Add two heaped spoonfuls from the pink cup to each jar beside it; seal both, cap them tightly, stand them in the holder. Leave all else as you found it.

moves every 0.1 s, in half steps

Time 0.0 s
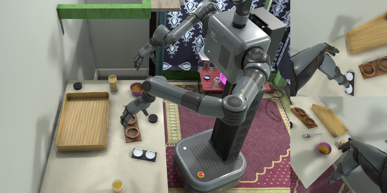C547 R505795593501600501408501461096t517487622i529606624m506607625r482607621e596740659 L491772471500600500592499539096t517513622i529394623m506393625r482393621e584709427

R500502500 L500502500
L500502502
L500504506506498500500
L503504516514494499500
L503504528524492501500e504500498
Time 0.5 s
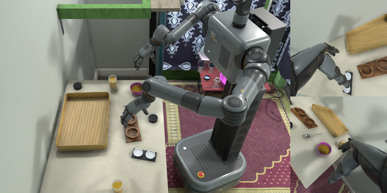C547 R504795593501600501408501461096t517487622i529606624m506607625r482607621e596740659 L491773473501600505591497541096t517513622i529394623m506393625r482393621e584710426

L503504540534488501500e502492498
L504502548544482500500e504494500
L502496554552478498500e506500496
L500488560560472498500e508508496
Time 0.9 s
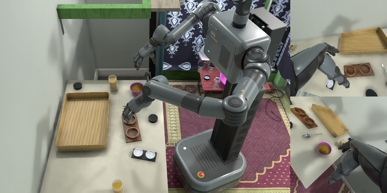C547 R505795593501600501408501461096t517487622i529606624m506607625r482607621e596740659 L492772484498593536585483549096t517513622i529394623m506393625r482393621e584709426

L494478562568466496500e508504494
L490468562578458493500e508506496
L482454555586452489500e514506492
L474442543592446487500e512506494
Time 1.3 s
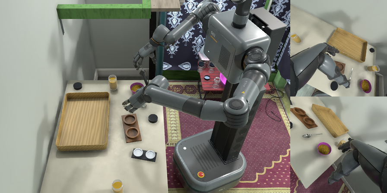C547 R504795593501600501408501461096t517487622i529606624m506607625r482607621e596740659 L489764499484561578567449554096t517513622i529394623m506393625r482393621e586711425

L465434525597440482500e512506494
L454428504601434478500e512502494
L445428478607428472500e512504494
L438432450611424470500e514512494
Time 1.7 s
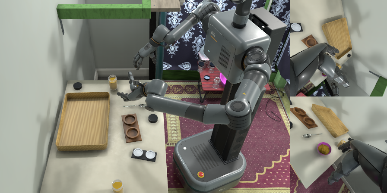C547 R505795593501600500408501461096t517487622i529606624m506607625r482607621e596740659 L478746501446501584533409523096t517513622i529394623m506393625r482393621e588712424

L435446420613420468500e514510494
L436462392617418468500e514506494
L443486370617416468500
L453502352617414466500
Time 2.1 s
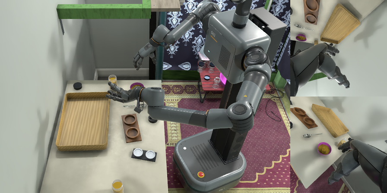C547 R505795593501600500408501461096t517487622i529606624m506607625r482607621e596740659 L463736477406472521516413454096t517513622i529394623m506393625r482393621e591715423

L464512345619414470500
L476520347621414476500
L493534356619416480500
L507548366617418482500e506508498
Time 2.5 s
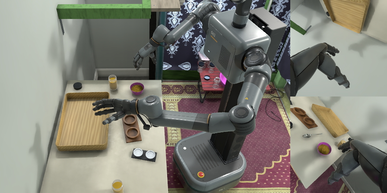C547 R504795593501600501408501461096t517487622i529606624m506607625r482607621e596740659 L457741441415509448548471417096t517513622i529394623m506393625r482393621e593718422

L522560381609420484500e506504498
L532568399602422486500e506506498
L541576414596422489500e504506498
L544574432590426489500e506504498
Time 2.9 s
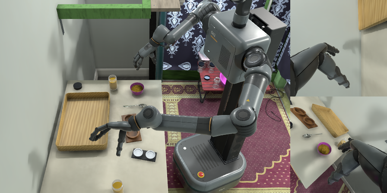C547 R505795593501600500408501461096t517487622i529606624m506607625r482607621e596740659 L465758418456565438588518456096t517513622i529394623m506393625r482393621e595720422

L546572450580432489500e506502498
L547568464570436489500e504502498
L543560476562442490500e504502498
L540552487552448490500e504504500
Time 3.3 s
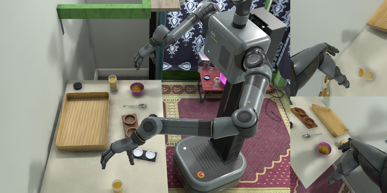C547 R505795593501600501408501461096t517487622i529606624m506607625r482607621e596740659 L476773410486594470597519514096t517513622i529394623m506393625r482393621e596722421

L536544491542456489500e502502500
L532536495536464491500e502498498
L524528499528472493500
L516520501520480495500
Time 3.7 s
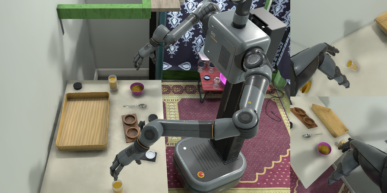C547 R504795593501600501408501461096t517487622i529606624m506607625r482607621e596740659 L484781410498600495590504544096t517513622i529394623m506393625r482393621e597723421

L510514502510488496500
L504506500504494498500
hold
hold
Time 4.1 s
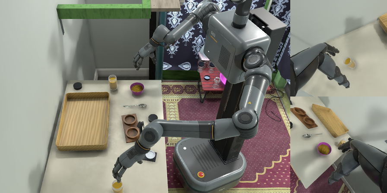C547 R505795593501600501408501461096t517487622i529606624m506607625r482607621e596740659 L485783410500600500587500550096t517513622i529394623m506393625r482393621e597723421

hold
hold
hold
L500504500
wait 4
Lr500505501
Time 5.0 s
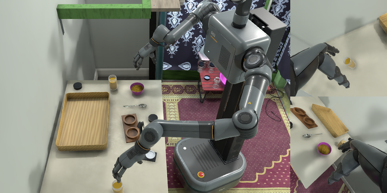C547 R505795593501600501408501461096t517487622i529606624m506607625r482607621e596740659 L485783410500600500587500550096t517513622i529394623m506393625r482393621e597723422

Lr502527499
Lr505559478
Lr504557453
Lr502532453
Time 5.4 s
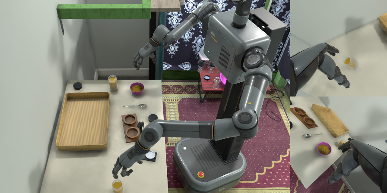C547 R505795593501600501408501461096t517487622i529606624m506607625r482607621e596740659 L485783410500600500587500550096t517513622i529394623m506393625r487458586e597723422

Lr500508473
Lr500501491
Lr500500495
R504506500t500504501i500496501m500496500r500496500 L498504498t500496501i500504501m500504500
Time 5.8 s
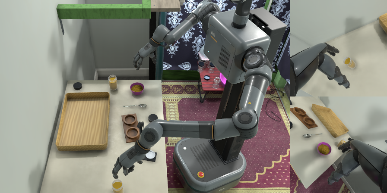C547 R505795593501600501408501461096t517487622i529606624m506607625r482607621e596740659 L485783410500600500587500550096t517513622i529394624m506393625r487460569e597723422

R510514500500496500500t500509502i499491501m500490500r501490500 L492512496t500490502i499509501m500510500r500500497
R520524501500492500500t500510501m500488500r501488500 L482526491t500490501m500512500r500500499
R532538503500488500500i500495500m500495500r500495500 L469542483t500493500i500505500m500505500
R546552502500482500500t500504500i500495500m500495500r500496500 L463554479t500495500i500505500m500505500
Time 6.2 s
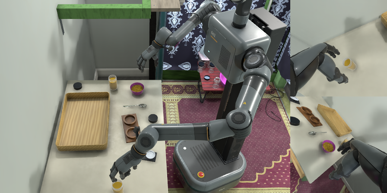C547 R510801593501600501411501454081t517498623i528596625m506596625r483596621e600739659 L480789408500600501587500550081t517501623i528404625m506404625r487460567e592726424

R560562500500474502500t500505501m500498500 L461558477t500494501m500504500r500500499
R568564500498472502500t500502500i500499500m500499500r500499500 L465554481498500500500t500499500i500501500m500501500r500499500
R562554502498474500500t500505500i500498500m500499500r500499500 L478538487i500501500m500501500
R552544500500476500500t500511500i500494501m500497500 L488524492
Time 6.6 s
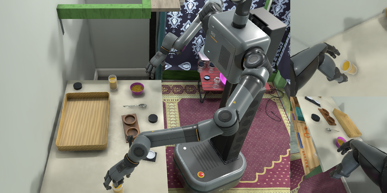C547 R524813593500600500422500437073t517503624i528592625m506594625r483594621e607733659 L474799404501600500587499550076t517499624i528407625m506407625r487459567e582732431

R536530499500482500500t500498500i500499500m500499500 L494512496
R524520499500490498500i500502500 Lr500501500
hold
hold
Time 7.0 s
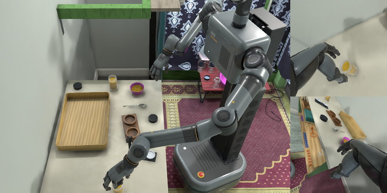C547 R528817593500600500426500432075t517501624i528593625m506593625r483593621e607730660 L473800404500600500587500550076t517500623i528408625m506407625r487460567e581732433

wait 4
R500504500
hold
hold
hold
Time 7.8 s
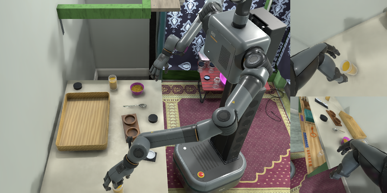C547 R528817593500600500426500432076t517500624i528593625m506593625r483593621e607730660 L473800404500600500587500550076t517500623i528408625m506407625r487460567e581732433

L498512502
L496524502
R500504500500498500500 L494538502
L494546502
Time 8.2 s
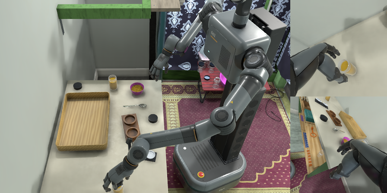C547 R528817593500600500427500432076t517500624i528593625m506593625r483593621e607730660 L473804404500600500587500550076t517500623i528408625m506407625r487460567e580734435

R498502500500500500500 L498550502
L500546500
L500536500
L498524500
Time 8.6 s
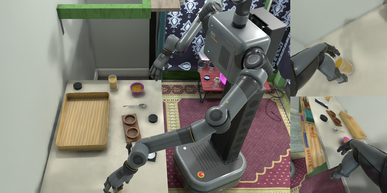C547 R528817593500600500427500432076t517500624i528593625m506593625r483593621e607730660 L472813405500600500587500550076t517500623i528408625m506407625r487460567e577739440

L500512500
hold
L500502498
hold
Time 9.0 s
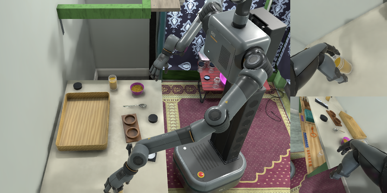C547 R528817593500600500427500432076t517500624i528593625m506593625r483593621e607730660 L473815405500600500587500550076t517500623i528408625m506407625r487460567e576739440

hold
Lt500496500i500503500m500503500
Lt500494500i500505500m500505500
Lt500494500i500505500m500505500
Lt500494500i499505500m500505500
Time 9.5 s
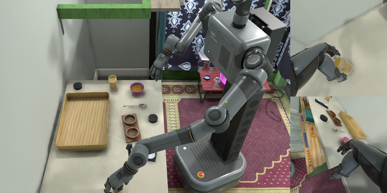C547 R528817593500600500427500432076t517500624i528593625m506593625r483593621e607730660 L472814405500600500587500550065t517494623i527413625m506412625r487460567e576739440

Lt500495500i499505500m500505500
Lt500495500i500505500m500505500
Lt500495500i500505500m500505500
Lt500496500i500505500m500505500
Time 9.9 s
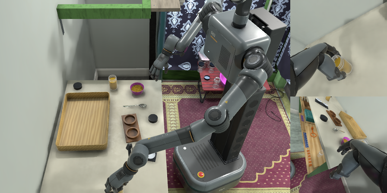C547 R528817593500600500427500432076t517500624i528593625m506593625r483593621e607730660 L472814405500600500587500550052t517488623i527419625m506419625r487460567e576739440

Lt500496500i500505500m500505500
Lt500496500i500505500m500505500
Lt500496500i500501500m500505500
Lt500501500i500499500m500505500
Lt500494499i500504499m500503499r500500499
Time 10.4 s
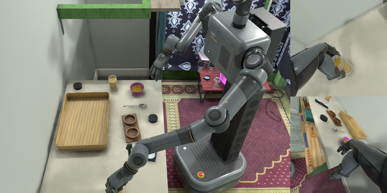C547 R528817593500600500427500432076t517500624i528593625m506593625r483593621e607730660 L472814405500600500587500550047t517487624i526422625m506424625r487460567e576739440

Lt501481497i499510499m500508498r500500497
Lt502469493i499515498m500513496
Lt503467492i499516497m500514495r500500497
Lt503467491i499518496m500516494r500500497
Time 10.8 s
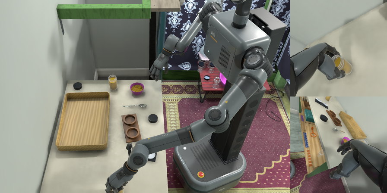C547 R528817593500600500427500432076t517500624i528593625m506593625r483593621e607730660 L472814405500600500587500550043t516483623i526423625m506425624r487460563e576739440

L500496504500502500500m500517495r500500497
L498486512t504467491r500500497e511482482
L499478528500506500500m500516495r500500497
L500474546500512500500
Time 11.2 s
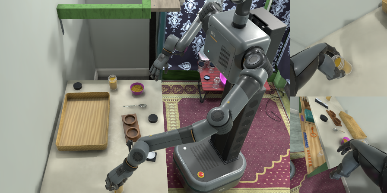C547 R528817593500600500427500432076t517500624i528593625m506593625r483593621e607730660 L472811409500600500589500547043t516483623i526424625m506425624r487460559e578737437

L500472568502518500500r500499498
L499472584502522500500
L499478592500524500500
L500480598500526500500r500499499
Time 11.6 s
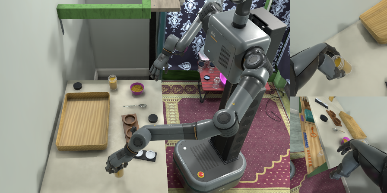C547 R528817593500600500427500432076t517500624i528593625m506593625r483593621e607730660 L472805427500600499595500531043t516483623i526424625m506425624r487459558e583736433

L500480600500526500500e502482490
L500480598500526498500e494484496
L499482596502524498500r500499499e492490500
L499486594502524500500e492492502
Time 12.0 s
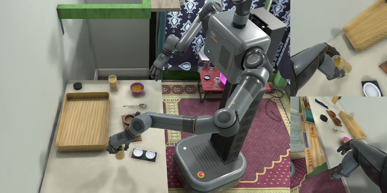C547 R528817593500600500427500432076t517500624i528593625m506593625r483593621e607730660 L472801449500600500599500513043t516483623i526424625m506425624r486458557e583734432

L499498584500522500500
L499514570500518500500
L500534548502512500500
L499548528502508500500
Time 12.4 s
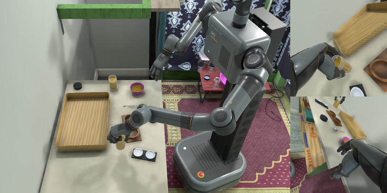C547 R528817593500600500427500432076t517500624i528593625m506593625r483593621e607730660 L472805462500600500600500501043t516483623i526424625m506425624r486457556e580736435

L500554512
L500550504
L500538500500500500500
L500524500
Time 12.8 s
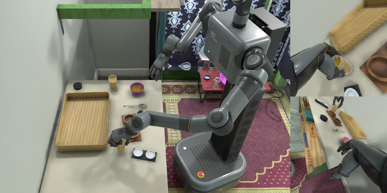C547 R528817593500600500427500432076t517500624i528593625m506593625r483593621e607730660 L472814463500600500600500500043t516483623i526424625m506425624r486457556e579741438

L502514500
L500508500
L500508500
hold
Lt505467491
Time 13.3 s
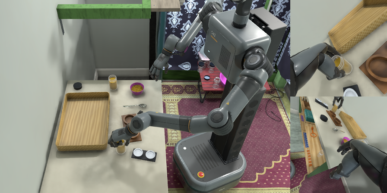C547 R528817593500600500427500432076t517500624i528593625m506593625r483593621e607730660 L472814463500600500600500500042t517484623i526424624m506425624r486457556e579741439

hold
Lt504474495i499513498m500512497
Lt501491499i500505499m500504499
Lt500501500i500499500m500499500
Lt500501500i500499500m500499500
L502506500t500501500i500498500m500498500
Lt500501500i500498500m500498500
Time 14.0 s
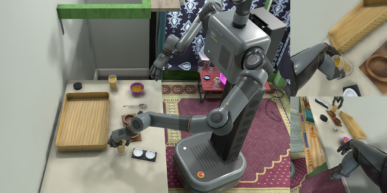C547 R528817593500600500427500432076t517500624i528593625m506593625r483593621e607730660 L472815463500600500600500500047t516486624i526422624m506423625r486457556e579742439

Lt500505500i501495500m500495500r500501502
Lt500510500i501490500m500489500r500501505
Lt500513500i501486500m500486500r500502506
Li501491500r500502506
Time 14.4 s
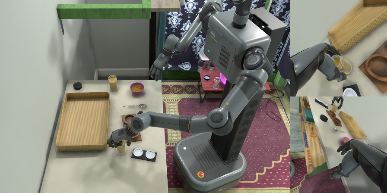C547 R528817593500600500427500432076t517500624i528593625m506593625r483593621e607730660 L472815463500600500600500500068t516495624i527411625m506412625r487459561e579742439

Lt500504500r500501505
hold
Lr500500502
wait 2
L500500498
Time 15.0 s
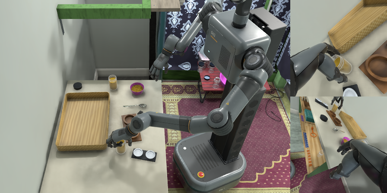C547 R528817593500600500427500432076t517500624i528593625m506593625r483593621e607730660 L472815463500600500600500500076t516500624i528407625m506407625r487460566e579742439

hold
hold
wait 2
L500500502
L500490502
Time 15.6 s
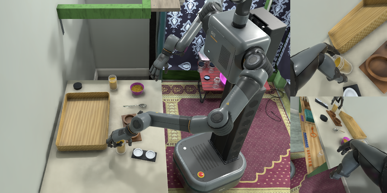C547 R528817593500600500427500432076t517500624i528593625m506593625r483593621e607730660 L472814463500600500600500500076t516500624i528407625m506407625r487460566e580741439

L500476500
L502460498e503470480
L508448498500502500500
L524446493500506500500
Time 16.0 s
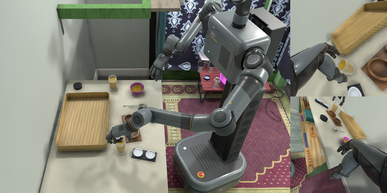C547 R528817593500600500427500432076t517500624i528593625m506593625r483593621e607730660 L473804463500600500600500499076t516500624i528407625m506407625r487460566e581737435

L544452486500510500500
L567464478500514498500
R502502498 L585476473500518498500
L599484468502522498500
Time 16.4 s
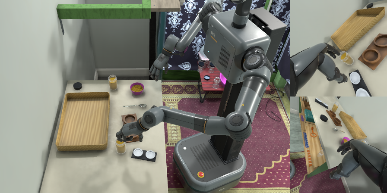C547 R528817593500600500427500432076t517500624i528593625m506593625r483593621e607730660 L489797458500600499599500487076t516500624i528407625m506407625r487460566e593730425

L605488466502524498500
L607488466500524500500e591440463
L607490468500522500500
L595492473502520498500
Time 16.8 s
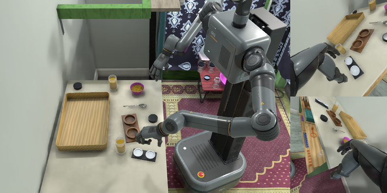C547 R528817593500600500427500432076t517500624i528593625m506593625r483593621e607730660 L511794451499600499596501471076t516500624i528407625m506407625r487460566e613719417

L581494475502518496500
L557496482500514498500
L538498489500508498500
L518502495502504498500
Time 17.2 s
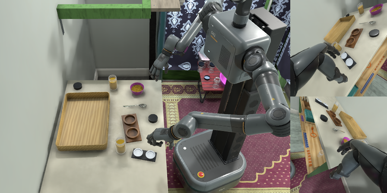C547 R528817593500600500427500432076t517500624i528593625m506593625r483593621e607730660 L523792447500600500593500463076t516500624i528407625m506407625r487460566e624711415

hold
hold
hold
L500502500
B500500494
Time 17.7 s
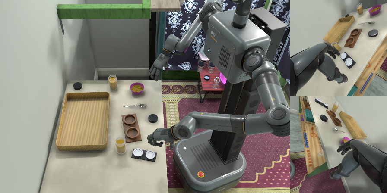C547 R528817593500600500427500432076t517500624i528593625m506593625r483593621e607730660 L523792447500600500593500462076t516500624i528407625m506407625r487460566e624710415

B500500484
B500500470
R500504502 L498502502 B500500458
B500500449
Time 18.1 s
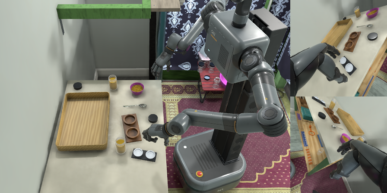C547 R532817600500600500422500438076t517500624i528593625m506593625r483593621e616730661 L515792455500600500589500455076t516500624i528407625m506407625r487460566e614710416

B500500441
R500502502 L500502502 B500500434
L500502502 B500500427
B500500424
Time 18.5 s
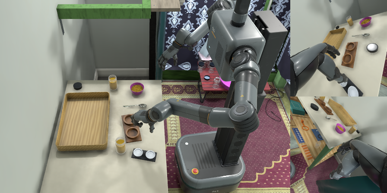C547 R544817617500600500411500454076t517500624i528593625m506593625r483593621e638730660 L499792478500600500579500439076t516500624i528407625m506407625r487460566e589710420

R502502500 B500500421
L500502502 B500500422
B500500423
R500502500 B500500427
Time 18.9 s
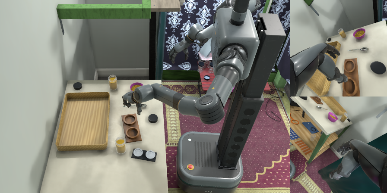C547 R562817633500600500403500476076t517500624i528593625m506593625r483593621e664730653 L487792508501600500563500422076t516500624i528407625m506407625r487460566e560710431

B500500431
B500500438
B500500447
L500502498 B500500458
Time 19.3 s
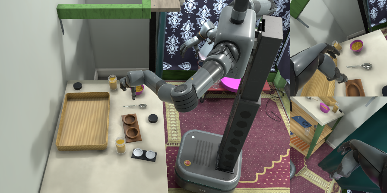C547 R579817643500600500400500495076t517500624i528593625m506593625r483593621e683730644 L482792535501600500547500412076t516500624i528407625m506407625r487460566e539710445

R498502498 B500500469
B500500480
L500502498
L500502496
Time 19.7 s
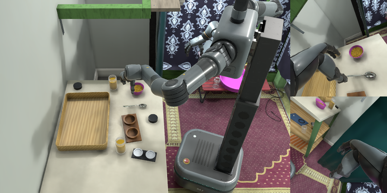C547 R586817646500600500400500502076t517500624i528593625m506593625r483593621e689730639 L481792544500600500541500409076t516500624i528407625m506407625r487460566e532710451

hold
hold
hold
hold
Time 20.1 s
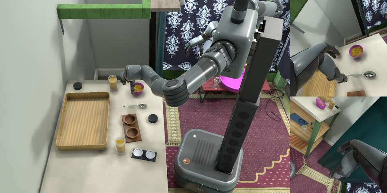C547 R586817645500600500400500502076t517500624i528593625m506593625r483593621e689730639 L481792543500600500541500409076t516500624i528407625m506407625r487460566e532710450

L500514498500506500500t501498500i500503500m500502500
L498530494500516500500t501493500i499508500m500508500
L496554488500526500500t500489500i499512500m500512500
L491572484500536500500t500489500i499512500m500512500
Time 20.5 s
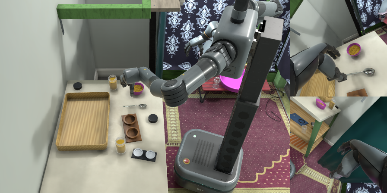C547 R586817645500600500400500501076t517500624i528593625m506593625r483593621e689730639 L481798542500600500531500405062t517493624i527415625m506415625r487460566e531712452

L491582482500540500500t500489500i499512500m500512500
L493578482500540502500t500490500i499512500m500512500
L496560488500530502500t500491500i499511500m500512500
L498538492500518500500t500491500i500505500m500505500
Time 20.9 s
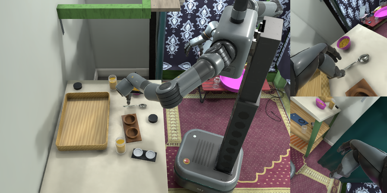C547 R585817645500600500400500502076t517500624i528593625m506593625r483593621e689730639 L479814539500600500504500400034t517480624i526430625m506430625r487460566e527721457

L500520496t500499500
L500508500500502500500t501489498i499507499m500507498r500499499
Lt500497500i500502500m500502500r500500501
L500502498t500492498i500504499m500504499r500500499
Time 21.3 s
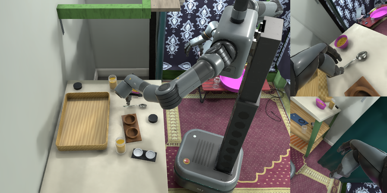C547 R586817645500600500400500502076t517500624i528593625m506593625r483593621e689730639 L479816538500600500500500400019t517472623i525436624m506436624r487460566e527723458

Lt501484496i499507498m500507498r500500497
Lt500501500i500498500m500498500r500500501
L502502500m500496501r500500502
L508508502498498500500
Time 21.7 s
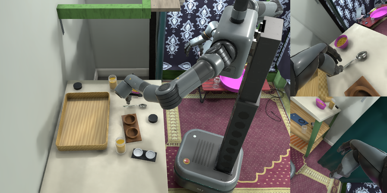C547 R586817645500600500400500502076t517500624i528593625m506593625r483593621e689730639 L479816538500600500500500400016t517469622i525436624m506436624r487460566e527722458

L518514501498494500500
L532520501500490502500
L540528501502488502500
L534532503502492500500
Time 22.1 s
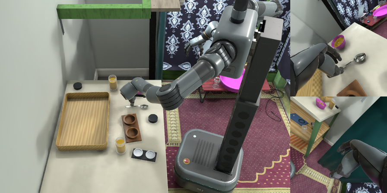C547 R586817645500600500400500502076t517500624i528593625m506593625r483593621e689730639 L485820538500600500507500400021t517472623i525434624m506434624r487460567e528722456

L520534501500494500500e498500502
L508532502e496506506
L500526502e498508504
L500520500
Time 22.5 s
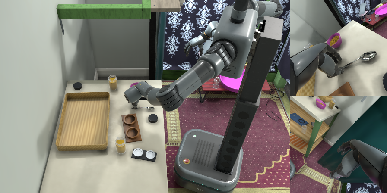C547 R586817645500600500400500502076t517500624i528593625m506593625r483593621e689730639 L488826539500600500510500400022t517472623i525434624m506434624r487460567e528724457

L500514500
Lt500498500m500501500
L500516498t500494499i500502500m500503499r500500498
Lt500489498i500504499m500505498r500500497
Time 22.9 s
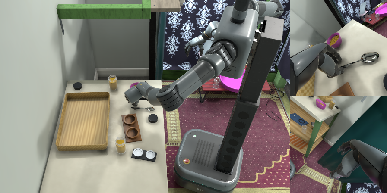C547 R586817645500600500400500501076t517500624i528593625m506593625r483593621e689730639 L488826539499600500510500400021t517473623i525434624m506435624r487460566e528725457

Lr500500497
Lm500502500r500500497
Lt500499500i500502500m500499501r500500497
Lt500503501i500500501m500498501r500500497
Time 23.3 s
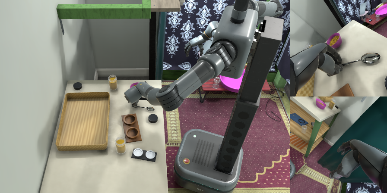C547 R586817646500600500400500502076t517500624i528593625m506593625r483593621e689730639 L488827540500600501510501400009t517463621i525437623m506439623r487460562e528725457

L500512492t500505502i500499501m500497501r500500497
L500506492t500506502i500498501r500499499
L502496492m500498501r500499501
L504484494498504500500t500505501r500500502
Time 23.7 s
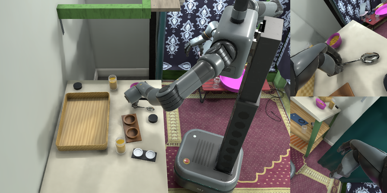C547 R586817646500600500400500502076t517500624i528593625m506593625r483593621e689730639 L488826539500600500510500400016t517468623i525435624m506436624r487459560e528724457

L510472498500510500500t500505500i500499500m500498500r500500506
L528476495500522500500
L544490490500534500500t500502500i500499500m500499500r500500504
L548502490500538498500
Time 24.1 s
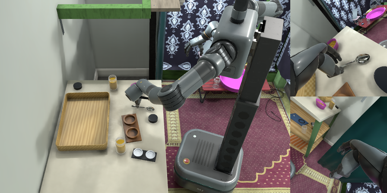C547 R586817645500600500400500501076t517500624i528593625m506593625r483593621e689730639 L494821537499600500494500400021t517472623i525434624m506434624r487459566e530721454

L542510490500534498500
L528520495500522500500
L512528498500510500500
L504528498
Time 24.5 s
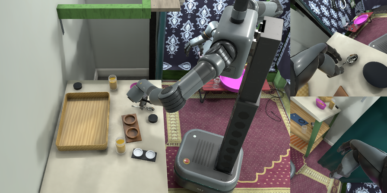C547 R586817645500600500400500501076t517500624i528593625m506593625r483593621e689730639 L500825536500600500477500403022t517472623i525434624m506434624r487459567e530724454

L500520500
L498512500
L500512500
hold
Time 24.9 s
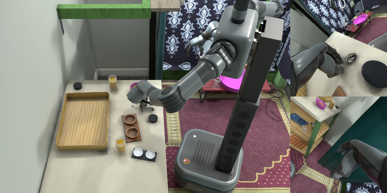C547 R586817645500600500400500501076t517500624i528593625m506593625r483593621e689730639 L500826536500600500477500403022t517473623i525434624m506434624r487459567e530725455

Lt499500500
Li500499501
Lt499499501
Li500500501m500502500
Lt499495500i500505500m500505500
L498510500500502500500t499494500
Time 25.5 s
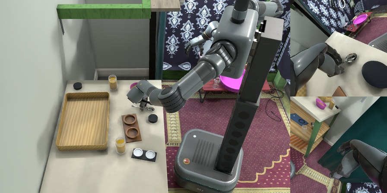C547 R586817645500600500400500502076t517500624i528593625m506593625r483593621e689730639 L500826536500600500476500403019t517473624i525437625m506437625r487459567e530725455

L498508500500504500500t499493499i499507499m500505500
L498506502502504500500t499493499i499506500m500505500
L498504504502504498500t500493499m500505500
Lt500495500i500505500m500505500
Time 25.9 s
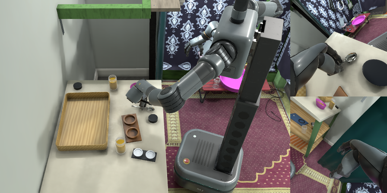C547 R586817645500600500400500502076t517500624i528593625m506593625r483593621e689730639 L500826536500600500473500404006t517466624i524444625m506443625r487459567e529725455

L500502502500502500500t500495500i499506500m500505500
Lt500499500i500503500m500503500
Lt501495499i500502499m500501499r500500499
Lt501492497i500502498m500501498r500500497
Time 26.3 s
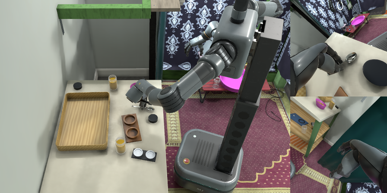C547 R586817645500600500400500502076t517500624i528593625m506593625r483593621e689730639 L500826536500600500473500404003t517465624i524446625m506445625r487459566e529725455

hold
Lt501492498i500505499m500504499r500500497
Lm500505499r500500497
Lr500500497
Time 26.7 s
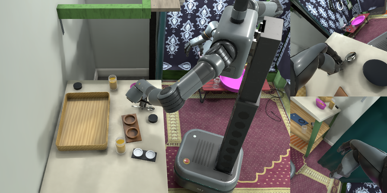C547 R586817645500600500400500502076t517500624i528593625m506593625r483593621e689730639 L500826536500600500473500404002t517464624i524446625m506446625r487459562e529725455

Lr500500497
hold
Lm500503499r500499498
L500500500
L500492500
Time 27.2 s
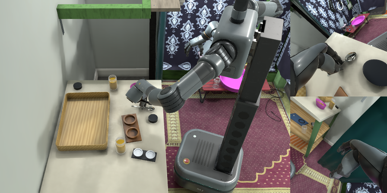C547 R586817645500600500400500502076t517500624i528593625m506593625r483593621e689730639 L500826536500600500473500404002t517464624i524446625m506446625r487458559e529725455

L500484500
L500466500498500502500
L500446502496500502500e502456490
L498426504492500504500e504444488
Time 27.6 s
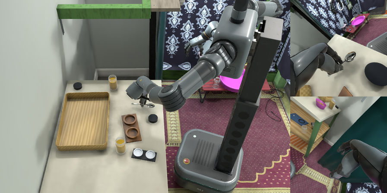C547 R586817645500600500400500502076t517500624i528593625m506593625r483593621e689730639 L500818537499600498473498404002t517464624i524446625m506446625r487458559e530720454

L496414508490496508500e509442484
L487420516493486518500e515448481
L475438525497476526500
L457456536501468534500
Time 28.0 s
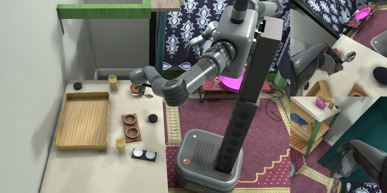C547 R586817645500600500400500502076t517500624i528593625m506593625r483593621e689730639 L496801540487599492483490402002t517464624i524446625m506446625r487458559e532710450

Re502494500 L447472542503464536500e504528496
L442480550501464538500e496564508
L430480559500460542500e485584527
L432480566496454546500e472594553
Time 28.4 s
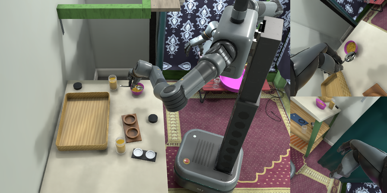C547 R586817645500600500400500502076t517500624i528593625m506593625r483593621e689730639 L483795550463592485513490401002t517464624i524446625m506446625r487458559e531722453

L447480572490450550500e463596579
L474490563484450551500e463592597
L502510546480450549500
L521532525480454543500
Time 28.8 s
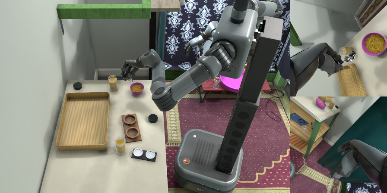C547 R586817646500600500400500502076t517500624i528593625m506593625r483593621e689730639 L475792562443571459551491415002t517464624i524446625m506446625r487458559e524742472

L530548507481464535500
L528548497485476523500
L516532495492488510500
L506516496
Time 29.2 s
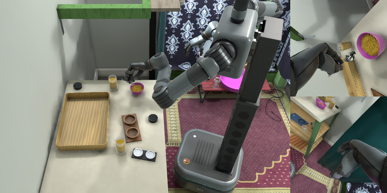C547 R586817645500600500400500502076t517500624i528593625m506593625r483593621e689730639 L480799562442556441568495427002t517464624i524446625m506446625r487458559e525752484

hold
L500504500498500500500
hold
hold
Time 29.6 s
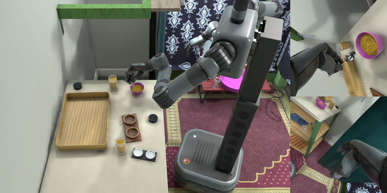C547 R586817645500600500400500502076t517500624i528593625m506593625r483593621e689730639 L480800562442555441568494427002t517464624i524446625m506446625r487458559e525752485

hold
L502504502496502500500
L504508504488504500500
L508518510480504507500
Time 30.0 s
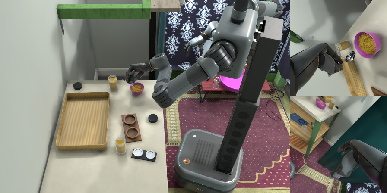C547 R586817645500600500400500501076t517500624i528593625m506593625r483593621e689730639 L481800562440551439567490426002t517464624i524446625m506446625r487458559e525752486

L512528514475504515500
L514536513475502521500
L514540511481500521500e504516544
L508540508492500508500
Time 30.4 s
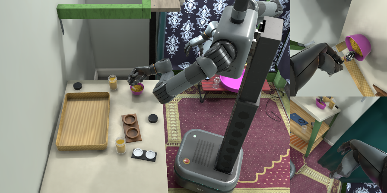C547 R586817646500600500400500502076t517500624i528593625m506593625r483593621e689730639 L484807565434532432568488428001t517464624i524446625m506446625r487458559e526756496

L502534502506502494500
L500530498515502481500
L498524496521500475500
L500518500523500473500
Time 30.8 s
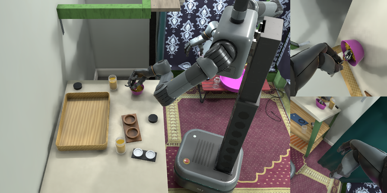C547 R586817645500600500400500502076t517500624i528593625m506593625r483593621e689730639 L484813565439549437566487426001t517464624i524447625m506446625r487458559e527757493

L504514504521500475500
L506512506519500477500
L508510508519500477500t500492498r500499499
L506508506519500477500e499488476
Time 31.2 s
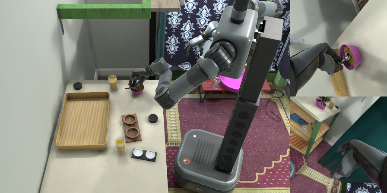C547 R586817645500600500400500502076t517500624i528593625m506593625r483593621e689730639 L486816566450567446563486424001t517464624i524447625m506446625r487458558e528757488

L506506504521500475500
L500502500523500473500
L498498498523500471500
L494496494525500471500
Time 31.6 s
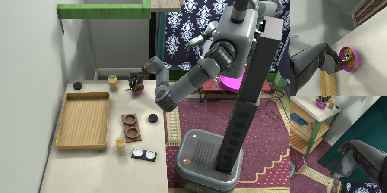C547 R586817645500600500400500502076t517500624i528593625m506593625r483593621e689730639 L486816567465584459561487422001t517464624i524447625m506446625r486457558e528754481

L492494492525500471500
L490494490525500469500
L490494490525500469500
L488494490525500469500
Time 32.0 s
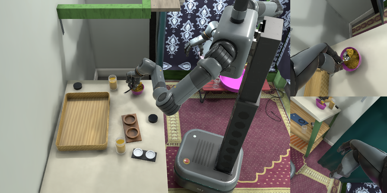C547 R586817645500600500400500502076t517500624i528593625m506593625r483593621e689730639 L485815566486596476558488419001t517463624i524447625m506446625r486457558e529750473

L486494489525500469500e495466468
L486492487527500469500
L484486489527500469500
L486476491523500473500
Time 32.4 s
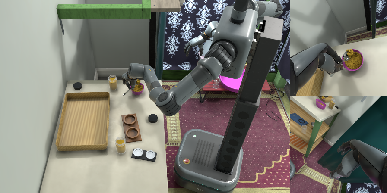C547 R586817645500600500400500502076t517500624i528593625m506593625r483593621e689730639 L482813564509599495555491417001t517463624i524447625m506446625r486457558e528744467

L486464495519500477500
L478452499511500486500
L466446503
L450454508
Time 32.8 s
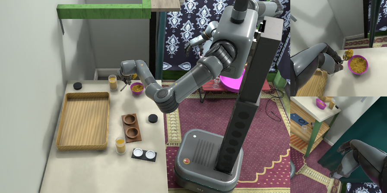C547 R586817645500600500400500502076t517500624i528593625m506593625r483593621e689730639 L477802564517599502555493417001t517463624i524447625m506446625r486457558e526737465

L434468510496498502500
L424482513496498504500
L420496513496500504500
L418502513496500504500
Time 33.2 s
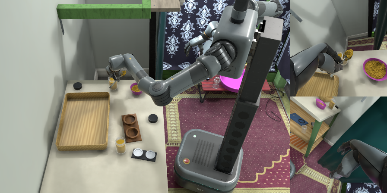C547 R586817645500600500400500502076t517500624i528593625m506593625r483593621e689730639 L460798567515599500555491417001t517463624i524447625m506446625r486457558e520736474

L420506513496500504500
L430512513498500504500
L444520510498498504500
L458522506498498504500
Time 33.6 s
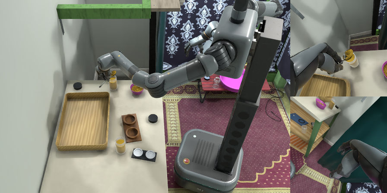C547 R586817645500600500400500502076t517500624i528593625m506593625r483593621e689730639 L446801569513599498556491417001t517463624i524447625m506446625r486457558e516737487

L470522503498500504500
L484516503
L492510502
hold
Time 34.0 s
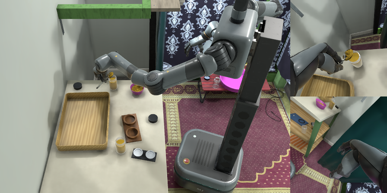C547 R586817645500600500400500502076t517500624i528593625m506593625r483593621e689730639 L443804570512599497556491417001t517463624i524447625m506446625r486457558e515737493

hold
hold
hold
hold
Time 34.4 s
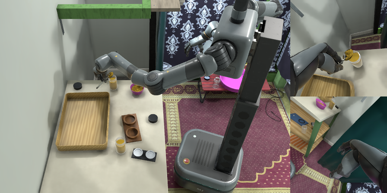C547 R586817645500600500400500502076t517500624i528593625m506593625r483593621e689730639 L443804570512599497556491417001t517463624i524447625m506446625r486457558e515737493

L500502498494500508500
L498504498487502514500
L498502500479502525500e496486492
L500498502471502533500
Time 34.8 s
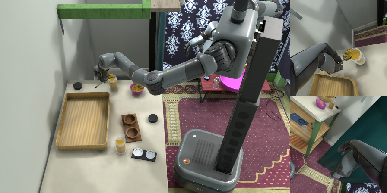C547 R586817645500600500400500501076t517500624i528593625m506593625r483593621e689730639 L442804569497599485556489418001t517463624i524447625m506446625r486457558e515736491

L504492504467502537500
L508490506465502539500
L508486508465500541500
L510486510467500541500
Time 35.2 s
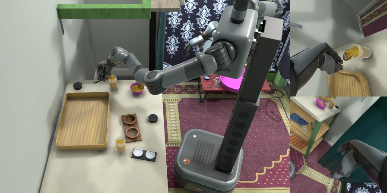C547 R586817645500600500400500502076t517500624i528593625m506593625r483593621e689730639 L442800569470587461560486421001t517463624i524447625m506446625r486457558e515736492

L510488512467500541500
L512490512465500541500
L514490513465500539500
L516492513465500539500
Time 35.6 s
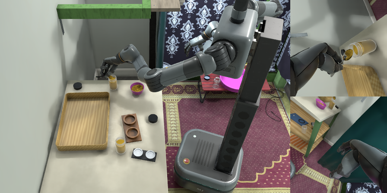C547 R586817645500600500400500502076t517500624i528593625m506593625r483593621e689730639 L444797571447562442564485425001t517463624i524447625m506446625r486457558e515739498

L516494513465500541500e500504546
L517494515465500541500
L519494517465500539500
L521496517465500539500
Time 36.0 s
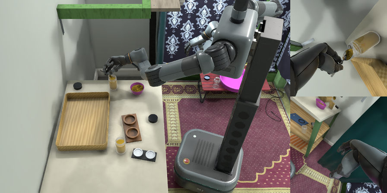C547 R586817645500600500400500502076t517500624i528593625m506593625r483593621e689730639 L448794574433527431568486428001t517463624i524447625m506446625r486457558e516741509

L519496517465500539500
L519500515469500537500
L516502511475500529500
L510504508483500519500
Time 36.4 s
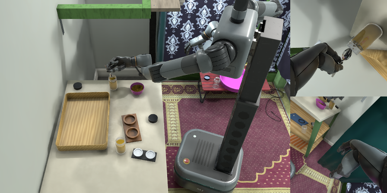C547 R586817646500600500400500502076t517500624i528593625m506593625r483593621e689730639 L451792577430495429571489431000t517463624i524447625m506446625r486457558e520746520

L504500504
L500498498502500500500t500493498i500505499m500504499
L494486494510500488500
L488474490515500479500
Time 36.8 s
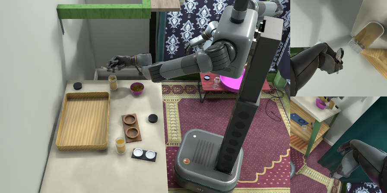C547 R586817646500600500400500502076t517500624i528593625m506593625r483593621e689730639 L451790577430499429571488431000t517462624i524449625m506447625r486457558e520745519

L488472492517500479500e475464463
L494480494513500486500
L496488496508500492500
hold
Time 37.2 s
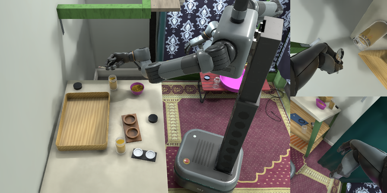C547 R586817645500600500400500501076t517500624i528593625m506593625r483593621e689730639 L449786575430512429570487429000t517462624i524449625m506447625r486457558e516740513

hold
hold
L508506496500502498500
L518508487500506494500
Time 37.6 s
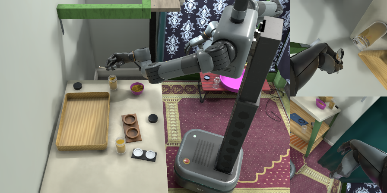C547 R586817646500600500400500502076t517500624i528593625m506593625r483593621e689730639 L451787575430513430568486429000t517462624i524449625m506447625r486457558e516740512

L533510477499512486500
L545514468497516482500
L555518460497518478500
L560520456497522474500e497476416
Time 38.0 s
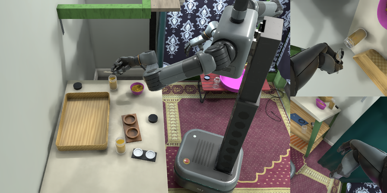C547 R586817645500600500400500502076t517500624i528593625m506593625r483593621e689730639 L461790568424523439556476421000t517462624i524449625m506447625r486457558e515738499

L564522454495522472500e501472418
L564528454493522472500e505472424
L558532456491522474500e510474432
L554538454489522474500e514476435
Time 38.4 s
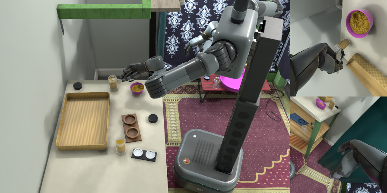C547 R586817645500600500400500502076t517500624i528593625m506593625r483593621e689730639 L474796559420535452535462414000t517462624i524449625m506447625r486457558e516733482

L550544456487522474500e514476445
L548550456487522474500e514478453
L548550456487520474500e514480457
L548552456485520475500e513480464
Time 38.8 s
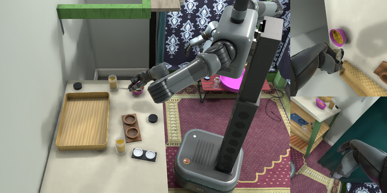C547 R586817645500600500400500502076t517500624i528593625m506593625r483593621e689730639 L485806549420546461512449415000t517462624i524449625m506447625r486457558e519729472

L547548458485522477500
L543544460487520478500
L535538469489516482500
L525530477491512484500
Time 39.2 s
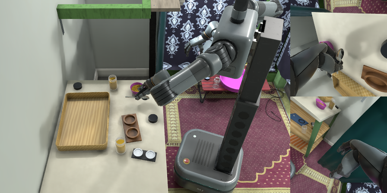C547 R586817645500600500400500502076t517500624i528593625m506593625r483593621e689730639 L494815542423554467492441420000t517462624i524449625m506447625r486457558e522726465

L515518485496508490500
L508510492498504496500
hold
hold
hold
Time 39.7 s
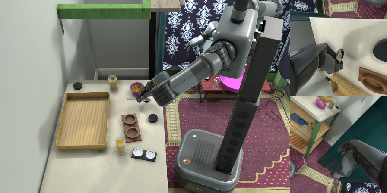C547 R586817645500600500400500502076t517500624i528593625m506593625r483593621e689730639 L495817540423556469488440421000t517462624i524449625m506447625r486457558e523726464

L500506500
L500512500
L500518500
L500522502
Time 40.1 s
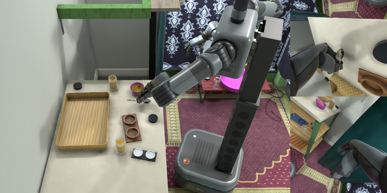C547 R586817645500600500400500502076t517500624i528593625m506593625r483593621e689730639 L495819540423556469488440421000t517462624i524449625m506447625r486457558e523727465

L500524502
L498524500
L500520500
L500514500
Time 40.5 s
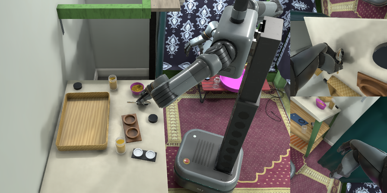C547 R586817645500600500400500502076t517500624i528593625m506593625r483593621e689730639 L495823541423556469488440421000t517462624i524449625m506447625r486457558e523730466

L500508500
hold
hold
Lt499495498i500501499
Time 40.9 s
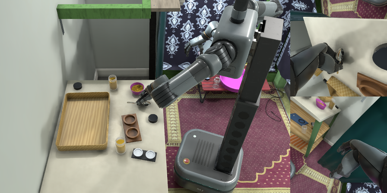C547 R586817645500600500400500502076t517500624i528593625m506593625r483593621e689730639 L495824541423556469488440421000t517462624i524449625m506447625r486457558e523730466

Lt500498500i500501500m500501500
Lt500501500i500499500m500499500
Lt500501500i500499500m500498500
Lt500502500i500498500m500498500
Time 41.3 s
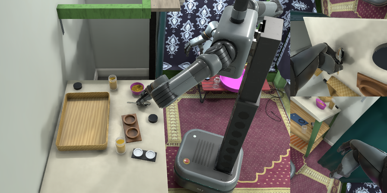C547 R586817645500600500400500502076t517500624i528593625m506593625r483593621e689730639 L495824541423556469488440421000t516464624i524448625m506446625r486457558e523730466

Lt500502500i500497500m500497500
Lt500506500i501493500m500494500r500501501
Lt500510499i501489499m500490499r500501505
Lt500514499i501488499m500486499r500502506
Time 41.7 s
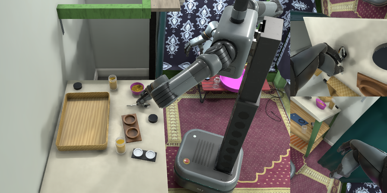C547 R586817645500600500400500502076t517500624i528593625m506593625r483593621e689730639 L495824541423556469488440421017t516471624i525439624m506437625r487459561e523730466

Lt500514500i502484500m500485500r500501505
Lt500508500i501486500m500490500r500501504
Li501486501
Li501486502r500500502
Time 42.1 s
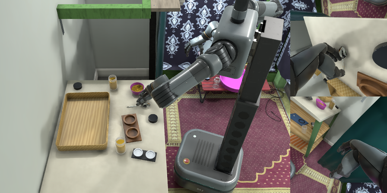C547 R586817645500600500400500501076t517500624i528593625m506593625r483593621e689730639 L495823540423556469489440421036t516481623i525433623m506425624r487460566e523730466

L502506502500500498500i501485502
Li502483502
Li502483501
L502506502i502482501
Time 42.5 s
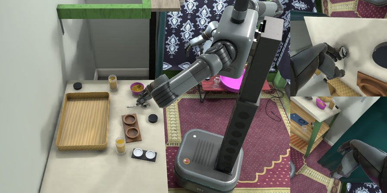C547 R586817645500600500400500501076t517500624i528593625m506593625r483593621e689730639 L495823540423556469489440421038t516482623i526430623m506425624r487460566e523730466

L502506504i502481501
Li502481501
L502508504
L502506504i502481501
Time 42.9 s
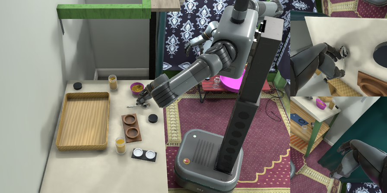C547 R586817645500600500400500501076t517500624i528593625m506593625r483593621e689730639 L495822541423556469489440421039t516482623i526427624m506425624r487460566e523729466

L504506506
Li502482501
L502508506
L502508506
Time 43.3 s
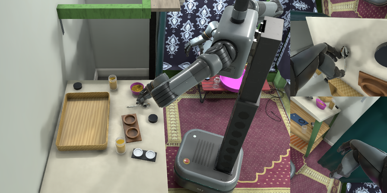C547 R586817645500600500400500502076t517500624i528593625m506593625r483593621e689730639 L495821542423556469489440421041t516482623i526423625m506425624r487460566e522729466

L502508504i501485500
hold
L502508502i501486500
hold
Li501487500
Li501488500
Lt500497500i500497500m500502500
L502502502t500495500i500504500m500505500
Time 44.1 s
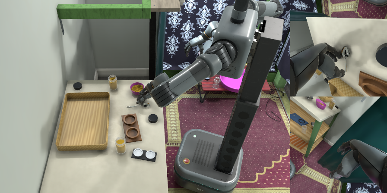C547 R586817645500600500400500502076t517500624i528593625m506593625r483593621e689730639 L495821542424556469488440421039t516480623i526423625m506426624r487460566e522729466

L502494504500500498500i499506499
L500482504504496494500t500496500m500505500
L498476502509492486500t500497500i499506500e498462488
L496482500519484471500t501494499i500503500m500503499
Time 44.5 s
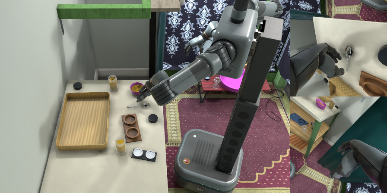C547 R586817645500600500400500502076t517500624i528593625m506593625r483593621e689730639 L495818543430564469487445417028t516475623i526430625m506432624r487460566e522726465

L494492496526478457500t501500500i500501500m500501500
L492498492530476451500t500497500i500502500m500502500
L490500492532474451500t501489498i499507499m500506499r500500498
L490502492534474449500t500498500i500501500m500501500r500501500
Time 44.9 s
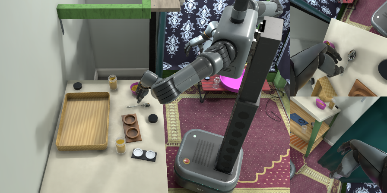C547 R586817645500600500400500502076t517500624i528593625m506593625r483593621e689730639 L495818542464590476489470405016t517468622i525435624m506436624r487460566e524717460

L492502492532474451500t500504501m500497501r500500501
Re504494500 L492500492527478459500e488448512
L494502494519484469500
L492504494517486473500e491470514
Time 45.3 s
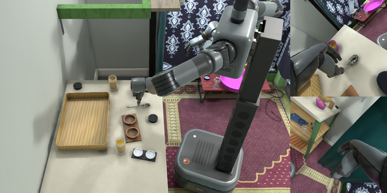C547 R586817645500600500400500502076t517500624i528593625m506593625r483593621e689730639 L494818540493599491498491400025t517474624i525432624m506432625r487460567e522708462

L494506492517486473500e500498500
Re500494502 L498510494517484469500e509528486
L500518494517484469500
L500528496513490480500
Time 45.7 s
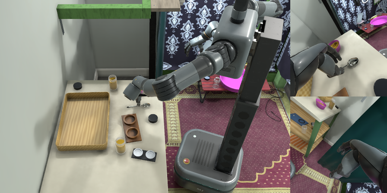C547 R586817645500600500400500502076t517500624i528593625m506593625r483593621e689730639 L494820540513599504508503400025t517474624i525432624m506432625r487460567e523713460

L500532500
L500528500
L500520500
L500514500
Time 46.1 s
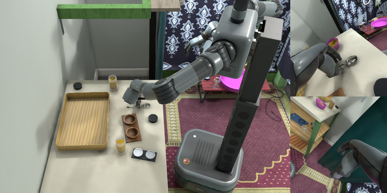C547 R586817646500600500400500502076t517500624i528593625m506593625r483593621e689730639 L494825540515599505509504400025t517474624i525432624m506432625r487460567e523719461

hold
hold
hold
Lt500498500m500501500
Lt500494500i500504500m500505500
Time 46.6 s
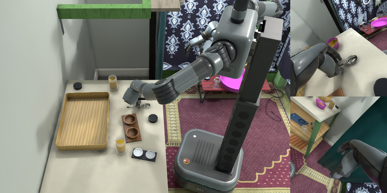C547 R586817645500600500400500502076t517500624i528593625m506593625r483593621e689730639 L494825540515599505509504400024t517473624i525433624m506433625r487460567e523719461

L502502498m500506500
L502502496t500495500i500505500m500506500
Lt500495500i500505500m500506500
Lt500495500i500505500m500506500
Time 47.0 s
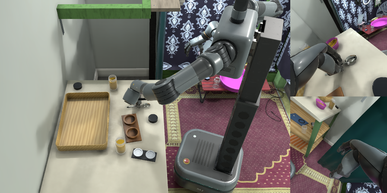C547 R586817645500600500400500502076t517500624i528593625m506593625r483593621e689730639 L494825539515599505509504400010t517466624i525439625m506441625r487460567e524719461

Lt500495500i500505500m500506500
Lt500495500i500505500m500506500
Li500505500m500503500
Lt500500499i500505500m500500499
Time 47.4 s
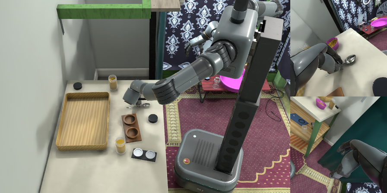C547 R586817645500600500400500502076t517500624i528593625m506593625r483593621e689730639 L494825540515599505509504400003t517463624i524444625m506445626r487460567e524719461

L500504498t500496498i500501499m500504498
Lt500491498i500502499m500505498r500500498
Lt501487496i500503498m500507497r500500497
Li500504498r500500497
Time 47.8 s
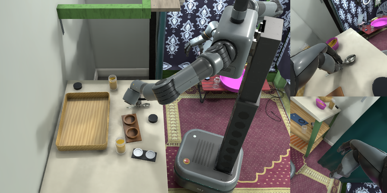C547 R586817645500600500400500502076t517500624i528593625m506593625r483593621e689730639 L494825539515599505509504400000t517462624i524444624m506445625r487460565e524719461

Li500505498r500500497
Lt501490497r500500497
Lr500500497
hold
Lr500500497
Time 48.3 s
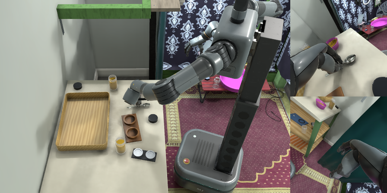C547 R586817645500600500400500502076t517500624i528593625m506593625r483593621e689730639 L494825539515599505509504400000t517462624i524445624m506445625r487459561e524719461

L500502500
L500500500
L500494500r500499498
L500486500t501494498i500502500m500504499r500499499
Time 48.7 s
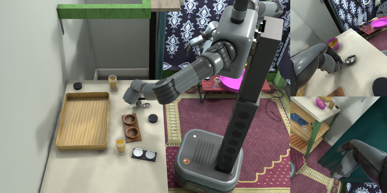C547 R586817645500600500400500502076t517500624i528593625m506593625r483593621e689730639 L494824539515599505509504400000t517458623i524447624m506448624r487459558e524718460

L500468502t500496499i500501500m500502499r500499500
L502448504t501495498m500502499e506454488
L502428504500498500500t501494498i500503499m500503499
L498416508500496502500t501493498m500503499r500499499
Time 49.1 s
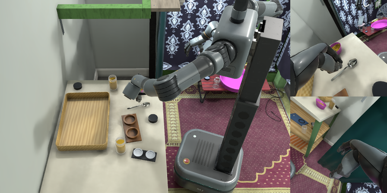C547 R586817645500600500400500502076t517500624i528593625m506593625r483593621e689730639 L494813540514599506509504401000t517457622i524446624m506449624r487458558e525710458

L485426517496488512500
L467440525493482522500i500503499e502434506
L467462527495482522500i500504499e496456512
L477484527497486518500t500499500i500501500m500501500e500492502
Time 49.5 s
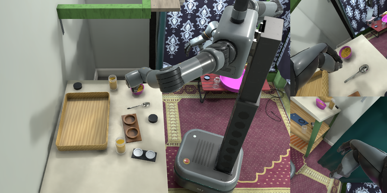C547 R586817645500600500400500502076t517500624i528593625m506593625r483593621e689730639 L488800544501600503520502402000t517457623i524446624m506450624r486457557e526699458

L483496523497488516500r500501501
L481496519497486516500r500501502
L479496519497486518500t500497499r500501503
L479496521497486520500i500502499e506546490
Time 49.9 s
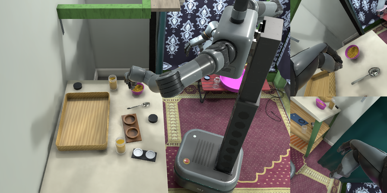C547 R586817645500600500400500502076t517500624i528593625m506593625r483593621e689730639 L484798549489599499529502404000t517458623i524446625m506449624r487458559e527706456

Re500494502 L475492537489476530500r500500502e498568502
L470490553482462545500r500500501
L480490559476456551500
L496492556472456551500
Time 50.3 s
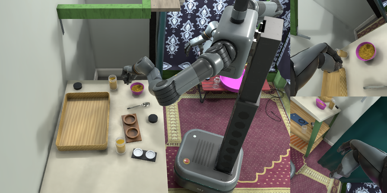C547 R586817645500600500400500502076t517500624i528593625m506593625r483593621e689730640 L478796557465592481551501414000t517458623i524446624m506449624r487459561e523722462

L513504540466456547500
L527516519462458543500e468564611
L530524505465464535500e482552599
L526524499473472527500e493540578
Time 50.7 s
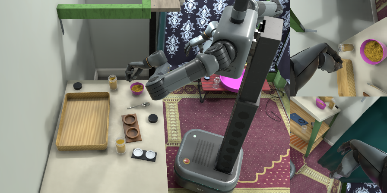C547 R586817646500600500400500502076t517500624i528593625m506593625r483593621e689730640 L481797562450569448574502433000t517458623i524446624m506449624r487459561e517737484

L518518497481484517500
L510512498490492508500
hold
L500504498498500500500
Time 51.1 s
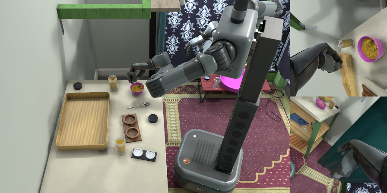C547 R586817645500600500400500502076t517500624i528593625m506593625r483593621e689730640 L484799561450560438579503439000t517458623i524446624m506449624r487459561e517741491

hold
L500504500
hold
L496504500504504494500t500501500i500499500m500498500r500501502
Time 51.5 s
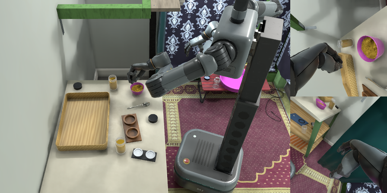C547 R586817645500600500400500502076t517500624i528593625m506593625r483593621e689730640 L484799561450560438579503439000t517458623i524446624m506449624r487459561e517741491

L488506496508510488500t500508500i501493500m500491500r500501504
L478512487515518479500t500513500i501489500m500488500r500501505
L471518477525528471500t500512500i501490500m500488500r500500504
L473524461533536461500
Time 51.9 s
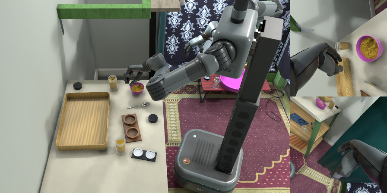C547 R586817646500600500400500502076t517500624i528593625m506593625r483593621e689730640 L480802559452573452570499429016t517469623i525436624m506438624r487460566e518736479

L482532445536542455500
L501534428534544449500
L519534419530544447500
L529532427526538451500e530416447
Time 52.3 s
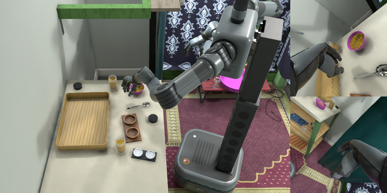C547 R586817645500600500400500501076t517500624i528593625m506593625r483593621e689730640 L480809546474595484544497410021t517472623i525434624m506434624r487460567e527721457

L534532443522532457500
L528534457517526465500
L521532469511518476500
L511522480505510484500
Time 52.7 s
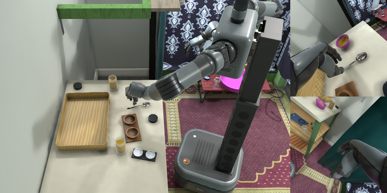C547 R586817645500600500400500502076t517500624i528593625m506593625r483593621e689730640 L487816537497600500525501403021t517472623i525434624m506434624r487460567e525707458

L504512488
L502508496
hold
hold
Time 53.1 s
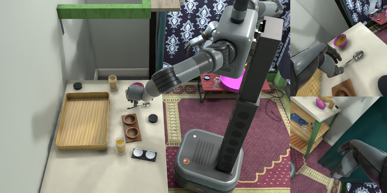C547 R586817645500600500400500502076t517500624i528593625m506593625r483593621e689730640 L488817535500600500523500403021t517472623i525434624m506434624r487460567e523704461

hold
hold
hold
hold
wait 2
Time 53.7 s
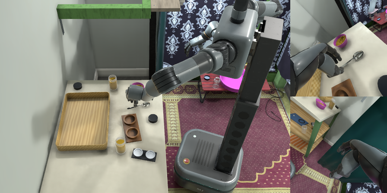C547 R586817645500600500400500502076t517500624i528593625m506593625r483593621e689730640 L488817535500600500523500403021t517472623i525434624m506434624r487460567e523704461

L510510508
L519516515
L525524519
L525530519
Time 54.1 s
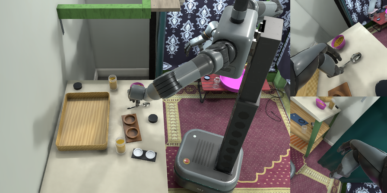C547 R586817645500600500400500502076t517500624i528593625m506593625r483593621e689730640 L491820538500600500523500403021t517472623i525434624m506434624r487460567e525710459

L518534513
L506530506
L502524500
L500518500
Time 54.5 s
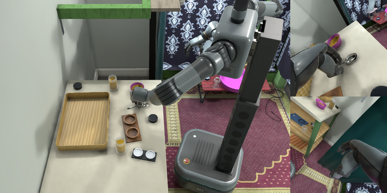C547 R586817645500600500400500502076t517500624i528593625m506593625r483593621e689730640 L494826540500600500523500403021t517472623i525434624m506434624r487460567e526718458

L500510500
L500510500
hold
Lt500500501
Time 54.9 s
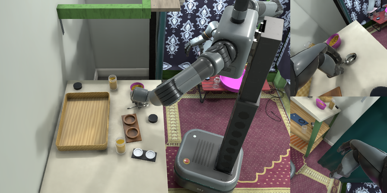C547 R586817645500600500400500501076t517500624i528593625m506593625r483593621e689730640 L494826540500600500523500403022t517473623i525434624m506434624r487460567e526718458

hold
hold
Lt500496500i500501501m500502501
L500508498t500493500i500503501m500504501
L498506498i500504500m500505500
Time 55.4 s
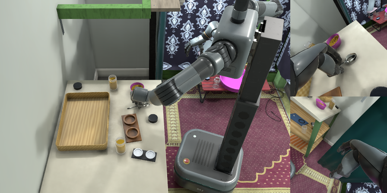C547 R586817645500600500400500502076t517500624i528593625m506593625r483593621e689730640 L494826540500600500523500403020t516472624i525435625m506436625r487460567e526718458

Lt501492499i499506499m500506499
L498504500t500491499i499506500m500506500
Lm500505500
Lt500495500i500505500m500505500
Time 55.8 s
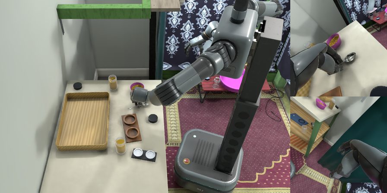C547 R586817645500600500400500502076t517500624i528593625m506593625r483593621e689730640 L493826540500600500523500403005t516464624i524442625m506443625r487460567e526718458

Lt500499500i499506500m500501500
Lt500498499i500503499m500501499
Lt501494498m500503499r500500499
Lt501491497i500502498m500504498r500500497
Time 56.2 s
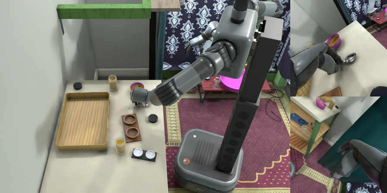C547 R586817645500600500400500502076t517500624i528593625m506593625r483593621e689730640 L493826540500600500523500403003t516464624i524444625m506444625r487460566e526718458

hold
Lt501493498i500503499r500500497
Li500504499r500500497
Lr500500497
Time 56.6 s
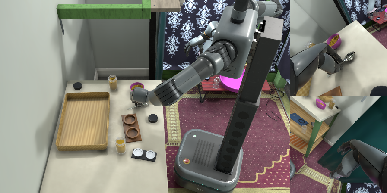C547 R586817645500600500400500502076t517500624i528593625m506593625r483593621e689730640 L493826540500600500523500403002t517463623i524444625m506445624r487459562e526718458

hold
Lr500500497
hold
hold
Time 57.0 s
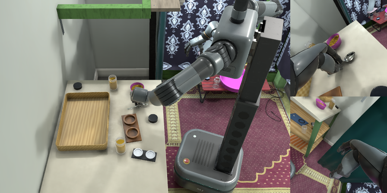C547 R586817645500600500400500502076t517500624i528593625m506593625r483593621e689730640 L493826540500600500523500403002t517463623i524444625m506445624r487459559e526718458

L500502502r500499499
L500496502
L500490500
L500476500498500500500
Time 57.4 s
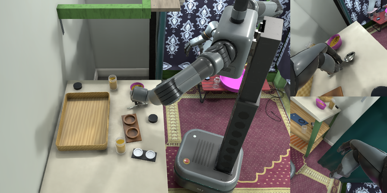C547 R586817645500600500400500502076t517500624i528593625m506593625r483593621e689730640 L493824540500600500523500403002t517463623i524444625m506445624r487458558e526717458

L502462502496500500500
L500442502494500500500
L500428504492502500500
L500422510490506502500
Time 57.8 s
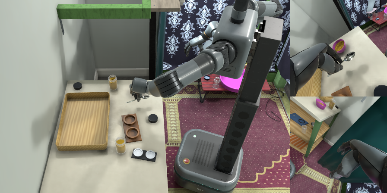C547 R586817645500600500400500502076t517500624i528593625m506593625r483593621e689730640 L493810540499600495522496403002t517463623i524444625m506445624r487458558e525706458

L501426518490512508500
L499440532491524518500
L498458544493536526500
L494476554497544532500
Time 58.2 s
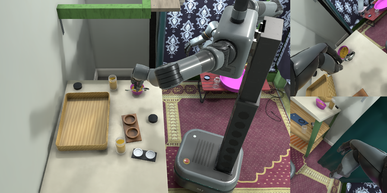C547 R586817645500600500400500502076t517500624i528593625m506593625r483593621e689730640 L492798548482598492502492400002t517463623i524444625m506445624r487458558e525697460

L492490558501546536500
L494498558505548538500
L494502556509550538500
L492504556513550538500
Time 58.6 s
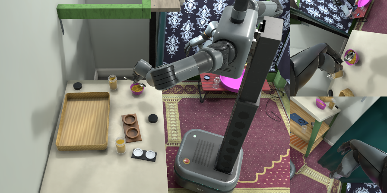C547 R586817645500600500400500502076t517500624i528593625m506593625r483593621e689730640 L489797561455589508468492406002t517463623i524444625m506445624r487458558e521702464

L490506554515550537500
L490506554519550535500
L490508552523550531500
L490512548525546527500
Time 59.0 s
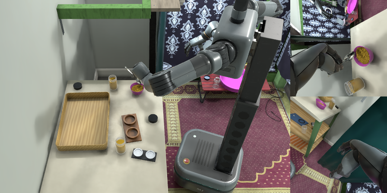C547 R586817645500600500400500502076t517500624i528593625m506593625r483593621e689730640 L487797574443572540438493422002t517463623i524444625m506445624r487458558e520712465

L488518544523540523500
L491528532517530517500t499493498r500499500
L495532520510518512500
L498526508506508504500
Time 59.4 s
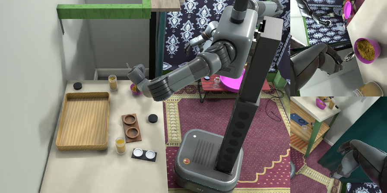C547 R586817645500600500400500502076t517500624i528593625m506593625r483593621e689730640 L485802581445560558424493435002t516463623i524444625m506445624r487458558e519723469

L500514500
L500506498
hold
L500504500
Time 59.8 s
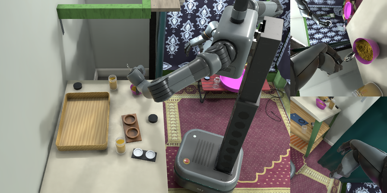C547 R586817645500600500400500502076t517500624i528593625m506593625r483593621e689730640 L485803581445560558424494435002t516463623i524444625m506445624r487458558e519725469

hold
hold
L500504498502504502500
L500508494506510502500t502493498m500503499
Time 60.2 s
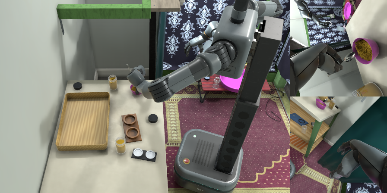C547 R586817645500600500400500502076t517500624i528593625m506593625r483593621e689730640 L485804580446559560423494437002t516463623i524444625m506445624r487458558e519725469

L500514490512518502500
L497520486518526501500
L499522482520528501500
L499524482518526499500
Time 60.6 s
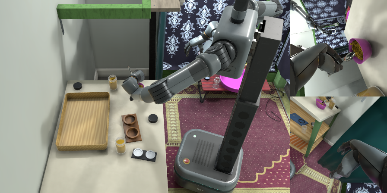C547 R586817645500600500400500502076t517500624i528593625m506593625r483593621e689730640 L485807578458550576413501451002t517463624i524444625m506445625r487458558e520729470

L501524484510520500500
L504522488504512498500
L506520492494504494500
L506520494486500489500
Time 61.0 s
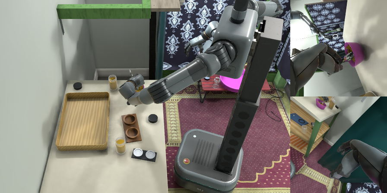C547 R586817645500600500400500502076t517500624i528593625m506593625r483593621e689730640 L486811575466551579409504458002t517463624i524444625m506445625r487458558e519731473

L502516496479500485500
L500514498475500481500
L498514502473500479500
L498514502473500479500
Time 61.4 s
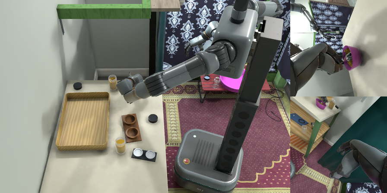C547 R586817645500600500400500502076t517500624i528593625m506593625r483593621e689730640 L487815575475569568410510457002t517463624i524444625m506445625r487458558e515727479

L498512502475500483500
L498508502480500487500
L498506502488500490500
L498504500494500496500
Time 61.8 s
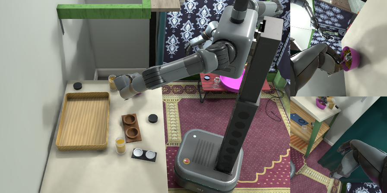C547 R586817645500600500400500502076t517500624i528593625m506593625r483593621e689730640 L487816575481579559411512456002t517463623i524444625m506445625r487458558e512724486

hold
hold
hold
hold
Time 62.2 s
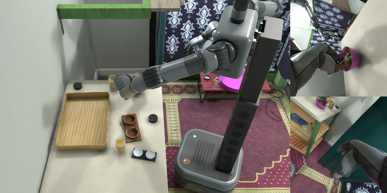C547 R586817645500600500400500502076t517500624i528593625m506593625r483593621e689730640 L487816575481579559411512456002t517463623i524444625m506445625r487458558e512723486

hold
hold
hold
hold
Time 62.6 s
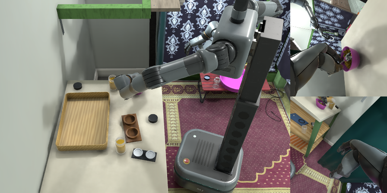C547 R586817645500600500400500502076t517500624i528593625m506593625r483593621e689730640 L487816575481579559411512456002t517463623i524444625m506445625r487458558e512723486

Lt500493498
hold
hold
hold
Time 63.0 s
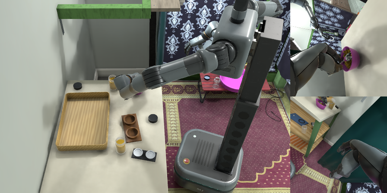C547 R586817645500600500400500502076t517500624i528593625m506593625r483593621e689730640 L487816575481579559411512456002t516463623i524444625m506445625r487458558e512723486

hold
hold
hold
hold
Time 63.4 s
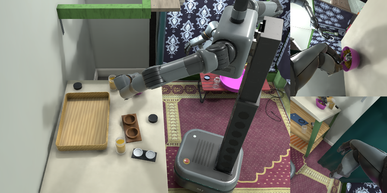C547 R586817645500600500400500502076t517500624i528593625m506593625r483593621e689730640 L487816575481579559411512456002t516463623i524444625m506445625r487458558e512723486

hold
hold
hold
hold
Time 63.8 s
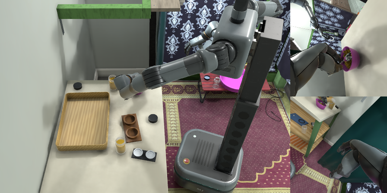C547 R586817645500600500400500502076t517500624i528593625m506593625r483593621e689730640 L487816575481579559411512456002t516463623i524444625m506445625r487458558e512723486

hold
hold
hold
hold
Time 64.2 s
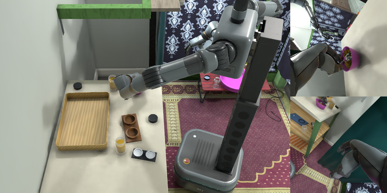C547 R586817645500600500400500502076t517500624i528593625m506593625r483593621e689730640 L487816575481579559411512456002t516463623i524444625m506445625r487458558e512723486

hold
hold
hold
hold
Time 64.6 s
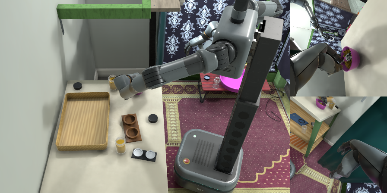C547 R586817645500600500400500502076t517500624i528593625m506593625r483593621e689730640 L487816575481579559411512456002t516463623i524444625m506445625r487458558e512723486

hold
hold
hold
hold
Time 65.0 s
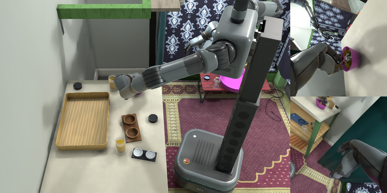C547 R586817645500600500400500502076t517500624i528593625m506593625r483593621e689730640 L487816575481579559411512456002t516463623i524444625m506445625r487458558e512723486

hold
hold
hold
hold
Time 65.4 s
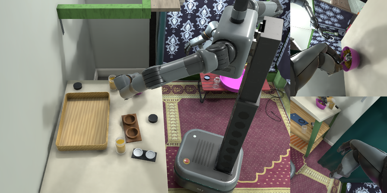C547 R586817645500600500400500502076t517500624i528593625m506593625r483593621e689730640 L487816575481579559411512456002t516463623i524444625m506445625r487458558e512723486

hold
hold
hold
hold
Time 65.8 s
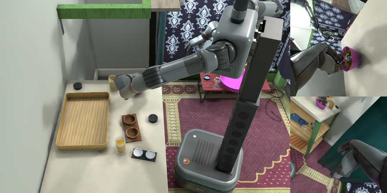C547 R586817645500600500400500502076t517500624i528593625m506593625r483593621e689730640 L487816575481579559411512456002t516463623i524444625m506445625r487458558e512723486

hold
hold
hold
hold
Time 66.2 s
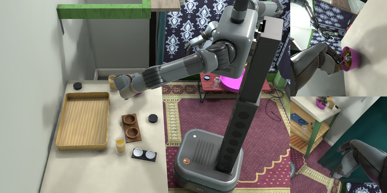C547 R586817645500600500400500502076t517500624i528593625m506593625r483593621e689730640 L487816575481579559411512456002t516463623i524444625m506445625r487458558e512723486

hold
hold
hold
hold
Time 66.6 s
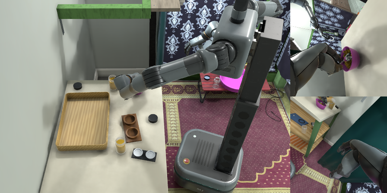C547 R586817645500600500400500502076t517500624i528593625m506593625r483593621e689730640 L487816575481579559411512456002t516463623i524444625m506445625r487458558e512723486

hold
hold
hold
hold
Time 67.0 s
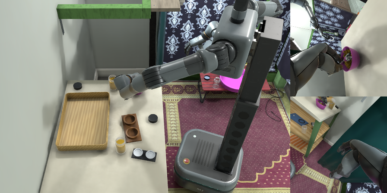C547 R586817645500600500400500502076t517500624i528593625m506593625r483593621e689730640 L487816575481579559411512456002t516463623i524444625m506445625r487458558e512723486

hold
hold
hold
hold
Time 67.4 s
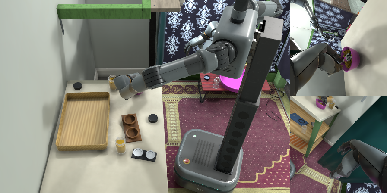C547 R586817645500600500400500502076t517500624i528593625m506593625r483593621e689730640 L487816575481579559411512456002t516463623i524444625m506445625r487458558e512723486

hold
hold
hold
hold
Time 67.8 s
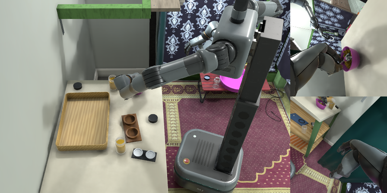C547 R586817645500600500400500502076t517500624i528593625m506593625r483593621e689730640 L487816575481579559411512456002t516463623i524444625m506445625r487458558e512723486

hold
hold
hold
hold
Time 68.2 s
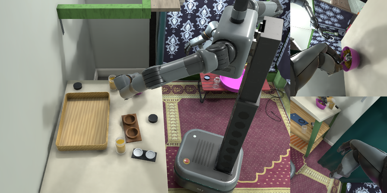C547 R586817645500600500400500502076t517500624i528593625m506593625r483593621e689730640 L487816575481579559411512456002t516463623i524444625m506445625r487458558e512723486

Lt501494499m500504498
hold
hold
hold
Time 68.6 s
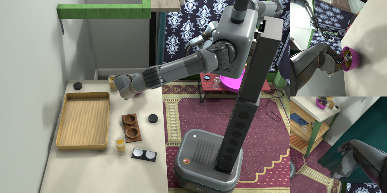C547 R586817645500600500400500502076t517500624i528593625m506593625r483593621e689730640 L487816575481579559411512456002t516463624i524444625m506445624r487458558e512723486

hold
hold
hold
hold
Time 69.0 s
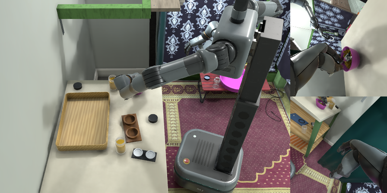C547 R586817645500600500400500502076t517500624i528593625m506593625r483593621e689730640 L487816575481579559411512456002t516463624i524444625m506445624r487458558e512723486

hold
hold
hold
hold
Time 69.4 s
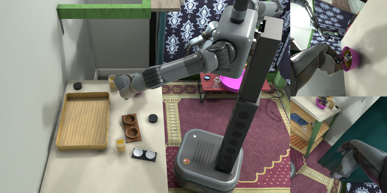C547 R586817645500600500400500502076t517500624i528593625m506593625r483593621e689730640 L487816575481579559411512456002t516463624i524444625m506445624r487458558e512723486

hold
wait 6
Lt501493497m500502499
hold
hold
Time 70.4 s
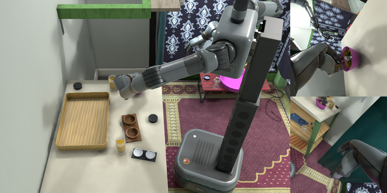C547 R586817645500600500400500502076t517500624i528593625m506593625r483593621e689730640 L487816575481579559411512456002t517463623i524444625m506445624r487458558e512723486

hold
hold
hold
Lt501495499i500503499m500502499
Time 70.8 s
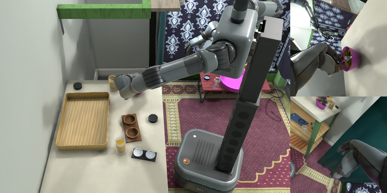C547 R586817645500600500400500502076t517500624i528593625m506593625r483593621e689730640 L487816575481579559411512456002t517463623i524444625m506445624r487458558e512723486

Lt500499500i500501500m500501500
Lt500501500i500499500m500499500
Lt500501500i500498500m500498500
Lt500502500i500498500m500498500
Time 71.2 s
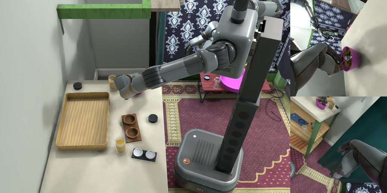C547 R586817645500600500400500502076t517500624i528593625m506593625r483593621e689730640 L487816575481579559411512456005t517465624i524442625m506444624r487458558e512723486

Lt500502500i500497500m500497500
Lt500506500i501494500m500493500r500501502
Lt500507500i501493500m500492500r500501505
Lr500501505
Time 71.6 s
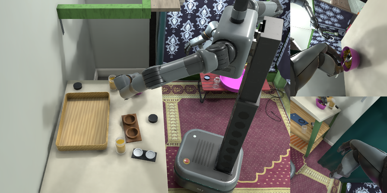C547 R586817645500600500400500502076t517500624i528593625m506593625r483593621e689730640 L487816575481579559411512456018t516471624i525436625m506436624r487459561e512723486

Lm500497500r500501505
Li500499500r500501504
Lm500499500
hold
hold
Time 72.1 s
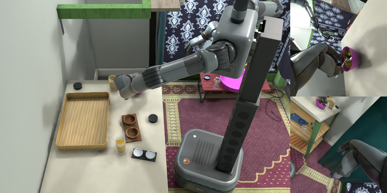C547 R586817645500600500400500502076t517500624i528593625m506593625r483593621e689730640 L487816575481579559411512456022t516472624i525434625m506434624r487460566e512723486

hold
hold
hold
hold
hold
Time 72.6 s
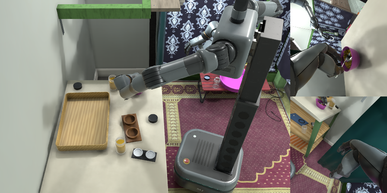C547 R586817645500600500400500502076t517500624i528593625m506593625r483593621e689730640 L487816575481579559411512456022t516472624i525434625m506434624r487460566e512723486

L502496496
L502490496
L504484500500494504500
L504480508500486510500
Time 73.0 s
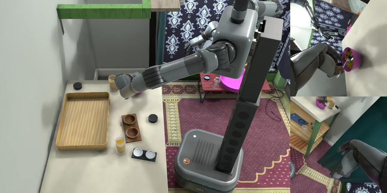C547 R586817645500600500400500502076t517500624i528593625m506593625r483593621e689730640 L487814574479579558412511454022t516472624i525434625m506434624r487460566e512721484

L505480520499476518500
L505484532493468526500
L505490538485462533500
L505496540477460537500
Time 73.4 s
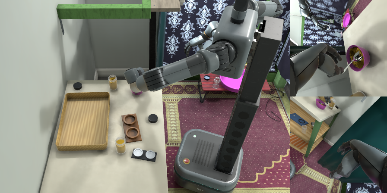C547 R586817645500600500400500502076t517500624i528593625m506593625r483593621e689730640 L487811580454576546424492436022t516472624i525434625m506434624r487460566e514719479

L505500538469462535500
L503504534461464533500e470440599
Re500494502 L501508530455466532500e475430635
L503512526453468530500e490430658
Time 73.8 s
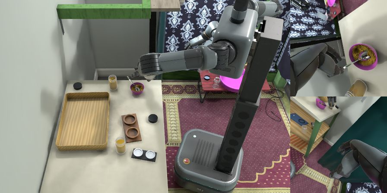C547 R586817645500600500400500502076t517500624i528593625m506593625r483593621e689730640 L487811586428568511449457426022t516472624i525434625m506434624r487460566e509709497

L499514524449470528500e508448664
L495516522449470526500e523484647
L499518522449472520500e535512635
L499520522453476516500e542524619
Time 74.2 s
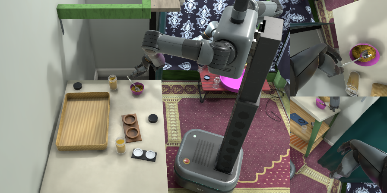C547 R586817646500600500400500502076t517500624i528593625m506593625r483593621e689730640 L486813589418550472475424440022t516472624i525434625m506434624r487460566e513706529

L499518520462482509500e539530593
L501516516474488505500e528532551
L502510508486492503500e511530516
Le500518500
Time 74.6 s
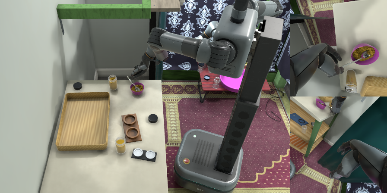C547 R586817646500600500400500501076t517500624i528593625m506593625r483593621e689729640 L486815592420538454484412455022t516472624i525434625m506434624r487460566e519713541

L498502500
L498502502500500500500
hold
hold
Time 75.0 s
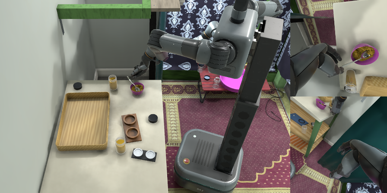C547 R586817645500600500400500502076t517500624i528593625m506593625r483593621e689730640 L486815592420538453485412455022t516472624i525434625m506434624r487460566e519714541

hold
hold
hold
hold
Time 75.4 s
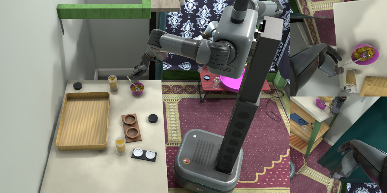C547 R586817645500600500400500502076t517500624i528593625m506593625r483593621e689730640 L486815592420538453485412455022t516472624i525434625m506434624r487460566e519714541

hold
hold
hold
hold
L496506496494504500500e498506496
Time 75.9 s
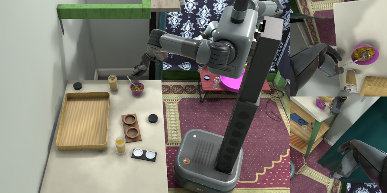C547 R586817645500600500400500502076t517500624i528593625m506593625r483593621e689730640 L486815592420537454484412456022t516472624i525434625m506434624r487460566e519714541

L492510492488506500500e500514498
L488512488486506501500e500516498
L486512489486506501500e500518496
L486514489490504500500e498518490
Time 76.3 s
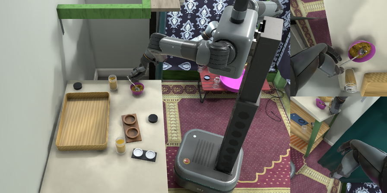C547 R586817646500600500400500502076t517500624i528593625m506593625r483593621e689730640 L483817590418533454483408466022t516472624i525434625m506434624r487460566e519719541

L484510489e496510490
L488508492e493510484
L494504496e494506486
Le496502492
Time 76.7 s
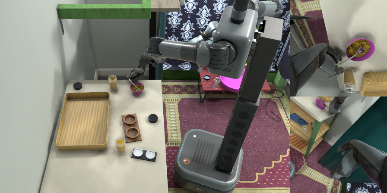C547 R586817645500600500400500502076t517500624i528593625m506593625r483593621e689730640 L481818588417532454483407466022t516472624i525434625m506434624r487460566e518722538

hold
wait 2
Lt500499500i500501500
L498502500t500495500i499506500m500505500
hold
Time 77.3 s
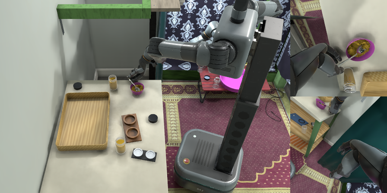C547 R586817645500600500400500502076t517500624i528593625m506593625r483593621e689730640 L481818588417532454483407466019t516471624i525436625m506435625r487460566e518722538

Lt500495500i499506500m500505500
Lt500495500i499506500m500505500
Lt500495500i499506500m500505500
Lt500495500i499507500m500505500
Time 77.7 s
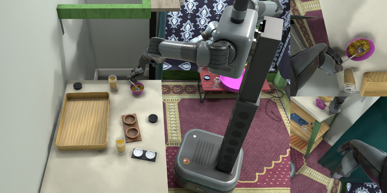C547 R586817645500600500400500502076t517500624i528593625m506593625r483593621e689730640 L481818588417532454483407466005t517464624i524444625m506442625r487460566e518722538

Lt500495500m500505500
Lt500495500m500505500
Lt501495498i500506498m500502499
Lt502486494i499511496m500505496r500500498
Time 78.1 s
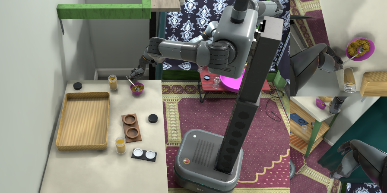C547 R586817645500600500400500502076t517500624i528593625m506593625r483593621e689730640 L481818588417532454483407466000t517460624i524448625m506447625r487460566e518722538

Lt503476489i499513494m500511494r500500497
Lt504475489i499513494r500500497
Lt504477490r500500497
Li499513494r500500497
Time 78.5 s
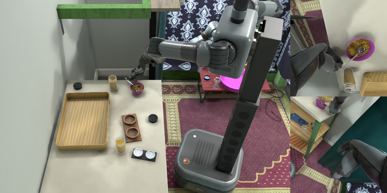C547 R586817645500600500400500502076t517500624i528593625m506593625r483593621e689730640 L481818588417532454483407466000t516456622i524449625m506450623r487460563e518722538

Lr500500497
Lr500500497
Lt503482492i499512495m500507496r500499497
Lt502490496i499507497m500503499r500499497
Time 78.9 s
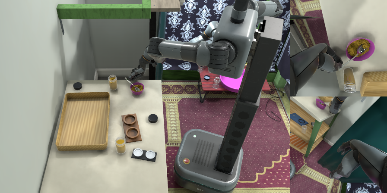C547 R586817645500600500400500502076t517500624i528593625m506593625r483593621e689730640 L481818588417532454483407466000t516456622i524448625m506450623r487459559e518722538

Lt501498499i500502499m500499501r500499497
Lt500501499i500501499m500498501r500499499
Lr500499501
Lm500499500r500500503
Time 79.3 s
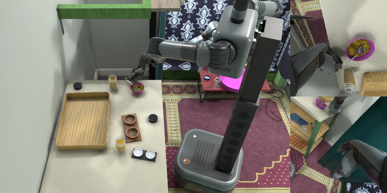C547 R586817645500600500400500502076t517500624i528593625m506593625r483593621e689730640 L481818588417532454483407466000t516459622i524448625m506448624r487458557e518722538

Lt500499500r500501503
Lr500501503
hold
hold
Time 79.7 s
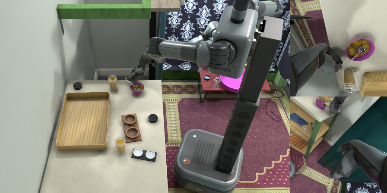C547 R586817645500600500400500502076t517500624i528593625m506593625r483593621e689730640 L481818588417532454483407466000t516459622i524448625m506448624r487459560e518722538

Li500502500
Lm500501500
Lt501498500
hold
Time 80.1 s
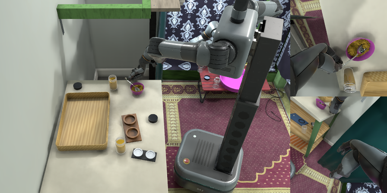C547 R586817645500600500400500502076t517500624i528593625m506593625r483593621e689730640 L481818588417532454483407466000t516459623i524448625m506448624r487459561e518722538

hold
hold
hold
hold
hold
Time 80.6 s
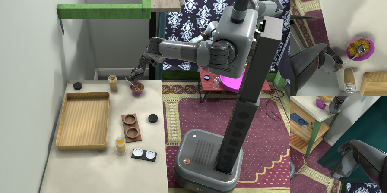C547 R586817645500600500400500502076t517500624i528593625m506593625r483593621e689730640 L481818588417532454483407466000t516459623i524448625m506448624r487459561e518722538

hold
hold
Lt501499499r500500501
Lt500503500i500496500m500496500r500500502
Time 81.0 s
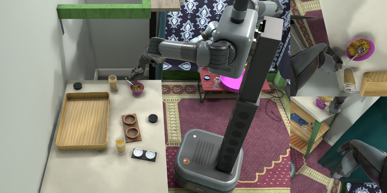C547 R586817645500600500400500502076t517500624i528593625m506593625r483593621e689730640 L481818588417532454483407466000t516459623i524448625m506448624r487459561e518722538

Lt500510501i501490501m500490501r500501505
Lt500512501i501489501m500488501r500501505
Lt501509501i501491500
Li500496499
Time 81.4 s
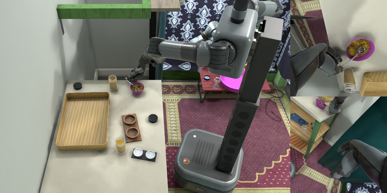C547 R586817645500600500400500502076t517500624i528593625m506593625r483593621e689730640 L481818588417532454483407466016t516470624i525437626m506437625r487460566e518722538

hold
hold
hold
hold
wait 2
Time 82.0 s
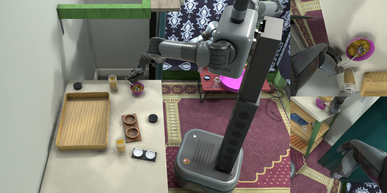C547 R586817645500600500400500502076t517500624i528593625m506593625r483593621e689730640 L481818588417532454483407466019t517471624i525435625m506436625r487460567e518722538

hold
L498502498498498500500
L494502496498494500500
L488504494498488500500
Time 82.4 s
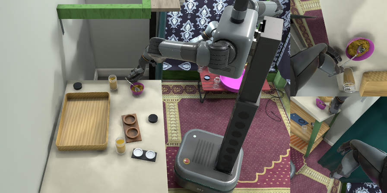C547 R586817645500600500400500502076t517500624i528593625m506593625r483593621e689730640 L480818588418532452483407467019t517471624i525435625m506436625r487460567e518723538

L484502493498484502500
L486502493498484502500
L490504494498488500500
L494504496500492500500
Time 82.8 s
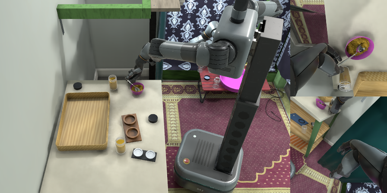C547 R586817645500600500400500502076t517500624i528593625m506593625r483593621e689730640 L477819586424530443488406467019t517471624i525435625m506436625r487460567e520725540

L496502498
L498502500500500500500
hold
L500502500
hold
Lt500496500i500503500m500502500
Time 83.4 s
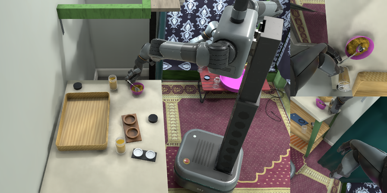C547 R586817645500600500400500502076t517500624i528593625m506593625r483593621e689730640 L477819586425530442488407466019t517471624i525435625m506436625r487460567e520726540

Lt500493500i499506500m500506500
hold
Lt500494500i499506500m500506500
Lt500495500i499506500m500506500
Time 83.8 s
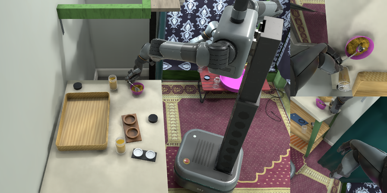C547 R586817645500600500400500502076t517500624i528593625m506593625r483593621e689730640 L477819586425530442488407466006t517464624i525442625m506442625r487460567e520726540

Lt500495500i499506500m500506500
Lt500498499i500503499m500502499
Lt500494497i500503498m500502498r500500499
Lt501490496i500504498m500503498r500500497
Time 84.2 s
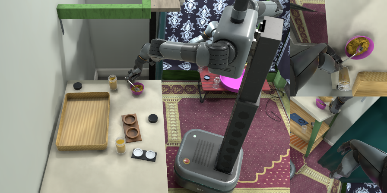C547 R586817645500600500400500502076t517500624i528593625m506593625r483593621e689730640 L477819586425530442488407466000t517461624i524446625m506446624r487460566e520726540

hold
Lr500500497
Li500505498r500500497
Lr500500497
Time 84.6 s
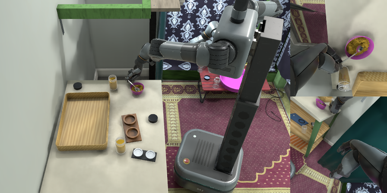C547 R586817645500600500400500502076t517500624i528593625m506593625r483593621e689730640 L477819586425530442488407466000t517460623i524446625m506446624r487460562e520726540

hold
Lm500503498r500500497
hold
hold
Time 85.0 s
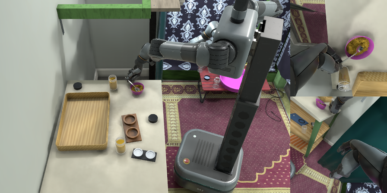C547 R586817645500600500400500502076t517500624i528593625m506593625r483593621e689730640 L477819586425530442488407466000t517460623i524446624m506446624r487460559e520726540

Lr500499498
hold
hold
Lr500498499
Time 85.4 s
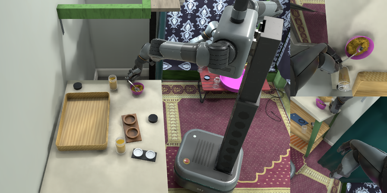C547 R586817645500600500400500502076t517500624i528593625m506593625r483593621e689730640 L477819586425530442488407466000t517460623i524446624m506446624r487459557e520726540

hold
hold
hold
hold
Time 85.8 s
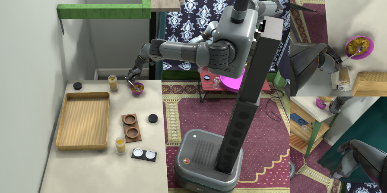C547 R586817645500600500400500502076t517500624i528593625m506593625r483593621e689730640 L477819586425530442488407466000t517460623i524446624m506446624r486457556e520726540

hold
hold
hold
hold
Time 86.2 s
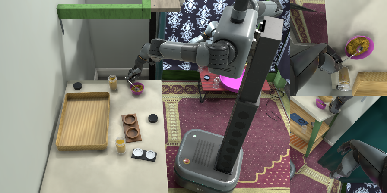C547 R586817645500600500400500502076t517500624i528593625m506593625r483593621e689730640 L477819586425530442488407466000t517460623i524446624m506446624r486457556e520726540

hold
hold
hold
hold
hold
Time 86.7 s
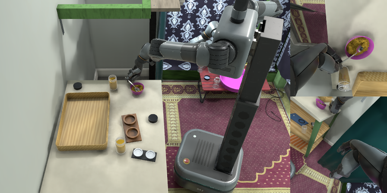C547 R586817645500600500400500502076t517500624i528593625m506593625r483593621e689730640 L477819586425530442488407466000t517460623i524446624m506446624r486457556e520726540

hold
hold
hold
hold
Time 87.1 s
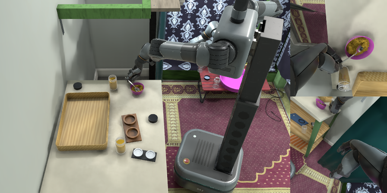C547 R586817645500600500400500502076t517500624i528593625m506593625r483593621e689730640 L477819586425530442488407466000t517460623i524446624m506446624r486457556e520726540

hold
hold
hold
hold
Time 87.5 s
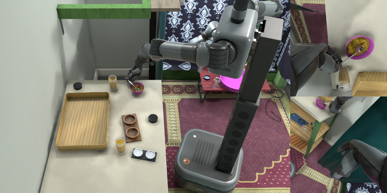C547 R586817645500600500400500502076t517500624i528593625m506593625r483593621e689730640 L477819586425530442488407466000t517460623i524446624m506446624r486457556e520726540

hold
hold
hold
hold
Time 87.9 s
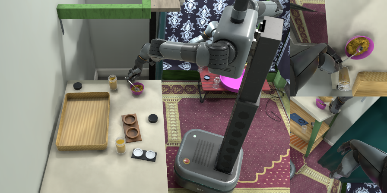C547 R586817645500600500400500502076t517500624i528593625m506593625r483593621e689730640 L477819586425530442488407466000t517460623i524446624m506446624r486457556e520726540

hold
hold
hold
Lt502487495i499507497m500505498r500500501
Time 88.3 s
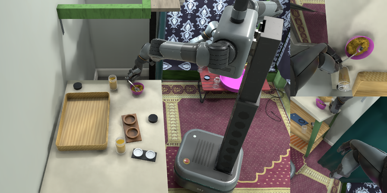C547 R586817645500600500400500502076t517500624i528593625m506593625r483593621e689730640 L477819586425530442488407466000t517460623i524446624m506446624r486457556e520726540

Lt503482493i499510496m500507497
hold
L500500502498500504500
L502496504496500510500r500500499
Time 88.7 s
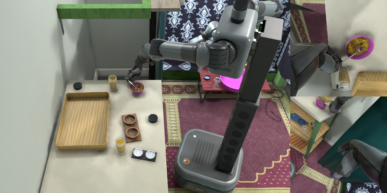C547 R586817645500600500400500502076t517500624i528593625m506593625r483593621e689730640 L477818586424529442489406467000t517459623i524446624m506446624r486457557e520726540

L504488508493500518500e508504512
L508484512491502526500e512512514
L513480516493506530500e513508518
L515474517495510532500e508504510
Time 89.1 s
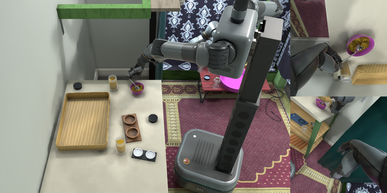C547 R586817645500600500400500502076t517500624i528593625m506593625r483593621e689730640 L478814588419512442505404472000t517459623i524446624m506447624r486457556e523728543

L519468517505520530500e490490488
L529464517515532523500e471478465
L533458515525542517500e458466443
L536456511530548513500
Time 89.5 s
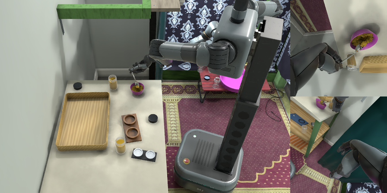C547 R586817646500600500400500502076t517500624i528593625m506593625r483593621e689730640 L483805593408502462515410459000t517459623i524446624m506447624r486457556e518725537

L538456505534550511500
L540460499534548507500
L540464495536548503500
L538468491536546501500
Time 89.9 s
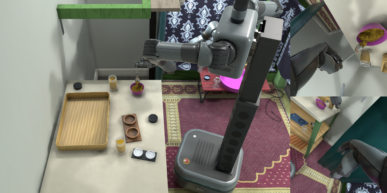C547 R586817646500600500400500502076t517500624i528593625m506593625r483593621e689730640 L492796594400502498500425434000t517459623i524446624m506447624r486457556e511715523

L530474487530540501500e485480430
L522482487524532501500e489494430
L512492490516520501500e494504444
L506498496e497506466
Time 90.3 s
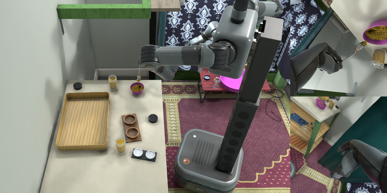C547 R586817645500600500400500502076t517500624i528593625m506593625r483593621e689730640 L497791593402500521483439423000t517459623i524446624m506447624r486457556e509714510

L502500500502504500500e499502482
L500504500500502500500
hold
hold
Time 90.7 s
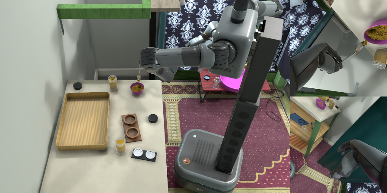C547 R586817645500600500400500502076t517500624i528593625m506593625r483593621e689730640 L497791593403500523482439423000t517459623i524446624m506447624r486457556e509715508

hold
hold
hold
L498500500
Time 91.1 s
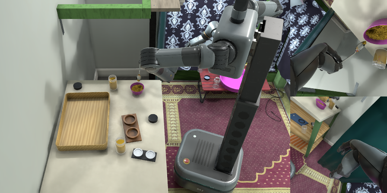C547 R586817645500600500400500502076t517500624i528593625m506593625r483593621e689730640 L497791593403500523482439423000t517459623i524446624m506447624r486457556e509715508

hold
hold
hold
hold
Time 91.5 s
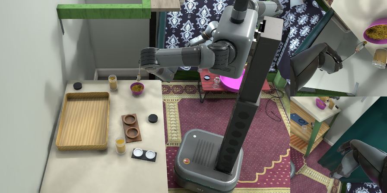C547 R586817645500600500400500502076t517500624i528593625m506593625r483593621e689730640 L497791593403500523482439423000t517459623i524446624m506447624r486457556e509715507

hold
L498506492506500498500
L497512482514500496500
L495518470524500495500e502522452
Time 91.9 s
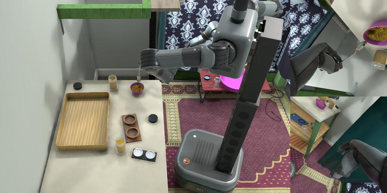C547 R586817646500600500400500502076t517500624i528593625m506593625r483593621e689730640 L497792591403501523481443420000t517459623i524446624m506447624r486457556e509716505

L493524464526502493500e508536438
L495530470518502495500
L495534482
L500536496496500502500i499511495
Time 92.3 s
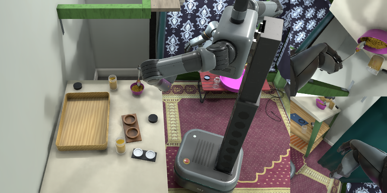C547 R586817645500600500400500501076t517500624i528593625m506593625r483593621e689730640 L495797585403501523479455413000t517459623i524446624m506447624r486457556e510723497

L502534504484500503500
L500530508474500505500
L500528506470500507500
L502526504468500507500e499500520
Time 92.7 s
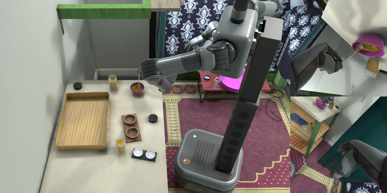C547 R586817645500600500400500502076t517500624i528593625m506593625r483593621e689730640 L496804586403501523481441422000t517459623i524446624m506447624r486457556e510726501

L502524502466500507500e502510512
L500524502466500507500
L500526502466500507500
L500524502466500507500
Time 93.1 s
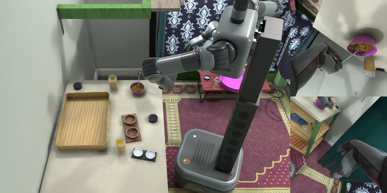C547 R586817645500600500400500502076t517500624i528593625m506593625r483593621e689730640 L496809587403501523485422440000t517459623i524446624m506447624r486457556e511728506

L502520504468500507500
L502514506472498505500
L502508506474498505500
L500504506474500505500
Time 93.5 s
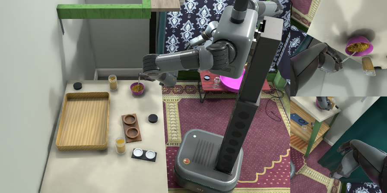C547 R586817645500600500400500502076t517500624i528593625m506593625r483593621e689730640 L496812588403501523489410458000t517459623i524446624m506447624r486457556e512728513

L502502508474500505500e501484534
L502500508476500507500e503486538
L502502508474498507500
L500504508472498505500
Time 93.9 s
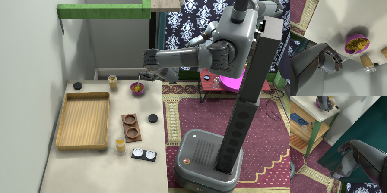C547 R586817645500600500400500502076t517500624i528593625m506593625r483593621e689730640 L496812589403501523494403476000t517459623i524446624m506447624r486457556e512726520

L502502508472500505500
L502502508470500507500
L502502508468500507500
L502498510468500507500
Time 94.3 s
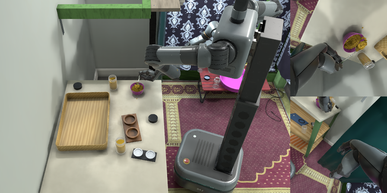C547 R586817645500600500400500502076t517500624i528593625m506593625r483593621e689730640 L497812591403501523498400499000t517459623i524446624m506447624r486457556e515726528

L502494510470498507500
L502492506476498505500
L502494504482500505500
L500496502490500502500
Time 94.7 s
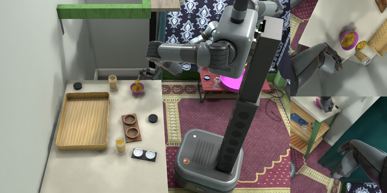C547 R586817646500600500400500502076t517500624i528593625m506593625r483593621e689730640 L497810592403501522503402518000t517459623i524446624m506447624r486457556e517725534

L500500500494498500500
hold
hold
hold
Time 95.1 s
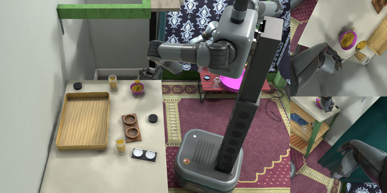C547 R586817645500600500400500502076t517500624i528593625m506593625r483593621e689730640 L497810592402502522503402520000t517459623i524446624m506447624r486457556e517725534

L500502500
hold
L500500500
L500498498498500502500
L498494494496500502500
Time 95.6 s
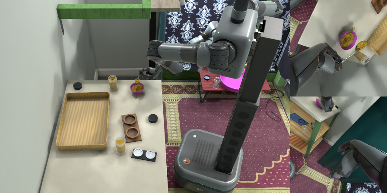C547 R586817645500600500400500502076t517500624i528593625m506593625r483593621e689730640 L497809592402501522503402521000t517459623i524446624m506447624r486457556e517725535

L498490490496500500500
L495484482496500500500
L493480472496498502500
L489480458496496502500e485468479
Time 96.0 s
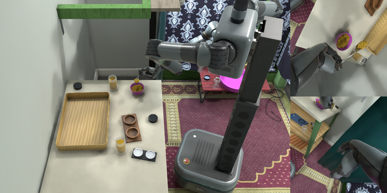C547 R586817645500600500400500502076t517500624i528593625m506593625r483593621e689730640 L496805588402501521504403524000t517459623i524446624m506447624r486457556e515721532

L486484446498496500500
L482488435498494500500
L479492427
L479496421500494502500
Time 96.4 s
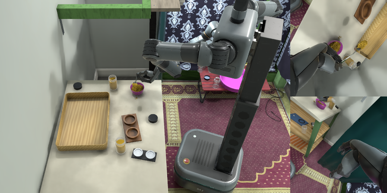C547 R586817645500600500400500502076t517500624i528593625m506593625r483593621e689730640 L493802575402502518503403525000t517459623i524446624m506447624r486457556e511716524

L479500417500492500500
L479500417500492500500e487500410
L479500417500494500500e492518384
L479502413500494500500e504526380
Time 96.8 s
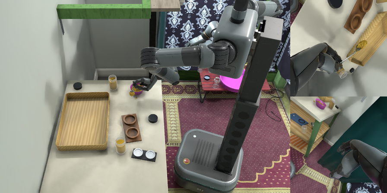C547 R586817646500600500400500502076t517500624i528593625m506593625r483593621e689730640 L488802557401502513501403525000t517459623i524446624m506447624r486457556e509716505

L477500415500494502500e512518393
L477502413500494502500e520512397
L479502415500494502500e523498405
L479502417500494502500e527494415
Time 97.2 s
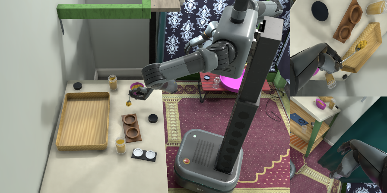C547 R586817645500600500400500501076t517500624i528593625m506593625r483593621e689730640 L483801538400501508501403525000t517459623i524446624m506447624r486457556e513719483

L479504415498494500500e531490419
L479504415498494500500e537490419
L477502415500494502500e537482427
L479502417500494502500e534476441
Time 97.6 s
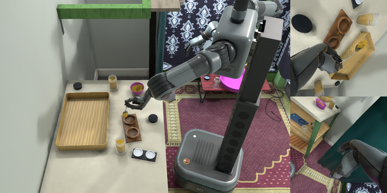C547 R586817645500600500400500502076t517500624i528593625m506593625r483593621e689730640 L478802519400501504500403525000t517459623i524446624m506447624r486457556e520717466

L479504419500494500500e536474445
L479508423500494500500e540482445
L481510429500494500500e534486457
L484512435
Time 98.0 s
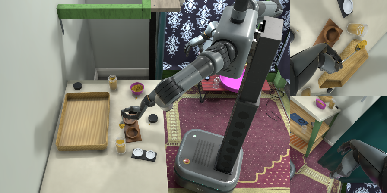C547 R586817645500600500400500502076t517500624i528593625m506593625r483593621e689730640 L474803502400501499499403525000t517459623i524446624m506447624r486457556e527714456

L486512442500496500500
L488514456500496500500
L491514468
L495510478
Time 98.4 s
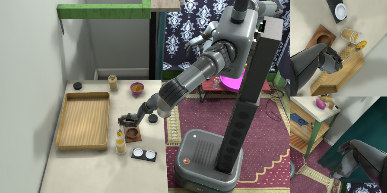C547 R586817645500600500400500502076t517500624i528593625m506593625r483593621e689730640 L471805492400501497498403525000t517459623i524446624m506447624r486457556e530713452

L497508486500498500500
L498506492
hold
hold
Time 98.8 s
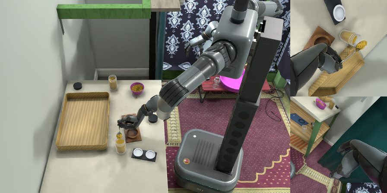C547 R586817645500600500400500502076t517500624i528593625m506593625r483593621e689730640 L471806490400501496498403525000t517459623i524446624m506447624r486457556e531713452

hold
hold
L500498500504500500500
L502496500512500500500
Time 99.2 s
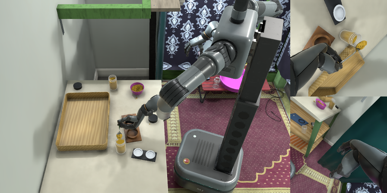C547 R586817645500600500400500502076t517500624i528593625m506593625r483593621e689730640 L471805490400501496498403524000t517459623i524446624m506447624r486457556e531712452

L502492502522500501500
L502486502530500501500
L502480498536500501500
L502476496538502501500
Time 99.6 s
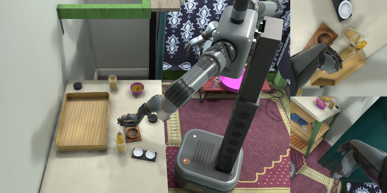C547 R586817645500600500400500502076t517500624i528593625m506593625r483593621e689730640 L471802490400501496499400503000t517459623i524446624m506447624r486457556e536708447

L502472494540502503500
L500470492542500502500
L500470490544500502500t502484493
L500470488544502502500
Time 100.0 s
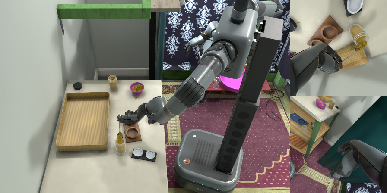C547 R586817645500600500400500502076t517500624i528593625m506593625r483593621e689730640 L471795488400501496500404471000t517459623i524446624m506447624r486457556e545701441

L499470482544502502500
L501470478546502500500
L501470474546502500500
L501472468546500502500
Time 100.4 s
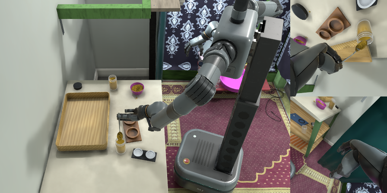C547 R586817645500600500400500502076t517500624i528593625m506593625r483593621e689730640 L472788484400501497501420441000t517459623i524446624m506447624r486457556e554695438

L499474466548500502500
L499474462550502502500
L501476460552502502500
L503480460550500500500
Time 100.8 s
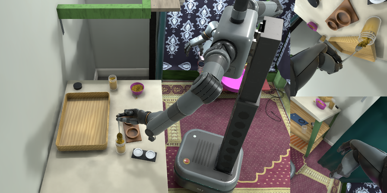C547 R586817645500600500400500502076t517500624i528593625m506593625r483593621e689730640 L472782476400500498502447415000t517459623i524446624m506447624r486457556e558691438

L501486460546500500500
L501490466540500501500
L501498478526500501500
L500500488512500502500
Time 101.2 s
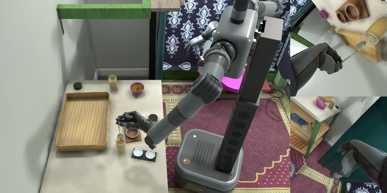C547 R586817645500600500400500502076t517500624i528593625m506593625r483593621e689730640 L472779469400501498502473404000t517459623i524446624m506447624r486457556e558692438

L500500498
L500498506496500500500
L499488516484500501500
L499480524474500501500
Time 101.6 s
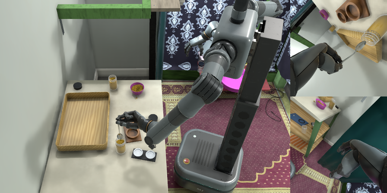C547 R586817645500600500400500502076t517500624i528593625m506593625r483593621e689730640 L472778470400501498502469405000t517459623i524446624m506447624r486457556e559691437

L501480524474500499500
L501486518480500499500
L498494510488500498500
L498500504
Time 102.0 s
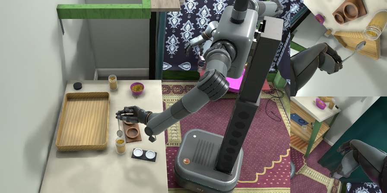C547 R586817646500600500400500502076t517500624i528593625m506593625r483593621e689730640 L472774474400501498502455411000t517459623i524446624m506447624r486457556e563687437

hold
hold
L502500512
L505496528
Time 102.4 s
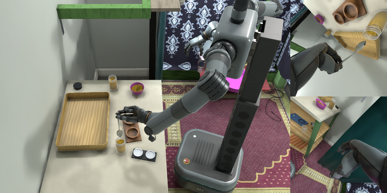C547 R586817645500600500400500502076t517500624i528593625m506593625r483593621e689730640 L472774475400501498501455411000t517459623i524446624m506447624r486457556e563687437

L508494550498498500500
L511494570
L513496592496498500500
L516500608496498500500
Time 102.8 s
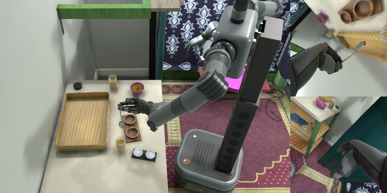C547 R586817645500600500400500502076t517500624i528593625m506593625r483593621e689730640 L474772489400501496503453412000t517459623i524446624m506447624r486457556e562688437

L516502613496498500500
L516504613496498502500
L518506611496496502500e435540518
L518506609496496500500
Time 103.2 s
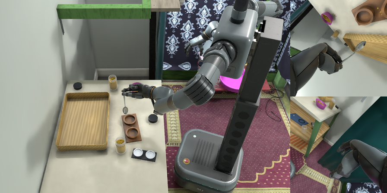C547 R586817645500600500400500502076t517500624i528593625m506593625r483593621e689730640 L478773513400501494505451413000t517459623i524446624m506447624r486457556e550697440

L516506611496498500500
L518512609496498500500
L518516609496498500500e416556565
L516518611496496500500
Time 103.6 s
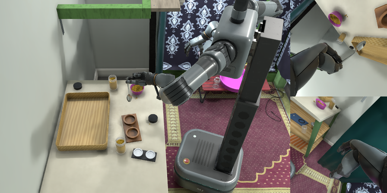C547 R586817645500600500400500502076t517500624i528593625m506593625r483593621e689730640 L481775537400501492506448415000t517459623i524446624m506447624r486457556e532709451

L516522611
L518524609496498498500
L518524609496498498500e448554602
L516522609498498500500e458548606
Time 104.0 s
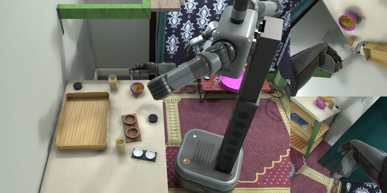C547 R586817645500600500400500502076t517500624i528593625m506593625r483593621e689730640 L485779561401501490508446416000t517459623i524446624m506447624r486457556e517723472

L516526604498498500500e472548605
L516530598498498498500e484544599
L513532582498498498500
L510532568498498500500
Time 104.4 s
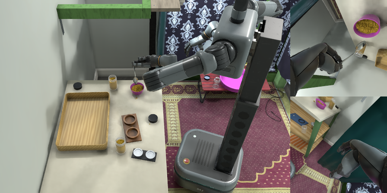C547 R586817646500600500400500502076t517500624i528593625m506593625r483593621e689730640 L488785582401501487510444418000t517459623i524446624m506447624r486457556e513734494

L508528546498500500500
L505522528
L503514514
hold
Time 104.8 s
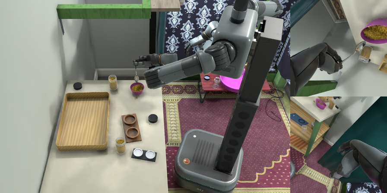C547 R586817645500600500400500502076t517500624i528593625m506593625r483593621e689730640 L489790590401500487511443418000t517459623i524446624m506447624r486457556e515738501

hold
L500502500
hold
hold
L502508494506502500500
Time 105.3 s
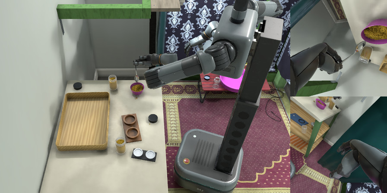C547 R586817645500600500400500502076t517500624i528593625m506593625r483593621e689730640 L489790590401501487510444418000t517459623i524446624m506447624r486457556e515738501

L504514488512504502500
L505522482516504501500
L507530480520506501500
L505534486e505508486
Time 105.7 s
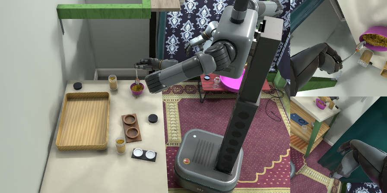C547 R586817645500600500400500502076t517500624i528593625m506593625r483593621e689730640 L491795586400501491507455411000t517459623i524446624m506447624r486457556e516740497

L502536492502502502500e502504500
L500534502490502500500
L500534506482502497500
L500530506474500497500
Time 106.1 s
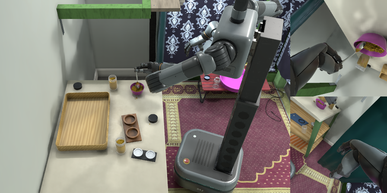C547 R586817646500600500400500502076t517500624i528593625m506593625r483593621e689730640 L490802586400501492506447416000t517459623i524446624m506447624r486457556e517742499

L500526504468500497500
L500526504466500495500
L498526504466500495500
L500526504466500495500
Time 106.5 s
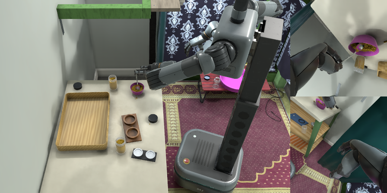C547 R586817645500600500400500502076t517500624i528593625m506593625r483593621e689730640 L490807587400502492504427432000t517459623i524446624m506447624r486457556e517743504

L500526504466498495500
L500522504466498497500
L500518504468500497500e499492534
L500514506470500495500
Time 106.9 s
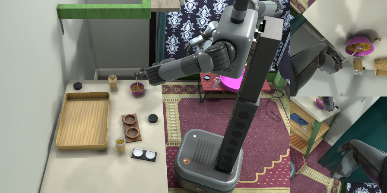C547 R586817645500600500400500502076t517500624i528593625m506593625r483593621e689730640 L490811588400502491503412453000t517459623i524446624m506447624r486457556e517743511

L500510510472500495500
L498506512474500497500
L498506512474500497500
L498504512474498497500
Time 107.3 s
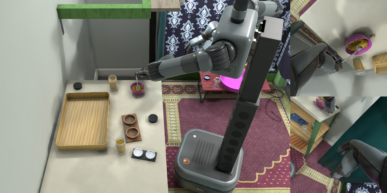C547 R586817645500600500400500502076t517500624i528593625m506593625r483593621e689730640 L490812591400502491501404472000t517459623i524446624m506447624r486457556e518742518

L499504514476498497500
L499502514476500497500
L499500514476500497500
L500500512476500497500
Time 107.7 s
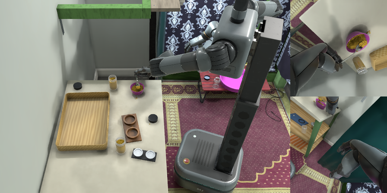C547 R586817645500600500400500502076t517500624i528593625m506593625r483593621e689730640 L490812593401502490499401490000t517459623i524446624m506447624r486457556e520742525

L500498508476500497500
L500494506480500497500
L498492506482500495500
L500494502488500486500
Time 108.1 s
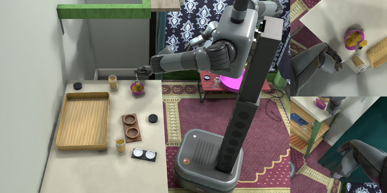C547 R586817645500600500400500502076t517500624i528593625m506593625r483593621e689730640 L490811595401505490495400505000t517459623i524446624m506447624r486457556e522742530

L500496500493502482500
L500498500
L500500500498500500500
L500504502497498518500
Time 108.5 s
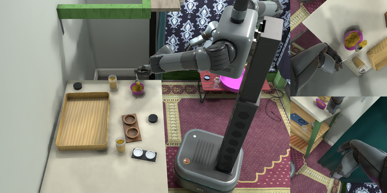C547 R586817645500600500400500502076t517500624i528593625m506593625r483593621e689729640 L490810595401509490491401508000t517459623i524446624m506447624r486457556e521740529

L498508502495496530500
L498508500497498526500
hold
L502502498502500492500
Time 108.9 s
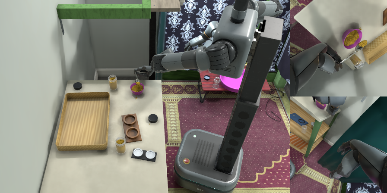C547 R586817646500600500400500502076t517500624i528593625m506593625r483593621e689729640 L490811595401495489504401509000t517459623i524446624m506447624r486457556e524743534

L502498498503502476500
L500498500499502474500e477474481
L500498500495502480500
L502500502488500492500
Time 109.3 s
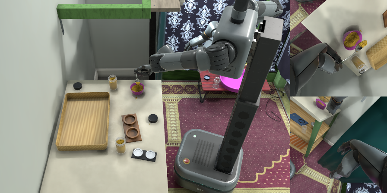C547 R586817645500600500400500502076t517500624i528593625m506593625r483593621e689730640 L490810595401511490488401511000t517459623i524446624m506447624r486457556e521740531

L500502498482500503500
L500504498480500509500
L500504496482500511500
L500504498488500506500
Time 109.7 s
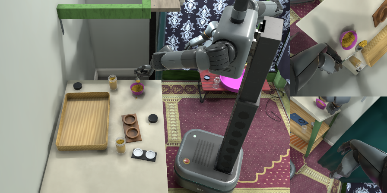C547 R586817646500600500400500502076t517500624i528593625m506593625r483593621e689730640 L490810594401503489494403525000t517459623i524446624m506447624r486457556e523741535

Lt503484495i499512496
hold
hold
hold
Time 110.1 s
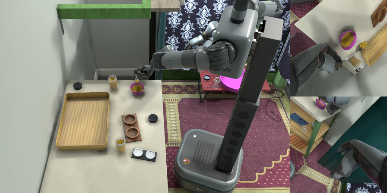C547 R586817645500600500400500502076t517500624i528593625m506593625r483593621e689730640 L490810594401503489494403525000t517459623i524446625m506447624r486457556e524741536

hold
hold
hold
hold
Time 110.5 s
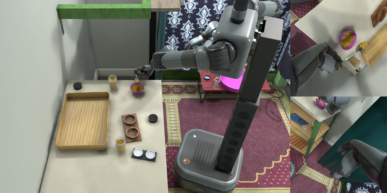C547 R586817645500600500400500502076t517500624i528593625m506593625r483593621e689730640 L490810594401503489494403525000t517459623i524446625m506447624r486457556e524741536

L504500504508504502500
L506498506518508501500
L510496510532514501500
L514492509544518500500
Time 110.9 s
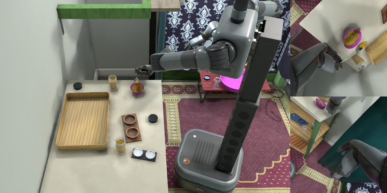C547 R586817646500600500400500502076t517500624i528593625m506593625r483593621e689730640 L491809596400503497497400508000t517459623i524446625m506447624r486457556e521740531

L520486503552524498500
L522480497556528496500
L522474489558530492500
L523470481558532490500e474468395
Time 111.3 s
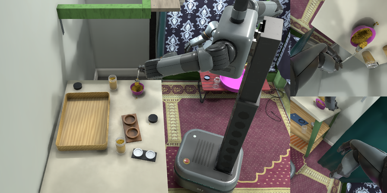C547 R586817646500600500400500502076t517500624i528593625m506593625r483593621e689730640 L496804596402505519489406467000t517459623i524446625m506447624r486457556e514736514

L519468475558534488500e484466387
L515472471556534486500e496472382
L511476468549530484500e510482386
L505480468545528482500e518482393
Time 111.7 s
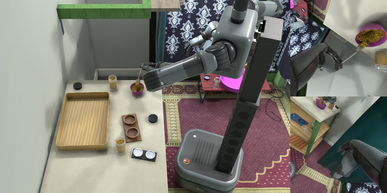C547 R586817645500600500400500502076t517500624i528593625m506593625r483593621e689730640 L500797591409504542469428438000t517459623i524446625m506447624r486457556e513731490

L499484470543526482500e527490405
L497492472537522483500e529496419
L495504476528518487500t502483493m500505498e524500445
L495516482520514491500
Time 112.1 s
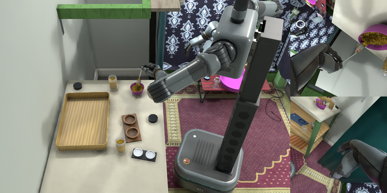C547 R586817645500600500400500501076t517500624i528593625m506593625r483593621e689729640 L500796586417501555452450428000t517459623i524446625m506447624r486457556e519730473

L498528492506510498500
L500534502492504506500
L502536508480500513500
L504536510473500517500
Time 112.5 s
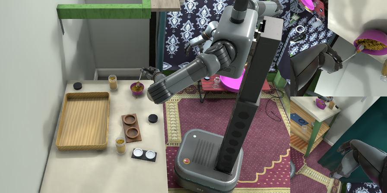C547 R586817645500600500400500502076t517500624i528593625m506593625r483593621e689730640 L500803586418501558453442434000t517459623i524446625m506446625r486457556e519733474

L506534508469502521500
L506534506465502521500e481492539
L502532504463502519500e478482543
L500532502463506517500e478476547
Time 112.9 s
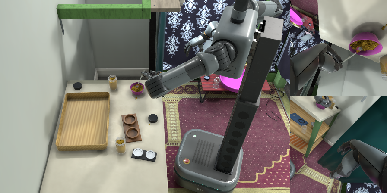C547 R586817645500600500400500502076t517500624i528593625m506593625r483593621e689730640 L501809588419504559462420454000t517459623i524446625m506446625r486457556e516733482

L502530500463508515500e478470549
L502528500462506513500
L502522502466504511500
L502516502472504511500
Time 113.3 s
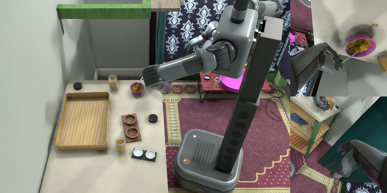C547 R586817645500600500400500502076t517500624i528593625m506593625r483593621e689729640 L501815588422512561469408478000t517459623i524446625m506446625r486457556e512728493

L502508502476502511500
L504504504480500511500
L504502506484498513500
L504500508485498515500
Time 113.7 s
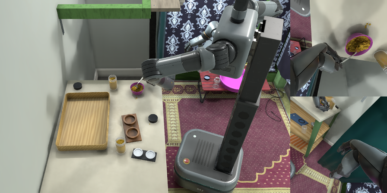C547 R586817645500600500400500502076t517500624i528593625m506593625r483593621e689729640 L502815589421513560478403491000t517459623i524446625m506446625r486457556e511726501

L506498510487498514500
L506496510487496516500
L506496508489496516500
L506494508489498516500
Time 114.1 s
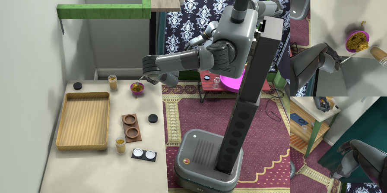C547 R586817645500600500400500502076t517500624i528593625m506593625r483593621e689729640 L503814590419509557490401500000t517459623i524446625m506446625r486457556e511727509

L504492510491498516500e501494534
L504490508491498514500
L502490506488498508500
L502490504486500501500
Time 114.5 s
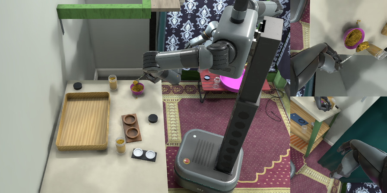C547 R586817646500600500400500502076t517500624i528593625m506593625r483593621e689730640 L504811592417507556498400509000t517459623i524446625m506446625r486457556e511726515

L502492502488502496500
hold
L500504500504498508500
L498506502513498520500
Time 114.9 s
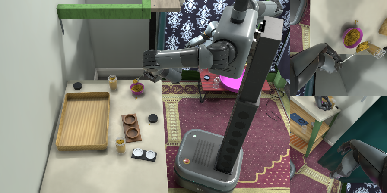C547 R586817645500600500400500502076t517500624i528593625m506593625r483593621e689730640 L504811592417505556501401510000t517459623i524446625m506446625r486457556e511725516

L498506502515498519500
L500504500510498514500
L502502498498500498500
L502500498490502486500
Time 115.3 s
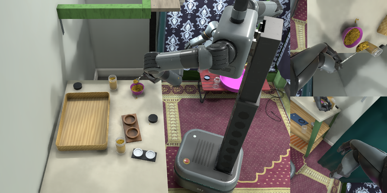C547 R586817645500600500400500502076t517500624i528593625m506593625r483593621e689730640 L504811592417499556506400507000t517459623i524446625m506446625r486457556e512729517

L502498498485502485500
L504500496484500491500
L504500496486500503500
L506502494489500514500
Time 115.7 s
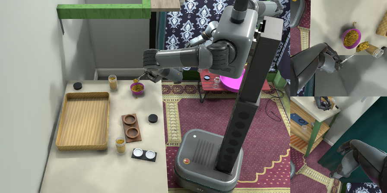C547 R586817645500600500400500502076t517500624i528593625m506593625r483593621e689730640 L505810591417508556503402518000t517459623i524446625m506446625r486457556e512725518

L506502492491500518500
L504504494493500514500
L502504496494500508500
L502504498496500504500
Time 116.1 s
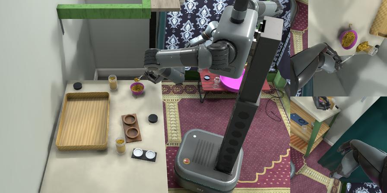C547 R586817645500600500400500502076t517500624i528593625m506593625r483593621e689730640 L506810590417503556512403523000t517459623i524446625m506446625r486457556e513727521

L500502498
hold
hold
hold
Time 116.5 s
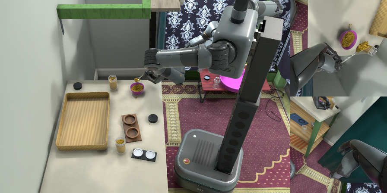C547 R586817645500600500400500502076t517500624i528593625m506593625r483593621e689730640 L506810590417503556512403523000t517459623i524446625m506446625r486457556e513727521

Lt503484494i499513494m500506497
hold
L500498500500500502500
L502494498500500504500
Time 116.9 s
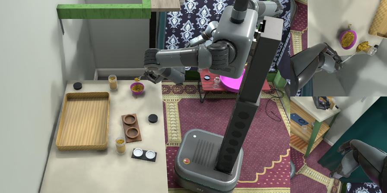C547 R586817645500600500400500502076t517500624i528593625m506593625r483593621e689730640 L506810590417502556513404523000t517459623i524446624m506446624r486457556e513727521

L504490498500500504500
L502488498500500506500
L502488498500500506500
L502490498500500504500
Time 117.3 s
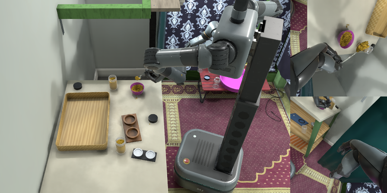C547 R586817645500600500400500502076t517500624i528593625m506593625r483593621e689730640 L506807589417499556517404523000t517459623i524446624m506446624r486457556e513726521

L500494498
L500498500500500502500
hold
hold
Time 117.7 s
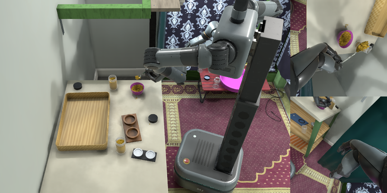C547 R586817645500600500400500502076t517500624i528593625m506593625r483593621e689730640 L506806589417498556518404523000t517459623i524446624m506446624r486457556e513726521

L496502500
L490502502t503486494i499511495m500505497
L482502505t502488496i499510496m500504498
L472502507t502489496i499509496m500503498e496482500
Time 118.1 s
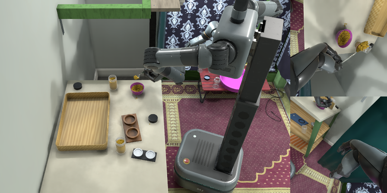C547 R586817645500600500400500502076t517500624i528593625m506593625r483593621e689730640 L504806590417498556518404523000t517460623i524446624m506447624r486457556e512725521

L460502511t502490497i499508497m500502499
L450504514500500498500
L441504516t502491497i499507497
L439502516500498500500
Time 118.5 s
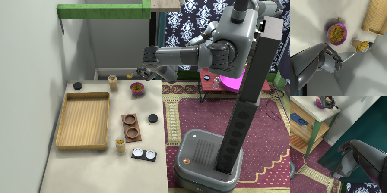C547 R586817645500600500400500502076t517500624i528593625m506593625r483593621e689730640 L492806593417498555517404523000t517460623i524446624m506446624r486457556e512723521

L437502518500498500500
L437504518t501492497m500502499
L437504516500498500500
L443504516
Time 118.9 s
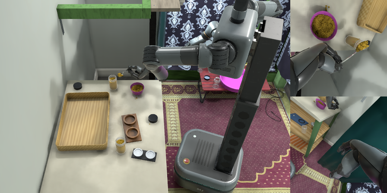C547 R586817645500600500400500502076t517500624i528593625m506593625r483593621e689730640 L478807597416498554517404523000t517460623i524446624m506446624r486457556e512722521

L450504514
L456502512e500490510
L468502509500498498500e500490508
L478502507
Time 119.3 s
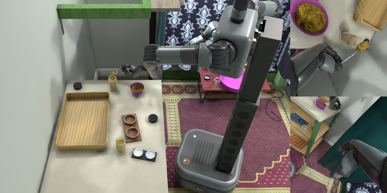C547 R586817645500600500400500502076t517500624i528593625m506593625r483593621e689729640 L470807600415498553516404523000t517460623i524446624m506446624r486457556e512722523

L488504502
hold
hold
hold
L500498502504500496500
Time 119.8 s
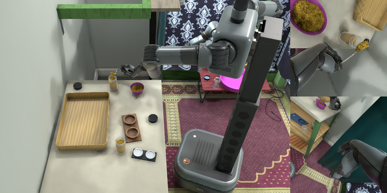C547 R586817645500600500400500502076t517500624i528593625m506593625r483593621e689729640 L469807600415499553516404523000t517460623i524446624m506446624r486457556e512722523

L502494504510500490500
L502486506517500483500
L502482506523500477500
L500476502527500477500
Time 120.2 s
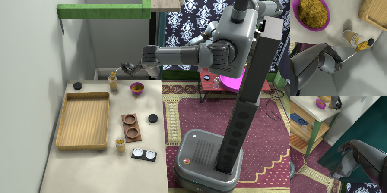C547 R586817645500600500400500502076t517500624i528593625m506593625r483593621e689729640 L469804601415502553504401511000t517460623i524446624m506446624r486457556e511720518

L500474500531500477500
L498472498535502477500
L496470494535502479500
L494468490535502479500
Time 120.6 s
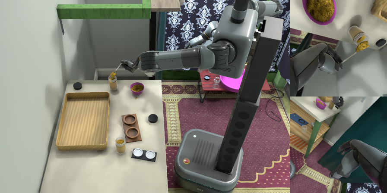C547 R586817645500600500400500502076t517500624i528593625m506593625r483593621e689729640 L469798601416504554487402486000t517460623i524446624m506446624r486457556e509718505

L494468488537500477500
L491470484539500477500
L487470482541502477500
L485470479541502477500
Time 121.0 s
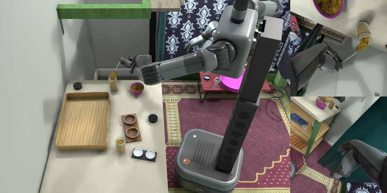C547 R586817646500600500400500502076t517500624i528593625m506593625r483593621e689729640 L467790598416503555470414459000t517460623i524446624m506446624r486457556e512723489

L483470475541500477500
L481472471541500475500
L479474467543502474500
L477478463543502474500
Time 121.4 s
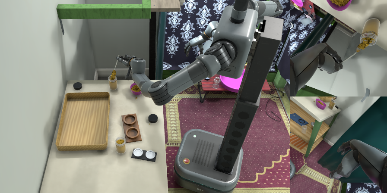C547 R586817645500600500400500502076t517500624i528593625m506593625r483593621e689729640 L463783592417503556454438436000t517460623i524446624m506446624r486457556e522739473

L474482457541500477500
L475486461539498479500
L477492465535498481500
L485498477526498487500
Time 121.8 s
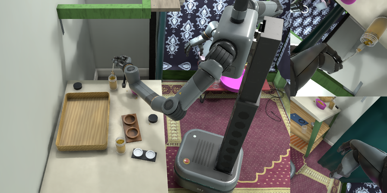C547 R586817645500600500400500502076t517500624i528593625m506593625r483593621e689729640 L458779584417502556446467422000t517460623i524446624m506446624r486457556e537757470

L492502488514498494500
L498500498504500500500
L502498504496500504500
L506488514486500508500
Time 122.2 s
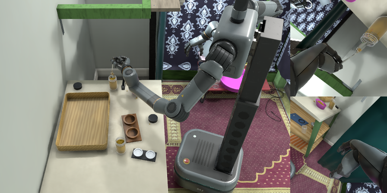C547 R586817645500600500400500501076t517500624i528593625m506593625r483593621e689729640 L458779583417500556446472421000t517460623i524446624m506446624r486457556e539760470

L513480522478500513500
L513480520479500515500
L508488514482500511500
L504494506i500506498
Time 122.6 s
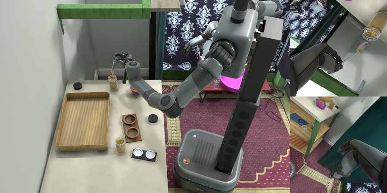C547 R586817645500600500400500502076t517500624i528593625m506593625r483593621e689730640 L460774587417501556450456426000t517460623i524446624m506446624r486457556e530748468

hold
L502504500500500500500
hold
L500502502
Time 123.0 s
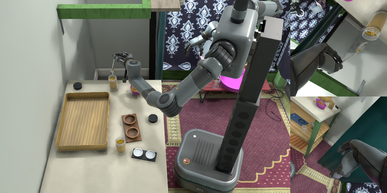C547 R586817645500600500400500502076t517500624i528593625m506593625r483593621e689729640 L460774587417501556450455426000t517460623i524446624m506446624r486457556e530747468

L502502502498500500500
L512504506492498502500
L526506511486496506500
L541512517476492509500
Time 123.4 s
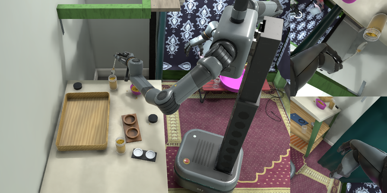C547 R586817645500600500400500502076t517500624i528593625m506593625r483593621e689729640 L463775588416502554452449428000t517460623i524446624m506446624r486457556e526741468

L551520518468488511500e437384530
L557532516462486511500
L567552518452484508500
L569562516448484506500
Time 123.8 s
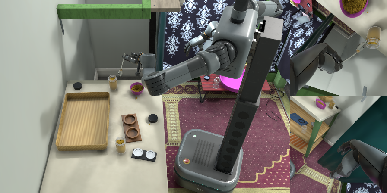C547 R586817645500600500400500502076t517500624i528593625m506593625r483593621e689730640 L475781592411508544464428441000t517460623i524446624m506446624r486457556e514721479

L566572512450486502500
L558574510454486500500
L552572508458486498500
L546570504464488495500
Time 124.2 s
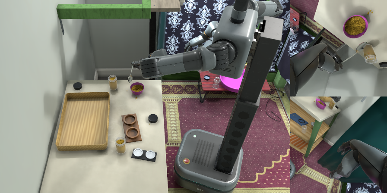C547 R586817645500600500400500502076t517500624i528593625m506593625r483593621e689730640 L487796593407520530470411466000t517460623i524446624m506446624r486457556e509719499

L540568503468488493500
L530562501472490493500
L522554501478494495500
L514546499482496497500e507512540
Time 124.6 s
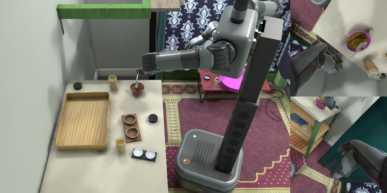C547 R586817646500600500400500502076t517500624i528593625m506593625r483593621e689730640 L494809593406528519469406483000t517460623i524446625m506446624r486457556e511725512

L508538498486498497500e505506528
L502530498490500496500e503502514
L500524498494500498500
L500516500496500500500
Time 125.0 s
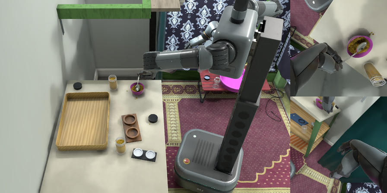C547 R586817645500600500400500502076t517500624i528593625m506593625r483593621e689730640 L495816592406531516468406491000t517460623i524446625m506446624r486457556e512727517

L500510498
L502506500
hold
L500502500
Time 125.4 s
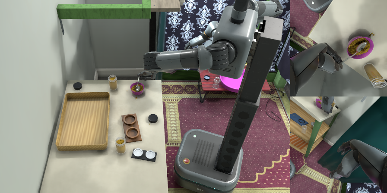C547 R586817645500600500400500502076t517500624i528593625m506593625r483593621e689730640 L495817592406531515468406492000t517460623i524446625m506446624r486457556e512728518

hold
hold
hold
hold
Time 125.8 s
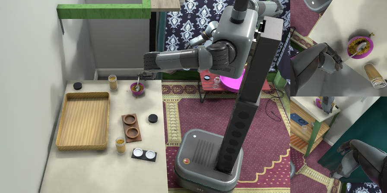C547 R586817645500600500400500502076t517500624i528593625m506593625r483593621e689730640 L495817592406531515468406492000t517460623i524446625m506446624r486457556e512728518

hold
hold
L500504500t500495498i500504498m500501499
L500506500t500499500i500501500m500501500
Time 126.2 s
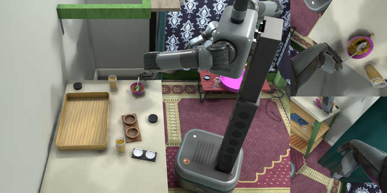C547 R586817645500600500400500502076t517500624i528593625m506593625r483593621e689730640 L495817592406531515468406492000t517460623i524446624m506446624r486457556e512728518

L500508500t500501500i500499500m500499500
L500508500t500501500i500499500m500498500
L500506500t500502500i500498500m500497500
Lt500503500i500498500m500497500
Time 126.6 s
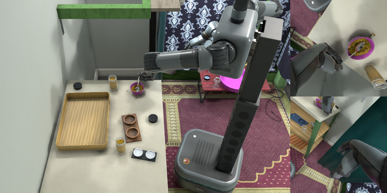C547 R586817645500600500400500502076t517500624i528593625m506593625r483593621e689730640 L495818592406531515468406492002t517462623i524444625m506444624r486457556e513729518

Lt500507500i501493500m500493500r500501503
Lr500501505
L496504500r500501505
L494504500r500501506
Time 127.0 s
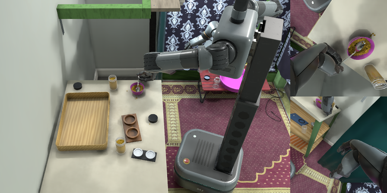C547 R586817645500600500400500502076t517500624i528593625m506593625r483593621e689730640 L494818592406531515468406492015t517469623i525437625m506438624r487458561e513729518

L496504500t500501500r500501505
Lr500501504
hold
hold
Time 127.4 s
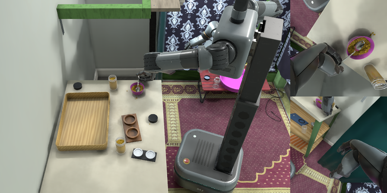C547 R586817645500600500400500502076t517500624i528593625m506593625r483593621e689730640 L494819592406531515468406492016t517469623i525437625m506437624r487460566e513729518

L498500502t500498500i500503500m500502500r500500501
L496498502t500496500i499506500m500504500
Lt500496500m500504500
Lt500496500i499506499m500504500
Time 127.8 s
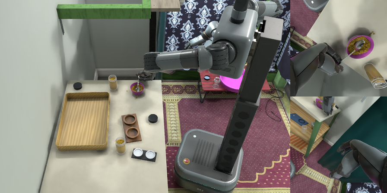C547 R586817645500600500400500502076t517500624i528593625m506593625r483593621e689730640 L493818592406531515468406492009t517466623i525441625m506441624r487460567e512728518

Lt500496500i499506499m500504500
Lt500496500i500505500m500504500
Lt500496500i500504500m500505500
Lt500501500i500499500m500505500
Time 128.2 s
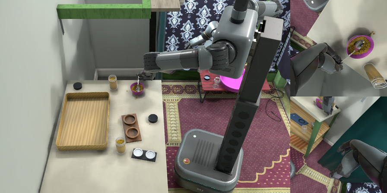C547 R586817645500600500400500502076t517500624i528593625m506593625r483593621e689730640 L494818592406531515468406492000t517462624i524446625m506446624r487460567e512728518

Lt500497499i500502499m500500499r500500499
Lt501493497i500504498m500500498r500500497
Lt501491497i500505498m500501498
Lr500500497
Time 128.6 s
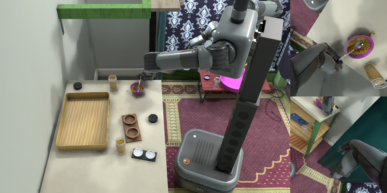C547 R586817645500600500400500502076t517500624i528593625m506593625r483593621e689730640 L493818592406531515468406492000t517459622i524448624m506448623r487460564e512728518

Lm500501500r500500497
Li500504499r500500497
Lr500500497
Lr500500497
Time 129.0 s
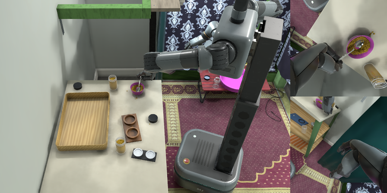C547 R586817645500600500400500502076t517500624i528593625m506593625r483593621e689730640 L493818592406531515468406492000t517458622i524448624m506448623r487460561e512728518

hold
Lt500498499i500502499m500499500r500499497
Lt500500501i500501500m500498501r500499499
Lr500499501
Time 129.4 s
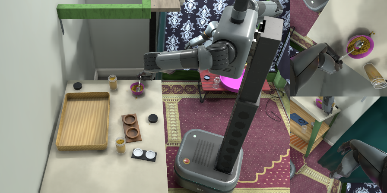C547 R586817645500600500400500502076t517500624i528593625m506593625r483593621e689730640 L493818592406531515468406492000t517459622i524447624m506447623r487459558e512728518

Lt501500500r500500502
Lt501495498i500504498m500502499r500500502
Lt501492497i500505498m500504499r500499500
Lt501495499i500504499m500502500r500499498
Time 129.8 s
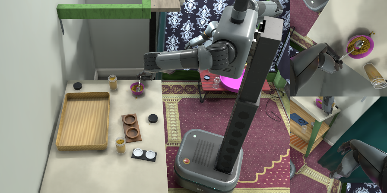C547 R586817645500600500400500502076t517500624i528593625m506593625r483593621e689730640 L493818592406531515468406492000t517459622i524448624m506448623r487458560e512728518

Lt501499500i500502500m500500501r500500499
Lr500501501
Li500503499
Lr500500502
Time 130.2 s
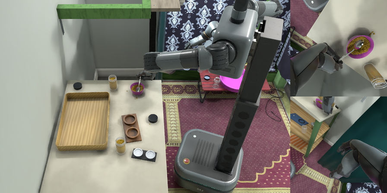C547 R586817645500600500400500502076t517500624i528593625m506593625r483593621e689730640 L494818592406531515468406492000t517459623i524448625m506448624r487459559e512728518

hold
Lt500497499r500500501
hold
hold
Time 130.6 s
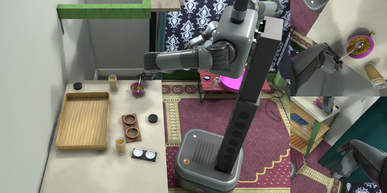C547 R586817645500600500400500502076t517500624i528593625m506593625r483593621e689730640 L493818592406531515468406492000t516459623i524448625m506448624r487459561e512728518

hold
hold
hold
hold
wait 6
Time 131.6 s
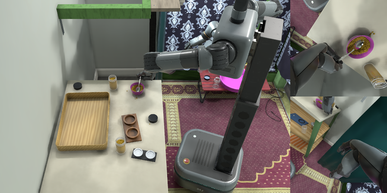C547 R586817645500600500400500502076t517500624i528593625m506593625r483593621e689730640 L493818592406531515468406492000t516459623i524448625m506448624r487459561e512728518

hold
hold
hold
hold
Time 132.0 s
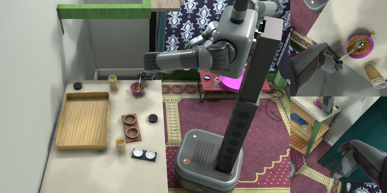C547 R586817645500600500400500502076t517500624i528593625m506593625r483593621e689730640 L493818592406531515468406492000t516459623i524448625m506448624r487459561e512728518

hold
Lt501499500i500501500m500499500r500500501
Lt501503500i500497500m500496500r500501503
Lt500507500i501492500m500492500r500501505
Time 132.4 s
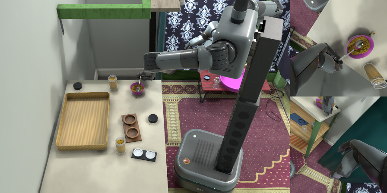C547 R586817645500600500400500502076t517500624i528593625m506593625r483593621e689730640 L493818592406531515468406492000t517461623i524447625m506445624r487459563e512728518

Lt500508501i501491500m500491501r500501505
hold
Lt500503500
hold
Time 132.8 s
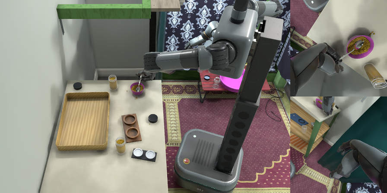C547 R586817645500600500400500502076t517500624i528593625m506593625r483593621e689730640 L493818592406531515468406492013t517468624i525438625m506438625r487460567e512728518

hold
hold
hold
L504502498502502502500
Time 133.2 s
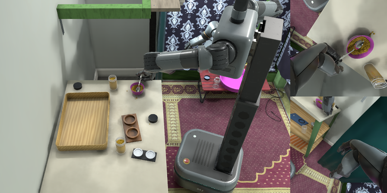C547 R586817645500600500400500502076t517500624i528593625m506593625r483593621e689730640 L494818592406531516468406491014t517468623i525438625m506438625r487460567e512728518

L510500498506504506500
L516500495508506508500
L518502493510508510500
L518500495510508510500
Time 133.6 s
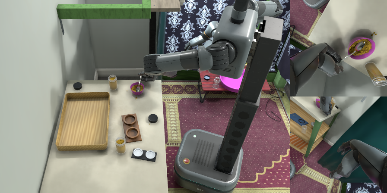C547 R586817645500600500400500502076t517500624i528593625m506593625r483593621e689730640 L497818592405524522473405487014t517468623i525438625m506438625r487460567e512730515

L514496496508508508500
L508492498
L502492500502502502500
L500492500
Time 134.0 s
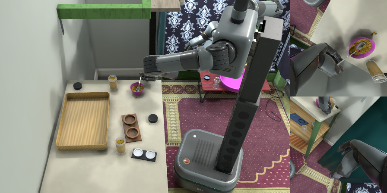C547 R586817645500600500400500502076t517500624i528593625m506593625r483593621e689730640 L498815591406520526475404485014t517468623i525438625m506438625r487460567e512730514

L500496500
hold
hold
hold
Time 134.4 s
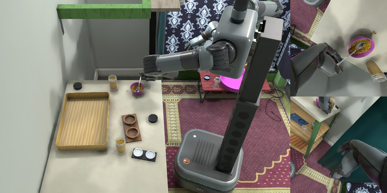C547 R586817645500600500400500502076t517500624i528593625m506593625r483593621e689730640 L498815591405520526475404485014t517468623i525438625m506438625r487460567e512729513

hold
hold
hold
hold
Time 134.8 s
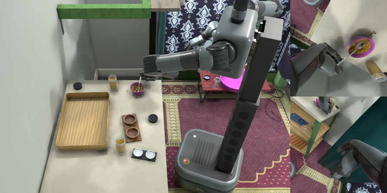C547 R586817645500600500400500502076t517500624i528593625m506593625r483593621e689730640 L498815591405520526475404485014t517468623i525438625m506438625r487460567e512729513

hold
hold
hold
hold
hold
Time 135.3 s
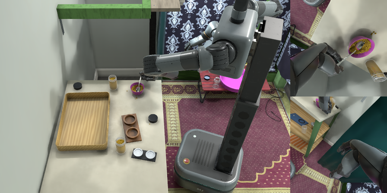C547 R586817645500600500400500502076t517500624i528593625m506593625r483593621e689730640 L498815591405520526475404485014t517468623i525438625m506438625r487460567e512729513

hold
hold
hold
hold
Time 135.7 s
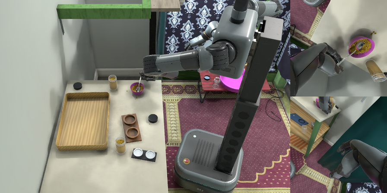C547 R586817645500600500400500502076t517500624i528593625m506593625r483593621e689730640 L498815591405520526475404485014t517468623i525438625m506438625r487460567e512729513

hold
hold
hold
hold
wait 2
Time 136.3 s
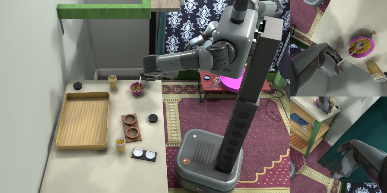C547 R586817645500600500400500502076t517500624i528593625m506593625r483593621e689730640 L498815591405520526475404485014t517468623i525438625m506438625r487460567e512729513

hold
hold
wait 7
L498506500
L496512500
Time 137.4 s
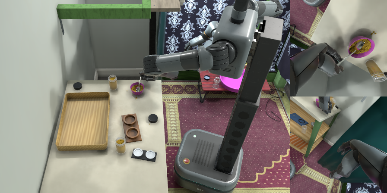C547 R586817645500600500400500502076t517500624i528593625m506593625r483593621e689730640 L498815591405520526475404485014t517468623i525438625m506438625r487460567e512729513

L496514500
L496512500
L498510500
hold
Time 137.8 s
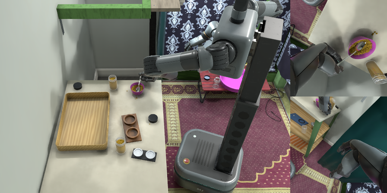C547 R586817645500600500400500502076t517500624i528593625m506593625r483593621e689730640 L497817591405520526475404484014t517468623i525438625m506438625r487460567e512731514

hold
hold
Lt500496501i499506500m500506500
L500500500
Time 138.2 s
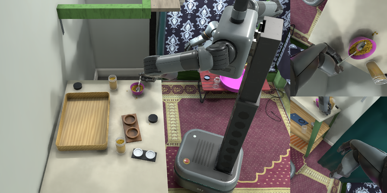C547 R586817645500600500400500502076t517500624i528593625m506593625r483593621e689730640 L498817591405520526475404485012t517467624i525440625m506439625r487460567e512731514

Lt500495500i499507499m500506499
Lt500493499i499506499m500506499
Lm500505500
Lt500499500i500501500m500499500
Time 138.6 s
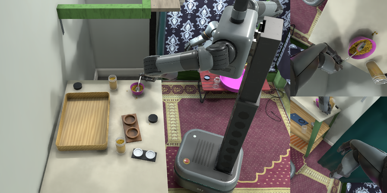C547 R586817645500600500400500502076t517500624i528593625m506593625r483593621e689730640 L498817591405520526475404485000t516462624i524446625m506447625r487460567e512731514

Lt501496499i500503499m500500499r500500499
Lt501492497i500505498m500502498r500500497
Lt501491497
Lt501491497i499506498m500504499r500500497
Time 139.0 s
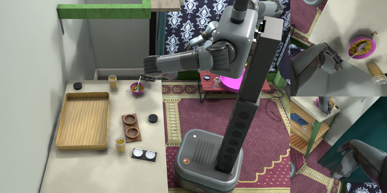C547 R586817645500600500400500502076t517500624i528593625m506593625r483593621e689730640 L498817591405520526475404484000t517461623i524446625m506447624r487460564e512731514

Lr500500497
Lr500500497
Lr500500497
hold
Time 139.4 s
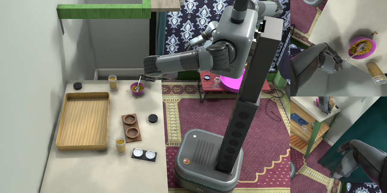C547 R586817645500600500400500502076t517500624i528593625m506593625r483593621e689730640 L498817591405520526475404484000t517461623i524446625m506447624r487460561e512731514

Lr500499497
hold
hold
Lr500499498
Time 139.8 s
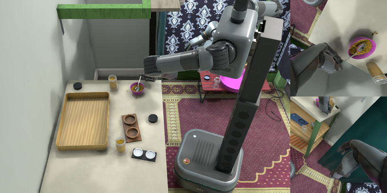C547 R586817645500600500400500502076t517500624i528593625m506593625r483593621e689730640 L498817591405520526475404484000t517461623i524446625m506447624r487459558e512731514

hold
hold
hold
hold
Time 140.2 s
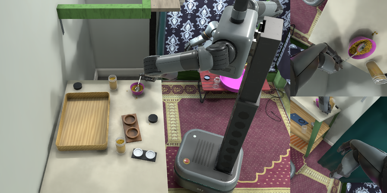C547 R586817645500600500400500502076t517500624i528593625m506593625r483593621e689730640 L498817591405520526475404484000t517461623i524446625m506447624r487458556e512731514

hold
hold
hold
hold
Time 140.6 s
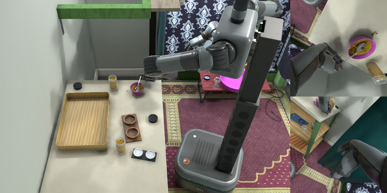C547 R586817645500600500400500502076t517500624i528593625m506593625r483593621e689730640 L498817591405520526475404484000t517461623i524446625m506448624r487458556e512731514

hold
hold
hold
hold
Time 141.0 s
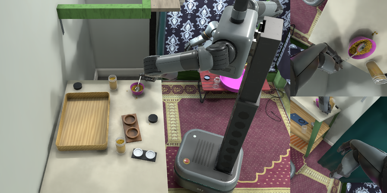C547 R586817645500600500400500502076t517500624i528593625m506593625r483593621e689730640 L498817591405520526475404484000t517461623i524446625m506448624r487458556e512731514

hold
hold
hold
hold
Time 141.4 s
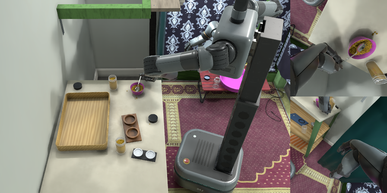C547 R586817645500600500400500502076t517500624i528593625m506593625r483593621e689730640 L498817591405520526475404484000t517461623i524446625m506448624r487458556e512731514

hold
hold
hold
hold
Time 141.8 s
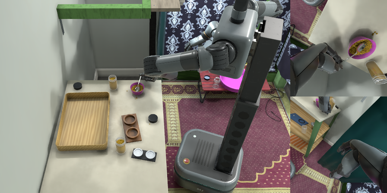C547 R586817645500600500400500502076t517500624i528593625m506593625r483593621e689730640 L498817591405520526475404484000t517461623i524446625m506448624r487458556e512731514

hold
hold
hold
hold
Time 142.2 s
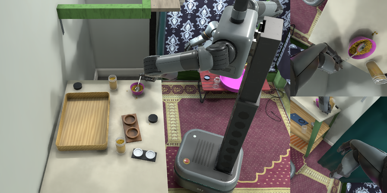C547 R586817645500600500400500502076t517500624i528593625m506593625r483593621e689730640 L498817591405520526475404484000t517461623i524446625m506448624r487458556e512731514

hold
hold
hold
hold
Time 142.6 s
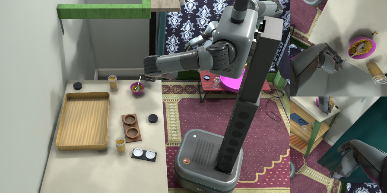C547 R586817645500600500400500502076t517500624i528593625m506593625r483593621e689730640 L498817591405520526475404484000t517461623i524446625m506448624r487458556e512731514

hold
hold
hold
hold
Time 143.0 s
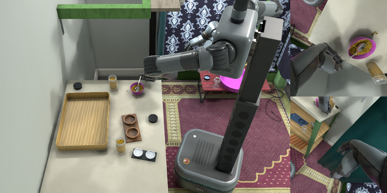C547 R586817645500600500400500502076t517500624i528593625m506593625r483593621e689730640 L498817591405520526475404484000t517461623i524446625m506448624r487458556e512731514

hold
hold
hold
Lt501493498i499507497m500503498r500499500
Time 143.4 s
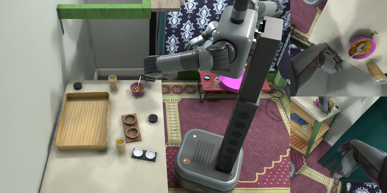C547 R586817645500600500400500502076t517500624i528593625m506593625r483593621e689730640 L498817591405520526475404484000t517461623i524446625m506448624r487458556e512731514

hold
hold
hold
hold
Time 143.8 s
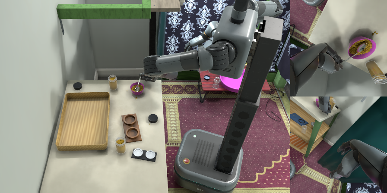C547 R586817645500600500400500502076t517500624i528593625m506593625r483593621e689730640 L498817591405520526475404484000t517462624i524447624m506448623r486457556e512731514

hold
hold
hold
L502496504502500504500t501489497
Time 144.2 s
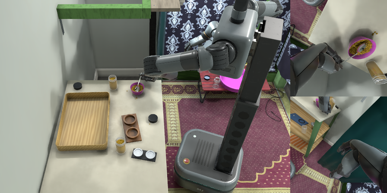C547 R586817645500600500400500502076t517500624i528593625m506593625r483593621e689730640 L498817591405520526475404484000t517462624i524447624m506448623r486457556e512731514

L504490508506502510500t502484494i499509496m500506497
L506484510511502516500t502483494i499510496
L506476510515504519500m500507497
L508464508520508513500i499511496
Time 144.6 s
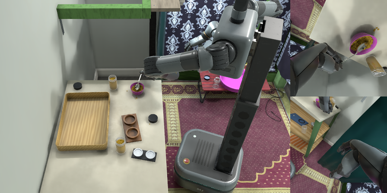C547 R586817645500600500400500502076t517500624i528593625m506593625r483593621e689730640 L499813594404508528485404478000t517460623i524447625m506448624r486457556e513732514

L508456504526512505500e489474470
L506458502526512499500
L504470500520510495500
L502484500
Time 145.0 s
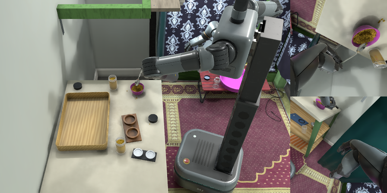C547 R586817645500600500400500502076t517500624i528593625m506593625r483593621e689730640 L500804594407503537482409462000t517461624i524447625m506448624r486457556e511728507

L500496500502502500500
hold
hold
hold
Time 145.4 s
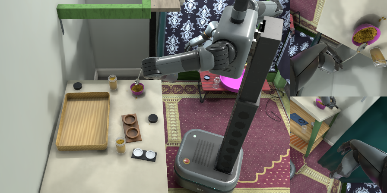C547 R586817646500600500400500502076t517500624i528593625m506593625r483593621e689730640 L500803594407502538482409462000t517461624i524447625m506448624r486457556e511727506

hold
hold
hold
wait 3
L498498498508498498500
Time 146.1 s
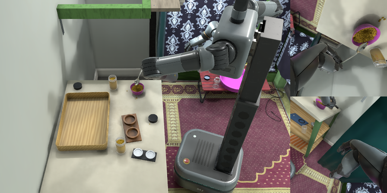C547 R586817645500600500400500502076t517500624i528593625m506593625r483593621e689730640 L500803594407502537482410461000t517461624i524447625m506448624r486457556e511727506

L494494498516496495500
L490486496526492493500
L488482490536488491500
L486480487544486488500
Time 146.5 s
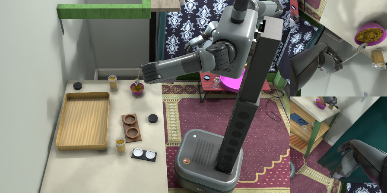C547 R586817646500600500400500502076t517500624i528593625m506593625r483593621e689730640 L498799593405501531480422441000t517461624i524447625m506448624r486457556e512729500

L483482483546486488500e506506452
L483484481546486488500
L483488481542488489500
L487500482534490491500
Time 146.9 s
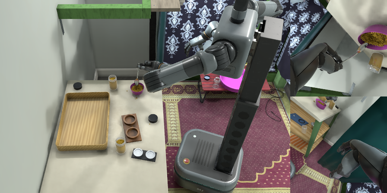C547 R586817645500600500400500502076t517500624i528593625m506593625r483593621e689729640 L494796589402502521481447417000t517461624i524448625m506448624r486457556e514733490

L492512488522492495500
L496524496504496500500
L498532506490500502500
L502536510476500505500
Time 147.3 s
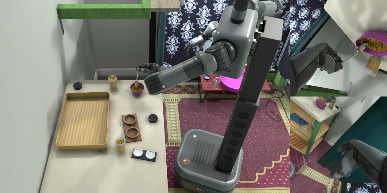C547 R586817645500600500400500502076t517500624i528593625m506593625r483593621e689730640 L493801588402502518483447417000t517461624i524448625m506448624r486457556e515737490

L502536512468500505500
L502534510462500505500e491494540
L502534508458502506500e490486544
L502534506458504504500
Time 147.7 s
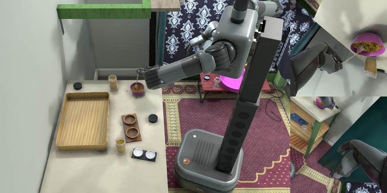C547 R586817645500600500400500502076t517500624i528593625m506593625r483593621e689730640 L494808590402502519486425435000t517461624i524448625m506448624r486457556e514737499

L500532502460506499500
L500530500460506497500
L502526500462506495500
L502520502466506497500
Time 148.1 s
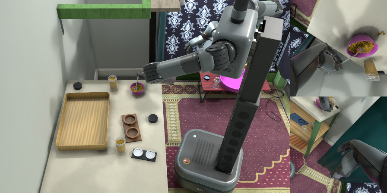C547 R586817645500600500400500502076t517500624i528593625m506593625r483593621e689730640 L494814590403510522482410461000t517461624i524448625m506448624r486457556e513735506

L502514504470504499500
L500508504474500501500
L500504504478498503500
L502500508480498505500
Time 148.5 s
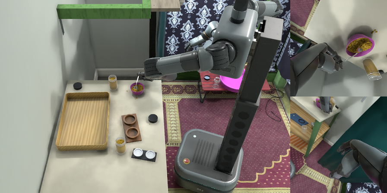C547 R586817645500600500400500502076t517500624i528593625m506593625r483593621e689730640 L494815591403512521483404478000t517461624i524448625m506448624r486457556e513733513

L500500508480498505500e501488536
L500498510480498507500
L502496512482498511500
L502496510482498511500
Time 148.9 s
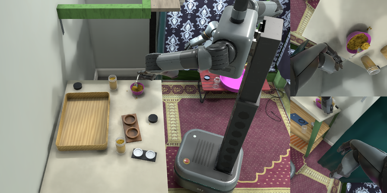C547 R586817646500600500400500502076t517500624i528593625m506593625r483593621e689730640 L495814593402509519490401492000t517461624i524448625m506448624r486457556e514732520

L502494510482498511500
L500492510484498511500
L500490508486498508500
L502490506486498503500
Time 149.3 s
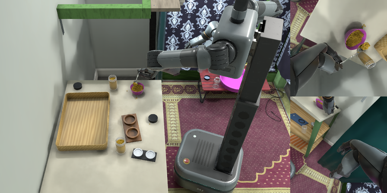C547 R586817645500600500400500502076t517500624i528593625m506593625r483593621e689730640 L495812595402504517496400504000t517461624i524448625m506448624r486457556e516733527

L502492502488500494500
L502494502492502492500
hold
L498502500500498510500
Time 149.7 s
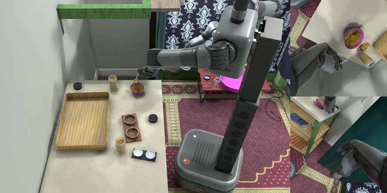C547 R586817645500600500400500502076t517500624i528593625m506593625r483593621e689730640 L495811596402508517494401509000t517461624i524448625m506448624r486457556e516731527

L498508500505496522500
L498508502505498524500
L500506500503500516500
L500502498500500496500
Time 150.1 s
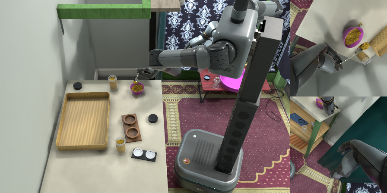C547 R586817646500600500400500502076t517500624i528593625m506593625r483593621e689730640 L495811596401495516506400507000t517461624i524448625m506448624r486457556e519735531

L502498498495502480500
L504496500493502480500
L506498498490502486500
L508500498486500499500
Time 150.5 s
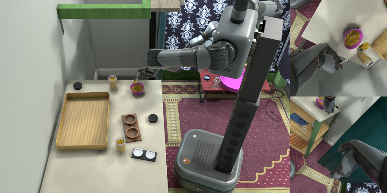C547 R586817645500600500400500502076t517500624i528593625m506593625r483593621e689730640 L496811595402508517495401513000t517461624i524448625m506448624r486457556e516732528

L508502496482500509500
L508504496484500511500
L506504496486500510500
L504504496
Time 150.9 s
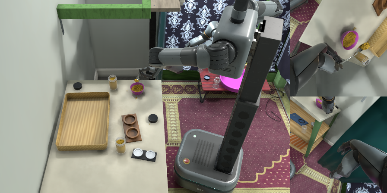C547 R586817645500600500400500502076t517500624i528593625m506593625r483593621e689730640 L497811594401502516502403524000t517461624i524448625m506448624r486457556e519733532

L502502498496498504500
hold
hold
hold
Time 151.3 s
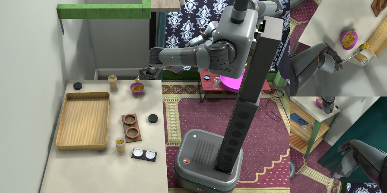C547 R586817645500600500400500502076t517500624i528593625m506593625r483593621e689730640 L497811594401501515503403525000t517461624i524448625m506448624r486457556e519734533

hold
L502502504508502498500e494488496
L502500508520502495500
L502494510534500493500
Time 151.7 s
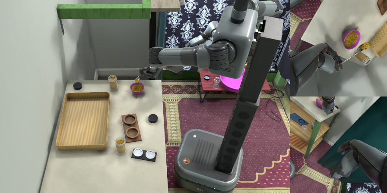C547 R586817646500600500400500502076t517500624i528593625m506593625r483593621e689730640 L498810595401502516501401515000t517461624i524448625m506448624r486457556e518733532

L500490510546500492500
L500486506554500490500
L502478502560500490500
L502470494564502490500
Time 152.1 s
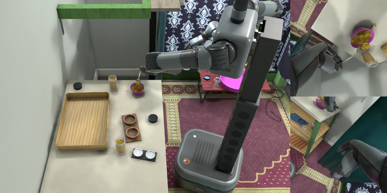C547 R586817645500600500400500502076t517500624i528593625m506593625r483593621e689729640 L498806597401502517493404473000t517461624i524448625m506448624r486457556e514732522

L499466486566502490500e481486419
L497466480566500490500e487488416
L497468476564500490500
L495474474558502490500
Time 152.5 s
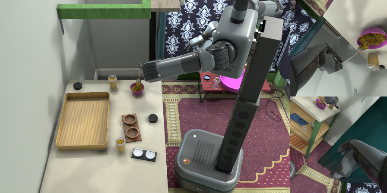C547 R586817645500600500400500501076t517500624i528593625m506593625r483593621e689729640 L498798592402503517486428432000t517461624i524448625m506448624r486457556e512731504

L495480472552502492500
L497492474544502494500
L497502480534502497500
L498516488518500497500e505508484
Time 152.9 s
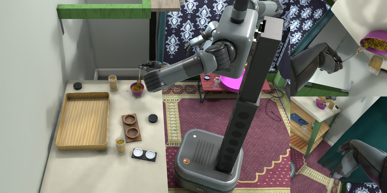C547 R586817645500600500400500502076t517500624i528593625m506593625r483593621e689729640 L497796587402502519483452414000t517461624i524448625m506448624r486457556e514733491

L498528498502500500500e500506506
L500534506486500504500
L500536510474500505500
L502536510466500505500
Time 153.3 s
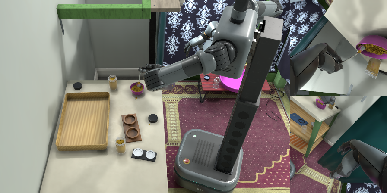C547 R586817646500600500400500502076t517500624i528593625m506593625r483593621e689730640 L497803589402502519484441421000t517461624i524448625m506448624r486457556e514735495

L502534508462500505500
L502532504460502503500
L500530502460504501500e493484536
L500530500460506499500e491476534
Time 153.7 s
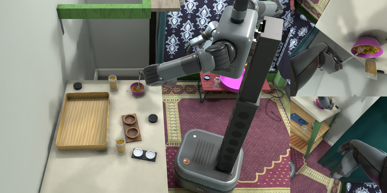C547 R586817645500600500400500502076t517500624i528593625m506593625r483593621e689730640 L497810590402505520484420442000t516461624i524448625m506448624r486457556e513735503

L500530500462508497500
L502526500464506497500
L502520500466504497500
L500514502470502499500
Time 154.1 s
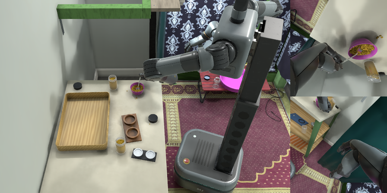C547 R586817645500600500400500502076t517500624i528593625m506593625r483593621e689730640 L497815590403512523481408466000t517461624i524448625m506448624r486457556e513732510

L500508504476502501500
L502504506478500503500
L502500506480498505500
L502500510480498507500
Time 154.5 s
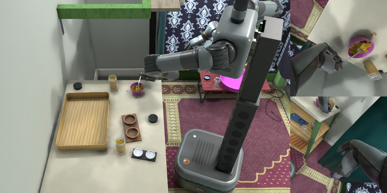C547 R586817645500600500400500502076t517500624i528593625m506593625r483593621e689730640 L498815591403512521484403481000t517461624i524448625m506448624r486457556e513731516

L500498510480498509500
L500496512480498511500
L502494512482498511500
L502494510484496511500
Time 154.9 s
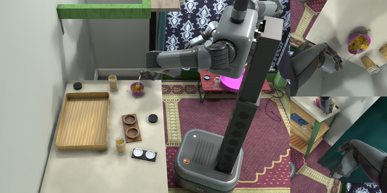C547 R586817646500600500400500502076t517500624i528593625m506593625r483593621e689730640 L498814593402508518491400495000t517461624i524448625m506448624r486457556e515732524

L502492510484498511500
L502490508484498507500e505486526
L500490504486500501500
L500492504490500496500
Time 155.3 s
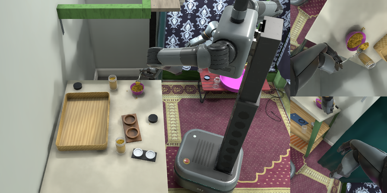C547 R586817646500600500400500502076t517500624i528593625m506593625r483593621e689729640 L498811595402506517495400506000t517461624i524448625m506448624r486457556e516730529

L500496502494500494500
L500500502498500504500
L498504500503498516500
L498506500503498522500
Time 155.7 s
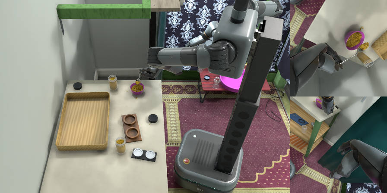C547 R586817645500600500400500502076t517500624i528593625m506593625r483593621e689729640 L498811595401501516501400507000t517461624i524448625m506448624r486457556e517731531

L498506500499498522500
L498504498488500510500
L500502498482500499500
L500500498480500493500
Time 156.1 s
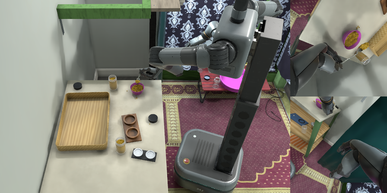C547 R586817645500600500400500502076t517500624i528593625m506593625r483593621e689729640 L498811595401497516506401516000t517461624i524448625m506448624r486457556e519733534

L500500496482500491500
L498500498488500492500
L500500500494498496500
L500502500
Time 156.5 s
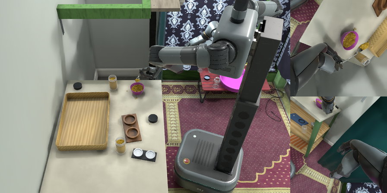C547 R586817645500600500400500502076t517500624i528593625m506593625r483593621e689729640 L498811594401502516502403524000t517461624i524448625m506448624r486457556e519732534

L500502500
hold
hold
hold
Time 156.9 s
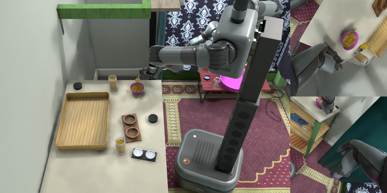C547 R586817645500600500400500502076t517500624i528593625m506593625r483593621e689729640 L498811594401502516502403524000t517461624i524448625m506448624r486457556e519732534

hold
L500498498
L500494496
L498488492
L496484486
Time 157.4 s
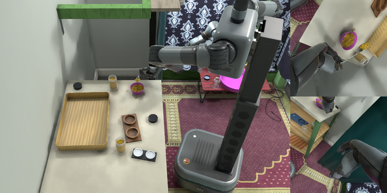C547 R586817645500600500400500502076t517500624i528593625m506593625r483593621e689729640 L497809593401502516502403524000t517461624i524448625m506448624r486457556e518730533

L493480476i499511495m500506497
L493478466500498500500
L488480452500496500500
L486484440500496500500
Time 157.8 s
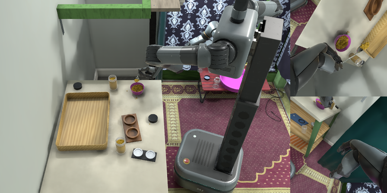C547 R586817646500600500400500502076t517500624i528593625m506593625r483593621e689729640 L496804586401502515501403524000t516461624i524448624m506448624r486457556e514726527

L483490431500496502500e478468451
L481494423500494502500e482470451
L479498419500494500500
L479500417500494500500
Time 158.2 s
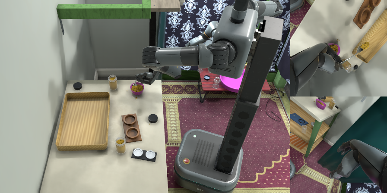C547 R586817645500600500400500501076t517500624i528593625m506593625r483593621e689729640 L492802570401502511500403523000t516461624i524448624m506448624r486457556e510720516

L481500415
L481500417500496500500
L479502417500494500500e501494416
L479502415500494500500e510512398
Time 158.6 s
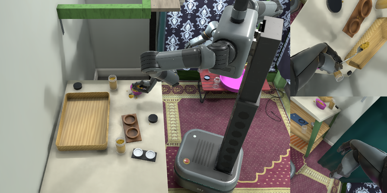C547 R586817646500600500400500502076t517500624i528593625m506593625r483593621e689729640 L487802551400503508499403523000t516461624i524448624m506448624r486457556e509717500

L479502415500494502500e516510397
L481502415500494502500e522502401
L481502415e530498401
L481502417498496500500e533492413
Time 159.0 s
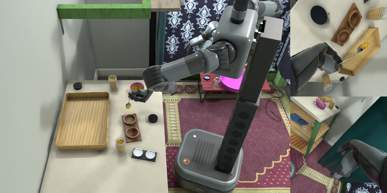C547 R586817645500600500400500502076t517500624i528593625m506593625r483593621e689730640 L483802533400502504499403523000t516461624i524448624m506448624r486457556e514719478

L479502415498494500500e537488419
L479502417e537480429
L481504417500496502500
L481506419500494502500e538480443
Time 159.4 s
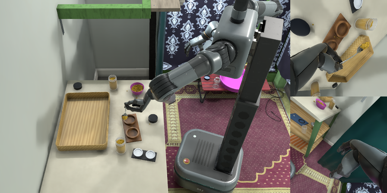C547 R586817645500600500400500502076t517500624i528593625m506593625r483593621e689729640 L478802514400502500498403523000t516461624i524448624m506448624r486457556e522716463

L481508423e542486444
L483510427500496500500
L486510436500496500500
L488512446
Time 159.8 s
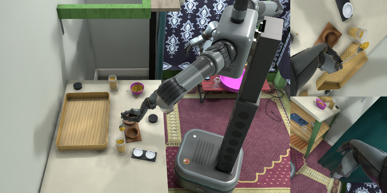C547 R586817645500600500400500501076t517500624i528593625m506593625r483593621e689729640 L475803498400502497498403523000t516461624i524448624m506448624r486457556e529713454

L489512458500498500500
L493512468
L495508478
L497506486
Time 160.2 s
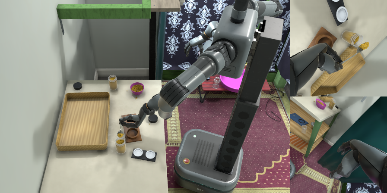C547 R586817645500600500400500502076t517500624i528593625m506593625r483593621e689729640 L473805491400502496497403523000t516461624i524448624m506448624r486457556e531712451

hold
hold
L498502500
hold
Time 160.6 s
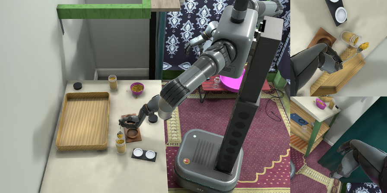C547 R586817645500600500400500502076t517500624i528593625m506593625r483593621e689729640 L473805490400502496497403523000t516461624i524448624m506448624r486457556e531712451

hold
hold
L500502502504498500500
L500500504508498500500
L502498504514500499500
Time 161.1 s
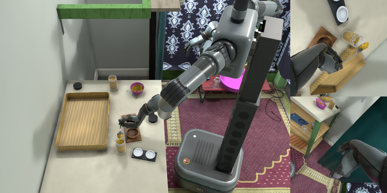C547 R586817645500600500400500502076t517500624i528593625m506593625r483593621e689729640 L473805490400502495497402519000t516461624i524448624m506448624r486457556e532712451

L502496504520502499500
L500490502526500501500
L500484502532500501500
L500478500536500501500
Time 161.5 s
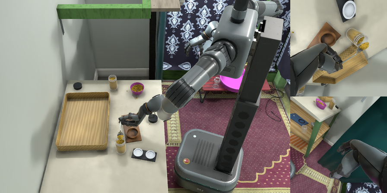C547 R586817645500600500400500502076t517500624i528593625m506593625r483593621e689729640 L473802491400503496498400497000t516461624i524448624m506448624r486457556e536708447

L500474496538500503500
L502472494540502503500
L502470490542502502500
L499468486542502502500
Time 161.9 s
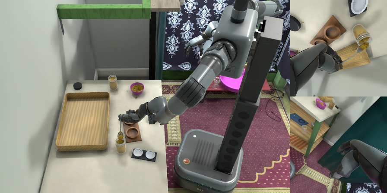C547 R586817645500600500400500502076t517500624i528593625m506593625r483593621e689729640 L473795490400502496499406467000t516461624i524448624m506448624r486457556e545702442

L499470484542502500500
L499470480544500500500
L499472476544500502500
L501472472544502502500
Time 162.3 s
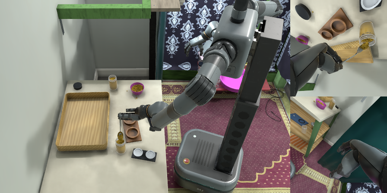C547 R586817645500600500400500501076t517500624i528593625m506593625r483593621e689729640 L473788485400502497500422438000t516461624i524448624m506448624r486457556e553695439

L501472468546502502500
L501474462548500502500
L499476460548500502500
L501480460548500500500
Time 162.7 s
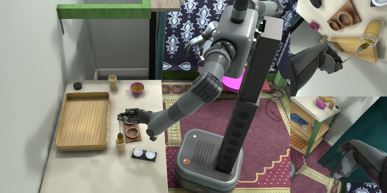C547 R586817645500600500400500502076t517500624i528593625m506593625r483593621e689729640 L473782477400501498501448415000t516461624i524448624m506448624r486457556e558691438

L501482460548502500500
L501488462542502500500
L503494468534500501500
L501498482522500501500
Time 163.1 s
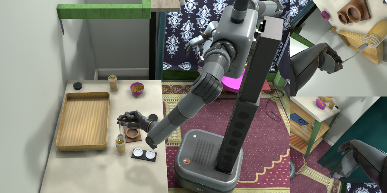C547 R586817645500600500400500502076t517500624i528593625m506593625r483593621e689729640 L474779470400502499501474403000t516461624i524448624m506448624r486457556e558691437

L500500492
L498500500500498502500
L500496506494498500500
L501488516484500499500
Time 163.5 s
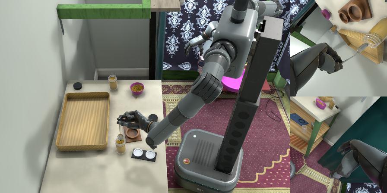C547 R586817645500600500400500502076t517500624i528593625m506593625r483593621e689729640 L474778470400502498501473404000t516461624i524448624m506448624r486457556e558691437

L499480522474500499500
L499482522474500501500e536478497
L501486518480500501500
L500494510490500498500
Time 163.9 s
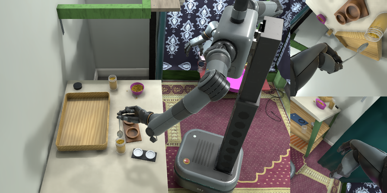C547 R586817646500600500400500502076t517500624i528593625m506593625r483593621e689730640 L474774474400501498501457409000t516461624i524448624m506448624r486457556e564688437

hold
hold
hold
L501502514504496500500
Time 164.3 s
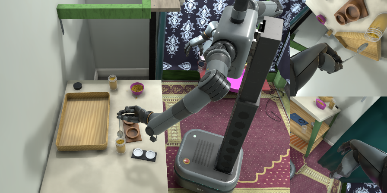C547 R586817645500600500400500502076t517500624i528593625m506593625r483593621e689729640 L473774474400502498501457410000t516461624i524448624m506448624r486457556e564687437

L503504530508490500500
L504506554514480497500
L505508574518470493500
L507512590517462485500
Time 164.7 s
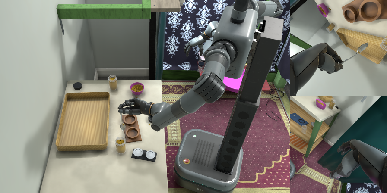C547 R586817645500600500400500502076t517500624i528593625m506593625r483593621e689729640 L474775487402507481516467407000t516461624i524448624m506448624r486457556e560690437

L507516596515458477500
L507524596509458466500
L505532590504462456500
L505538584498466448500
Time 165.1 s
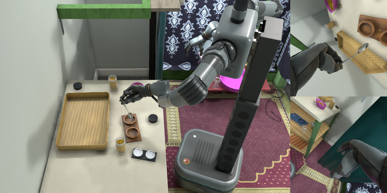C547 R586817645500600500400500502076t517500624i528593625m506593625r483593621e689730640 L476782506418534454534465413000t516461624i524448624m506448624r486457556e546698441

L505544578494472442500e418520551
L505550572492482436500e420502561
L503552570492488432500e424498569
L500558566495494430500e431498577
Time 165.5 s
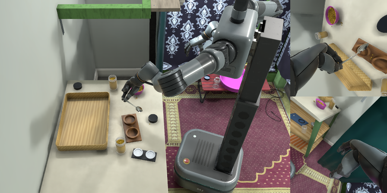C547 R586817645500600500400500502076t517500624i528593625m506593625r483593621e689729640 L477793520448563442523445420000t516461624i524448624m506448624r486457556e529702455

L500564562501498430500
L500568558508502432500
L502572554514504437500
L502570546516504449500
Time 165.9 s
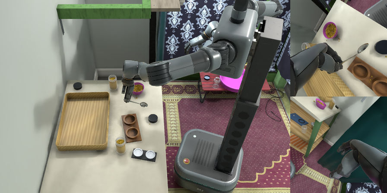C547 R586817646500600500400500502076t517500624i528593625m506593625r483593621e689730640 L478809533482583447494445417000t516461624i524448624m506448624r486457556e517704471

L503570534515504461500
L505562522511502478500
L504554510506502490500
L502542502
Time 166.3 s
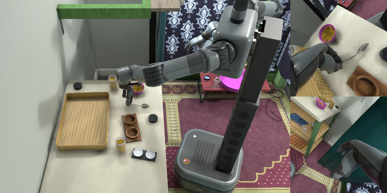C547 R586817645500600500400500502076t517500624i528593625m506593625r483593621e689729640 L479822537494588452484452414000t516461624i524448624m506448624r486457556e513713480

L502532500
L500520500
L500512500
hold
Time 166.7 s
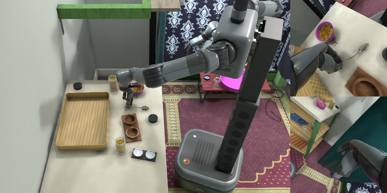C547 R586817645500600500400500502076t517500624i528593625m506593625r483593621e689729640 L480825537494588452485452414000t516461624i524448624m506448624r486457556e513716481

hold
Lt501486495i499509496m500505497
Lt500494498i500504499m500502499
Lt500501500i500499500m500499500
Lt500501500m500499500
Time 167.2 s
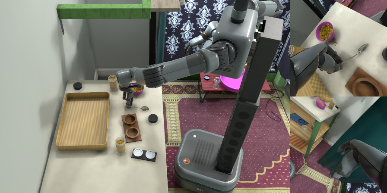C547 R586817645500600500400500502076t517500624i528593625m506593625r483593621e689729640 L480825537494588452485452414000t516462624i524447625m506447624r486457556e513716481

Lt500501500i500498500m500498500
Lt500502500i500498500m500498500
Lt500504500i500495500m500495500
Lt501509500i501490500m500490501r500501505
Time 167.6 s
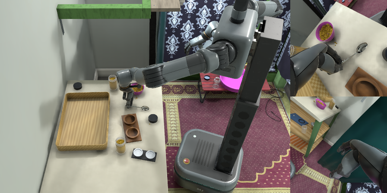C547 R586817645500600500400500502076t517500624i528593625m506593625r483593621e689729640 L480825537494588452485452414004t516465624i524444625m506444624r486457556e513716481

Lt501509500i501489500m500489501r500503506
Lr500502507
Lr500501505
Li500496500m500496500r500500504
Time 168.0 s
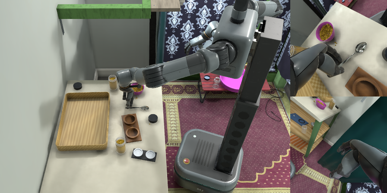C547 R586817645500600500400500502076t517500624i528593625m506593625r483593621e689729640 L480825537494588452485452414022t517473624i525435624m506435624r487460564e513716481

Li500496501
Li500496501
Li500496501m500497501
L500504500i500495501m500497501
L500502500
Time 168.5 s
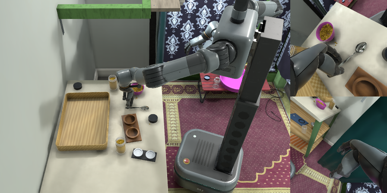C547 R586817645500600500400500502076t517500624i528593625m506593625r483593621e689730640 L479824537494588452485452414024t517474624i525434624m506433624r487460566e513716481

hold
L500502500
L500500500i500496501
hold
L500500500m500501500
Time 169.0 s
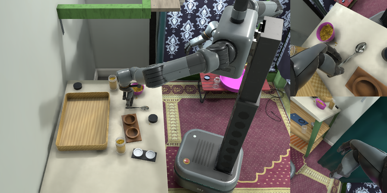C547 R586817645500600500400500502076t517500624i528593625m506593625r483593621e689730640 L479824537494588452485452414026t517474624i525431625m506431625r487460566e513716481

L500500500i500498500m500502500
L500500500i500499500
Li500502500
hold
L500502500i500503500
hold
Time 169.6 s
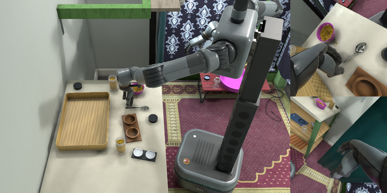C547 R586817645500600500400500502076t517500624i528593625m506593625r483593621e689729640 L480824537494588452485452414025t517474624i525432625m506433625r487460566e513715480

L500498502
L500490504
L502480502502498500500e502474492
L504472496504494502500e503470484
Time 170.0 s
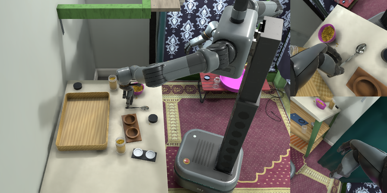C547 R586817645500600500400500502076t517500624i528593625m506593625r483593621e689729640 L480821538494588453485453413024t517474624i525433625m506433625r487460566e513713480

L505464482510488502500
L511460462518480501500
L512456440526470503500
L515458419530464505500
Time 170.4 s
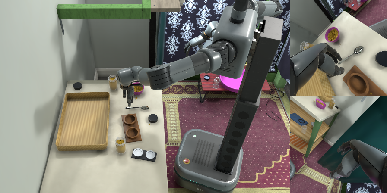C547 R586817646500600500400500502076t517500624i528593625m506593625r483593621e689729640 L482812531498593464499464407024t517474624i525433625m506433625r487460566e519706466

L517458407534460505500
L519458405536460505500
L517464415532464505500
L513472427528468505500
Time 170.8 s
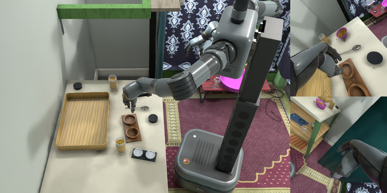C547 R586817645500600500400500501076t517500624i528593625m506593625r483593621e689729640 L485803512501599488528489405024t517474624i525433625m506433625r487460566e539697446

L510480448520476503500
L505488466514484499500
L503496482508492500500
hold
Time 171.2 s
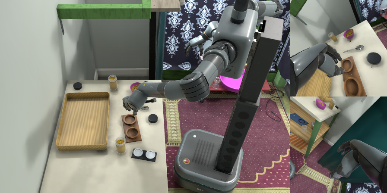C547 R586817645500600500400500501076t517500624i528593625m506593625r483593621e689729640 L487799504500600500541501409024t517474624i525433625m506433625r487460566e548694441

hold
hold
Lt500502500i501496500m500502498
Lt499513502i501485502m500513489
Lt499527501i502474501m500521473
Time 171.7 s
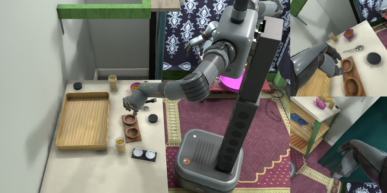C547 R586817645500600500400500502076t517500624i528593625m506593625r483593621e689730640 L487799504500600500541500409029t517478625i526427626m506438621r487460566e548694441

Lt500532498i502472499m500518461
Lt501526496i502477497m500509469
Lm500502480
hold
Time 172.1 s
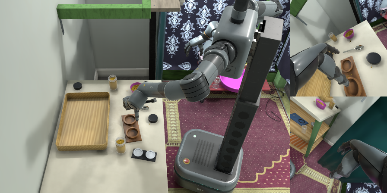C547 R586817645500600500400500502076t517500624i528593625m506593625r483593621e689730640 L487799504500600500540500409068t517511622i529396624m506456580r487460566e548694441

Lm500500495
L500502498t500499500i500502500
L500502490500506500500t500493502i500507501
L501502478498516500500t500488501i499511500
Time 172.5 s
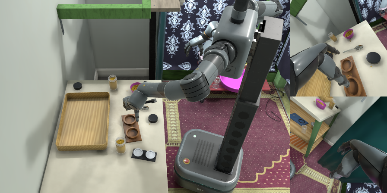C547 R586817645500600500400500502076t517500624i528593625m506593625r483593621e689730640 L487799503500600500539500408065t517510623i528402626m506456575r487460566e548693441

L504502458498532498500t499486500i499508499
L506502438500548498500t500488495
L507498424502562498500t500492494i500506492
L507498412500572500500t500495493i500504494
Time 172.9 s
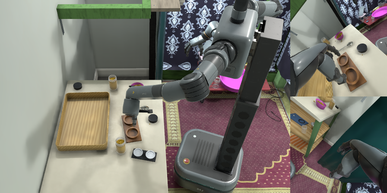C547 R586817645500600500400500502076t517500624i528593625m506593625r483593621e689730640 L488799491500600500507500400043t517494619i527413623m506456575r487460566e548694442

L509498406500576500500t500498497i500503495
L509500404500578498500t500495499i500503501
L509502404498576498500t500500499i500501498e472514513
L509508408498572498500t500501499e471514515
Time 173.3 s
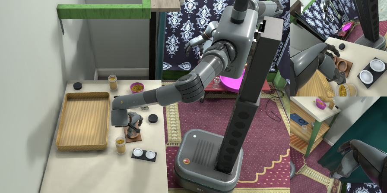C547 R586817645500600500400500502076t517500624i528593625m506593625r483593621e689729640 L490798471499600501452500412036t517489616i527417619m506456575r487460566e543697443

L507526424498562498500
L506548440496548498500
L505564460496530498500
L501572480498514498500
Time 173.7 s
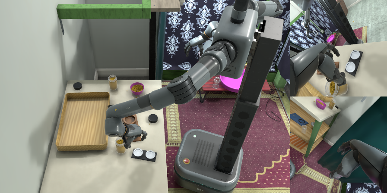C547 R586817645500600500400500502076t517500624i528593625m506593625r483593621e689729640 L491806458500600501424501435039t517491615i527416617m506456575r487460566e537704447

L500564492498506500500
L500546498
L500526500
hold
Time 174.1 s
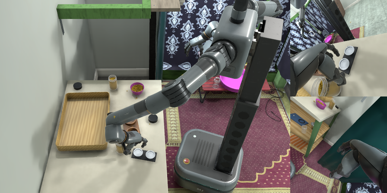C547 R586817645500600500400500502076t517500624i528593625m506593625r483593621e689729640 L491817457500600500422500437039t517491615i527416617m506456575r487460566e533710450

hold
hold
hold
L504508502
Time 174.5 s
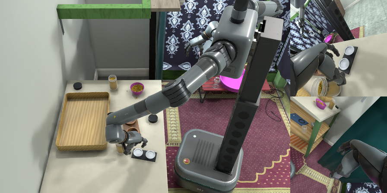C547 R586817645500600500400500502076t517500624i528593625m506593625r483593621e689729640 L491817457500600500422500437039t517491615i527416617m506456575r487460566e533710450

L508516506
L508526508
L506532508
L504534504
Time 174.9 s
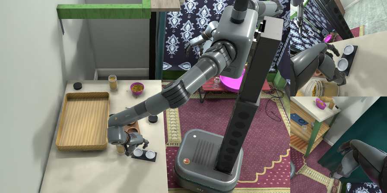C547 R586817645500600500400500502076t517500624i528593625m506593625r483593621e689729640 L493822458500600500422500437039t517491615i527416617m506456575r487460566e532713450

L500532502e490510510
L498524500
L500516500
hold
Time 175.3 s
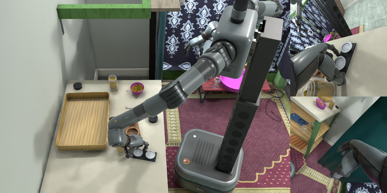C547 R586817645500600500400500502076t517500624i528593625m506593625r483593621e689729640 L493826458500600500422500437039t517491615i527416617m506456575r487460566e531716452

L500504500
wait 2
Lt500497496i500503496
Lt500495493i500505493
Lt500495493i500504493
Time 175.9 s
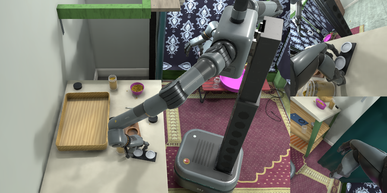C547 R586817645500600500400500502076t517500624i528593625m506593625r483593621e689729640 L493826458500600500422500437032t517487610i527421611m506456575r487460566e530716452

Lt500495496i500504496
Lt500495499i500505499
Lt500495500i500505500
Lt500495500i500505500
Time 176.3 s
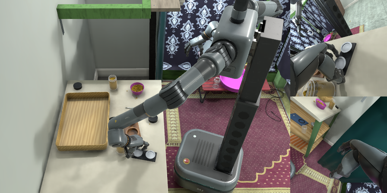C547 R586817645500600500400500502076t517500624i528593625m506593625r483593621e689729640 L493826458500600500422500437026t517483608i527425609m506456575r487460566e530716452

Lt500498499i500502499
Lt501498499i500502499m500500497r500500497
L500502500
L500498500t501497500i500503500m500500497r500500497
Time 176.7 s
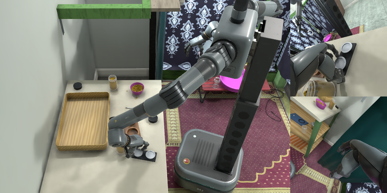C547 R586817645500600500400500502076t517500624i528593625m506593625r483593621e689729640 L493826458500600500422500437024t518482607i526426609m506456572r487460564e531716452

L500488500t500497500m500500497r500500497
L500474500i500503499m500500497r500500497
L500452498t500496499i500503499m500500497r500499498
L498432500r500499498
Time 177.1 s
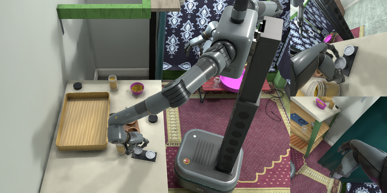C547 R586817645500600500400500502076t517500624i528593625m506593625r483593621e689729640 L493818458500600500422500437023t517481608i526426609m506456568r487459560e533711450

L490420502
L480418505
L458432510
L437452516e473496523
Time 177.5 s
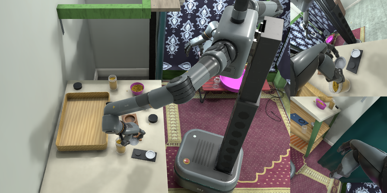C547 R586817645500600500400500501076t517500624i528593625m506593625r483593621e689729640 L487801460500600500422500437023t517481608i526426609m506456568r487459559e536703447

L423474521e457510540
L421490519
L439498516
L462500509
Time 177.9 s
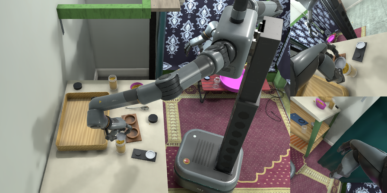C547 R585817646500600500400500502076t517500624i528593625m506593625r483593621e689729640 L472799464500600500422501437023t517481608i526426609m506456568r487459559e526708457

L482500503
L494502500
hold
hold
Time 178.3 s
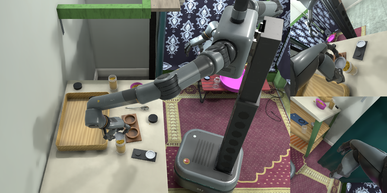C547 R586817645500600500400500502076t517500624i528593625m506593625r483593621e689729640 L471798464500600500422500437023t517481608i526426609m506456568r487459559e525710459

L500512500
L500524502
L500534504
L500538504
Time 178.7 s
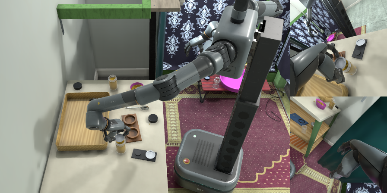C547 R586817645500600500400500502076t517500624i528593625m506593625r483593621e689729640 L471803464500600500422500437023t517481608i526426609m506456568r487459559e524712460

L500534502
L500526502
L500516500
L500514500
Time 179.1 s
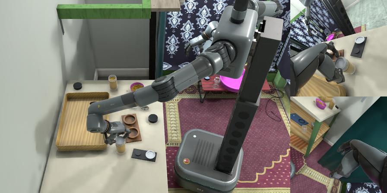C547 R586817645500600500400500502076t517500624i528593625m506593625r483593621e689729640 L471808465500600500422500437023t517481608i526426609m506456568r487459559e523716462

hold
hold
hold
Lt501497500i500503500
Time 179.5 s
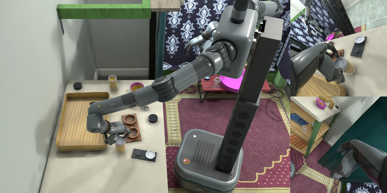C547 R586817645500600500400500502076t517500624i528593625m506593625r483593621e689729640 L471808465500600500422500437023t517481608i526426609m506456568r487459559e522717462

Lt500501504i500498505m500500502r500500503
Lt500507508i500494508m500500505r500501505
Lt500512510i501488510m500500506r500500506
Lt500512507i501487508m500500505r500501504
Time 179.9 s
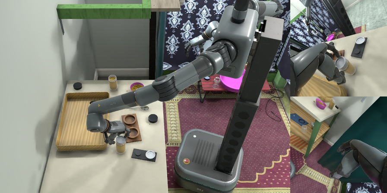C547 R586817646500600500400500502076t517500624i528593625m506593625r483593621e689729640 L471807465500600500422500437036t517490617i527420616m506456573r487459565e523716462

Lt500506503i501487506
Li500493503
Li500500502
L494510496i499505502
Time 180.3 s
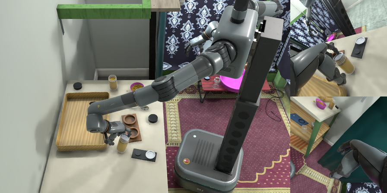C547 R586817646500600500400500502076t517500624i528593625m506593625r483593621e689730640 L471807465501600501422502437047t517494619i528404620m506456575r487460566e522717462

L496506496i499509502
L496494496i499511501
L496486496i499511501
L498488498i499508500
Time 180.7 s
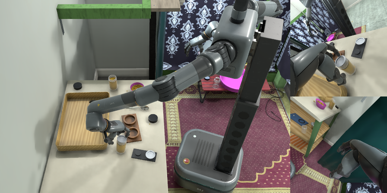C547 R585817645500600500400500502076t517500624i528593625m506593625r483593621e689730640 L471805464500600500422500437041t517494618i527415621m506456575r487460566e523715461

L500492500i500502499
L500494500i500498499
Li500497499
hold
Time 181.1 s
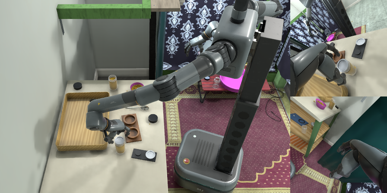C547 R586817646500600500400500502076t517500624i528593625m506593625r483593621e689729640 L471804464500600500422500437042t517494618i527415620m506456575r487460566e524714460

hold
Lt500497496i500502496
Lt501495493i500505493
Lt500495493i500504493
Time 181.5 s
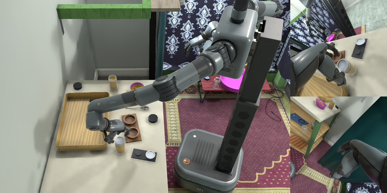C547 R586817645500600500400500502076t517500624i528593625m506593625r483593621e689729640 L471804464500600500422500437035t517489613i527419614m506456575r487460566e524714460

Lt500495493i500504493
Lt500495496i500505496
Lt500495498i500505498
Lt500496499i500505499
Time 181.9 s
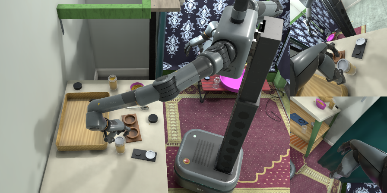C547 R586817645500600500400500502076t517500624i528593625m506593625r483593621e689729640 L471804464500600500422500437027t517483608i527424609m506456575r487460566e524714460

Lt500495500i500505500
Lt500495500i500505500
Li500505500
Li500505500
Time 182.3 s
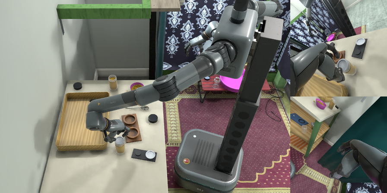C547 R586817645500600500400500502076t517500624i528593625m506593625r483593621e689729640 L471804464500600500422500437018t517478608i526431609m506456575r487460566e524714460

Lt500498499i500505500
Lt500498499i500505500
Lt500497500i500505500
Lt500496500i500505500
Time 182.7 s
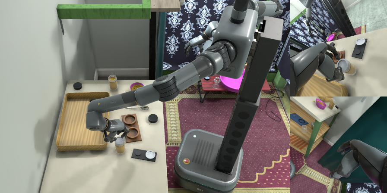C547 R586817645500600500400500502076t517500624i528593625m506593625r483593621e689729640 L471804464500600500422500437012t518475608i525437609m506456575r487460566e524714460

Lt500496500i500505500
Lt500496500i500505500
Lt500496500i500505500
Lt500496500i500505500
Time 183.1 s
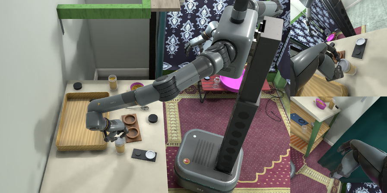C547 R586817645500600500400500502076t517500624i528593625m506593625r483593621e689729640 L471804464500600500422500437004t518470608i525444609m506456575r487460566e524714460

Lt500497500i500505500
Lt500496500i500505500
Lt500496500
Lt500495500
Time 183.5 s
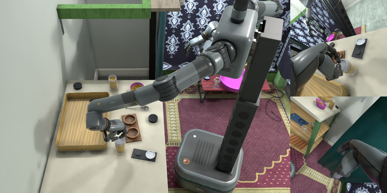C547 R586817645500600500400500502076t517500624i528593625m506593625r483593621e689729640 L471804464500600500422500437000t518466608i524449609m506456575r487460566e524714460

Lt500495500
L500504500t500495500
L500514500t500495500
L498524502t500499499i500501499e492508510
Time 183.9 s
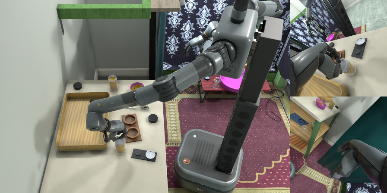C547 R586817645500600500400500502076t517500624i528593625m506593625r483593621e689729640 L471806465500600500422500437000t517461608i524449609m506456575r487460566e523714460

L498528502t500498498i500503498m500500498r500500499e492508512
L498528500m500500497r500500498e494510510
L500526498m500500497r500500497
L500524498t501497499i500503499m500500497
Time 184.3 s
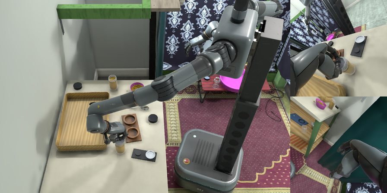C547 R586817646500600500400500502076t517500624i528593625m506593625r483593621e689729640 L471809465500600500422500437000t517461607i524450608m506456572r487460564e522717463

L498524498t501494497i499506497m500500497r500500497
Lt501493497i499506497m500500497r500500497
L496524496m500500497r500500497
Lm500500497r500500497
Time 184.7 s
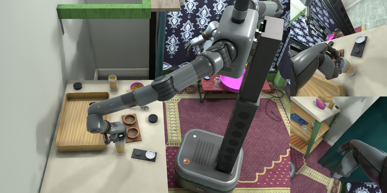C547 R586817646500600500400500502076t517500624i528593625m506593625r483593621e689730640 L471809465501600500422501437000t517460607i524451607m506456568r487460560e521718464

Lm500500497
Lm500500497r500499498
Re504500494
Re509516476 Lm500499498r500499499
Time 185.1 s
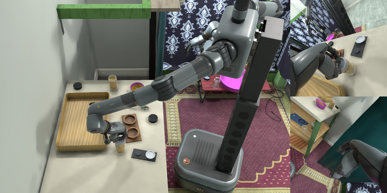C547 R586817646500600500400500501076t517500624i528593625m506593625r483593621e689730639 L471809465501600500422501437000t516460606i524451607m506456565r487459558e521718464

Re512532456 Lr500499499
R496500498e512540446 Lr500499499
Re508544440 Lr500499499
R498502498e504546434 Lr500499499
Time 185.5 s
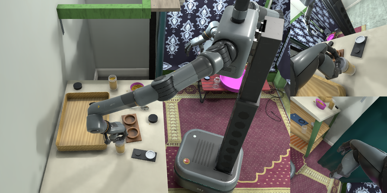C547 R586817646500600499400500501076t517500624i528593625m506593625r483593621e691739628 L471809465501600500422501437000t516460606i524451607m506455564r486458557e521718464

Re498548432
R496502498e491552428
R496502498e483552427
Re477550423
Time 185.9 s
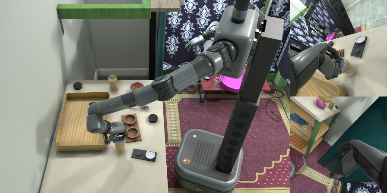C547 R586817646499600499400499501076t517500624i528593625m506593625r483593621e689750612 L471809465501600500422501437000t516460606i524451607m506455564r486457556e521718464

R496502498502502498500e469548423
Re461548423
R496502498e455544428
Re468528455
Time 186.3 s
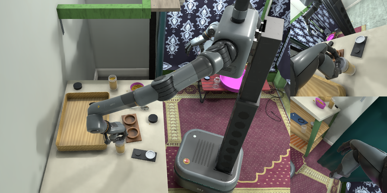C547 R586817646499600500400499502076t517500624i528593625m506593625r483593621e681761596 L471809465501600500422501437000t516460606i524451607m506455564r486457556e521718464

R496502496
hold
hold
R496502498
L496516496
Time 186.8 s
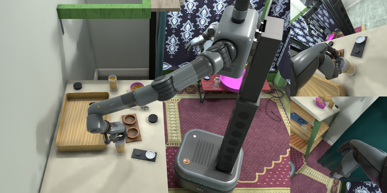C547 R586817646500600500400500502076t517500624i528593625m506593625r483593621e679762594 L471809465501600500422501437000t516460606i524451607m506455564r486457556e521718464

L498506498
L498488500500498502500
L500468504500494502500
L505446520500486502500
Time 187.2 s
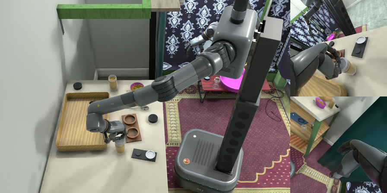C547 R585817645500600500400500502076t517500624i528593625m506593625r483593621e680762594 L470806465500600500424500435000t516460607i524451608m506455564r486457556e523714460

L509434536500478500500
L514430552500466500500e537436461
L516430565500454500500e545430460
L519432573502448500500t502498499i500502499m500499498r500499499e555440458
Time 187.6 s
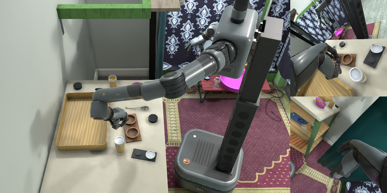C547 R586817645500600500400500502076t517500624i528593625m506593625r483593621e680762594 L473791476499600499442499419000t516460607i524451608m506455564r486457556e531701452

L519432579502446500500t501500500i500501500m500500501r500500501e561450460
L521430579502444500500i500500499m500501503r500501503e559454466
L519430579502444500500m500501504r500502504
L517440571502452498500i500501499m500501503
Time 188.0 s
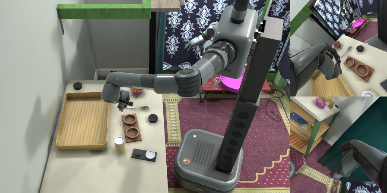C547 R586817645500600500400500502076t517500624i528593625m506593625r483593621e680762594 L477775493499600499479499402000t517461607i524450608m506456566r487458559e544691445

L514452560502460498500m500500502r500501502
L510466542502470500500m500500502
L507478526502482500500r500500501
L502490512502492500500
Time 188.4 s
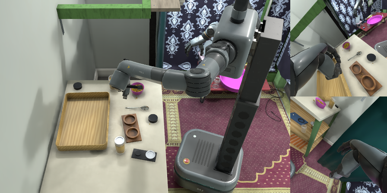C547 R586817645500600500400500502076t517500624i528593625m506593625r483593621e680762594 L480766503500600500502500400000t517461607i524450608m506456568r487459561e550688442

hold
L500504500500500500500
hold
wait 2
B500500505
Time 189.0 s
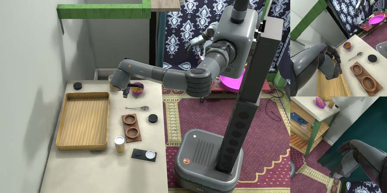C547 R586817645500600500400500502076t517500624i528593625m506593625r483593621e680762594 L480766503500600500503500400000t517461607i524450608m506456568r487459561e551688442

B500500515
B500500527
B500500538
R498502498 L502502496500498500500 B500500546
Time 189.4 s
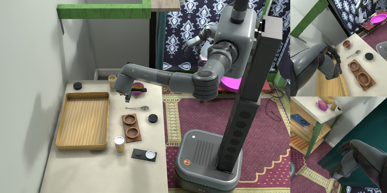C547 R579817643500600500400500495076t517500624i528593625m506593625r483593621e676762598 L483766494500600500510500400000t517461607i524450608m506456568r487459561e558688437

B500500555
R500502500500498500500 B500500562
R500502500 Lt501498499i500502499 B500500569
L500502498 B500500573
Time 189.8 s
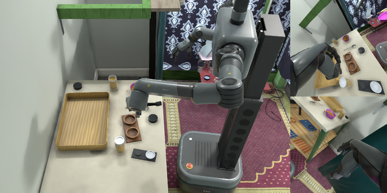C547 R562817633500600500403500476076t517500624i528593625m506593625r483593621e666762607 L495766469500600500529500404000t517461607i524450608m506456568r487459561e580688427

B500500577
B500500579
L502502500 B500500581
B500500581
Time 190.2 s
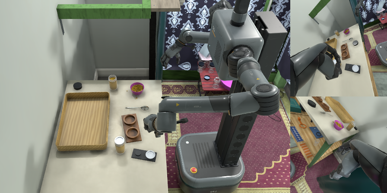C547 R543817617500600500411500454076t517500624i528593625m506593625r483593621e651762616 L517766441500600500550500414000t517461607i524450608m506456568r487459561e609688421

B500500578
B500500574
B500500569
B500500563
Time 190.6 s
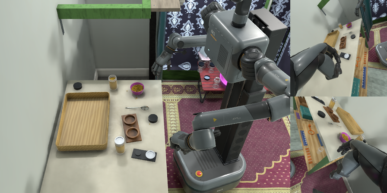C547 R530817597500600500424500435076t517500624i528593625m506593625r483593621e634762621 L544766421500600500568500427000t517461607i524450608m506456568r487459561e638688421

B499500555
L498502502 B499500546
B500500536
B500500527
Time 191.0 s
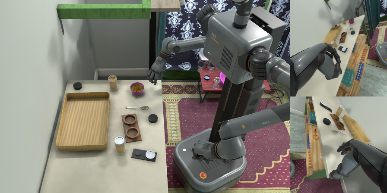C547 R524817584500600500434500425076t517500624i528593625m506593625r483593621e624762622 L563766411500600500578500438000t517461607i524450608m506456568r487459561e656688425

R500504502 L496502500t500499499 B500500516
L496502500 B500500506
R500502502500502500500
Li500501500
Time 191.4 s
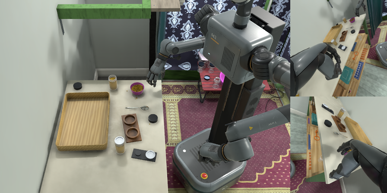C547 R523817581500600500436500423076t517500624i528593625m506593625r483593621e622762622 L567766409500600500580500440000t516461607i524450608m506456568r487459561e659688426

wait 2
Li500501499
Rt500498500i500503500m500501500r500498500
Rt500494500i501507500m500505501r502479496
Rt500490499i501510499m500510500r503459481 Lt501498500
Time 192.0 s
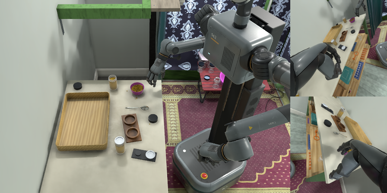C547 R523817581500600500436500424081t517498624i528597625m506595625r484586620e622762622 L566766409500600500580500440000t516461607i524450608m506456568r487459561e659688426

Rt500490498i501509499m500512500r503454458
Rt500493498i501506499r502471455 Li500502500
Rr500490471
Lt501498499i500502499
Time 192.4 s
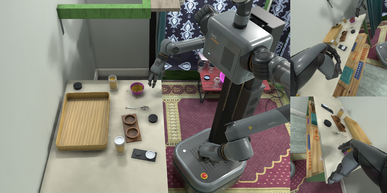C547 R523817581500600500436500424096t517487622i529606624m506606625r487540572e622762622 L566766409500600500580500440000t517461607i524450609m506456568r487459561e659688426

Rr500500495
R498500500t500509502i500497501m500498500r500500496
R490494498t500511502i499492501m500492500 Li500501499
R478484499t500510501i499489500m500489499 Lt501499499
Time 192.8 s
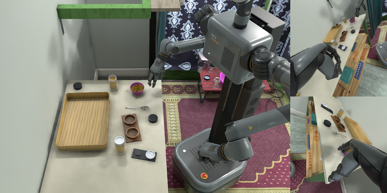C547 R522816581500600500436500424091t517494623i528600625m506603625r487540567e621762622 L567766409500600500580500440000t517461607i524450608m506456568r487459561e659688426

R456474498i500498499m500490499 L500502500
R436466498t500503500i500502498m500495500
R416464497i500499499m500498500
R402464496t500505500i500498500m500498500
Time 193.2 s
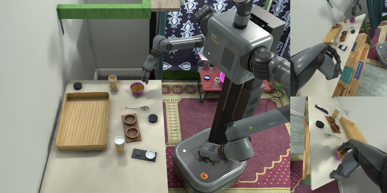C547 R509809581500600500436500423078t517500624i528596625m506594624r487540567e607769625 L567766409500600500580500440000t517461607i524450608m506456568r487459561e659688426

R396464496t500501500m500499500e384534504
R394466494i500499500
R394470494
R392474496498500502500t500499500
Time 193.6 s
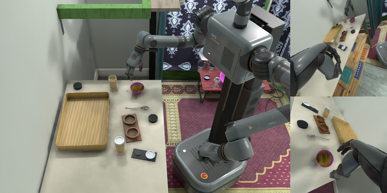C547 R486801580501600501436501423075t517501624i528593625m506593624r487540567e581774625 L567766409500600500580500440000t517461607i524450608m506456568r487459561e659688426

R392480494
R392488494
R406498495
R422504497
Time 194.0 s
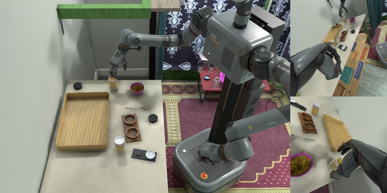C547 R463798578501600500436500423076t517501624i528593625m506593624r487540567e559773623 L566766409500600500580500440000t517461607i524450608m506456568r487459561e659688426

R448508498
R470510499
R486508499
hold
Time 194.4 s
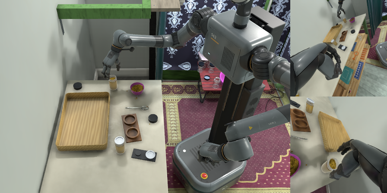C547 R454799578500600500436500423076t517501624i528593625m506593624r487540567e552771620 L567766409500600500580500440000t517461607i524450608m506456568r487459561e659688426

R500502500500500500500
hold
hold
R500514500
R500526502
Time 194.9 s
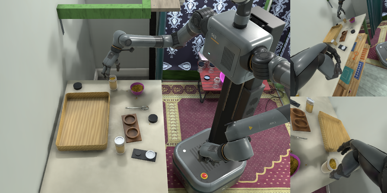C547 R454801578500600500436500423076t517501624i528593625m506593624r487540567e552771620 L567766409500600500580500440000t517461607i524450608m506456568r487459561e659688426

R500538502
R498546502
R498550500e508510488
R500548500
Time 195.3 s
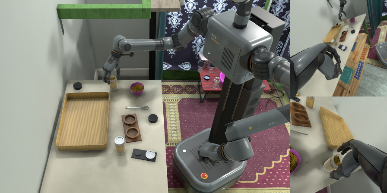C547 R454810578500600500436500423076t517501624i528593625m506593624r487540567e553773619 L566766409500600500580500440000t517461607i524450608m506456568r487459561e659688426

R500538500
R500524500
R500512500
hold
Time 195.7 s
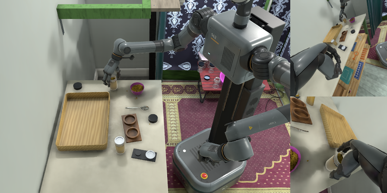C547 R454815579500600500436500423076t517501624i528593625m506593624r487540567e554774617 L567766409500600500580500440000t517461607i524450608m506456568r487459561e659688426

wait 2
Rt500505500i500495500m500495500
hold
Rt500505500i500495500m500495500
Rt500505500i500495500m500495500
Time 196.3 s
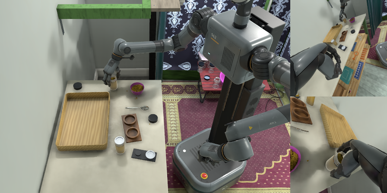C547 R454814578500600500436500423066t517505624i527588625m506588624r487540567e554774617 L567766409500600500580500440000t517461607i524450608m506456568r487459561e659688426

Rt500505500i500495500m500495500
Rt500504500i500495500m500495500
Rt500504500i500495500m500495500
Rt500504500i500495500m500495500
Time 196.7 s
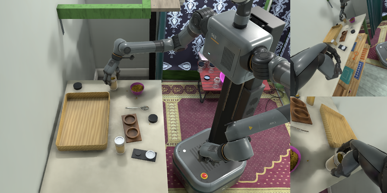C547 R454814578500600500436500423055t517511624i527582625m506582624r487540567e554774617 L567766409500600500580500440000t517461607i524450608m506456568r487459561e659688426

Rt500504500i500495500m500495500
Rt500504500i500495500m500495500
Rt500504500i500495500m500495500
Rt500499500i500498500m500501500
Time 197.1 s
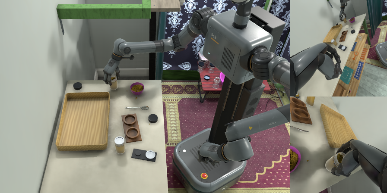C547 R454814578500600500436500423046t517514624i526576625m506577625r487540567e554774617 L567766409500600500580500440000t517461607i524450608m506456568r487459561e659688426

Rt500512499i500495500m500495499r500500499
Rt501525495i499490498m500490497r500500497
Rt503534491i499485496m500485495
Rt503532492i499484496m500485495r500500497
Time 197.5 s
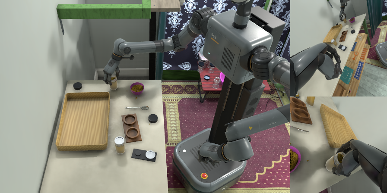C547 R454815579500600500436500423043t517517623i526576625m506576624r487540564e554774617 L567766409500600500580500440000t517461607i524450608m506456568r487459561e659688426

R500496500t503532491i499482496m500482495r500500497
R500484500r500500497 L500502500
R502468498r500500497
R504450494
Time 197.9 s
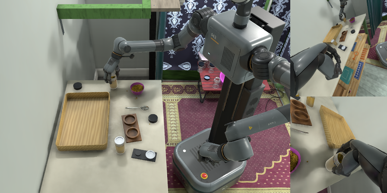C547 R454811578500600500436500423043t517517623i526575624m506576624r487540560e554773618 L566766409500600500580500440000t517461607i524450608m506456568r487459561e659688426

R511438486r500501497
R523436471
R534448453
R544464436t504533491r500501499
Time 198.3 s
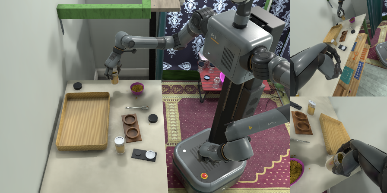C547 R459798572500600500436500424043t517517623i526575624m506576624r487541558e554773619 L566766409500600500580500440000t517461607i524450608m506456568r487459561e659688426

R551482428
R555498422
R555506420e521520473
R557510420
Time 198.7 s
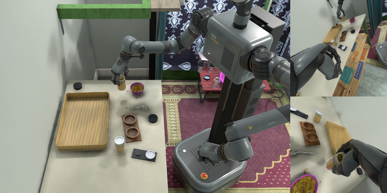C547 R470795555500600500436500424042t517516623i526575624m506576624r487542557e559776615 L566766409500600500580500440000t517461607i524450608m506456568r487459561e659688426

R557510418
R555510418
R553512416
R551512414
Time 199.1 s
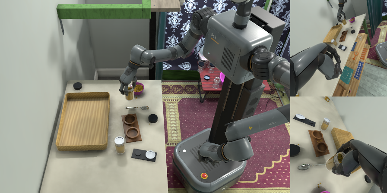C547 R483797538500600500435500424042t517516623i526575624m506576624r487542557e563780609 L566766409500600500580500440000t517461607i524450608m506456568r487459561e659688426

R549510414
R547510414
R549512414
R551512416
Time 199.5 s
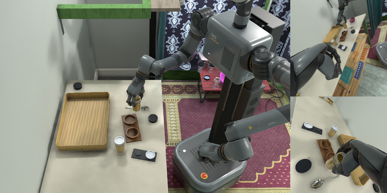C547 R493799519500600500435500424042t517516623i526575624m506576624r487542557e564782600 L566766409500600500580500440000t517461607i524450608m506456568r487459561e659688426

R557510418
R561510422e503504466
R563514428498500498500e493502476
R566522430e495502476
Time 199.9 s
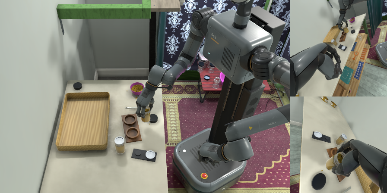C547 R506802502500600500435500424042t517516623i526575624m506576624r487542557e564784593 L567766409500600500580500440000t517461607i524450608m506456568r487459561e659688426

R560530436e487498482
R550536444e487498484
R536540457e492498488
R525542469e492498492
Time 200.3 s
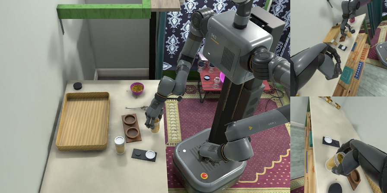C547 R517809489500600500435500424042t517516623i526575624m506576624r487542557e563783590 L566766409500600500580500440000t517461607i524450608m506456568r487459561e659688426

R513536484
R506526496
R502516500
R500512500
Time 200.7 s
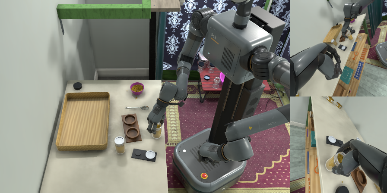C547 R519814487500600500436500424042t517516623i526575624m506576624r487542557e563783590 L566766409500600500580500440000t517461607i524450608m506456568r487459561e659688426

hold
hold
hold
R500506502502500500500t502520496i499490498m500490497r500501500
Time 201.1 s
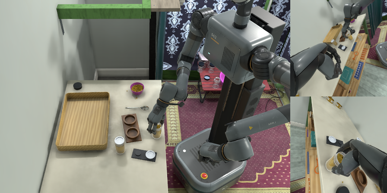C547 R519814487500600499436499424042t517516623i526575624m506576624r487542557e563783590 L567766409500600500580500440000t517461607i524450608m506456568r487459561e659688426

Rt500504500i500498500m500498500r500501500
Rt500499500i500501500m500501500r500499500
Rt500499500i500501500m500501500r500499500
Rt500499500i500502500m500502500
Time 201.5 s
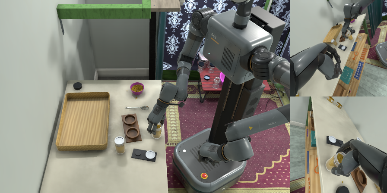C547 R519815487500600500436500424047t517514624i526577624m506578625r487542557e563783590 L567766409500600500580500440000t517461607i524450608m506456568r487459561e659688426

Rt500498500i500502500m500502500
Rt500493500i501507500m500507500r500499503
Rt500489500i501512500m500512500r500499505
Rt500488500i501513500m500513500r500499505
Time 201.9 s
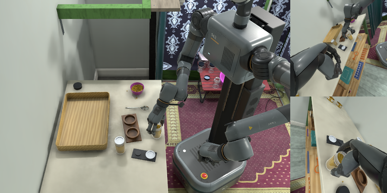C547 R519815487500600500436500424061t517508624i527585625m506585625r487541560e563783590 L566766409500600500580500440000t517461607i524450608m506456568r487459561e659688426

Ri501508500m500508500r500500506
Rt500497500
Rr500500503
hold
Rr500500501
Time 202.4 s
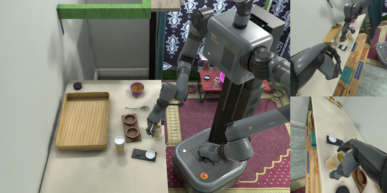C547 R519815487500600500436500424076t517500624i528593625m506593625r487540566e563783590 L566766409500600500580500440000t517461607i524450608m506456568r487459561e659688426

R500500500
hold
hold
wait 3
R500498500
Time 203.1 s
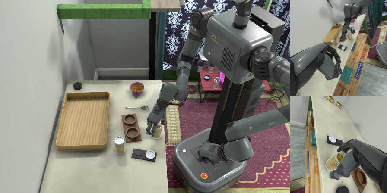C547 R519815487500600500436500424076t517500624i528593625m506593625r487540567e563783590 L566766409500600500580500440000t517461607i524450608m506456568r487459561e659688426

R500490500
R500476500
R500460500
R496450506500502500500
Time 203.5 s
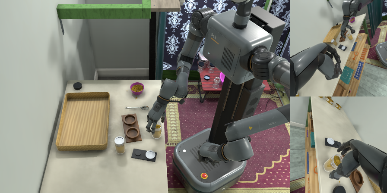C547 R519808487500600500435500424076t517500624i528593625m506593625r487540567e562783589 L566766409500600500580500440000t517461607i524450608m506456568r487459561e659688426

R489442518500504500500
R477440533500508500500
R466444549500512500500
R458450564500514500500
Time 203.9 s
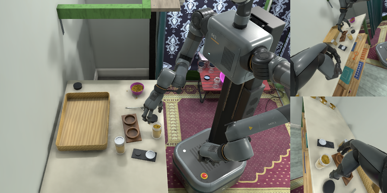C547 R513795496500600499430499429076t517500624i528593625m506593625r487540567e561783590 L567766409500600500580500440000t517461607i524450608m506456568r487459561e659688426

R451454576502518500500
R447458582502520500500
R447458584500520500500
R447458584500520500500
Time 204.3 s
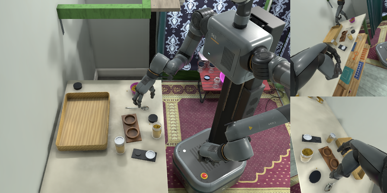C547 R502785513500600499421499439076t517500624i528593625m506593625r487540567e560782596 L566766409500600500580500440000t517461607i524450608m506456568r487459561e659688426

R445458582502520500500
R445458582502520500500
R445456582502520500500
R449458578500520500500
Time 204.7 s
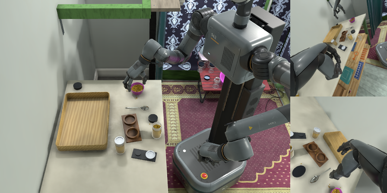C547 R490775531500600500412500452076t517500624i528593625m506593625r487540567e558781599 L566766409500600500580500440000t517461607i524450608m506456568r487459561e659688426

R454464570500518500500
R464472557502514500500
R475480539502510502500
R485490523
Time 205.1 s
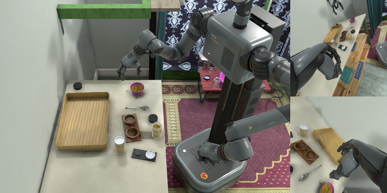C547 R483769542500600500408500460076t517500624i528593625m506593625r487540567e554780600 L566766409500600500580500440000t517461607i524450608m506456568r487459561e659688426

R492498510500502500500
hold
hold
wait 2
R502504500 L500504500
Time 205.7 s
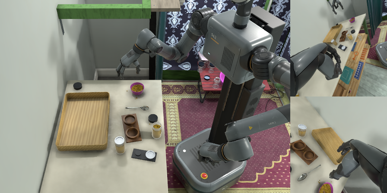C547 R482769543500600500408500461076t517500624i528593625m506593625r487540567e554780600 L566766409500600500580500440000t517461607i524450608m506456568r487459561e659688426

R502514500e492508504 L500514500e502512502
R500530500e490524504 L500530500e502528502
R498544500e494538500 L500544500e502540502
R498554500e500542500 L498552500e500542500
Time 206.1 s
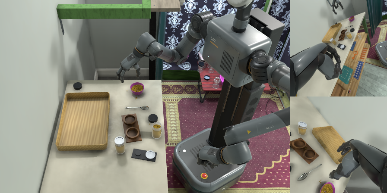C547 R482776543500600500408500461076t517500624i528593625m506593625r487540567e554784601 L567773409500600500580500440000t517461607i524450608m506456568r487459561e659694426

R500552500e500542500 L500552500e500542500
R502548500e498542498 L500546500e500540500
R500542500e496540496 L502544500e502540502
R500542500e494540496 L500542500e502540502
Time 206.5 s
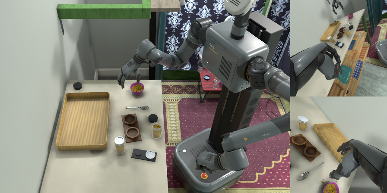C547 R483786543500600500408500461076t517500624i528593625m506593625r487540567e555794601 L567783409500600500580500440000t517461607i524450608m506456568r487459561e659703425

R500542500e492540496 L500544500e502540502
R500542500e492540496 L498540500e502540502
R500534500e488538494 L500534500e506540504
R500520502e486526493 L502520500e506528504
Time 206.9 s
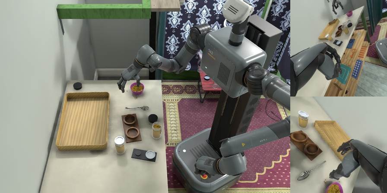C547 R482794542500600500408500461076t517500624i528593625m506593625r487540567e554803601 L566791409500600500580500440000t517461607i524450608m506456568r487459561e659712426

Re490510494
R500502500
L500504502
hold
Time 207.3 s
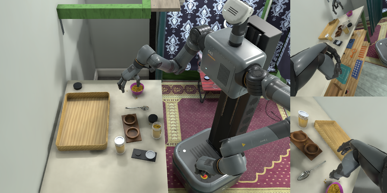C547 R482793543500600500408500461076t517500624i528593625m506593625r487540567e553804601 L566791409500600500580500440000t517461607i524450608m506456568r487459561e659713426

hold
L494504504t500502501i500497501m500500501r500500501
L486504512500502500500t499514506i501484506m500500503r500501503
L471506523500504500500t499525508i502472508m500500505r500501505
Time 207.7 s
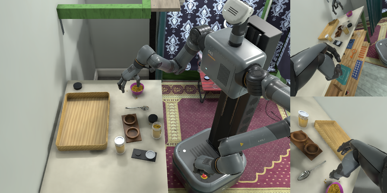C547 R483794543500600500408500461076t517500624i528593625m506593625r487540567e553804601 L564791411500600500579500439005t516469611i525440613m506456571r487460563e658713425

L455510534500506500500t500525506i502471506m500500505r500501505
L440514546500508500500r500500503
L428516557500510500500t501508501
L422520563500510502500i500498500
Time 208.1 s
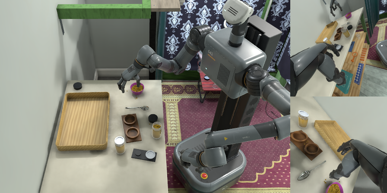C547 R482794543500600500408500461076t517500624i528593625m506593625r487540567e553804601 L551794422501600500575500434038t517491615i527416617m506456575r487460567e649715421

L422526563500510502500
L424532563500510500500
L424536561500510500500
L424540559500510502500e416518493
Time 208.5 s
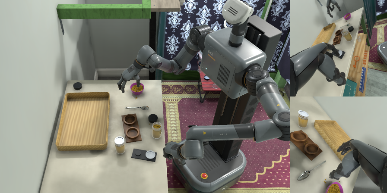C547 R482794543500600500408500461076t517500624i528593625m506593625r487540567e553804601 L534801435501600501570500429039t517491616i527416617m506456575r487460567e633720418

L424544559500510502500e416518499
L428544557498510502500e416520505
L432548556498510502500
L438546548500508502500
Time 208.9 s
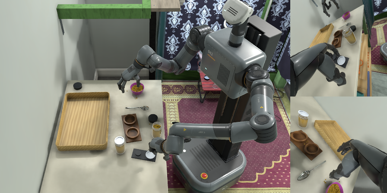C547 R482794543500600500408500461076t517500624i528593625m506593625r487540567e553805601 L519810448501600500564500423039t517491616i527416617m506456575r487460567e614725418

L449542540500506502500
L463532527500504502500
L479522517500504502500
L490512508
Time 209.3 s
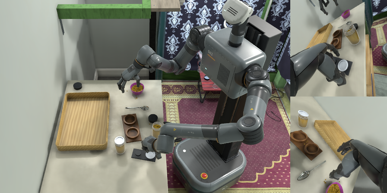C547 R482794543500600500408500461076t517500624i528593625m506593625r487540567e553805601 L512816453500600501561500421039t517491616i527416617m506456575r487460567e604731421

L496506504
hold
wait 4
L502500498
hold
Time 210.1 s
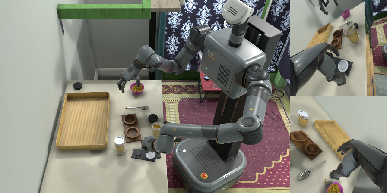C547 R482794543500600500408500461076t517500624i528593625m506593625r487540567e553805601 L511816453500600500562501421039t517491616i527416617m506456575r487460567e603732421

hold
L500504500
L494510500
L490516500
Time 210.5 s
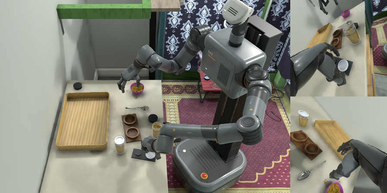C547 R482794543500600500408500461076t517500624i528593625m506593625r487540567e553805601 L511817453500600500562501421039t517491616i527416617m506456575r487460567e603732421

L488524500
L490530500
L494534498e488508504
L498532500
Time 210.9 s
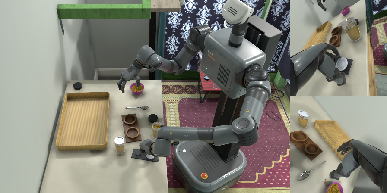C547 R482794543500600500408500461076t517500624i528593625m506593625r487540567e553805601 L509824453500600501562501421039t517491616i527416617m506456575r487460567e600735423

L500524500
L500518500
hold
hold
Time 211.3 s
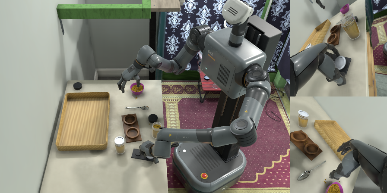C547 R482794543500600500408500461076t517500624i528593625m506593625r487540567e553804601 L509826453500600501562501421039t517491616i527416617m506456575r487460567e599737423

hold
Lt500495493i500505493
hold
Lt500495494i500505494
Lt500495497i500505498
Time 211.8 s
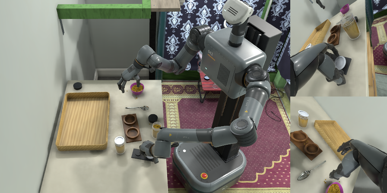C547 R482794543500600500408500461076t517500624i528593625m506593625r487540567e553804601 L509826453500600500562501421030t517485609i527422609m506456575r487460567e599737423

Lt500495498i500505499
Lt500496499i499505500
Lt500496500i499505500
Lt500499500i500501500
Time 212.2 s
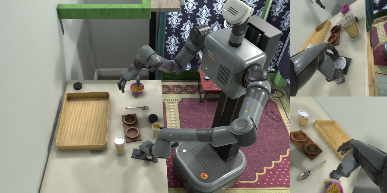C547 R482794543500600500408500461076t517500624i528593625m506593625r487540567e553804601 L509826453500600501562501421025t517482608i526426609m506456575r487460567e599737423

Lt501497500i500502499m500500497r500500497
Lt501497499
Lt501496499i500504499m500500497r500500497
L500500500m500500497r500500497
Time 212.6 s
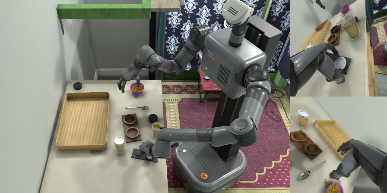C547 R482794543500600500408500461076t517500624i528593625m506593625r487540567e553804601 L509826453500600501562501421025t517482608i526426609m506456571r487460564e599737423

L500494500m500500497r500500497
L500486502m500500497
L502474506500502500500r500499498
L504458514500506500500
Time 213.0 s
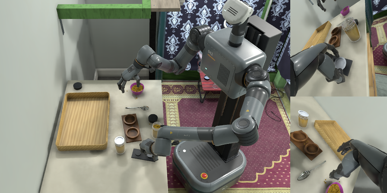C547 R482794543500600500408500461076t517500624i528593625m506593625r487540567e553804601 L509822454500600501561501421024t517481608i526427609m506456568r487459560e600735422

L507444526500512500500
L509430540500518500500e504456500
L512430552500522498500
L514434562500526498500
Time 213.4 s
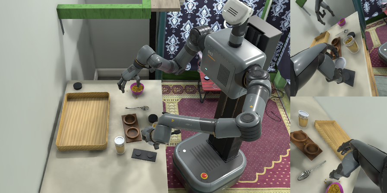C547 R482794543500600500408500461076t517500624i528593625m506593625r487540567e553805600 L511807463500600500549500413024t517481608i526427609m506456568r487459560e601728422

L519446571500530500500
L521460579500534500500
L519476579500536498500
L517490573500534498500e469494515
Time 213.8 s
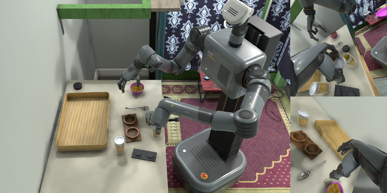C547 R483794543500600500408500461076t517500624i528593625m506593625r487540567e553805600 L516799480500600500525500403024t517481608i526427609m506456568r487459560e598725424

L514498560500526500500
L509500540500516500500
L505500520502508500500
L502500508502504500500
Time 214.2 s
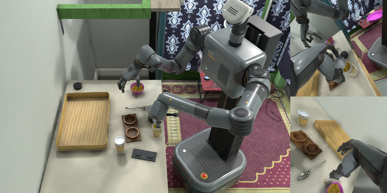C547 R482794543500600500408500461076t517500624i528593625m506593625r487540567e553804601 L518798487500600500514500401024t517481608i526427609m506456568r487459560e594725426

hold
hold
hold
L500512500
L500524500
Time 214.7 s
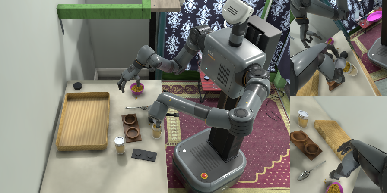C547 R482794543500600500408500461076t517500624i528593625m506593625r487540567e553804601 L518799487500600500514500401024t517481608i526427609m506456568r487459560e594726426

L500536500
L498540500
L498532502
L500522502e496502502
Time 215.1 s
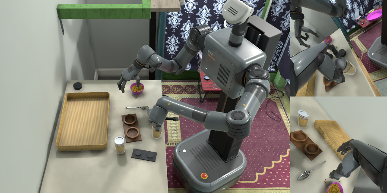C547 R482794542500600500408500461076t517500624i528593625m506593625r487540567e553804601 L517806488500600500514500401024t517481608i526427609m506456568r487459560e592730427

L500516500e496498502
L500514500e496496502
Le500498500
L500506500
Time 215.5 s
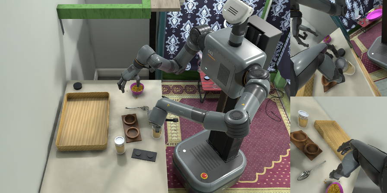C547 R482794543500600500408500461076t517500624i528593625m506593625r487540567e553804601 L517808488500600500514500401024t517481608i526427609m506456568r487459560e592730427

hold
hold
L502504498m500500499
Lt500500503i500500503m500500501r500500501
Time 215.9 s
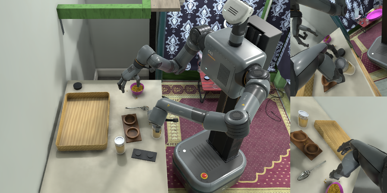C547 R482794543500600500408500461076t517500624i528593625m506593625r487540567e553804601 L517808488500600500514500401024t517481608i526427609m506456568r487459560e592730427

Lt500505507i500496506m500500505r500501504
Lt500511510i501489510m500500507r500500506
R500502500 Lt500512507i501490507r500501505
Lt499511506i500492504m500500503
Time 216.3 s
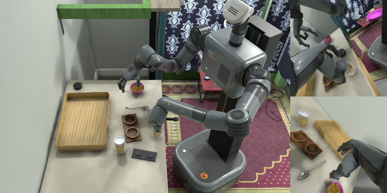C547 R483793543500600500408500461076t517500624i528593625m506593625r487540567e553804601 L517806488500600500514500401037t518490615i527417619m506456574r487459566e592729427

Lt499507503i500497501
L500516500t499503503
L500512502t500499502
L502506504t501496502
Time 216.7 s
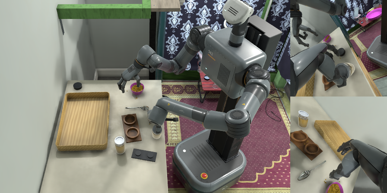C547 R483794543500600500408500461076t517500624i528593625m506593625r487540567e553804601 L517807487500600499514499401048t516500619i527414620m506456575r487460566e592729427

L502494504t502495501
L502484502t502495500
L500484500t501496499
L500490500
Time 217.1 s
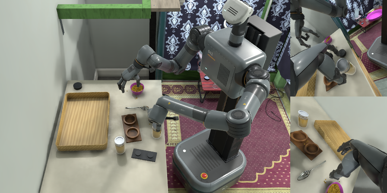C547 R482794543500600500408500461076t517500624i528593625m506593625r487540567e553804601 L517804487500600500514500401042t517494620i527414620m506456575r487460566e593728426

Lt500499499
hold
hold
hold
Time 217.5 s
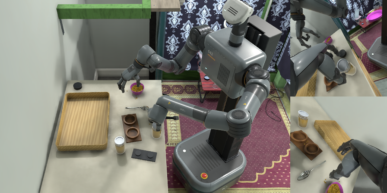C547 R482794543500600500408500461076t517500624i528593625m506593625r487540567e553804601 L517804487500600500514500401041t518493619i527414620m506456575r487460566e593728426

hold
hold
hold
Lt500496493i500505493
hold
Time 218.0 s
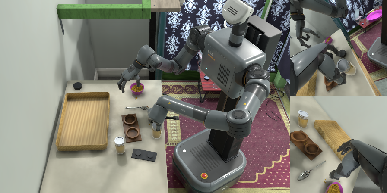C547 R482794543500600500408500461076t517500624i528593625m506593625r487540567e553804601 L517804487500600500514500401039t518492617i527416618m506456575r487460566e593728426

Lt500496493i500504493
L500502502t500495495i500504495
Lt500495496i500505497
Lt500495497i500505498
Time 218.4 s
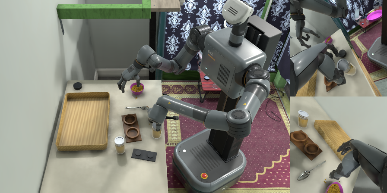C547 R482794543500600500408500461076t517500624i528593625m506593625r487540567e553804601 L517804488500600500514500401029t518485609i527423609m506456575r487460566e593728426

Lt500496499
Lt500495500i500505500
Li500505500
Lt500497500i500505500
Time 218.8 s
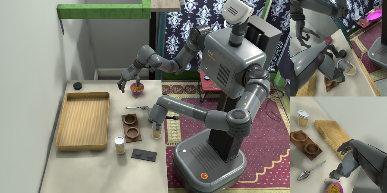C547 R482794543500600500408500461076t517500624i528593625m506593625r487540567e553804601 L517804488500600500514500401021t518480608i526429609m506456575r487460566e593728426

Lt499498500i499505500
Lt499498500i499505500
Lt500497500i500505500
Lt500497500i499505500
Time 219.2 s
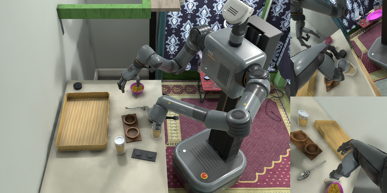C547 R482794543500600500408500461076t517500624i528593625m506593625r487540567e553804601 L517804488500600500514500401015t517477608i526435609m506456575r487460566e593728426

Lt500496500i499505500
Lt500496500i500505500
Lt500496500i500505500
Lt500496500i500505500
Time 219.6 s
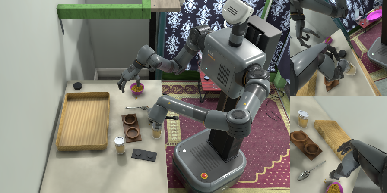C547 R482794543500600500408500461076t517500624i528593625m506593625r487540567e553804601 L517804488500600500514500401007t517472608i525441609m506456575r487460566e593728426

Lt500496500i500505500
Lt500496500i500505500
Lt500496500i500505500
Lt500496500
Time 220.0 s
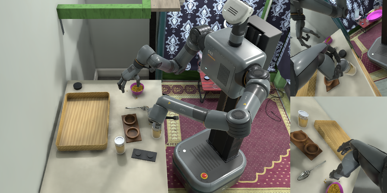C547 R482794543500600500408500461076t517500624i528593625m506593625r487540567e553804601 L517804488500600500514500401000t517467608i524448609m506456575r487460566e593728426

Lt500495500
Lt500495500
L500508500t500495500
L498518500t500495499
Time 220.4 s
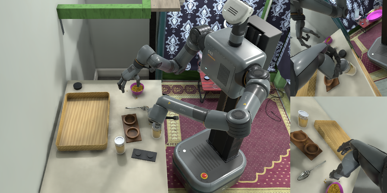C547 R482794543500600500408500461076t517500624i528593625m506593625r487540567e553804601 L517804488500600500514500401000t517462608i524449609m506456575r487460566e593728426

L498526500t500498499i500502499
L500528500t501498498i500503498m500500498r500499498
L500528498m500500497r500500497
L500524498m500500497r500500497e498498502
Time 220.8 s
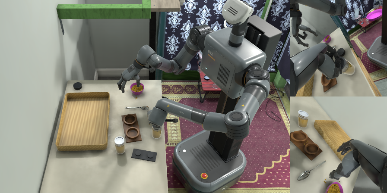C547 R482794543500600500408500461076t517500624i528593625m506593625r487540567e553804601 L517809488500600501514501401000t517461607i524450608m506456573r487460565e592731427

L500524498t501496498i500504498m500500497r500500497e498500502
Lt501493497i499506497m500500497r500500497
Lt501492497m500500497r500500497
L500522496m500500497r500500497
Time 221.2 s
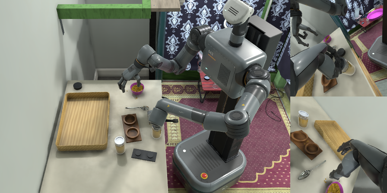C547 R483793543500600500408500461076t517500624i528593625m506593625r487540567e553805601 L517809488499600501514501401000t517460607i524451607m506456569r487460561e591731427

Lm500500497
Lm500500497r500499498
Lm500500497r500499498
L500520496m500500497
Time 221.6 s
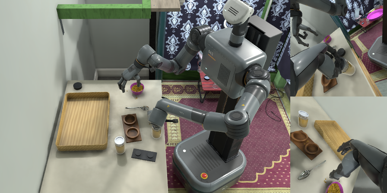C547 R483793543500600500408500461076t517500624i528593625m506593625r487540567e553805601 L517809488499600501514502401000t516460607i524451608m506456566r487459558e591731427

L502512496m500499498r500499499
L502502496
L500488498t502494497r500499499
L500474498
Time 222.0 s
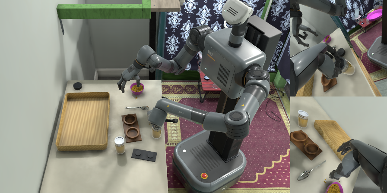C547 R482794543500600500408500461076t517500624i528593625m506593625r487540567e553805601 L517808488500600501514501401000t516459607i524450608m506455564r487458557e592730427

L500464500
L502468500
L500476502e504476500
L500488500e502484500
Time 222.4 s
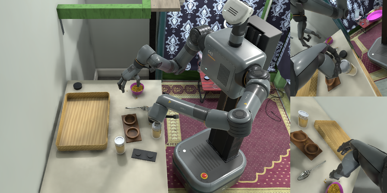C547 R483793543500600500408500461076t517500624i528593625m506593625r487540567e553805601 L517801488500600500514500401000t516459607i524451608m506455564r486457556e593727426

L500498500t501498499i500503499m500499498r500499499e502490500
Lt501500500i500501500m500500501r500500501e500498500
Lm500501503r500501503
Li500501499m500501504r500501504
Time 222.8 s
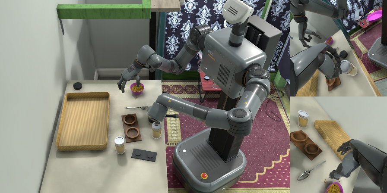C547 R482794543500600500408500461076t517500624i528593625m506593625r487540567e553804601 L517800488500600500514500401000t517461607i524450609m506455564r487458557e593726426

Lt501500500i500499501m500501503
Lt500508507i501487511m500502513
Lt497526516i502469518m500491538r500501502
Lt500540514i504453512m500463552r500501504
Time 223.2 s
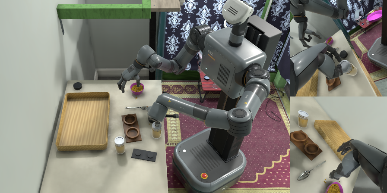C547 R482794543500600500408500461076t517500624i528593625m506593625r487540567e553804601 L517800488500600500514500401008t516471616i525435622m506458584r487458560e593726426

Lt501539506i504459501m500439541r500501506
Lt502525500m500448518r500501505
Lt501512498m500475503
Lt500506499i500498500m500490499
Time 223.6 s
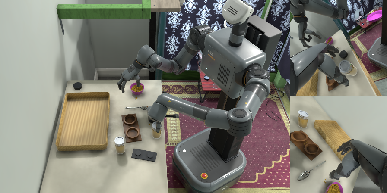C547 R482794543500600500408500461076t517500624i528593625m506593625r487540567e553804601 L517800488500600500514500401096t517510623i529394623m506397625r487460566e593726426

hold
L500500502500498500500t500491501i499510501m500503499
L500496506500494500500t500488502m500511500
L498492512500486500500t500493501i499506500m500512500
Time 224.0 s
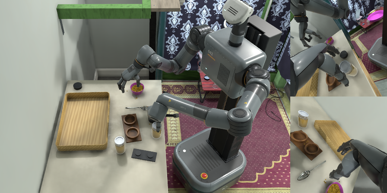C547 R482794543500600500408500461076t517500624i528593625m506593625r487540567e553804601 L517800488500600500516500401088t517506623i528403624m506399624r487460567e593726426

L499490524500472500500i500504500m500505500
L499492536500460500500t500501500m500503500
L498496544498452500500i500503500e499436514
L496498548498446502500t500498499e487412530
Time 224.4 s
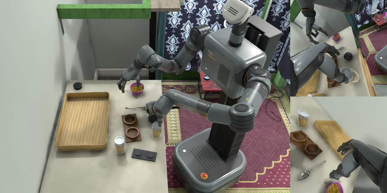C547 R483794542500600500408500461076t517500624i528593625m506593625r487540567e553804601 L517798495501600500543499410081t517503624i528406624m506406624r487460567e593718428

L496502546500450502500t500496500e483414539
L499508540502458502500t500496501i500502501m500503500e485444533
L501512536502462500500t500499500i500500501m500501500e490496508
L503514534502464500500e496544486
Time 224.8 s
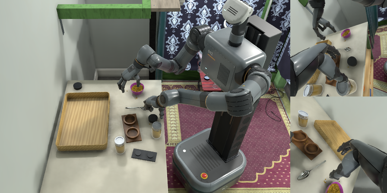C547 R482794543500600500408500461076t517500624i528593625m506593625r487540567e553804601 L516799504501600500570499429075t517500624i528408625m506408624r487460567e590707433

L499530536500458502500t500500499m500499500e489586478
L498550544500450502500i500500499e476604491
L495560540502454502500
L495564530502468502500
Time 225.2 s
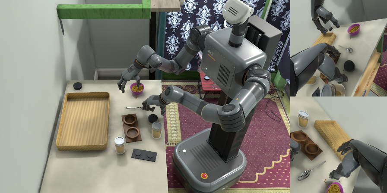C547 R483794543500600500408500461076t517500624i528593625m506593625r487540567e553804601 L516807512501600500590499456076t517500623i528408625m506407624r487460567e585727431

L499556516500482502500
L500542504
L502524500
hold
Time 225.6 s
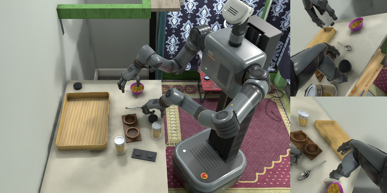C547 R482794543500600500408500461076t517500624i528593625m506593625r487540567e553804601 L516816514500600500593500463076t517500623i528407624m506407624r487460567e583737433

hold
hold
hold
L498510502
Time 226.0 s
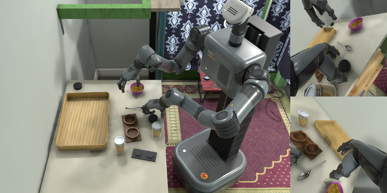C547 R482794543500600500408500461076t517500624i528593625m506593625r487540567e553804601 L516816515500600500593500463076t517500623i528407624m506407624r487460567e583737433

L496522502
L496534502
L496540502
L498536502e496516506
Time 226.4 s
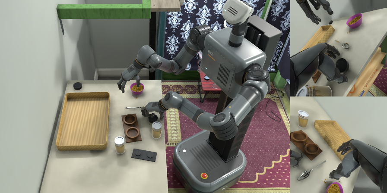C547 R482794543500600500408500461076t517500624i528593625m506593625r487540567e553804601 L515823515500600500593500463076t517500623i528407624m506407624r487460567e583742434

L500526500
L500512500
L500506500
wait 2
Lt500495500i500504500m500503500
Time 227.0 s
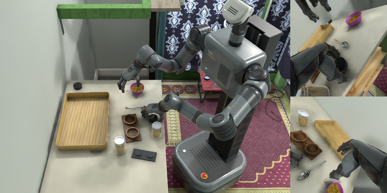C547 R482794543500600500408500461076t517500624i528593625m506593625r487540567e554804601 L515825515500600500593500463076t517499623i528407624m506407624r487460567e582744435

Lt500493500i499507500m500505500
Lt500493500i499507500m500505500
Lt500494500i499506500m500505500
Lt500494500i499506500m500505500
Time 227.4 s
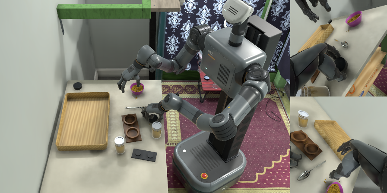C547 R482794543500600500408500461076t517500624i528593625m506593625r487540567e554804601 L515825515500600500593500463060t517491623i527416624m506414625r487460567e582744435

Lt500495500i499506500m500505500
Lt500495500i499505500m500505500
Lt500496500i500505500m500505500
Lt500501500i500500501m500505500
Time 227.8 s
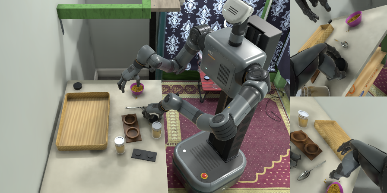C547 R482794543500600500408500461076t517500624i528593625m506593625r487540567e554804601 L515825515500600500593500463050t517487623i526421624m506420625r487460567e582744435

Li500499500m500505500
Lt500495500i500503500m500502500
Lt501480498i499509499m500506499r500500498
Lt502468494i499514498m500512497r500500497
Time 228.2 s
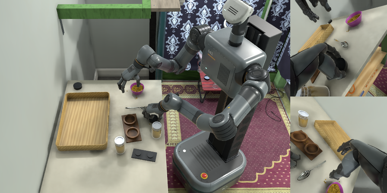C547 R482794543500600500408500461076t517500624i528593625m506593625r487540567e554804601 L515825515500600500593500463047t517485623i526422625m506422625r487460566e582744435

Lt503467492i499516497m500515495r500500497
R500502498 Lt503467491i499518496m500517495r500500497
R500504490494498498500 L500490500r500500497
R501504478486496493500 L500476500r500500497
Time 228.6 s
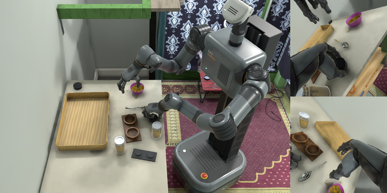C547 R482794541501600497408500460076t517500624i528593625m506593625r487540567e554804600 L515824515500600500593500463045t516484623i526423624m506422625r487460562e582743435

R507506464476492487500 L502454498500498500500r500500497
R512508448465490483500 L502434494500494500500
R524510435455486478500e521514473 L501420486500484500500r500499497e510436488
R537512429447484472500e526512489 L503416474500472500500e516434487
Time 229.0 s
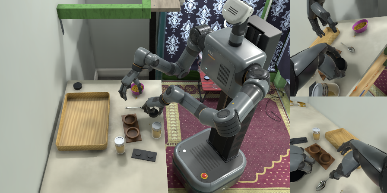C547 R487795528518594470413501451076t517500624i528593625m506593625r487540567e557806594 L515808513500600500596501471045t516484623i526423624m506422625r487459558e584734432

R549514426445484468500e530508509 L504424458500454500500e523448485
R553514428447484468500e531504523 L508442444500438498500r500499499e523466485
R555518428447482466500e531504523 L507460430500424498500e518478489
R554524430449484466500e530504513 L507478424500418500500e510486496
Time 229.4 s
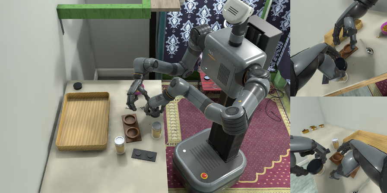C547 R500797511544568441420501440076t517500624i528593625m506593625r487540567e564808597 L517797500500600501598500519045t516484623i526423624m506422625r487458557e589727429

R542538438457488470500e522502513 L507488428498424500500e504490500
R530550451467490475500e518502507 L506494438498434500500e498492502
R519558467477492483500 L504498456498452498500
R511558482488496490500e508500506 L503500472498468498500
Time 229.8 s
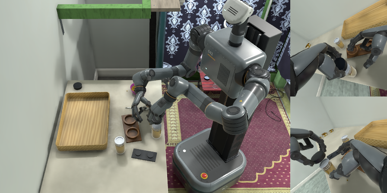C547 R506807501558546433424500435076t517500624i528593625m506593625r487540567e569809598 L518795488500600500581500558045t516484623i526423624m506422625r487458557e589726429

R506548492e499496518 L501502486500484500500
R502536500498500498500e495496518
R500520502e494498512
Re498498504 L500502500
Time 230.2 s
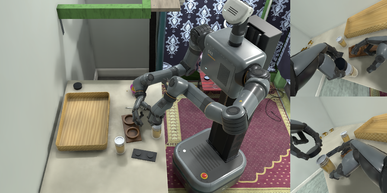C547 R506813501559544432425500434076t517500624i528593625m506593625r487540567e568808602 L518795487500600501579500562045t516484623i526423624m506422625r487458557e589726429

hold
hold
hold
hold
R506504494 L508514506487500514500
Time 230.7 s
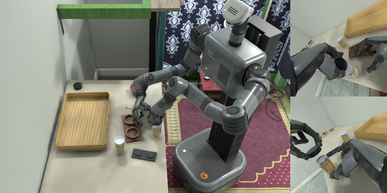C547 R507813501559544432425500434076t517500624i528593625m506593625r487540567e569808602 L518795487498600499579502562045t516484623i526423624m506422625r487458557e589726429

R512508488 L514526511475500531500
R521512479 L517532515473500535500
R529516471 L514532513479500529500
R531520467 L508528508489500516500t504467491r500499500
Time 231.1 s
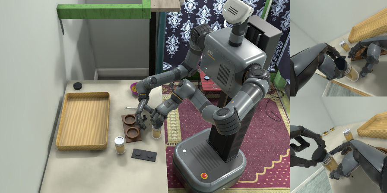C547 R512815495559544432425500434076t517500624i528593625m506593625r487540567e571808600 L520801489477596482575529559045t516484623i526423624m506422625r487458557e583732433

R531524467e506502500 L500522500e490502508
R529522467e496498510 L494514494
R527522471e500500504 L490506492502500498500
R523520475 L490504492508500490500
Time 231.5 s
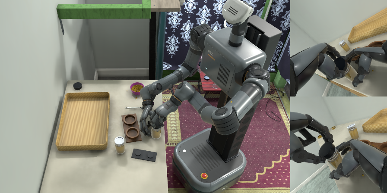C547 R518820489559544432425500434076t517500624i528593625m506593625r487540567e572809600 L519803488477596483575529559045t517484623i526423624m506422625r486457557e582733434

R519516477 L492506490513500482500
R513512484 L492508490519500475500
R510510490 L492508492521500473500
R504506496 L494508496517500477500
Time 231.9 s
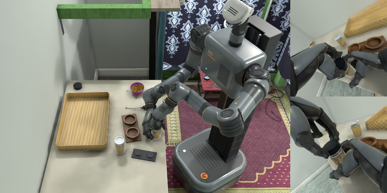C547 R521822485559544432425500434076t517500624i528593625m506593625r487540567e573809599 L518804487495600496578507562045t517484623i526423624m506422625r486457557e586731431

L498510500511500484500
L500510502506500492500
L502508502
L502506502
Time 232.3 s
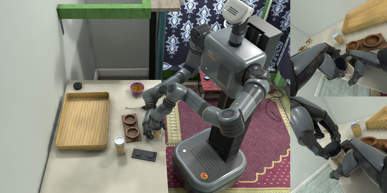C547 R521822486559544432425500434076t517500624i528593625m506593625r487540567e573809599 L518805487500600500579500562045t517484623i526423624m506422625r486457557e587732430

hold
L502506502
hold
Ri500499500
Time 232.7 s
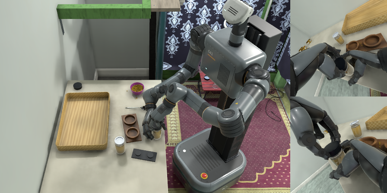C547 R521822486559544432425500434076t517500624i528593625m506593625r487540567e573809599 L518806487500600500579500562045t517484623i526423624m506422625r486457557e587732430

Rt500504500i500495500m500495500
hold
Rt500504500i500495500m500495500
Rt500504500i500495500m500495500
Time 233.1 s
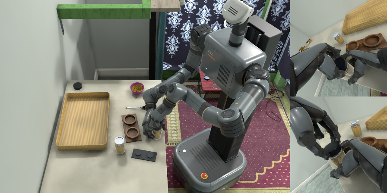C547 R521822486559544432425500434066t517504624i527587625m506588625r487540567e573809599 L518806487500600500578500562045t517484623i526423624m506422625r486457557e587732430

Rt500504500i500495500m500495500
Rt500504500i500495500m500495500
Rt500504500i500495500m500495500
Rt500504500i500495500m500495500
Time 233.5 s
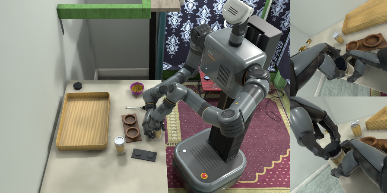C547 R521822486559544432425500434055t517509624i527580625m506582625r487540567e573809599 L518806487500600500579500562045t517484623i526423624m506422625r486457557e587732430

Rt500504500i500495500m500500499
Rt500504500i500495500m500501500
Rt499504500i500495500m500501500
Rt499504500i500501500
Rt500504500i500501500
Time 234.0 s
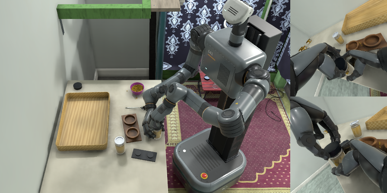C547 R521822485559544432425500434049t517515624i526577625m506582625r487540567e573809599 L518806487500600500579500562045t517484623i526423624m506422625r486457557e587732430

Rt500504500
Rt500504500
Rt500504500
Rt500504500
Rt500501500i500499500m500499500
Rt501512498i499493499m500493499r500500498
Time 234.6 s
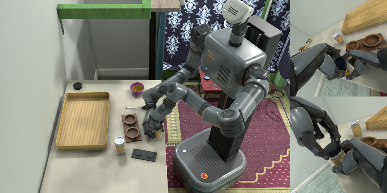C547 R521822486559544432425500434044t517520624i526578625m506582625r487540567e573809599 L518806487500600500579500562045t517484623i526423624m506422625r486457557e587732430

Rt502524493i499486497m500487497r500500497
Rt503531490i499484497m500484496r500500497
R498502500r500500497
Rt503531490i499483497m500484496r500500497 L500504500500514500500e510486494
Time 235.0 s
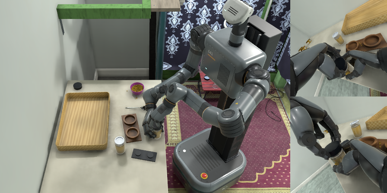C547 R521822485559544432425500434039t517522623i526575624m506580624r487541562e573809599 L518806487500600500579500561045t517484623i526422624m506422625r486457557e587732430

Rr500500497 L502506500500534500500
Ri499484497r500500497 L502506500500560500500
Ri499485497 L504506502500586500500e561472466
Rr500501497 L504506502500600500500
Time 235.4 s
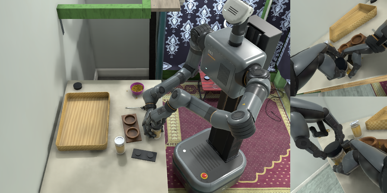C547 R521822485559544432425500434037t516522623i526574624m506579624r487541559e573809598 L518806488500600500599500514045t517484623i526422624m506422625r486457557e595728425

L504506502500604498500
L504506500500596498500e526446497
Rr500501499 L504508500502584500500
L506508504502574498500
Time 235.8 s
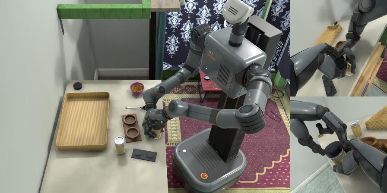C547 R521822485559544432425500434037t516522623i526573624m506579624r487542557e574809599 L519806488500600500586500449045t517484623i526422624m506422624r486457557e601718424

L506506504502560498500e454388562
L504510510502542500500e435376594
L500508502500528500500e427374631
L500506492498524500500e446414608
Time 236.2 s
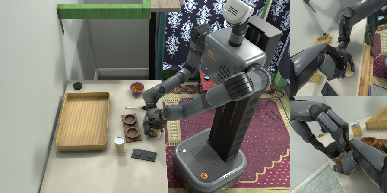C547 R521822486559544432425499434034t516524623i526571624m506578624r486542556e574809599 L518806488499600501567501426045t516484623i526423624m506422625r486457557e588694442

L500506492498526500500e476470551
L504504496498528498500e489496514
L508506496498528498500e494506500
L506506498500532498500e492510498
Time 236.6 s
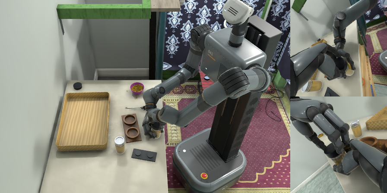C547 R521822485559544432425500434034t517524623i526571624m506577624r486543556e574809598 L519806488499600501550501413045t517484623i526422624m506422625r486457557e585692447

L504506500500558498500e478518509
L504506500498588498500e464534511
L504506498498602498500e462552503
L506506496498604498500e464568495
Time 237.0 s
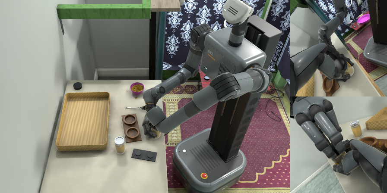C547 R521822485559544432424499434034t517524623i526571624m506577624r486543556e574809599 L519806488499600500487500401045t517484623i526423624m506422625r486457557e578700448

L506506496500606498500e462578499
L504508496500602498500e462576509
R496502502500500498500 L502508498498602498500e459560529
L502508498498604498500
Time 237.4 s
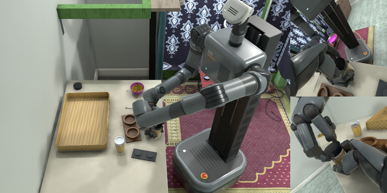C547 R521822485558545432424500435034t517524623i526571624m506577624r486543556e574809598 L519806487499600501421499438045t516484623i526423624m506422624r486457557e570716450

L502508498498604498500
L502508500498604498500
L504508500498604498500
L502506500498600498500t506466491i499516497e484474555
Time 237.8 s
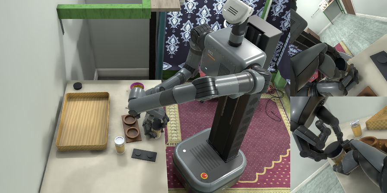C547 R521822485559544432424500435034t517524623i526571624m506577624r486543556e574809598 L518806487499600501401499511045t516485623i526424624m506423624r486457557e563717463

L502506500498582498500
L504506500498560498500
L504506498500532498500
hold
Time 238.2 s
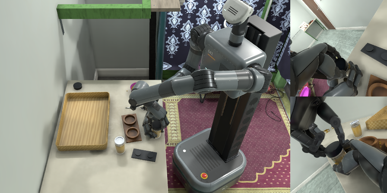C547 R521822485559544432424500434034t518524623i526572624m506577624r486543556e574809598 L518806487499600501411499545045t519486623i526424624m506424624r486457557e562713469

L504506498500502498500
R496500502 Lt502465491
Lt501472494i499512498m500511497
Lt500489499i500505500m500504499
Lt500501500i500499500m500499500
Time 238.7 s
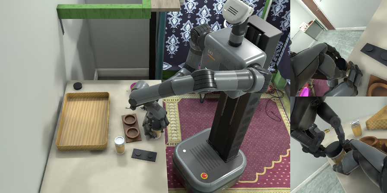C547 R521822485559544432424500434034t518524623i526571624m506577624r486543556e574809598 L518806487499600500411499546046t519487623i526424624m506424624r486457557e562713469

hold
Lt501500500i500498500m500498500
Lt501500500i500497500m500497500
Lt501502500i501494500m500495500r500500501
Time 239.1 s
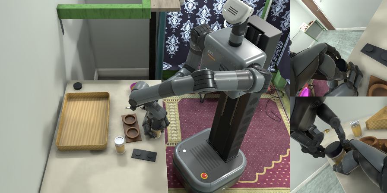C547 R521822485559544432425500434034t518524623i526571624m506577624r486543557e574809598 L519806486500600500411500546053t518491623i526422624m506422624r486457557e562713469

Lt500506500i501490500m500490500r500501505
Rt501529490m500487497 Lt499505500i501492500r500501505
Lr500501505
L500502500500498500500t498500500r500501505
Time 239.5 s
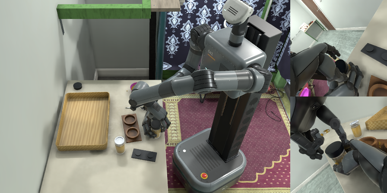C547 R520822485559544432424500434033t517524623i526571624m506578624r486543557e573809598 L519807486500600500411500546068t518497623i527412624m506412624r487458562e562713469

L500502500500478500500t499499500r500501504
L500502502500454500500t499498500r500501503
L502502500500424500500t500497500
L502502500502400500500
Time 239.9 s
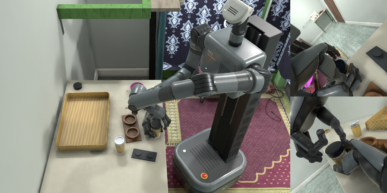C547 R520822486559544432424500434033t517524623i526571624m506578624r486543557e573809598 L519806487500600500401500514067t516496623i527412624m506412624r487460566e562716465

L502502500502390500500e524506443
L502502500500386500500
L502500502500386502500
L502500504502384502500
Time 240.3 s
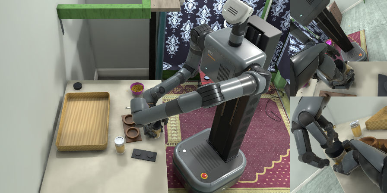C547 R520822485559544432424500434033t517524623i526571624m506578624r486543557e573809598 L519807487500600499423499436066t516495623i527412624m506412624r487460567e569717452

L502500502502384502500e565470426
L500502502502388502500
L500500504502386502500
L500498504502386502500
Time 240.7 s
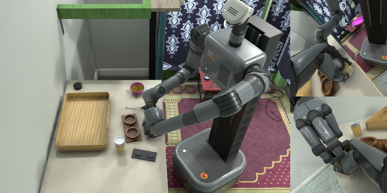C547 R520822485559544432424500434033t517524623i526571624m506578624r486543557e573809598 L519807487501600499499499400066t516495623i527412624m506412624r487460567e583711437

L498500502502386502500
L498500502502386502500
L498500504502386502500
L498500504500386502500
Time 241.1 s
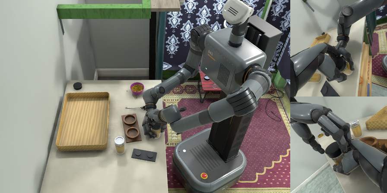C547 R521822485559544432425500434033t517524623i526571624m506578624r486543557e573809598 L519806488501600501575500434066t516495623i527412624m506412624r487460567e592703434

L496500502500386502500e486444543
L496500500500384504500e481478527
L500502498498384502500e476524503
L504504496496388498500e462534509
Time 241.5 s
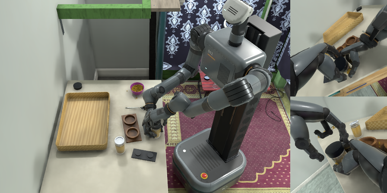C547 R521822486559544432424500434033t517524623i526571624m506578624r486543557e573809598 L517806488499600502599501514066t516495623i527412624m506412624r487460567e588700439

L506504496496408498500
L504502500496432500500
L502502502498464500500
L500500502498488500500
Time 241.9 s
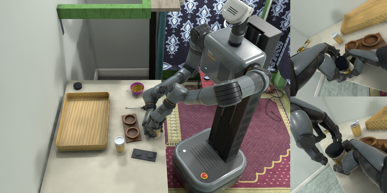C547 R520822486559544432424500434033t517524623i526571624m506578624r486543557e573809598 L518806487500600501579500561066t516495623i527412624m506412624r487460567e580704443

L500500500
hold
Lt500497500i500503500m500502500
L500502502t500494500i499506500m500505500
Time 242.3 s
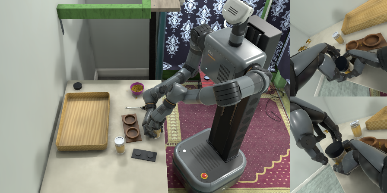C547 R521822485559544432424500434033t517524623i526571624m506578624r486543557e573809598 L518806487500600500579500562065t516494623i527413624m506412624r487460567e580704444

Lt500494500i499506500m500505500
Lt500495500i499506500m500505500
Lt500495500i499505500m500505500
Li500500501m500505500
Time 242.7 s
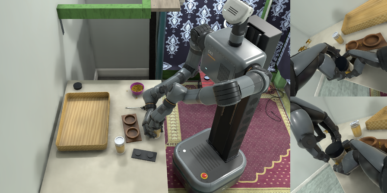C547 R521822485559544432424500434033t516524623i526571624m506578624r486543557e573809598 L518806487500600500579500562051t517487623i527419624m506419625r487460567e580704444

Lt500496500i500499500m500505500
Lt500501500m500505500
Lm500505500
Lt501490499i500505500m500504499r500500499
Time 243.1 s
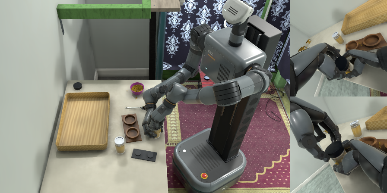C547 R521822485559544432424500434033t516524623i526571624m506578624r486543557e573809598 L518806487500600500579500562049t516487623i527418624m506424625r487460567e580704444

Ri500489497 Lt502476496i499511499m500509497r500500497
Lt503467492i499516498m500515495
L500502500500502500500i499516498r500500497e504488504
L500502500500518500500t503468492i499519497m500517495r500500497
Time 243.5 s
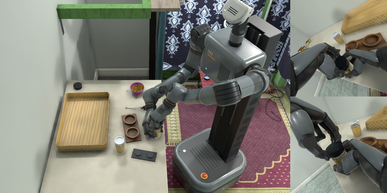C547 R521822485559544432425500434033t517525623i526571624m506578624r486543557e573809598 L518806487500600500579500561044t516482623i527420625m506425624r487460563e580703444

L500502502500538500500r500500497
L502504500500566500500r500500497e543492464
L502504500500590500500
L504506502500600498500r500499497
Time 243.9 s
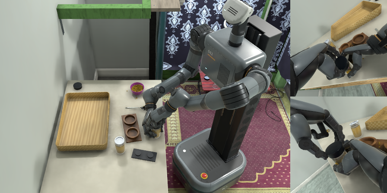C547 R521822486559544432424500435033t516525623i526571623m506578624r486543557e574809599 L518806488500600499598500520043t516482623i527420625m506425624r487460560e587703438

L506506502502602498500e551506460
Ri500490498 L506506504502602498500
L506506504502602500500t504469491r500499499
L506506504502604500500
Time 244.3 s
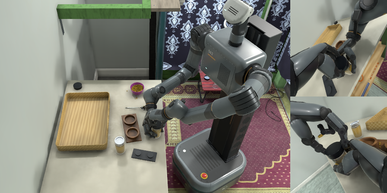C547 R521821485558545432424499435033t516524623i526570623m506577624r486543556e574809599 L518806488499600499585500447043t515482623i527420625m506424625r487458557e593702433

L508506502502604498500e465486533
L508506502500604496500e457502534
Ri500492498 L508506502500602496500e457528522
L508506502502604496500e458556508
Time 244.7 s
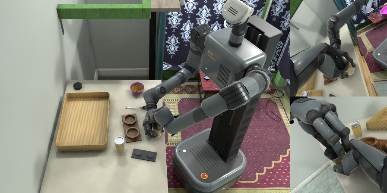C547 R521822485558545432424499435034t516523623i526569624m506576624r486543556e574809599 L518806488498600500524500403043t514482623i527420625m506424625r487458557e585704439

L510508498500602496500t507469492r500499499e454558514
L508508496498602496500
L508508498498602496500
L506508500498604496500e448538552
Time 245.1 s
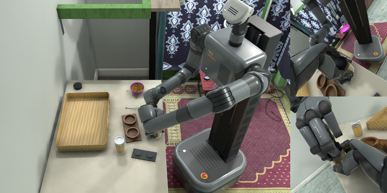C547 R522822485558545432425499434034t517523623i526570624m506576624r486543556e574809598 L519806487499600500450500413043t515483623i527421625m506425624r486457556e574714446

L506508496498602496500
L506508494498600496500t507467491
L506508496498598498500
Ri500489498 L504508496498584498500
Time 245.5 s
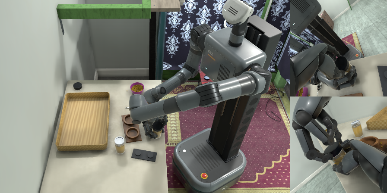C547 R522822485559545433425500434034t518524623i526572624m506576624r486543556e574809598 L519806487499600501405499470043t516483624i526421625m506426624r486457556e565719457

L504508494496570496500
L502508494496558498500i499516497m500514496
Rt497528490i500487497 L502508494498554498500
L502508492498552498500t498466490m500512496e495480526
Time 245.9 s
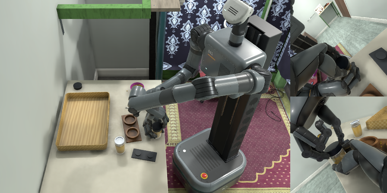C547 R521822485558545432424500435033t520525623i526573624m506576624r486543556e574809598 L519806488499600502401499515043t523484624i526421625m506428624r486457556e563717464

L502508492496550498500
L500508492496542498500t494466490i499517497
L500508492498532498500
Rt495528490i500486497 L500508492498520500500
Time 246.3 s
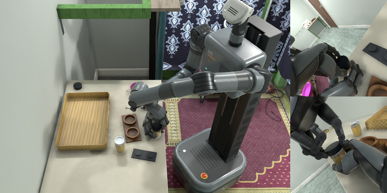C547 R521822485558545432423501436033t520525623i526573624m506576624r486542556e574809598 L519806488500600502409499542042t523484624i526421625m506429624r486457556e562714468

Ri500486497 L502508492496510500500t493466490m500510497
Ri500487497m500489497
Rt494528489i500487497
Ri500487497 Lt494466490i499516497
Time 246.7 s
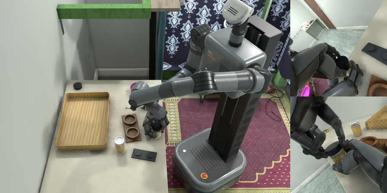C547 R521822485558544432423500436034t519525623i526573624m506576624r486542556e574809598 L519807487500600501410499544042t520484624i526421625m506428624r486457556e562714468

Ri500486497
Ri500486497
Rt494528489i500487497
Ri500487497
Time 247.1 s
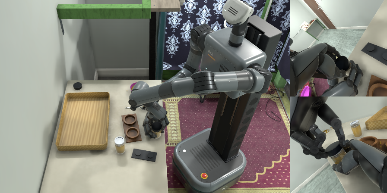C547 R521822485558544431423500436033t519525623i526573624m506576624r486543556e574809598 L519807487500600501410499544042t518484623i526421625m506428624r486457556e562714468

Ri500487497
Ri500487497 L500506494
Ri500487497 L500506494498506500500
Rt494528489i500487497 L500506494498516500500
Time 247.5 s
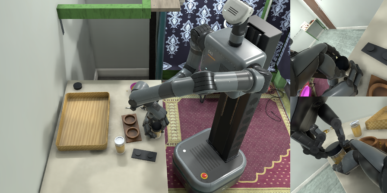C547 R521822485558544431423500436033t519525623i526573624m506576624r486543556e574809598 L519807487500600501410499544042t517483623i526421625m506428624r486457556e562714468

Ri500487497 L500506494498526500500
Ri500487497 L500506496498532500500
Ri500486497 L500506496498532500500
Ri500486498 L500506494498522500500
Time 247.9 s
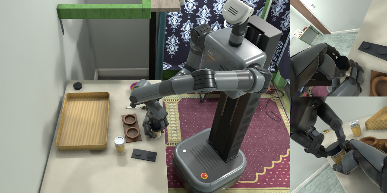C547 R521822485557545431423500436033t518525623i526573624m506576624r486543556e575809598 L519807487500600502420499559042t518484623i526421625m506428624r486457556e562712469

Rt494528490i500487498 Lt495467490i499516497
Ri500486497
Ri500486497
Rt494527489i500486497 Lt504470492i499516497m500508498
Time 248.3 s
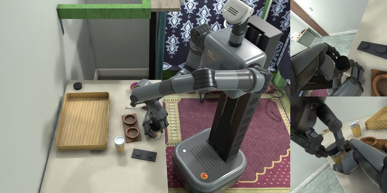C547 R521822485558545432423501436033t518525623i526574624m506576624r486543556e574809598 L519807487500600501422499562038t510481622i526422624m506430623r486457556e562712469

Ri500486497
Ri500486497 Lt506470492i499516497
Rt495524492i500488498m500490498 Lt505474494i499513498m500506499
Rt497510497i500495499m500496499 Lt502489498i500506499m500503499
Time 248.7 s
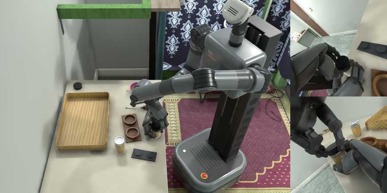C547 R521822485558545432424501435033t518525623i526574624m506576624r486543556e574809598 L519807487500600501422499562038t511481622i526422624m506431623r486457556e562712469

Rt500499500i500501500m500501500 Lt499500500i500499500m500499500
Lt499501500m500498500
Rt499498500i500501500m500501500 L498506496498502500500t499500500i500498500m500497500
Rt499498500m500501500 Lt500501500i500498500m500497500
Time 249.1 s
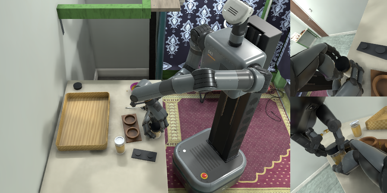C547 R521822485559544432424500435039t518523623i526578624m506579624r486542557e574809598 L519807486500600501422500563042t510484623i526421624m506429623r486457556e562712469

Rt499496500i500502500m500504500 Lt501503500i500495500m500494500r500500501
Rt499486500i501509500m500511500r500499505 Lt505510500i501490500m500486501r500501505
Rt499482500i502516500m500515500r500498506 Lt507515500i501486500m500482501
Rt500483500i501515500m500514500r500498507 Lt505513501i501488500m500485501r500501505
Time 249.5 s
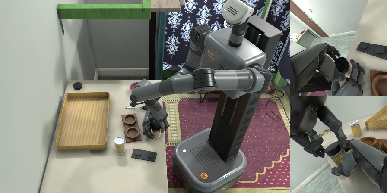C547 R520822485559544432424500434062t517510624i527588625m506590624r487541561e573809598 L519807486500600500423500563065t514494623i527410625m506415624r487458560e562712470

Ri501506500m500506500r500499505 Lt503506501i501495500r500501505
Rt500496500m500501500r500500502 Li500501500r500501504
Ri500498500m500497500r500500502 Lr500501504
Lr500501502
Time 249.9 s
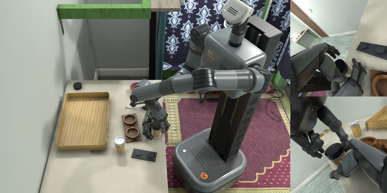C547 R520822486559544432424500434077t517500624i528594624m506595624r487540565e573809598 L519807486500600500423500563076t517500624i528406625m506407625r487459565e562712470

hold
Rr500500501 L500500500
hold
hold
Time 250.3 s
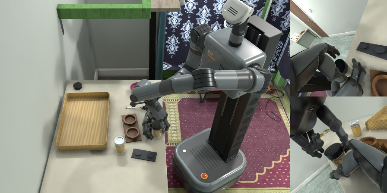C547 R520822486559544432424500434076t517500624i528593624m506594624r487540566e573809598 L519807486500600500423500563076t517500624i528407625m506407625r487460566e562712470

hold
R498502502
R496500504 L500500500
R490494510 L500488500
R483488519 L500476500
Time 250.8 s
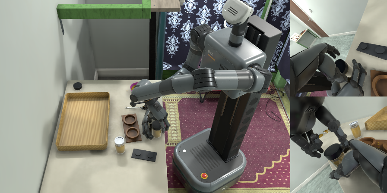C547 R519821487559544432424500434076t517500624i528593624m506593624r487540567e573809599 L519806486500600500423500563076t517500624i528407625m506407625r487460566e562711469

R473480531 L498466498498506502500
R465474541 L492460492494514506500
R464462543 L483466485488528512500
R467450539 L477478477485540519500
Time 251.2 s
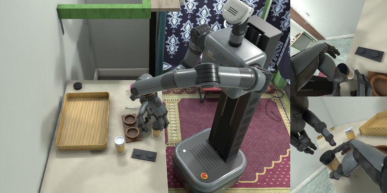C547 R512815495559544432424500435076t517500624i528593624m506593624r487540567e569808603 L516798484495600496430499572076t517500624i528407625m506407625r487460566e565704470

R471440533502500500500 L471490467483550525500e520446513
R473432527502502502500 L467498459481558531500
R467440527506504506500 L466502457483560533500
R455456536510506510500 L464504457487562534500
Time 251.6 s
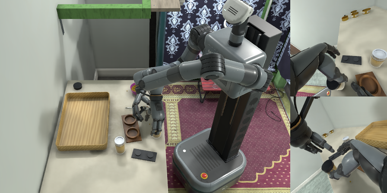C547 R506801501557547432423500436076t517500624i528593624m506593624r487540567e563806606 L509796476471595491466499594076t517500624i528407625m506407625r487460566e569694471

R440474546514508511500 L464506453491562536500e533462479
R426492555518510513500 L464506453497562538500e532480455
R418504561521510515500 L464508453501562538500e537498425
R414508563521512515500 L464508451505562538500e546520394
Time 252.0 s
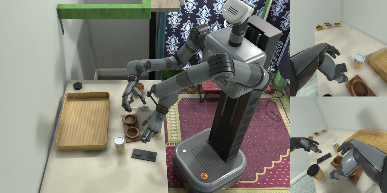C547 R490798513547561436419500441076t517500624i528593624m506593624r487540567e554802611 L499797467445583508513499599076t517500624i528407625m506407625r487460566e576690462

R414508561521512515500 L462508449511562536500e558542376
R418508559520512513500 L460510451515562533500e575568363
R434508550518510511500 L469508459515550527500e578580379
R453506536514508507500 L481510471513534520500e580594397
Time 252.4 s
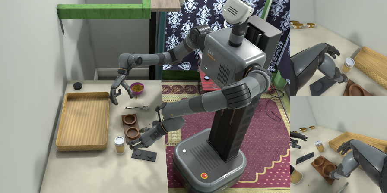C547 R472800526535574442414500449076t517500624i528593624m506593624r487540567e547797614 L491798459439567542555497584076t517500624i528407625m506407625r487460566e589703436

R463504527510506506500 L483504475511526516500e583610411
R467504527508506506500 L483502469509524516500e574600435
R465506527510506506500 L483504465511526516500e551578462
R445506540514508507500 L473510461519538517500
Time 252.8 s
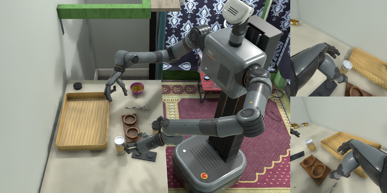C547 R464801532529579447412500452076t517500624i528593624m506593624r487540567e544794616 L487798455442557559571499571076t517500624i528407625m506407625r487460566e602724422

R426510555520510511500 L460514453525550519500
R416512561522512511500 L462530453525550517500
R412510561522512511500 L469546461523542515500e437574534
R414510561524512511500 L481558475516526509500e437564540
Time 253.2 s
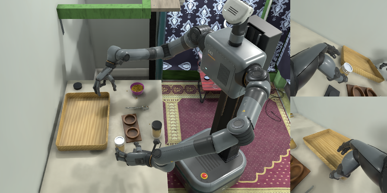C547 R446803545519589458408500460076t517500624i528593624m506593624r487540567e536788617 L480802447462539584591499541076t517500624i528407625m506407625r487460566e594740426

R416510561524512511500 L490562486510514506500e446550544
R416508563524512511500 L496550494e461534533
R416508563524512509500 L498538498e479520521
R416512559524514509500 L500522498e494506506
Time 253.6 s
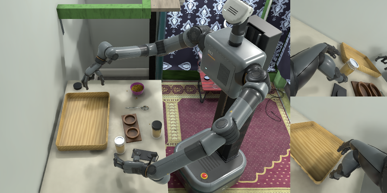C547 R427805560510596474405501468076t517500624i528593624m506593624r487540567e526780615 L479812445467534588594500535076t517500624i528407625m506407625r487460566e585749433

R414516559524514509500 Le498498500
R418524557524512507500
R422532555524512507500
R432540546520510507500
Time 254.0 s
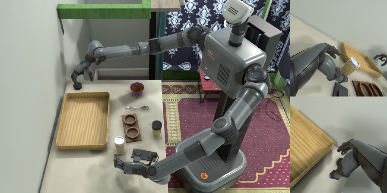C547 R409809573503600491403501477076t517500624i528593624m506593624r487540567e517772607 L479813445467534588594500535076t517500624i528407625m506407625r487460566e585749434

R445542536516508505500
R463538523512506506500 L500502500
R478528513508502504500
R492516504
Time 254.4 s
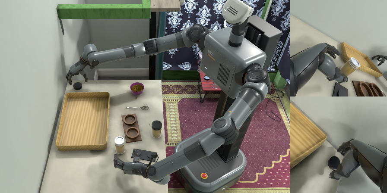C547 R400816580501600500402501481076t517500624i528593624m506593624r487540567e512768599 L479813445467534588593500536076t517500624i528407625m506407625r487460566e585749434

R498506500
hold
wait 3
R500502498
hold
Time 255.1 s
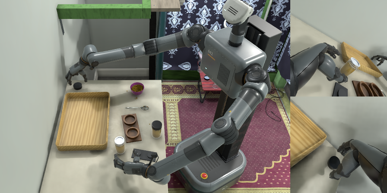C547 R400817580500600500402500481076t517500624i528593624m506593624r487540567e512768599 L479813445467534588593500536076t517500624i528407625m506407625r487460566e585749434

hold
hold
R494510500
R490522502
R492534502
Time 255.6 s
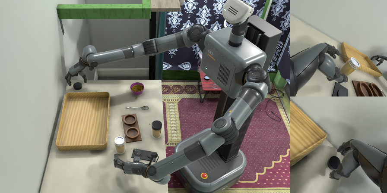C547 R399819580500600500402500481076t517500624i528593624m506593624r487540567e511767596 L479813445467534588593500536076t517500624i528407625m506407625r487460566e585749434

R494542502
R494536500
R498526500
R500512500
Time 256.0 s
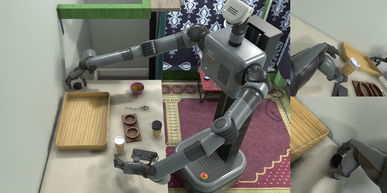C547 R398826580500600500402500481076t517500624i528593624m506593624r487540567e510765591 L479813445467534588593500536076t517500624i528407625m506407625r487460566e585749434

R500506502
hold
hold
Rt500503500i500496500m500497500
Rt500505500i499494500m500495500
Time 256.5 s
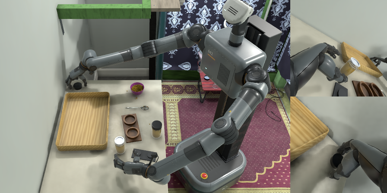C547 R398826580500600500402500481075t517501624i528592624m506593624r487540567e510765591 L479813445467534588593500536076t517500624i528407625m506407625r487460566e585749434

Ri499494500m500495500
Rt500505500i499494500m500495500
Rt500505500i499494500m500495500
Ri499494500m500495500
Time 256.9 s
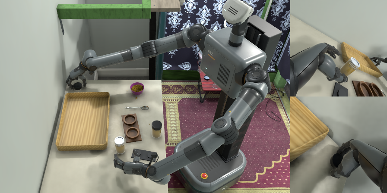C547 R398826580500600500402500481061t517507624i527584624m506586624r487540567e510765591 L479813445467534588593500536076t517500624i528407625m506407625r487460566e585749434

Rt500504500i499495500m500495500
Rt500504500i500495500m500495500
Rt500504500i500495500m500495500
Rt500504500i500495500m500495500
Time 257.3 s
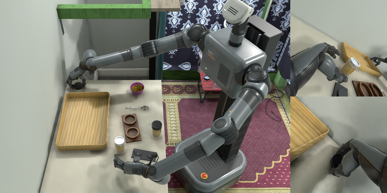C547 R398826580500600500402500481050t517511624i526577625m506580624r487540567e510765591 L479813445467534588593500536076t517500624i528407625m506407625r487460566e585749434

Rt499500500i500499500m500495500
Rm500499500
Rt501513499i500495499m500496499r500500499
Rt502526496i499488498m500490497r500500497
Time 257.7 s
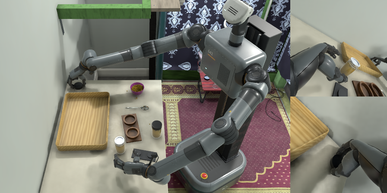C547 R398826580500600500402500481048t517512624i526576624m506577625r487540567e510765591 L479813445467534588593500536076t517500624i528407625m506407625r487460566e585749434

Rt503534492i499484497m500485495
R500490498r500500497
R502476496t503533492i499482496m500483495r500500497
R506458490500496500500r500500497
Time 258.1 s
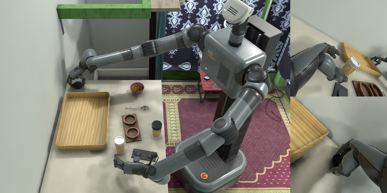C547 R398824580500600500402500481045t517515624i526575624m506577624r487540562e510766593 L479813445467534588593500536076t517500624i528407625m506407625r487460566e585749434

R513442480500490500500r500500497
R525436461500484500500
R534438445500478500500r500501497
R545452428500472500500
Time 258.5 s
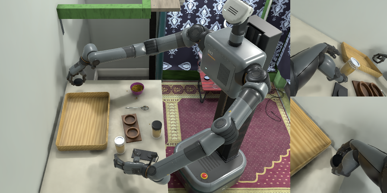C547 R403810572499600501405500470045t517514624i526575624m506577624r487540559e513769601 L479813445467534588594500535076t517500624i528407625m506407625r487460566e585749434

R551468420500468500500
R555482414500464498500r500501499
R557488410500462498500
R559490408500462498500
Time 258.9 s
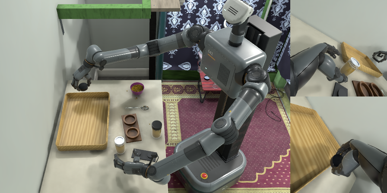C547 R415805554499600501415500447045t517514624i526575624m506577624r487542557e516773602 L479813445467534588594500535076t517500624i528407625m506407625r487460566e585749434

R561494406500462498500
R559494406498460498500
R557492410498462500500
R559492408500462500500
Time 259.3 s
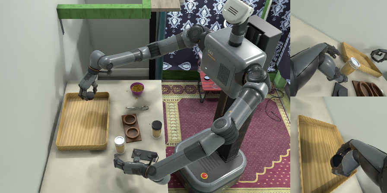C547 R427803534499600500434500425045t517514624i526575624m506577624r487542557e516775599 L479813445467534588593500535076t517500624i528407625m506407625r487460566e585749434

R559492408500462498500
R557490408500462498500
R557492410500464500500
R559492408498464500500
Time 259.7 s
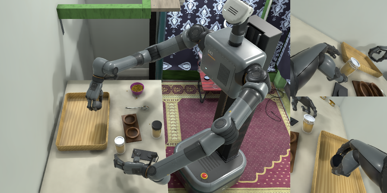C547 R440801514500600501458501409045t517514624i526575624m506577624r487542557e515775591 L479813445467534588593500536076t517500624i528407625m506407625r487460566e585749434

R559492410498462500500
R557492410500462500500
R557492408500464498500
R559492408500464498500
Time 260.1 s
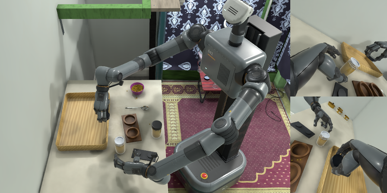C547 R452799494500600501485501401045t517514624i526575624m506577624r487542557e513772580 L479813445467534588593500536076t517500624i528407625m506407625r487460566e585749434

R559492410500462500500
R557494410500462500500
R557494412498464500500
R551496420498468500500
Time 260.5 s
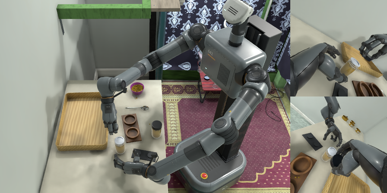C547 R465797474500600501513501401045t517514624i526575624m506577624r487542557e513767565 L479813445467534588593500536076t517500624i528407625m506407625r487460566e585749434

R544498434500474500500
R530498453500482500500
R519500469498488500500
R508500488t504533491r500501499
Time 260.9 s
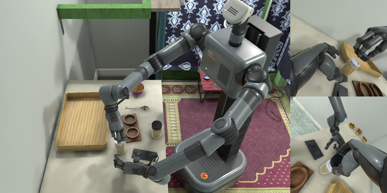C547 R472796463500600501528501404045t517514624i526575624m506577624r487542557e514762555 L479813445467534588593500536076t517500624i528407625m506407625r487460566e585749434

hold
R500502502500500500500
R500502500
hold
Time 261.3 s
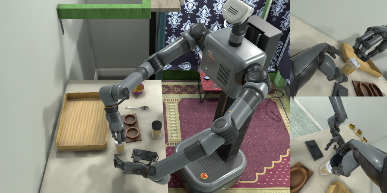C547 R472796463500600500529500404045t517515623i526575624m506577624r486543556e515762555 L479813445467534588593500536076t517500624i528407625m506407625r487460566e585749434

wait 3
R500502502
hold
R500502502
hold
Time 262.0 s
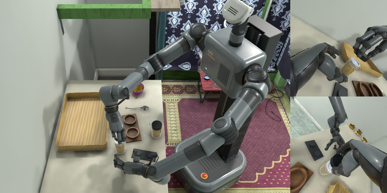C547 R472796463500600500529500404045t517515623i526575624m506577624r486543556e515762555 L479813445467534588593500535076t517500624i528407625m506407625r487460566e585749434

hold
hold
R496510512480500495500 L496506506
R491520524462500489500 L493508514
R485530531460500487500 L487512526e486494510
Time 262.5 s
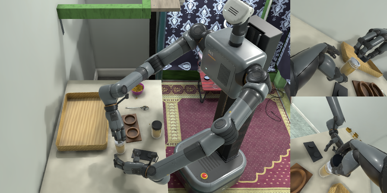C547 R472798464504599486529486405045t517515623i526575624m506577624r486543556e515769561 L479814446467534588593500536076t517500624i528407625m506407625r487460566e584750434

R487528524466500489500 L483516537e481496515
R494526512480500493500 L483518539e479500517
R500520500 L483518539e481500519
R504512490 L485518539e485500517
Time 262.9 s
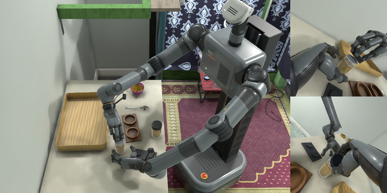C547 R470803467509595470528469409045t517515623i526575624m506577624r486543556e517775566 L475817455467534588594500535076t517500624i528407625m506407625r487460566e580751439

R507506486504500502500 L487518536e487502514
R505504486512500504500 L489514530
R504506488522500507500 L491512526
R504508488530500509500 L493512518
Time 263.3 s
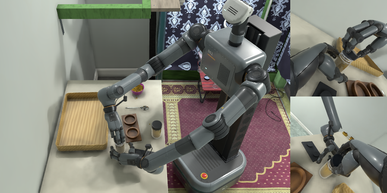C547 R471804464507598479528478407045t517515623i526575624m506577624r486543556e517772562 L473820462467534588593500535076t517500624i528407625m506407625r487460566e577752442

R506510488532500511500 L494508512
R504508492526500509500
R500508498520500505500 L498502504
R498510504510500504500
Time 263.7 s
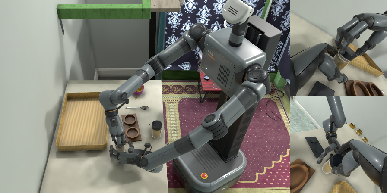C547 R472805464501600499529499404045t517515623i526575624m506577624r486543556e516766555 L472821464467534588593500536076t517500624i528407625m506407625r487460566e577753443

R500508504
hold
R498504502
L500502498
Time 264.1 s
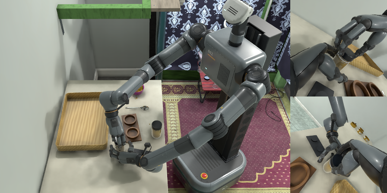C547 R471806464500600500529500404045t517515623i526575624m506577624r486543556e516766556 L472821464467534588593500536076t517500624i528407625m506407625r487460566e577753443

R500502500
hold
hold
Lt500498500i500503500m500503500
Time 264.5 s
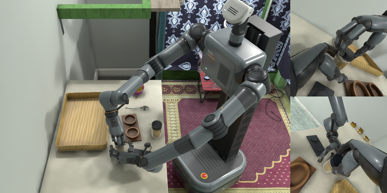C547 R471806464500600500529500404045t517515623i526575624m506577624r486543556e516766556 L472821464467534588593500536076t517500624i528407625m506407625r487460566e577753443

Lt500496500i499505500m500505500
Lt500496500i499506500m500505500
Lt500496500i499506500m500505500
Lt500496500i499505500m500505500
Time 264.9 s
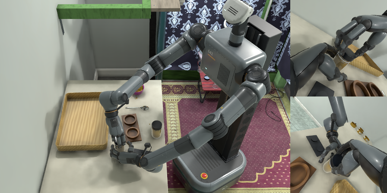C547 R471806464500600500529500404045t517515623i526575624m506577624r486543556e516766556 L472821464467534588593500536064t517495624i527414625m506414625r487460566e577753443

Lt500496500i499505500m500505500
Lt500496500i500505500m500505500
Lt500496500i500505500m500501500
Lt500496500i500500501m500499500
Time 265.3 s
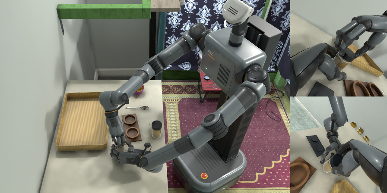C547 R471806464500600500529500404045t517515623i526575624m506577624r486543556e516766556 L472821464467534588593500536056t517490624i527419625m506417625r487460566e577753443

Lt500496500i500499500
Lt500496500
Lt500496500
Lt500496500
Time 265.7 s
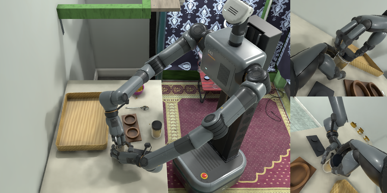C547 R471806464500600500529500404045t517515623i526575624m506577624r486543556e516766556 L472821464467534588593500535052t517486624i527418625m506416625r487460566e577753443

Lt500496500
Lt500496500
Lt500496500
hold
Lt500501500
Lt500490498i500506500m500506499r500500499
Lt501477495i499513499m500512498r500500497
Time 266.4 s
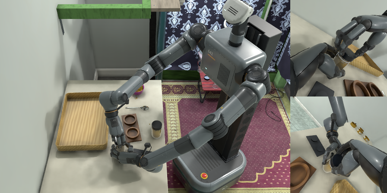C547 R471806464500600500529500404045t517515623i526575624m506577624r486543556e516766556 L472821464467534588593500535046t517480623i527419625m506417624r487460566e577753443

R500502500500504500500 Lt503469490i499517497m500516496
R500502500500520500500 Lt503470491i499516498r500500497
R500502500500538500500 Lt503469490i499517497m500517496r500500497
R498502500502564500500 Lr500500497
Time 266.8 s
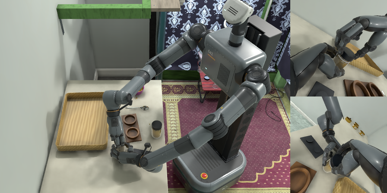C547 R471806464500600501508501400045t517515623i526575624m506577624r486543556e517770559 L472821464467534588594500535043t517479623i527420625m506418624r487460562e577753443

R498504500502584500500 Lr500500497
R498504500500594500500
R498504498500596500500 Lr500499497
R498504498500596500500
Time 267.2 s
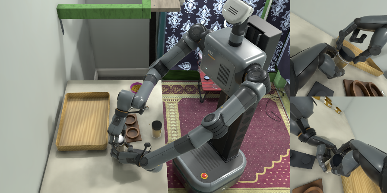C547 R471806464500600500443500418045t517515623i526575624m506577624r486543556e521779563 L472821464467534588594499535043t517479623i527420625m506418624r487459558e577753443

R496504498502598500500e523510467
R498506498502598498500e505484462 Lr500499499
R498506498502596500500e489460458
R496506500502596500500e492450446
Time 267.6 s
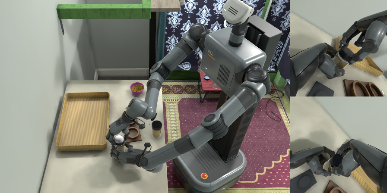C547 R470806463500600500403500478045t517514623i526575624m506577624r486543556e523777555 L472821464467534588594499535043t517479623i527420625m506418624r487458557e577753443

R496506502502592500500
R498506502502574500500
R500508500500552500500
R498506502500528498500
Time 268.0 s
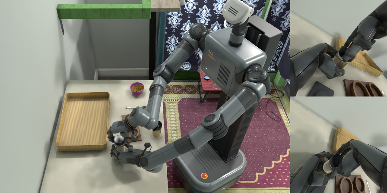C547 R470806463499600500403499526045t517514623i526575624m506576624r486543556e527770542 L472821464467534588594499535043t517479623i527420625m506418624r487458557e577753443

R498506502
hold
hold
Rt501518498i499491499m500492499
Rt500501500i500499500m500499500
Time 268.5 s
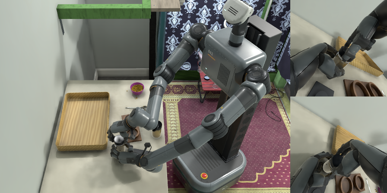C547 R470806464499600500404499528045t517514623i526575624m506576624r486543556e528769541 L472821464467534588594499535043t517479623i527420625m506418624r487458557e577753443

Rt500499500i500501500m500501500
Rt500499500i500502500m500502500
Rt500499500i500502500m500502500
Rt500499500i500503500m500503500
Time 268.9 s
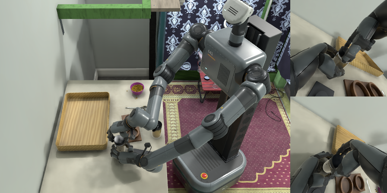C547 R470807464500600501404500528051t517510624i526577624m506578624r486543556e528769541 L472821464467534588593500535043t517479623i527420625m506418624r487458557e577753443

Rt500494500i501509500m500508500r500499504
Rt500492500i501510500m500509500r500497506
Rt500495500r500497507
Rt500499500r500499505
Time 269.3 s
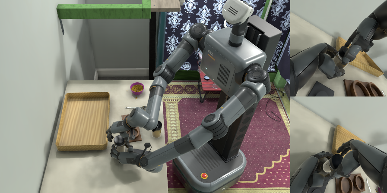C547 R470807464500600500404500528067t517504624i527587625m506587624r487540562e528769541 L472821464467534588593500536043t517479623i527420625m506418624r487458557e577753443

R500502500500488500500t500501500r500500504 Lt504470490r500499499
R502500500500464500500
R502500500500436500500t500501500r500500502e468524565
R500500500498410500500
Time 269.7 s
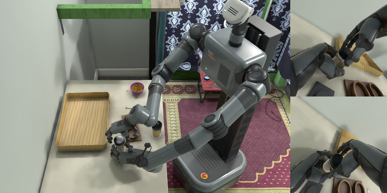C547 R470807463500600501400500502066t517505624i527587624m506588624r487540566e524773548 L472821464467534588593500536043t517479623i527420625m506418624r486457556e577753443

R502500500498392500500
R504498500498386502500e463502583
R504498500498384500500
R504500502498384500500
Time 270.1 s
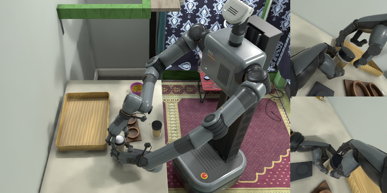C547 R471807464500600502431501428066t517505624i527587624m506588624r487540567e517774565 L472821464467534588593500536043t517479623i527420625m506418624r486457556e577753443

R504500502498386500500
R502500502498392498500
R502498500498404498500
R502498498496422498500
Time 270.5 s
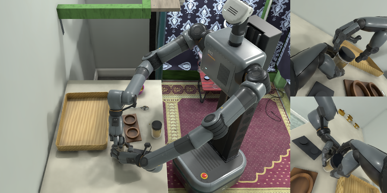C547 R471807464499600502504502400066t517505624i527587624m506588624r487540567e512765565 L472821464467534588593500536043t517479623i527420625m506418624r486457556e577753443

R502500498498444498500
R502500500498474498500
R502500500500494500500
hold
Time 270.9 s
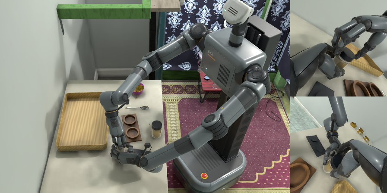C547 R472807464500600500529500404066t517505624i527587624m506588624r487540567e512761559 L472821464467534588593500536043t517479623i527420625m506418624r486457556e577753443

R500500500500500500500
R500502500
hold
Rt500505500i500495500m500496500
Ri499494500m500495500
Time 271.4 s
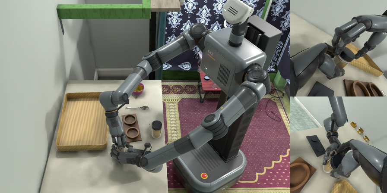C547 R471806464500600500529500404064t517506624i527586624m506587624r487540567e512761559 L472821464467534588593500536043t517479623i527420625m506418624r486457556e577753443

Rt500505500i499494500m500495500
Rt500505500i499495500m500495500
Ri500495500m500495500
Rt500504500i500495500m500495500
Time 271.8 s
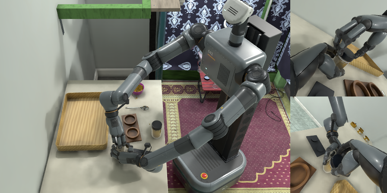C547 R471806464500600500529500404051t517512624i526579624m506580625r487540567e512761559 L472821464467534588593500536043t517479623i527420625m506418624r486457556e577753443

Rt500504500i500495500m500495500
Rt500503500i500499500m500499500
Rt500516498i500494499m500494498r500500498
Rt502528495i499488498m500488497r500500497
R500502500500506500500t502533492i499485497m500485496r500500497
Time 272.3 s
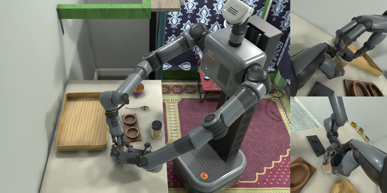C547 R471806464500600500528500404045t517515624i526576624m506578624r487540564e512761559 L472821464467534588593500536043t517479623i527420625m506418624r486457556e577753443

R500502500500524500500t502531492i499485497r500500497
R498504498500546500500t503533491i499482496m500482495r500500497
R498504498500572500500r500500497
R498504500500588500500t504532492r500500497
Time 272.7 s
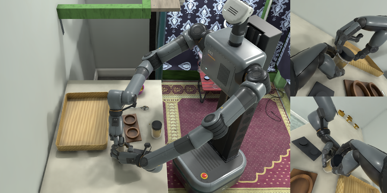C547 R471807464500600501487501401045t516516623i526576624m506578624r487540561e512766566 L472821464467534588594499535043t518478623i527419625m506418624r486457556e577753443

R498506498500594500500
R496506498500598500500i499483497r500501497
R496506498500598500500
R496508500502598500500
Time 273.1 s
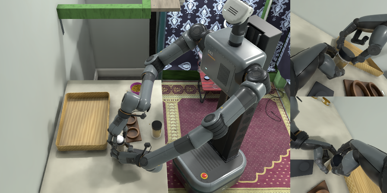C547 R471807463500600500425500434045t517515624i526575625m506578624r487541557e516773566 L472821464467534588594499535043t518478623i527419625m506418624r486457556e577753443

R494508500502598500500t503533491r500501499
R494508500502598500500
R496510502502596500500
R498510504502588500500
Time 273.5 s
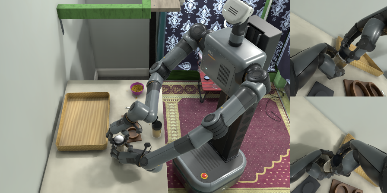C547 R470806463500600499400500499044t517515624i526575625m506577624r487542557e523773552 L472821464467534588594499535043t517478623i527419625m506418624r486457556e577753443

R498510504504568500500
R498510504504546500500
R500510504502522500500
hold
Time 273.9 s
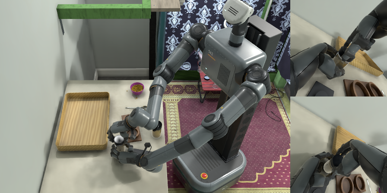C547 R470806463499600499404499527044t517515624i526575625m506577624r487542557e527769542 L472821464467534588594500535043t517479623i527419625m506418624r486457556e577753443

R498510504502502498500
hold
R500510502
Rt502521496i499490498m500490497r500501500
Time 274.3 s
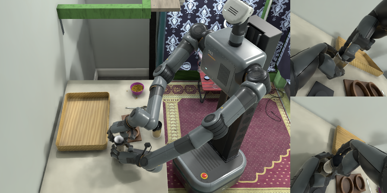C547 R470806463499600500404499528045t517515624i526575625m506577624r487542557e527769541 L472821464467534588594500535043t517479623i527419625m506418624r486457556e577753443

Rt500504500i500498500m500498500r500501500
Rt500499500i500501500m500501500r500499500
Rt500499500i500502500m500502500r500499500
Ri500502500m500502500
Rt500499500i500502500m500503500
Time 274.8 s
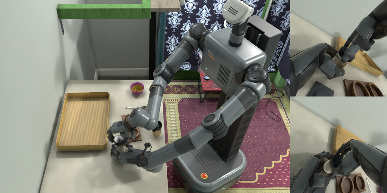C547 R470807463500600500404500528050t517511624i526577625m506579624r487542557e527769541 L472821464467534588594500535043t517479623i527420624m506418624r486457556e577753443

R500504502t500494500i501508500m500507500r500499503
Rt500491499i501511500m500509500r500499505
Rt500494500i501508500m500506500r500498506
Rt500498500r500499506
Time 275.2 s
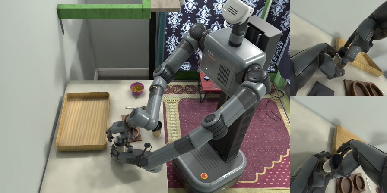C547 R470807464500600500404500528067t517504623i527587625m506588624r487540562e527769541 L472821464467534588593500536043t517479623i527420624m506418624r486457556e577753443

R500500500500490500500t500501500r500500505
R500500498500468500500e479510533
R500500500500442500500
R502500502500414500500t500501500
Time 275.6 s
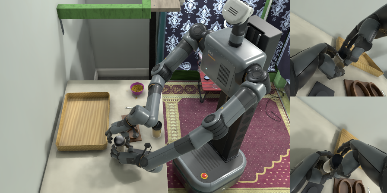C547 R470807463500600501400500505066t517505623i527588625m506588624r487540566e524772548 L472821464467534588593500536043t517479623i527420624m506418624r486457556e577753443

R502498500498394500500e461516591
R504498500498386500500
R504500502498386500500
R504500502498388500500
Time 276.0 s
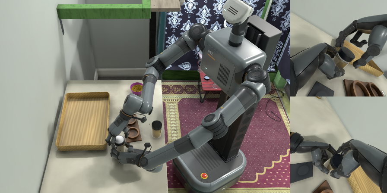C547 R471807464500600502428501431066t517505623i527588625m506588624r487540566e517774565 L472821464467534588593500535043t517479623i527420624m506418624r486457556e577753443

R502500502498390500500
R502498500496394500500
R500498500496398498500
R500498500498416498500
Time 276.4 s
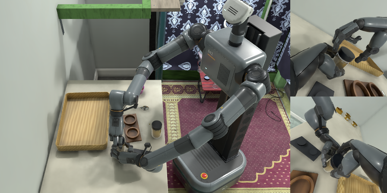C547 R471807464499600501499501400066t517505623i527588625m506588624r487540566e512766566 L472821464467534588593500536043t517479623i527420624m506418624r486457556e577753443

R502498498498436498500
R504500500498464500500
R502500500
hold
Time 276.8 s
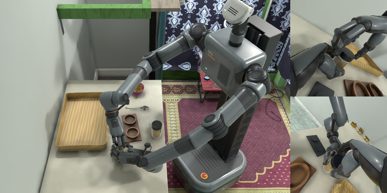C547 R472807464499600500529500404066t517505623i527588625m506588624r487540566e512761559 L472821464467534588593500536043t517479623i527420624m506418624r486457556e577753443

hold
Rt500504500i500497500m500497500
Rt500506500i500495500m500495500
Rt500506500i500495500m500495500
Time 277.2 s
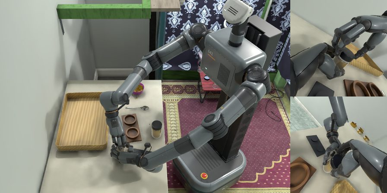C547 R472807464500600500529500404060t517509623i527585625m506585624r487540566e512761559 L472821464467534588593500536043t517479623i527420624m506418624r486457556e577753443

Rt500505500i500495500m500495500
Rt500505500i500495500m500495500
Ri500495500m500495500
Rt500499500i500495500m500495500
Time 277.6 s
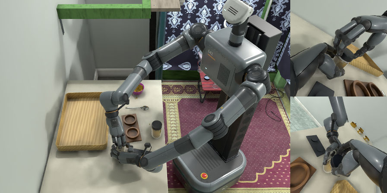C547 R472807464500600500529500404049t517513623i526579625m506580624r487540566e512761559 L472821464467534588593500536043t517479623i527420624m506418624r486457556e577753443

Ri500495500m500501500
Ri500495500m500501500
Rt500507500i500498500m500497500
Rt501520498i499493499m500490498r500500498
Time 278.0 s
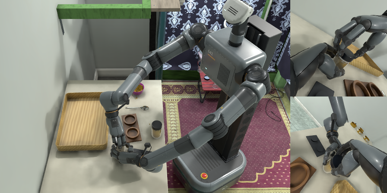C547 R472807464500600500529500404049t517512623i526576625m506579625r487540566e512761559 L472821464467534588593500536043t517479623i527420624m506418624r486457556e577753443

Rt502531494i499487497m500485496r500500497
R500502500500502500500t503533492i499484496m500484495r500500497
R498502500500518500500t503533491i499482496m500483495r500500497
R498502500500540500500r500500497
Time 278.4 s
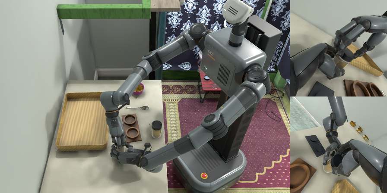C547 R471807464500600500524500403044t516515623i526575625m506577624r487540563e512762561 L472821464467534588593500536043t517479623i527420624m506418624r486457556e577753443

R498504500502564500500r500500497
R498504500502584498500r500500497
R498504498500594498500
R498506498500598500500r500501498
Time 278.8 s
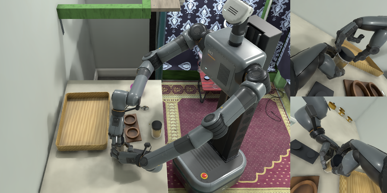C547 R471807464501600501467501406044t516515623i526575625m506577624r487540559e513769568 L472821464467534588594499535043t518479623i527419624m506418624r486457556e577753443

R498506498500598500500
R496506500500598500500
R496508500502598500500r500501499
R496508500504598500500
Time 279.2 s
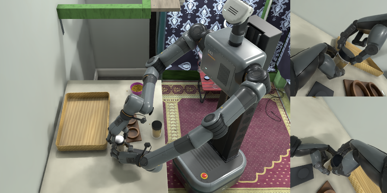C547 R471807463501600499412500452044t516515623i526575625m506577624r487542558e518774562 L472821464467534588594499535043t518479623i527419624m506418624r486457556e577753443

R496508500504598500500e527484421
R496510502502592500500e527474419
R498510504502574500500
R500508504504554500500
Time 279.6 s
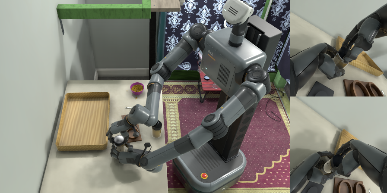C547 R470807463499600499401500515044t516515623i526575625m506577624r487542557e524770546 L472821464467534588594500535043t517479623i527420624m506418624r486457556e577753443

R500508504504528498500
R500508502502510498500
hold
hold
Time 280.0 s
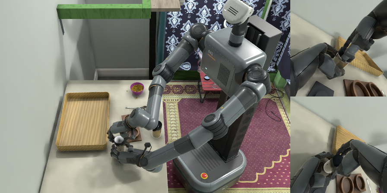C547 R470807463499600500404499528044t516515623i526575625m506577624r487542557e526768542 L472821464467534588594500535043t517479623i527420624m506418624r486457556e577753443

Rt503526495i499487498m500488497r500501499
Rt501509499i500496499m500496499r500500499
Rt500499500i500501500m500501500r500499500
Rt500499500i500501500m500501500r500499501
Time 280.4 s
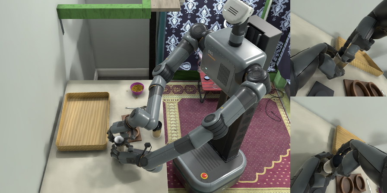C547 R470807463499600500404499528048t516513623i526576625m506578624r487542557e526768542 L472821464467534588594500535043t517479623i527420624m506418624r486457556e577753443

Rt500499500i500502500m500502500
Rt500499500i500502500m500502500
Rt500496500i501506500m500505500r500500501
Rt500491499i501511500m500510500r500499505
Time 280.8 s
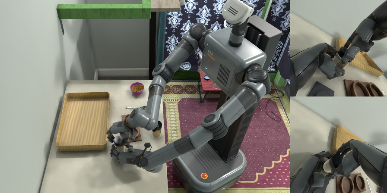C547 R470807464500600500404500528056t517509623i527581625m506582624r487542558e526768542 L472821464467534588593500536043t517479623i527420624m506418624r486457556e577753443

Rt500492500i501509500m500507500r500499505
Rt500497500r500499506
R500502500500496500500r500500505
R500502500500476500500t500502500
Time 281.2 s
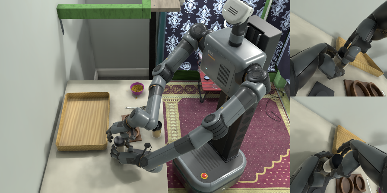C547 R470807463500600501403500525067t517504623i527588625m506588624r487540566e526769542 L472821464467534588593500536043t517479623i527420624m506418624r486457556e577753443

R500500500500450500500
R500498500498422500500
R502498500498400500500e459518592
R504500502498388500500
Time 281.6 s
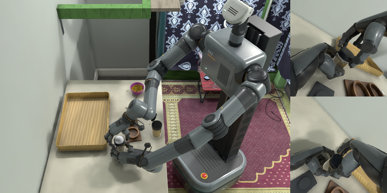C547 R470807463500600501407500463066t517505623i527588625m506588624r487541566e520773556 L472821464467534588593500536043t517479623i527420624m506418624r486457556e577753443

R504500502498386500500
R504500500498386500500
R504498500498390500500
R502498500498396500500 Lt503470491
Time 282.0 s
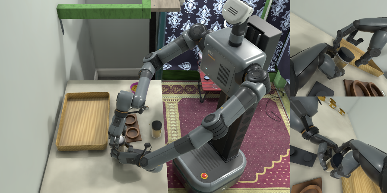C547 R471808464499600502465502406066t517505623i527588625m506588624r487541566e514771568 L472821464467534588593500536043t517479623i527420624m506418624r486457556e577753443

R502498500498398500500
R502498500496410498500
R502498500498430498500
R502500500498456498500
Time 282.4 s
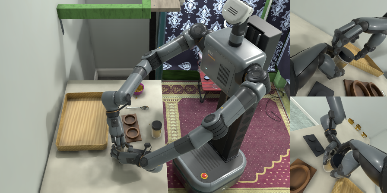C547 R471807464499600501525501403066t517505623i527588625m506588624r487541566e511762562 L472821464467534588593500536043t517479623i527420624m506418624r486457556e577753443

R504500498498480498500
hold
hold
Rt500502500i500499500m500499500
Rt500506500i500495500m500495500
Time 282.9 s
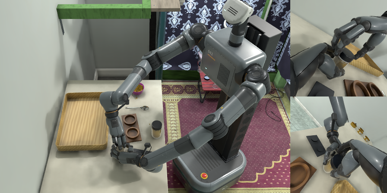C547 R472807464500600500529500404064t517506623i527587625m506587624r487541566e512761559 L472821464467534588593500536043t517479623i527420624m506418624r486457556e577753443

hold
Rt500506500i500495500m500495500
Rt500505500i500495500m500495500
Rt500505500i500495500m500495500
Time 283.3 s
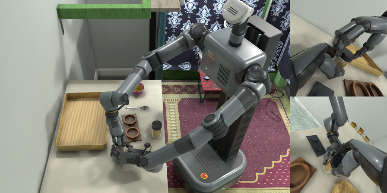C547 R472807464500600500529500404051t517513623i527580625m506580624r487541566e512761559 L472821464467534588593500536043t517479623i527420624m506418624r486457556e577753443

Rt500499500i500495500m500495500
Ri500495500m500501500
Ri500495500
Ri500495500
Rt500509500i500497500m500496500
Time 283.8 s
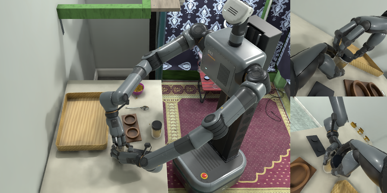C547 R472807464500600500529500404050t517511623i526575625m506581624r487541566e512761559 L472821464467534588593500535043t517479623i527420624m506418624r486457556e577753443

Rt501521497i499492498m500490498r500500498
Rt502532493i499486496m500485496r500500497
R498502500502514500500t503532492i499483496m500485496r500500497
R498502500502536500500t503533492i499482496m500483496r500500497
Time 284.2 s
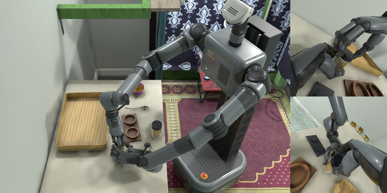C547 R471807464500600500525500403045t516515623i526575624m506578624r487541564e512761560 L472821464467534588593500536043t517479623i527420624m506418624r486457556e577753443

R498504500500562500500r500500497e504538542
R496504500500586500500r500500497
R496504500500598500500r500500497e517548525
R496506500500604500500
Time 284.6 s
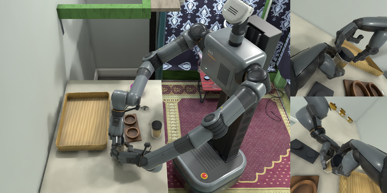C547 R471807464500600501468501405044t516515623i526574624m506577624r487541560e514770568 L472821464467534588594499535043t518479623i527420624m506418624r486457556e577753443

R496506498502608500500r500501497
R496506498502608500500
R496508500502600500500
R496508502502584500500t505533491r500501499
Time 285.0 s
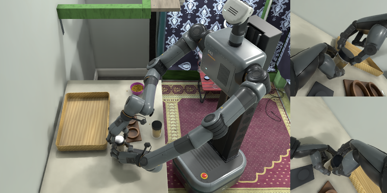C547 R471807463500600500411500455044t514515623i526573624m506577624r487542557e520776560 L472821464467534588594499535043t517479623i527419625m506418624r486457556e576753443

R496508502502570500500e514482447
R496508504504560500500t509534492e508476454
R496508504504556500500e514478451
R498508504502554498500e520480449
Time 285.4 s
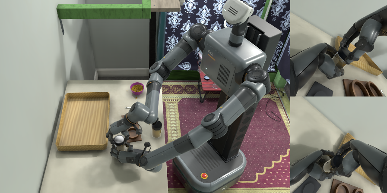C547 R470807463499600499400499499044t512514623i526572624m506577624r486543556e523772550 L472821465468534588594500534041t516477623i527420625m506418625r486457556e576753443

R498510504502550498500t511535492i499485497 Lt504473492i499517497
R498512506504538498500
R498510506504526500500
L502502488
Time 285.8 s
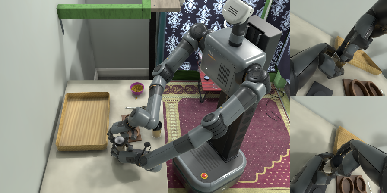C547 R470807462500600499403500525045t515513623i526573624m506577624r486543556e527769542 L472821465468534588594500534036t517476623i526425624m506421625r486457557e576753444

hold
hold
R496510510 L500502490
hold
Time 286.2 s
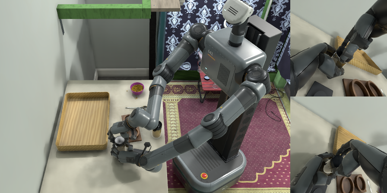C547 R470807462499600499403500525045t514513623i526573625m506577624r486543556e527769542 L472821465469534589594500533036t517476623i526425624m506421625r486456557e576753444

R496510508502506498500
R496512508502516498500
R496512508504528500500 L500502488
R496512508504534500500t511536491
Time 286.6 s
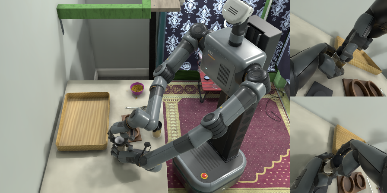C547 R470807463500600499406500533045t513513623i526572624m506577624r486543556e528767539 L472821465469535589594500533036t517476623i526425624m506422625r486456557e576753444

R496512510502534500500
R498512510502524500500
hold
R496512510504508498500t514536491
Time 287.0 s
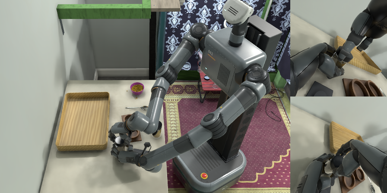C547 R470807462499600499411500546045t512513623i526572624m506577624r486543556e530764535 L472821465469534589595500532036t517476623i526426624m506422625r486456558e576753444

hold
hold
Rt512529494i499489497m499488496 Lt503478494i500509498m499510497r500501499
Rt504512499i499496499m500495499 Lt501492498i500503499m500504499
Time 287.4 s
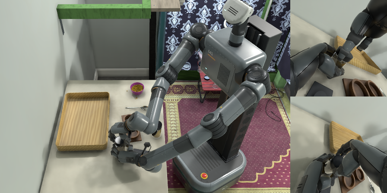C547 R470807462500600500411500546045t513513623i526572624m506576624r486543556e531764534 L472821465470534589595500532036t517476623i526426624m506423625r486456558e576753444

Rt499500500i500501500m500501500 Lt500501500i500499500m500499500r500500499
Rt499500500i500502500m500502500 Lt500501500i500499500m500499500r500500499
Rt499500500i500502500m500503500 Lt500501500i500498500m500498500r500499500
Rt500501500i500502500m500503500 Lt500501500i500498500m500498500r500500501
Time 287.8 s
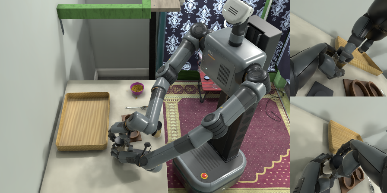C547 R470807464500600500412500548051t512508623i526574624m506578624r486543556e531764534 L472821464468534588594500535041t517480623i526423624m506420625r486456557e576753443

Rt501498500i501506500m500505500r500500501 Lt500505500i500496500m500495499
R502502500t503495500i501512500m500510500r500499505 Lt500514500i501489500m500490499r500503505
R500502500t504493500i501512500m500510500r500497506 Lt500519500i502483500m500487500r500503506
R500502500t503496500i501508500m500506500r500498507 Li501488500m500490500r500502506
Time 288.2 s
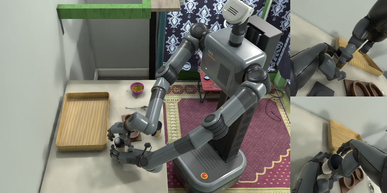C547 R470808464500600501413500548066t515504623i527585624m506588624r487541561e531764534 L472821464467534588593500535065t517492624i527411625m506410625r487459562e577753443

Rt502500500r500499505 Lt500507500i500496500m500496500r500501504
Lm500501500r500501503
Rr500500502 Lm500501500
Lm500501500
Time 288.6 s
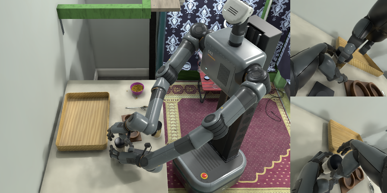C547 R470808464500600501412500548069t517503623i527588624m506589624r487540566e531764534 L472821464467534588593500536076t517499623i528407625m506407625r487460566e577753443

hold
hold
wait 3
L500502498
L500500496
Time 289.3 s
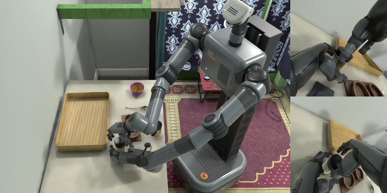C547 R470808464500600501412500548069t517503623i527588624m506589624r487540566e531764534 L472821464467534588593500536076t517499624i528407625m506407625r487460566e577753443

L505496486
L509492474
L517488459
L520482447
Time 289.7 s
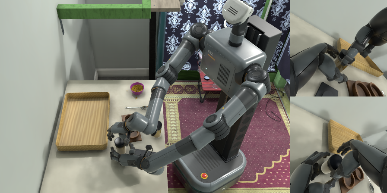C547 R470808464500600501412500548069t517503623i527588624m506589624r487540566e531764534 L474819458467534588593500536076t517499624i528407625m506407625r487460566e578751440

L520480445
L518482449
L513488464
L509494476
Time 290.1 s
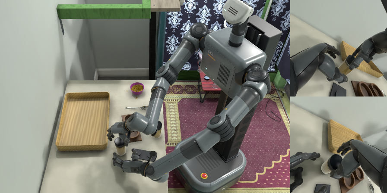C547 R470808464500600501412500548069t517503623i527588624m506589624r487540566e531764534 L478814448467534588593500536076t517499624i528407625m506407625r487460566e581748436

L504498488
hold
L500502502
hold
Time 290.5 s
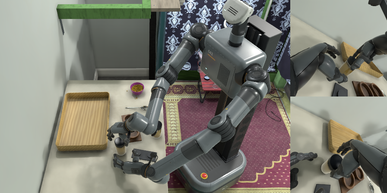C547 R470808464500600501412500548069t517503623i527588624m506589624r487540566e531764534 L479814446467534588593500536076t517499624i528407625m506407625r487460566e582748436

Rt500504500i500497500m500498500
Rt500507500i499494500m500495500
hold
Rt500501500i499495500m500495500
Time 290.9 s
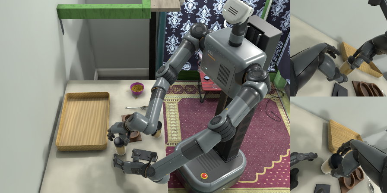C547 R470808464500600501412500548059t517508623i527583624m506585624r487540566e531764534 L479814446467534588593500536076t517499624i528407625m506407625r487460566e582748436

Ri499495500m500495500
Ri500495500m500495500
Ri500495500m500495500
Ri500495500m500495500
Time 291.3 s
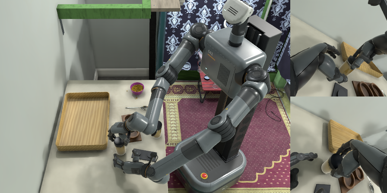C547 R470808464500600501412500548055t517507623i526577625m506579624r487540566e531764534 L479814446467534588593500536076t517499624i528407625m506407625r487460566e582748436

Ri500495500m500495500
Ri500495500m500495500
Ri500495500m500496500
Ri500501500m500496500
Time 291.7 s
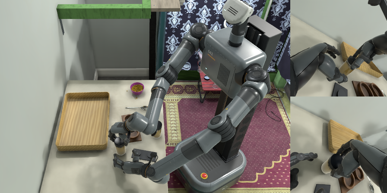C547 R470808464500600501412500548050t516506623i526572625m506573624r487540566e531764534 L479814446467534588593500536076t517499624i528407625m506407625r487460566e582748436

Rm500496500
Rm500496500
Rt500504500m500501500
Rt501515500i500494499m500496499r500500499
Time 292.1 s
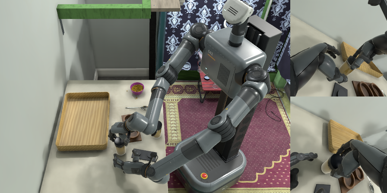C547 R470808464500600501412500548049t517507623i526574625m506571625r487540566e531764534 L479814446467534588593500536076t517499624i528407625m506407625r487460566e582748436

Rt502527497i499488497m500490496r500500497
Rt502535494i499483496m500484494
R500500500m500484494r500500497
R500490500t503535493i499482496m500483494r500500497
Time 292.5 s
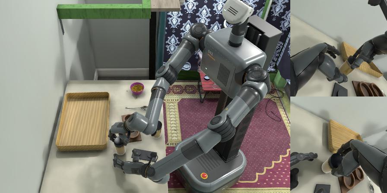C547 R470808464500600501412500548044t516511624i526573624m506570624r487540563e531764534 L479814446467534588593500536076t517499624i528407625m506407625r487460566e582748436

R500478500r500500497
R500460502r500500497
R502446508
R505442522r500501497
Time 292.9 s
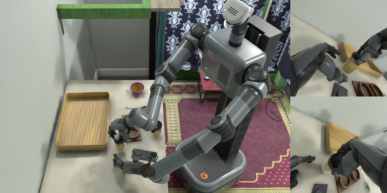C547 R470799464500600501412500548044t516510624i526572624m506570624r487540560e529762535 L479814446467534588593500536076t517499624i528407625m506407625r487460566e582748436

R509448538 L500502500
R510468544
R510488542500500500500r500501499e479522539
R511496534e509536522
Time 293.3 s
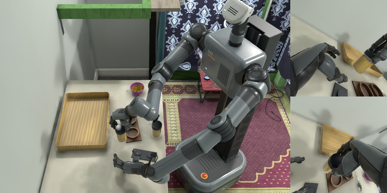C547 R472792473500600500412500548044t516510624i526572624m506570624r487541557e524767543 L479814446467534588593500535076t517499624i528407625m506407625r487460566e582748436

R509500534e552556490
R512506544e571564483
R518510569e578572499
R525512593e579574515
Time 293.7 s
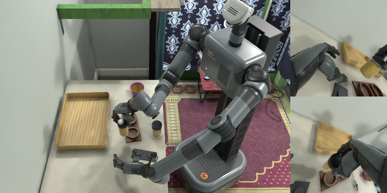C547 R475792482500600499412501548044t516510624i526572624m506569624r487542557e538781543 L479814446467534588593500536076t517499624i528407625m506407625r487460566e582748436

R526514605e571568525
R526514601502502502500e559556532
R523514587e545544530
R520510567e531530527
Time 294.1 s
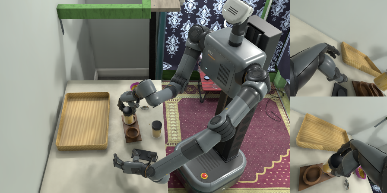C547 R481794503500600499413500548044t516510624i526572625m506569624r487542557e551795550 L479814446467534588594500535076t517499624i528407625m506407625r487460566e582748436

R514508546e519518517
R509506528t505535493r500501499 L500502498
R504504512
R502502504502500500500
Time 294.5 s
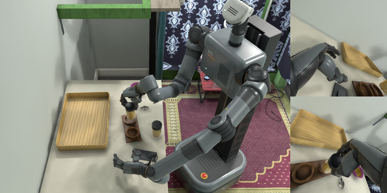C547 R483795510500600500412500548044t517510624i526572625m506569624r486543556e555798553 L479814446467534588593500535076t517499624i528407625m506407625r487460566e582748436

hold
hold
hold
R496512504e490500508 L500502502
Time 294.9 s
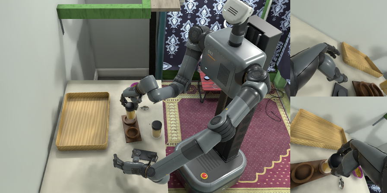C547 R483795510500600500412500548044t517510624i526572625m506569624r486543556e555798553 L479814446467534588593500536076t517499624i528407625m506407625r487460566e582748436

R492524506e483504523
R490532508e481508531
R492534506e483508529
R496532504e489506524
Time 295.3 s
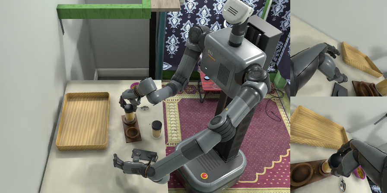C547 R481801512500600501412499548044t517510624i526572625m506569624r486543556e552800559 L479814446467534588593500536076t517499624i528407625m506407625r487460566e582748436

R500528502e493504518
R502522500e493502514
R500516500e490500512
R500510500
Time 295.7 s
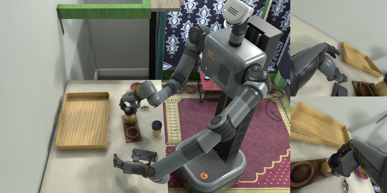C547 R481806512500600501412499548044t517510624i526572625m506569624r486543556e551801563 L479814446467534588593500536076t517499624i528407625m506407625r487460566e582748436

hold
Rt503535492m500485495
hold
hold
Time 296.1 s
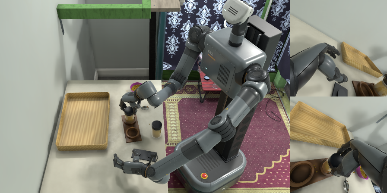C547 R481806512500600500412499548044t517511624i526573625m506570624r486543556e551801564 L479814446467534588593500536076t517499624i528407625m506407625r487460566e582748436

hold
R500502500
hold
Rt502526496i499486497m500488496
R500504500t500509499i500495499m500496499
Rt500499500i500501500m500501500
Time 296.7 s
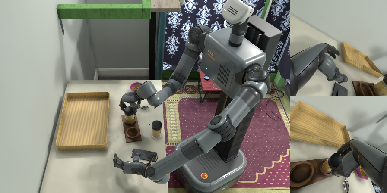C547 R481806512500600500412499548045t517510624i526573625m506570625r486543556e551801564 L479814446467534588593500536076t517499624i528407625m506407625r487460566e582748436

R500506500t500499500
Rt500499500i500502500m500502500
R500506500t500499500i500503500m500502500
Rt500497500i501507500m500507500r500499502
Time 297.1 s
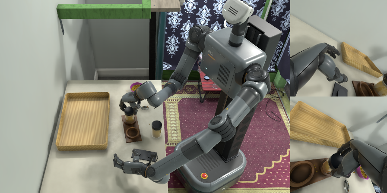C547 R481806512500600500412500548050t517507623i526576625m506572625r486543556e551801564 L479814446467534588593500536076t517499624i528407625m506407625r487460566e582748436

Rt501493500i501511500m500515500r500499505
Rt500490500i501514500m500518500r500497506
Rt500494500i501511500m500514500r500498506
R500500500500498500500t500499500r500499505
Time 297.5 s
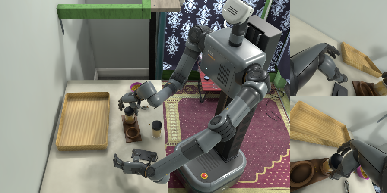C547 R481807512500600500412500548076t517498624i528591625m506591625r487540562e551801564 L479814446467534588593500536076t517499624i528407625m506407625r487460566e582748436

R500494500500488500500t500502500r500500504
R500486500500478500500
R502474500500464500500
R504464498500450500500t500501500
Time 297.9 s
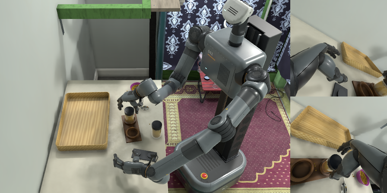C547 R481803512500600501406500533077t517500623i528593625m506593625r487540566e550802566 L479814446467534588593500536076t517499624i528407625m506407625r487460566e582748436

R514458490500438500500e481500531
R527458481498432500500e466494545
R547466468498432500500e456490554
R565478458500430500500e471492537
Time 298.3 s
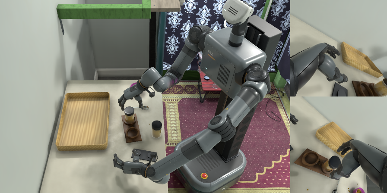C547 R487795508500600500401500485076t517500623i528593625m506593625r487540566e544801576 L479814446467534588593500535076t517499624i528407625m506407625r487460566e582748436

R578490449500430500500e493500518
R586500443500432500500
R590510441500430498500
R584516445498434498500
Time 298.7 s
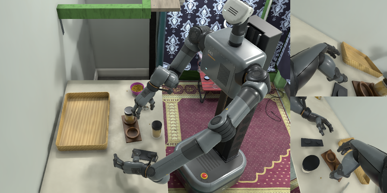C547 R505794496499600501422500438076t517500623i528593625m506593625r487540566e544802579 L479814446467534588593500535076t517499624i528407625m506407625r487460566e582748436

R572520453498442498500
R559520462500454498500
R539518473500470498500
R523514483498482498500
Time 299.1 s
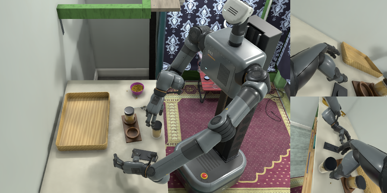C547 R517797488499600501448501414076t517500623i528593625m506593625r487540566e545802580 L479814446467534588593500536076t517499624i528407625m506407625r487460566e582748436

R510508494
R504504500500498500500
hold
R500502500
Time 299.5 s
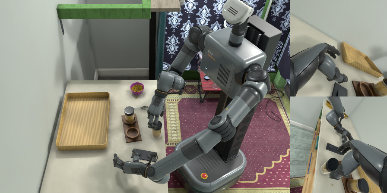C547 R519798487500600501452500413076t517500623i528593625m506593625r487540566e545802580 L479814446467534588593500536076t517499624i528407625m506407625r487460566e582748436

hold
hold
R498512504
R498524506
R498536506
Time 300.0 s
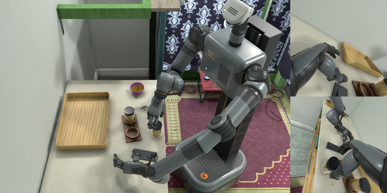C547 R519801488500600501452500413076t517500623i528593625m506593625r487540566e546803581 L479814446467534588593500536076t517499624i528407625m506407625r487460566e582748436

R500542504
R500536502
R500526502
R500514502
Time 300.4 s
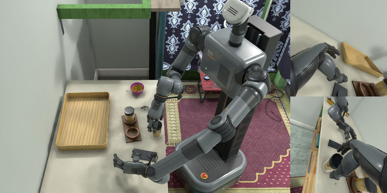C547 R519808488500600501451501413076t517500623i528593625m506593625r487540566e549804585 L479814446467534588593500536076t517499624i528407625m506407625r487460566e582748436

R500508500
hold
hold
Rt500503500i500498500m500497500
Rt500506500i500496500m500495500
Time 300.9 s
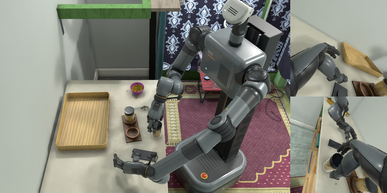C547 R519808488500600501451500413073t517502623i528591625m506592625r487540566e549804585 L479814446467534588593500536076t517499624i528407625m506407625r487460566e582748436

Ri500495500m500495500
Rt500505500i500495500m500495500
Rt500505500i500495500m500495500
Rt500505500i500495500m500495500
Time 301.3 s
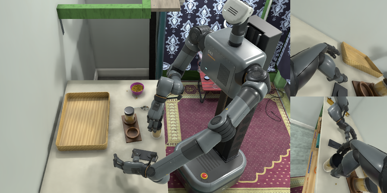C547 R519808488500600501451500413060t517509623i527585625m506585625r487540566e549804585 L479814446467534588593500536076t517499624i528407625m506407625r487460566e582748436

Rt500505500i500495500m500495500
Rt500504500i500495500m500495500
Rt500504500i500495500m500495500
Rt500504500i500495500m500495500
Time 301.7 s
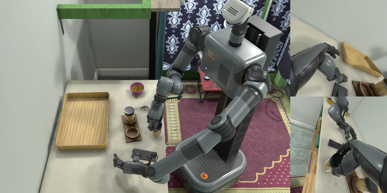C547 R519808488500600501451500413050t517513624i527579625m506579625r487540566e549804585 L479814446467534588593500536076t517499624i528407625m506407625r487460566e582748436

Rt500499500i500499500m500495500
Rt500501500m500499500
Rt501513498i500494499m500495498r500501499
Rt502527495i499488498m500490497r500500497
R500500500t502534492i499484497m500485495
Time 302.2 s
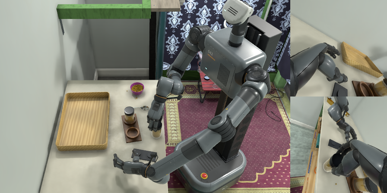C547 R519808488500600501451500413046t517515623i526578625m506577624r487540565e549804585 L479814446467534588593500536076t517499624i528407625m506407625r487460566e582748436

R498488500t502532492i499484497r500500497
R494476500500504500500t503533492i499482497m500483495r500500497
R480460501500510500500r500500497
R464446499500518500500r500500497
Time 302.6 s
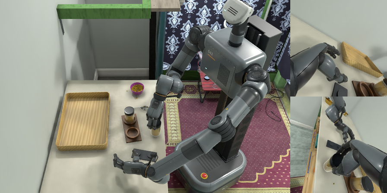C547 R516803488500600501448500414045t516515623i526577625m506577624r487540561e547803583 L479814446467534588593500536076t517499624i528407625m506407625r487460566e582748436

R444438498500526500500
R426436499500534500500t505533491r500501497e454468450
R416440499500540500500e437454462
R416450499500542500500e439452468
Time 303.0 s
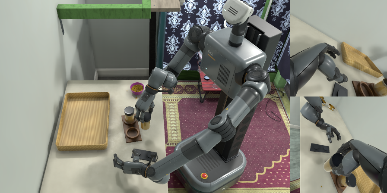C547 R502789488500600501429501429045t517515623i526578625m506576624r487541558e537797574 L479814446467534588593500536076t517499624i528407625m506407625r487460566e582748436

R424474499500538500500r500501499e459466473
R442504498500528500500
R462532499500518502500
R478548501500510502500
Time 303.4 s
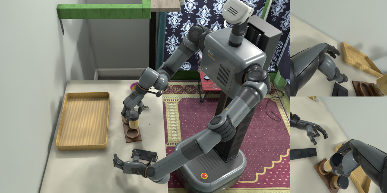C547 R488788487500600501415501447045t517516623i526578625m506576624r487542557e532793571 L479814446467534588593500536076t517499624i528407625m506407625r487460566e582748436

R492548502
R498536500
R500522500
hold
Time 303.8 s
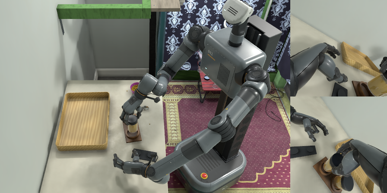C547 R487796488500600501415501448045t517516623i526578625m506576624r487542557e534795573 L479814446467534588593500536076t517499624i528407625m506407625r487460566e582748436

R502502500
hold
hold
hold
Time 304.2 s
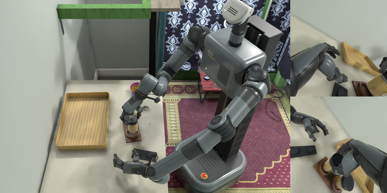C547 R487796487500600501415501448045t517516623i526578625m506576624r487542557e534795573 L479814446467534588593500536076t517499624i528407625m506407625r487460566e582748436

R498512502
R496524504
R496530504
R496532504
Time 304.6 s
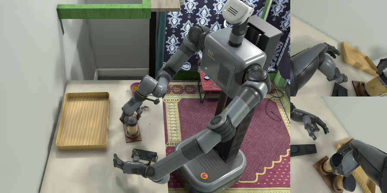C547 R487800488500600501415501448045t517516623i526578625m506576624r487542557e536796575 L479814446467534588593500536076t517499624i528407625m506407625r487460566e582748436

R498532502498502500500
R500528500
R500520500
R500516500
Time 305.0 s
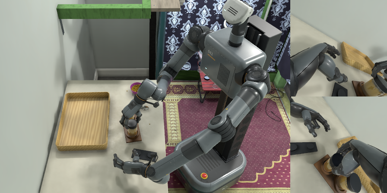C547 R486806488500600500414500449045t517516623i526578625m506576624r487542557e537798577 L479814446467534588593500536076t517499624i528407625m506407625r487460566e582748436

hold
hold
hold
R500506500t502525495i499486498m500488497r500501500 L504498496498500500500
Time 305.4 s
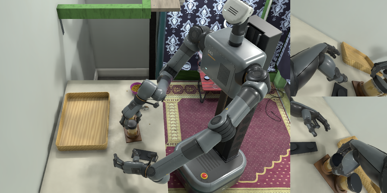C547 R486806488500600500414500449045t517516623i526578625m506576624r487542557e538798577 L479814446467534588593500536076t517499624i528407625m506407625r487460566e582748436

Rt501509499i500495499m500496499 L514488492496498498500
Rt500499500i500501500m500501500r500499500 L527474483494496496500
R502504500t500499500i500501500m500501500r500499500 L537464477492496496500
Rt500499500i500502500m500502500 L549454472488496494500
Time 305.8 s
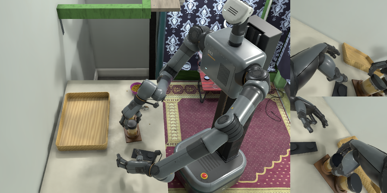C547 R486806488500600500414500449049t517513623i527579625m506578624r487542557e538798577 L484809443465539585593500538076t517499624i528407625m506407625r487460566e588739429

Rt500499500i500502500m500502500 L555448472486494495500
Rt500494500i501505500m500505500r500500502 L557444470484494495500
Rt500490500i501510500m500511500r500499505 L557446472486494493500
Rt500488500i501512500m500513500r500499505 L551450474488496492500
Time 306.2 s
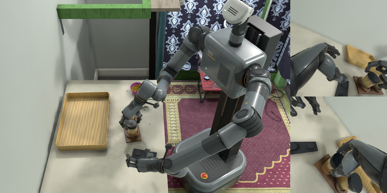C547 R486806488500600500414500449061t517508624i527586625m506585625r487541559e538798577 L496797436463550578590500543076t517499624i528407625m506407625r487460566e601721423

R498500500t500492500i501507500m500509500r500499506 L541460479490498494500
R498492500t500497500r500499505 L529472483492498496500
R500480502r500500504 L520484489494498498500
R504464504 L508494496
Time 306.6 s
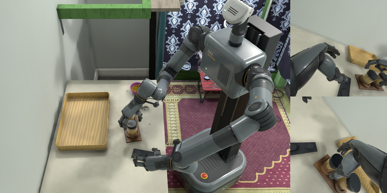C547 R486804488500600500414500449076t517500624i528593625m506593625r487540566e537797576 L503790432462555574589500545076t517499624i528407625m506407625r487460566e609712422

R508452508 L502500498
R519440517
R529434529
R535440537
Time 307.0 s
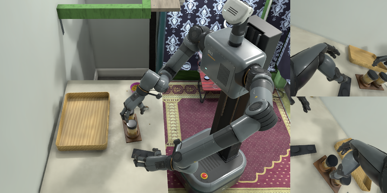C547 R490791492500600500414500449076t517501624i528593625m506593625r487540566e536796575 L503790432462556574589500545076t517499624i528407625m506407625r487460566e609712423

R537448539502500500500
R529464531
R519478521
R508492510
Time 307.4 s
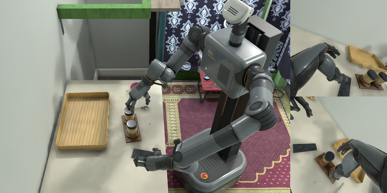C547 R496782499500600500414500449076t517501624i528593625m506593625r487540566e536796575 L503790432462556574589500545076t517499624i528407625m506407625r487460566e609712423

hold
R500502500
hold
hold
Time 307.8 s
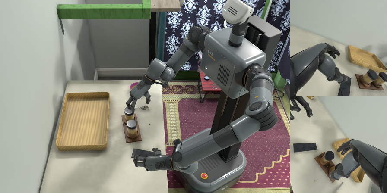C547 R497782499500600501414500449076t517501624i528593625m506593625r487540566e536796575 L503790432462556574589500545076t517499624i528407625m506407625r487460566e609712423

hold
hold
hold
hold
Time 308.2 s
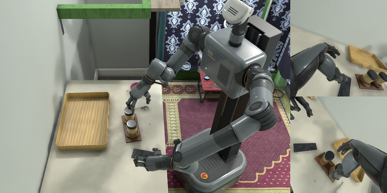C547 R497782499500600501414500449076t517501624i528593625m506593625r487540566e536796575 L503790432462556574589500545076t517499624i528407625m506407625r487460566e609712423

done
